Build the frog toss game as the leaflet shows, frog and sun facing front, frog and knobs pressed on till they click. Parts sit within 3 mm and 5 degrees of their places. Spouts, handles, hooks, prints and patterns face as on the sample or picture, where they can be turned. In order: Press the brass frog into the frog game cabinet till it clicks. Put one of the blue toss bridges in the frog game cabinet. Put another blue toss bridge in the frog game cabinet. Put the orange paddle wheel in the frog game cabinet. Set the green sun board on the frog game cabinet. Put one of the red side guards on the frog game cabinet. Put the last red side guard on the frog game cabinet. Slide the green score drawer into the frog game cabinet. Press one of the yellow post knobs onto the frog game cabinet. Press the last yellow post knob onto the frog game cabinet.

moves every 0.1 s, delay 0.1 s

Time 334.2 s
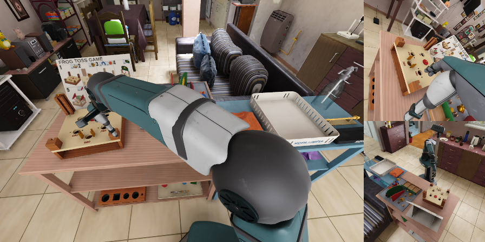C546 R429605347500600500424500565096t515488623i521606624m504606625e520543273 E519546

hold
R500498500
R500494500e500494500
R500489500e500488500
R500483500e500482500
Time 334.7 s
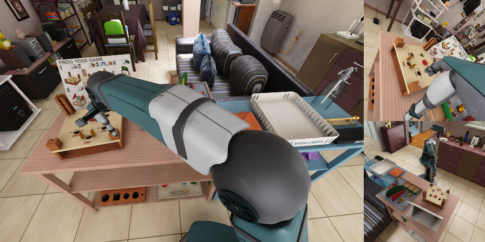C546 R429605347500600500424500565096t515488623i521606624m504606625e520544273 E519546

R500478500e500479500
R501473500e501477499
R501473499e501477499
R500475500e500478500
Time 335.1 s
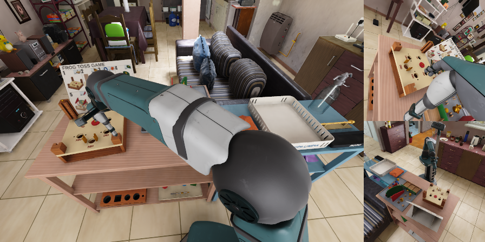C546 R429603347500600500424500565096t515488623i521606624m504606625e520544273 E519546

R500478500e500478500
R500479500e500478500
R500478500e500478500
R500477500e500478500
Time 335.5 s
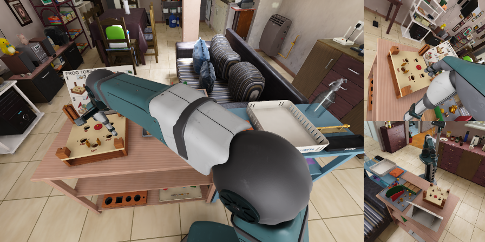C546 R429603347500600500424500565096t515488623i521606624m504606625e520544273 E519546

R500479500e500478500
R500479500e500478500
R500477500e500478500
R500477500e500478500
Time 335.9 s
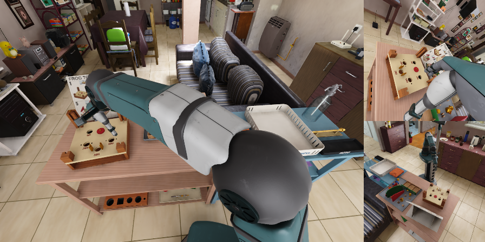C546 R429603347500600500424500565096t515488623i521606624m504606625e520544273 E519546

R501479500e500478500
R500479500e500478500
R500478500e500478500
R500478500e500478500
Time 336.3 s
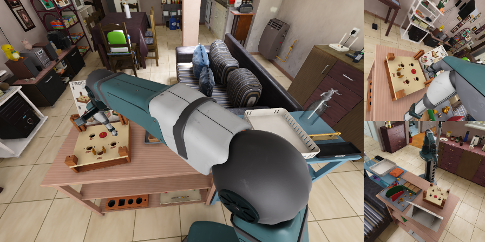C546 R429603347500600500424500565096t515488623i521606624m504606625e520544273 E519546

R501479500e500478500
R501483500e500478500
R500488500e500482500
R500494499
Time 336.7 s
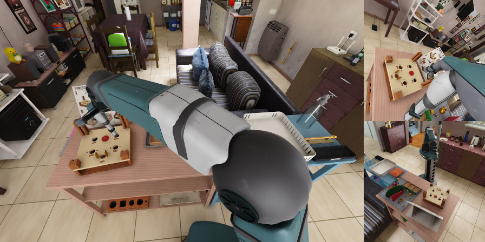C546 R429604347500600500424500565096t515488623i521606624m504606625e520544273 E519546

hold
R500499500
hold
hold
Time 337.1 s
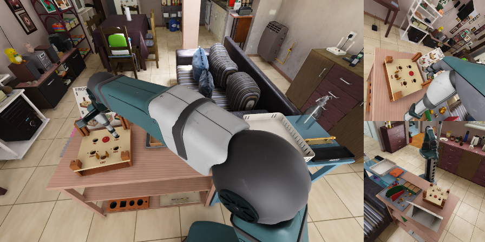C546 R429605347500600500424500565096t515488623i521606624m504606625e520543273 E519546

hold
B501500497
B504500490
B507500481
B510500472
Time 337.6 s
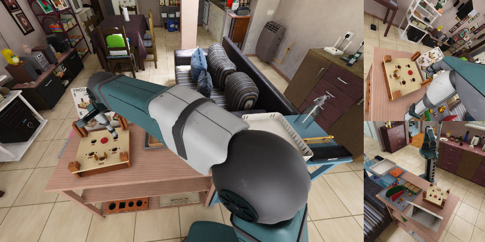C546 R429605347500600500424500565096t515488623i521606624m504606625e519543273 E519546

R501500501 B514500463
B517499454
R502500501 B520499446
B522499440
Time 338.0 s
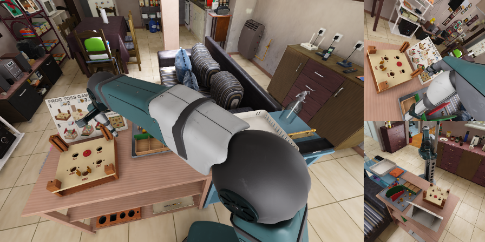C546 R429605347501600500424500565096t515488623i521606624m504606625e519543271 E519546

R501499500 B525499435
B527498428
B529498423
B530498420
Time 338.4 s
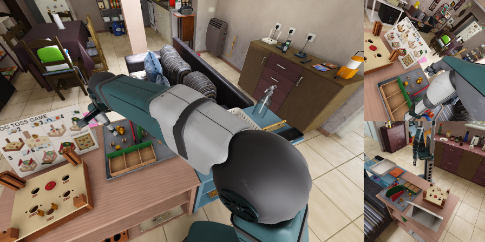C546 R429605347501600500424500565096t515488623i521606624m504606625e518543271 E519546

R501499500 B531498418
B531497414
B532497413
B532497415
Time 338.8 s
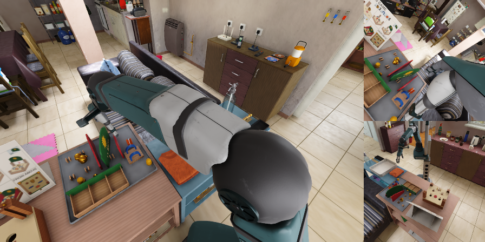C546 R429605347501600500424500565096t515488623i521606624m504606625e518543270 E519546

B532497418
B530497420
B529497423
B528498427
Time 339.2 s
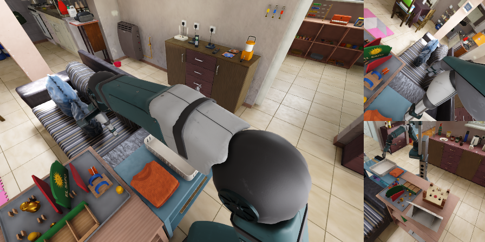C546 R429605347501600500424500565096t515488623i521606624m504606625e518543270 E519546

B526498433
B524498438
B521498444
B518499452
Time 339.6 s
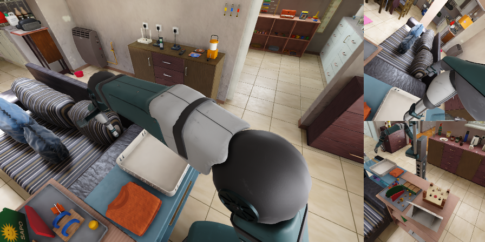C546 R429605347500600500424500565096t515488623i521606624m504606625e518543271 E519546

R500500499 B515499460
B512499467
R500500499 B509499475
B505499485
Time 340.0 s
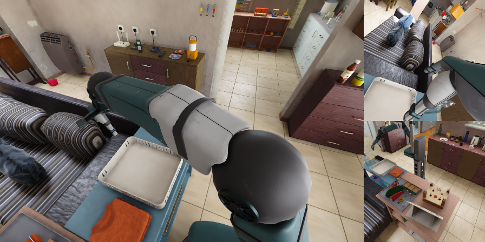C546 R429605347500600500424500565096t515488623i521606624m504606625e519543272 E519546

R499499498
hold
hold
hold
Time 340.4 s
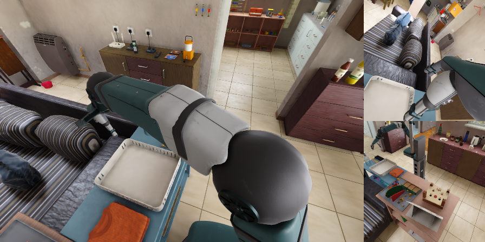C546 R429605346500600500424500565096t515488623i521606624m504606625e520543273 E519546

hold
R500500500
hold
hold
B500500500 E502500
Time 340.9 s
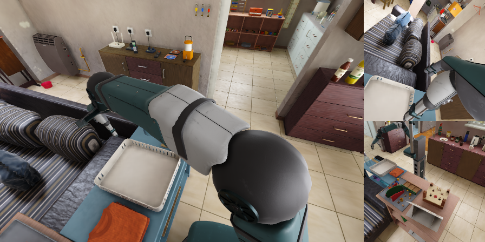C546 R429605347500600500424500565096t515488623i521606624m504606625e520543273 E519546

E516502
E541504
E573507
E605510
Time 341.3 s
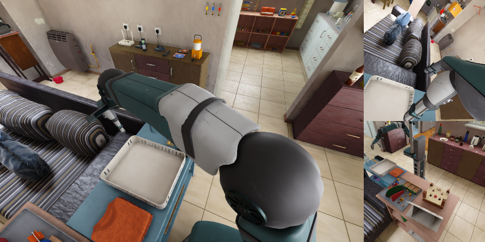C546 R439605352500600500430500572096t515488623i521606624m504606625e523543271 E524547

E632513
E651515
E661516
E661516
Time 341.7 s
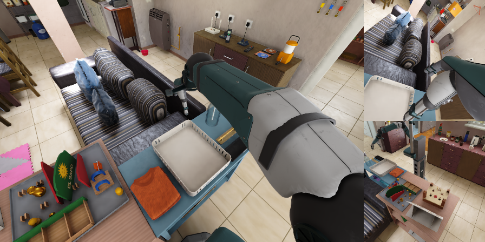C549 R510604366500600500477500597096t515488623i521606624m504606625e539542253 E555550

E652515
E635514
E609511
E576508
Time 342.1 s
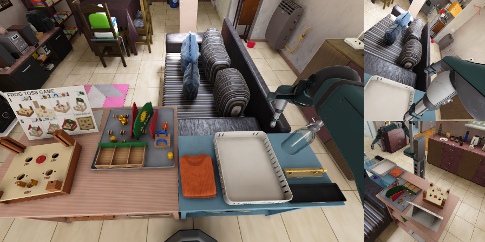C553 R585603335500600500539500592096t515488623i521606624m504606625e542541226 E591553

hold
hold
hold
hold
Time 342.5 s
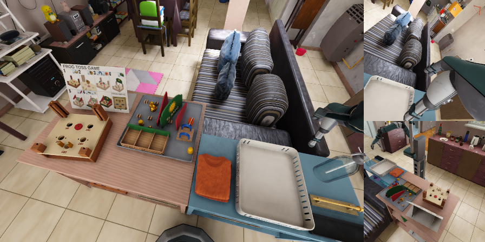C554 R604603316500600500557500582096t515488623i521606624m504606625e540541218 E603554

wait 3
B499500500
B495500500
B488500500
B481500499
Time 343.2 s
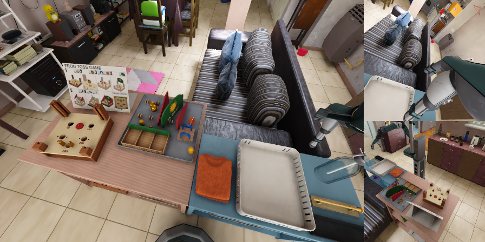C554 R604603316500600500557500582096t515488623i521606624m504606625e539541218 E603554

B474500498
B467500497
B461500496
B455501496
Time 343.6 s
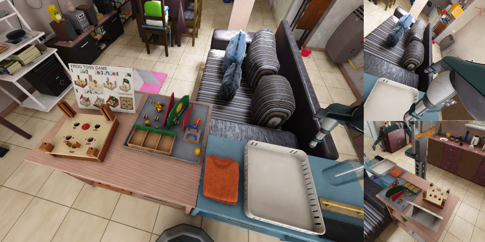C554 R604603316500600500557500582096t515488623i521606624m504606625e539541218 E603554

B449501497
B443501499
B439500500
B436500500
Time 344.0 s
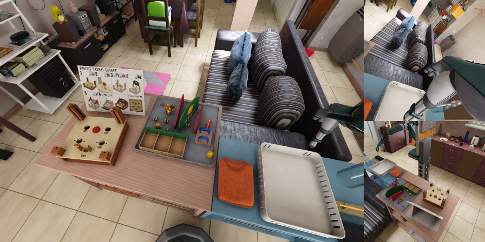C554 R604603316500600500557500582096t515488623i521606624m504606625e539541218 E603554

B432500500
B428501499
B426501499
B425500501
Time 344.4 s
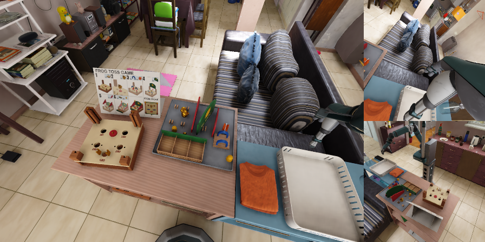C554 R604603316500600500557500582096t515488623i521606624m504606625e540541218 E603554

B425500502
B425500501
B425500499
B425500500
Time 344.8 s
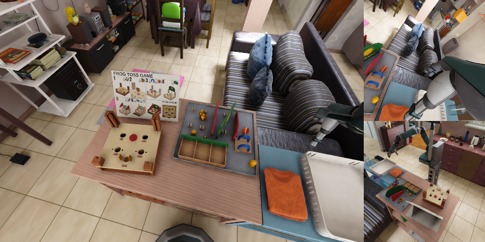C554 R604602316500600500557500582096t515488623i521606624m504606625e540541218 E603554

B427500500
B430500500
B435500500
B438500500
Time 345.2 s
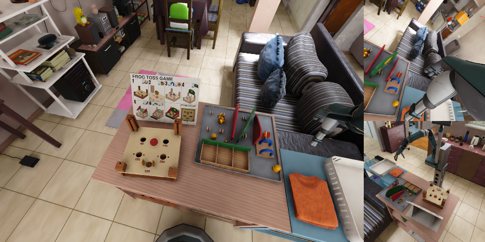C554 R604602316500600500557500582096t515488623i521606624m504606625e540541218 E603554

B442500500
B447500500
B452500500
B458500500
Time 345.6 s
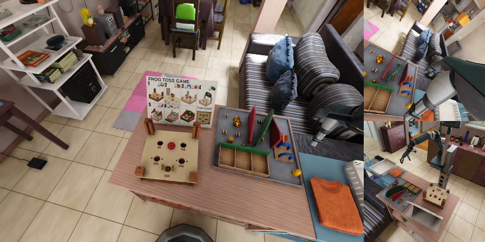C554 R604602316500600500557500582096t515488623i521606624m504606625e540541217 E603554

B465500500
B471500500
B478500500
B485500500
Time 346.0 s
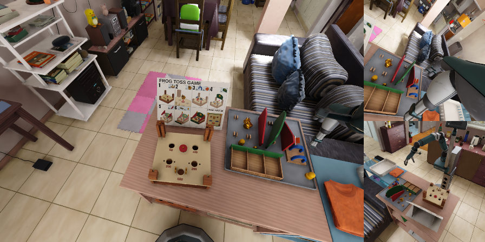C554 R604602316500600500557500582096t515488623i521606624m504606625e540541218 E603554

B493500500
B499500504
B506500515
B511501530
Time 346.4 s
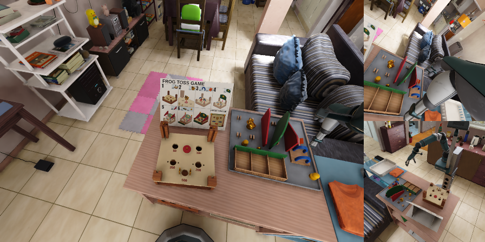C554 R604602316500600500557500582096t515488623i521606624m504606625e540541218 E603554

R499500501 B516501544
B521501555
B525502565
R500500500 B527502573
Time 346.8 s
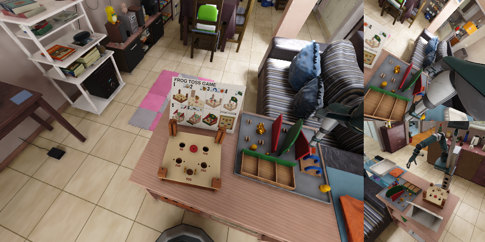C554 R604602316500600500557500582096t515488623i521606624m504606625e540541218 E603554

B528502576
B529502575
B529502575
B527502571
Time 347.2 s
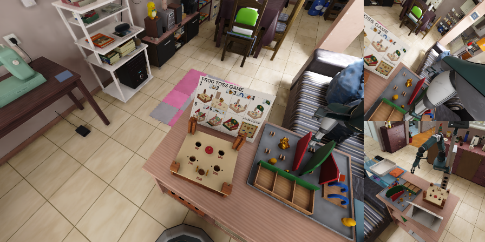C554 R603602316500600500557500582096t515488623i521606624m504606625e540541218 E603554

B524502563
B520501552
R500500499 B516501540
B511501528
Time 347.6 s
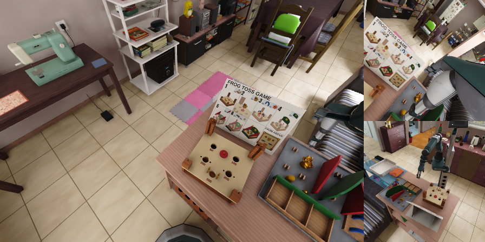C554 R603602316500600500557500582096t515488623i521606624m504606625e540541218 E603554

B505501514
R500499499
R500499499
hold
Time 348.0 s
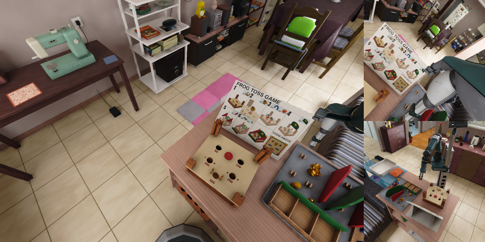C554 R604603316500600500557500582096t515488623i521606624m504606625e540541218 E603554

hold
R509511500501502500500t500509501i500491501m500491500 B500500500
R519523499502505501500t500512501i500488501m500488500
R528534499503508501500t500513501i500487501m500488500
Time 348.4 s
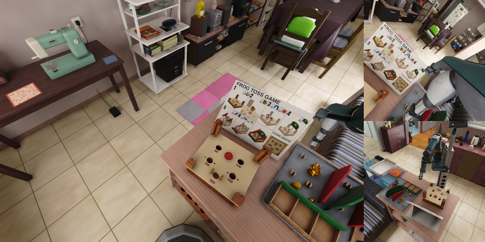C554 R605604316500600500558500582096t515490624i521603625m504604625e541541218 E603554

R533540498504509501500t500512500i500489500m500488500
R535543497504509501500t500504500i500498500m500499500
R536544497504509501500t500514500i500492500m500495500
R536544497505509500500t500504500i500499500m500499500
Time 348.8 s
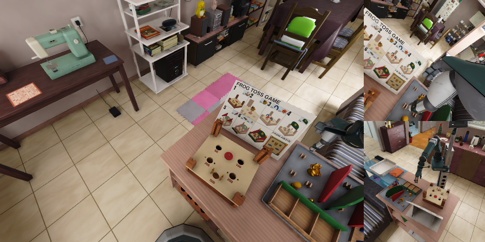C554 R618620315499600505567497574069t515505624i521588626m504590625e548546223 E603554

R536545497505509500500t501516500i500490500m500493500
R536545496505509500500t500497500i500500499m500496500
R536544496504509501500
R536544496504509501500i500503500
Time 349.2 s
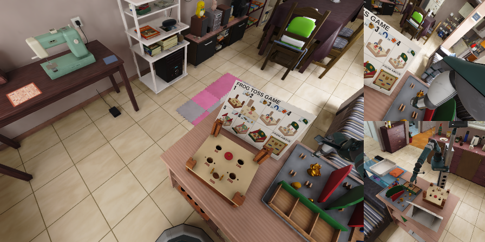C554 R632639315499599511576494564053t516516625i521582626m504586625e557554228 E603554

R535544496505508500500
R535545495505508500500
R535545495505508500500
R535545495505508500500
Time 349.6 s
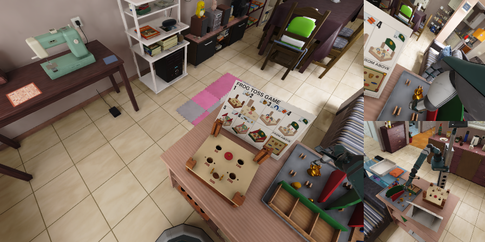C554 R647657313499598517584491554062t515508625i521585626m504585625e568567233 E603554

R535544496505508500500
R535545495505508500500
R534544496505508500500
R532542495505507500500
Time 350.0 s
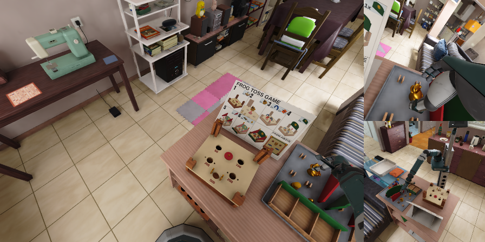C554 R661676312501597524590489543062t515508625i521585626m504585625e578584236 E603554

R528537496504506499500
R523530496504505499500
R517521497503504499500
R509511498
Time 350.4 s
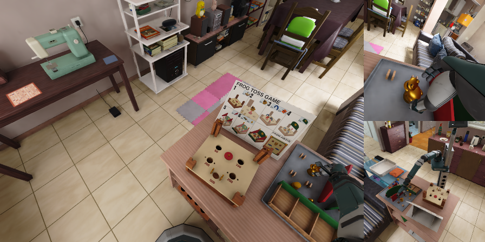C554 R673692311503596529593487534062t515508625i521585626m504585625e584602236 E603554

hold
R500500500500500500500
R500500500
hold
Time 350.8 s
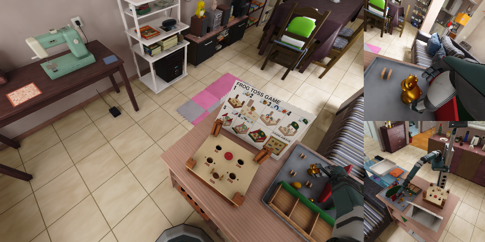C554 R675695311504595530594486532062t515508625i521585626m504585625e586607236 E603554

R500501500
R498508501
R496516501
R496518502500499500500
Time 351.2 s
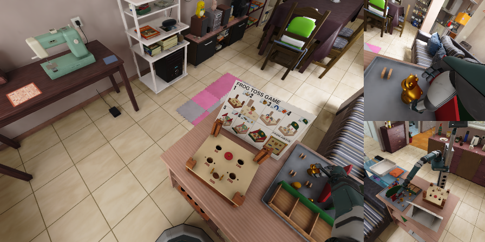C554 R675696311503595530594486532062t515508625i521585626m504585625e586608236 E603554

R497514502
R498508501
hold
hold
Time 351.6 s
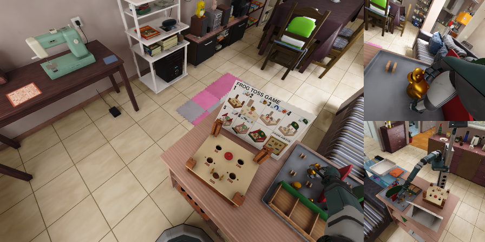C554 R674702311503595530593486533062t515508625i521585626m504585625e586612237 E603554

Rt500505500i500495500m500495500
hold
Rm500495500
Rt500504500i500495500m500495500
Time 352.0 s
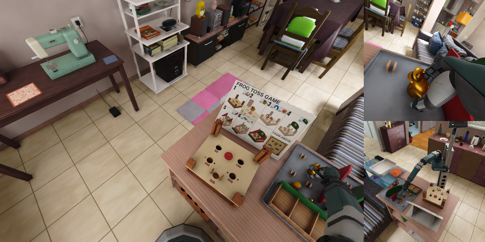C554 R674702311503595530593486533054t515512625i521581626m504581625e586612237 E603554

Rt500504500i500495500m500495500
Rt500504500i500500499m500495500
Rt500504500i500502500m500495500
Rt500504500i500502500m500495500
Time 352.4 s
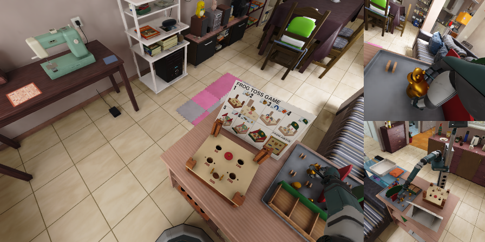C554 R674702311503595530593486533046t515516625i521579625m504576626e586612237 E603554

Rt500503499i500497500m500499499
Rt500510498i500492499m500497498
Rt501518496i500488498m500495498
Rt501519496i500488498m500493498
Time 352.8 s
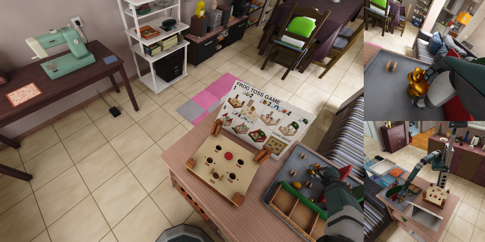C554 R673702311503595530593486533043t515517624i521577625m504575625e585612237 E603554

Rt502519496i500487498m500492498
Rm500491498
hold
Ri499488498
hold
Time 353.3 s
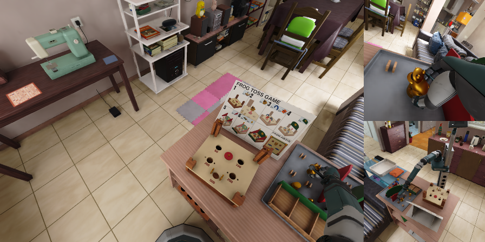C554 R673702311503595530593486533042t515518624i522576625m504574625e585612237 E603554

hold
hold
hold
R500498500
hold
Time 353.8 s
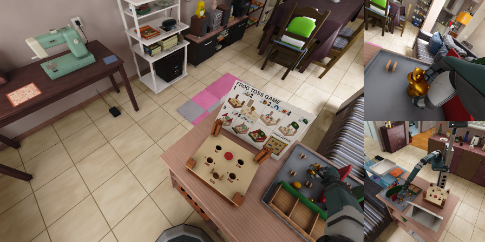C554 R673702311503595530593486533042t515518624i521576625m504574625e585612237 E603554

hold
hold
R499492500
R499486500
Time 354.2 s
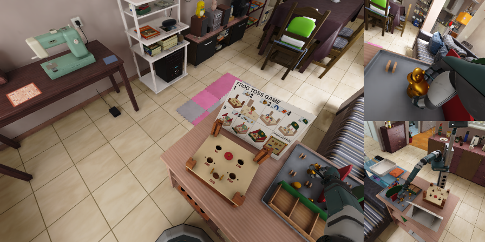C554 R673702311503595530593486533042t515518624i521576625m504574625e585612237 E603554

R500480500
R500479499
R500486499
hold
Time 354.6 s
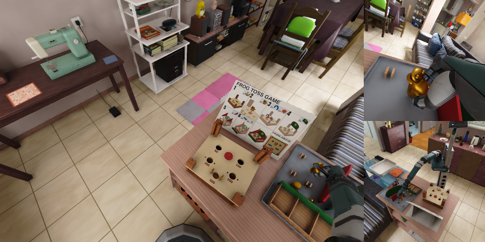C554 R673695311503595530593486533042t515518624i521576625m504574625e585606237 E603554

hold
R499498500
R499498500
hold
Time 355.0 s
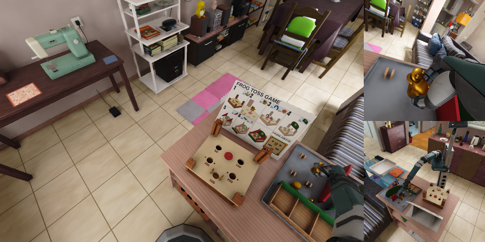C554 R673694311503595530593486533042t515518624i521576625m504574625e585605236 E603554

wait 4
R500499500 E494500
E474500
E444500
E411500
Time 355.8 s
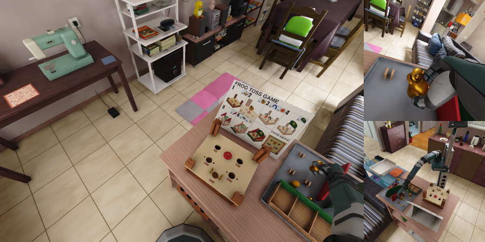C554 R671695316502595530592486536042t515518624i521576625m504574625e585605239 E602554

E381500
E358500
E344500
E341500
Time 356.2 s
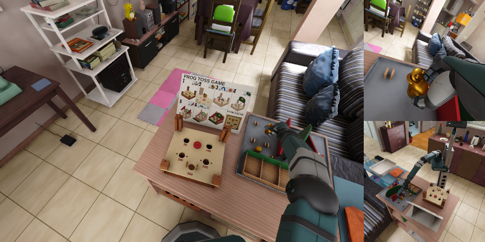C554 R621695381489595528569486571042t515518624i521576625m504574625e575605275 E577554

E349500
E367500
E394500
E429500
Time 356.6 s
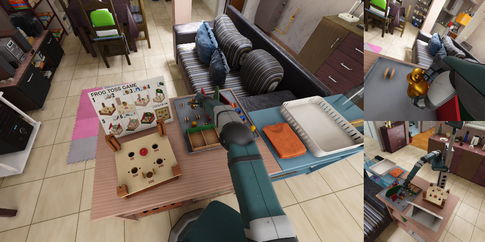C554 R509695426474595516512486598042t515518624i521576625m504574625e536605313 E540554

hold
hold
hold
hold
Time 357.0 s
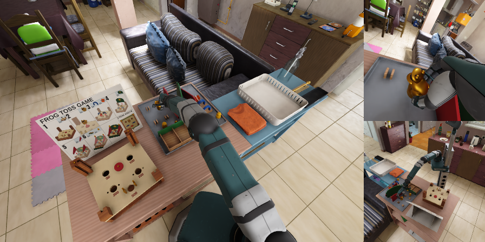C554 R463695423471595510488486598042t515518624i521576625m504574625e516605320 E526554

hold
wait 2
R500484499
R500468499
R500452499
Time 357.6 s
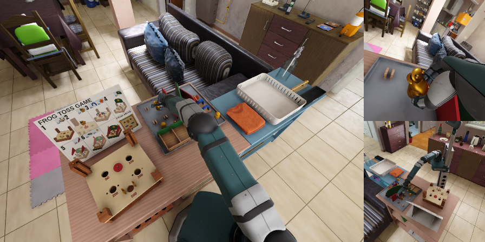C554 R462693422471595510488486598042t515518624i521576625m504574625e516604319 E526554

R503448496
R513453488500501501500
R525466477500503501500
R534485468499504501500
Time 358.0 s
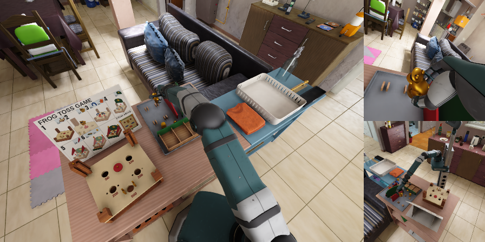C554 R464674420471595510489486598042t515518624i521576625m504574625e518587316 E526554

R539501464499504501500
R541511462499504500500
R542512462499505501500
R542512461499505501500
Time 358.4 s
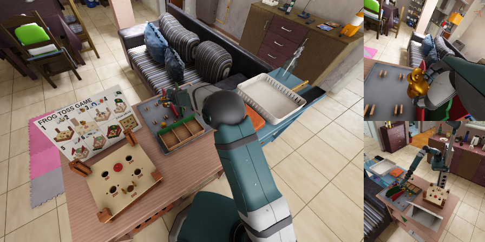C554 R479672406470595512494486599042t515518624i521576625m504573625e524570309 E526554

R542512461499505501500
R542512462499506501500
R542511462499506501500
R543511461499506500500
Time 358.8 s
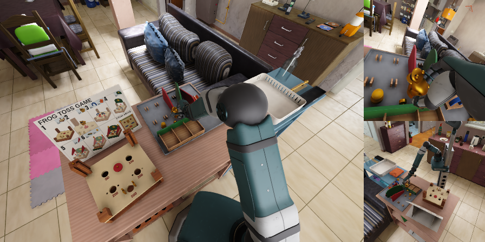C554 R496677391470594514503486599042t515518624i521576625m504574625e531561305 E526554

R542512461499506500500t501519496i499488498m501493498
R542512462499507501500
R542511462499508501500
R542511461499508501500
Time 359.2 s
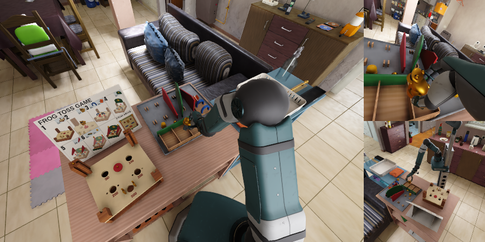C554 R513682374470594516512487598042t515518624i521576625m504574625e537557302 E526554

R542511461500509501500
R541511461500509501500
R539513462499509501500
R532520469499508500500
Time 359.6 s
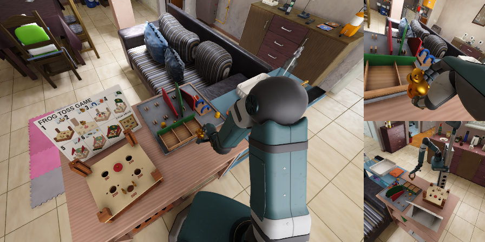C554 R530687358471594520525487596042t514518624i521576625m504574625e544556302 E526554

R523528478500506500500
R513530489
R505526496
R501514499
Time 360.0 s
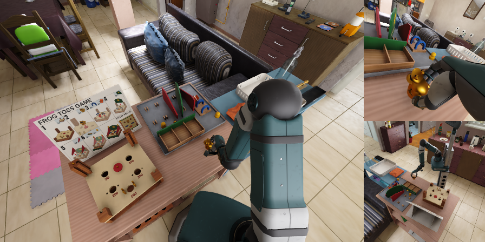C554 R540697348472594522533488594042t514518624i521576625m504574625e548564310 E526554

R500504500
hold
hold
R500504500500502502500
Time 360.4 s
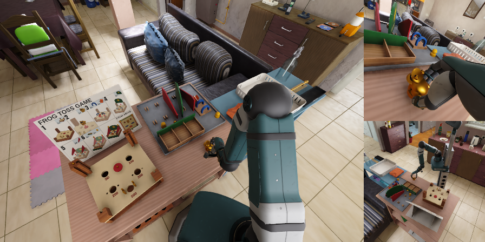C554 R540701348473594522533488594042t514518624i521576625m504574625e548568313 E526554

R500510500500503503500t502515498i500491499m500495499
R500508500t501505500i500497500m500498500
R500502500t500499500i500501500m500501500
Rt500497500i500504500m500503500
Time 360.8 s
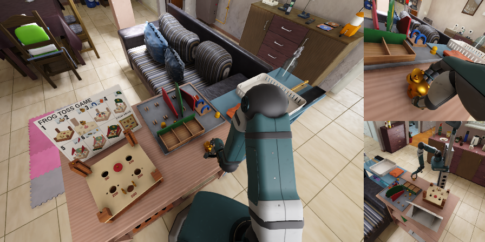C554 R540704348471593522536489593043t514517624i521576625m504574625e548571315 E526554

Rt500496500i500505500m500505500
R500500500t501491500i500509500m500511500
Rt501493500i500506500m500509500
Rt501496500
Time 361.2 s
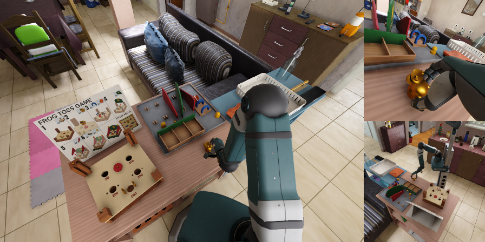C554 R540704349471593523536489593054t514512624i521582625m504580625e548571315 E526554

hold
hold
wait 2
R500487500
R500474501499499499500t500506500i500495500m500495500
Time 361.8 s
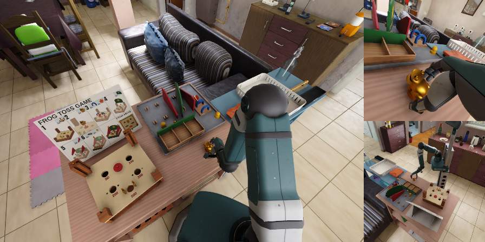C554 R540703348471593522536489593062t515508624i521585625m504585625e548571315 E526554

R499469501497496496500
R497474502494492493500i500495500m500495500
R496482503492489491500t500503500i500498500m500499500
R496489504491488490500t500509499i500494500m500498500
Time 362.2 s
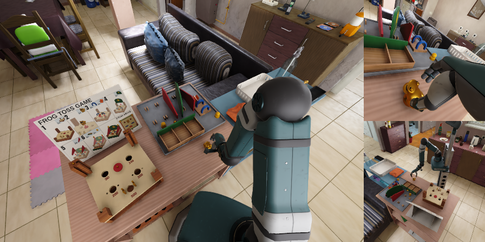C554 R540692349476596515528492596052t515513624i521580625m504580625e548559305 E526554

R496493504491487490500t500503500i500498500
R495494504491487490500t500499500i501500500m500499500
R495494503491486491500i500502500
R495494503491486491500
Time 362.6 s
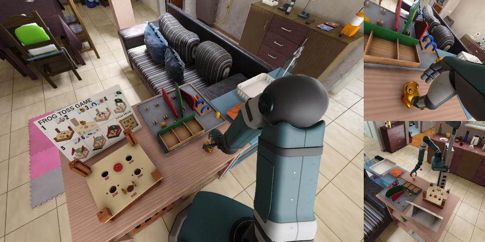C554 R538689350489599499509502600047t515516624i521578625m504579625e547552299 E526554

R495494504492486491500i500501500
R495494503492486492500
R495494503491486492500
R496495503491485492500
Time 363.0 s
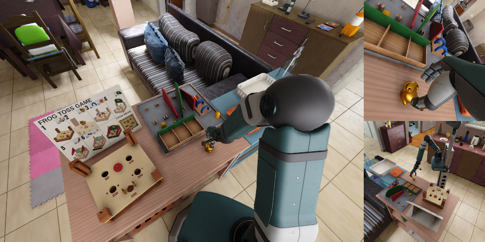C554 R537687351503599486489514598049t515515624i521579625m504579625e546550296 E526554

R496495503492485493500
R495495503492485494500
R495495503491485494500
R495495502491485494500
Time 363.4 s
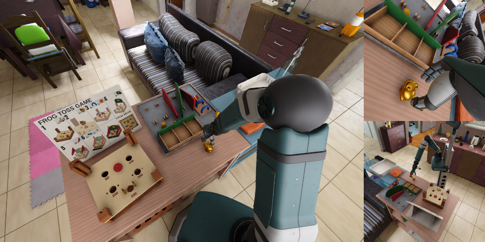C554 R536685352517596476471528591049t515515624i521579625m504579625e544550295 E526554

R496495502492485495500
R496495502492485495500
R496495502491484495500
R495495503491484496500
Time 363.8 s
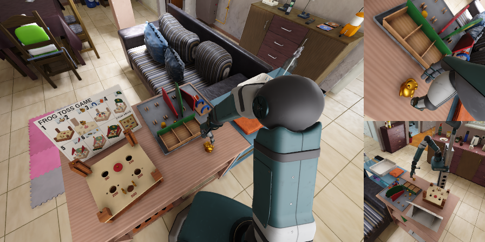C554 R535682352530590470454542579049t515515624i521579625m504579625e543551296 E526554

R495496502491484496500
R496496502491484497500
R496495502491484497500
R496497501492485497500
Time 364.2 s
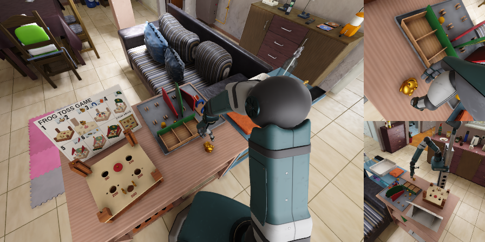C554 R534680353543584467440554560049t515515624i521579625m504579625e541553299 E526554

R497509501493488498500
R498521501495491499500
R499526501497495499500
R500522500
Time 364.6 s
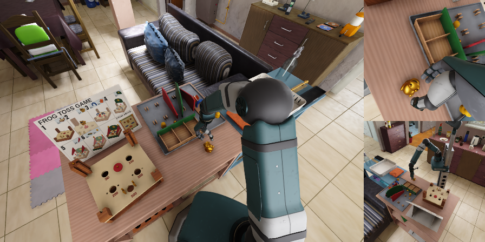C554 R533685354550580467433560544049t515515624i521579625m504579625e539558303 E526554

R500513499
R500505500
hold
hold
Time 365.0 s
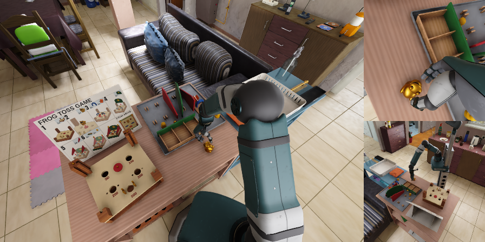C554 R532690354550580467433560544049t515515624i521579625m504579625e538562307 E526554

R500511500
R501522500
R503524499
R504518498501500500500
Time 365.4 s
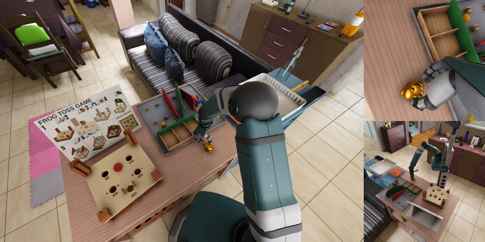C554 R533696354550580467433560544049t515515624i521579625m504579625e538565309 E526554

R503510497
hold
hold
Rt500505500i500495500m500495500
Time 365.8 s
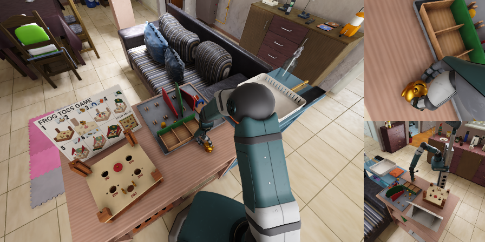C554 R534700353550580467433560544049t515515624i521579625m504579625e538567311 E526554

hold
Rt500505500i500495500m500495500
Rt500504500i500495500m500495500
Rt500504500i500495500m500495500
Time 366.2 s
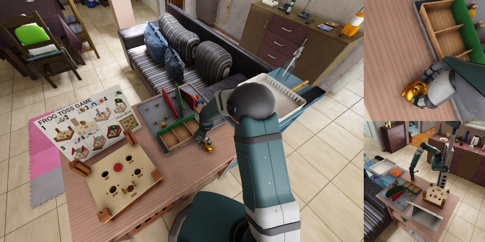C554 R534699353550580468433560544040t515519624i521574625m504574625e538567311 E526554

Rt500499500i500495500m500495500
Ri500495500m500495500
Ri500498500m500498500
Rt500509499i500496499
Rt501517497i500492497m500497498
Rt502522495i499488496m500494497
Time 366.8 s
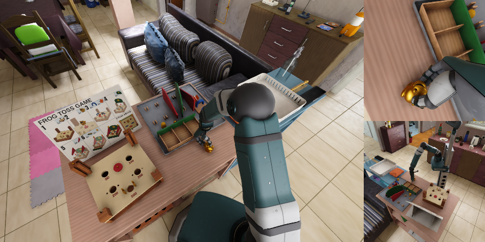C554 R534699353550580468433560544033t515520624i521568625m504569625e538567311 E526554

hold
Ri499487497m500493498
hold
R501500500
hold
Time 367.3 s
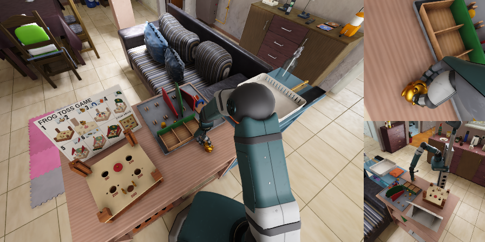C554 R534699353550580468433560544031t515522624i521568625m504569625e538567311 E526554

hold
hold
R501500499
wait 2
R501500500
hold
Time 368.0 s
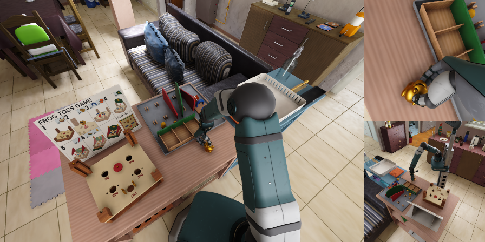C554 R534699353550580468433560544031t515522624i521568625m504569625e538567311 E526554

R500493500t502528492i500481494m501490497
R499480499500499500500t502532489i499478492m501489496
R492474499500495500500t503533489i499477492m501487496
R483477497500488500500
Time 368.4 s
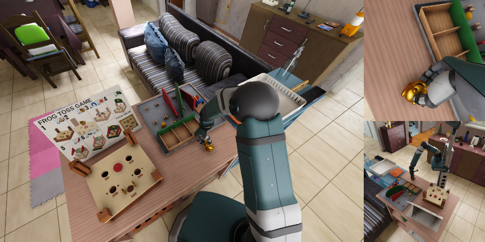C554 R534694353551580468432560543030t514523624i521568625m504569625e538565309 E526554

R476485496500483500500
R473491495500482500500
R473493495500481500500
R474493494499481500500
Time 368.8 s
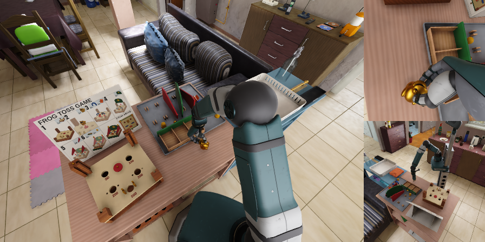C554 R524689352557580481424560526030t514522624i521567625m504568625e533560305 E526554

R474493494499481500500
R474493494500482500500
R474493493500481500500
R474493492500481500500
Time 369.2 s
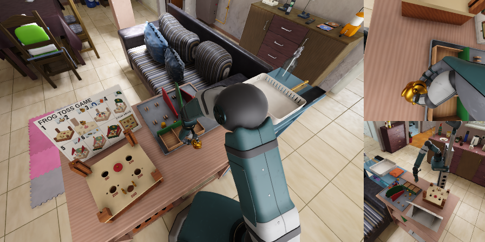C554 R513687350560580497420560505030t514522624i521567625m504568625e527559302 E526554

R474493492500481500500
R474493492500482500500
R474493491500482500500
R474493491500481500500
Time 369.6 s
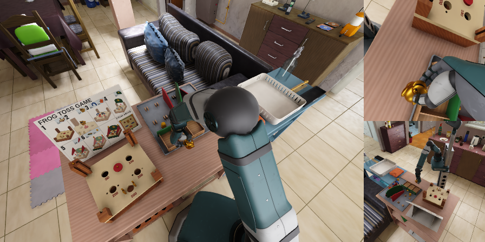C554 R502684347558580514422560483030t514522624i521567625m504568625e522558298 E526554

R474493491500481500500
R474493491500481500500t504534488
R474493490500481500500
R474493489500481500500
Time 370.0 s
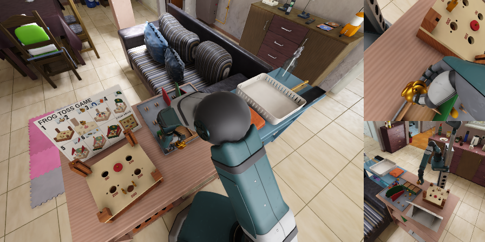C554 R491681344552580529430560462030t514522624i521567625m504568625e516557294 E526554

R475492489500482500500
R475492489500482500500
R475493489500481500500
R475493488500481500500
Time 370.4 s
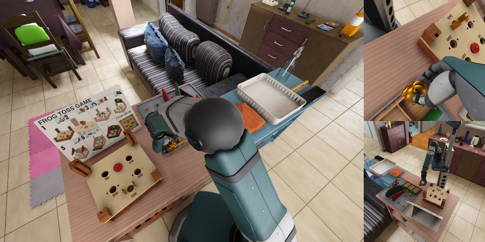C554 R480679340543580542443560445030t514522624i521568625m504568625e512556289 E526554

R475493488500481500500
R475492488500481500500
R475492488500481500500
R475492488500482500500
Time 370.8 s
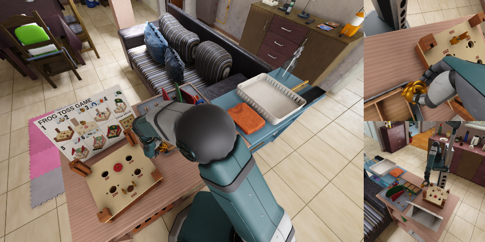C554 R469676336529580553460560431030t514522624i521568625m504568625e508556285 E526554

R475493488500482500500
R476493487500481500500
R476492487500481500500
R476492487500481500500
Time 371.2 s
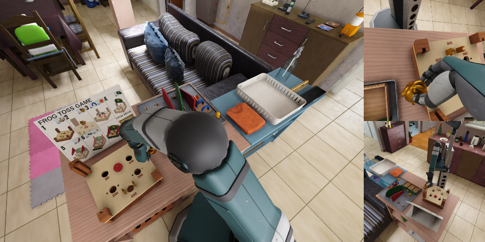C554 R458673331514580559481560423030t514522624i521568625m504568625e504556281 E526554

R476492487500481500500
R476492487500481500500
R476492487500481500500
R476492487500481500500
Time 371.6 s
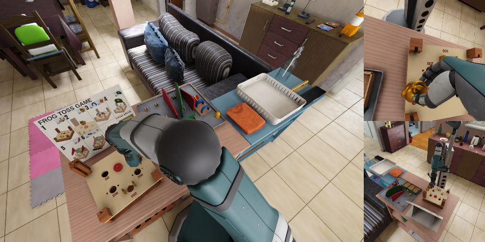C554 R447670326498580560503560420030t514522624i521568625m504568625e501556278 E526554

R476492487500481500500t505534488
R476491487500482500500
R476491487500482501500
R476491486500481501500
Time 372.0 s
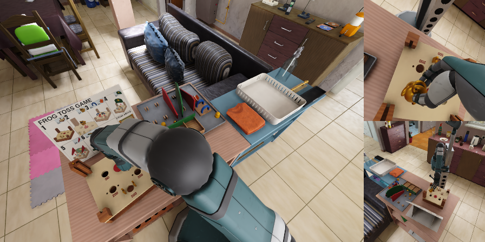C554 R436667320482580557524560424030t515522624i521568625m504568625e498557274 E526554

R476491487500481501500
R476491487500481500500
R479499488500483500500
R484512490500487500500
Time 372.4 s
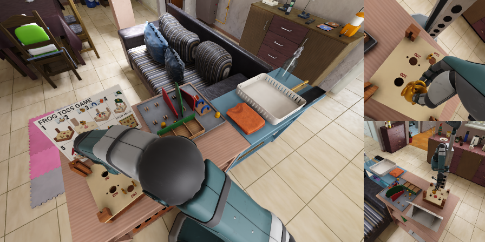C554 R425664315467580550544560433030t515522624i521568625m504568625e495559271 E526554

R490521494500492501500
R495524498500496501500
R500518499
R501508500
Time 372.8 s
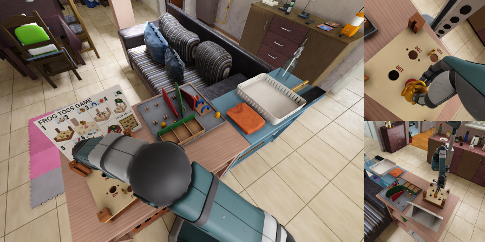C554 R421673312462580547551560438030t515522624i521568625m504568625e490564272 E526554

hold
hold
hold
R502502498501500501500
R503505498501499502500
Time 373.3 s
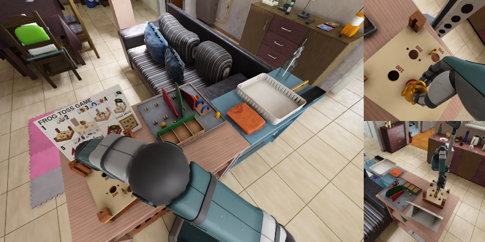C554 R421674312462580547550560438030t515522624i521568625m504568625e489565272 E526554

R503507498501499502500
R502507499
R501508499
R500507499
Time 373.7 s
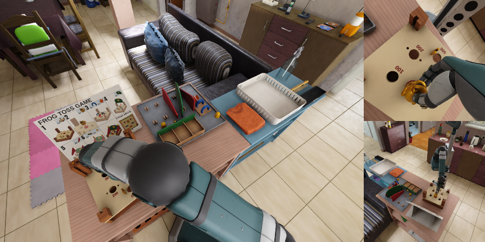C554 R422677312460578547550562439030t515522624i521568625m504568625e489565272 E526554

R500504500
hold
hold
hold
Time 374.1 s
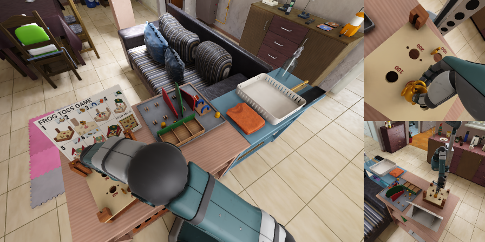C554 R421679312460578547549562439030t516522624i521567625m504567625e489565272 E526554

R501500500
R500499500
R500498500
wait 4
R500498500
hold
hold
Rt501518496i500489497m500494498
Rt500499500i500499500m500499500
R500499500t500498500i500502500m500502500
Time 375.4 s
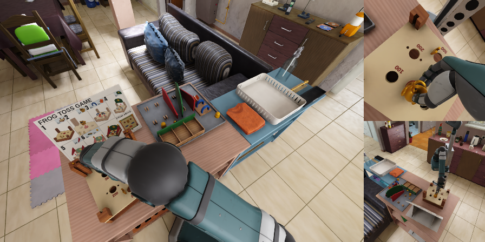C554 R421679312460579547550562439031t516522625i521568625m504568625e489566272 E526554

Rt500496500i500503500m500504500
Rt500491499i500509499m500510499
Ri499511499m500511499
Rt500496500i499507500m500507500
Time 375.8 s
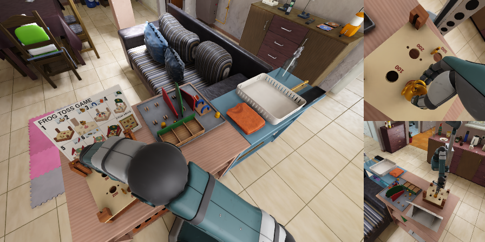C554 R421678312460578547549562439045t516516624i521575625m504576625e489565272 E526554

Rm500502500
Ri500499500m500499500
Rt500501500
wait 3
R502486498
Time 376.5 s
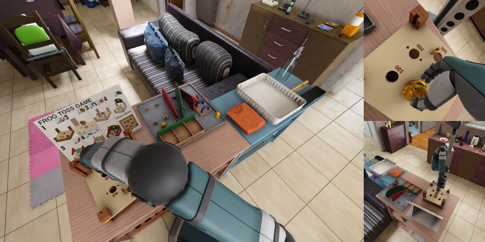C554 R421678312460578547549562439050t516514624i521579625m504579625e489565272 E526554

R504471496t500506500i500495500m500494500
R505457499500502501500t500503500i500499500m500499500
R506453505500504501500t500513498i500492499m500496499
R509465514501510502500t499504500i500496500m500495500
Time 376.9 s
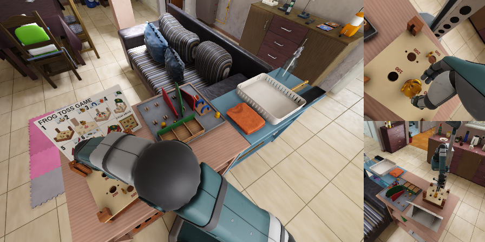C554 R423665312460578548548563439044t516518624i521576625m504577625e493560270 E526554

R513483522501516503500t499503500m500496500
R516495526501519504500t500501501i500497501m500496501
R518500527501519504500m500496500
R519502526501519504500t500503500i500496500
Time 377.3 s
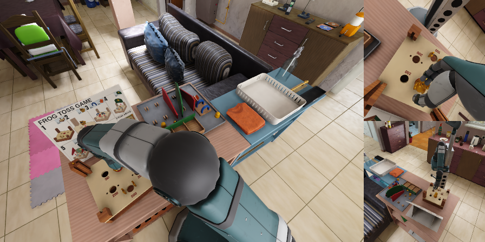C554 R429658321468575557530565431033t515523624i521571625m504572625e499555271 E526554

R518503526501519505500t501511498i500493499m500496499
R518503527501519505500t500501500i500499500m501500500
R519502527501519505500t500508498i500495499m500497499
R520501526501519505500t499496501i500502501m500500501
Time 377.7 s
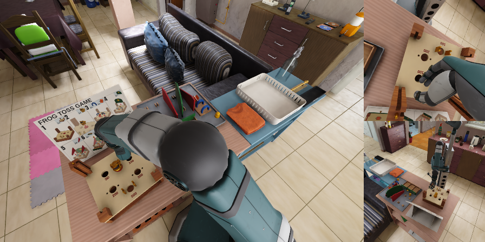C554 R437660332480573566506568427023t516529624i521567625m504568625e503554275 E526554

R520502526501519505500
R520503526501519505500
R521503527500519505500
R521502527500519505500
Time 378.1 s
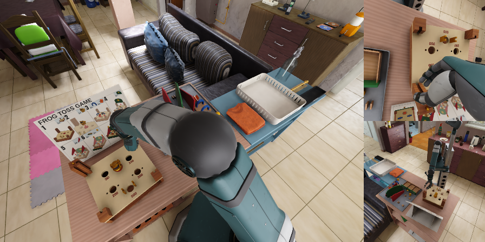C554 R445661343494571570481568429027t515526624i521568626m504568626e506553279 E526554

R522501526501519505500
R522501526501518505500
R523502526501519505500
R523502526501519505500
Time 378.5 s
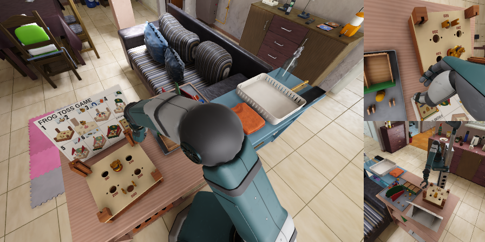C554 R455661354508571570458567438027t515526624i521568626m504568626e510554284 E526554

R523502525501519506500
R524502525501518506500
R524502525501518506500
R524502525501518506500
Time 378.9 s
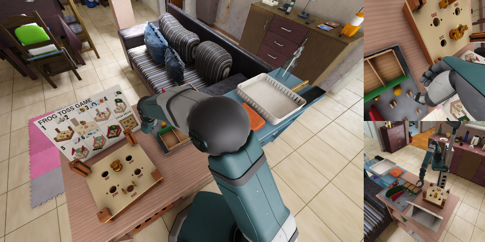C554 R465662364522571567438563454027t515526624i521568626m504568626e513554288 E526554

R525502525501519506500
R526501524501519506500
R526501524501518506500
R526501524501518506500
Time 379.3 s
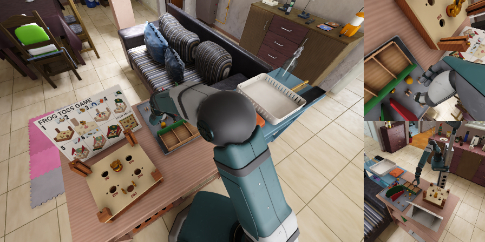C554 R476663374533573560422557474027t515526624i521568626m504568626e518555292 E526554

R526502523501518506500
R526502523501518507500
R527502523502518507500
R528502523502518507500
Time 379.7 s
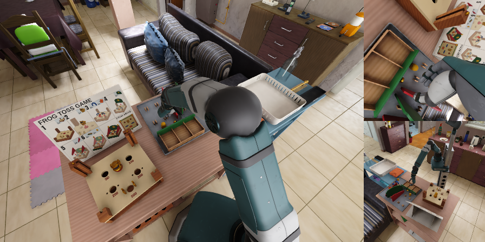C554 R487664383541576551413549496027t515526624i521568626m504568626e522557296 E526554

R528501522502518507500
R528501522502518507500
R528501521502518508500
R528502521502518508500
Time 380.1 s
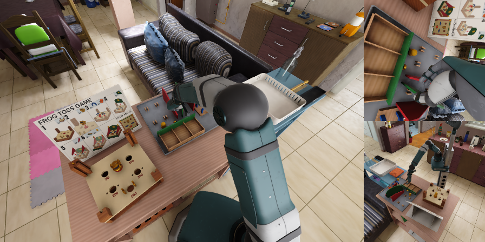C554 R498665392545579542410540521027t515526624i521568626m504568626e527558300 E526554

R528502521502517508500
R528502521502517508500
R529501521502517508500
R529501520503517509500
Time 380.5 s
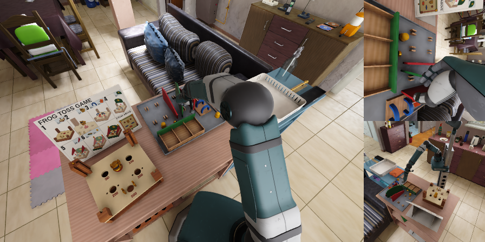C554 R509666401545583532415528544027t515526624i521568626m504568626e531561304 E526554

R529502520503517509500
R529502519503517509500
R530502519503517509500
R530501519503517509500
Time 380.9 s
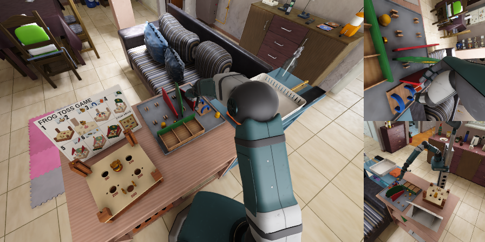C554 R521667408541588525426516565027t515526624i521568626m504568626e537563308 E526554

R530502519503517509500
R529510518504516509500
R527519517504515509500
R518531511503510506500
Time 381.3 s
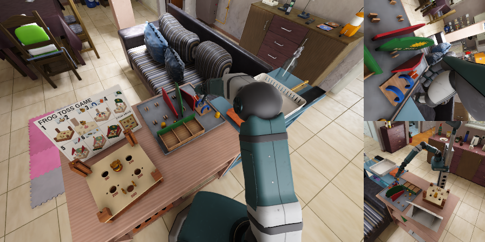C554 R533670416534592520443504582027t515526624i521568626m504568626e542567312 E526554

R508538505
R503537501
R501528499500500500500
R500515499
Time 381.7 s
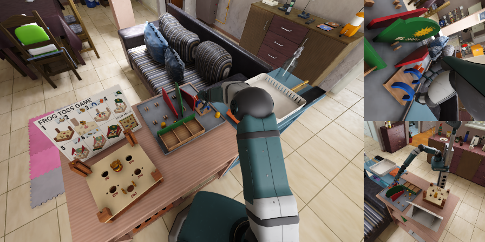C554 R536684418532593519448500585027t515526624i521568626m504568626e544576318 E526554

hold
R500500500
hold
R500501500
R500507500
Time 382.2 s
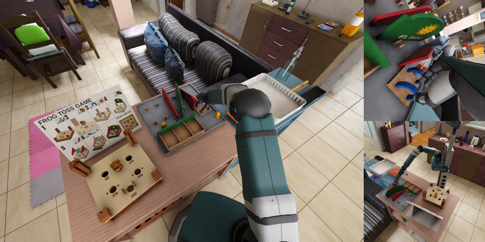C554 R536687418532593519448500585027t515526624i521568626m504568626e543578319 E526554

R500514500
R500515500
R499513499
R499507499
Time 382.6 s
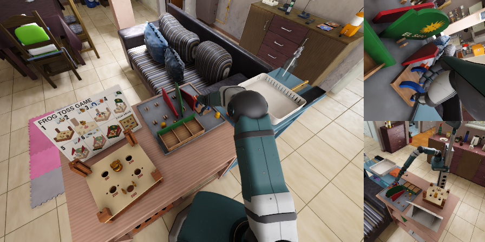C554 R536692418532593519448500585027t515526624i521568626m504568626e543581320 E526554

R500502500
hold
Rt500505500i500493500m500494500
hold
Rt500505500i500493500m500494500
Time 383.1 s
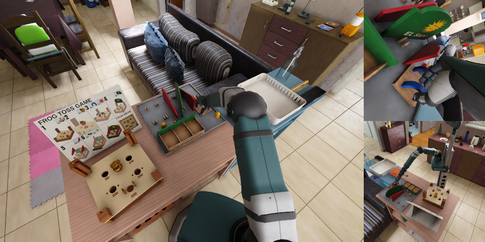C554 R536693418532593519448500585022t515528624i521565626m504565626e543583321 E526554

Rt500504500i500493500m500494500
Rt500504500i500493500m500494500
Rt500504500m500494499
Rt500502499m500499499
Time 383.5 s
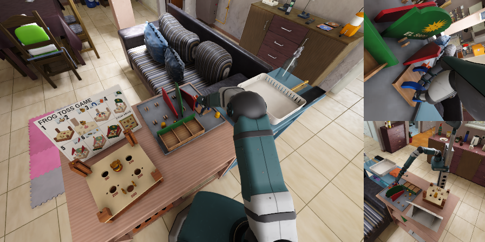C554 R536693418532593519448500585012t515531625i521558627m504558626e543583321 E526554

Rt501507498i500495498m500499499
Rt501511497i500492497m500498499
Rt501513496i500491496m500497498
hold
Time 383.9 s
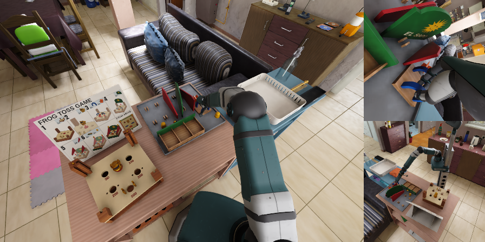C554 R536693418532593519448500585011t515532625i521557626m504558625e543583321 E526554

Ri499492497m500497499
Rt501511497
hold
hold
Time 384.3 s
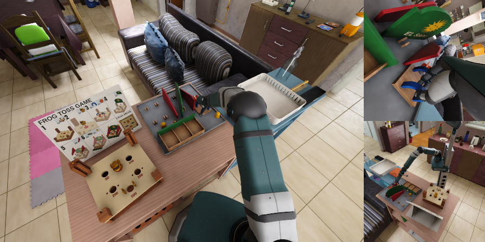C554 R536693418532593519448500585010t515532624i521557626m504558625e543583321 E526554

R500488500
R500474499
R497461497
R492458493500499500500
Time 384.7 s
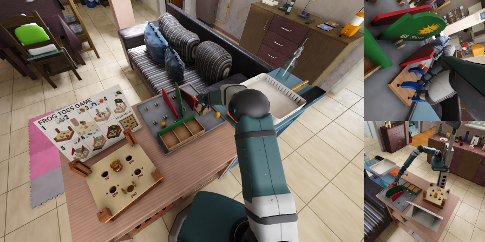C554 R536686418532593520448500585010t515532624i521557626m504558626e543579319 E526554

R481466485500496500500
R470479476500494500500
R462490471500493500500
R460496470499493500500
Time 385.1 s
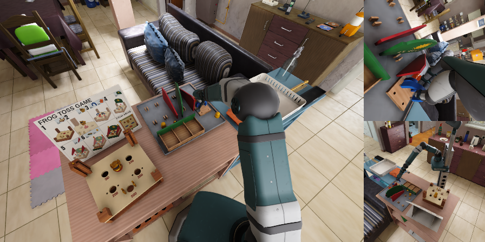C554 R527674411531593522443500582010t515532624i521557626m504558626e541568312 E526554

R462498470499493500500
R464499472500493500500
R469498476500494500500
R476499482500495500500
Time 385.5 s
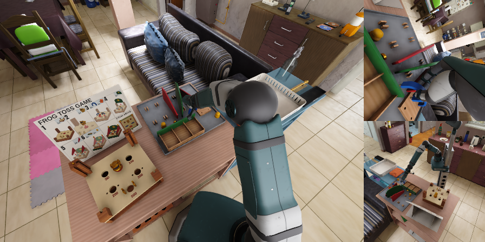C554 R511673399528593525434500575010t515532624i521557626m504558626e535562306 E526554

R486499490
hold
hold
hold
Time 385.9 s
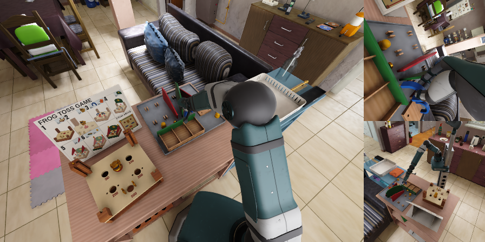C554 R506673395527593526432499573010t515532624i521557626m504558626e532560304 E526554

hold
hold
R500501499
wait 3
B499500497
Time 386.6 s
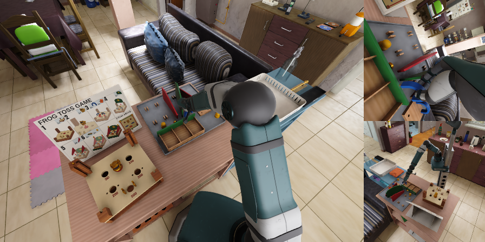C554 R506673395527593526432500573010t515532624i521557626m504558626e532560304 E526554

B495500487
B490500473
R501499500 B485501458
B481501446
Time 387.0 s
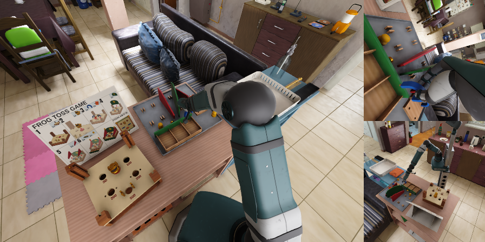C554 R506673395527593526432500573010t515532624i521557626m504558626e531560304 E526554

R501500500 B477501436
B474502430
R501499499 B473502424
B472502423
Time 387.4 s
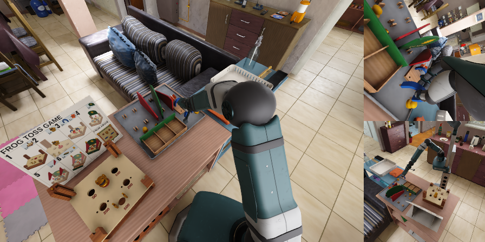C554 R507673395527593526432500573010t515532624i521557626m504558626e531560305 E526554

B473502426
B474502429
R500500500 B477502437
B480501446
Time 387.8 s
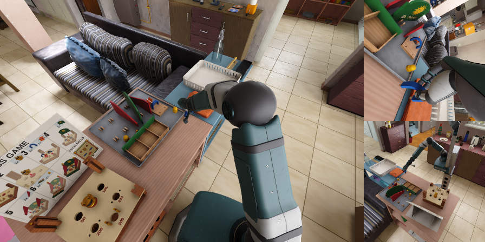C554 R507673395527593526432500573010t515532624i521557626m504558626e531560305 E526554

B485501459
R499500500 B490501471
B495500485
R499500500 B495500496
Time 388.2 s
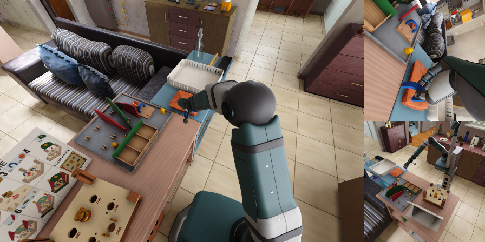C554 R506673395527593526432499573010t515532624i521557626m504558626e532560304 E526554

B488500500
B476500501
B465500501
B455500501
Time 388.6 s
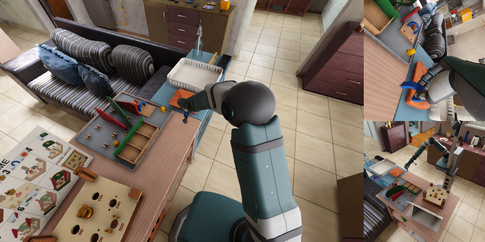C554 R506673395527593526432500573010t515532624i521557626m504558626e532560305 E526554

B446500501
B439500501
B434500501
B432500501
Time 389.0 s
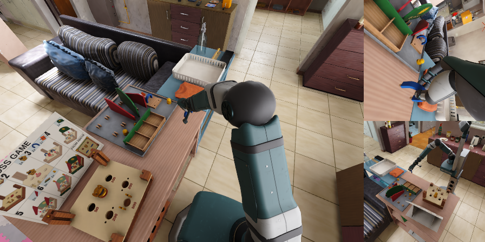C554 R506673395527593526432500573010t515532624i521557626m504558626e533560307 E526554

B431500501
B432500500
B435500500
B440500500
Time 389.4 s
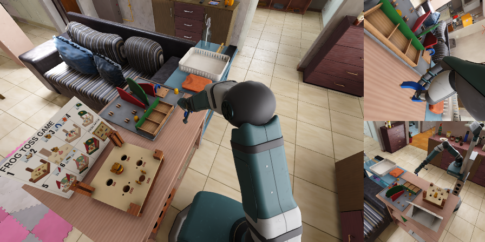C554 R506673395527593526432499573010t515532624i521557626m504558626e534560307 E526554

B447500500
B456500500
B466500500
B477500500
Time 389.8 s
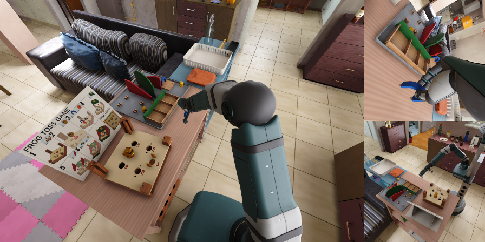C554 R506673395527593526432499573010t515532624i521557626m504558626e533560306 E526554

B489500500
hold
hold
hold
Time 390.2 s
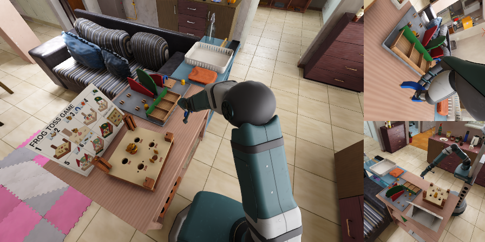C554 R506673395527593526432499573010t515532624i521557626m504558626e532560304 E526554

hold
hold
hold
R500487500500500500500
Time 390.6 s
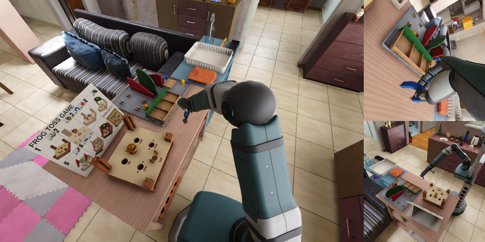C554 R506673395527593526432500573010t515532624i521557626m504558626e532560304 E526554

R498474498
R488469490500497500500
R477474480500494500500
R467483472500492500500
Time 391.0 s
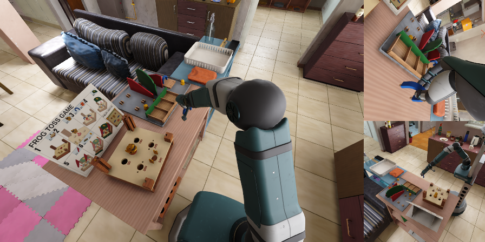C554 R503664393526593527430499571010t515532624i521557626m504558626e532556300 E526554

R463491468500491500500
R461496465500490500500
R461496464500490500500
R461496463500490500500
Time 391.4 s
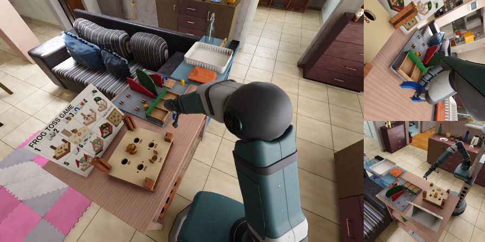C554 R488660379523592530421499562010t515532624i521557626m504558626e528550291 E526554

R461496463500490500500
R461496462500490500500
R462496461500490500500
R463495460500489500500
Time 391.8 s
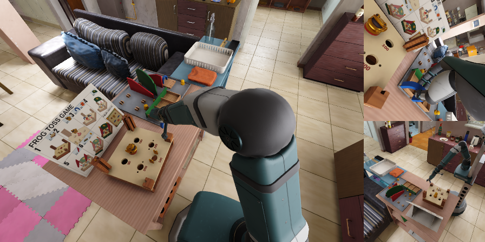C554 R472658364519592534413499549010t515532624i521557626m504558626e524547284 E526554

R464497460500489500500
R467507463500490500500
R472519467500492500500
R482530478500495500500
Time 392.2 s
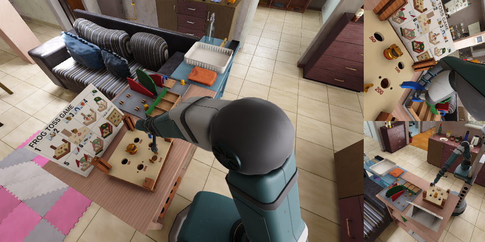C554 R458659349514592537407499536010t515532624i521557626m504558626e520545278 E526554

R491535490
R497533497
R499525499500500500500
R499513499
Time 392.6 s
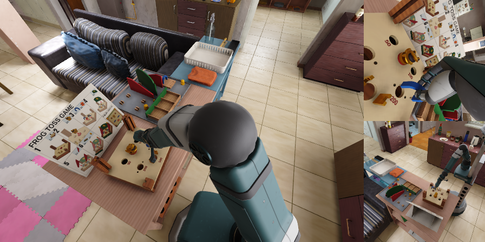C554 R455673345512592537406499533010t515532624i521557626m504558626e513551282 E526554

hold
hold
hold
R501503499
R501506499
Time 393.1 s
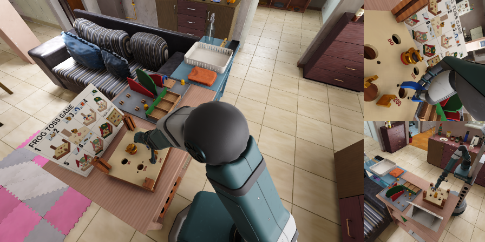C554 R454675345512592537405499533010t515532624i521557626m504558626e511553284 E526554

R501508499
R500507500
R500507500
R500507500
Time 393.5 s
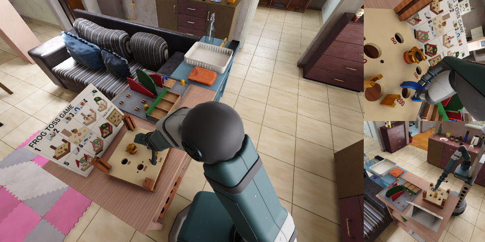C554 R455678345512592537405499533010t515532624i521557626m504558626e510554285 E526554

hold
hold
R500501499500500500500
hold
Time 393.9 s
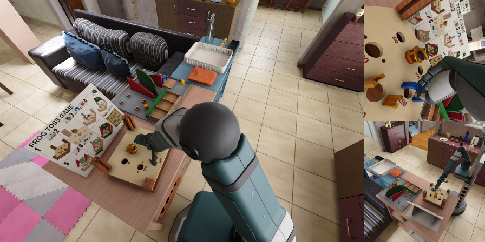C554 R454679345512592537405499533010t514532624i521557626m504558626e509555286 E526554

Rt502508498i500494498
Rt501503499i500498499m500499499
Rt500499500i500501500m500501500
Rt500497500i500503500m500504500
Rt500495500i500505500m500505500
Rt501492500i500512499m500509500
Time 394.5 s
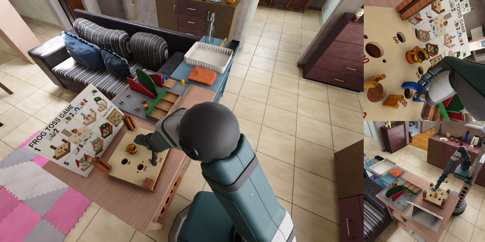C554 R455680345512592537405499533015t514530624i521559626m504560625e509555286 E526554

R500500500t501496500i500508500m500506500
Rt501500500i500505500
Rt500502500
Ri500499500
hold
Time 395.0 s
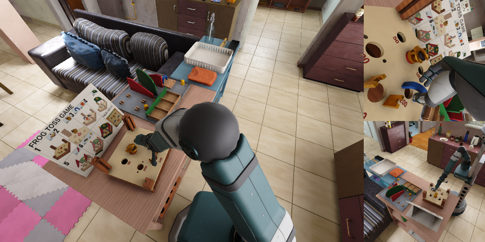C554 R454680345512592537405499533026t515526624i521568626m504567625e509555286 E526554

hold
R501490500
R500479500t500499500i500501500m500501500
R498472497499501501500
R495470494498501501500
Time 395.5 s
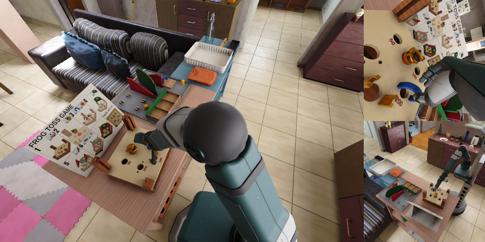C554 R454674345512592537406499533027t515526624i521568626m504568625e511553284 E526554

R492476491496502501500
R490484489495503502500
R493492492
hold
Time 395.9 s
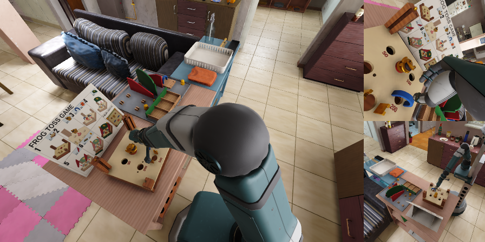C554 R451666341511594531407498536028t515525624i521568626m504568625e514548278 E526554

hold
hold
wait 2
B504500501
B511500501
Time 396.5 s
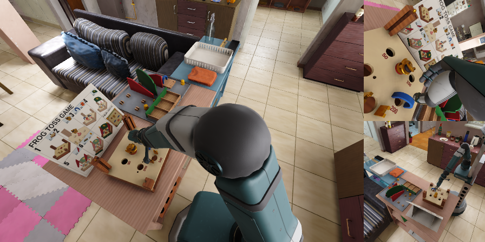C554 R451665341510594531407498536028t515525624i521568626m504568625e514548278 E526554

B520500500
B528500499
B535500499
B542500500
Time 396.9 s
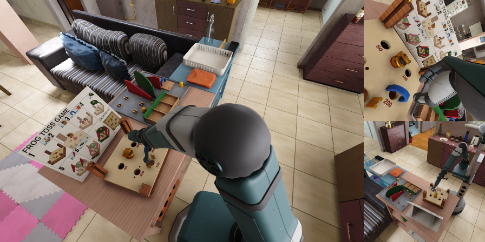C554 R451665341510594531407498536028t515525624i521568626m504568625e514548276 E526554

B549500500
B555500500
B561500500
B565500500
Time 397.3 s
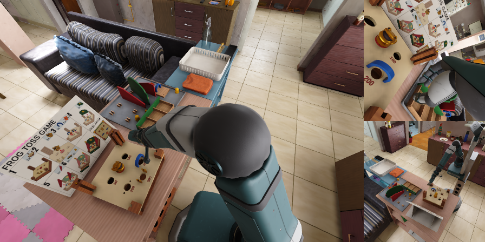C554 R451665341510594531407498536028t515525624i521568626m504568625e513548275 E526554

B569500499
B571500499
B573500500
B574500500
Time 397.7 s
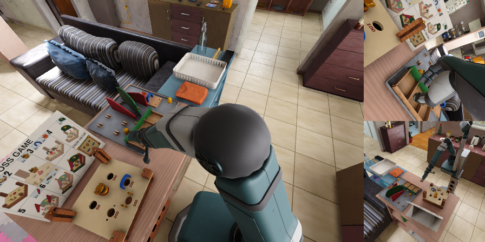C554 R451665340510594531407498536028t515525624i521568626m504568625e513548274 E526554

B574500500
B573500500
B572500500
B569500500
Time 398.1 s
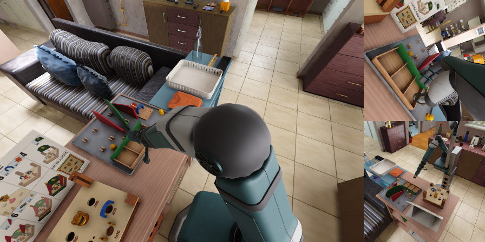C554 R451665340510594531407498536028t515525624i521568626m504568625e513548274 E526554

B565500500
B560500500
B555500499
B549500499
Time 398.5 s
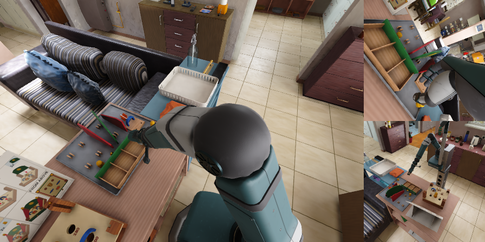C554 R451665340510594531407498536028t515525624i521568626m504568625e513548275 E526554

B542500500
B535500500
B527500500
B519500500
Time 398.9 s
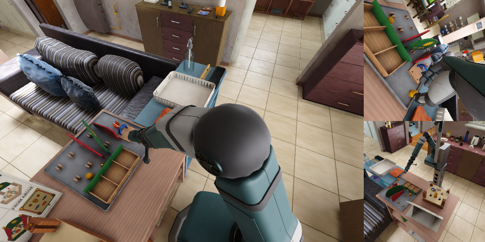C554 R451665340510594531407498536028t515525624i521568626m504568625e514548276 E526554

B511500500
hold
hold
hold
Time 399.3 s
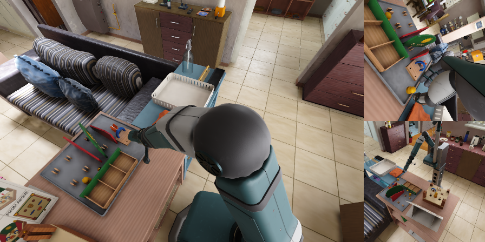C554 R451665340510594531407498536028t515525624i521568626m504568625e514548277 E526554

hold
hold
R491504506499500500500
R480509513498501501500
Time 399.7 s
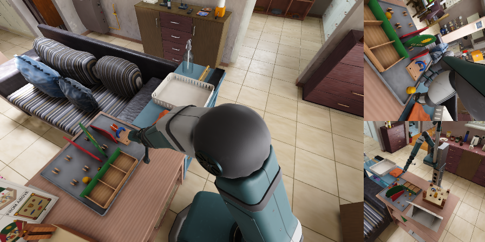C554 R451666341510594531407499536028t515525624i521568626m504568625e514548278 E526554

R470514520498501501500
R464515524498501501500
R462516525497502501500
R461517526497502501500
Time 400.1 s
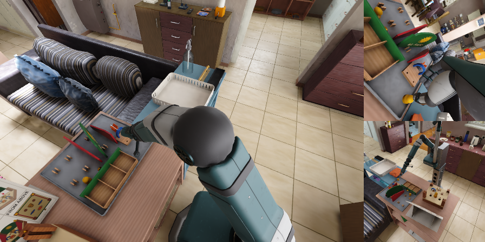C554 R438671349510596528407499538028t515525624i521568626m504568625e507556284 E526554

R460517527497502501500
R460517527498502502500
R460517526498502502500
R461517525498502502500
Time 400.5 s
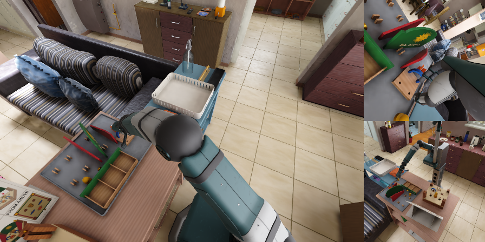C554 R421679360510597523409500541028t515525624i521568626m504568625e497571292 E526554

R464515523498502502500
R468513520498502501500
R475510516499502501500
R481508512499501501500
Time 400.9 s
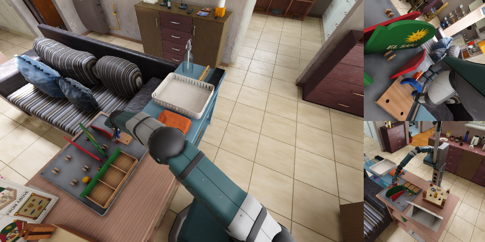C554 R407685369510598519410501543028t515525624i521568626m504568625e490591297 E526554

R490504507
hold
R500499500
hold
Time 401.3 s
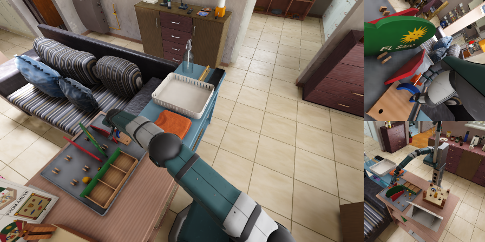C554 R403686372510598518410501544028t515525624i521568626m504568625e487601299 E526554

R500501500
R500507500
R501514500
R501515501
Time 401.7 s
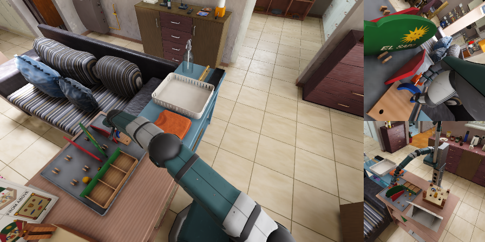C554 R403688372510598518410501544028t515525624i521568626m504568625e487602299 E526554

R500512501501500501500
R500507500
hold
hold
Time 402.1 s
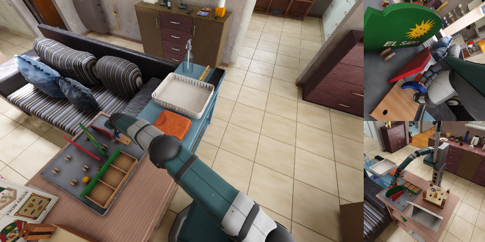C554 R403693372509598519410499544028t515525624i521568626m504568625e487605299 E526554

Rt500506500i500494500m500495500
hold
Ri500493500m500495500
Rt500505500i500493500m500494500
Rt500504500i500493500m500495500
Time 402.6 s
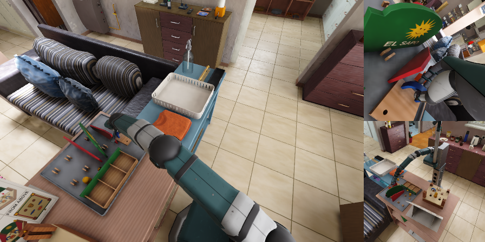C554 R403693372509598519410499544017t515530624i521562626m504563625e487605299 E526554

Rt500505500i500493500m500494500
Rt500500499i500499499m500494500
Rt501505498i500495498m500499499
Rt501510497i499494497m501499498
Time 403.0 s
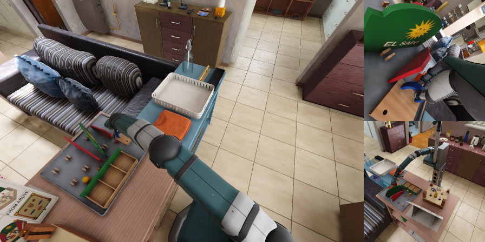C554 R403693372509598519410499544012t515531625i521558627m504558626e487605299 E526554

Rt501514496i499492497m501499498
hold
Rm500497499
hold
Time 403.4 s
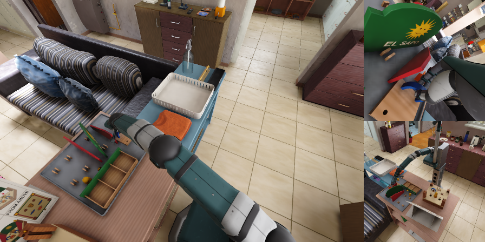C554 R403693372509598519410499544010t515533624i521557626m504559625e487605299 E526554

Rt501511497
hold
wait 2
R501487500
R501472500
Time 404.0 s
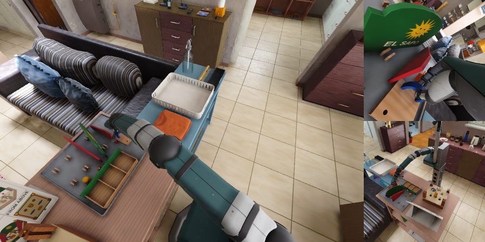C554 R403693372509598519410500544010t515532624i521557626m504559625e487605299 E526554

R500458500
R501453499
R505451493
R510453486
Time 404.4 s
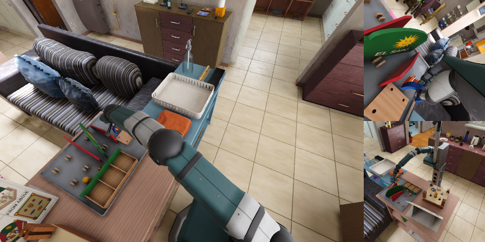C554 R404675372509598519410499544010t515533624i521557626m504559625e489595298 E526554

R517462474499499500500
R524473466499498499500
R527480460500498499500
R528484458500498500500
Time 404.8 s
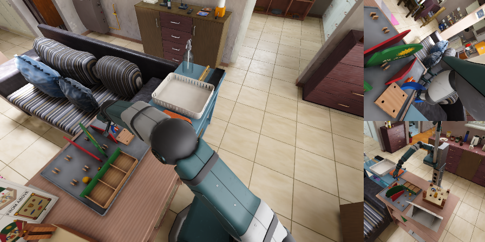C554 R412661361508598519409499542010t515533624i521557626m504559625e495574291 E526554

R529485457500498500500
R529486458499498499500
R527486460499497499500
R525487463
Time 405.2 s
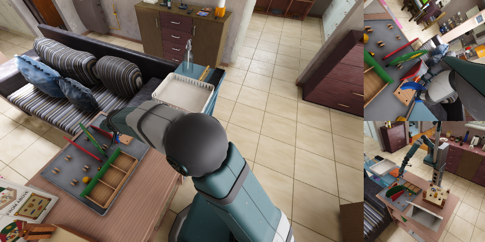C554 R423655343507598520408499539010t515533624i521557626m504559625e504556280 E526554

R521490468499498499500
R516492475500498499500
R509496486
R503498495
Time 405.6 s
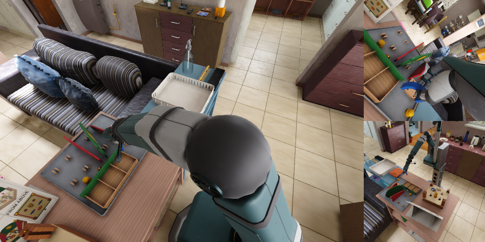C554 R431651331507598520407499536010t515533624i521557626m504559625e512546272 E526554

Rt502512497
hold
hold
R500500500500500500500 B496500500
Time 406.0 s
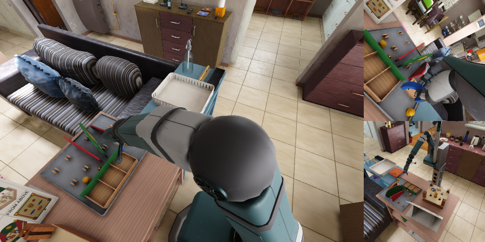C554 R432650331507598520407500536010t515533624i521557626m504559625e513546271 E526554

B489500500
B481500500
B473500500
B465500500
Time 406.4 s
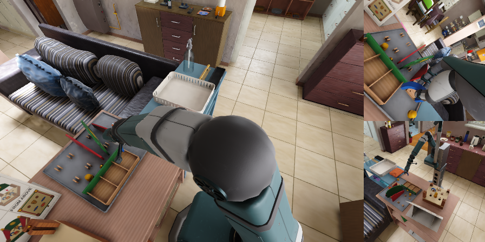C554 R431651331507598520407500536010t515533624i521557626m504559625e513546272 E526554

B457500500
B451500500
B445500500
B440500500
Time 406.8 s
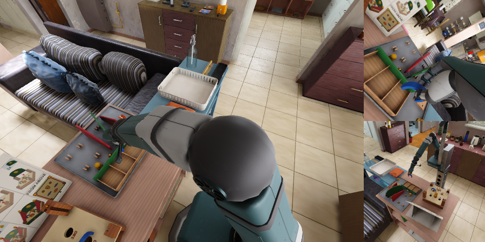C554 R431651331507598520407500536010t515533624i521557626m504559625e514546274 E526554

B436500500
B432500500
B429500500
B426500500
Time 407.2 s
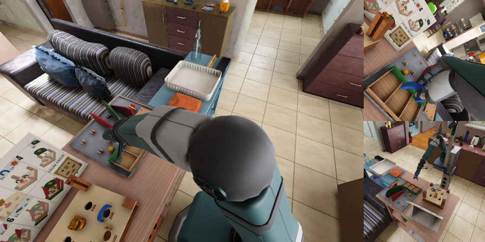C554 R431651331507598520407500536010t515533624i521557626m504559625e514546274 E526554

B426500500
B426500500
B426500500
B428500500
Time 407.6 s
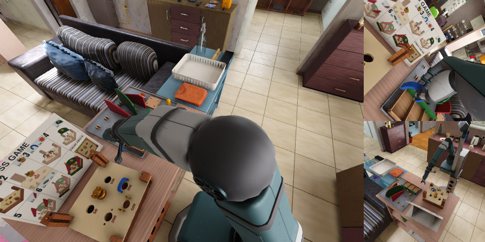C554 R432651331507598520407500536010t515533624i521557626m504559625e514546274 E526554

B430500500
B434500500
B438500500
B443500500
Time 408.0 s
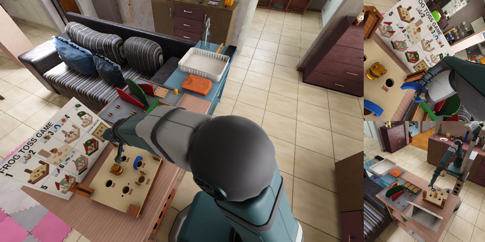C554 R432650331507598520407500536010t515533624i521557626m504559625e514546274 E526554

B449500500
B456500500
B463500500
B469500500
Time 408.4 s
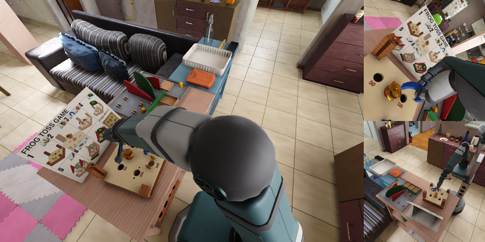C554 R432650331507598520407500536010t515533624i521557626m504559625e514546273 E526554

B477500500
B485500500
hold
hold
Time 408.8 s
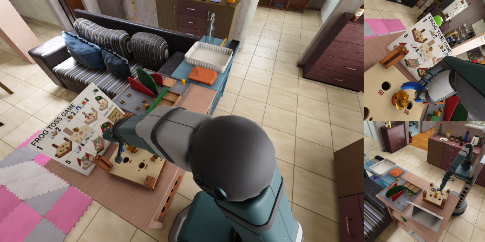C554 R432650331507598520407500536010t515533624i521557626m504559625e513546272 E526554

hold
hold
hold
R509508492
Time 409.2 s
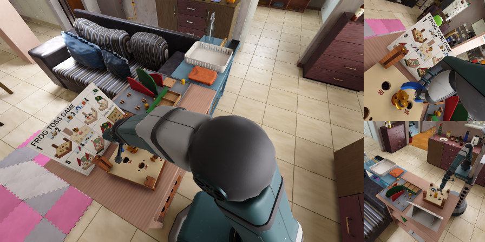C554 R432651331507598520407500536010t515533624i521557626m504559625e513546271 E526554

R519517483
R527524474500499500500
R529529471
R524534476500499500500
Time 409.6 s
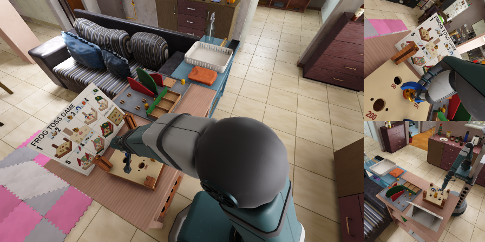C554 R440658323507598520406499535010t515533624i521557626m504559625e514544269 E526554

R517537484
R508534492
R503527497
R500515500
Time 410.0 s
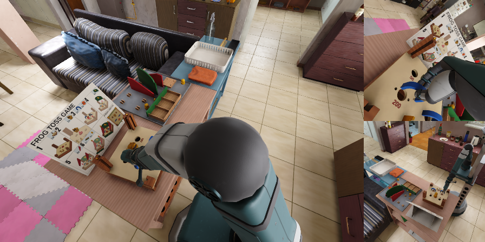C554 R446672317506598520406499535010t515533624i521557626m504559625e511546271 E526554

R500505500
hold
Rt503512497i500493498m500496498
R500500500
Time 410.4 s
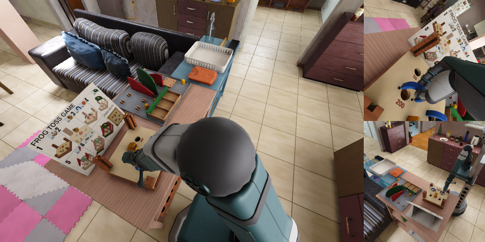C554 R446675317507598520406499535010t515533624i521557626m504559625e509548273 E526554

R500503500
R501505499500499500500
R501507499
R500507499
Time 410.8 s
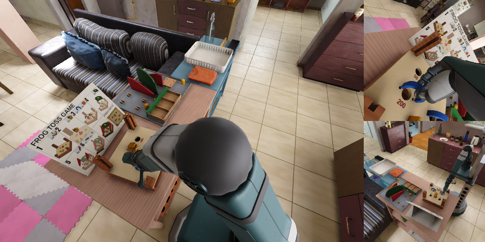C554 R446676317507598520406499534010t516533625i522558626m504558625e508549273 E526554

R500509499
R500510500
hold
R500502500500500500500t499506498i499494498
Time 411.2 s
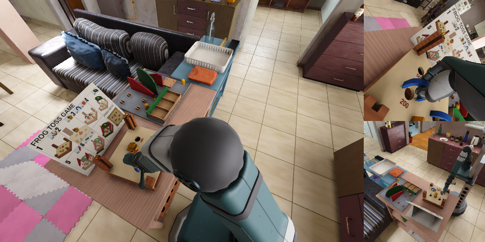C554 R446679317507598520406499534000t517541623i521553625m504556624e507551274 E526554

Ri499495498m500499500
hold
R500499500m500499500
R501495500502499502500t500504499i500495499
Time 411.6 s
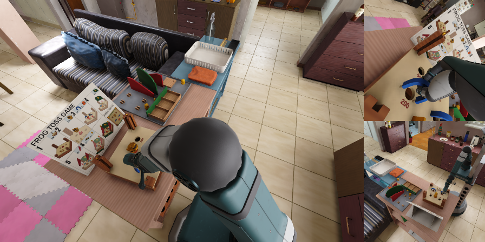C554 R446680317507598520406499534000t516541623i521552624m504555624e506551274 E526554

R502491500504499504500
R502495500506499506500t500501500i500497500m500500501
R502501501508498508500t500502500i500497499
R502505501509498509500t500503499i500496498m500499500
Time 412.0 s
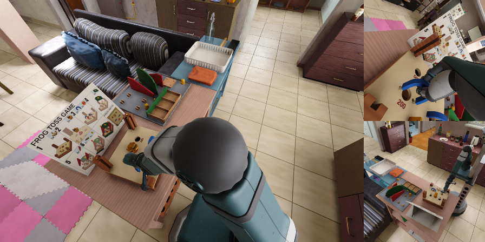C554 R446677317500596526406491532000t516540623i521552625m504554624e507550274 E526554

R503505500509498509500
R503504500507499507500t500504499
R502503500505499505500t500501500i499498500
R500502500503499503500
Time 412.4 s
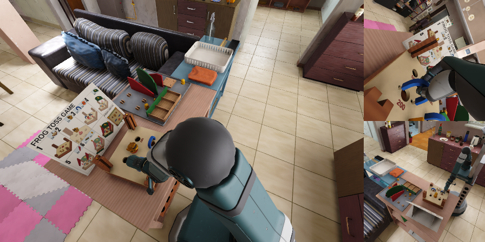C554 R446679318489592537407477529000t516540623i521551624m504554624e505553276 E526554

R500501500
Ri500497499
R501499500500500500500
hold
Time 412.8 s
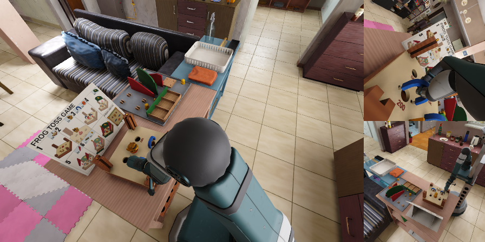C554 R446679318487591539407475528000t515539624i521551625m504554624e504554277 E526554

R500500500500500501500
R500501501500501502500
R500501501501501503500
R500500501501501504500
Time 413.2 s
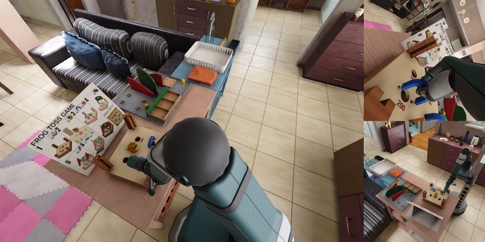C554 R446680318486591539408473528000t515539624i521551625m504554624e503554277 E526554

R500500501501501504500
R500501501500501503500
R500501501500501503500
R500501501501501503500
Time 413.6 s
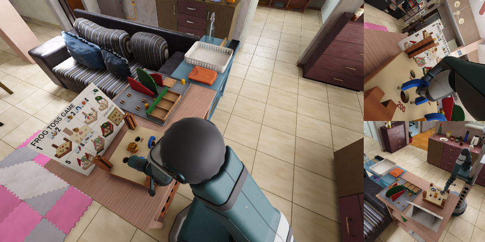C554 R446680318482590540410469529000t515539624i521551625m504554624e502555278 E526554

R501505500
R500508500
R500510500
R500509500
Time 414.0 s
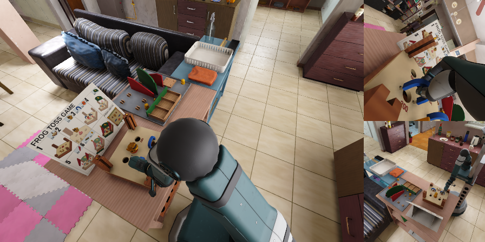C554 R446682319480589541411466530000t515539624i521551625m504554624e501558279 E526554

Rt500503499
R500502500t500504499i500497499
Rt500506498i500496498m500499500
Rt501506498i499495498
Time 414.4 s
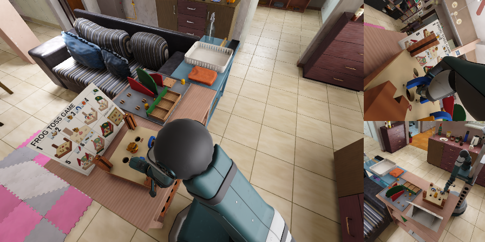C554 R446684319480589541411466530000t515540623i521551625m504553624e499560280 E526554

Rt501507498i499494498m500498500
Rt501507498
Rt501506498i500495498
R500498500499500498500t501501499i500500499m500504500
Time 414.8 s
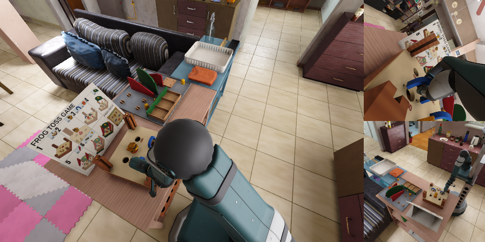C554 R446684319480589541411466530000t515541623i521550625m504552624e499560280 E526554

R500496499497500496500t500492500i501511501m500509501
R500494499496500495500t500488501i500512500m500511501
R501493499496500494500i500511500m500508501
R500492499495500493500t500494501
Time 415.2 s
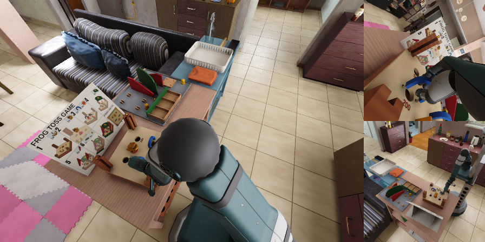C554 R446683318485592538409473531012t515533624i521560625m504561625e501557279 E526554

R500492499495500492500m500502500
R500492498495499492500m500501500
R501492498494500492500
R500491499494500492500
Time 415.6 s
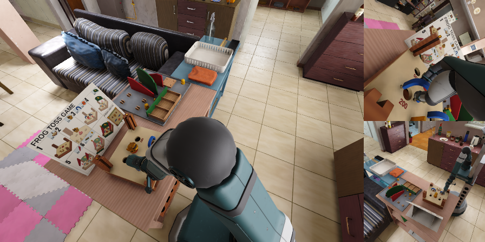C554 R446680317495595531406485532019t515529624i521564625m504564625e505552276 E526554

R500491499494500492500
R500493499495499493500
R500495499496499494500
R500497500
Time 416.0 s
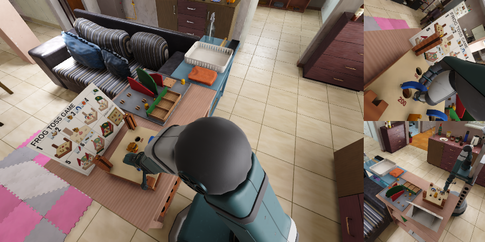C554 R447677317506597523405498532019t515529624i521564625m504564625e508549273 E526554

R500498500499500499500
hold
Rt500505500i500496500m500495500
hold
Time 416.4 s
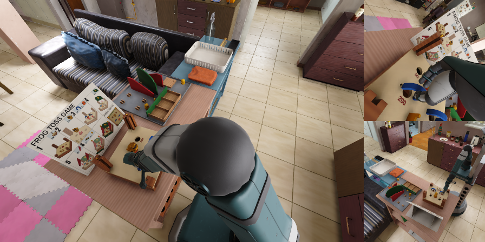C554 R447676317508597522405500532019t515530624i521564625m504564625e509549273 E526554

Rt500505500i500496500m500495500
Rt500502500i500496500
Rt500499500i500496500m500500499
Ri500496501
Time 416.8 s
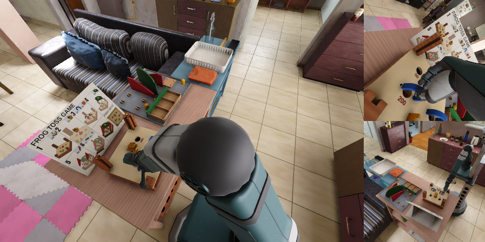C554 R447676317508597522405500532011t515533625i521559625m504560626e509549273 E526554

Ri500496500
Rt500504499i500499499
Rt501508498i500498498m500498500
Rt501509498
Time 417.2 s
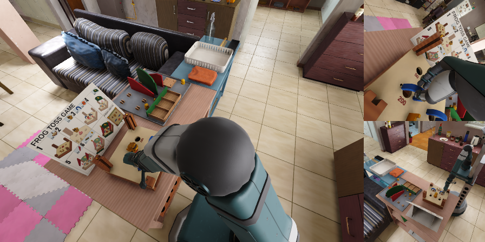C554 R447676317508597522405500532010t515532624i521556625m504560625e509549273 E526554

Ri500497499
Rt500504499
Rt500503499
hold
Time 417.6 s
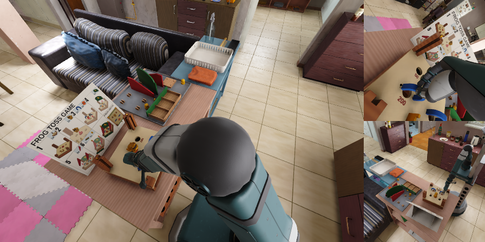C554 R447676317507597522405500532003t516538623i521554624m504559625e509548273 E526554

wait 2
Rt499497501i500504501m500501500
Rt499491501i500510501m500505500
Rt499488501i500512501m500507500
Rt499488502i500509501
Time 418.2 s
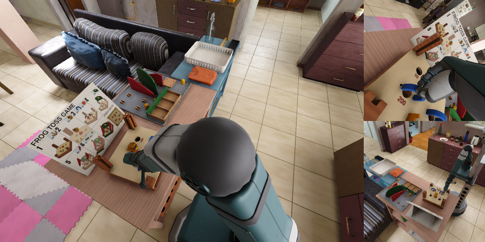C554 R447676317507597522405500532006t516538623i521557625m504560625e509548273 E526554

Rt499491501
Rt499494501
hold
R500502499
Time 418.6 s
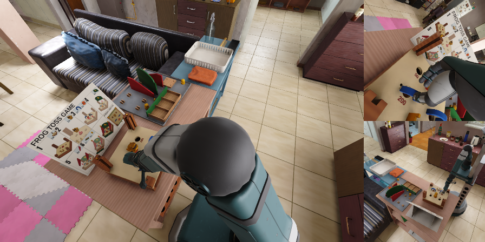C554 R447676317508597522405500532025t515525625i521566626m504566625e509549273 E526554

R499505495500499500500t499500500
R498509491500498500500
R497511491500498500500t500502500
R497514492500498500500t500503500
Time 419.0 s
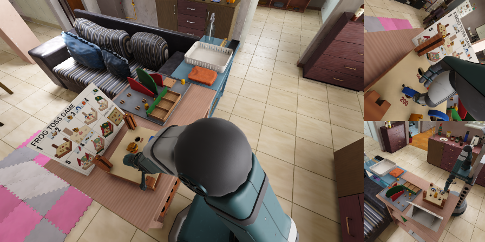C554 R447677315507597522405500531027t514524625i521566626m504566625e508549273 E526554

R498516495
R497519497t500505499
R498516498
R498514499t496505499
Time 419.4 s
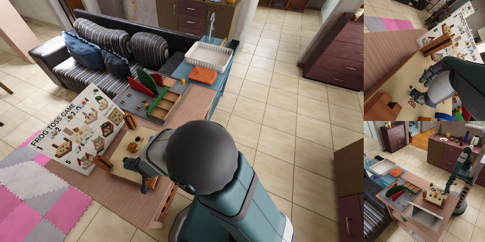C554 R446683313507597522404501529027t518524625i521566626m504566625e504552274 E526554

R496508500t496504499
R494503501
R494501502t495505499
R494501502501499500500t494505499
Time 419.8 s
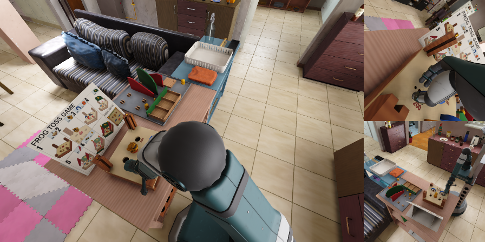C554 R445686313507597521404501529025t518526624i521566626m504566625e502554276 E526554

R495501502t493505499
R495501502t491506499
hold
Rt489505499
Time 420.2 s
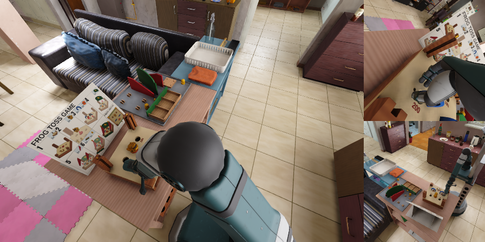C554 R444686313507597522404501529024t520527624i521566626m504566625e501555276 E526554

Rt488504499
Rt487503499
R498502502t486503499
R496502502t485503499
R495502502t484503498
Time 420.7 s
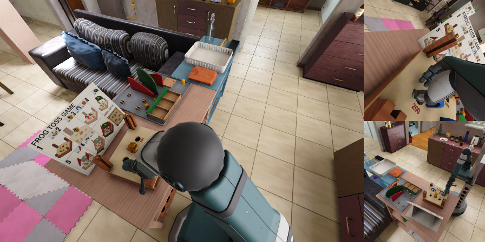C554 R444686313507597522404501529022t520529625i521566626m504566625e501555276 E526554

R494502502501499500500t484503498
R493502502t483503498
R493502503501499501500t483503497
R494501503t482503497
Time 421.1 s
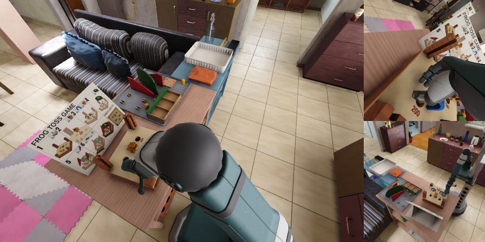C554 R442686313507597521404501528023t519528625i521566626m504566625e501555276 E526554

hold
Rt481502498
Rt481500498
Rt480500498
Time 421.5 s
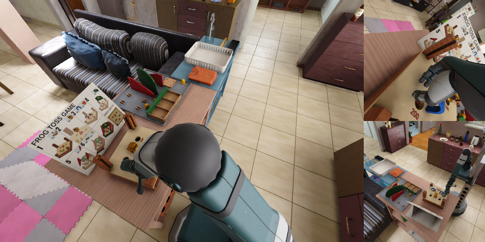C554 R441686313506597522404500528021t518530624i521566626m504566625e501555276 E526554

Rt480498498
Rt479498498
Rt479497498
R498503502t478497498
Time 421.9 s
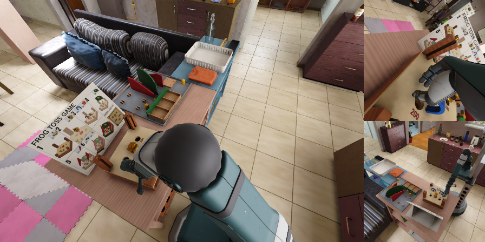C554 R441686313506597522404500528021t517530624i521566626m504566625e501555276 E526554

R498503500501498500500
R498504499t478497497
R498504499t479497497
R498504499t480497497
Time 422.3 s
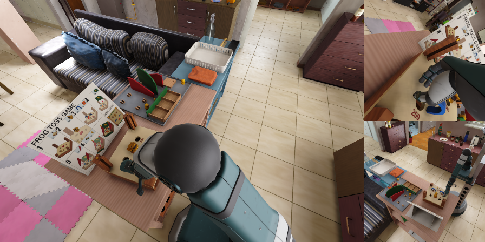C554 R441686312506597522404500527022t515529624i521566626m504566625e500556276 E526554

R498504499500498500500
R497503498
R496502498t484499498
R497501498t486499498
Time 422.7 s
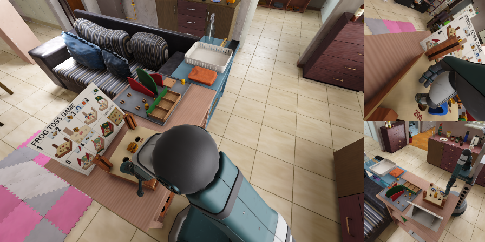C554 R441687311506597522404501526025t510526624i521566626m504566625e500556275 E526554

R497500498501498500500t488500499
R497500498t490500499
Rt492501499
Rt494501499
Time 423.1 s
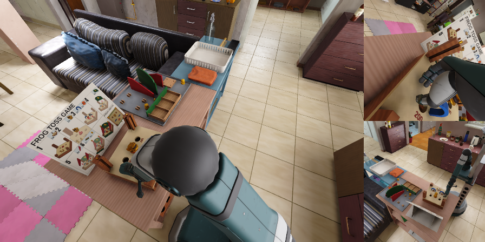C554 R441687310506597522403500525025t507526624i521566626m504566625e500556274 E526554

Rt495501499
Rt497501500
Rt498501500
Rt500501500
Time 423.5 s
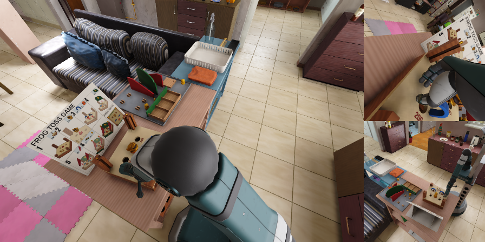C554 R440687310506597522403500525024t508527624i521566626m504566625e499556274 E526554

Rt501500500
Rt502500500
Rt502499500
Rt503499500
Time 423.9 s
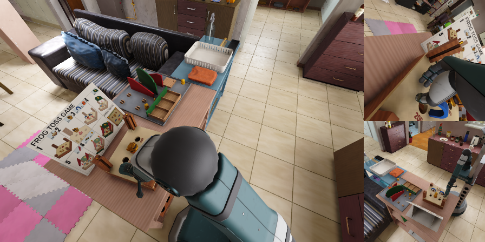C554 R440687310506597522403500525023t510527624i521566626m504566625e499556274 E526554

R500500499501500502500t504500500
R500500499502500503500
R500501498502500504500t502500500
R500502498503500504500
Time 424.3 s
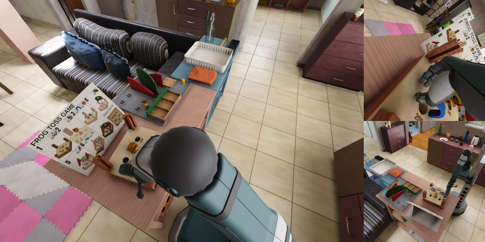C554 R440687309504597524403498524024t514527624i521566626m504566625e499556274 E526554

R501502498503500504500
R501501498503500504500
R501501498503500504500
R500502498502500504500
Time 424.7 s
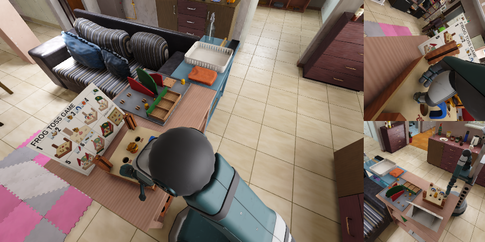C554 R440688309498596527403491524024t515527624i521566626m504566625e498557274 E526554

R500501499502500503500
R500501500
R500501500500500500500t502501500
hold
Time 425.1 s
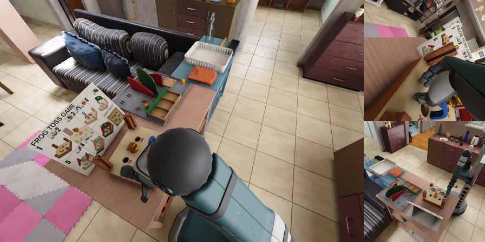C554 R440688309494595529404487523024t514527624i521566626m504566625e497558275 E526554

hold
R500487500
R500471500
R500456500
R502450501499501500500t500504500i500496500m500496500
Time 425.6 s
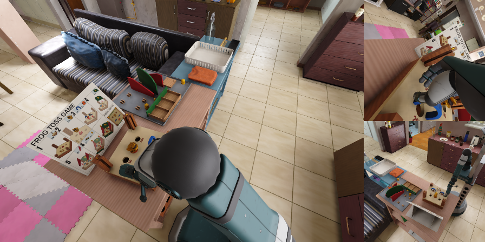C554 R440682308494595529404487523024t516527624i521566626m504566625e501554272 E526554

R508453508497505501500t500504499i500496499m500499500
R515463515494510501500t499503500m500497500
R520480520492514502500t500502499i500497499m500499500
R523495523491516503500t500500501i500500501
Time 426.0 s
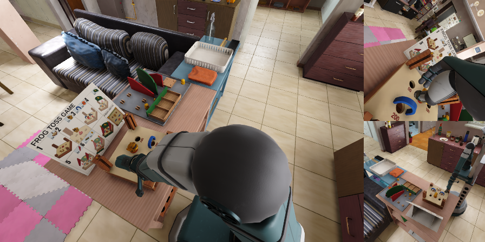C554 R443664311495596526406487531017t516531624i521562625m504564625e515543266 E526554

R525504524491517503500t500502500i500499500
R526505524492517503500t500498500i500501500m500501500
R527505524492517503500t499500500m500499500
R527505524492517503500t500499500
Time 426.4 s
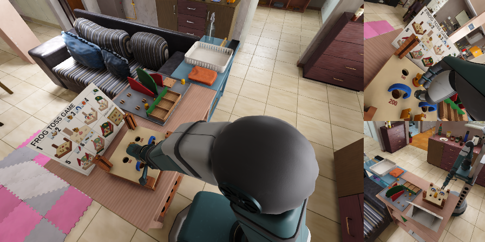C554 R452664320496599515417488554015t515532624i521561625m504563625e519542268 E526554

R527506524492517503500
R528506523492517503500
R529505522493518503500
R529505522493518504500
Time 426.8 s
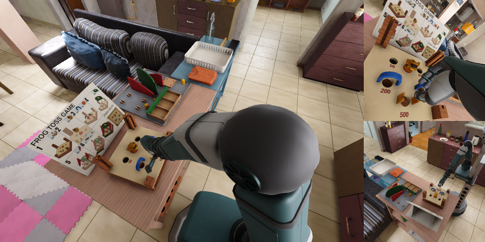C554 R463666329493600504433492574016t515531624i521562625m504562625e522542273 E526554

R529505522494517504500
R529505521494517504500
R530505520494517504500
R530505520494518504500
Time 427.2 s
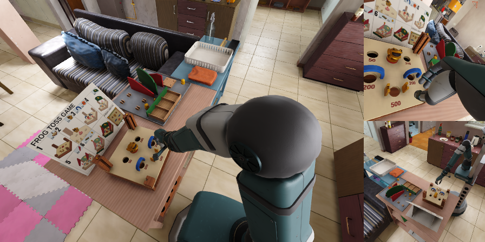C554 R474668337487599497454497589016t515531624i521562625m504562625e525543277 E526554

R531505520494518504500
R531505519494518504500
R531506518494518504500
R532506517495518504500
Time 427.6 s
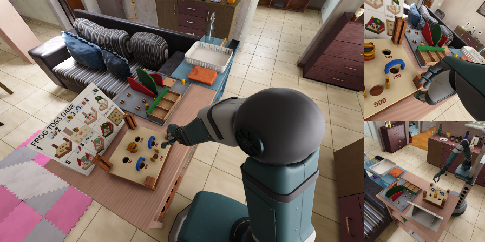C554 R486670344479597492479504598016t515531624i521562625m504562625e529543281 E526554

R532506517495518504500
R532505516495518505500
R532505516495518505500
R532505515496518505500
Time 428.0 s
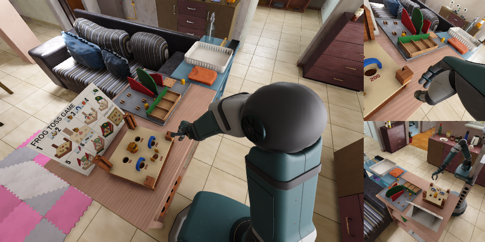C554 R498672351470595491504511599016t515531624i521562625m504562625e533545285 E526554

R533506515496518505500
R533506514496518505500
R533505513495518505500
R532507512496517505500
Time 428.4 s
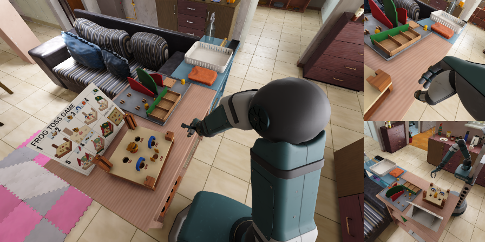C554 R510675357461592494529519594016t515531624i521562625m504562625e538546289 E526554

R530514511496516504500
R525522510497513504500
R516528506498508502500
R507529502
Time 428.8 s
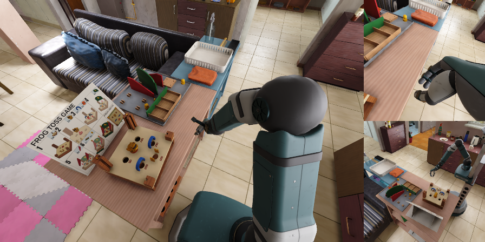C554 R521680362454589498548527584016t515531624i521562625m504562625e541550295 E526554

R503519500
R501507499501500500500
R501500499
hold
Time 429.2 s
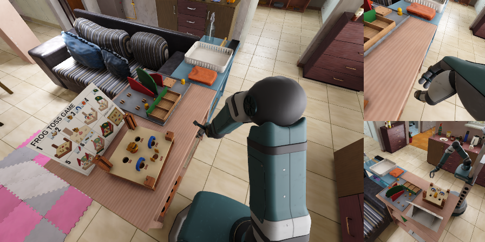C554 R523688362453588499550527582016t515531624i521562625m504562625e541555301 E526554

hold
hold
B502500500
B507500500
B514500500
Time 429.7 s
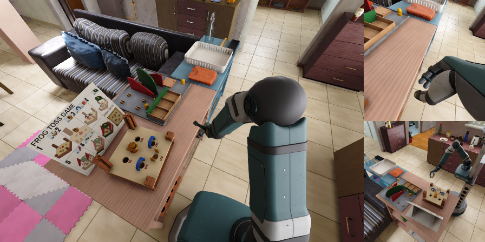C554 R523688362453588500550527582016t515531624i521562625m504562625e541555301 E526554

B523500500
B531500500
B538500500
B544500500
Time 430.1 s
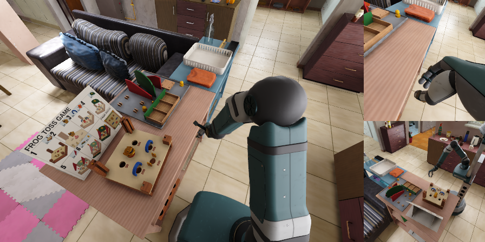C554 R523688362453588500550527582016t515531624i521562625m504562625e542555301 E526554

B551500500
B557500500
B561500500
B565500499
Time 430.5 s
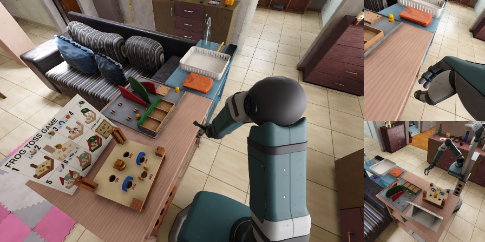C554 R523688362453588500550527582016t515531624i521562625m504562625e541555301 E526554

R500500500 B569500499
B572500500
B574500500
B575500500
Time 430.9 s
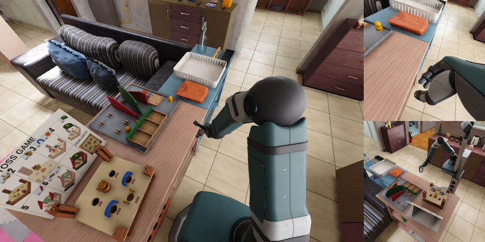C554 R523688362453588500550527582016t515531624i521562625m504562625e541555301 E526554

B574500500
B573500500
B572500500
B570500500
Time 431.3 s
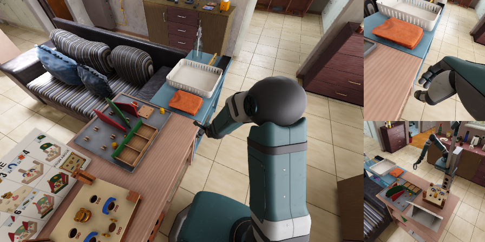C554 R523688362453588499550527582016t515531624i521562625m504562625e541555301 E526554

B566500500
B562500499
B557500500
B551500500
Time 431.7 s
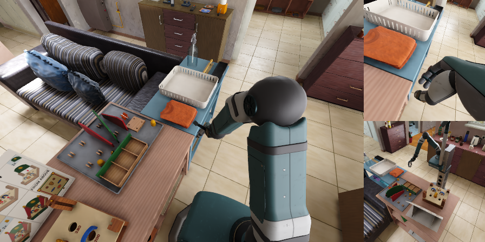C554 R523688362453588499550527582016t515531624i521562625m504562625e541555301 E526554

B545500500
B538500500
B531500500
B524500500
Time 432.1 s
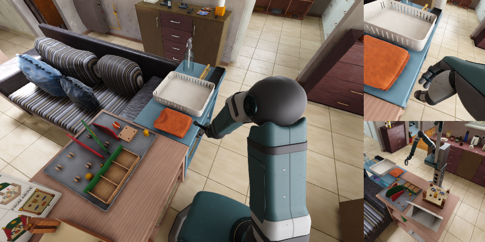C554 R523688362453588499550527582016t515531624i521562625m504562625e541555301 E526554

B516500500
B507500500
B502500503
B502500511
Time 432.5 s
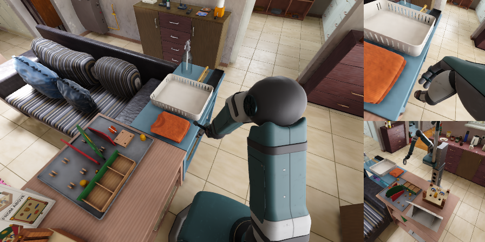C554 R523688362453588499550527582016t515531624i521562625m504562625e541555300 E526554

B504500523
B506500535
R499500500 B507500546
B509500555
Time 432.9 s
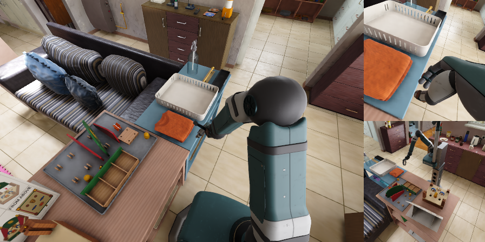C554 R523688362453588499550527582016t515531624i521562625m504562625e541555301 E526554

B510500563
R500500500 B512501570
B512501575
B513501579
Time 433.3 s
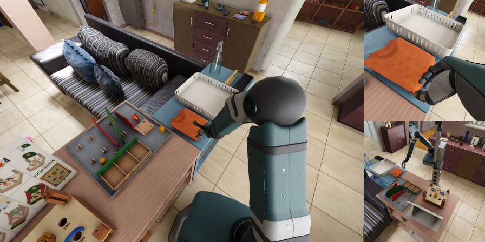C554 R523688362453588499550527582016t515531624i521562625m504562625e541555301 E526554

B513501581
B514501584
R499500500 B514501583
B514501580
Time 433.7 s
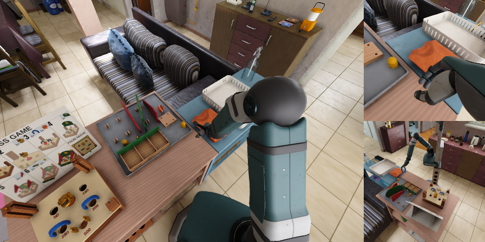C554 R523688362453588499550527582016t515531624i521562625m504562625e541555301 E526554

B513501577
B512501572
B510501565
R501500500 B509501556
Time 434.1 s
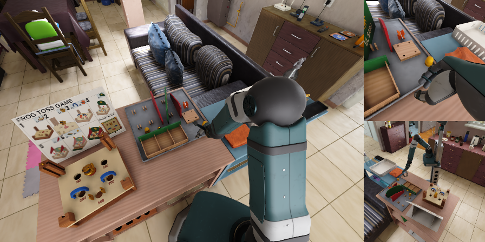C554 R522688362453588499550527583016t515531624i521562625m504562625e541555301 E526554

B508500548
B507500538
B505500528
B503500517
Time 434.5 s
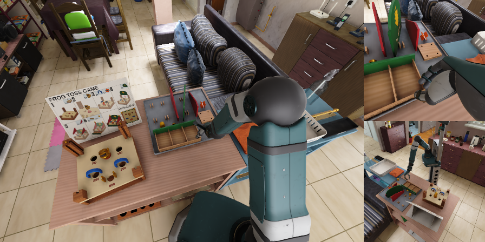C554 R523688362453588499550527582016t515531624i521562625m504562625e541555301 E526554

R501499500
hold
hold
hold
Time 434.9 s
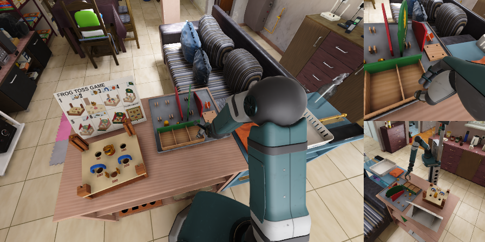C554 R523688362453588500550527582016t515531624i521562625m504562625e541555301 E526554

R507500504499504501500
R515500509498509503500
R522500514498513504500
R526500517497515504500
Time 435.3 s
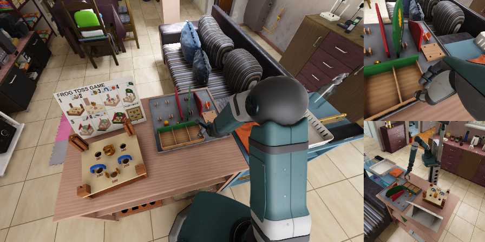C554 R526688364452587501554529579016t515531624i521562625m504562625e543555302 E526554

R528500519497516505500
R529500522497517505500
R529501529497516505500
R526501537497515505500
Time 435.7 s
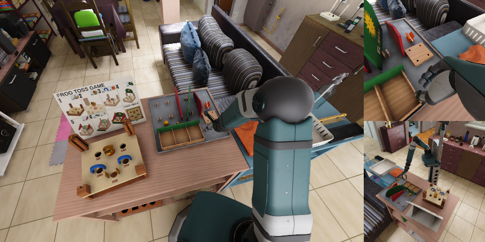C554 R536688372447584509568536563016t515531624i521562625m504562625e548557304 E526554

R520500544498513504500
R514500548499510504500
R511500550499508503500
R510500551499508503500
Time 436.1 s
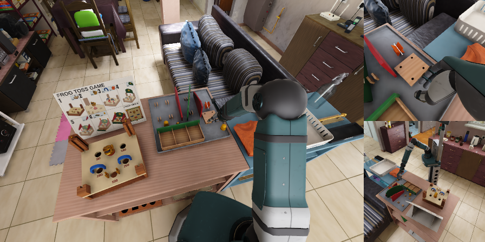C554 R544688390444581516576543548016t515531624i521562625m504562625e551565310 E526554

R509500551499508503500
R509500550499508503500
R509499551499507503500
R508500550499507503500
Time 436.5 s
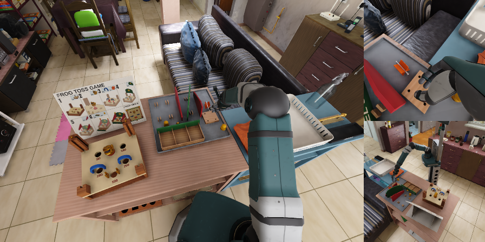C554 R547688411442579521579548539016t515531624i521562625m504562625e553577318 E526554

R507501546499507503500
R506503539500506502500
R504509525
R502514511
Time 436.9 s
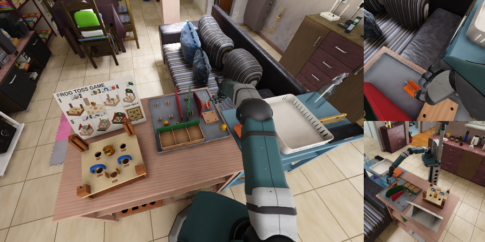C554 R550689430442578524581551530016t515531624i521562625m504562625e554596326 E526554

R501511503501501500500
hold
hold
hold
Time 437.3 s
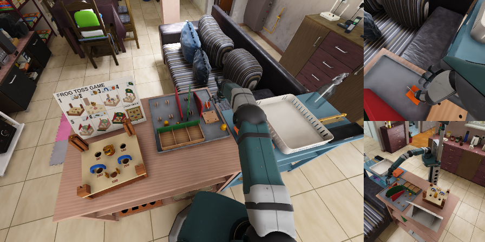C554 R551693433442577526581552529016t515531624i521562625m504562625e554603327 E526554

R499510500
R497520501500499500500
R494522502
R492515503500499500500
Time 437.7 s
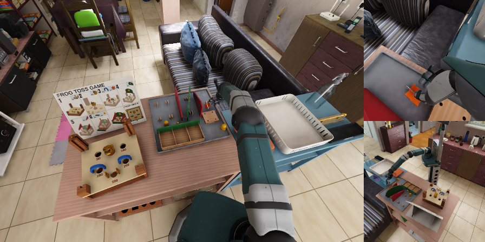C554 R550698433442577525581551529016t515531624i521562625m504562625e554606328 E526554

R494507502
R498503501
hold
Rt500504500i500496500m500496500
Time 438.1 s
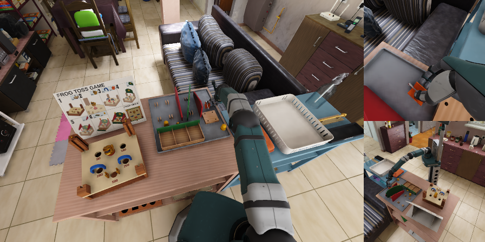C554 R548702434441577525580552530016t515531624i521562625m504562625e553611328 E526554

hold
Rt500504500m500496500
Rt500504500i500496500m500496500
Ri500496500m500496500
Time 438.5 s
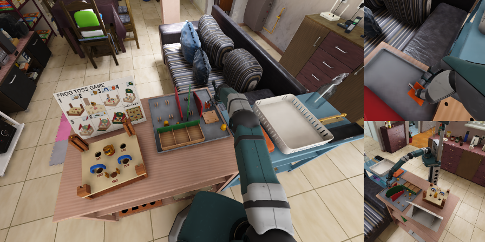C554 R548702434441577525580552530008t515535624i521559625m504558625e553611328 E526554

Rt500504500i500496500m500496500
Rt500504500i500496500m500495500
hold
Rt500502499i499498499m500501500
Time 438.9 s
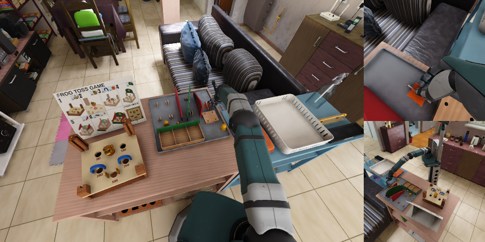C554 R548701434441577525580552530001t516538625i521555626m504552625e553611328 E526554

Rt500505498i499496498m500501499
hold
Rt500506498i500495498m500498499
Ri500495499
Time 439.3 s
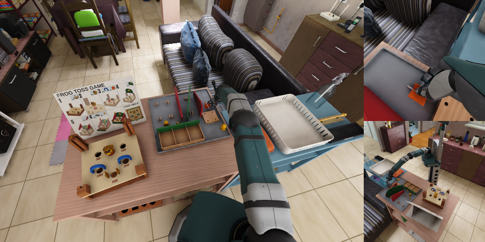C554 R548702434441577525580552530000t515539624i521554625m504553624e553611328 E526554

Rm500498500
hold
R500498500
R500491500
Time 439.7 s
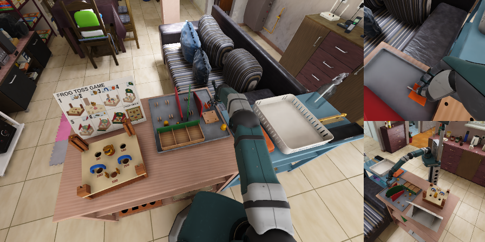C554 R548701434441577525580552530000t515539624i521554626m504552625e553611328 E526554

R500483500
R500477500
R501474499
R500473500
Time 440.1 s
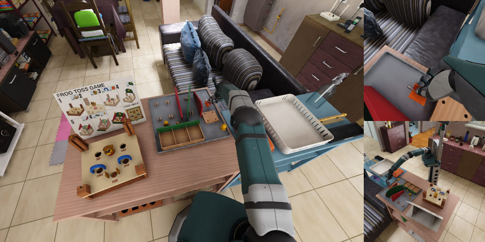C554 R548694434441577525580552530000t515539624i521553625m504553625e553607328 E526554

R500476500
R500485500
hold
hold
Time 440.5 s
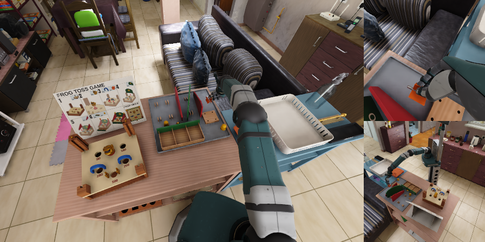C554 R548686434441577525580552530000t515539624i521553625m504553625e553600327 E526554

hold
R499486500
R500471500
R500456500
R500450499t501506499m500497499
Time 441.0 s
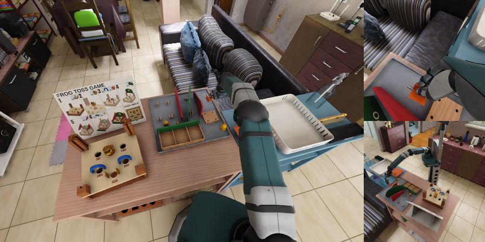C554 R548681434441577525580552530000t515539624i521553625m504553625e553596326 E526554

R499446499
R497446498500499500500
R486453492500496499500
R473464484501493499500
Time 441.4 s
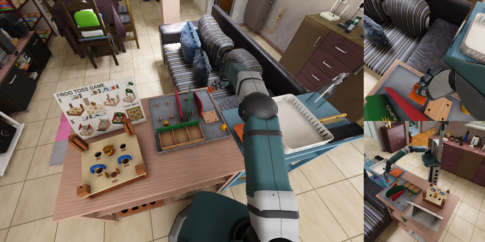C554 R548659434441577525580551530000t515539625i521553625m504553625e553585322 E526554

R462482477501490498500
R455496473501488498500
R453505472501487498500
R453505471501487498500
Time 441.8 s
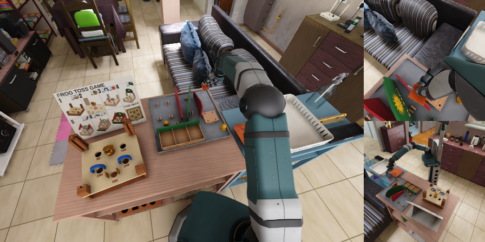C554 R534650425440578518577549541000t515539625i521553625m504553625e547572315 E526554

R453504470501487498500
R453504470501487498500
R453505470501487498500
R453505470501486498500
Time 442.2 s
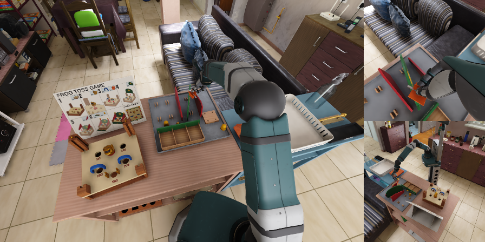C554 R515653413440580509569546556000t515539625i521553625m504553625e540563309 E526554

R454504469501487498500
R454503468501487498500
R455504467501486498500
R455504467501486498500
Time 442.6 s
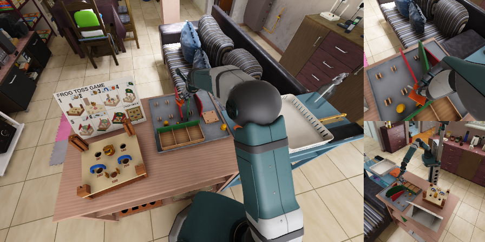C554 R496655399442581499558543569000t515539625i521553625m504553625e533558303 E526554

R455504466502486499500t502506498i500497499m501497498
R456503465502487499500
R456504464501487499500
R457503464501486499500
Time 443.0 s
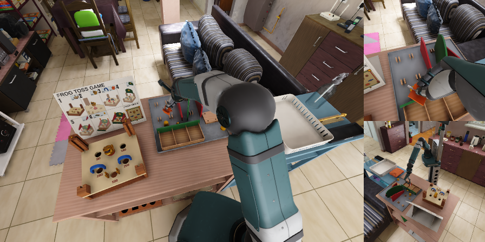C554 R478657385445583489544540581000t516539624i521553625m504552625e527555297 E526554

R457504463502486499500
R458504462502486499500
R459503461502486499500
R460504460502485499500
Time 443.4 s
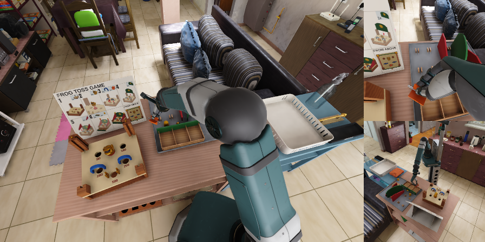C554 R461658370449584481528537589000t516539624i521553625m505552625e520554292 E526554

R460504459502486499500
R461504458501486499500
R462503458502486499500
R463504457502485499500
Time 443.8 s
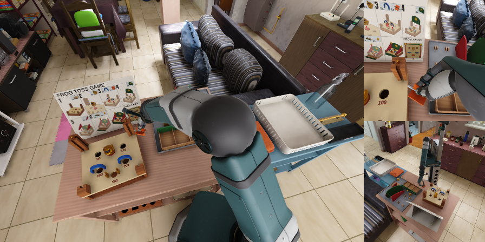C554 R445660353456586473509534594000t516539624i521553625m505552625e514553286 E526554

R464504456502485499500
R465504455502485499500
R466504454502485500500
R467504453502485500500
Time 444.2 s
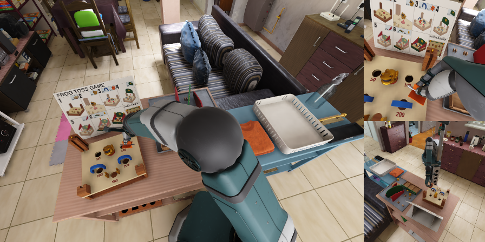C554 R431662336464587468489531595000t516539624i521553625m505552625e508553280 E526554

R468504453502485500500
R469506455502486500500
R476515463502489500500
R484524474501492500500
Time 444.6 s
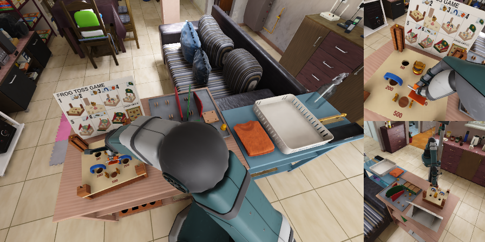C554 R418664317472589464470527591000t516539624i521553625m505552625e502554274 E526554

R492527486
R497524495
R499514498500500501500
R500505499
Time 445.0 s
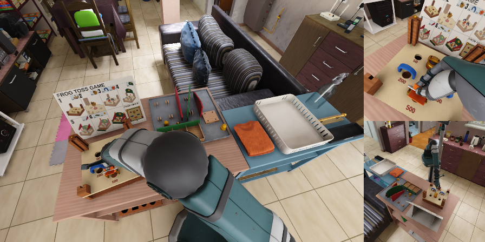C554 R414674310475589463463527589000t516539624i521553625m505552625e496559274 E526554

hold
hold
R501499500501499501500
R501499500502498502500
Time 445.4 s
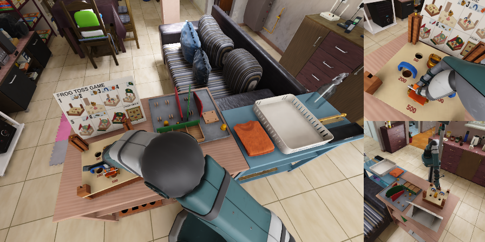C554 R414676310474589463463526589000t516539624i521553625m505552625e495560274 E526554

R501500499503497502500
R500500499503497502500
R500501499503498502500
R500502499502498502500
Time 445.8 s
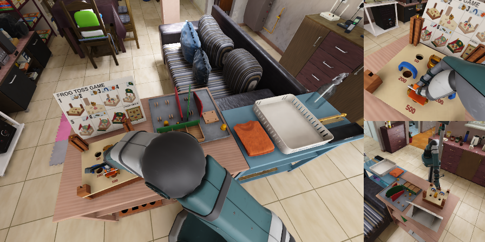C554 R414676310473590466459522589000t516539624i521553625m505552625e495559274 E526554

R501505499
R501508500t501504499i500498499m500498499
R500507500t500501500i500499500m500499500
R500503500t500499500i500501500m500501500
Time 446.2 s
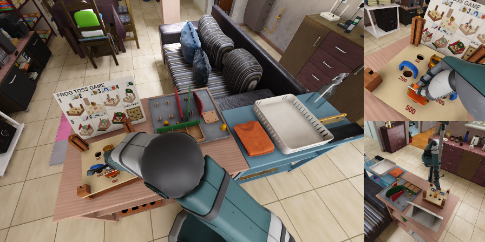C554 R414678310472590467458519588000t516539624i522553626m505552625e495560274 E526554

Rt500497500i500503500m500503500
Rt500495500i500505500m500505500
Rt500491500i500509500m500510500
Rt500494500
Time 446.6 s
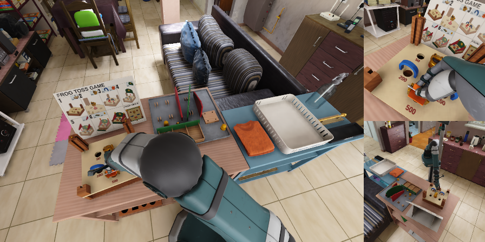C554 R414679310472590467458519588005t516536625i522556626m505555625e494561274 E526554

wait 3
Rt499500500
hold
hold
R503487503500500500500
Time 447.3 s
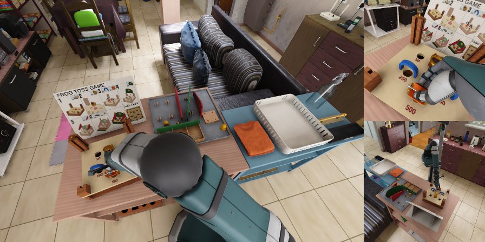C554 R414679310472590467458519588018t515530625i522564626m505563625e494561274 E526554

R505474505501500500500t500497500i500503500m500503500
R504464505502498500500
R501464503504495500500
R499477503507490499500
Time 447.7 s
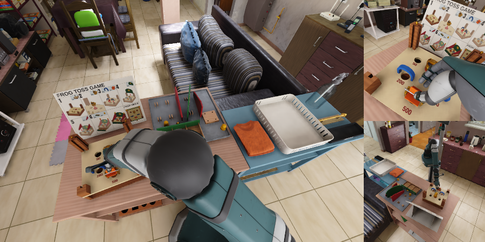C554 R415670311472591468457518588022t515528625i522566626m505565625e499556273 E526554

R500492503510487498500
R499500503511486498500
R499501503511486498500
R500502503512486498500
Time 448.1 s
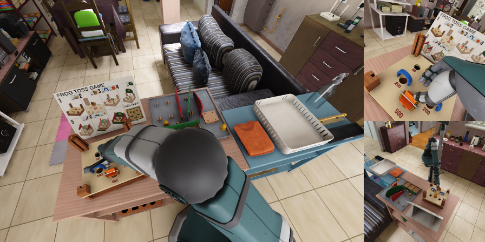C554 R415664313479595476443508582024t515527625i522567626m505566625e501553271 E526554

R500502503512486498500
R500502503512486498500
R500501502511488498500
R500501502509490499500
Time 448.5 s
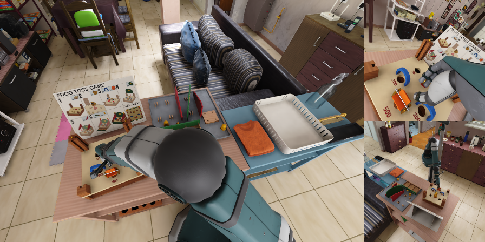C554 R415665315486598489427497569024t515527625i522567626m505566625e501553272 E526554

R500500501507492499500
R500500500504495499500
R500500500
hold
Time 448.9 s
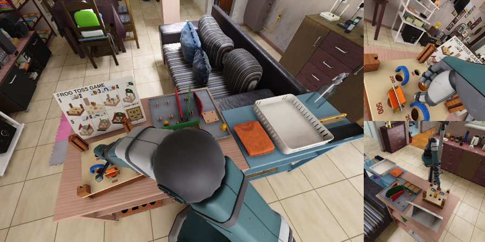C554 R415665316489599497420492559024t515527625i522567626m505566625e501553272 E526554

hold
hold
B499500495
B498500486
B496500473
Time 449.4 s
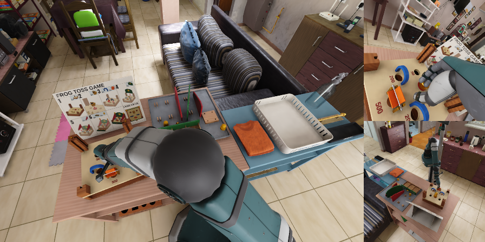C554 R415666316489599497420492559024t515527625i522567626m505566625e501554272 E526554

R501499501 B494500462
B492500452
B490500444
B489501436
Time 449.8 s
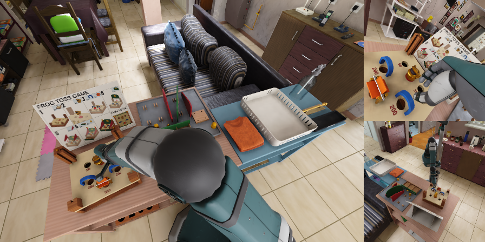C554 R415665316489599498420492559024t515527625i522567626m505566625e500553271 E526554

R501500501 B488501429
B488501424
B487501420
B486501417
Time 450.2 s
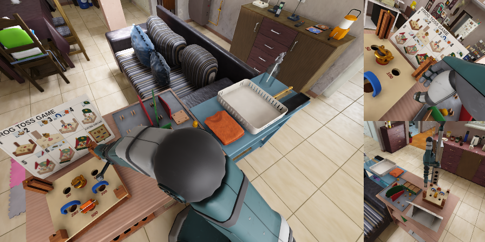C554 R416665316489599498420492559024t515527625i522567626m505566625e500553271 E526554

B486501417
B486501417
B487501420
B487501424
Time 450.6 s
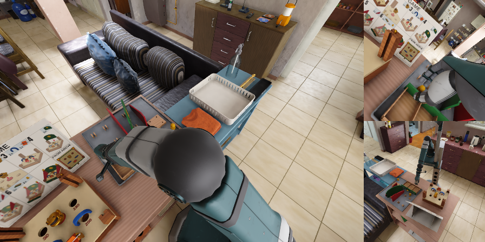C554 R416665316489599498420492559024t515527625i522567626m505566625e500553271 E526554

B488501429
R500500500 B489501436
B491501444
R500500500 B492501454
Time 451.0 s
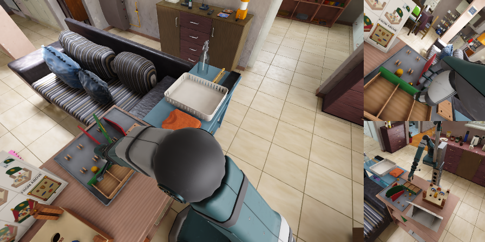C554 R416666316489599498420492559024t515527625i522567626m505566625e500554271 E526554

B494500463
B496500474
R500500500 B498500485
R500500499 B500500495
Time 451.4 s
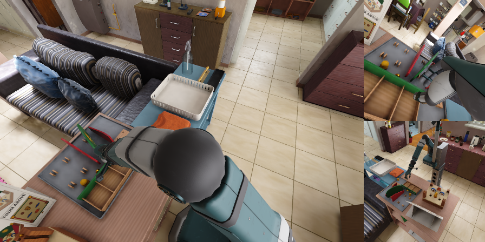C554 R415666316489599497420492559024t515527625i522567626m505566625e501554272 E526554

B508500500
B519500501
B531500500
B541500500
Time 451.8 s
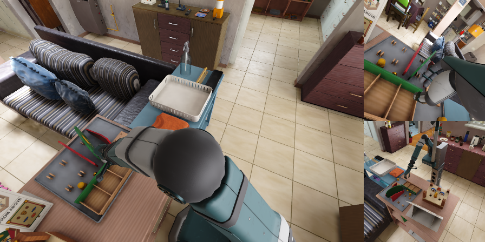C554 R416666316489599498420492559024t515527625i522567626m505566625e500554271 E526554

B550500500
B557500500
B564500500
B568500500
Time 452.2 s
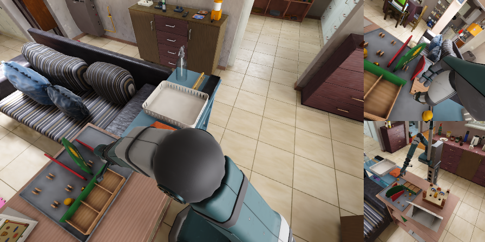C554 R415666316489599498420492559024t515527625i522567626m505566625e499554269 E526554

B569500500
B569500500
B567500500
B563500500
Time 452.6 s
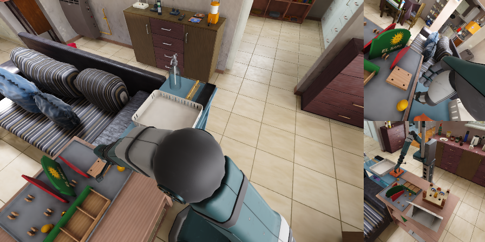C554 R415666316489599497420492559024t515527625i522567626m505566625e499554268 E526554

B557500500
B549500500
B540500500
B529500500
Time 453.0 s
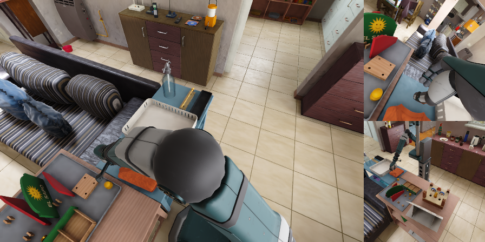C554 R415666315488599497420492559024t515527625i522567626m505566625e500554269 E526554

B518500500
B508500501
B504500509
B507500522
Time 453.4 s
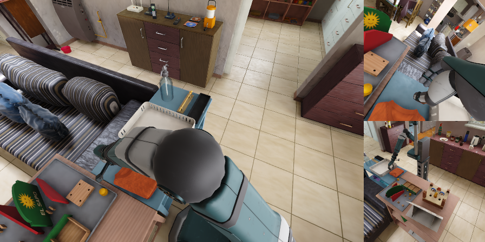C554 R415666315488599497420492559024t515527625i522567626m505566625e501554271 E526554

R500500500 B512501538
B518501552
R499500500 B521501563
R499499499 B524502570
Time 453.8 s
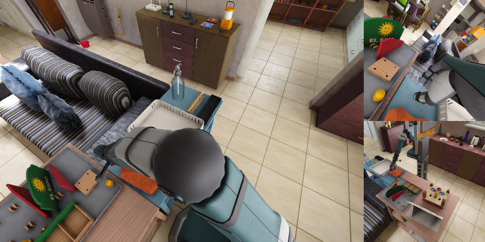C554 R415666315488599497420492559024t515527625i522567626m505566625e501554272 E526554

B525502575
B526502575
B525502572
B523502567
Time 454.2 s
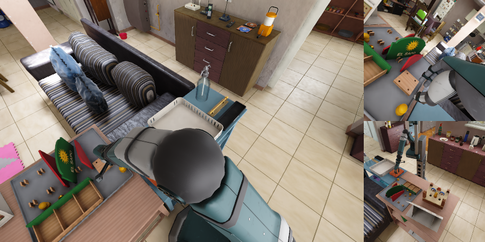C554 R415665315488599497419492559024t515527625i522567626m505566625e501554271 E526554

B520501558
B516501547
R501500500 B511501533
B506500519
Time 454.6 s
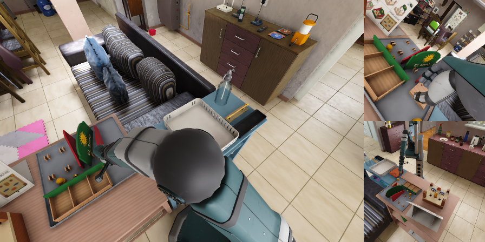C554 R415665315488599497419492559024t515527625i522567626m505566625e501554271 E526554

R500500500
R501500501
hold
hold
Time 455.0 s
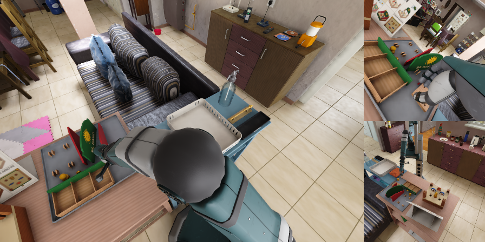C554 R415666316489599497420492559024t515527625i522567626m505566625e501554272 E526554

hold
R494499504503497499500
R487498509506493499500
R481498513509490498500
R478498516511488498500
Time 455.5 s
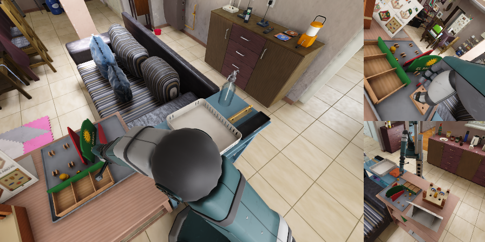C554 R413665318489599501417491555024t515527625i522567626m505566625e499555272 E526554

R476497517513488498500
R476497517513488498500
R476497517513488498500
R476497517513488497500
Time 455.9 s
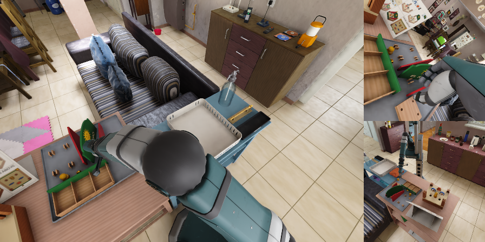C554 R403664325492598516408486538024t515527625i522567626m505566625e495560275 E526554

R476497517514488497500
R476497517514488498500
R476497517514488498500
R476498517514489497500
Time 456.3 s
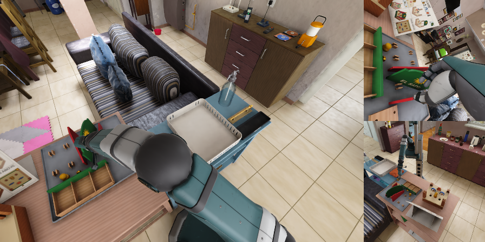C554 R393663333491594533403485518024t515527625i522567626m505566625e490567277 E526554

R476498518514489497500
R476498518514489497500
R476497517515489497500
R477498517515489497500
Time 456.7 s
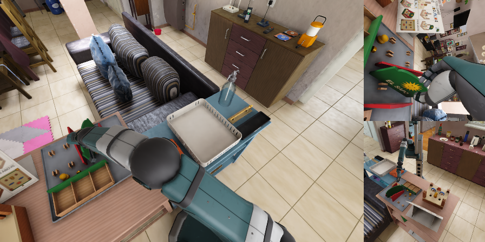C554 R383662341489586550401488499024t515527625i522567626m505566625e485576280 E526554

R477498517515490497500
R477498517514490497500
R478499516513491498500
R482502513512492498500
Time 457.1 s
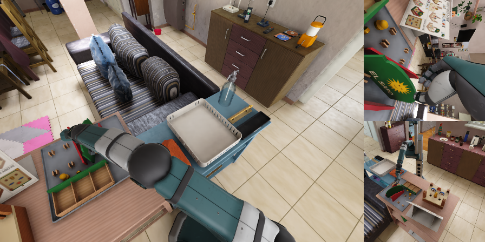C554 R373660349484575565402495482024t515527625i522567626m505566625e481588283 E526554

R489509508508495499500
R495515504
R498512501501499500500
R500505500
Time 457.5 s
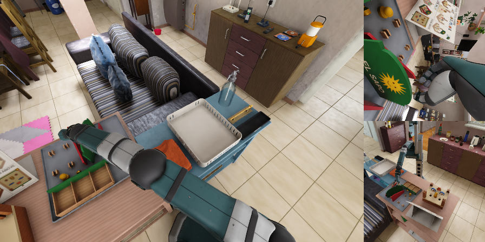C554 R368663353481567572403500474024t515527625i522567626m505566625e478598284 E526554

hold
hold
hold
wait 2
R501499500
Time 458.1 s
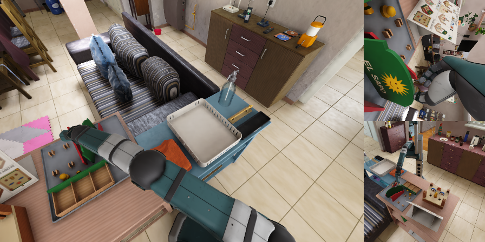C554 R367665354481567572403500474024t515527625i522567626m505566625e478599284 E526554

hold
hold
hold
R500512500
R501523500
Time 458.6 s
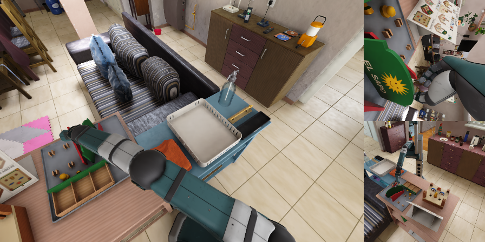C554 R368665354481567572403500474024t515527625i522567626m505566625e478599284 E526554

R501526500
R501520500500500501500
R501511500
R501504500500500500500
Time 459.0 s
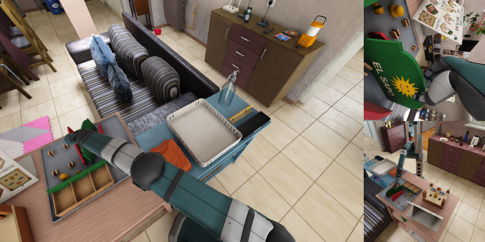C554 R368674354481567572403500474024t515527625i522567626m505566625e477605285 E526554

R500500500
Rt500507500i499494500m500496500
hold
Rt500507500i500494500m500496501
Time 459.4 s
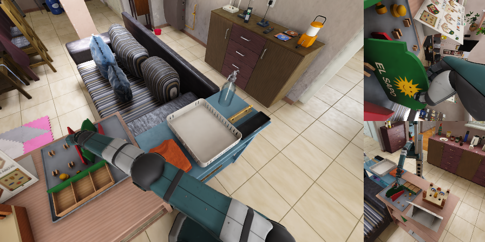C554 R368675354481567572403500474022t515528625i521566626m505566625e477605285 E526554

Rt500506499i500494499m500495500
Rt500505500i500494500m500495500
Rt500505500i500494500m500494500
Rt500499500i500499500m500495500
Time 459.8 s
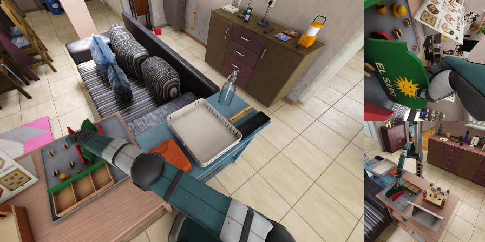C554 R368675354481567572403500474007t515536624i521558626m505559625e477605285 E526554

Ri500501499m500494499
Rt501506498i500495499m500499499
Rt501512497i500493498
Rt501513497i500493498
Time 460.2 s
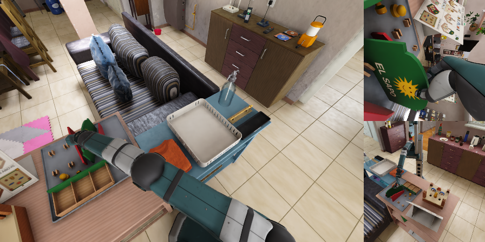C554 R368675354481567572403500474006t515535625i521556625m505555626e477605285 E526554

Rt501511497m500498499
Rt501509497
Ri499492497
hold
R500498500
R501490500
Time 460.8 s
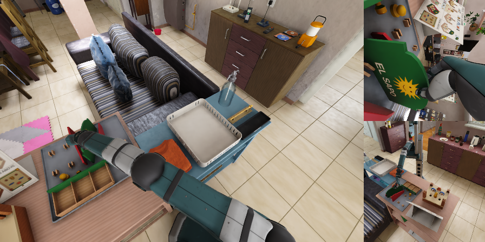C554 R368675354481567572403500474004t515537625i522556626m504557626e477605285 E526554

R501480499
R501472499
R500471499
R500481500
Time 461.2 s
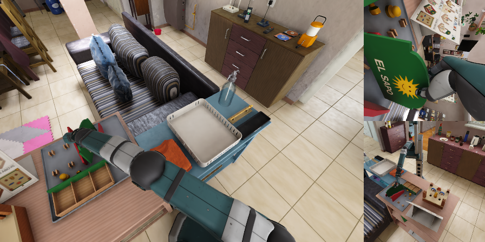C554 R368668353481567572403500474004t515537625i522556626m504557626e478600284 E526554

hold
R501499500
hold
hold
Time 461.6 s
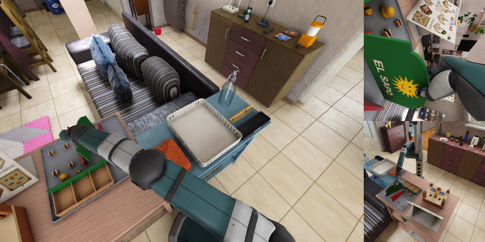C554 R368664353481567572403500474004t515537625i522556626m504557626e478598284 E526554

hold
R500485500
R502470501
R512458505500501500500
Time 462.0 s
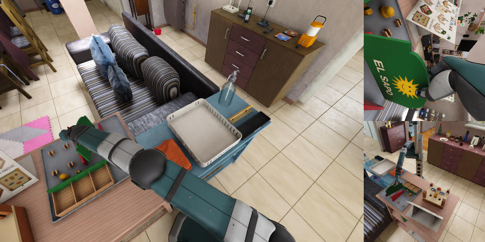C554 R368662353481567572403500474004t515537625i522556626m504557626e478597284 E526554

R524457509500503500500
R533458514501504501500
R538461517501505501500
R540463518501505500500
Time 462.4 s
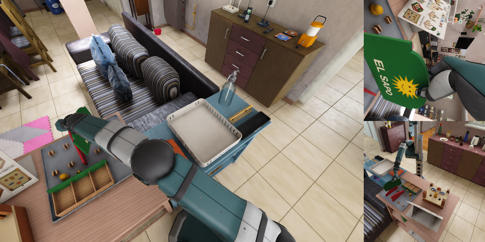C554 R376645357483566573403499477004t515537625i522556626m504557626e484581283 E526554

R541463518501505500500
R541463517501505500500
R541464517500505500500
R540465517500505500500
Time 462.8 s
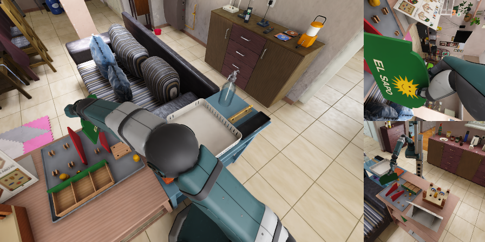C554 R393630364487565575401499484004t515537625i522555626m504557626e495565282 E526554

R538467516501505500500
R533472513501504500500
R526478510500504500500
R515487507t499509498
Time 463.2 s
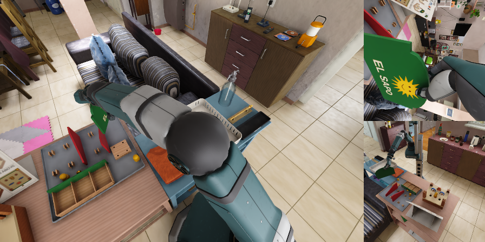C554 R408617369492564576400498491004t515537625i522555626m504557626e505555280 E526554

hold
hold
hold
hold
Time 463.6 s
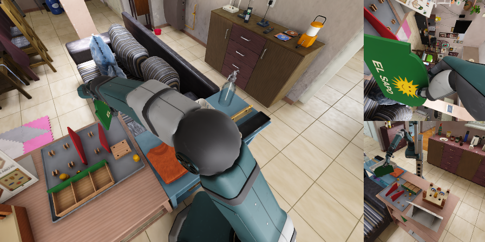C554 R411613371494564576400498493004t515537625i522555625m504557626e508553280 E526554

hold
R501497500
R501491500e500491500
R501483499e500482500
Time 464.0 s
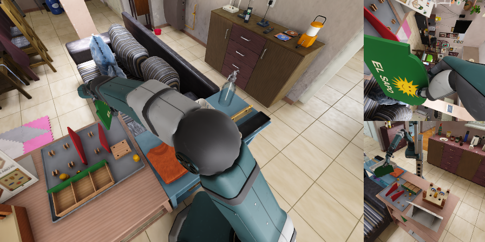C554 R412613371494564576400499493004t515536625i522555625m504557626e508553280 E526554

R500479499e500478500
R500483499e500483500
R500490500e500491500
Rt501510497
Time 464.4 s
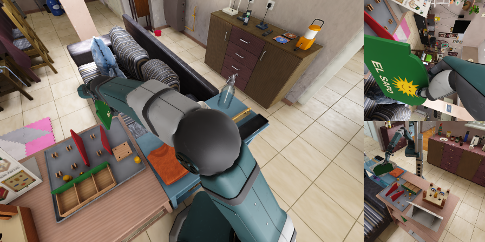C554 R411613371494564576400498493004t514537625i522555625m504557626e508553280 E526554

hold
hold
hold
B499500497
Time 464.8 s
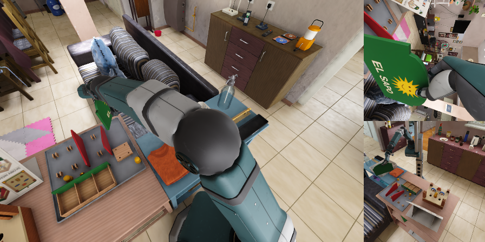C554 R411613371494564576400498493004t515537625i522555625m504557626e508553280 E526554

B496500489
B492500474
R501499500 B487500458
R502499501 B483501445
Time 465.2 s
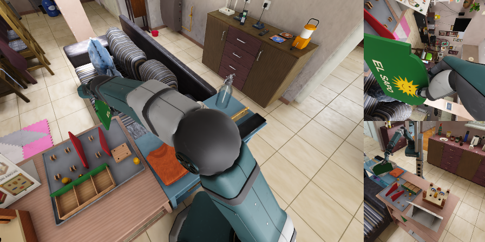C554 R411613371494564576400498493004t515537625i522555625m504557626e508553280 E526554

B479501434
R502499500 B477502427
B476502424
B476502424
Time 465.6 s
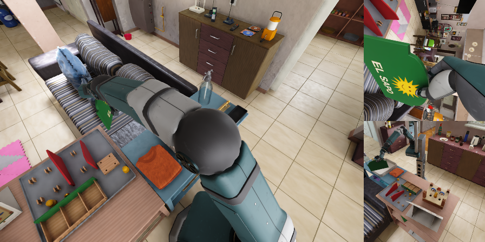C554 R412613372494564576400499493004t515537625i522555625m504557626e508553280 E526554

B477502428
B479502434
B482501444
R500499500 B485501457
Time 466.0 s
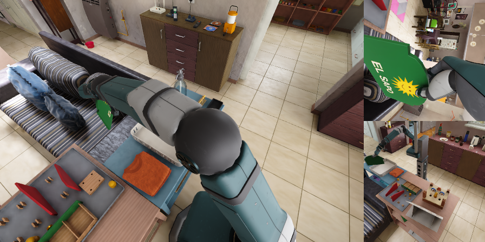C554 R412613372494564576400499493004t515537625i522555625m504557626e508553280 E526554

B490501471
R500499499 B495500485
R500499499 B498500497
B496500501
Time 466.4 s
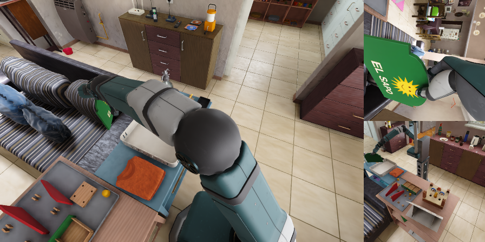C554 R412613372494564576400499493004t515537625i522555625m504557626e508553280 E526554

B492500501
B488500500
R500499499 B485500500
B481500500
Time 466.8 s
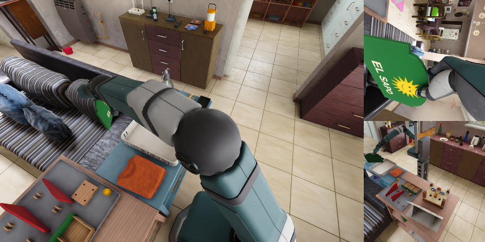C554 R412613371494564576400498493004t515537625i522555625m504557626e508553280 E526554

B477500500
B473500500
B469500500
B466500500
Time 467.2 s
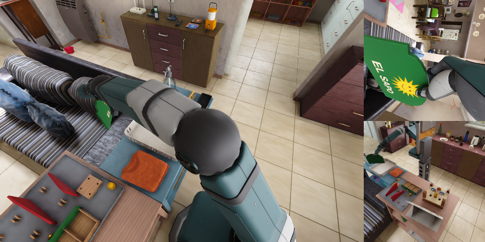C554 R411613371494564576400498493004t515537625i522555625m504557626e508553280 E526554

B463500500
B460500500
B456500500
B453500500
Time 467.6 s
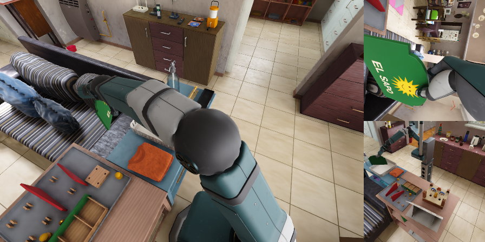C554 R411613371494564576400498493004t515537625i522555625m504557626e508553280 E526554

B450500500
B448500500
B445500500
B442500500
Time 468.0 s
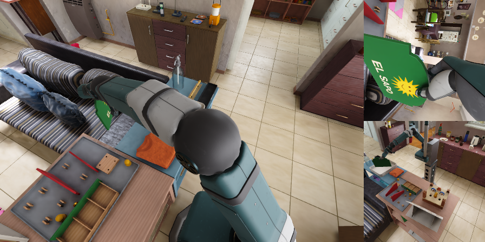C554 R411613371494564576400498493004t515537625i522555625m504557626e508553280 E526554

B439500500
B437500500
B434500500
B432500500
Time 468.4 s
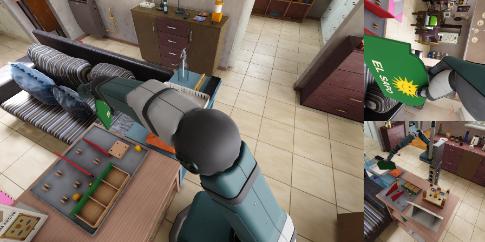C554 R411613371494564576400498493004t515537625i522555625m504557626e508553280 E526554

B431500500
B429500500
B427500500
B426500500
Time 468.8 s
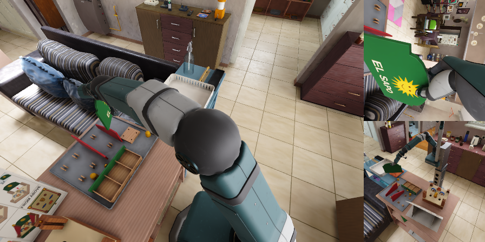C554 R411613371494564576400498493004t515537625i522555625m504557626e508553280 E526554

B425500500
B423500500
B422500499
B421500499
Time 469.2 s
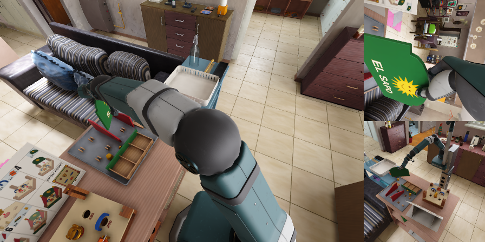C554 R411613371494564576400498493004t515537625i522555625m504557626e508553280 E526554

B421500500
B420500500
B421500500
B420500500
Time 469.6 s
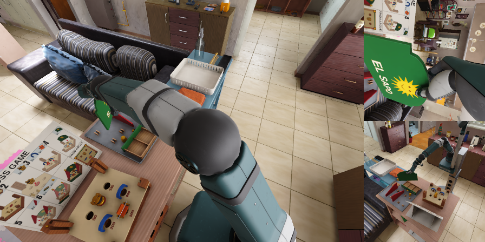C554 R411613371494564576400498493004t515537625i522555625m504557626e508553280 E526554

B420500500
B421500500
B422500500
B422500500
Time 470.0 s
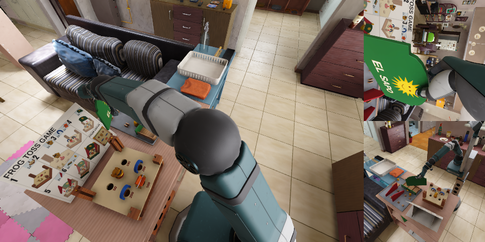C554 R411613371494564576400499493004t515537625i522555625m504557626e508553280 E526554

B423500499
B424500499
B425500500
B426500500
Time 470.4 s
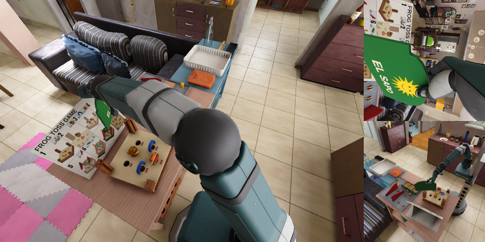C554 R411613371494564576400498493004t515537625i522555625m504557626e508553280 E526554

Rt502510497 B427500500
B429500500
B432500500
B434500500
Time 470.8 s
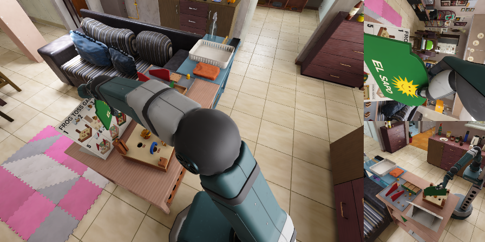C554 R411613371494564576400498493004t515537625i522555625m504557626e508553280 E526554

B435500500
B438500500
B440500500
B443500500
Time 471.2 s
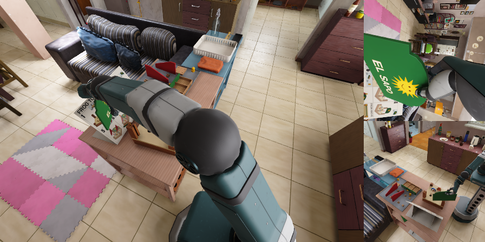C554 R412613371494564576400499493004t515537625i522555625m504557626e508553280 E526554

B446500499
B449501499
B451501500
B454500501
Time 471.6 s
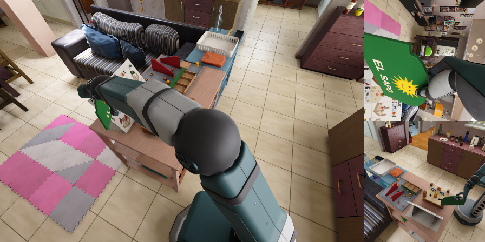C554 R412613371494564576400498493004t516537625i522555625m504557626e508553280 E526554

B458500503
B461500501
B464500500
B468500500
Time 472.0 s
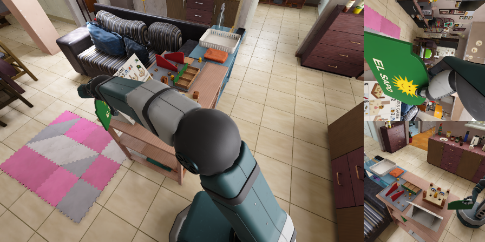C554 R412613371494564576400499493004t516537625i522555625m504557626e508553280 E526554

B471500500
B475500500
B478500500
B482500500
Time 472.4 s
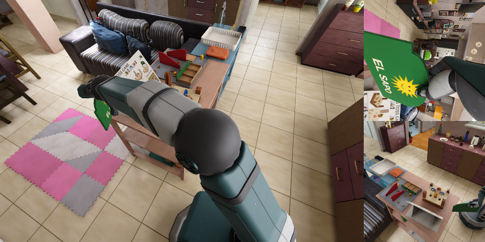C554 R412613371494564576400498493004t516537625i522555625m504557626e508553280 E526554

B486500499
Rt500510497 B490500499
B494500499
B497500500
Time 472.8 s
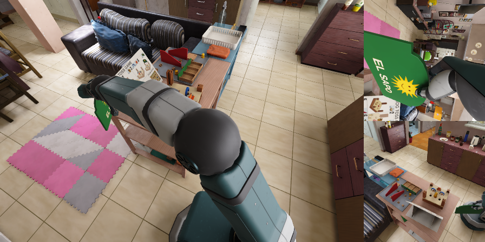C554 R412613371494564576400498493004t516537625i522555625m504557626e508553280 E526554

B499500506
B500500517
B500500531
R499499498 B500500544
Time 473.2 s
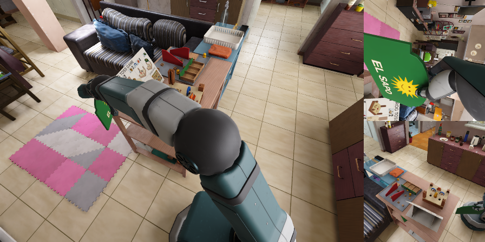C554 R411613371494564576400498493004t515537625i522555625m504557626e507553280 E526554

R499499498 B500500555
B500500564
R500499499 B500500572
R500499499501500500500 B500500576
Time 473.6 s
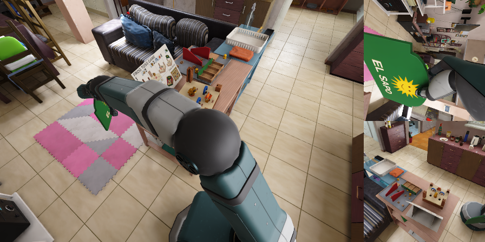C554 R411613371493565576400498493004t515537625i522555625m504557626e508553280 E526554

B500500578
R500499499 B500500578
R500499499500500500500 B500500576
B500500571
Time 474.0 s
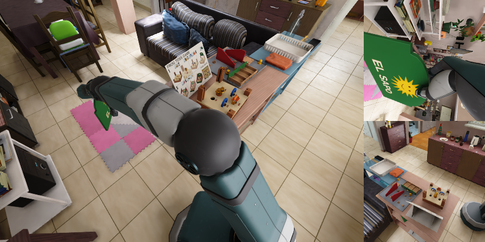C554 R411613371493564576400498492004t515537625i522555625m504557626e508553280 E526554

B500500563
R501499500 B500500553
R502499500 B500500542
R502499500 B500500530
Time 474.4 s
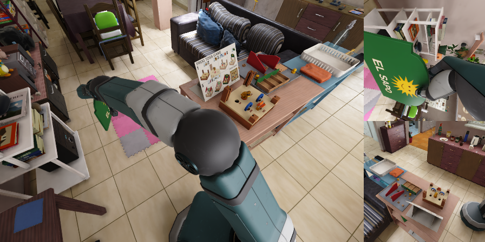C554 R411613371493564576400498492004t515537625i522555625m504557626e508553280 E526554

B500500516
R502499501
hold
hold
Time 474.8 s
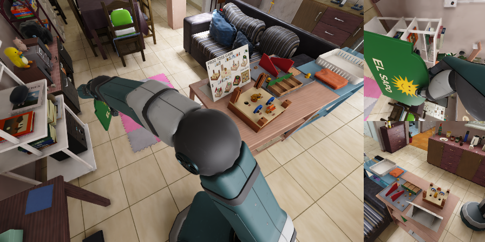C554 R411613371493564577400498493004t515537625i522555625m504557626e508553280 E526554

hold
hold
R511500509500502500500
R523501520501504500500
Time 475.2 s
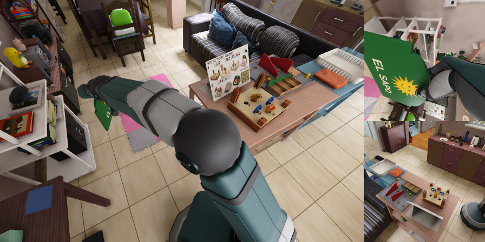C554 R411613371493564577400499493004t515537625i522555625m504557626e508553280 E526554

R534502529501506501500
R540502533501508501500
R544502535501508500500
R546502535501508500500
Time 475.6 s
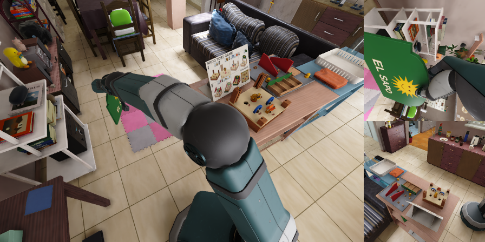C554 R424614382499563578400498501004t515537625i522555625m504557626e512552283 E526554

R546502535501509500500
R546502534501509500500
R547503533502508500500
R548503533502509500500
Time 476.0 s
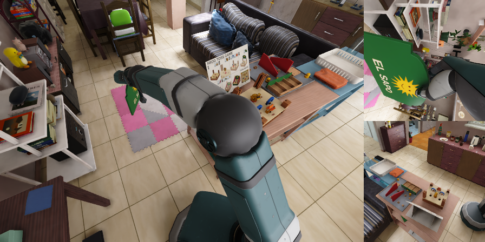C554 R442616396509562578401498513004t515537625i522555625m504557626e517552287 E526554

R549502532501509500500
R549502531501509500500
R549502530502508500500
R550502529502508500500
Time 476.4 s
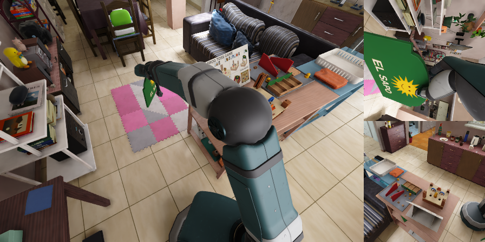C554 R462617409518561577403497525004t515537625i522555625m504557626e523552291 E526554

R550502529501509500500
R551503528501509500500
R551503527501508499500
R551502526502508499500
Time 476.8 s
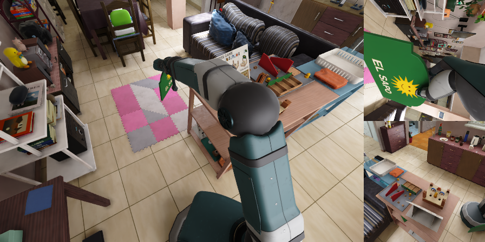C554 R483618421527560575407496537004t515537625i522555625m504557626e528554296 E526554

R552502525502508500500
R552503525502508500500
R553502524501508500500
R553503523501508499500
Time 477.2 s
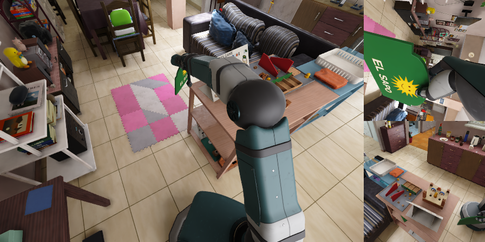C554 R504620431536558573412496547004t515537625i522555625m504557626e534557301 E526554

R551502522502508499500
R548503520502507500500
R542502516501506500500
R533501512501505500500
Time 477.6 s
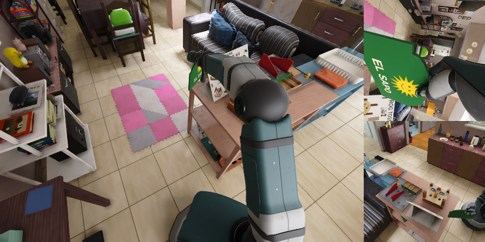C554 R525621440544557570418495556004t515537625i522555625m504557626e540561307 E526554

R519499507
hold
hold
hold
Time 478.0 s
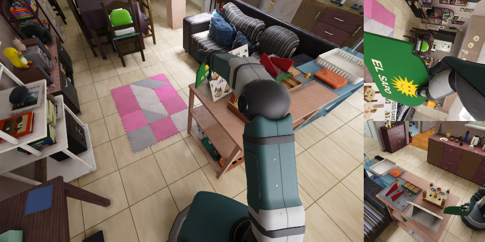C554 R534622444548556568420495560004t515537625i522555625m504557626e543563309 E526554

hold
hold
R500499499
hold
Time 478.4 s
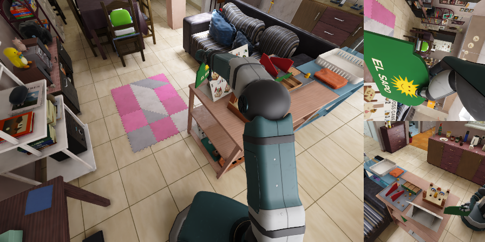C554 R534622444548556568420495560004t515537625i522555625m504557626e543563309 E526554

R500499499
hold
hold
B500500497
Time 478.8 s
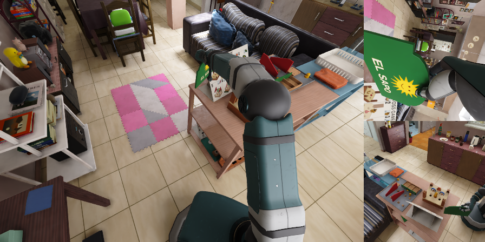C554 R534621444548556568420495560004t515537625i522555625m504557626e543563309 E526554

B500500488
B500500475
R502499500 B500500461
R503499500 B500500449
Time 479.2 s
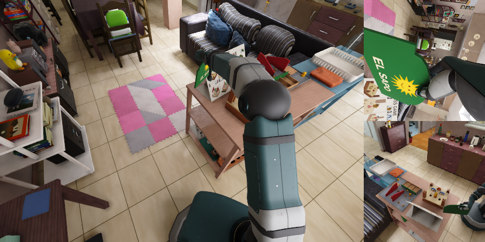C554 R534621444548556568420495560004t515537625i522555625m504557626e543563309 E526554

R502499500500500500500 B500500438
R501500499 B500500430
R501500499 B500500425
R501499499 B500500422
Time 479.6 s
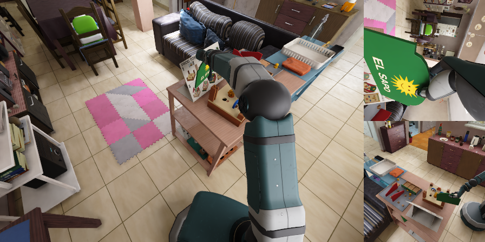C554 R535622444548556568420495560004t515537625i522555625m504557626e543563309 E526554

B500500421
R501499500500500500500 B500500422
R501499500 B500500428
B500500434
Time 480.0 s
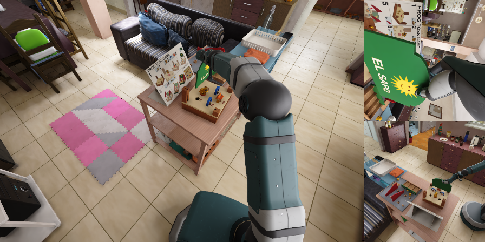C554 R535622444548556568420495560004t515537625i522555625m504557626e543563309 E526554

B500500443
R499499499 B500500454
R499499499 B500500466
B500500480
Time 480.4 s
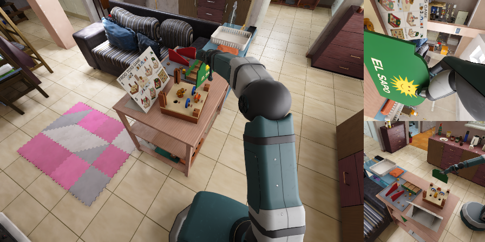C554 R534622444548556568420495560004t515537625i522555625m504557626e543563309 E526554

R499499499
R498499499
hold
hold
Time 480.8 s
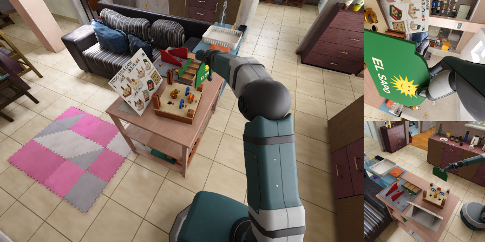C554 R534622443548556568420495560004t515537625i522555625m504557626e543563309 E526554

hold
R488500501500498500500
R474502503501496500500
R462503505501495500500
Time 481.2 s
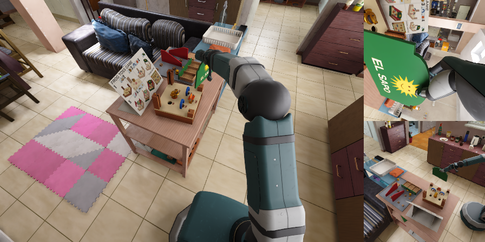C554 R532622444547556568420495559004t515537625i522555625m504557626e542563309 E526554

R456504506501494500500
R451504506501493500500
R449504505501493500500
R449503504502493500500
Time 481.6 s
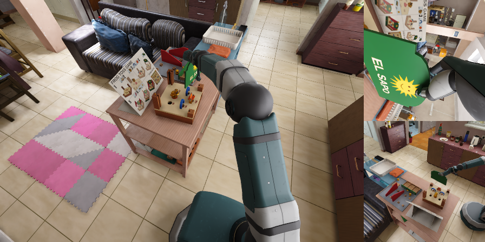C554 R514623446541555573415494552004t515537625i522555625m504557626e536569312 E526554

R449504504502493500500
R448504503501493500500
R448504503501493500500
R449504502502494501500
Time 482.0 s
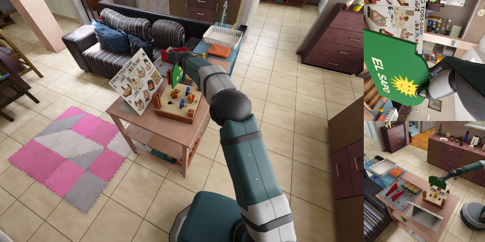C554 R493625449534554577410494544004t515537625i522555625m504557626e528577315 E526554

R450504502502494501500
R455506501501494500500
R463509501501495500500
R478514500
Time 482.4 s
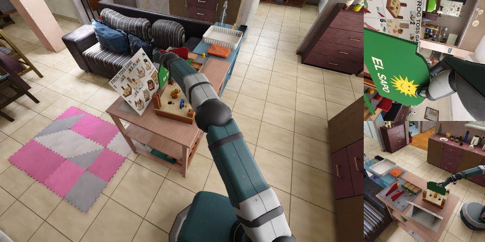C554 R473627450527553580407493536004t515537625i522555625m504557626e520590318 E526554

R490517499
R498512499
hold
hold
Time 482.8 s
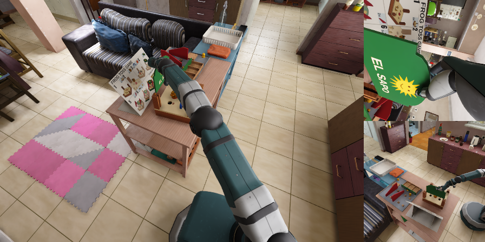C554 R467634450525553581406492533004t515537625i522555625m504557626e517597319 E526554

hold
hold
hold
R501499500
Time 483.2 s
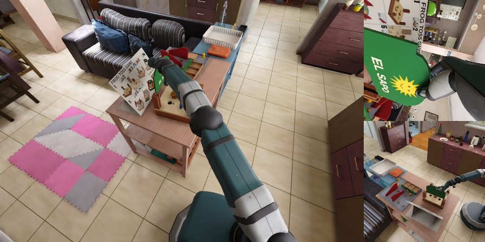C554 R467634450525553581406492533004t515537625i522555625m504557626e517597319 E526554

hold
hold
hold
R501500500502500500500t500514495i499491497m500496498
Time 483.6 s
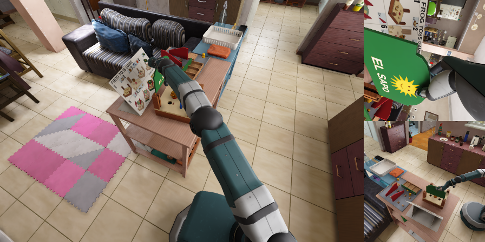C554 R467634450525553581406492533004t515537625i522555625m504557626e517597319 E526554

R501502501503500500500t500515495m500495498
R501502501504500500500t500515494
R501503501503500500500i499490496
R500501500502500500500
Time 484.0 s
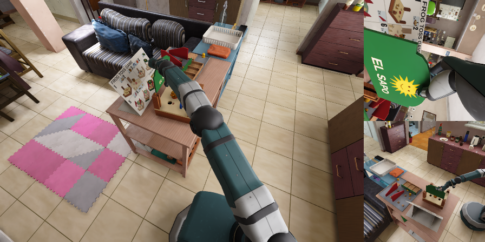C554 R467634451524550583406491533004t515537625i522555626m504557626e517596319 E526554

Rt501515495
hold
hold
R499499499501499500500
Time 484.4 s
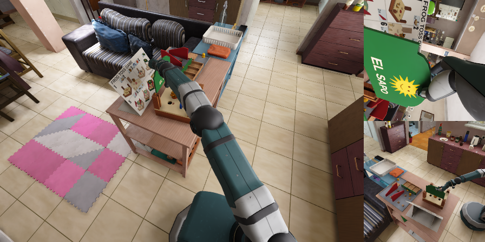C554 R467635451524548584406491532004t514537625i522555625m504557626e517596319 E526554

R497499498503499499500
R495499497504498498500
R495499497503498498500
R497499498502499499500
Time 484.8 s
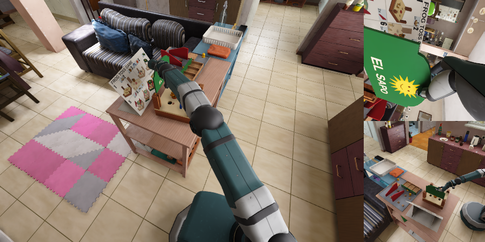C554 R466635451523545586405491531004t514537625i522555625m504557626e517595318 E526554

hold
hold
R502500500500501501500
R504501501500501502500
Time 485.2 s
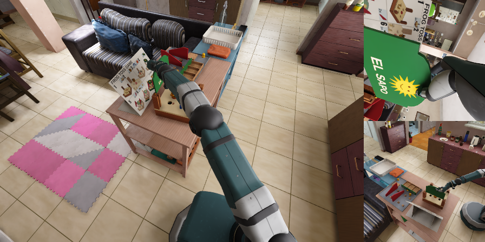C554 R465635450523544587405491530004t514537625i522555625m504557626e517595318 E526554

R504501501500501502500
hold
hold
R500499500
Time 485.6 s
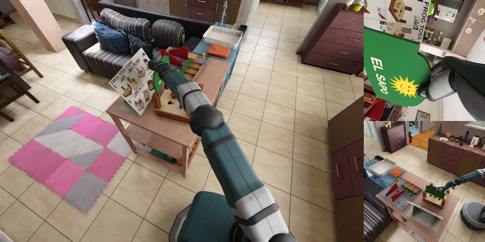C554 R466635451523544587405489531004t514537625i522555625m504557626e517595318 E526554

hold
hold
R500503500
R500506501
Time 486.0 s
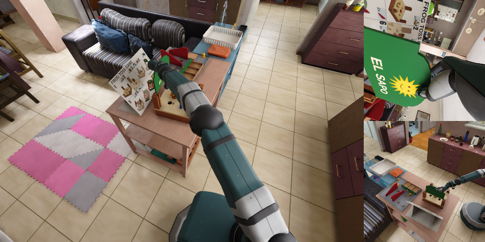C554 R466635451523544587405489531004t514537625i522555625m504557626e517595318 E526554

R500509501
R500508500t502515495m500495497
hold
hold
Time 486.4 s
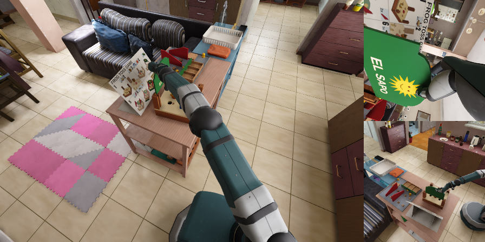C554 R466639451523545587405489531004t514537625i522555625m504557626e517597319 E526554

hold
R501509500
R501519500
R501526500
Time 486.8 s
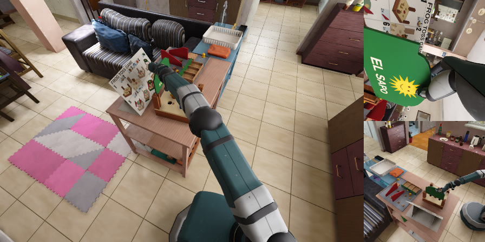C554 R466640451523544587405489531004t515537625i522555625m504557625e517598319 E526554

R501527499
R501528499
R500529499
R500529500
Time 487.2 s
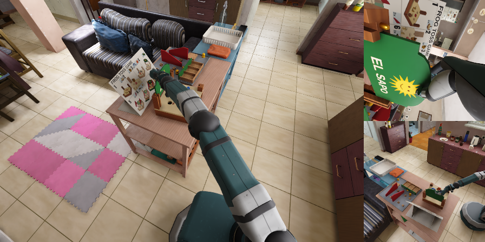C554 R466651451523544587405489531004t515537625i522555625m504557625e516604320 E526554

R500528499
R501523499
R501518500t502511496i499493497m500496498
R500510500t501504499i500498499m500499499
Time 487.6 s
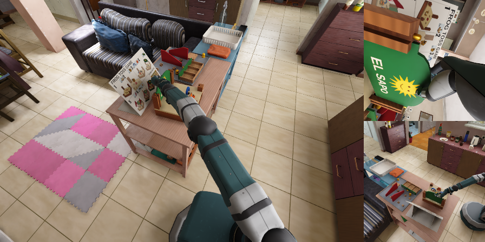C554 R466663451523545587405489531004t515537625i522555625m504557625e516612321 E526554

Rt500499500i500501500m500501500
Rt500497500i500503500m500503500
Rt500495500i500505500m500505500
Rt501492500i500509500m500508500
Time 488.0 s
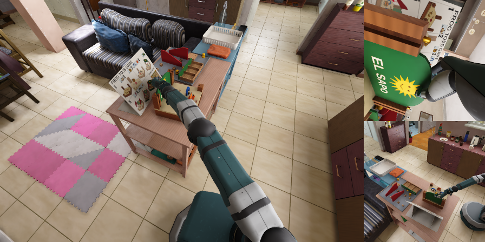C554 R466666451523544587405489531007t514535625i522556625m504559625e516615321 E526554

Rt501495500i500507500m500505500
Rm500502500
hold
hold
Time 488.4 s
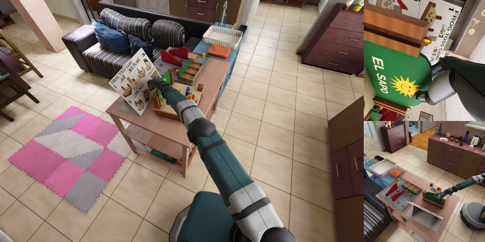C554 R466666451523544587405489531021t515529625i522565625m504565625e516615321 E526554

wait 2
R501485500500500501500
R502472500500501502500t500498500i500502500m500502500
R507467501497503506500
R512474503494506511500
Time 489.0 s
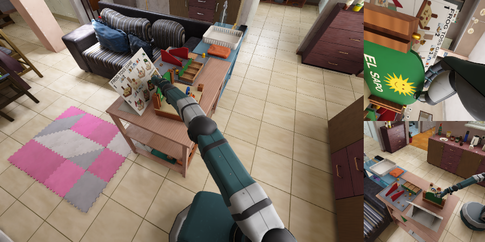C554 R466660451523544587406488531021t515529625i522565625m504565625e516610321 E526554

R515482505493507514500
R516489505492508516500
R516492505492508516500
R517493505493508516500
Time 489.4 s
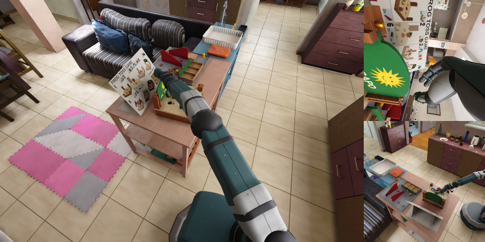C554 R472652452521557580413474542024t515527625i522566625m504567625e519603321 E526554

R517493505493508516500
R517492505493509516500
R517492505493509516500
R518493505494509516500
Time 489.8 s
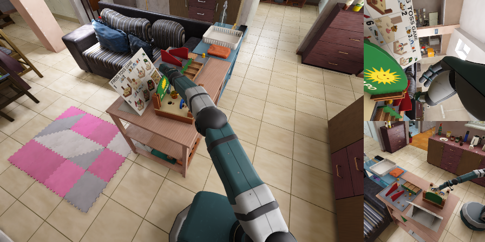C554 R478650454516569571426460555024t515527625i522567625m504567625e522601322 E526554

R517496504494509517500
R517502504494508516500
R513520504496506511500
R508537503498504507500
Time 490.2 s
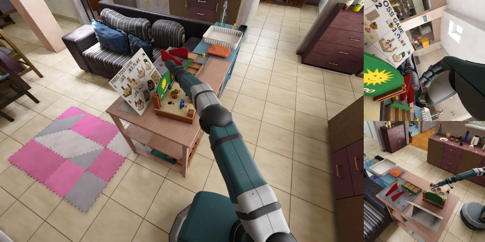C554 R485649455507578563445450567024t515527625i522567625m504567625e526599323 E526554

R504542501
R502533500500501501500
R501519499
R500506500500500500500
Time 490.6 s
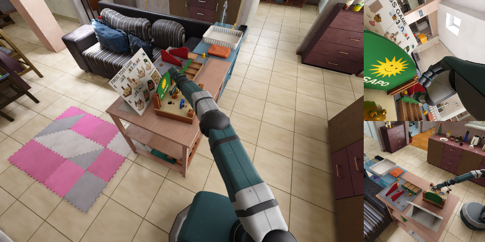C554 R487664456504579561451449570024t515527625i522567625m504567625e526609324 E526554

hold
hold
hold
B504500500
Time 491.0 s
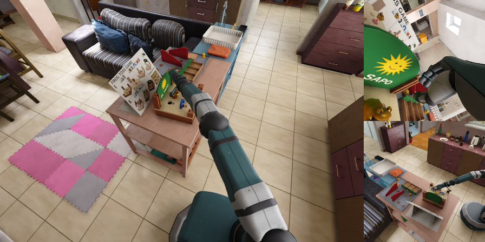C554 R487665456504579561451449570024t515527625i522567625m504567625e526611325 E526554

B511500500
B519500500
B527500500
B535500500
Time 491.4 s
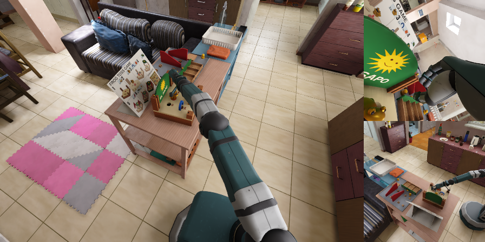C554 R487665456504579561451449570024t515527625i522567625m504567625e526610324 E526554

B542500500
B548500500
B554500500
B559500500
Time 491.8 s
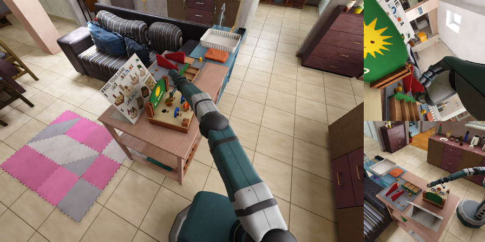C554 R487665456504579561451449570024t515527625i522567625m504567625e525610322 E526554

B563500500
B567500500
B571500500
B573500500
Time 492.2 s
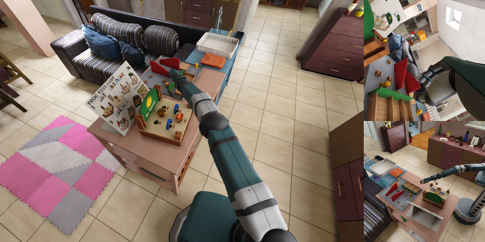C554 R487665456504579561451449570024t515527625i522567625m504567625e525610322 E526554

B574500500
B574500500
B574500500
B573500500
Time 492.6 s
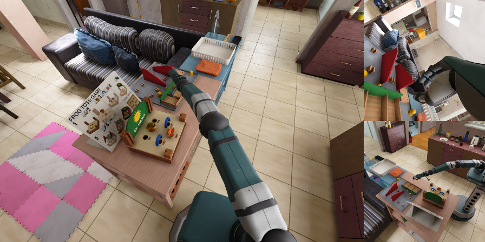C554 R487665456504579561451449570024t515527625i522567625m504567625e525610321 E526554

B571500500
B568500500
B563500500
B558500500
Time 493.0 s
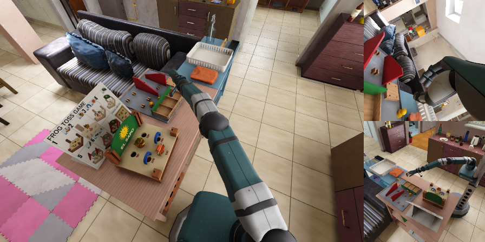C554 R487666456504579561451449570024t515527625i522567625m504567625e525610321 E526554

B552500500
B546500500
B540500500
B533500500
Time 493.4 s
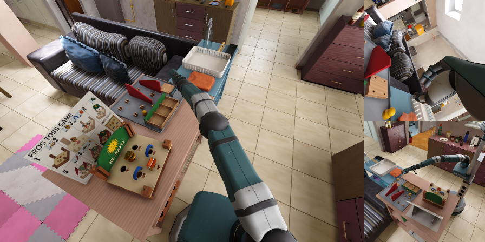C554 R487666456504579561451449570024t515527625i522567625m504567625e525610323 E526554

B526500500
B518500500
B509500500
B504500503
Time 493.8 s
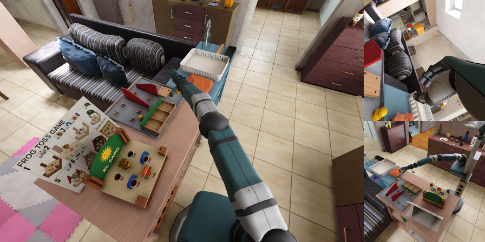C554 R487666456504579561451449570024t515527625i522567625m504567625e526610324 E526554

B505500513
B510500527
R499501501 B516500542
B521501554
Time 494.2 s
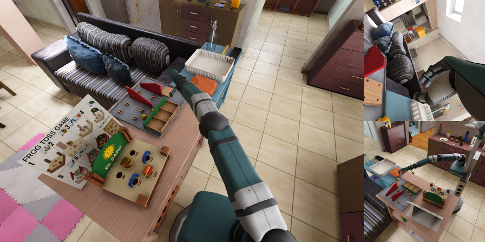C554 R487665456504579561451449570024t515527625i522567625m504567625e527610324 E526554

R499500500 B525501565
R499500500 B528502572
R499500500500500500500 B529502576
B530502577
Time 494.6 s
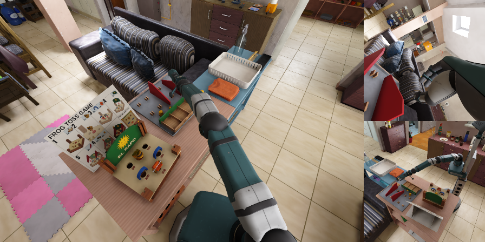C554 R486665456503579561451449570024t515527625i522567625m504567625e528611324 E526554

R500500499 B529502574
B527502569
B524501562
R500499500 B520501550
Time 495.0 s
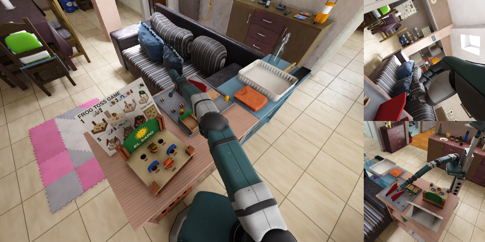C554 R486666456503579561451449570024t515527625i522567625m504567625e527611324 E526554

R501499500 B515501539
B510500526
R501499499
R503499500
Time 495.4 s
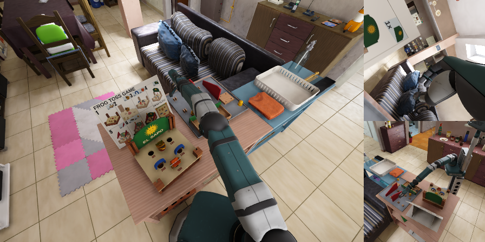C554 R486666456504579561451449570024t515527625i522567625m504567625e526611324 E526554

hold
R500500500
hold
hold
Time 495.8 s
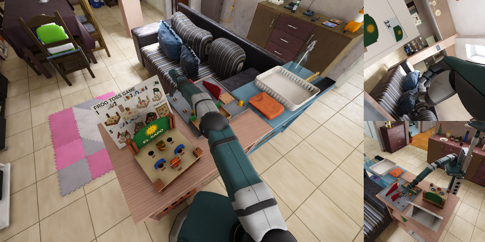C554 R487666456504579561451449570024t515527625i522567625m504567625e526610325 E526554

hold
R500501500
R500507500e500507500
R500514500e500514500
R500521500e501520500
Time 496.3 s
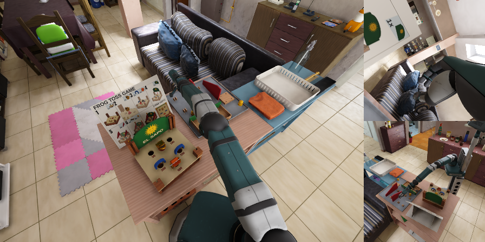C554 R487666456504579561451449570024t515527625i522567625m504567625e526610325 E526554

R500521500e500520500
R501519500e501518500
R501514500e500515500
R500516500e500517499
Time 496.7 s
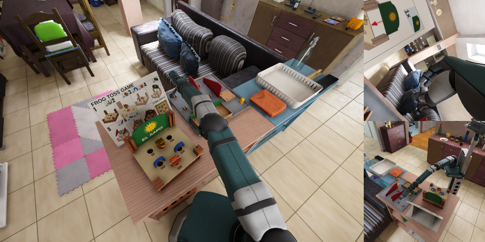C554 R487668456504579561451449570024t515527625i522567625m504567625e526612325 E526554

R500518500e500519500
R500521500e501521500
R501519500e500519500
R500519500e501519499
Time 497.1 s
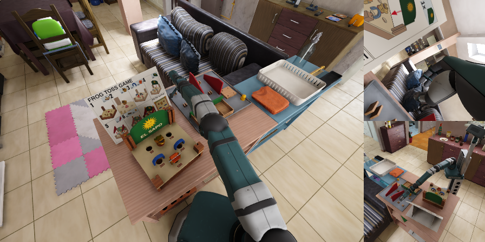C554 R487668456504579561451449570024t515527625i522567625m504567625e526611325 E526554

R500517500e501518500
R500519500e500519499
R500518500e501518499
R500517500e501517499
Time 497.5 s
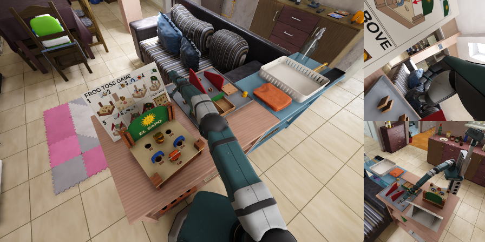C554 R487668456504579561451449570024t515527625i522567625m504567625e526612325 E526554

R500516500e501516499
R501515500e501515499
R501510500e500511499
hold
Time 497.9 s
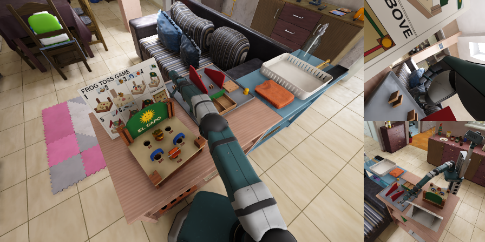C554 R487667456504579561451449570024t515527625i522567625m504567625e526611325 E526554

hold
hold
hold
hold
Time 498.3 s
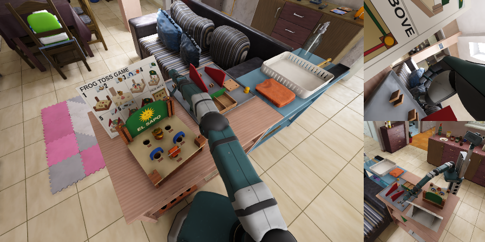C554 R487665456504579561451449570024t515527625i522567625m504567625e526611325 E526554

R504498501499502504500
R509495502497504508500
R513493503496507512500
R515492503495508515500
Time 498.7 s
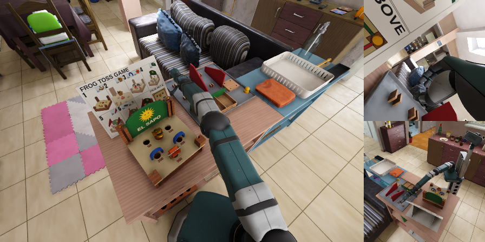C554 R489664457500581559458447573024t515527625i522567625m504567625e527610325 E526554

R516492504495509516500
R517491504495509516500
R518491504495509516500
R518491503495509516500
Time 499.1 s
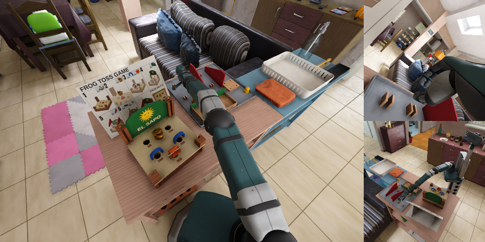C554 R495661458488584553480445581024t515527625i522567625m504567625e530607325 E526554

R518492503495509516500
R518492504496509516500
R517492504496509516500
R517493503496509516500
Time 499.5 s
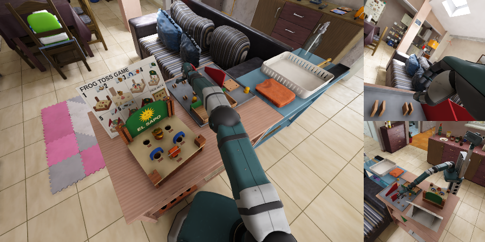C554 R502657459475583550503449586024t515527625i522567625m504567625e534604326 E526554

R518492503496509516500
R518492503496509516500
R518492503497509516500
R518493502497509516500
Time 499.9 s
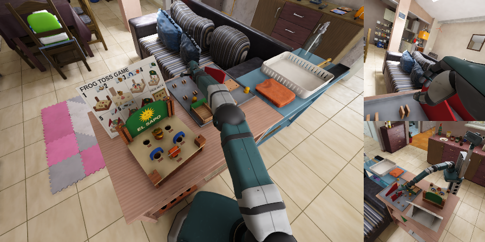C554 R508654461462578550526457587024t515527625i522567625m504567625e537602326 E526554

R518493502497509517500
R517492503497509517500
R517492503497509516500
R518493502497509516500
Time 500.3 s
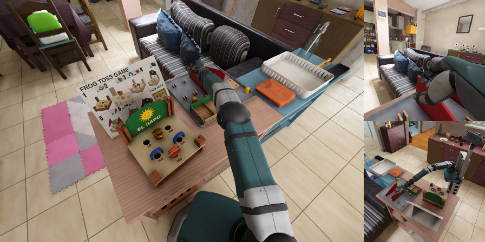C554 R515651462451570553546470583024t515527625i522567625m504567625e540599326 E526554

R518493502497509516500
R517493502497509516500
R517492502497509517500
R517495501498509516500
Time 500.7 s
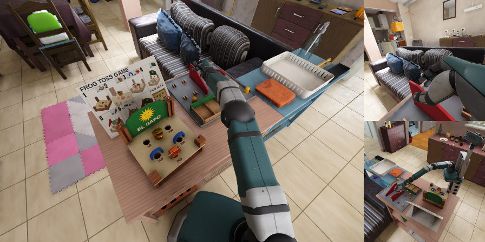C554 R522647463443559557562486577024t515527625i522567625m504567625e543597326 E526554

R514506501498507513500
R510519501499505510500
R506525501499503506500
R503523500500501502500
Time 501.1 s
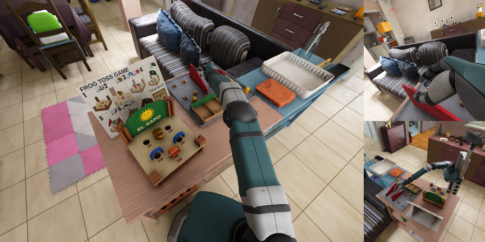C554 R526651463439550561571500571024t515527625i522567625m504567625e545598326 E526554

R501514500
R501506500
hold
hold
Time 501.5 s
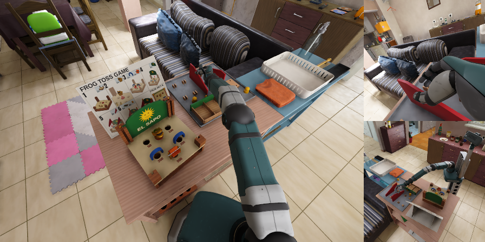C554 R527656463439550562571500570024t515527625i522567625m504567625e545602327 E526554

R500511500
R501522499
R501525499
R501519499
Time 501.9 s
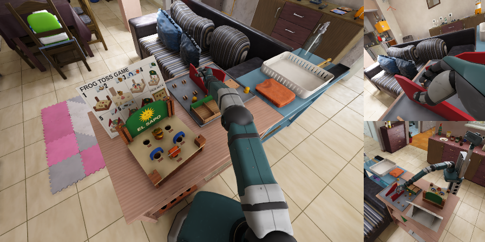C554 R527662463439550562571500570024t515527625i522567625m504567625e545605327 E526554

R500511499
R500504500500500500500
hold
R501500500t500507500i500495500m500495500
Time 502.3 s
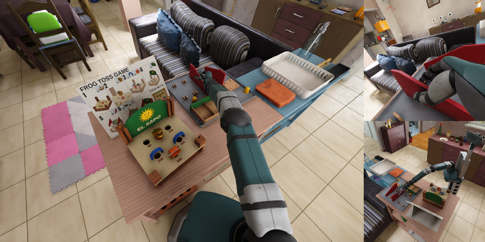C554 R527666463439550562571500570024t515527625i522567625m504567625e545609328 E526554

hold
Ri500495500m500495500
Rt500506500i500495500m500495500
Rt500505500i500495500m500495500
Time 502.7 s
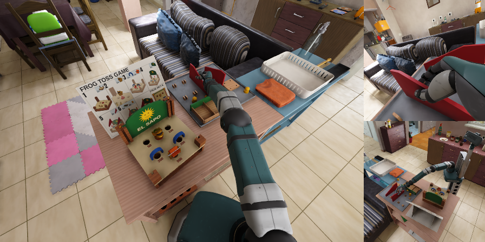C554 R527666463439550562571500570013t515534625i522561625m504561625e545609328 E526554

Rt500505500i500495500m500495500
Rt500501500i499499500m500495500
Rm500495500
Rt500506498i499496499m500499499
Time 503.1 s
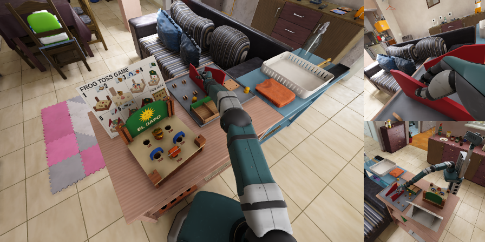C554 R527666463439550562571500570006t515536625i521558626m504556626e545609328 E526554

Rt501512496i500493498m500499498
Rt501516495i500491497m500498498
Ri500491497m500496498
hold
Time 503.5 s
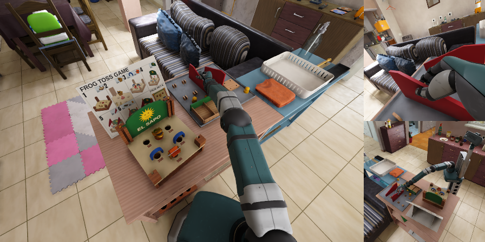C554 R527666463439550562571500570004t516538625i521557626m504556625e545609328 E526554

hold
hold
hold
R499500500
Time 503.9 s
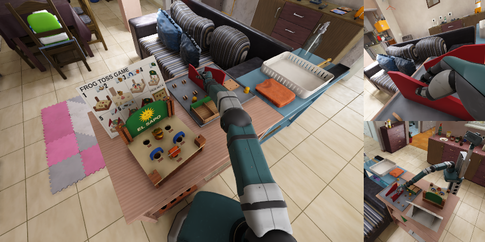C554 R527666463439550562571500570004t515538625i522557626m503556625e545609328 E526554

hold
hold
hold
R500490500
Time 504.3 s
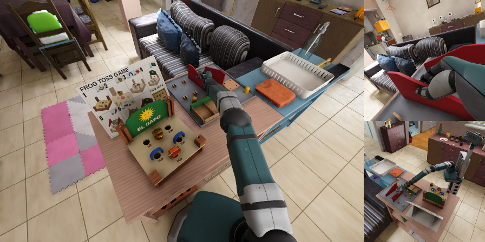C554 R527666463439550562571500570004t515538625i522557626m503557625e545609328 E526554

R500479500
R500471500500500500500
R500472499
R500482500
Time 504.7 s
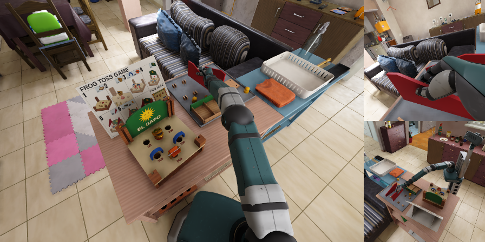C554 R527658463439550562571500570004t515538625i522557626m503557625e545604327 E526554

R500492500
hold
hold
R496491495
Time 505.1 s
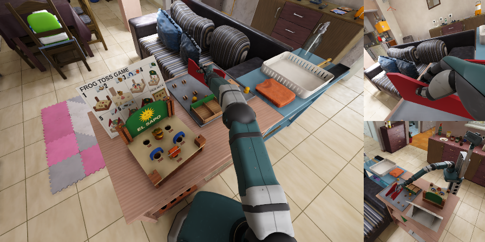C554 R527654463439550561571500570004t515538625i522557626m503557625e545601327 E526554

R492482489500499500500t502513496i499490497m501495498
R485474480500498500500
R479474472500497500500
R474473468500496500500
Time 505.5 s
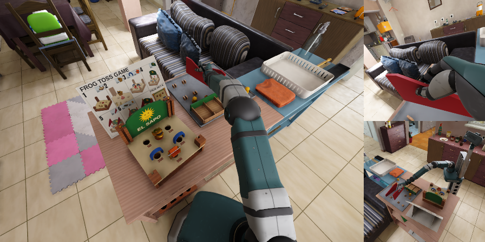C554 R523647457438550560570500572004t515538625i521557626m504557625e544591324 E526554

R474473467500496500500
R474473467500496500500
R473474467500495500500
R474475468500495500500
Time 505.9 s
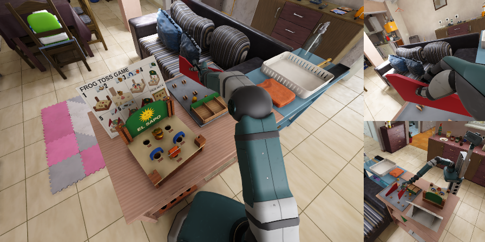C554 R513636444435550557566500575004t515538625i521557626m504557625e540573315 E526554

R476476471500496500500
R480480475500496500500
R484485480
R490491489500498500500
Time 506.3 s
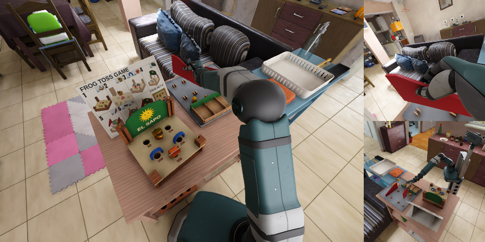C554 R504627432432550554561499579004t515538625i521557626m504557625e538561306 E526554

hold
hold
hold
B500500499
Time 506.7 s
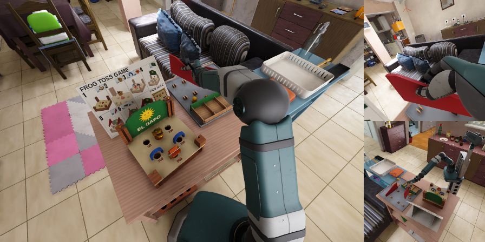C554 R502626431431550553561499580004t515538625i521557626m504557625e538559304 E526554

R500500499 B497500493
B492500480
R501499499 B486500464
R502498499500500500500 B481501449
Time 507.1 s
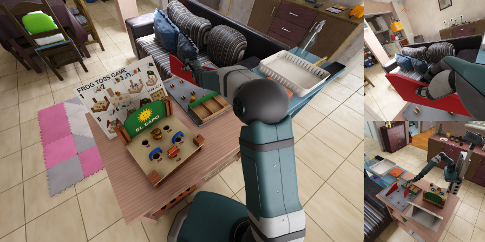C554 R502626430431550553561499580004t515538625i521557626m504557625e537559304 E526554

R502499500t503513496i499490496 B477501437
B474502428
R501499500 B472502422
B470503419
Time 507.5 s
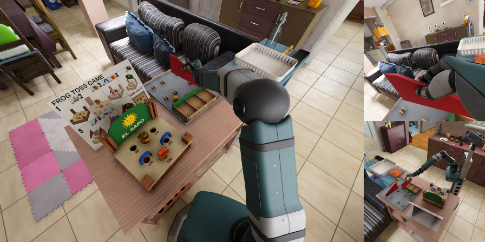C554 R503626431431550553561499579004t515538625i521556626m504556625e536559305 E526554

R501500500500500500500 B470503419
B472503424
B475502432
R500500500 B478502443
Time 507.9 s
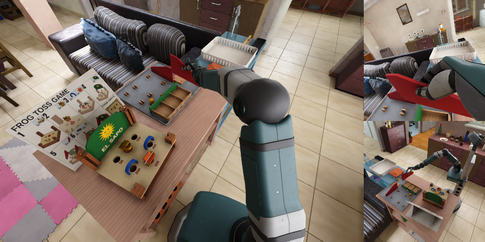C554 R503626431431550553561499579004t515538625i521556626m504556625e536559305 E526554

R499499499 B482502455
B488501468
R499500500 B494501485
R498501501 B495501496
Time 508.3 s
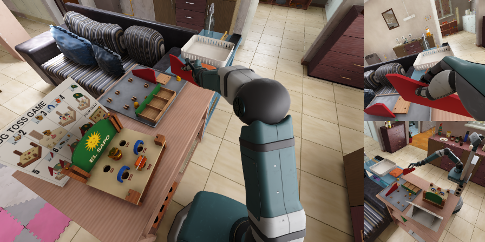C554 R502626431431550553561499579004t515538625i521556626m504556625e537559304 E526554

B489501501
B478501502
B466501502
R500498498 B456501502
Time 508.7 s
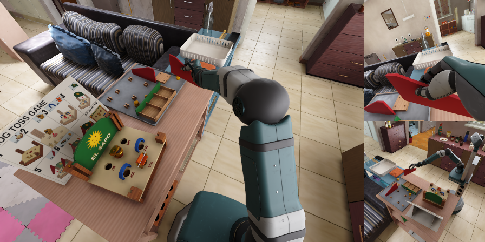C554 R502626430431550552560500580004t515538625i521556626m504556625e538559305 E526554

B447501503
B441500503
B435500503
B432500501
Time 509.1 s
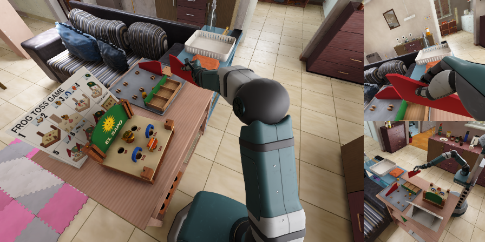C554 R502626430431550553560500580004t515538625i521556626m504556625e539559307 E526554

B431500500
B432500500
B434500500
B438500500
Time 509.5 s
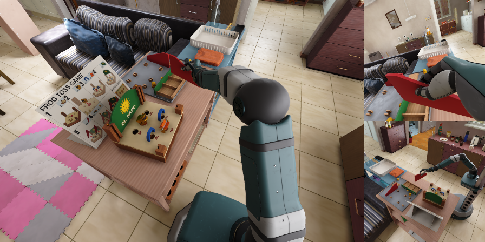C554 R502626430431550553561500580004t515538625i521556626m504556625e539559307 E526554

R500499500500500500500 B444500501
B453500501
B463500500
R501501501t504513495 B473500500
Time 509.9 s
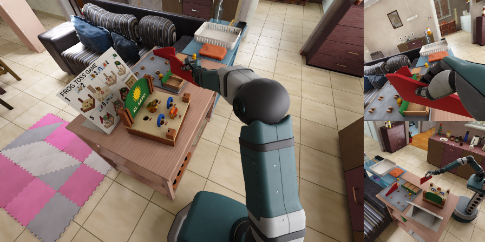C554 R502626431431550553560499580004t515538625i521556626m504556625e539559306 E526554

B484500500
hold
hold
hold
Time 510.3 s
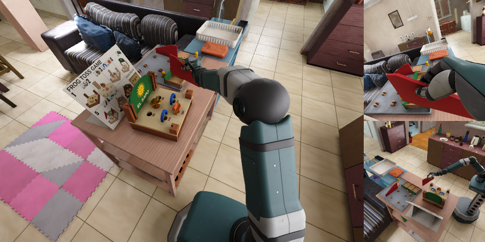C554 R502626430431550553561499580003t516537625i521556626m504556625e538559304 E526554

hold
hold
hold
hold
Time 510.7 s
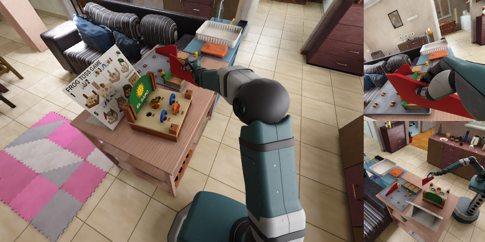C554 R502626430431550553560500580003t516537625i521556626m504556625e538559304 E526554

hold
hold
R493495490500499500500
R485490479500497500500
R478485468501496500500
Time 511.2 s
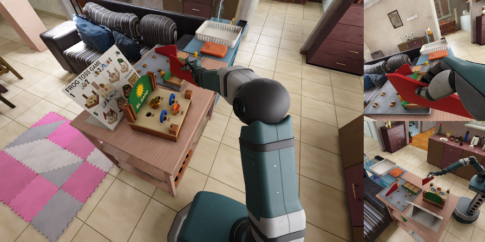C554 R501626429431550552560500580003t516537625i521556626m504556625e537558303 E526554

R475483463501495500500
R472483460501494500500
R470482459500494500500
R470482459500493500500
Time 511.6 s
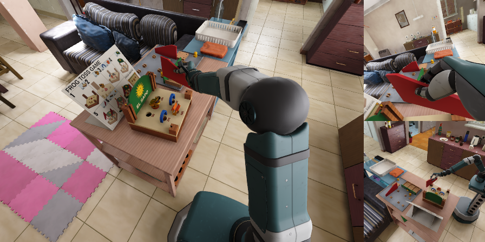C554 R491619415427549548554498584003t516537625i521556626m504556625e536549293 E526554

R470482458500493500500t502513496
R471482458501493500500
R471482458501493500500
R471483457500492500500
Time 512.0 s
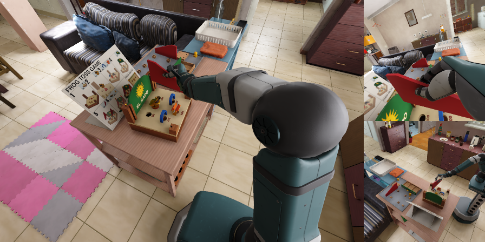C554 R480612398423549541546498589004t516537625i521556626m504556625e535542281 E526554

R471483456500492501500
R472483456500492501500
R473484457501492500500
R474493458501492500500
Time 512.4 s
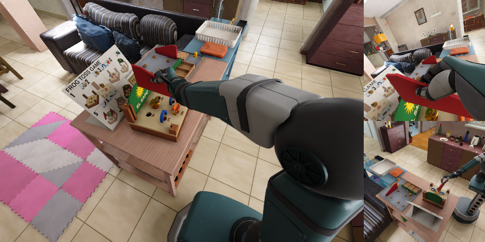C554 R468605380419548533536497593004t516537625i521556626m504556625e537537269 E526554

R477506461500493500500
R484522474500495500500
R492533488
R497533497
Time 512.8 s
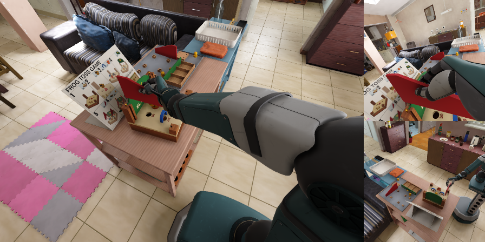C554 R460607365416548525527496596004t516537625i521556626m504556625e537535263 E526554

R498525499
R500513499
hold
R500500500
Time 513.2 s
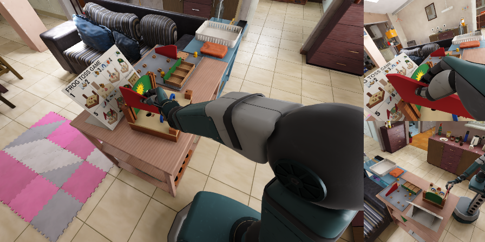C554 R459617364416548525526496596004t516537625i521556626m504556625e533537268 E526554

hold
R500500500500500500500
R501500499
R502501498
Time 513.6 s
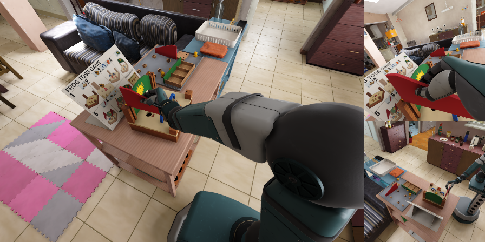C554 R459618364416548525526496596004t516537625i521556626m504556625e533537268 E526554

hold
hold
hold
R501503500501500500500
R501506500
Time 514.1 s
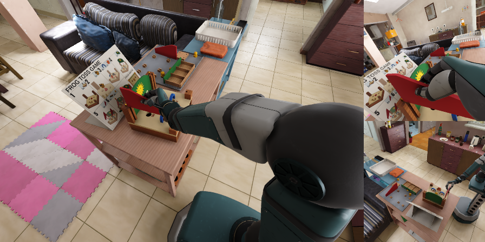C554 R459618364416548525526496596004t516537625i521556626m504556625e533537268 E526554

R501508500
R501507500
R501504500
hold
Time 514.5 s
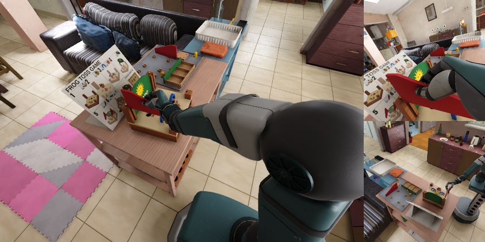C554 R460621364416548525526496596004t516537625i521556626m504556625e532538270 E526554

hold
R500509500
R499519500
R499527500
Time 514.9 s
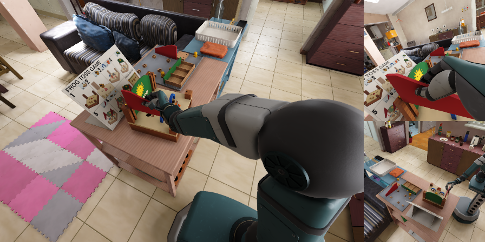C554 R460623364416548525526495596004t516537625i521556626m504556625e532539271 E526554

R499527500
R499525500500500501500
R499521500
R500513500
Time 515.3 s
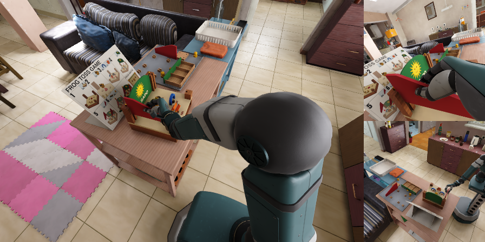C554 R459633364416547525526496596004t516537625i521556626m504556625e527543278 E526554

hold
hold
hold
R499503501
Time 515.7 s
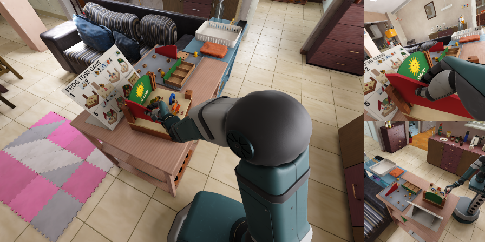C554 R459637364415547525526496596004t516537625i521556626m504556625e526544280 E526554

R499506502
R499508501
R499508501
hold
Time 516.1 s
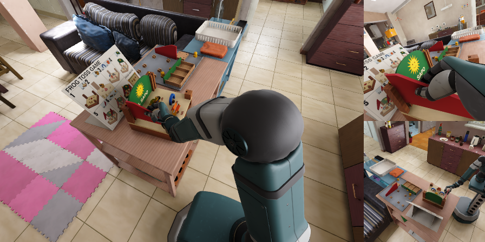C554 R459639364415547525526496596003t516537625i521556626m504556625e524545282 E526554

hold
hold
R500510500
R500519500
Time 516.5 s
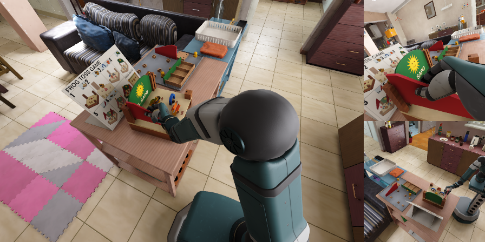C554 R459640364415547525526496596003t516537625i521556626m504555625e524546283 E526554

R500523500
R501518499501500500500t501510497i499493497m500497499
R500511499t500503499i500498499m500499499
Rt500499500i500501500m500501500
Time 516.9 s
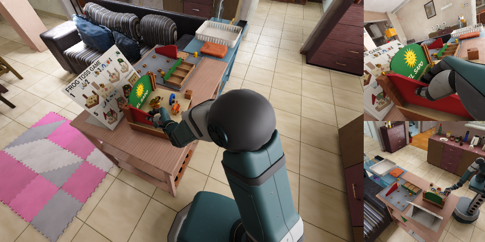C554 R459649364415547525526495596004t516537625i521556625m504556625e521550287 E526554

Rt500497500i500503500m500503500
Rt500495500i500505500m500505500
Rt499492499i500508500m500508500
Rt499494499i500506500m500506500
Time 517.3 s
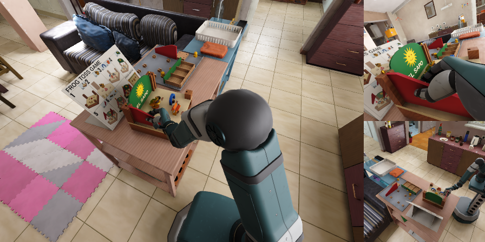C554 R459649364415547525526495596012t516533625i521560625m504559625e520551288 E526554

Rt499497500i500503500
hold
Rt500501500
Rt500501500
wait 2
R501486500
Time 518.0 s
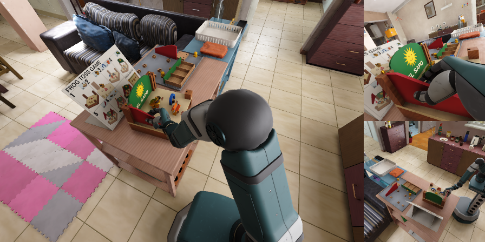C554 R459649364415547525526495596020t515529625i521565625m504564625e520551288 E526554

R503473502500501500500t500498500i500502500m500502500
R514472513500504500500
R526482525499507499500
R534493534499509499500
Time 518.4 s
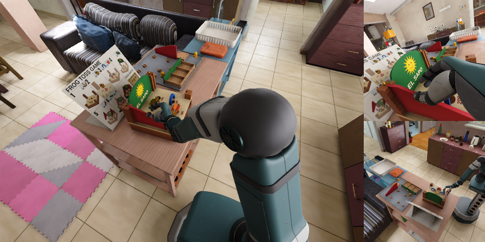C554 R463640368416547528530495595023t515528625i521566625m504566625e524547284 E526554

R539501536499509499500
R541504537499510498500
R543505536499510498500
R544504535499510499500
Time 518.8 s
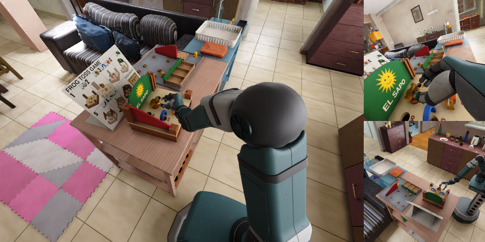C554 R478640383422549538542496591024t515527625i521566625m504566625e530547287 E526554

R545505534499510499500
R546505534499509498500
R546504534499509498500
R546504533499509499500
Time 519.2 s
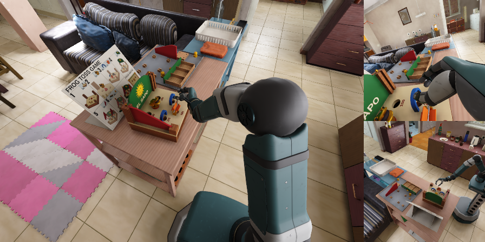C554 R496642397428551547553497585024t515527625i521566625m504566625e535550293 E526554

R547505532499509499500
R548505531499509499500
R548504530499508499500
R548504529499508499500
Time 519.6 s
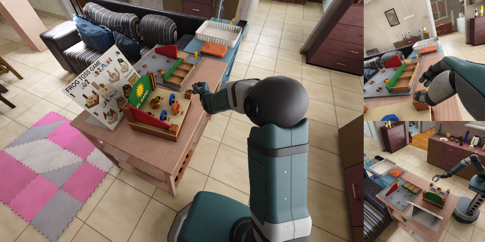C554 R515645410435553555563498577024t515527625i521566625m504566625e541554300 E526554

R548505529499508499500
R549505529499508499500
R549505528499508499500
R548505526499507499500
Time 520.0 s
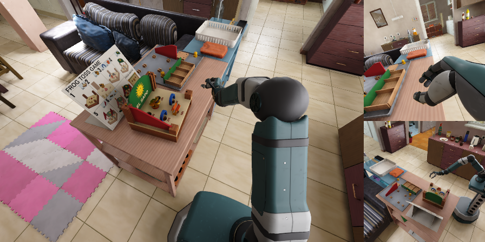C554 R535647423442555560571498570024t515527625i521566625m504566625e547559305 E526554

R545504524499507499500
R539503521499505499500
R531503516499504499500
R518502508
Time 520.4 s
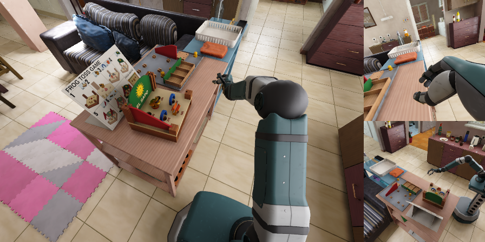C554 R552649432448557564577498564024t515527625i521566625m504566625e553565311 E526554

R508500502500501500500
hold
R501500500
hold
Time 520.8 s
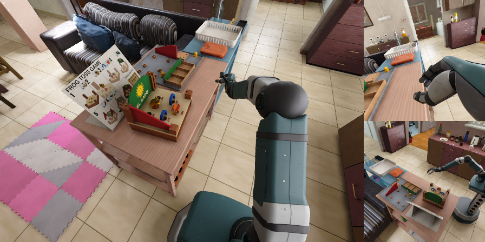C554 R555649434449557565578498563024t515527625i521566625m504566625e555567312 E526554

B505500500
B513500500
B524500500
B534500500
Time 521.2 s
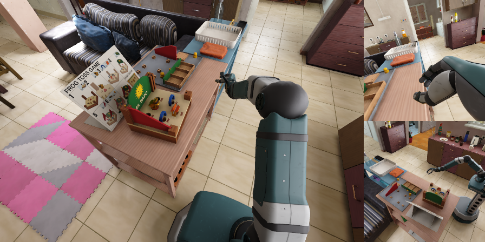C554 R555649434449557565578498563024t515527625i521566625m504566625e555567311 E526554

B543500500
B550500500
B557500500
B563500500
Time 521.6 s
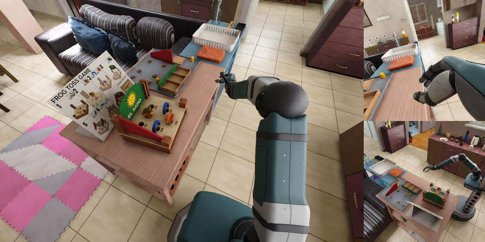C554 R555649434449557565578498563024t515527625i521566625m504566625e554567309 E526554

B567500500
B570500500
B571500500
B572500500
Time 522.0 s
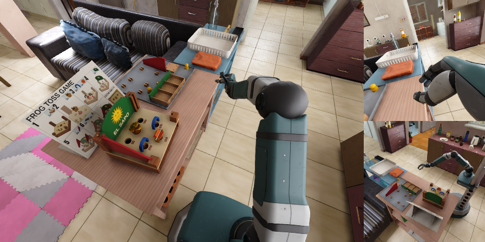C554 R555649434449557565578498563024t515527625i521566625m504566625e554567309 E526554

B571500500
B569500500
B564500500
B558500500
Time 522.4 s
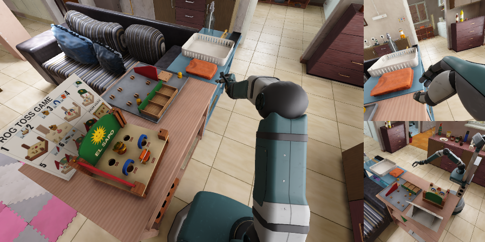C554 R555649434449557564578498563024t515527625i521566625m504566625e554567309 E526554

B552500500
B544500500
B536500500
B527500500
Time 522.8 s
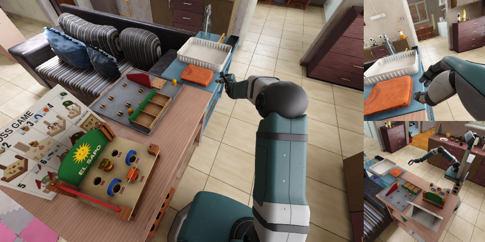C554 R555649434449557564578499563024t515527625i521566625m504566625e554567310 E526554

B517500500
B507500501
B502500506
B503500517
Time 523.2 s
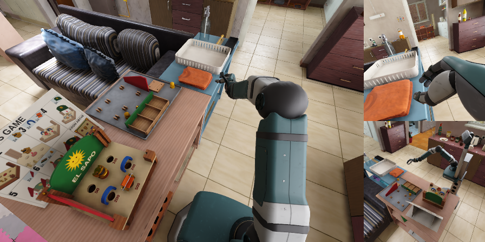C554 R555649434449557564578498563024t515527625i521566625m504566625e555567312 E526554

B506500530
R499501501 B509500542
B512501552
B514501562
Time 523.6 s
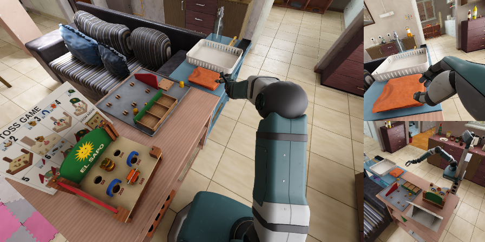C554 R554649434449557564578498563024t515527625i521566625m504566625e556567311 E526554

R499500500 B516501569
B517501574
B518501578
B518501581
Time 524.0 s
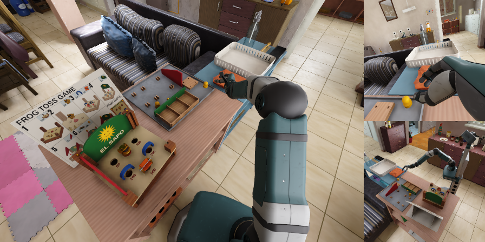C554 R554649434449557564578499563024t515527625i521566625m504566625e557567311 E526554

R500500500 B518501581
B517501579
B516501574
B515501569
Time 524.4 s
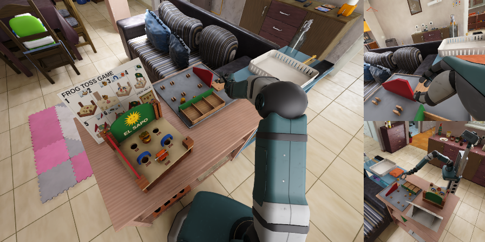C554 R554649434449557564578499563024t515527625i521566625m504566625e557567311 E526554

B514501561
B512501552
R501500500 B510501541
B507501529
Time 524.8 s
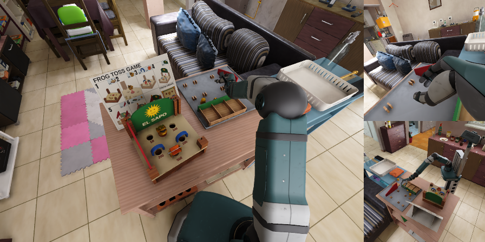C554 R554649434449557564578499563024t515527625i521566625m504566625e556567311 E526554

B504500517
R502499499
hold
hold
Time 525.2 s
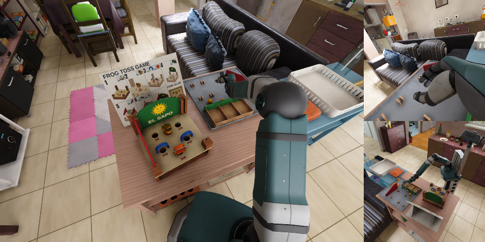C554 R555649434450557565578498562024t515527625i521566625m504566625e555567312 E526554

hold
R510499506500501500500
R522499512499503500500
R533499518498504500500
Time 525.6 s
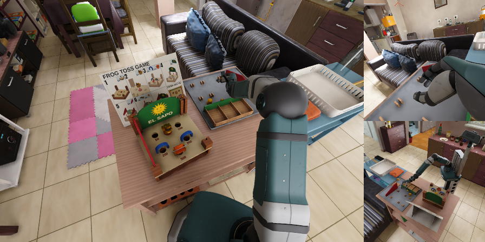C554 R558649435450558565579498561024t515527625i521566625m504566625e556567312 E526554

R539498521499505499500
R542497523499505499500
R545497523498505499500
R545497523498505500500
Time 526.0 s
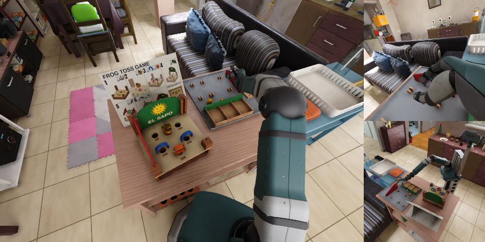C554 R573648444455559567583499556024t515527625i521566625m504566625e561574316 E526554

R545498521499505500500
R541499519499505499500
R534502516499504499500
R522509509
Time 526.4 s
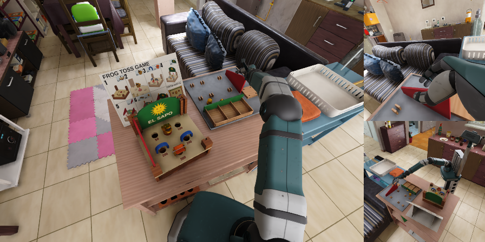C554 R591647453460562568586500551024t515527625i521566625m504566625e568585320 E526554

R510515503
R504511501
hold
hold
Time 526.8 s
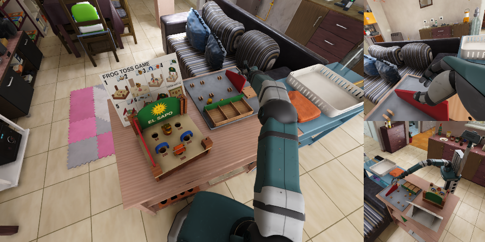C554 R595652455461562568587500549024t515527625i521567625m504566625e570592322 E526554

hold
R500511499
R499522499
R499526499500500501500
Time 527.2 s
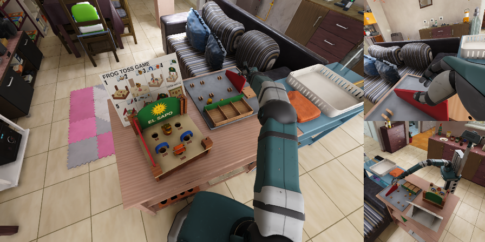C554 R595655455461562568587500549024t515527625i521566625m504566625e570593323 E526554

R500519499
R500511499
R500504500500500500500
R500500500
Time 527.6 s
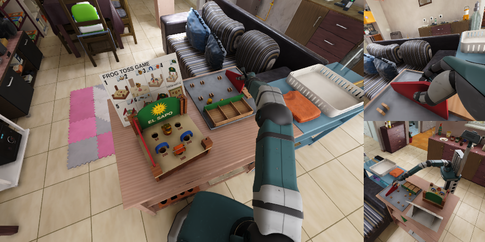C554 R594662455461561569587500549024t515527625i521566625m504566625e571598324 E526554

Rt500506500i500495500m500496500
hold
Rt500506500i500494500m500496500
Rt500505500i500494500m500496500
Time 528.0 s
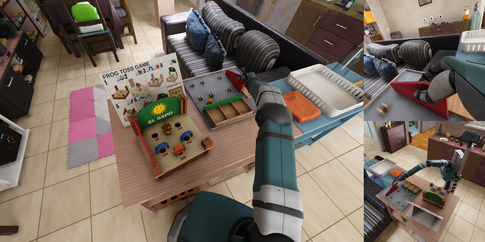C554 R594662454461562569587500549016t515532625i521562626m504563625e571598324 E526554

Rt500505500i500494500m500496500
Rt500505500i500494500m500496500
Rt500500499i500499499m500495500
Rt500500499i500499499m500495500
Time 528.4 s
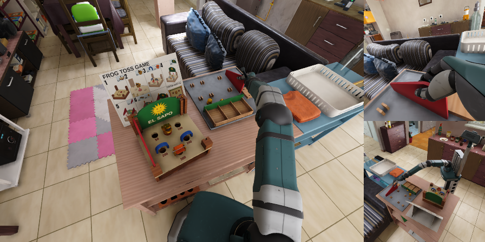C554 R595661454461562569587500549007t515536625i521557626m504558625e571598324 E526554

Rm500495500
Rm500501500
Rt500507498i499496499m500500499
Rt501512497i499493498m500498499
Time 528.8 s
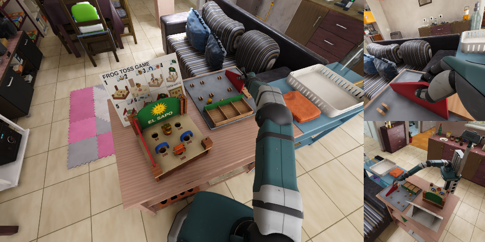C554 R595662454461562569587500549007t515534624i521557625m504556625e571598324 E526554

Rt501514496i499492497m500496498
Ri500492497
Ri500491497m500495498
hold
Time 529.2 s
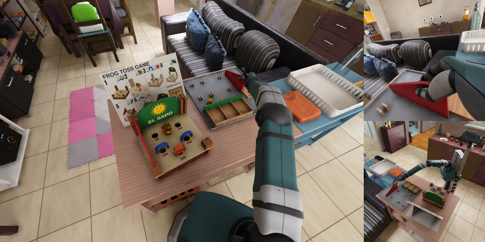C554 R595662454461562569587500549004t515537624i521556625m504555625e571598324 E526554

hold
R500490500
R500480500
R500472500
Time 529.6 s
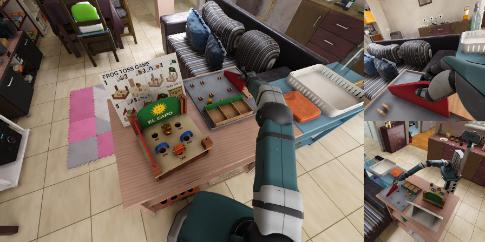C554 R595659454461562569587500549004t515537624i522556625m504555625e571597323 E526554

R500473500
R500481500
hold
hold
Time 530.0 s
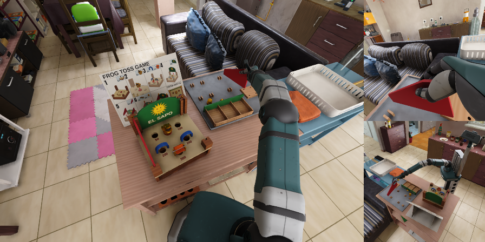C554 R595650454461562569587500549004t515537624i522556625m504555625e570591322 E526554

hold
hold
R500499500
R500495500e500497500
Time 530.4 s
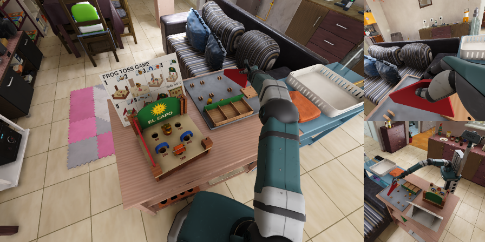C554 R595650454461562569587500549004t515537624i522556625m504555625e570591322 E526554

R500489500e500490500
R500482500e500482500
R500476500e500477500
R500472500e500474499
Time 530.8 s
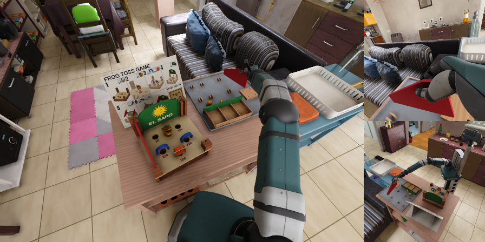C554 R595650455461562569587500549004t515537624i522556625m504555625e570592322 E526554

R500472500e500474499
R500474499e500476500
R500479500e500479500
R500479500e500479500
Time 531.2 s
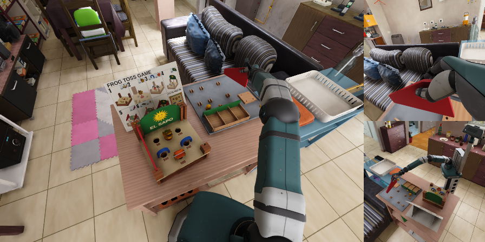C554 R595648455461562569587500549004t515537624i522556625m504555625e570591322 E526554

R499479500e500478500
R500477499e500477500
R500478499e500478500
R500479500e500479500
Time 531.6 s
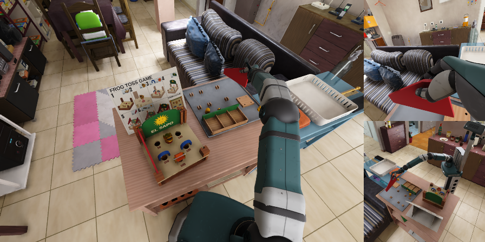C554 R595649455461562569587500549004t515537624i522556625m504555625e570591322 E526554

R500481500e500480501
R500485500e500483501
Re500491501
R500498500
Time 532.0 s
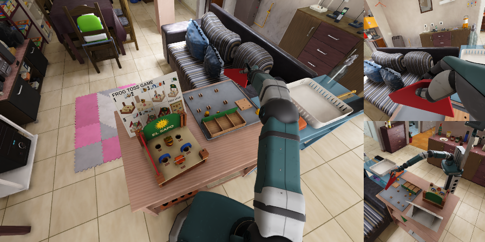C554 R595650455461562569587500549004t515537624i522556625m504555625e570592322 E526554

hold
hold
hold
R499489498498499499500
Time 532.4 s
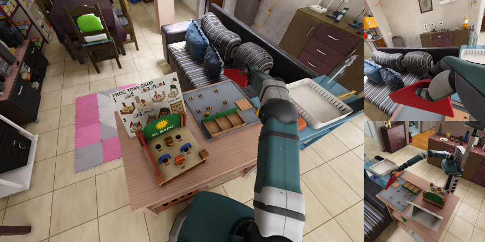C554 R595650455461562569587500549004t515537624i522556625m504555625e570591322 E526554

R498482495496498497500t502517494i499489495m501494497
R496485490493495494500t502518493i499488495
R494495486489492492500t503519493m501493497
R493502484487491490500
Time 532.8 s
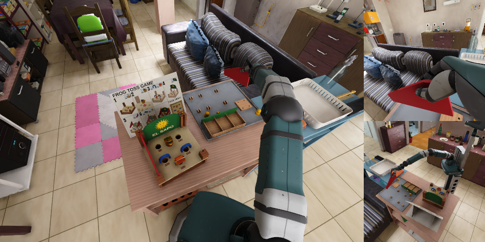C554 R594646452462569562585499553003t515537624i522555625m504555625e570587321 E526554

R492503484486490490500
R492503484486489491500
R492502484487489491500
R492503484487489492500
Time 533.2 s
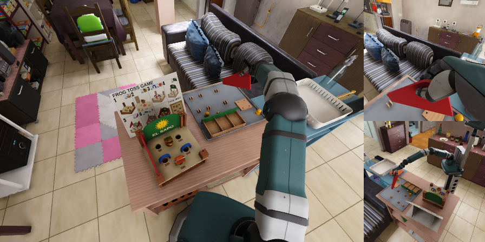C554 R591648444465584541576500565003t515537624i522555625m504555625e569583319 E526554

R492502484487488492500
R492503484487487492500
R492503485488487493500
R492503485488487493500
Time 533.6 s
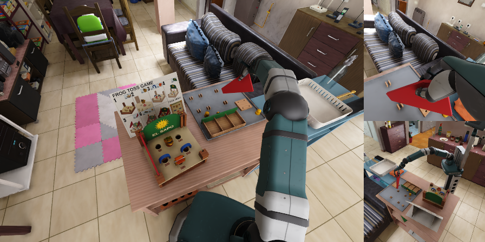C554 R588650436470594519563504577003t515537624i522555625m504555625e568581318 E526554

R493504484487487494500
R493504484487486494500
R493504485488486495500
R492503485488486495500
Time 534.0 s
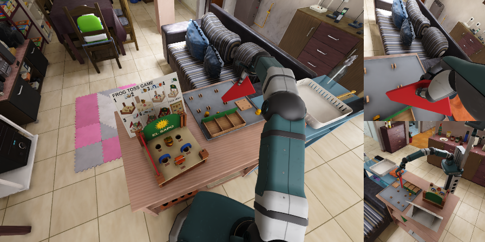C554 R585652429478597497548514587003t515537624i522555625m504555625e567582319 E526554

R492504484488485496500
R492504484489485496500
R492505485489485496500
R492504485489485497500
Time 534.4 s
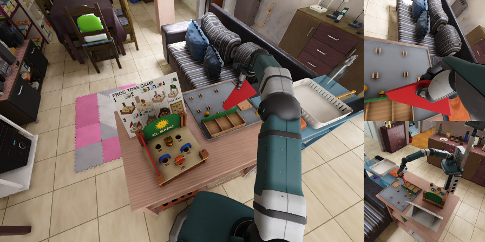C554 R582654422487596477530526592003t515537624i522555625m504555625e566584320 E526554

R492505484488484497500
R493505484488484498500
R493505484489484498500i498488495m500492496
R493505484489484499500
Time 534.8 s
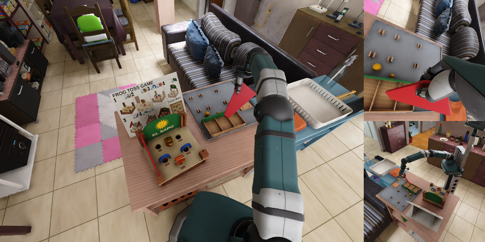C554 R580656415498592460510540591003t515537624i522555625m504555625e565588322 E526554

R492504483489484499500
R492505483490484500500
R492505483490484500500
R493505483489484501500
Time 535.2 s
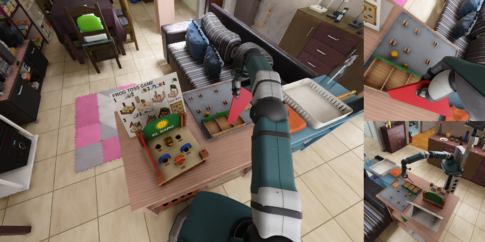C554 R577658408509585448490553584003t515537624i521555625m504555625e564592323 E526554

R493505484489484501500
R493506484490484502500
R492505482490484502500
R492505482490484503500
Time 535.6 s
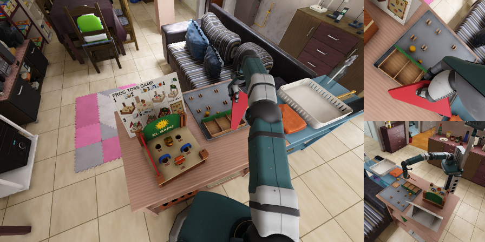C554 R574660400521577439470564571003t515537624i521555625m504555625e562596325 E526554

R492505483490484503500
R492505483490484504500
R492504482490484504500
R493504482490484505500
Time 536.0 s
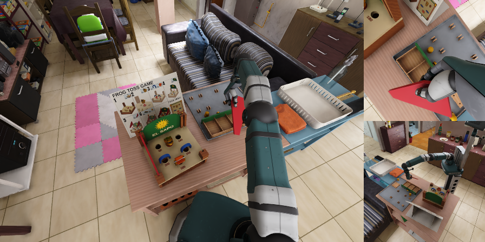C554 R571662393533569436452571552003t515537624i521555625m504555625e560598326 E526554

R493505482490484505500
R493506483490484505500
R492505483490485506500
R492505482490485506500
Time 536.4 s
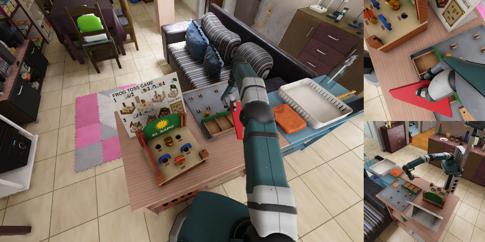C554 R569664386543563435437572529003t515537624i521555625m504555625e559599326 E526554

R493504482490485507500
R493503482491485507500
R493504482491485508500
R493505482490485508500
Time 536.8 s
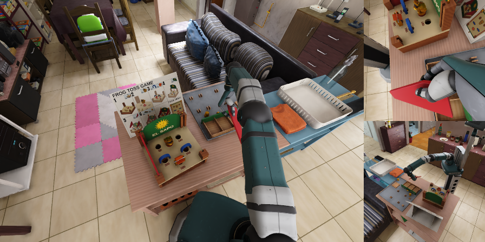C554 R566666379551559438427568504003t515537624i521555625m504555625e556598326 E526554

R493505482490486508500
R493504482490487508500
R493503482490487509500
R493504482490486510500
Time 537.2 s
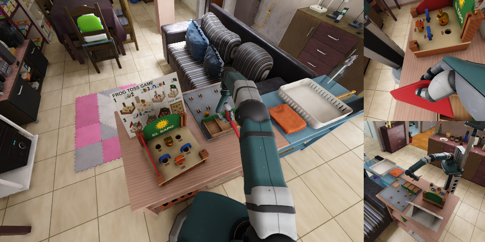C554 R563668371557557440421557479003t515537624i521555625m504555625e554597326 E526554

R494505483490487510500
R494504483490488510500
R494504482490488510500
R494504482490488511500
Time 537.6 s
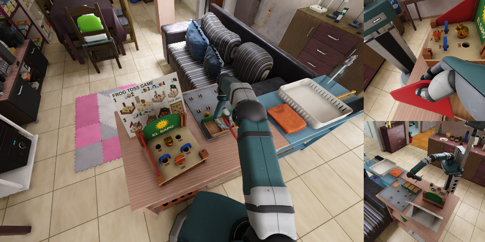C554 R561670364559557444419541457003t515537624i521555625m504555625e552597326 E526554

R494504482490488511500
R494504482489489511500
R494504482489489512500
R494504482489490512500
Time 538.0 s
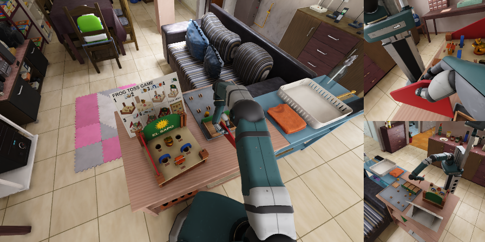C554 R558672357559559445423520439003t515537624i521555625m504554625e550596326 E526554

R495506483490491512500
R496515486492492510500
R497524490494495508500
R498528494496497504500
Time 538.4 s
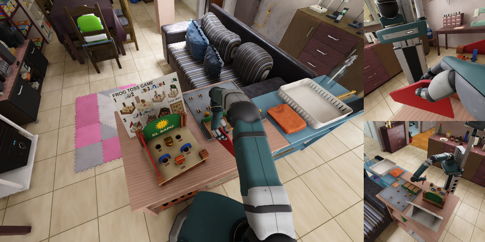C554 R556676350556561445430499428003t515537624i521555625m504554625e547598326 E526554

R499525498
R500514500
hold
hold
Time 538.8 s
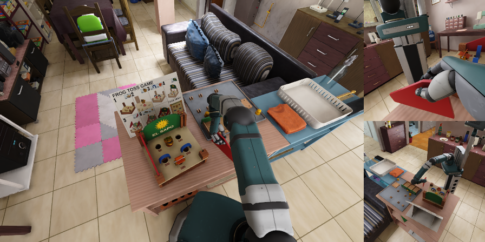C554 R555685349556561444432496427003t515537624i521555625m504554625e547606327 E526554

hold
R500505500t502516495i499490497m501494497
R500510500t501513496i500492497
R500513500t501512496i500493497m500495497
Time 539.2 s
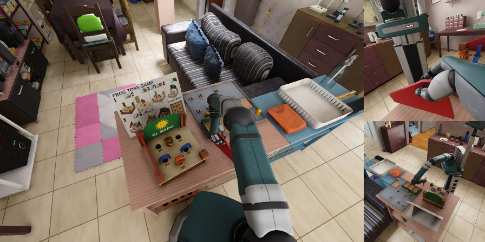C554 R555686349556561444432496427003t515537624i521555625m504554625e547606328 E526554

R500513500t501511497m500496498
R500513500t501510497i499494498
R500513500t501509497
R500512500i500495498
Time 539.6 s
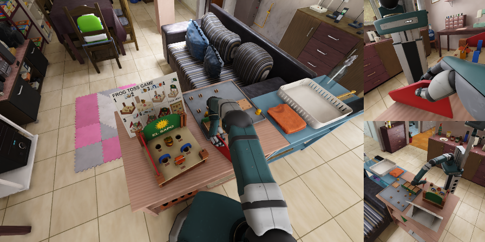C554 R555692349556561444432496427004t515536625i521555625m504555625e547611328 E526554

R500511500i500495498m500496498
R500507499t501509497
hold
hold
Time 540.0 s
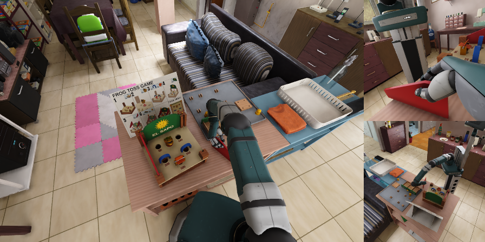C554 R555695349556561444432496427004t515536624i521555625m504554625e547616328 E526554

Rt500504499i500498499m500498499
Rt500501500i501500500m501500500
Rt500498500i500502500m500502500
Rm500502500
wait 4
Rt500493500i500508500m500509500
hold
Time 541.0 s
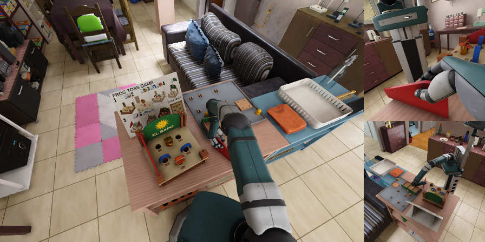C554 R555695349556561444432496427009t515533624i521558625m504557625e547615328 E526554

Rt500495500i500507500
hold
hold
Rm500501500
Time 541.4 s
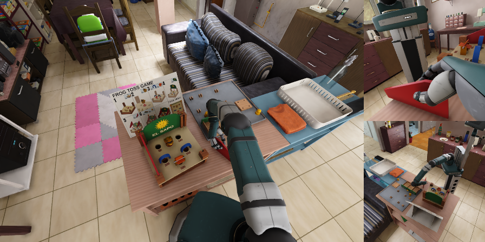C554 R555695349556561444432496427023t515528624i521566625m504566625e547615328 E526554

hold
hold
hold
hold
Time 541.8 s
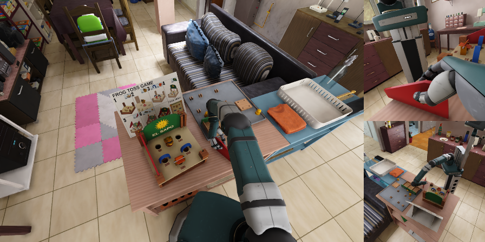C554 R555695349556561444432496427024t515527624i521566625m504566625e547615328 E526554

hold
hold
hold
hold
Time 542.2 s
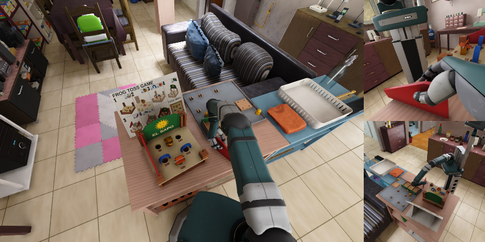C554 R555695349556561444432496427024t515527624i521566625m504566625e547615328 E526554

hold
hold
hold
R500486500
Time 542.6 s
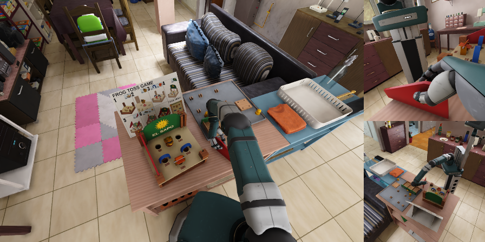C554 R555695349556561444432496427024t515527624i521566625m504566625e547615328 E526554

R500471500
R498458500502501497500
R495455500504502495500
R490467501508503491500
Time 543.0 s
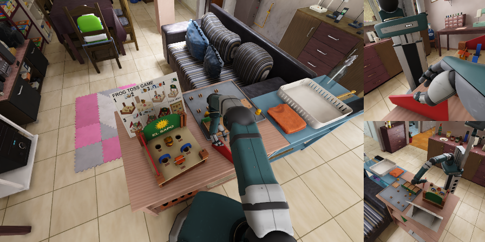C554 R555683349557561445431499428024t515527624i521566625m504566625e547606327 E526554

R486485501510504488500
R484496502512506487500
R484499502513507487500
R485499501513507488500
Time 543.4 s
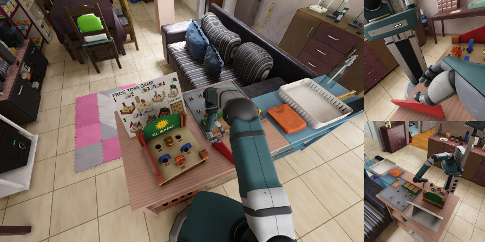C554 R549676350564559450428522434024t515527624i521566625m504566625e543592324 E526554

R485499501513508489500
R485499502514509489500
R485499501514510490500
R485499501514510491500
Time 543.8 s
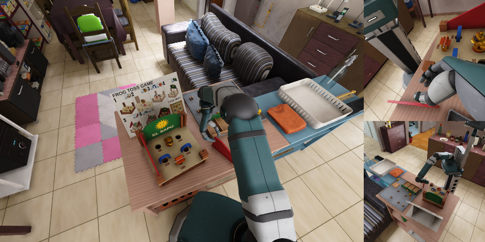C554 R542676351568557454427546449024t515527624i521566625m504566625e539585321 E526554

R485499501514510492500
R485498502514511492500
R486498501513512493500
R486499501513512494500
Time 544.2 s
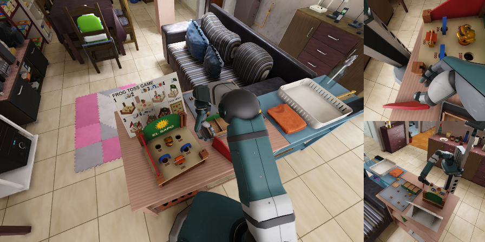C554 R535676351568557454428563471024t515527624i521566625m504566625e536577317 E526554

R486499501514512495500
R486498501514513495500
R486498501513514496500
R486498501513514497500
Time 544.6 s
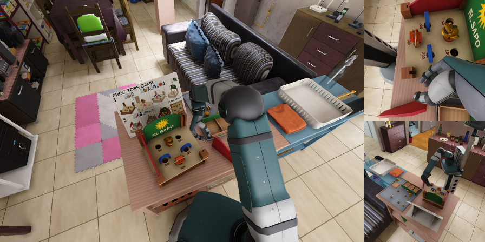C554 R529675352564561453431572498024t515527624i521566625m504566625e533570312 E526554

R486498500513514498500
R486497500513514499500
R486498500513514499500
R486498500512515500500
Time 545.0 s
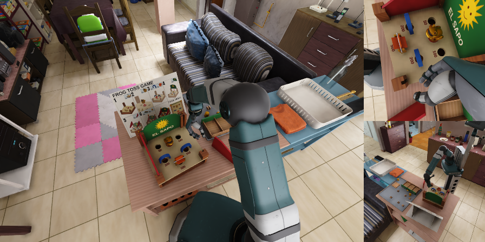C554 R522675352557568453435572525024t515527624i521566625m504566625e532563307 E526554

R487498500512515501500
R487497499512515502500
R487498499512515503500
R486498499512515503500
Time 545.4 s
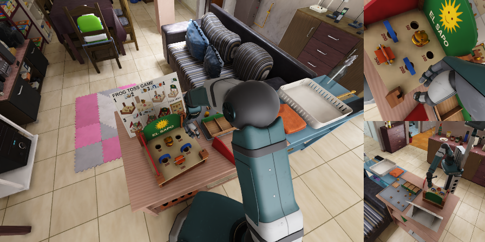C554 R516674352546576454443564551024t515527624i521566625m504566625e531558301 E526554

R486498499511515504500
R486497499511515505500
R487498498511515506500
R488498498510515506500
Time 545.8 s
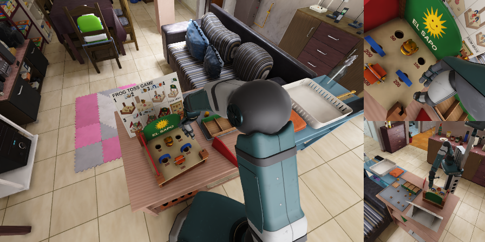C554 R509674352531586459453551572024t515527624i521566625m504566625e531552296 E526554

R488498498509514506500
R489498499507511506500
R492499499506509505500
R496500499503505503500
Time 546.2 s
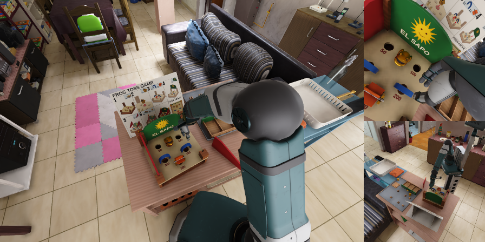C554 R504673351516592465463538585024t515527624i521566625m504566625e531549291 E526554

hold
hold
hold
B499500498
B498500490
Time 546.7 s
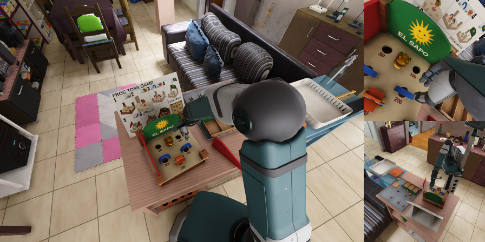C554 R503673351514593467465536587024t515527624i521566625m504566625e531548290 E526554

B495500477
B492500464
B489500452
R501499500 B488501442
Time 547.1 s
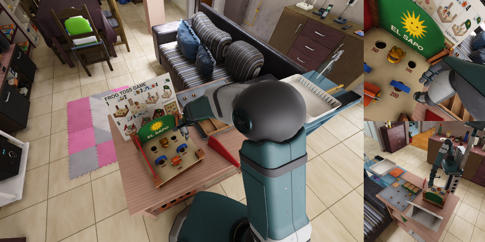C554 R503673351514593467465536586024t515527624i521566625m504566625e531548290 E526554

B486501434
B484501428
B483501424
R500500499 B482501420
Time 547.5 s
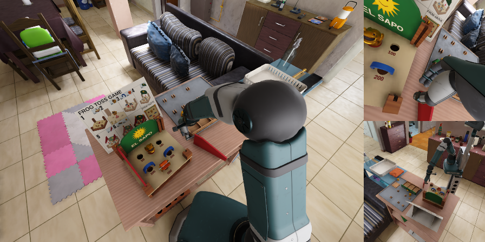C554 R503673351514593467465536587024t515527624i521566625m504566625e530548290 E526554

B482501419
R501500500 B482501419
B483501421
B484501427
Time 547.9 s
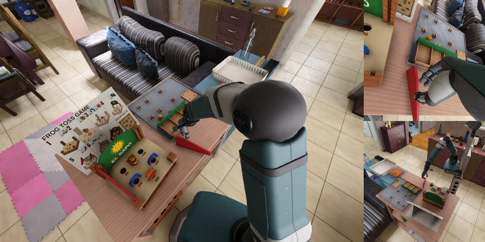C554 R504673351514593467465536587024t515527624i521566625m504566625e530548291 E526554

R500500500 B485501433
B487501443
B490501452
R500500500 B492501464
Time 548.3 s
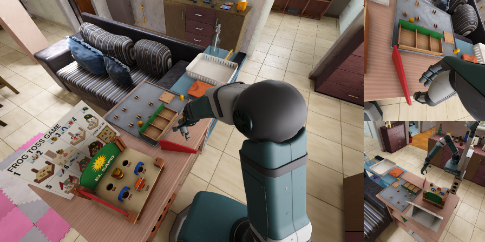C554 R503673351514593467465536587024t515527624i521566625m504566625e531548290 E526554

B495501476
R499500500 B497500488
hold
R499500500
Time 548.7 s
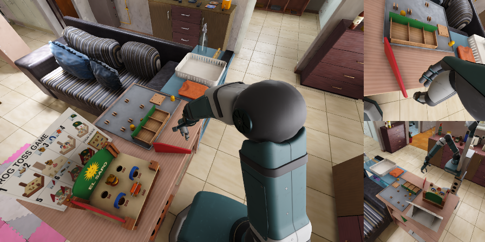C554 R503673351514593467465536587024t515527624i521566625m504566625e531548290 E526554

hold
hold
R501500500
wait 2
R497502499502504502500
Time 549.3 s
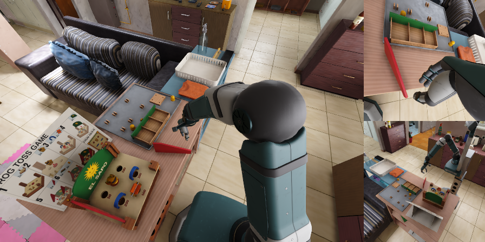C554 R503673351514593467465536587024t515527624i521566625m504566625e531548290 E526554

R493505498505508505500
R490508498507511508500
R488510497508513510500
R487511496508513511500
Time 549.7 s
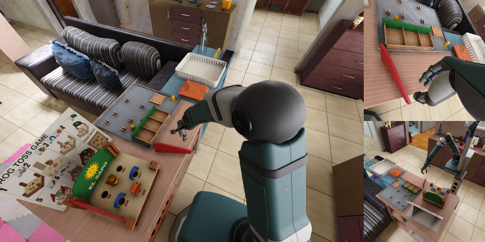C554 R500676351502596473473527593024t515527624i521566625m504566625e531548290 E526554

R487511496508513512500
R488511497507513513500
R488511497507513513500
R487511496507513514500
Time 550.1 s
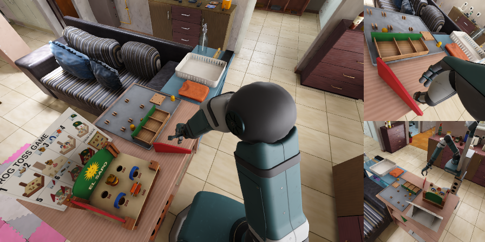C554 R494680350481597485489513598024t515527624i521566625m504566625e529549290 E526554

R487512496506512515500
R487512497506511515500
R487512497506510515500
R488511497505509515500
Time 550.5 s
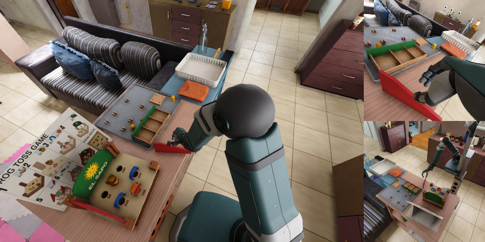C554 R487685349460592498504503600024t515527624i521566625m504566625e525553294 E526554

R490510496504508514500
R492508497503507512500
R494506498502505509500
R496504499
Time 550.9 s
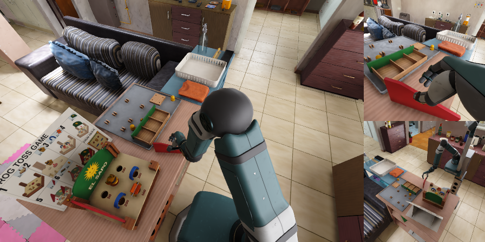C554 R483688349444582508515500599024t515527624i521566625m504566625e520560299 E526554

hold
hold
hold
R501511500
R500522500
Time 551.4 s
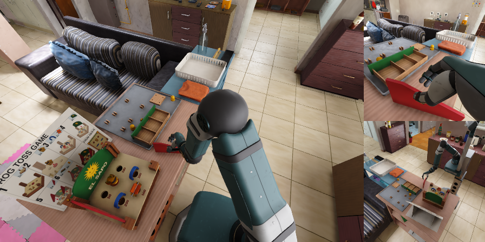C554 R482689348442581509516500599024t515527624i521566625m504566625e519562300 E526554

R500526500
R500520500
R501511500
hold
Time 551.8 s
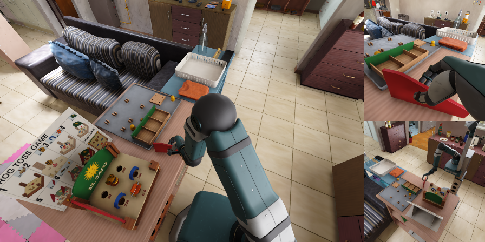C554 R482698348442581509515500599024t515527624i521566625m504566625e516570305 E526554

hold
Rt500506500i500496500m500496500
hold
Rm500496500
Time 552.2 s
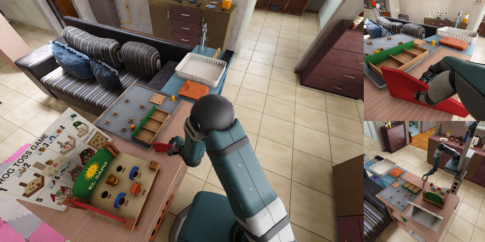C554 R482699349442581509516500599019t515530625i521564625m504565625e516571306 E526554

Rt500505500i500496500m500496500
Rt500504500i500496500m500496500
Rt500505500i500496500m500496500
Rt500505500i500496500m500496500
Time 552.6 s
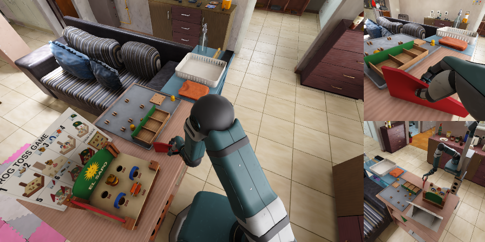C554 R482699349442581509516500599009t515536625i521559625m504560625e516571306 E526554

Rt500503500i500496500m500498500
Rt500501499i500499500m500499500
Rt500506498i500498499m500499499
Rt501511496i499496498m500497498
Rt501514495i499494497m500496498
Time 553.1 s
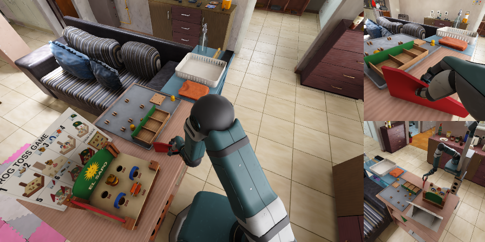C554 R482699349442581509516500599006t515537625i521557625m504558625e516571306 E526554

Rt501512496
hold
Ri500493498
hold
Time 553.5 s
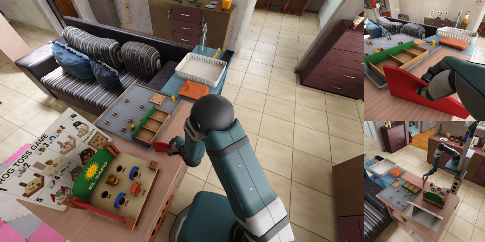C554 R482699349442581509516500599004t515539624i521557625m504558625e516571306 E526554

hold
R500490500500500501500
R500480500
R500472500
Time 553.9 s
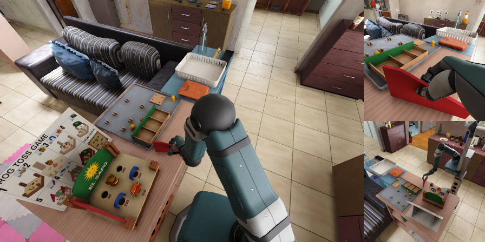C554 R482697348442581510516500599004t515539624i521557625m504558625e516570305 E526554

R500472499500500500500
R500482500
hold
R500499500
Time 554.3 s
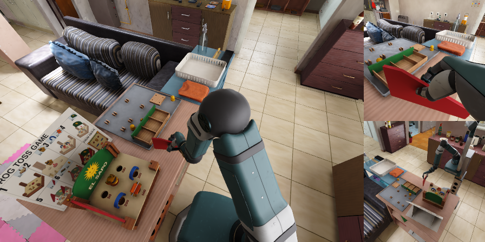C554 R482688349442581510516500599004t515539624i521557625m504558625e519561300 E526554

hold
R500498501t501513496i499492497m500495498
R499491508t501514495i499491497
R497483517500501500500
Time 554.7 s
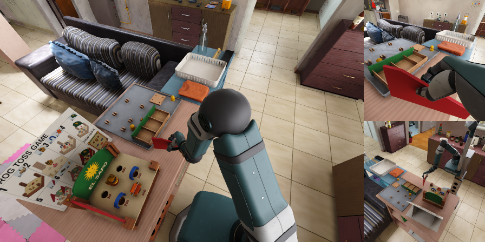C554 R482687349442581510516500599004t515539624i521557625m504558625e519561299 E526554

R495479530500502500500i500490496m501495498
R493478541501503500500t502514495
R492478548501503500500
R493477549501503500500
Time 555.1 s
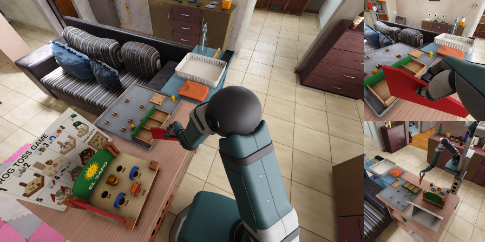C554 R479679363442581512519499598004t515539624i521557625m504558625e522557297 E526554

R494476548501503500500
R494477548
R493477549501502500500
R493477548502502500500
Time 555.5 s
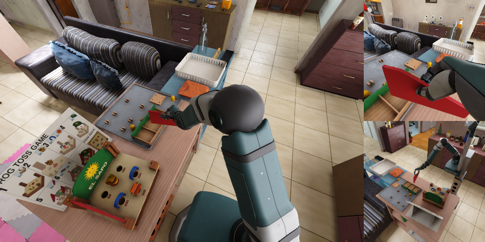C554 R476670383443581514522499597004t515539624i522557625m505558625e524558299 E526554

R494478546502502500500
R495479543
R496482537501502500500
R497486529
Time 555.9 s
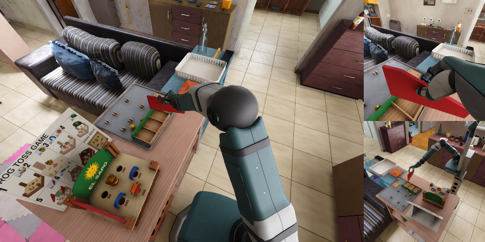C554 R473661402444581517524497597004t515539624i522557625m505558625e524562303 E526554

R499492516
hold
R501499500
hold
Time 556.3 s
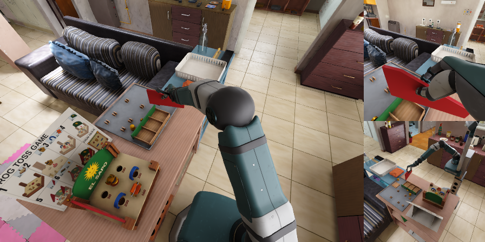C554 R472658408444581517525497597004t515539624i522557625m505558625e524565305 E526554

hold
hold
B498500500
B493500499
B484500498
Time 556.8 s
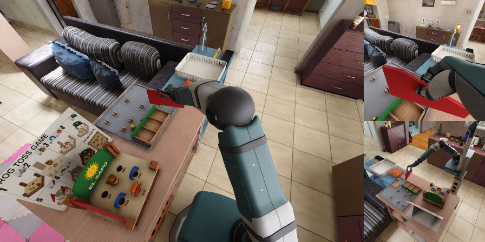C554 R472658408443581518525497597004t515539624i522557625m505558625e524565305 E526554

B475500496
B466500494
B459500493
B451500492
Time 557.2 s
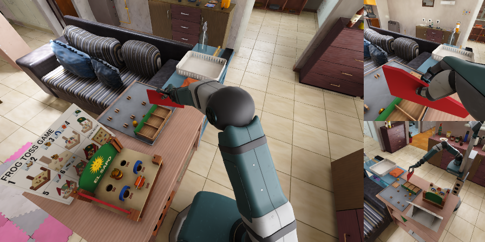C554 R472658408443581518525497597004t515539624i522557625m505558625e525565307 E526554

B445501492
B440501491
B435501491
B432501492
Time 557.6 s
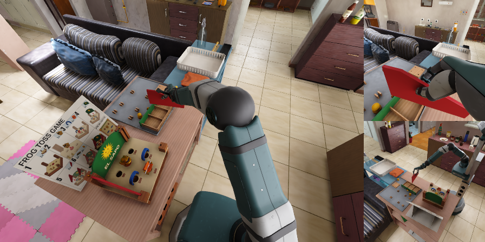C554 R472658408443581518525497597004t515539624i522557625m505558625e525565308 E526554

B429501491
B427501491
B426501490
B427501490
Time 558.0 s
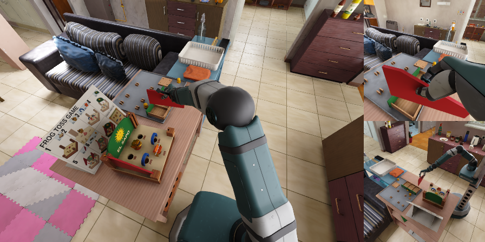C554 R473658408444581518525497597004t515539624i522557625m505558625e526565309 E526554

B428501491
B430501491
B434500492
B439500492
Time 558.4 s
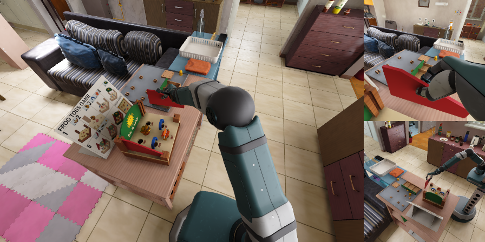C554 R473658408444581518525497597004t515539624i522557625m505558625e526565309 E526554

B445500492
B451500491
B458500493
B465500494
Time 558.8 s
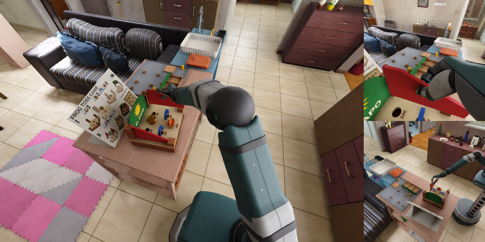C554 R473658408444581518525497597004t515539624i522557625m505558625e525565308 E526554

B473500496
B482500498
B491500499
hold
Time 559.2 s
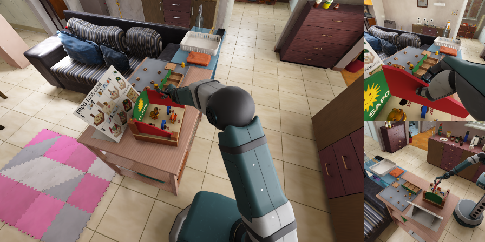C554 R473658408444581518525496597004t515539624i522557625m505558625e525565306 E526554

hold
hold
hold
R500487500
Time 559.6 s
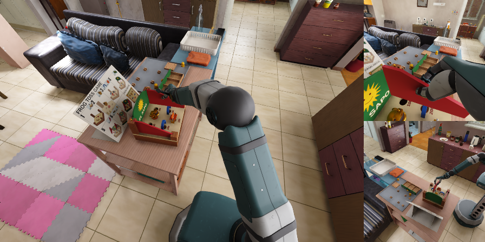C554 R473658408444581518525497597004t515539624i522557625m505558625e524565305 E526554

R500475502
R498469513
R495471526
R492480539499501499500
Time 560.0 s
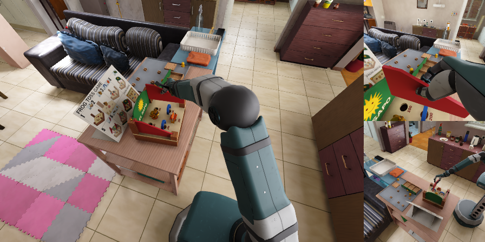C554 R472649412444581518526496597004t515539624i522557625m505558625e525563304 E526554

R491488545
R492496542499501499500
R494501535
R497509522t503515495m500494498
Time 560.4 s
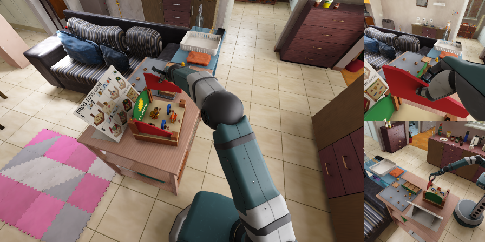C554 R468645428445582517526498596004t515539624i522557625m505558625e523574312 E526554

R499515509
R500512501
hold
R501500500
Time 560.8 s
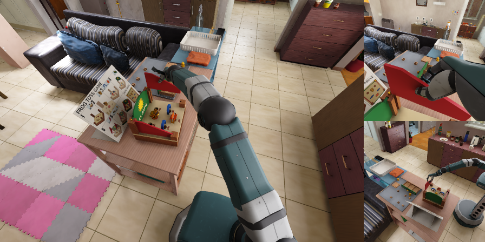C554 R467649432445582517527498596003t516538625i522557625m504557625e522583316 E526554

hold
hold
R500499499500499499500
R500499499501498498500
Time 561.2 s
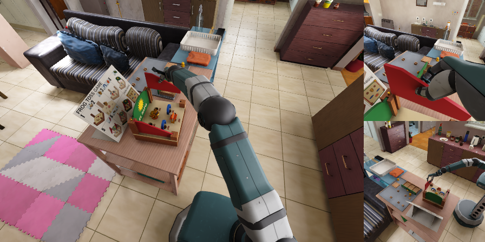C554 R468649432445582517527498596003t516538625i522557625m504557625e522583316 E526554

R499499499501498498500
R500499499501498498500
R500499499501498498500
R500499500501498498500
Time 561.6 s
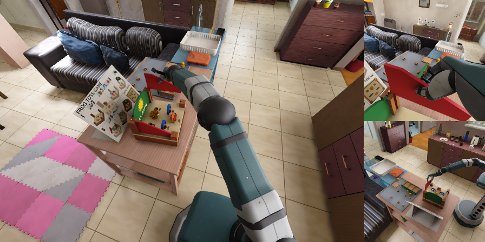C554 R467649432447583517524496597003t516538625i522557625m504557625e522583316 E526554

hold
hold
R500500499
hold
hold
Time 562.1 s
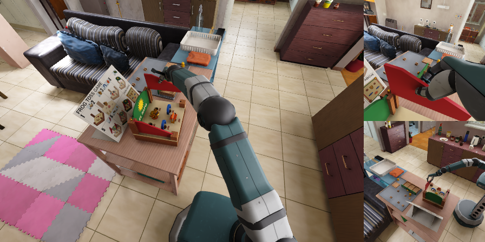C554 R467649432448584516522495597003t516538625i522557625m504557625e522583316 E526554

R500502499
R500505498
R500507498t501515494m500495497
R501507499
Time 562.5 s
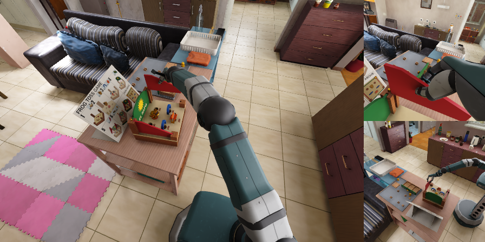C554 R467651432448584516522495597003t516538625i522557625m504557625e522583316 E526554

hold
R501501500
hold
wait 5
R500507500
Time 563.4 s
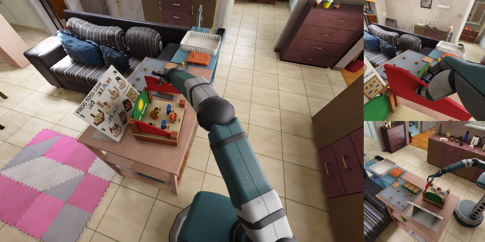C554 R467652432448584516522495597003t516538624i522556625m504557624e522584316 E526554

R500514500
R499519500
R499521500501499500500
R499522500
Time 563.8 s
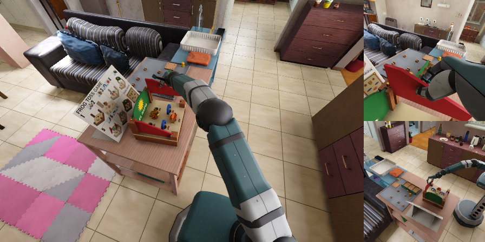C554 R467659432448584516522495597003t516538624i522556625m504557624e521586317 E526554

R499521500
R499519501
R498516501
R499510500
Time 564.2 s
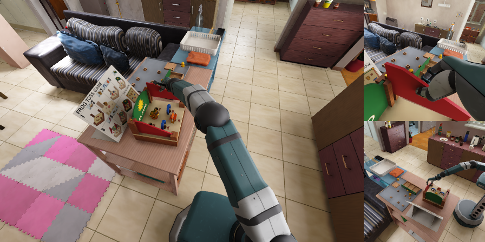C554 R467667432448584517522494597003t516539624i522557625m504557624e520591319 E526554

hold
hold
hold
R498503500
R498506501
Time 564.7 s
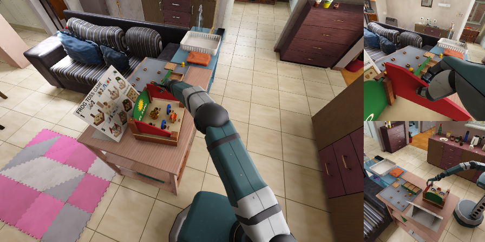C554 R467669432448584517522494597003t515539624i522557625m504557624e520593319 E526554

R498509501
R498509500
hold
hold
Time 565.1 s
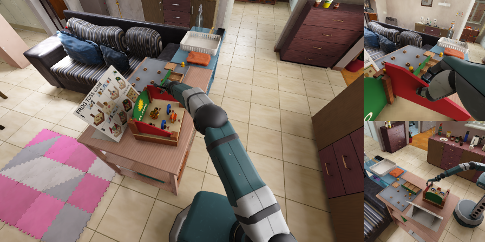C554 R467671432448584517522494597003t515539624i522557625m504557625e520595320 E526554

hold
R499510500
R500519500499500499500
R500523500
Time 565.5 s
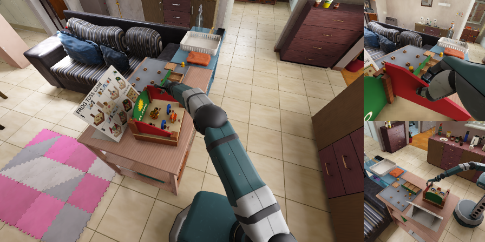C554 R467673432448584517522494597003t515539624i522557625m504557625e520596320 E526554

R500519500t501510497i499493498m500496499
R500511500t500504499i500497499m500499499
Rt500499500i500501500m500501500
Rt500497500i500503500m500503500
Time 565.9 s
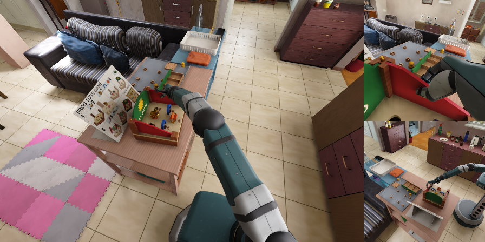C554 R467680432449584516522494597004t515538624i521557625m504558625e520601321 E526554

Rt500495500i500505500m500505500
Rt500492500i500507500m500507500
Ri500504500m500504500
Rt500496500
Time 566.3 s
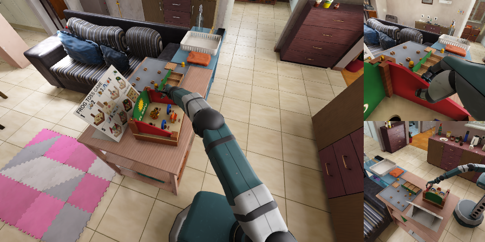C554 R467681432449584516521494598014t515533624i522562625m504563625e520601321 E526554

hold
hold
hold
hold
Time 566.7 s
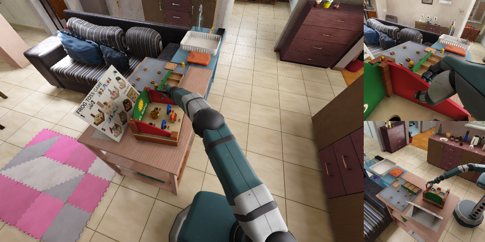C554 R467681432449584516522494598020t515530624i522564625m504565625e520601321 E526554

hold
hold
hold
R500488500
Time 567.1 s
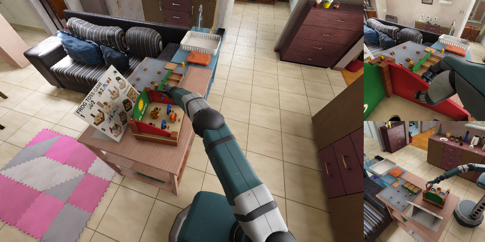C554 R467681432449584516522494598020t515530624i522564625m504565625e520601321 E526554

R500476498t500499500i500501500m500501500
R499470488500497497500
R497473477501493493500
R494481468502489491500
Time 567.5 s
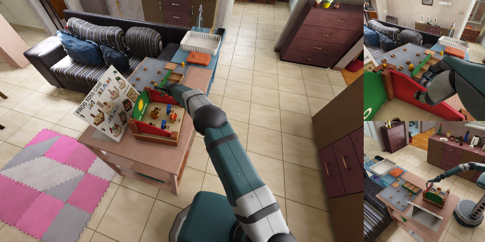C554 R467673431450585515520494598021t515529624i522565625m504565625e520594319 E526554

R493489464502488490500
R492494461502487489500
R492495461502486489500
R492495463502487490500
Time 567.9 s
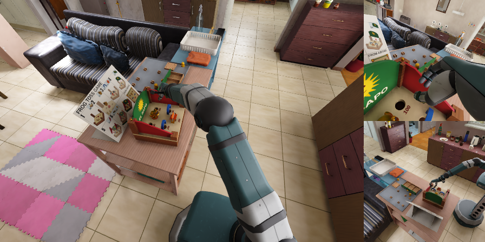C554 R465667416460591511502489599022t515529624i522565625m504566625e519579313 E526554

R493495466502488491500
R494496472502490492500
R495497478501492494500
R497499487
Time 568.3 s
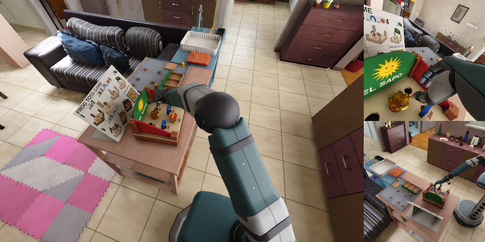C554 R463666402471595509484486598022t515529624i522565625m504566625e518569306 E526554

R499500495500498499500
hold
hold
hold
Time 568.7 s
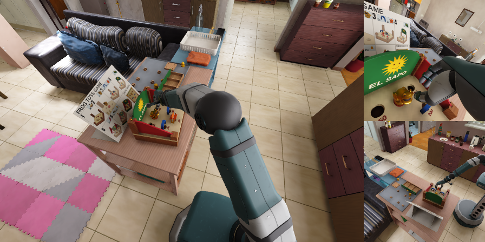C554 R462665399473596508479486597022t515529624i522565625m504566625e518567305 E526554

B504500500
B510500501
B518500502
B526500504
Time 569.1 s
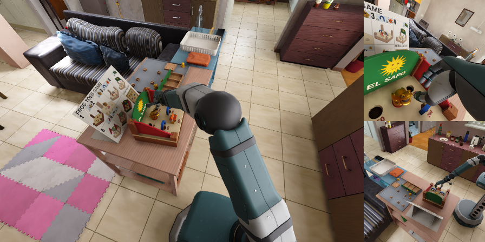C554 R462665399473596508479486597022t515529624i522565625m504566625e518567304 E526554

B534500505
B541500505
B547500506
B553500507
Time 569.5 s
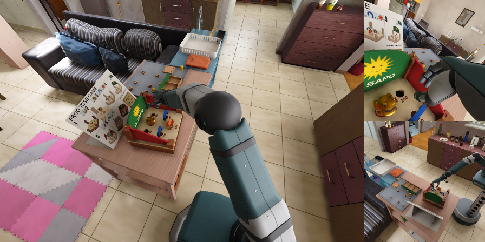C554 R462665399473596508479486597022t515529624i522565625m504566625e517567303 E526554

B558501508
B562501508
B566501508
R500500500 B570500507
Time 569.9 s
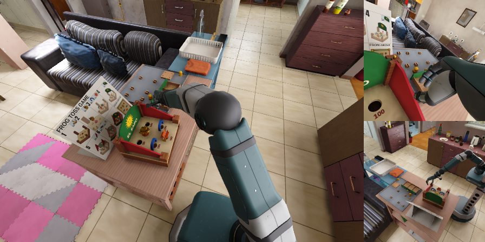C554 R462665399473596508479486597022t515529624i522565625m504566625e517567302 E526554

B573500508
B574501509
B575501510
B574501509
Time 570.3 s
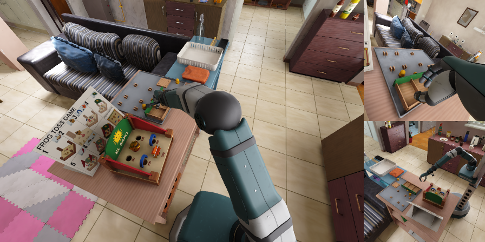C554 R462666399473596508479486597022t515529624i522565625m504566625e517567301 E526554

B574500508
B572501508
R500500500500500500500 B570501508
R500500500 B566501508
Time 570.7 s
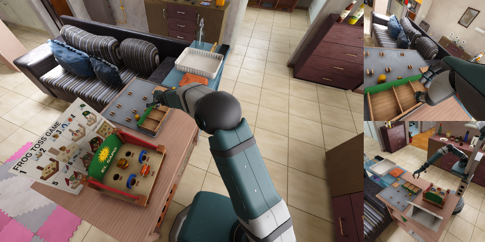C554 R462666399473596508479486597022t515529624i522565625m504566625e517567301 E526554

B562500506
B558500506
B553500507
B547500507
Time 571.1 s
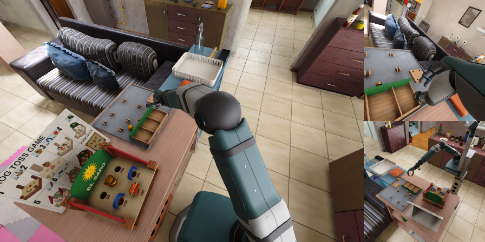C554 R462666399473596508479486597022t515529624i522565625m504566625e517567302 E526554

B540500506
B533500504
B526500504
B518500502
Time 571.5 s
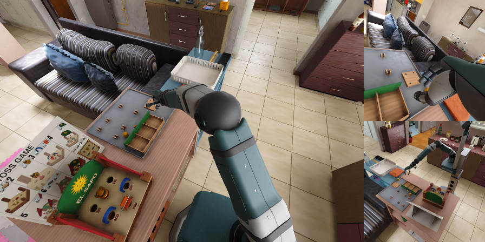C554 R462666399473596508479486597022t515529624i522565625m504566625e517567303 E526554

B510500502
hold
hold
hold
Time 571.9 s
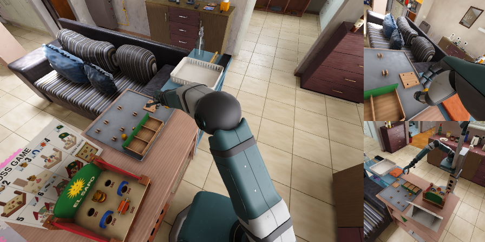C554 R462666399473596508479486597022t515529624i522565625m504566625e518567305 E526554

hold
R494505498501496498500
R487510495502492495500
R480514492503489492500
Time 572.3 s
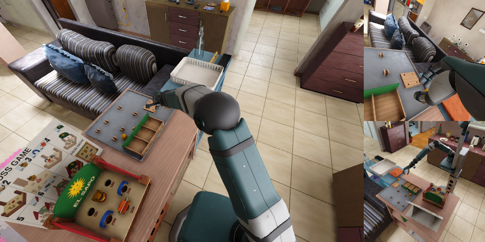C554 R460667398475597508476486596022t515529624i522565625m504566625e517568305 E526554

R477517491503487491500
R476519490503485490500
R475520489504485490500
R475519489504485491500
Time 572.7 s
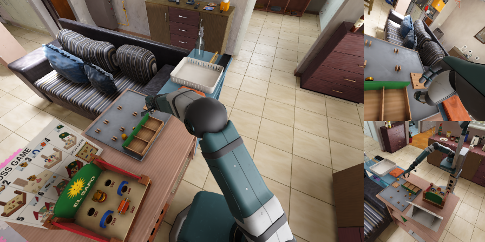C554 R452674395487599509456486589022t515529624i522565625m504566625e512573306 E526554

R474518488504485491500
R475519488504485490500
R475519488504485491500
R475519488505485491500
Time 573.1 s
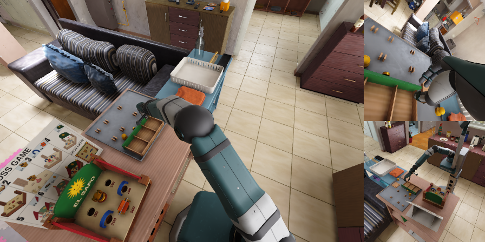C554 R442682391499599513436489576022t515529624i522565625m504566625e506580306 E526554

R476519487505485491500
R476520487505485491500
R476519487505485492500
R478517488504486492500
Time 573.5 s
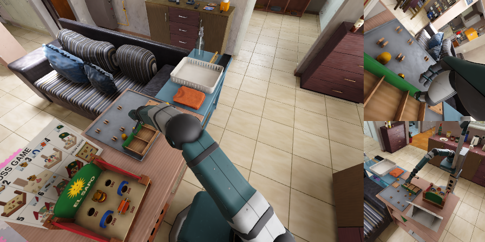C554 R432690386508598520420494559022t515529624i522565625m504566625e500588306 E526554

R481515489504488493500
R485512491503490495500
R489510493502493496500
R494505496501496498500
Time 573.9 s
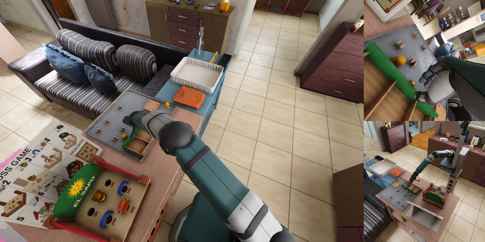C554 R425696382513596527411499545022t515529624i522565625m504566625e495595304 E526554

hold
hold
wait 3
R499499500
hold
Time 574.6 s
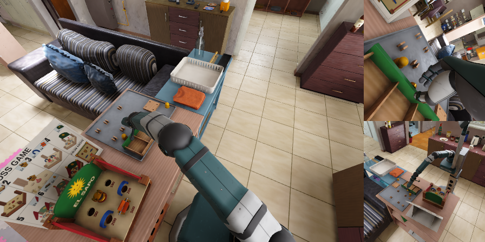C554 R424697381513595527410500543022t515529624i522565625m504566625e494597304 E526554

hold
hold
R501509500
R501518500
R501521500501500500500
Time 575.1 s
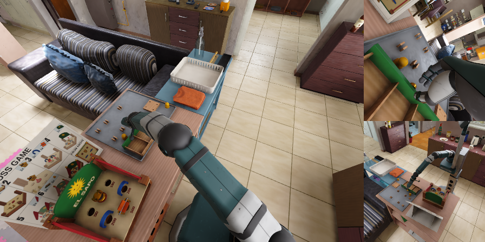C554 R424698382513595527410500543022t515529624i522565625m504566625e494598304 E526554

R500516500
R500509500
hold
Rm500500501
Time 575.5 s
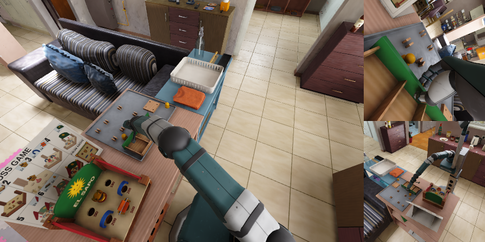C554 R424705382513595528410500543021t515529624i522565625m504565624e493602305 E526554

Rt500505500i500496500m500497501
hold
Ri500496500m500497501
Rt500499500i500496500m500496501
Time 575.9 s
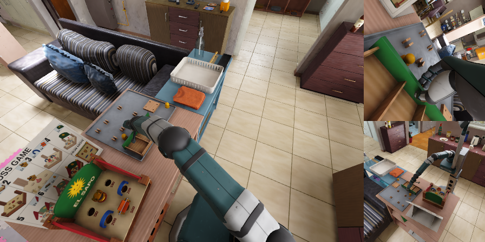C554 R424705382513595529410499543016t515531625i522562625m504563625e493602305 E526554

Ri500496500m500496500
Ri500496500m500495500
Ri500495500m500494500
Ri500495500
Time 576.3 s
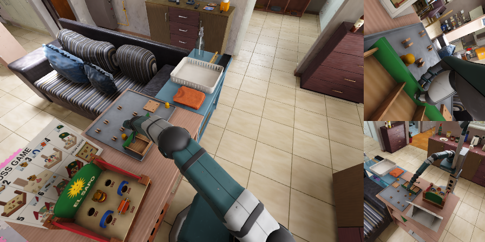C554 R424704382512595529409499543015t515529625i522557625m504560625e493602305 E526554

Ri500495500m501494500
Ri500495500m500495500
Rt501506499i499498499m500499500
R500500500500500500500t501515496i499493497m500497498
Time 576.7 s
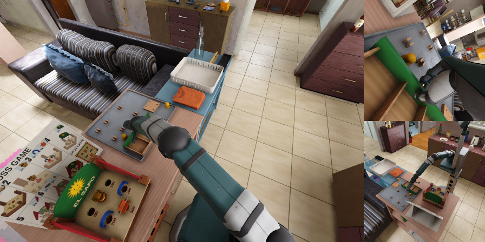C554 R424705382513595528410500543007t515530625i522552626m504552625e493603305 E526554

Rt502521493i498489494m501495497
Rt501515496i499491496m501496498
Rt501513496
Rm500496498
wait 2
R501489499
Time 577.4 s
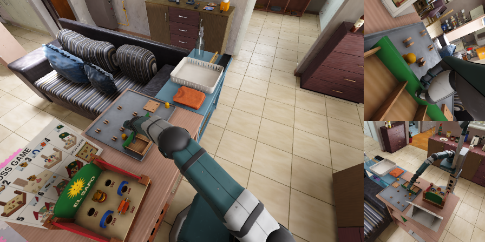C554 R424705382513595528410500543004t515533624i521552625m504552625e493603305 E526554

R501479499
R500471500t501514495
R500471500t501517495i499489496m500496498
R500480500t501519493i499488495m500496498
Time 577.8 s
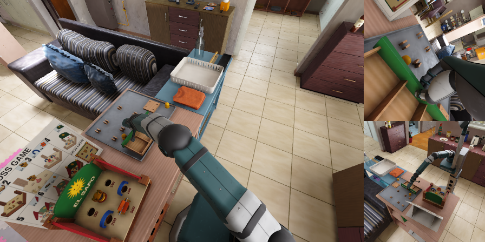C554 R424699381513595528410499543004t516533624i521552625m504551624e494597304 E526554

Rt501520493i499487494
R501498500
hold
hold
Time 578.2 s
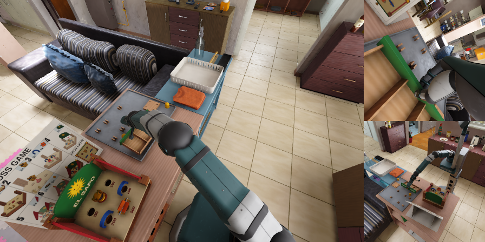C554 R424694381513595528410499543004t516533624i520552625m504551624e495594303 E526554

hold
hold
R502499500
Rt500521492m500498499
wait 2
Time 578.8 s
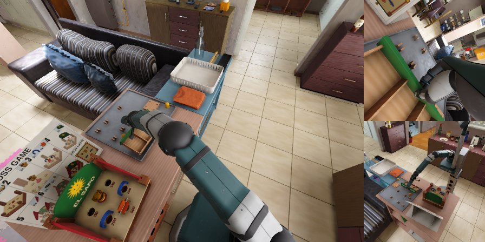C554 R424694381513595528410499543004t516533624i520552625m504551624e495594303 E526554

R501484500t501526489i499484492m500496498
R501471500499501499500t501527489i499483492m501495498
R505467497495505500500t501528488
R510474494491510501500i495487494m501494497
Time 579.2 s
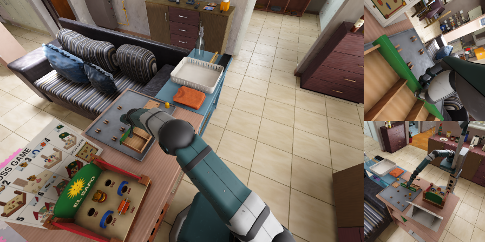C554 R424688381513595528410500543003t516533624i525550624m504552624e496590302 E526554

R512482494489513502500m500491495
R513489493488514502500
R514494492488515502500
R514494493488515502500i496486493m500492496
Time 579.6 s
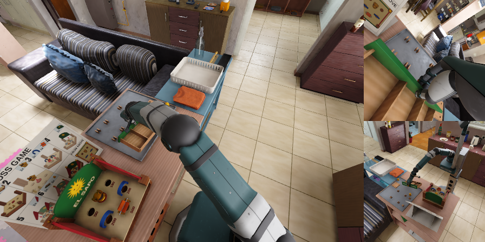C554 R428681378513598512418504557003t514533624i523551625m504553625e498583301 E526554

R514494493488516501500
R514494493489516501500t503527488i498484492
R514495492489516501500i502482492m501494497
R513494492490516501500
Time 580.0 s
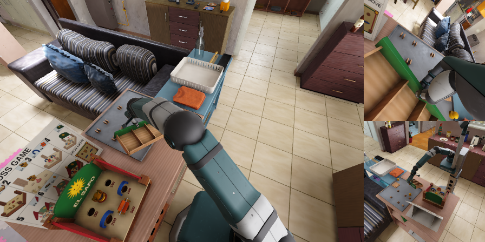C554 R434679374510599492433513573003t514534624i518552625m504551624e500579301 E526554

R513494492490516500500i499484492
R514495492490516500500
R514495491490516500500
R514494491490517500500t505527489i502483492
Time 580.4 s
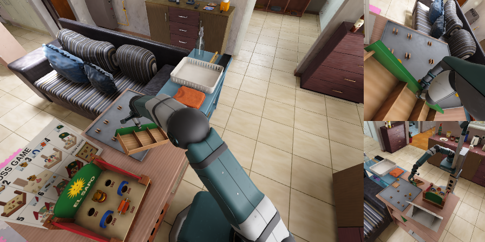C554 R439678370505597476450523584003t513533624i517551624m504553625e503576301 E526554

R513494491490517499500
R513495491490517499500
R513495491491517499500
R513495491491517499500i499485492m500492496
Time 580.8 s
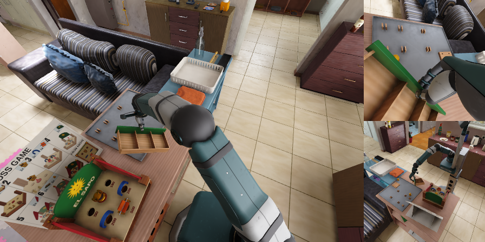C554 R444676366497593463472535589003t514533624i520551625m504553625e505573300 E526554

R513494491492517498500
R514495490492517498500
R514495490492517498500i498487494
R513495490492517497500
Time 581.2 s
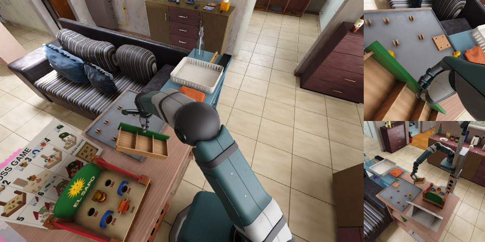C554 R449674361488588454495546589003t514533624i522550624m504553625e507570299 E526554

R513495490492518497500
R513495490492518497500t505528488i495489495
R513495489493518496500
R513495489493517496500
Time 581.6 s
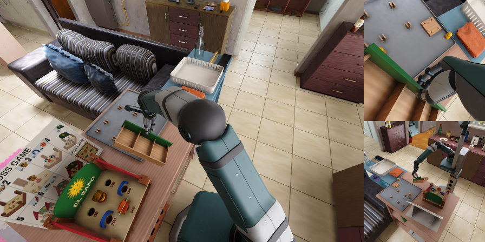C554 R454672357478583449519555582003t513533624i525550624m504554625e509567298 E526554

R513494490493517496500i496486494
R514494490494517495500
R514495489494517495500
R514495489494518495500
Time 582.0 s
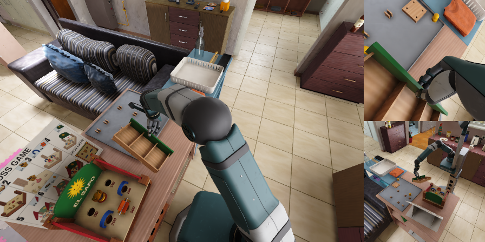C554 R459670353469580449541560569003t514534624i523551625m504553625e511564297 E526554

R514494490494518494500t506527488i497485492
R514495489494517494500
R514494489495517494500
R514494489496517494500i502483492
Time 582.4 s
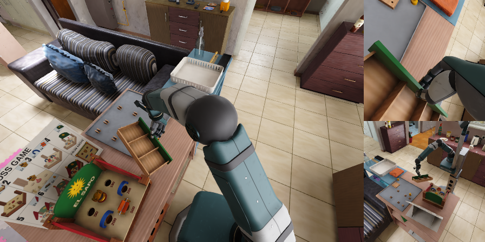C554 R465668348462578451561561550003t514534624i518552625m504553624e513561296 E526554

R515494490495517493500
R515494490495517493500i502480491m501497499
R514494490496517492500t498527489m500499500
R514494489496517492500
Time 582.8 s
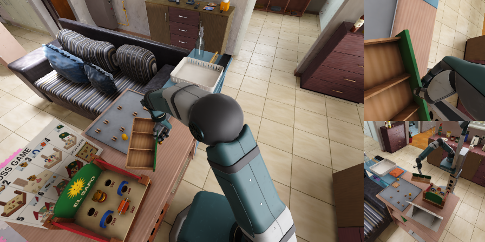C554 R470666344457579456577557529001t520534624i520553625m504548623e514559294 E526554

R514494489497516492500
R515494490497516492500t497527488i498482491
R515494490497516491500
R515494490497516491500
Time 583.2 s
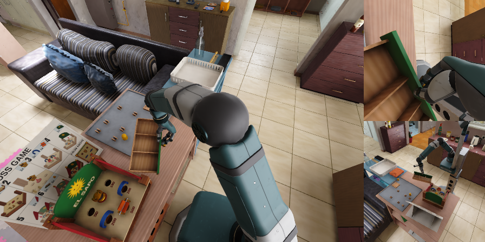C554 R475664339457582463587548506002t518534624i521553625m504550624e516557293 E526554

R514494490498515491500
R513494490498514491500t498526488i501480490
R511495492498512492500
R509496494499509494500
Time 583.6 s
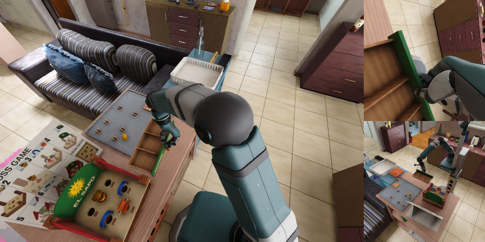C554 R480662335461587470592536483002t518534624i519553625m504550624e516555291 E526554

R506497497500505496500
R503498499500502499500t497526488i500481491
hold
hold
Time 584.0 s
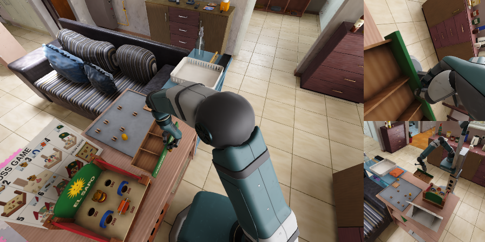C554 R482662333464589472592530474002t517534624i520553625m504550624e516555291 E526554

hold
hold
R502499501
Rt497526488
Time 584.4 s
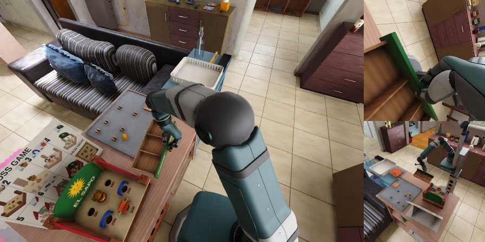C554 R482662333464589472592530475003t516534624i520553625m504551624e516555291 E526554

hold
R502499501
hold
hold
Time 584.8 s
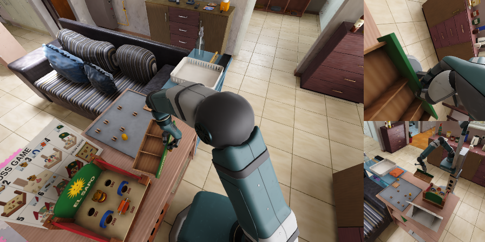C554 R482662333464589472592530475003t515534624i520552625m504552624e516555291 E526554

R505510506500501501500
R509523511500503501500
R512534516500504501500i499483492m501495497
R513538518501505501500
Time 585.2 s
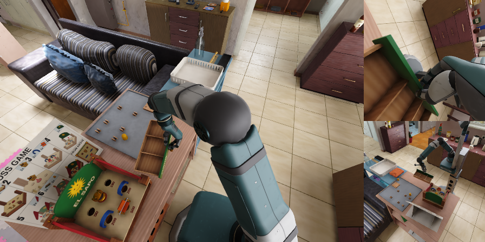C554 R484667335463589472592530473003t514534624i520552625m504552625e516558294 E526554

R513541518501505501500
R512542517500505501500i497487494m500493497
R510540513t501527489i496489495m500491496
R507537508501502501500
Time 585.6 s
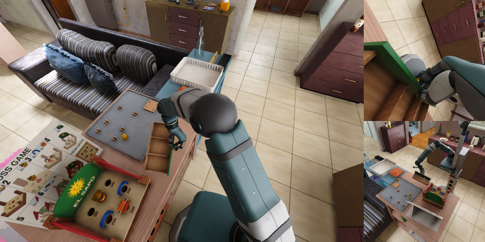C554 R488684342461589475590530467003t512534623i524550624m504554625e515568304 E526554

R504530503i497487494
R502523501t503526489i499484492m501492496
R501516501
R501511501i500482492
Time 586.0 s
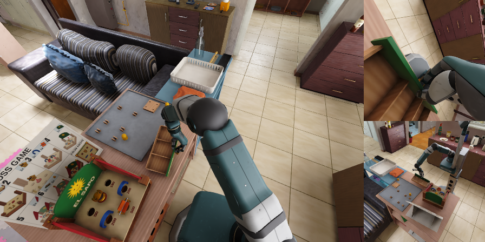C554 R490698344461589476589530466003t512534624i519552625m503553625e514577309 E526554

R502508501i502480490m501494497
R502508501
R502509501i500482491m501495498
R501509500i498484493
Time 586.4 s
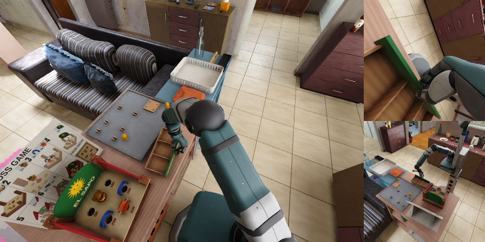C554 R490702345460589476589530466003t513534624i521552625m504552624e513580311 E526554

R501509500
R501508500
R501505500t501527488i494488494m500494497
Rt502528488i493491496
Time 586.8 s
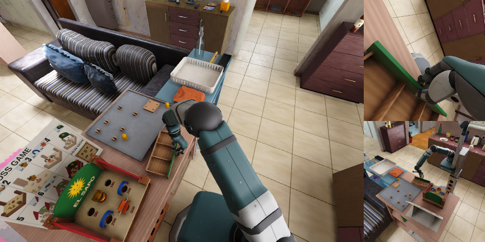C554 R490706345460589476589530465003t513533624i527550625m504553625e513583312 E526554

Rt503528488i494490495
Rt505527489i497486493
R500499500i499484492
Ri500483492
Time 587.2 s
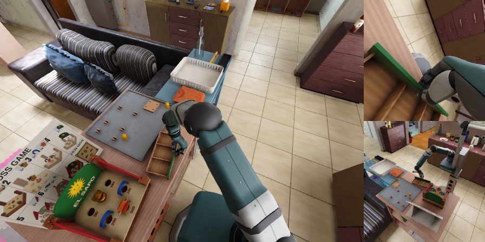C554 R490707345460589476589530466004t511534623i519552625m504553625e512584312 E526554

Ri503481491
Rt505527489i501482491
Ri498485493
R500499500
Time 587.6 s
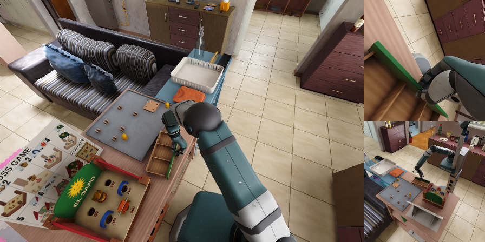C554 R489706344461589476589530466004t513533624i521551625m504553625e512583312 E526554

Ri496488494
Rt503528488i493491496
Ri494489495
Ri498485493
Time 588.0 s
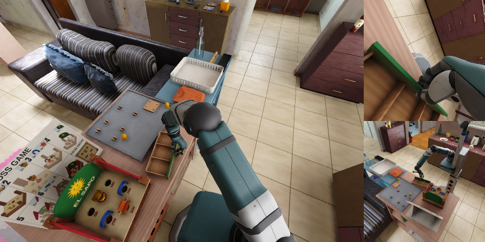C554 R489706344461589476589530466004t513534624i522552625m504553625e512583311 E526554

R502500501500500500500t502516495i499491496m501496498
R502500501t500501500i499499500m500499500
Rt499498500i497502500m500503500
Rt499497499i500504500m499505500
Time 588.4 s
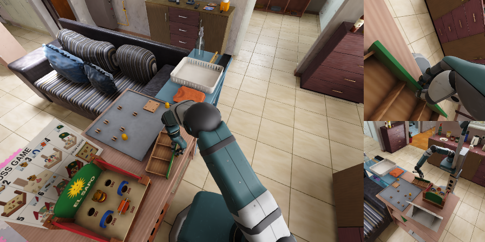C554 R489706344461589476589530466005t514532624i523552625m504553625e512584312 E526554

R501500500t500497499i500505500m500506500
hold
Rt500499500
Rt500502500m500503501
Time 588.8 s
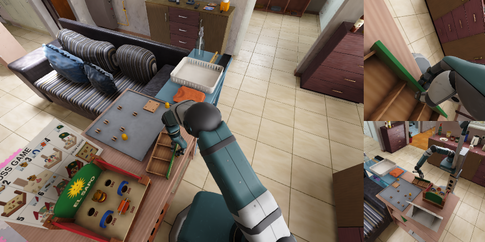C554 R489706344461589476589530466013t513529623i523557625m504557624e512583312 E526554

Rt500502500m499504501
hold
Rm499504502
hold
hold
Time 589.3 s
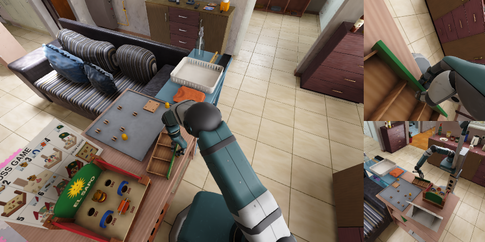C554 R489706345461589476589530466013t514530623i522558625m503558624e512583312 E526554

Rm500503502
R501496500
R502485500
R502476493500501499500t501499501i499505500m501507501
R502474479499501497500m501503500
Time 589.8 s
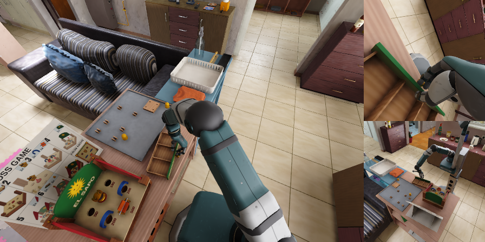C554 R490702344460589476589530465014t514530624i522558625m503561626e513581311 E526554

R501481465498501495500t501500501m501501499
R501491455498501494500
R502498451498501493500
R503500452498500493500
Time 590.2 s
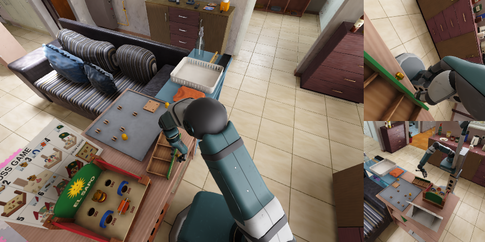C554 R491696329466591475590523463018t514530625i521563625m504563625e512571304 E526554

R502500458498499494500
R502500466499499495500
R502499476499499496500
R502500488
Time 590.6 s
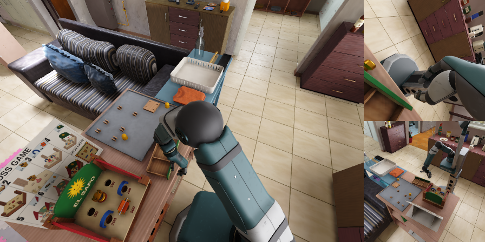C554 R491696312474593474592515463018t514530625i521563625m504563625e507567297 E526554

hold
R501500501
hold
B502500500
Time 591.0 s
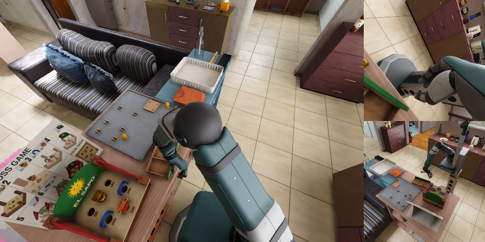C554 R492696311475593473592514464018t514530625i521563625m504563625e506566296 E526554

B511500500
B524500501
B538500502
B549500503
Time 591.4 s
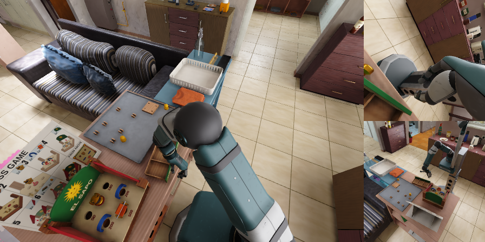C554 R492696311475593473592514464018t514530625i521563625m504563625e506566295 E526554

B557500503
B563500503
B565500503
B565500503
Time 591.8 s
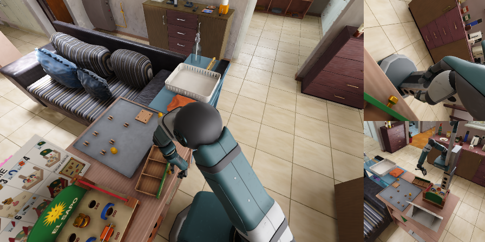C554 R492696311475593473592514464018t514530625i521563625m504563625e505566293 E526554

B562500503
B555500503
B546500502
B535500502
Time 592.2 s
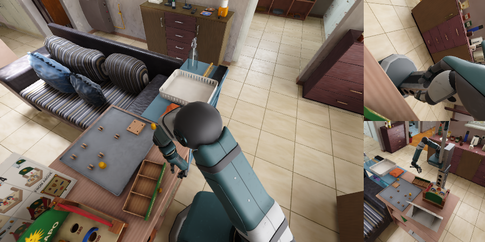C554 R492696310475593473592514464018t514530625i521563625m504563625e505566293 E526554

B522500501
hold
hold
hold
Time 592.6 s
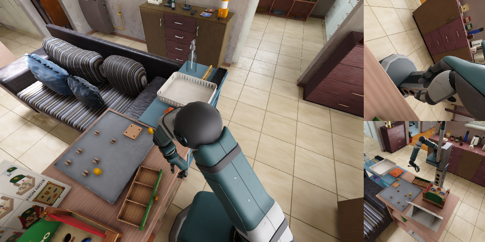C554 R492696310475593473592514464018t514530625i521563625m504563625e506566296 E526554

hold
hold
hold
hold
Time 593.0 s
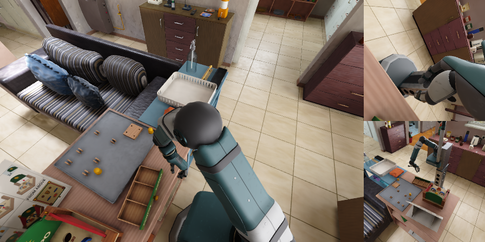C554 R492696311475593473592514464018t514530625i521563625m504563625e506566296 E526554

R489499492500499497500
R476498484500498493500
R464497476501497489500
R459496471501496487500
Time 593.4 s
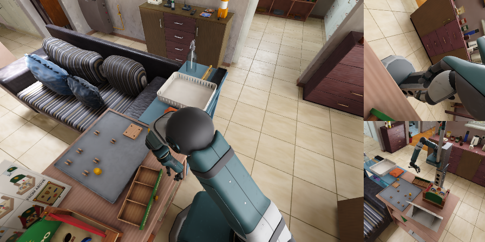C554 R485696306482595473594508466018t514530625i521563625m504563625e502568294 E526554

R458496468502495486500
R459496468503495487500
R463497469504496488500
R469500473505497489500
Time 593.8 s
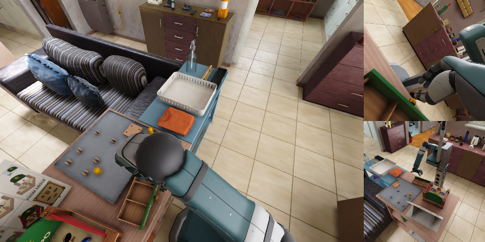C554 R469694293503597476596490472018t514530625i521563625m504563625e488575283 E526554

R481508484503498493500
R493516494501499497500
R500513501
R501505502
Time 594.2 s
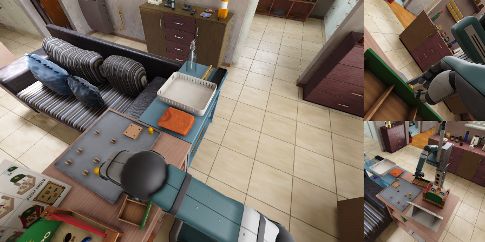C554 R462698286513597480595482474018t514530625i521563625m504563625e479583276 E526554

hold
hold
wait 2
R499500500
hold
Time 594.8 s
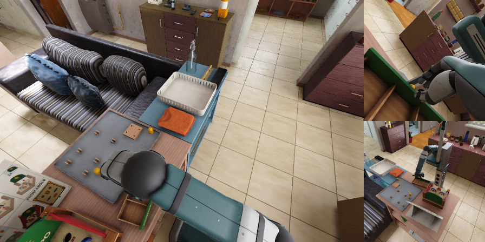C554 R462698287512597480595483474018t514530625i521563625m504563625e479584277 E526554

hold
hold
R501509500
R501518499
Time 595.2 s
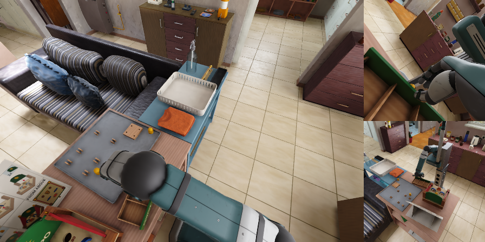C554 R462699287512597480595483474018t514530625i521563625m504563625e479584277 E526554

R501520499
R500515500
R501509500
hold
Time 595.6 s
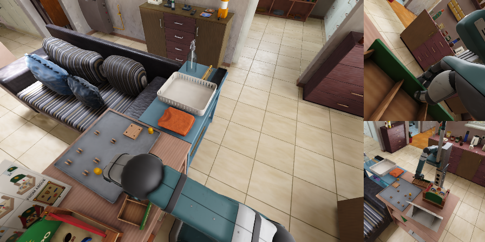C554 R462706287513597480595482474018t514530625i521563625m504563625e477589277 E526554

hold
Rt501506500i500495500m500495500
hold
Rt500506500i500495500m500495500
Rt500506500i500493500m500495500
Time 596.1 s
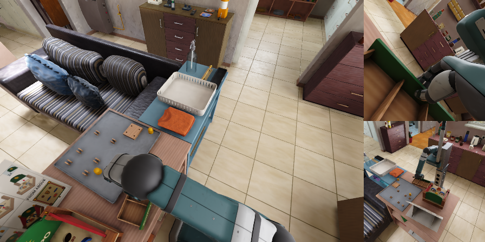C554 R462706287513597480595482474011t515534625i522561626m504560625e477590277 E526554

Rt500501500m500495500
Rt500500499i499492499m500495500
Rt501508498i499494498m500498499
Rt502519494i499490496m500495497
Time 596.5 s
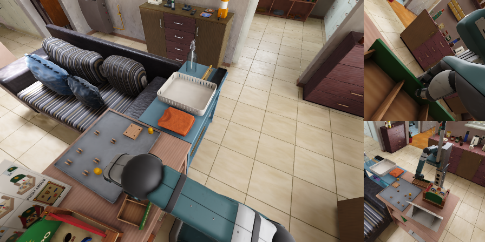C554 R462706287513597480595482474006t515535625i522555626m504556626e477590277 E526554

Rt503528489i499486493m500493495
Rt503529487i499484492m501491495
Rt503528488i498483492
Rm501490495
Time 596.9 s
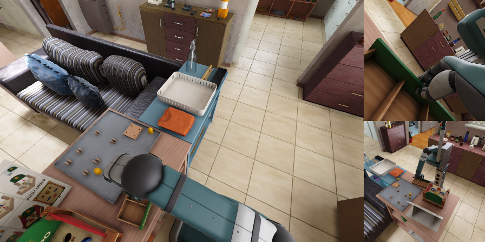C554 R462707287512597480595483474003t515538624i522555626m504556625e477590277 E526554

hold
Ri501482492
hold
R500499500
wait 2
R500499500
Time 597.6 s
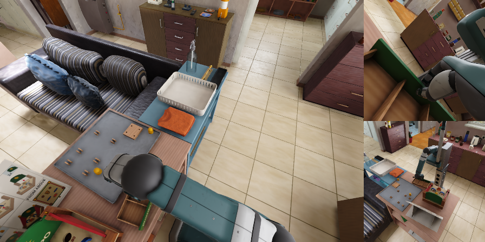C554 R462706287512597480595483474003t513538624i518555625m505556625e477590277 E526554

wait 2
R500496500502500504500
R501493499503500507500
R503490498504500509500
R504490498504499510500
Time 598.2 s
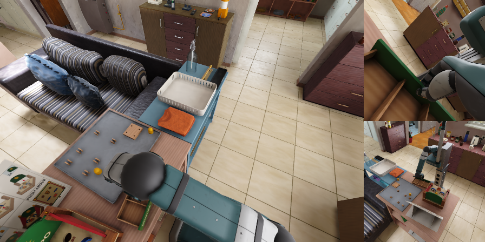C554 R462705286506598483596490474002t514538624i518555625m505555625e478586277 E526554

R503490499504499511500
R503489500504499511500
R503489499504499511500
R503488499504499510500
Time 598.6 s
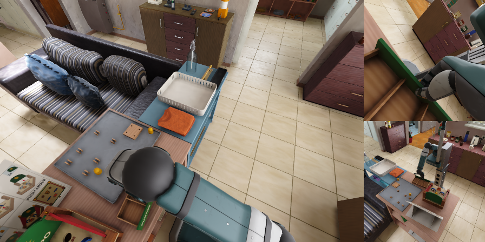C554 R463701286491599489597506475002t515536625i518554625m505554624e483575275 E526554

R504484498503498510500i502483493m500494497
R504480499502496510500
R505475499500493509500
R505474499499492507500t499529487i497488495
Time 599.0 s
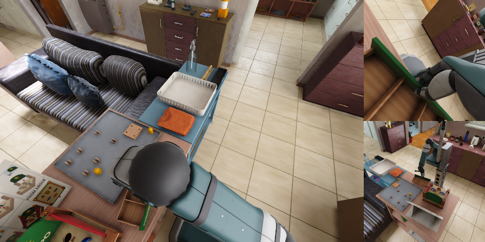C554 R463695286477597492596520479003t517535625i524553625m505554624e490564272 E526554

R504482499499495504500t500530487i496491496
R502492500
Ri497488495
hold
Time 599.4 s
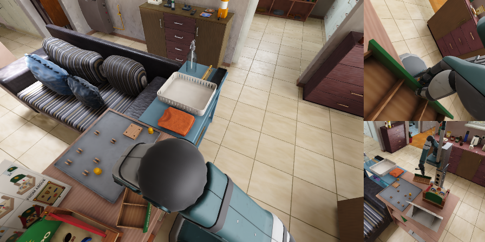C554 R464689285474596489596525485003t515536625i523554625m504555625e495557270 E526554

Ri497485494
hold
hold
R501500501i499484493
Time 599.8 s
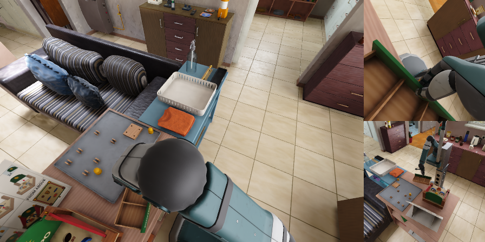C554 R464689285474596489596524485003t515537625i520555626m504555624e495558270 E526554

hold
R501499501
hold
hold
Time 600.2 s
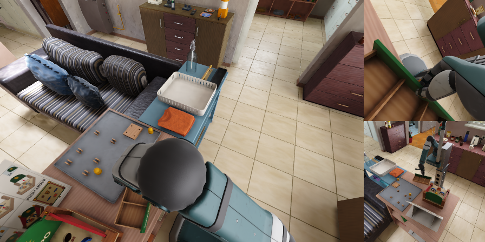C554 R464689285474596489596524485003t514537625i519555626m504554624e495558270 E526554

R506490506500502501500
R513480512500504501500
R519470517500506501500
R522466519500508501500
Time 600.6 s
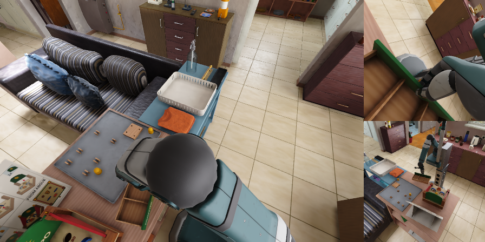C554 R468684288473596490595525481003t514537625i519555626m504554624e498555270 E526554

R522465520500509501500
R521467519500508501500
R518471516500507501500
R514477511500505500500
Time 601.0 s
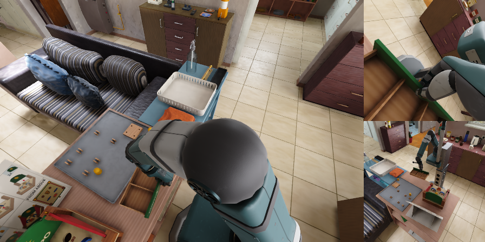C554 R476670297471595493592526470003t514537625i519555626m504554624e511546270 E526554

R507487506500503500500
R502495502
hold
hold
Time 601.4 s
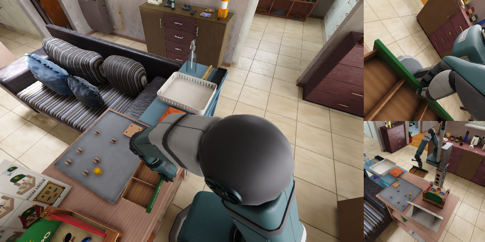C554 R479665299471596494591525467003t514537625i519555626m504554624e516544270 E526554

hold
hold
B495500503
B486500509
B475500516
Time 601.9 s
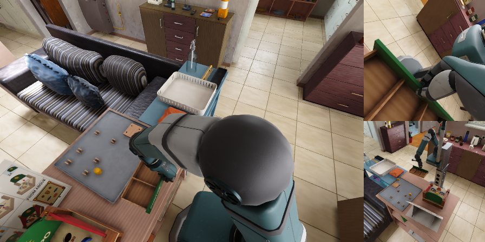C554 R479666299471596494591525467003t514537625i519555626m504554624e515544269 E526554

B465499522
B455499527
R500499499t502529487i501483493m500494498 B447499531
B441498535
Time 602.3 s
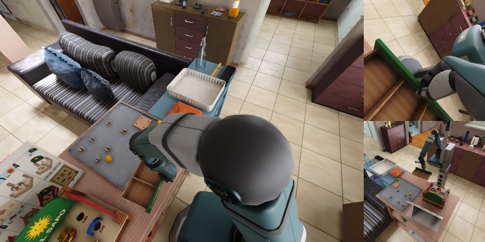C554 R479666299471596494591525467003t514537625i519555626m504554624e515544269 E526554

B436498540
Rt501529487i497488495 B432497541
Ri496491496m500491496 B429497542
B428497543
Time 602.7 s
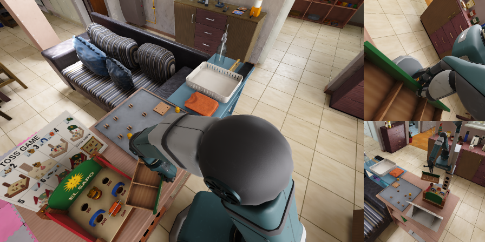C554 R479666299471596494591525467003t514537625i524553625m504556626e516544270 E526554

Ri497487494 B430497541
B433498540
Ri498484493m501492496 B437498537
B442498535
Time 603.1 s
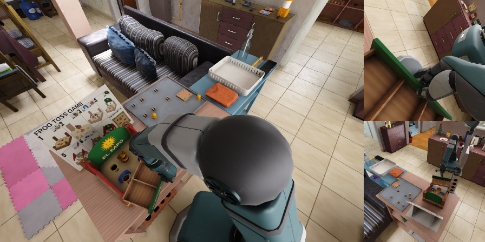C554 R479666299471596494591525467003t514537625i521555626m503556626e516544270 E526554

B449498532
Ri500483493 B458499525
B467499518
B477499513
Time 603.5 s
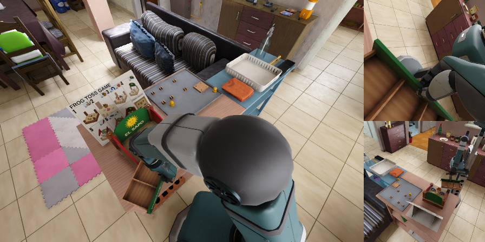C554 R479666299471596495591525467003t513537625i519555626m503555625e516544270 E526554

B488500508
hold
hold
hold
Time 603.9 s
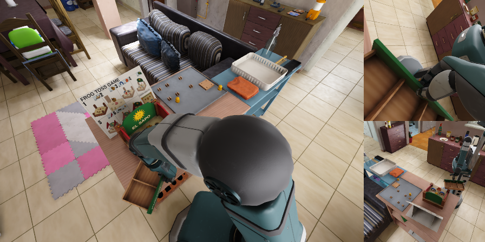C554 R479666299471596494591525467003t513537625i520555626m503556625e516544270 E526554

hold
hold
hold
hold
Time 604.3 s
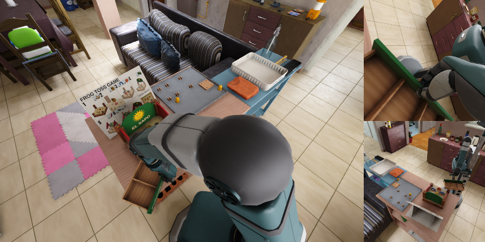C554 R479666299471596494591525467003t513537625i520556626m503556625e516544270 E526554

R505491504500502501500
R512486509500504500500
R526495519499509500500
R537508527499513500500
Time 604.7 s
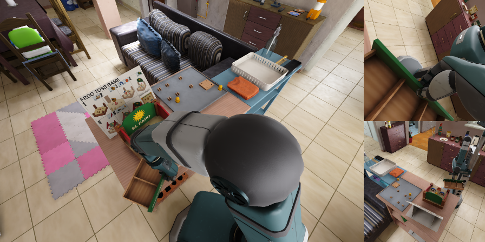C554 R481663300471596495590525464003t513537625i520556626m503556625e518543270 E526554

R542516530499516500500
R543517529500517500500
R542521525500516500500
R538527522500514501500
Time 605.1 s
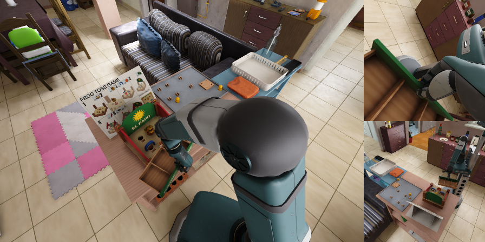C554 R498668312471596499581524446003t513537625i520555626m503556625e523544278 E526554

R527538515500510500500
R515547508500507500500
R506549503
R501544500
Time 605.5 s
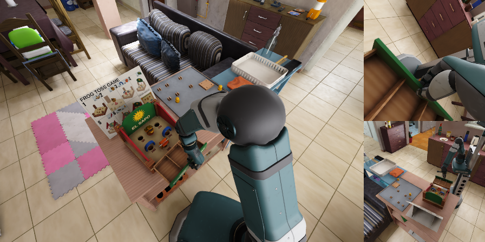C554 R510684320471596503571523434003t513537625i520556626m503556625e524552292 E526554

R500535499
R500525499
R500513500
hold
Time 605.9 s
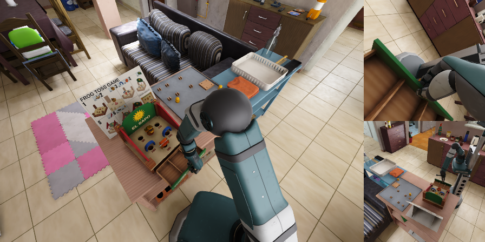C554 R510699320472596503571523433003t513537625i520555626m503556625e520562301 E526554

hold
hold
hold
hold
hold
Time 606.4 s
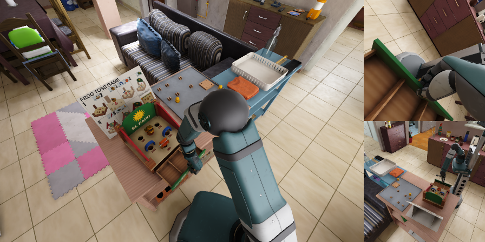C554 R510701320471596503571523433003t513537625i520556626m503556625e520563301 E526554

hold
R499498504
R496497507500500500500
R493497509
R492498509
R492498509
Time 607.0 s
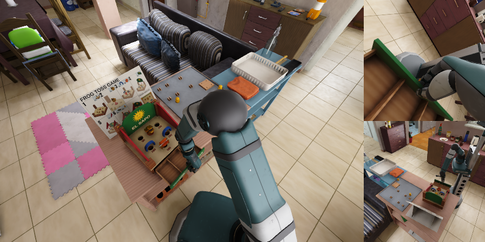C554 R508700322472596503571523433003t513537625i520556626m503556625e519563301 E526554

R493498508500500500500
R496498505
R499499502
hold
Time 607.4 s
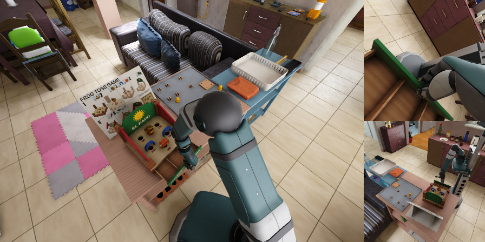C554 R505700325473596503571522433003t513537625i520556626m503556625e517565302 E526554

hold
R496500505
R490500510501500500500
R487501513
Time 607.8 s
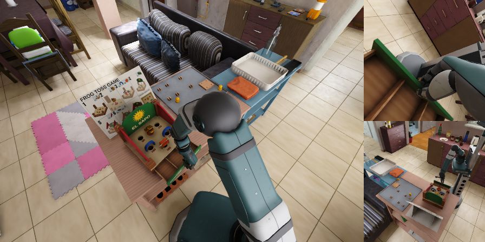C554 R504700326473596503571522433003t513537625i520556626m503556625e517566302 E526554

R486501513
R487501513500500500500
R486501514501500500500
R486502514
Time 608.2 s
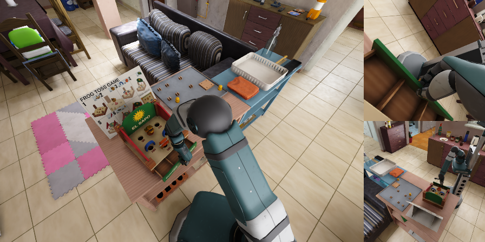C554 R498701332474597503572521434003t513537625i520556626m503556625e514569304 E526554

R487502513
R488502512
R489502510501500500500
R494501506
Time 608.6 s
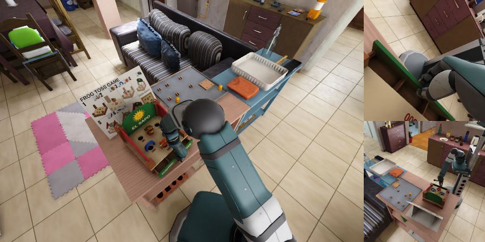C554 R492702337475597504572521434003t513537625i520556626m503556625e511574305 E526554

hold
R501499500
hold
hold
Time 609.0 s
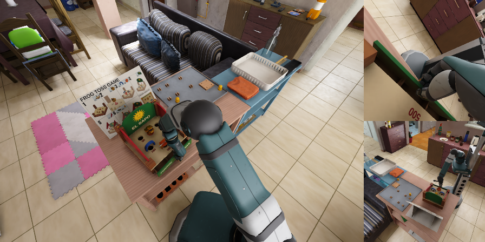C554 R491703338475597504572522434003t513537625i520556626m503556625e510575306 E526554

hold
R501501499
R501504499499500500500t502522492i500487495m501494498
R501503499t501507498i500495499m500498500
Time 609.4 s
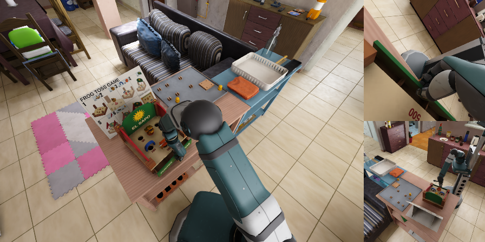C554 R491703338475597504572521434003t513537625i520556626m503556625e510575306 E526554

R501501499500500500500t500499500i500501500m500501500
Rt500497500i499503500m500503500
Rt500496499i499505499m500505499
R500499500t501495499i500507499m500506499
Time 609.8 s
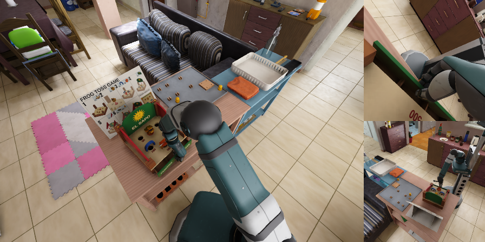C554 R491704338475597503572521434008t513534625i520558626m503558625e510576306 E526554

Rt501497499i501506499m501506500
Rt501499500i502503500m501505501
Ri501500500m501502501
Ri501499501
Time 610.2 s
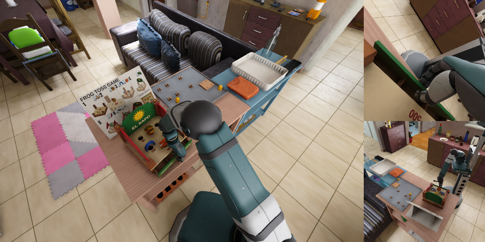C554 R491704338475597503572521434017t514531624i521563625m504563625e510576306 E526554

hold
Ri500499500
Rt501500500
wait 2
R500501500
hold
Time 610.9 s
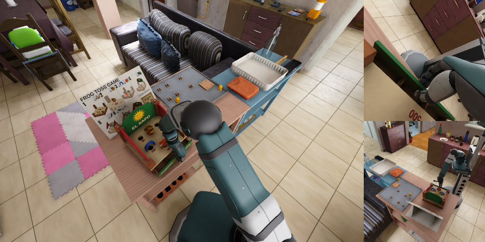C554 R491704338475597503572521434016t515531624i521562625m504563625e510576306 E526554

Rm501500501
R499500500
hold
Rm500499500
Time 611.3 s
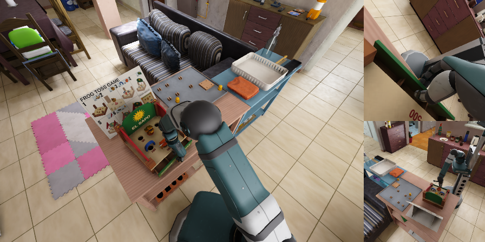C554 R491704338475597503572521434016t515531624i521562625m505563626e510576306 E526554

R502495498
R504485496
R509482491m499500500
R515488484500501500500
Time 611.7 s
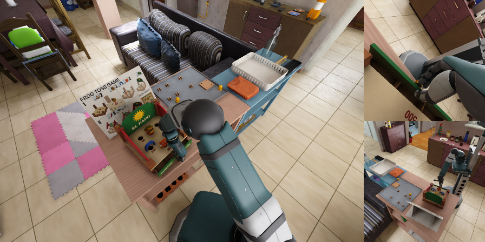C554 R492700336475597504572521434015t515531624i521562625m505562626e511574305 E526554

R519497479500502500500
R520501477
R517507480500501500500
R513517486500501500500
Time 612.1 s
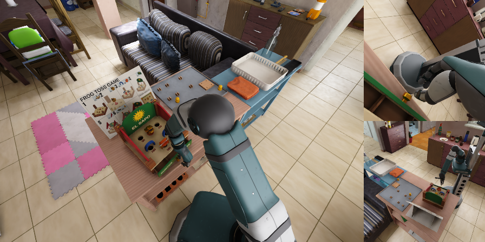C554 R500699328475597504571522433015t515532624i521562625m504562626e514567302 E526554

R506524494
R499526500
R490519508500499500500
R483509515500498500500
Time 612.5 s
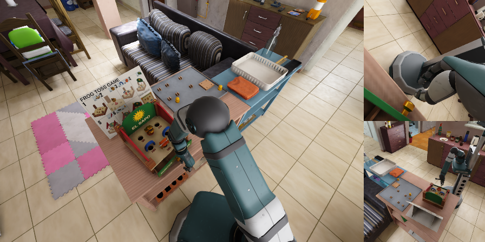C554 R501708326475597504570521432015t515532624i521562625m504562626e513571305 E526554

R481502517500498500500
R482500516
R488500511500499500500
R495500506t500497501
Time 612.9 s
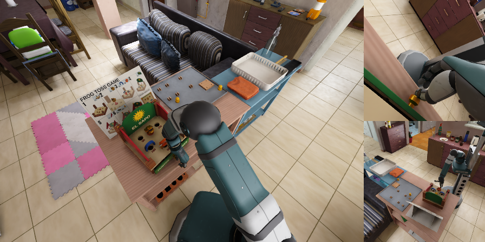C554 R494710332475597504572521434013t515534624i521562625m504562626e510577307 E526554

R499500502
Rt500495501
hold
R503497498t500494501
R509491492500501500500
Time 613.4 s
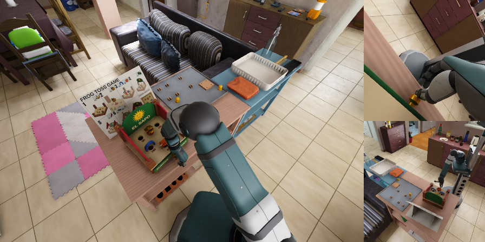C554 R494710333475597504572521434012t515534624i521562625m504562626e509578307 E526554

R514481492500500501500t500482500i500512500m500511499
R515471499501498504500t500486500i500514500m500513500
R518472509503494508500t500491500
R524485515505491511500
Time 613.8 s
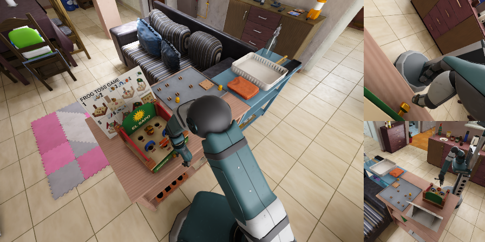C554 R499701332471596505572525436039t515518625i521573625m504573625e514570304 E526554

R529496518506489512500
R530499519507488512500
R530499518509487511500
R529499517510487509500
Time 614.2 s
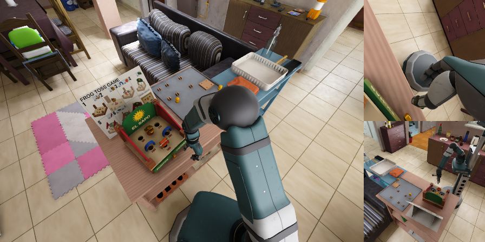C554 R510698340454589507576543451042t515518625i521575625m504575626e525563304 E526554

R529500517510487508500
R529499517511486506500
R528499517511486505500
R525499518511486503500
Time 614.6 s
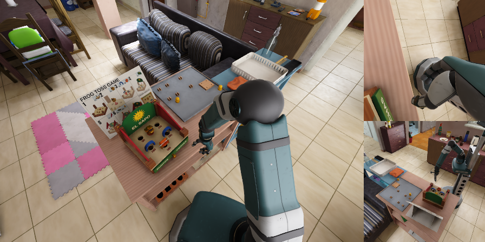C554 R523698347443582509578557475042t515518625i521575625m504575626e536560305 E526554

R520499523511485502500
R514499528511484501500
R508499533510484500500
R504499536509484499500
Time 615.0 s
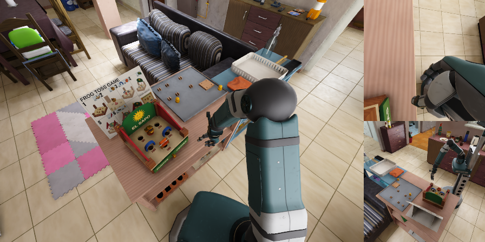C554 R530697357439579508579561501042t515518625i521575625m504575626e543560306 E526554

R503499537509484498500
R503499536510484498500
R503499536510484497500
R503499535510484497500
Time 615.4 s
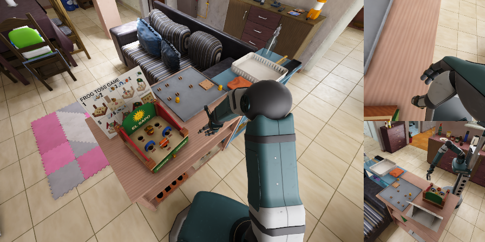C554 R531697372440580504577557528042t515518625i521575625m504575626e545564310 E526554

R503498535509484496500
R502499535509485496500
R502498535510485495500
R502499534510485495500
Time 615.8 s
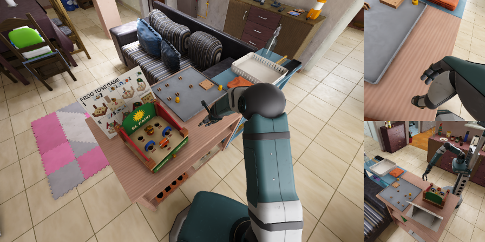C554 R532696387444583501571547552042t515518625i521575625m504575626e546570314 E526554

R502498533509485494500
R502498532508486494500
R502499528508488494500
R501499523507490495500
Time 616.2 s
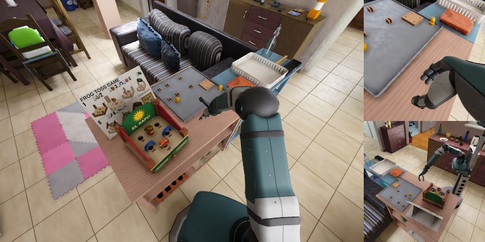C554 R533696401451587500561534571042t515518625i521575625m504575626e546576318 E526554

R501499515505493497500
R501500507502497498500
hold
hold
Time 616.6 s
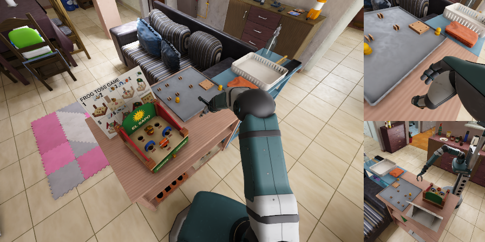C554 R534696406455589501556528578042t515518625i521575625m504575626e547579319 E526554

hold
B503500500
B513500500
R500500500500500500500 B526500499
B540500499
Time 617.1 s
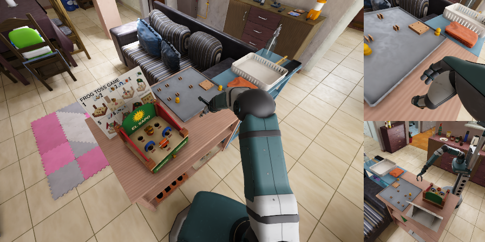C554 R534695407455589501556527578042t515518625i521575625m504575626e547579320 E526554

B551500499
B559500499
B564500499
B565500499
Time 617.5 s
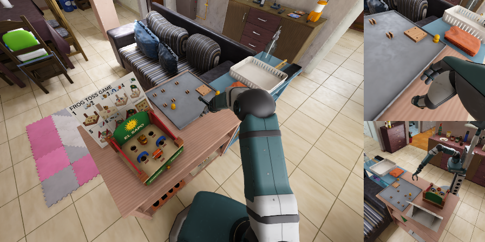C554 R534696406455589501556527578042t515518625i521575625m504575626e547579320 E526554

B562500500
B555500500
B546500500
B535500500
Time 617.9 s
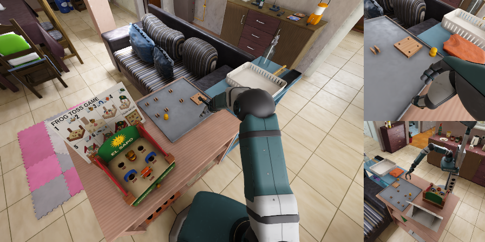C554 R534696406455589501556528578042t515518625i521575625m504575626e546579319 E526554

B522500500
hold
hold
hold
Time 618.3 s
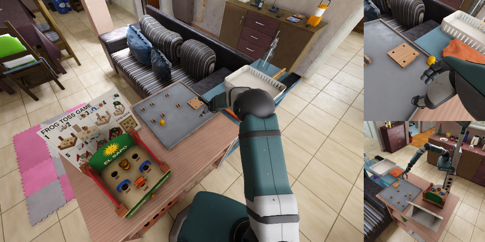C554 R534696406455589501556528578042t515518625i521575625m504575626e546579319 E526554

hold
hold
hold
hold
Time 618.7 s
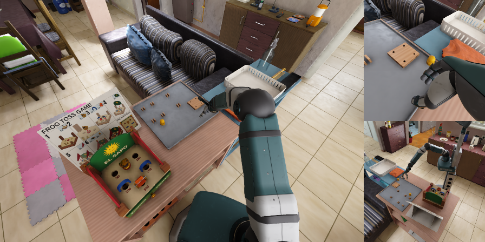C554 R534696406455589501556528578042t515518625i521575625m504575626e547579319 E526554

hold
hold
R503500505502497498500
R507499511505493495500
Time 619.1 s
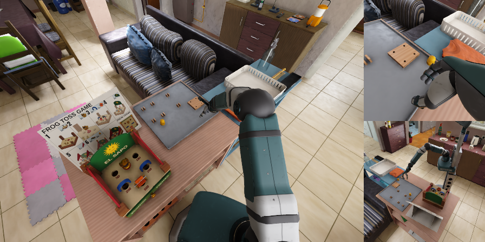C554 R534696406455589501556527578042t515518625i521575625m504575626e547579319 E526554

R510499516507489493500
R512499519508488491500
R512500520509487490500
R512499521510487490500
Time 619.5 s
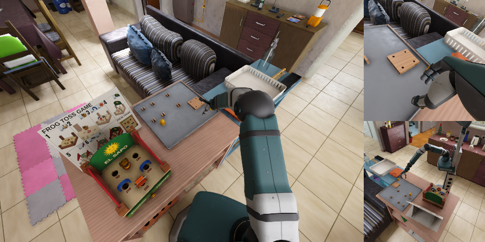C554 R539696413465593504545514588042t515518625i521575625m504575626e548582321 E526554

R512499521509488489500
R513499520509488489500
R513500520509488488500
R512500520509489488500
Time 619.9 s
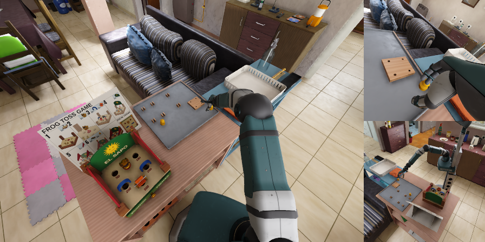C554 R544696422478597511529496596042t515518625i521575625m504575626e550586323 E526554

R512500520509489488500
R512500519509489487500
R511500517508490488500
R509502515507492490500
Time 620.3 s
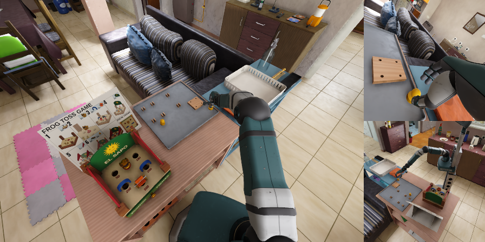C554 R550696431494598521511480597042t515518625i521575625m504575626e552592325 E526554

R506510510504495493500
R503516505502498497500
R501513501
R501505500501500500500
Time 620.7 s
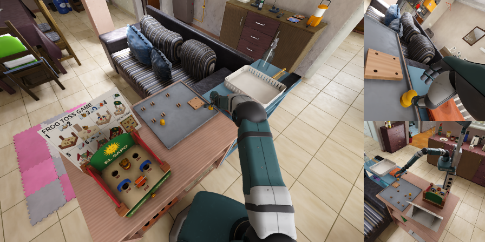C554 R552700435501597525503475597042t515518625i521575625m504575626e552598326 E526554

hold
hold
R500510500
R500519500
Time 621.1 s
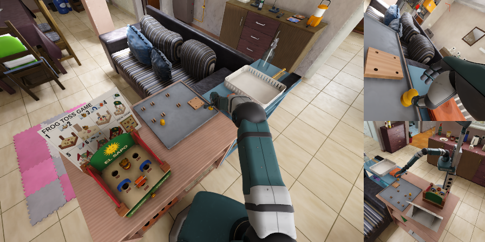C554 R552701435501597526503474597042t515518625i521575625m504575626e553599327 E526554

R500522500
R500517500
R500509499
R500503500
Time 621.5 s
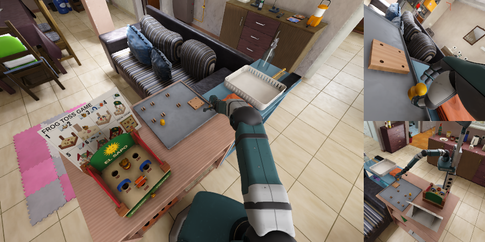C554 R552709435501597526503474597042t515518625i521575625m504575626e553606328 E526554

hold
Rt500507500i500496501m500494500
Ri500496501
Rt500507500i500495500m500494500
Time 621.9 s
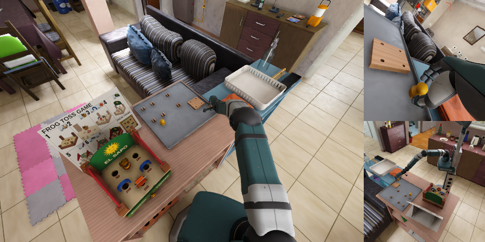C554 R552709435501597526503474597037t515521625i521574626m504572626e553607328 E526554

Rt500506500i500493500m500494500
Rt500505500i500493500m500494500
Rt500505500i500493500m500494500
Rt500501499i500497499m500499499
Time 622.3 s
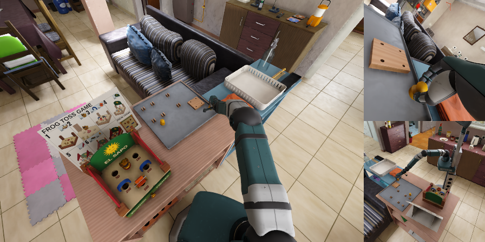C554 R552709435501597526503474597024t515527625i521567626m504565626e553607328 E526554

Rt501507498i500495498m500498499
Rt501514496i500492497m500497498
Rt502518495i499490497m500495498
Rt501512497i499493498m501497499
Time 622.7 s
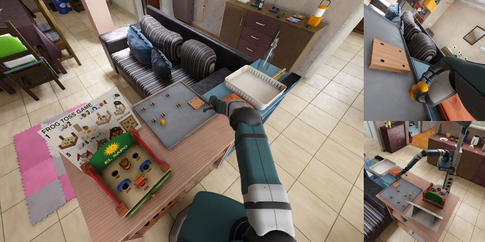C554 R552709435501597526503474597022t515528624i521565625m504564625e553607328 E526554

hold
hold
R499486499
R495473497500499500500
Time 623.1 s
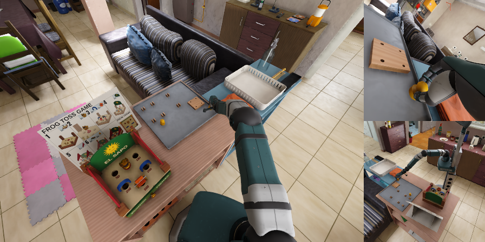C554 R552709435501597526503474597022t515528624i521565625m504565625e553607328 E526554

R480469491500497500500t501512497i500492498m500496498
R465474484500494500500
R455478480500493500500
R454480477499493500500t501513497i499491498
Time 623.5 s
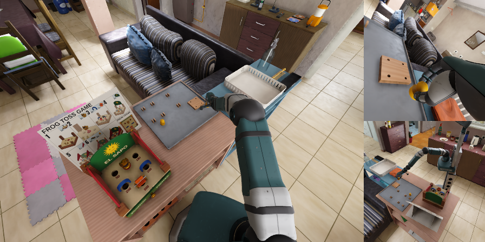C554 R542697430500596526498474596021t515528624i521565625m504564625e549595325 E526554

R453481476499492500500t501514496
R452482476499492500500t502516495i499490497m500495498
R451482476500492500500
R451482476500492500500
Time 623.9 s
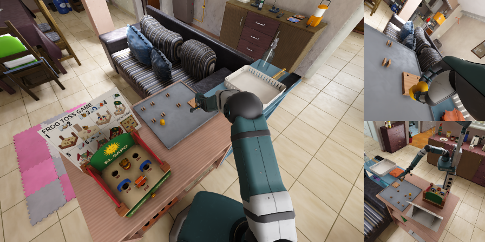C554 R523689420497597526487474596021t515529624i521565625m504564625e541583321 E526554

R452482475500492500500
R453482474499492500500
R453482473499491500500
R454483473500491500500
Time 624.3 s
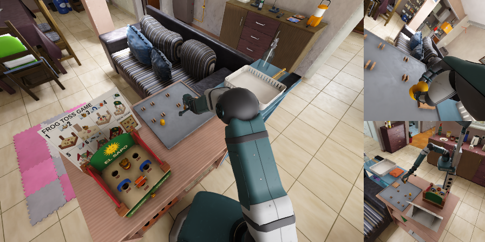C554 R503682410494597525475474593021t515529624i521565625m504564625e533574315 E526554

R454483472500491500500
R454483471499491500500
R455483470499491500500
R455483470500491500500
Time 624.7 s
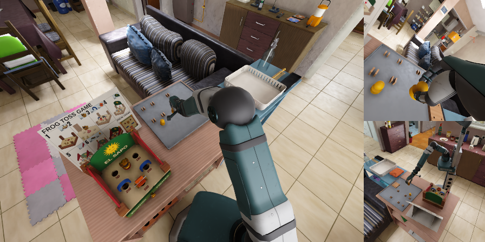C554 R484675398491597524463475590021t515529624i521565625m504564625e526567307 E526554

R456482469500491500500
R456482468500491500500
R457483467500491500500
R457483467500491500500
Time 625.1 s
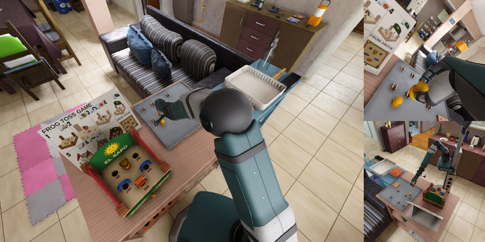C554 R467667386488597523452474584021t515529624i521565625m504564625e520560299 E526554

R457483466499491500500
R458483465499491500500
R459482464500491500500
R461482463500491500500
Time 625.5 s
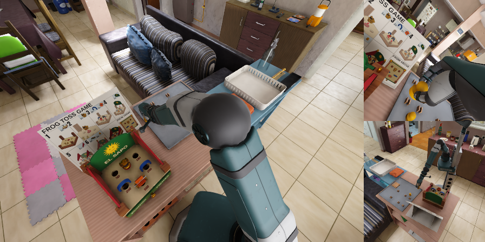C554 R449660372486597521441475577021t515529624i521565625m504564625e515556291 E526554

R464484465500491500500
R468488469500492500500
R478500479
R489512489500498501500t501515496i499489497m501495499
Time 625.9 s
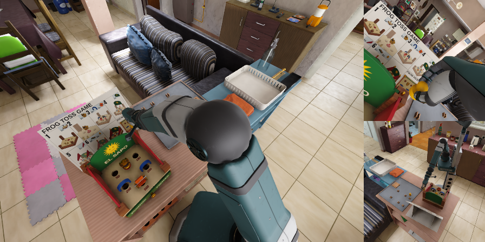C554 R435655359483597519432475569021t515529624i521565625m504564625e512552284 E526554

R496512496
hold
R499500499500500500500
hold
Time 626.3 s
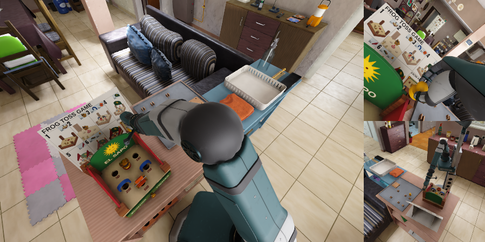C554 R434658357482597519432474569021t515529624i521565625m504564625e510554284 E526554

Rt501519494i500487496m500494498
R500502500t502529489i499480493m500490496
R500504500t503532487i499478492m500489496
R500505500t504532487
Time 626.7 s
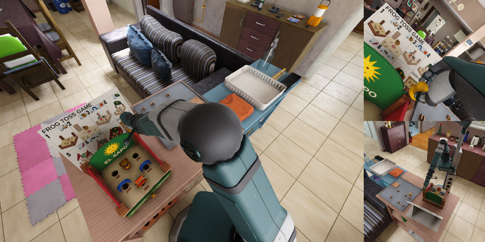C554 R434659357483597519432474568020t514529624i521564625m504564625e510554285 E526554

R500506500t504532487
R500506500
R500506500
R500506500
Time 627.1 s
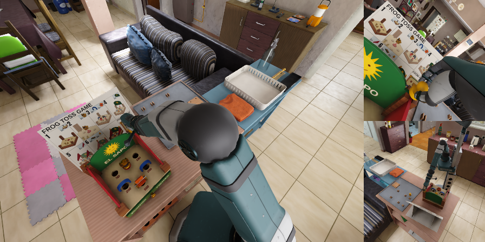C554 R434661357483597519432474568020t514530624i522564625m504564625e509556285 E526554

R501506500
R501505500
R500506500
R500508500t505532487i498478491m501488495
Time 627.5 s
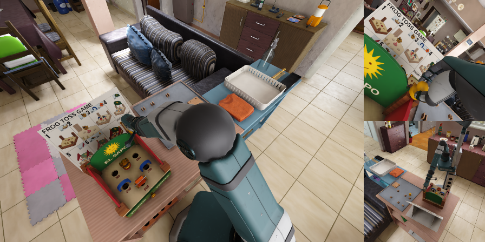C554 R433663357482597519432474568019t514530624i522564625m504564625e508557286 E526554

R500510500
R500513500
R500514501
R500516501
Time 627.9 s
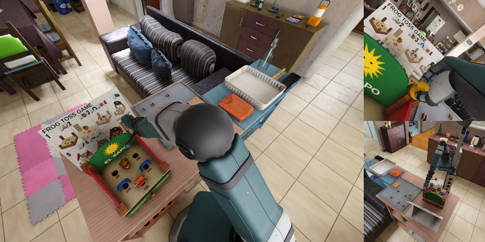C554 R433664358482596520432473568019t514530624i520565625m503564625e507557287 E526554

R500519501
R500521501
R500523501
R498502503500500500500
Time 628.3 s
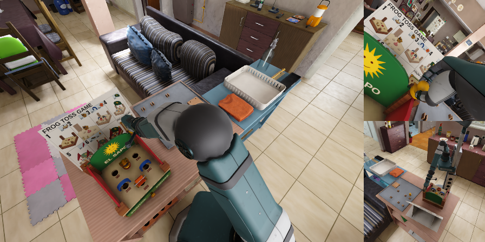C554 R433664358482596520432473568019t514532623i520566625m503565625e506558288 E526554

R498502503499500499500
R499503502500500500500
hold
hold
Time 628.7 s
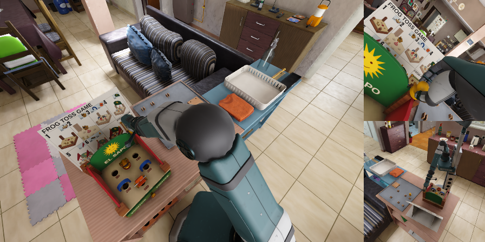C554 R433663357483597519432474568019t514530624i520565625m504564625e508557287 E526554

hold
R500502502
R500500502500501501500
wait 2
R500500500500500500500
hold
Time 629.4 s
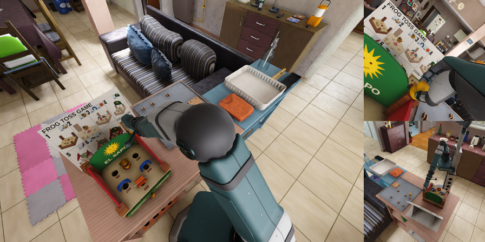C554 R434663357482597519432474569019t514530624i520565625m504564625e508557286 E526554

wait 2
Rt504527490i500481493m501490496
Rt501512497i500492498m500496499
Rt500499500i500501500m500501500
Rt500497500i499503500m500503500
Rt500496500i499505500m500505500
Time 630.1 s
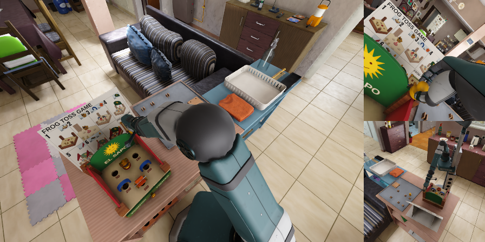C554 R434663357483597518432475569022t514528624i521566626m503565626e508557286 E526554

Rt500489500i500511500m500511499
Rt501489500i500509500m501509500
Rt501493501i501504500m501505500
Rt501498500
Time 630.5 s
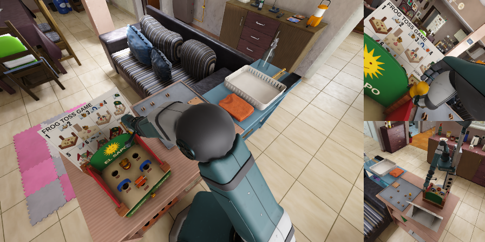C554 R434663357483597519432474569042t515518624i520576626m504575625e508557286 E526554

Rt500501500
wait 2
R501487501
R502476504500501500500
R510480515500503501500
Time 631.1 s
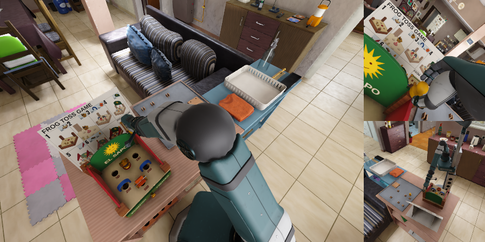C554 R434662357483597519432474569042t515518624i521575626m504575626e509556285 E526554

R518495527500506501500
R523511537500507500500
R525520539500507500500
R527525539500508500500
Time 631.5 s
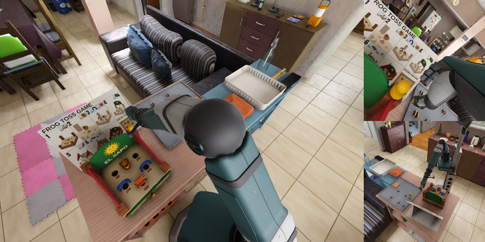C554 R440658367483597520437474573042t515518624i521575626m504575626e512556288 E526554

R529525539500508500500
R529525539501508500500
R529525538501507500500
R530525537500507500500
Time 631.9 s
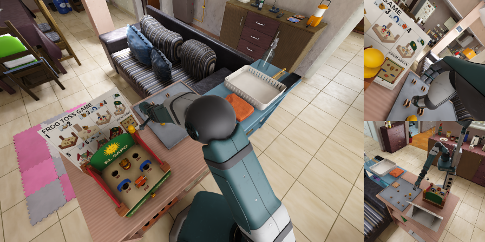C554 R451669383486597521446474580042t515518624i521575626m504575626e513564298 E526554

R529527536500507500500
R526532532501506501500
R521538525501505501500
R513541515500503500500
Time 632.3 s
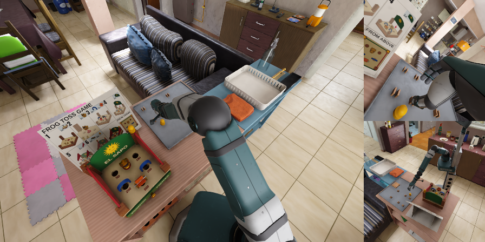C554 R462681397487597523454474585042t515518624i521575626m504575626e515575308 E526554

R506540506
R502533502
R501525500
R501514500
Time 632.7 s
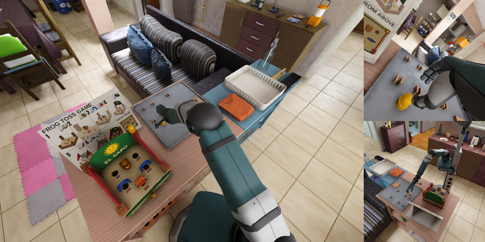C554 R465697401488597523456474586042t515518624i521575626m504575626e514587314 E526554

hold
hold
hold
hold
R500510499
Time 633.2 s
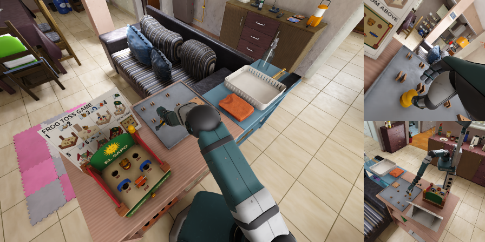C554 R465700402488597523456474586042t515518624i521575626m504575626e513590315 E526554

R500519498
R500522498
R500517499
R500509499
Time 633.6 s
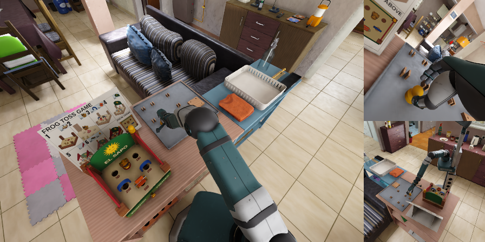C554 R465707401488597523456474586042t515518624i521575626m504575626e513595316 E526554

hold
hold
Rt500504500i500495500m500495500
hold
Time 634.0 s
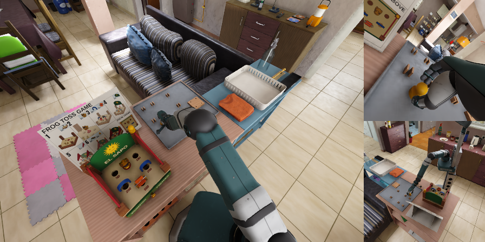C554 R465709401488597523456474586042t515518624i521575626m504575626e512597317 E526554

Rt500504500i500494500m500494500
Rt500504500i500494500m500494500
Ri500494500m500494500
Rt500504500i500494500m500494500
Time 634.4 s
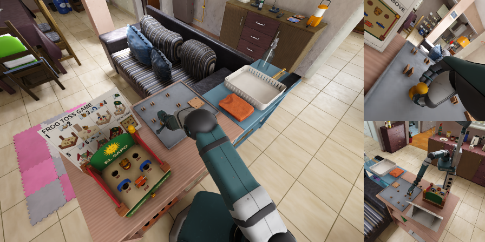C554 R465709401488597523456474586029t515523624i521567626m504568626e513596317 E526554

Rt500504500i500494500m500494500
Rt500499500i500496500m500494500
Rt500505499i500496499m500498499
Rt501512497i499494497m500498498
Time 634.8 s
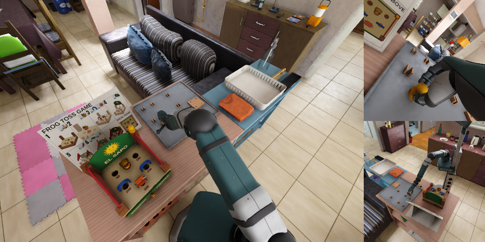C554 R465709401488597523456474586024t515523625i521563626m504562626e512596317 E526554

Rt501518496i499492497m500497498
Rm500496498
Ri500490497m500494498
hold
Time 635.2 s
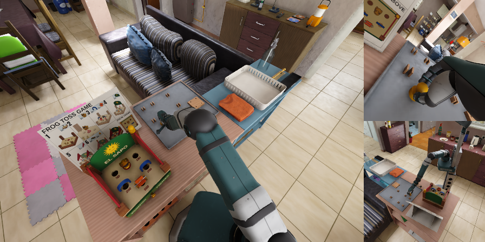C554 R465709401488597523456474586021t515526624i521563625m504563625e513597317 E526554

hold
R500485500
R500470500
R501455500
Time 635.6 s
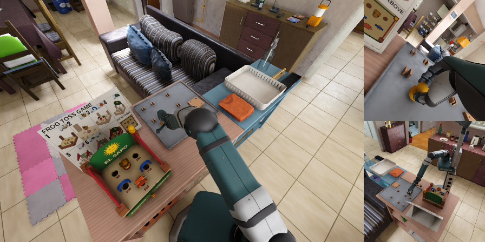C554 R465705401488597523456474586021t515526624i522562625m504563625e513595316 E526554

R501448499
R500443500
R500443499
R500443500
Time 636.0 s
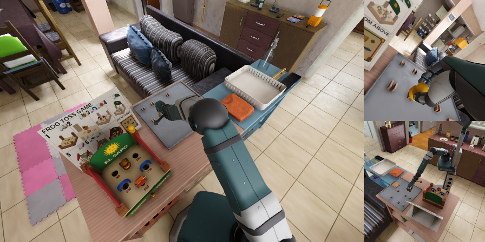C554 R465683401488596523456474586021t515526624i522562625m504563625e515579311 E526554

R501443500
R501443500
R499444498
R491448492500498500500
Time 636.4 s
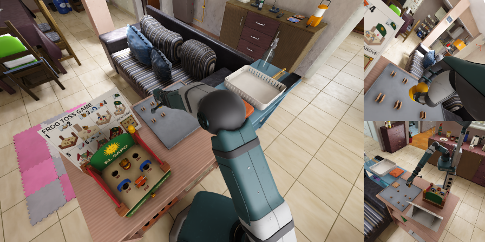C554 R466660401488597523456474586021t515526624i522562625m504563625e519565303 E526554

R481456484500496500500
R470473473500494500500
R462489465500492500500
R459499462500491500500
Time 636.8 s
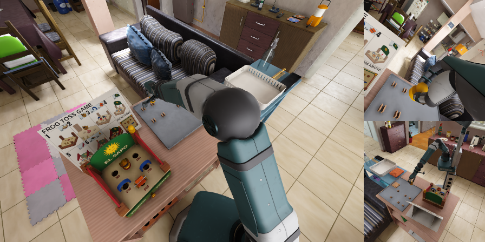C554 R456645392486597522451474583021t515526624i522562625m504563625e520556295 E526554

R459501461500491500500
R459502459500490500500
R459501458500490500500
R459501457500490500500
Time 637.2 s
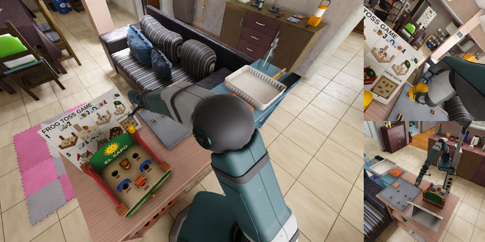C554 R440645376484596521440474575021t515526624i522562625m504563625e515554289 E526554

R460501456499491500500
R462501455499491500500
R463501455500490500500
R463501455500490500500
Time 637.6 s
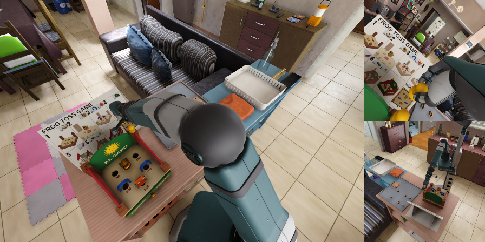C554 R424645359481597518430474567021t515526624i522562625m504563625e510553283 E526554

R464501454500490500500
R465501453500491500500
R466501453500491500500
R466501452499491500500
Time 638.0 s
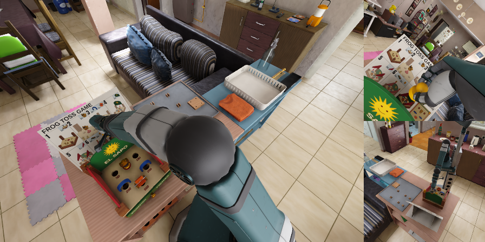C554 R409646340479597516421474556021t515526624i522562625m504563625e505553277 E526554

R467502452500491500500
R468501451500490500500
R470503452500491500500
R476512460500493501500
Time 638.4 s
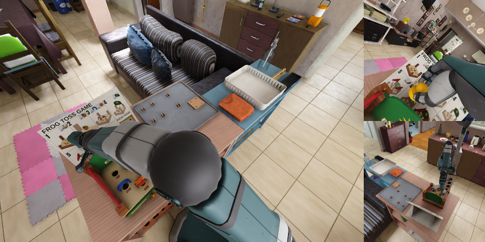C554 R396647320478597512414475544021t515526624i522562625m504563625e500554271 E526554

R483523471500495501500
R491527483500497500500
R496524493
R499514498
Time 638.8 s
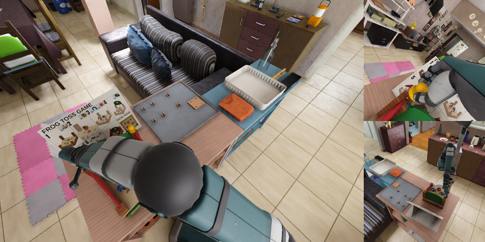C554 R390655310477597511411474539021t515526624i522562625m504563625e494558268 E526554

hold
hold
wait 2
R500500500t501519494i498488496m501493497
R500502500t502529490i498481493m501490496
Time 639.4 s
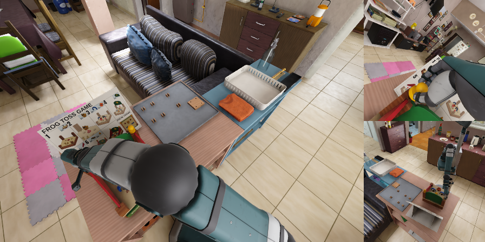C554 R389658310476597511411474539021t515526624i522562625m504563625e492560269 E526554

R500505500t503532488i498479492m501488495
R500506500501499499500t503533487i499478491m501487495
R501506500
R501506500
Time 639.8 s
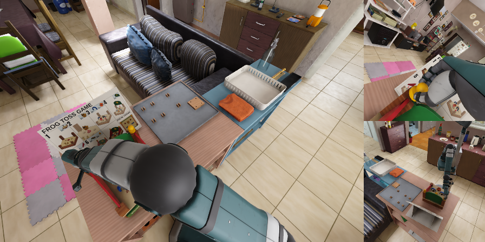C554 R389660310477597511411474538020t515527624i520562625m504562625e491561269 E526554

R500506500
R500506500
R500505500
R501506500
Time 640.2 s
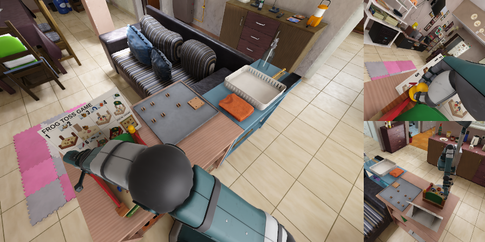C554 R389662310477597511411475538020t515527624i520562625m504562626e490562269 E526554

R501507500
R500509500500500499500
R500511500
R500513500
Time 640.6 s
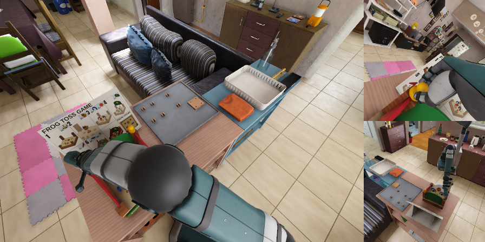C554 R389663310477597512411474537019t515528624i520562625m504563626e489563270 E526554

R500515500
R500517501
R500519501
R499521501
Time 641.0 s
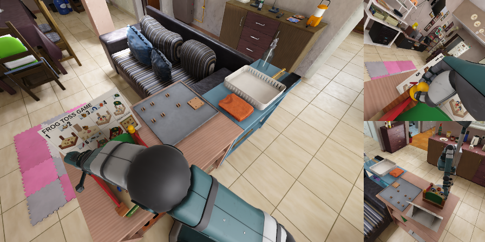C554 R389664311477597512411474537019t515529623i520563625m504563626e489563270 E526554

R499523501
R497502502
R498502502
hold
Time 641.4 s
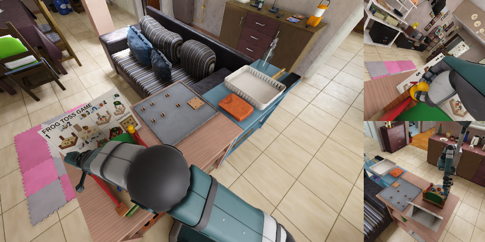C554 R389663310478597511411475537019t515529623i520563625m504564626e489563270 E526554

hold
hold
hold
R501502501
R501500501
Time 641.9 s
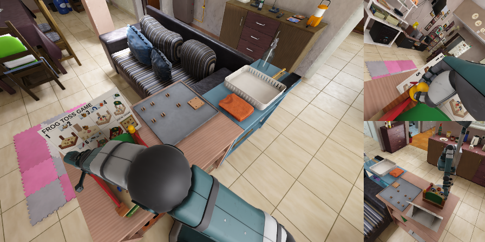C554 R389663310478597511411475537019t515528624i520562625m504562626e490563270 E526554

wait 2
Rt502517495i500488496m500494497
Rt500499500i500499500m500499500
Rt500498500i500502500m500502500
Rt500496500i499504500m500504500
Rt500491500i499511500m500510499
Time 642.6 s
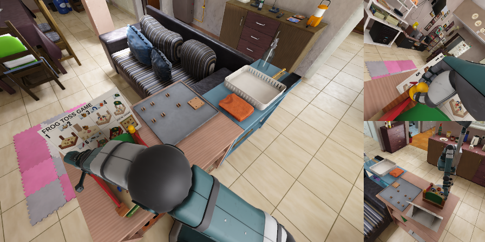C554 R389663310478597511411475537023t515525624i520564626m504564626e490562270 E526554

Rt499489500i500513499m500513499
Rt500493500i501509499m500509499
Rt500499501i501503500m500503500
hold
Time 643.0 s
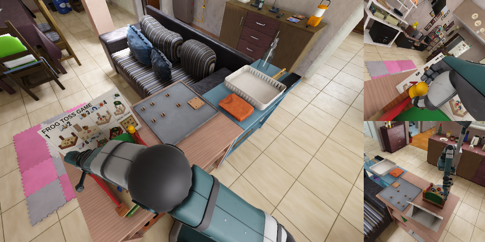C554 R390663310478597511411475538045t515516624i520576625m504576625e490563270 E526554

Rt500502500
hold
Rt500501500
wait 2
R501486500
R503473501t500494500i500505500m500506500
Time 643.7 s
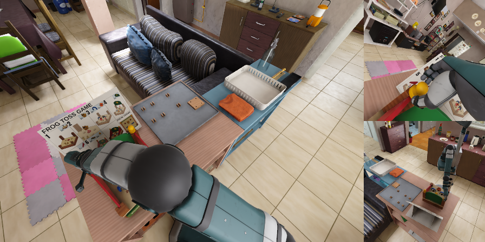C554 R390663310478597511411475538042t515518625i521576625m504575625e490563270 E526554

R515467507500502500500t500491500i500508500m500509500
R528471515500504500500
R539477521500506501500
R545483524500508500500
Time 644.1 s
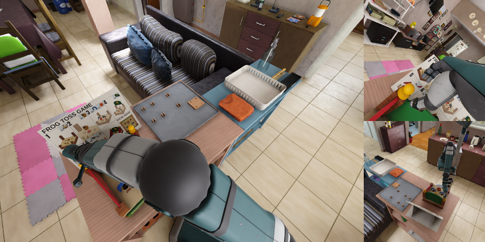C554 R395652313478597512412475540057t515511625i521583626m504583625e497555268 E526554

R547487525499508500500
R548488525500508500500
R548488525500509500500
R549488524500509500500
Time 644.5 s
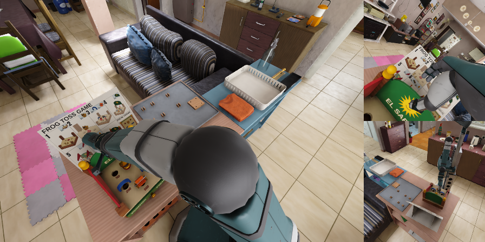C554 R414645323478597515417474550059t515509625i521584625m504584625e510546268 E526554

R549488524500509500500
R549488524500509500500
R549488523499510500500
R550488522499510500500
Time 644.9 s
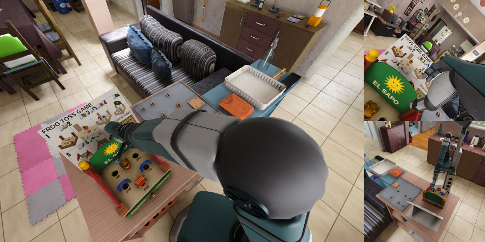C554 R434640332480596517425473560059t515509625i521584625m504584625e521540267 E526554

R551488522500510499500
R550488521500510499500
R547489519500510500500
R542491516500509500500
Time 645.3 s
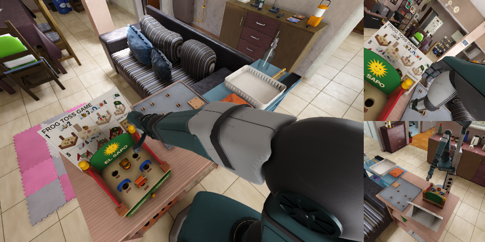C554 R454635341482597519434474571059t515509625i521584625m504584625e532536263 E526554

R534493513500507500500
R526494510500505499500
R516497506500503499500
hold
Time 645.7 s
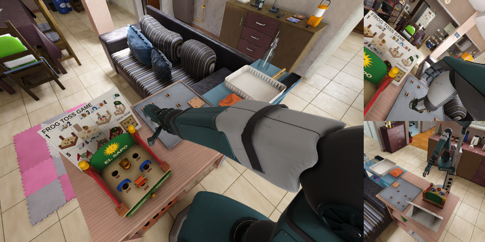C554 R469632346484596521442474577059t515509625i521584625m504584625e538534259 E526554

hold
hold
hold
hold
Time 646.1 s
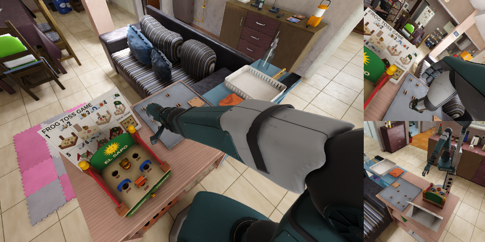C554 R470632346485597521443474578059t515509625i521584625m504584625e539534259 E526554

hold
hold
hold
hold
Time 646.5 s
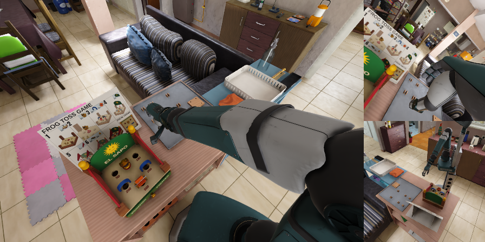C554 R470632346485597521443474578059t515509625i521584625m504584625e538534259 E526554

hold
hold
hold
hold
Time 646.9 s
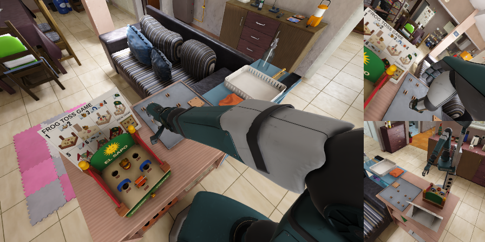C554 R470632346485597521443474578059t515509625i521584625m504584625e538534259 E526554

done
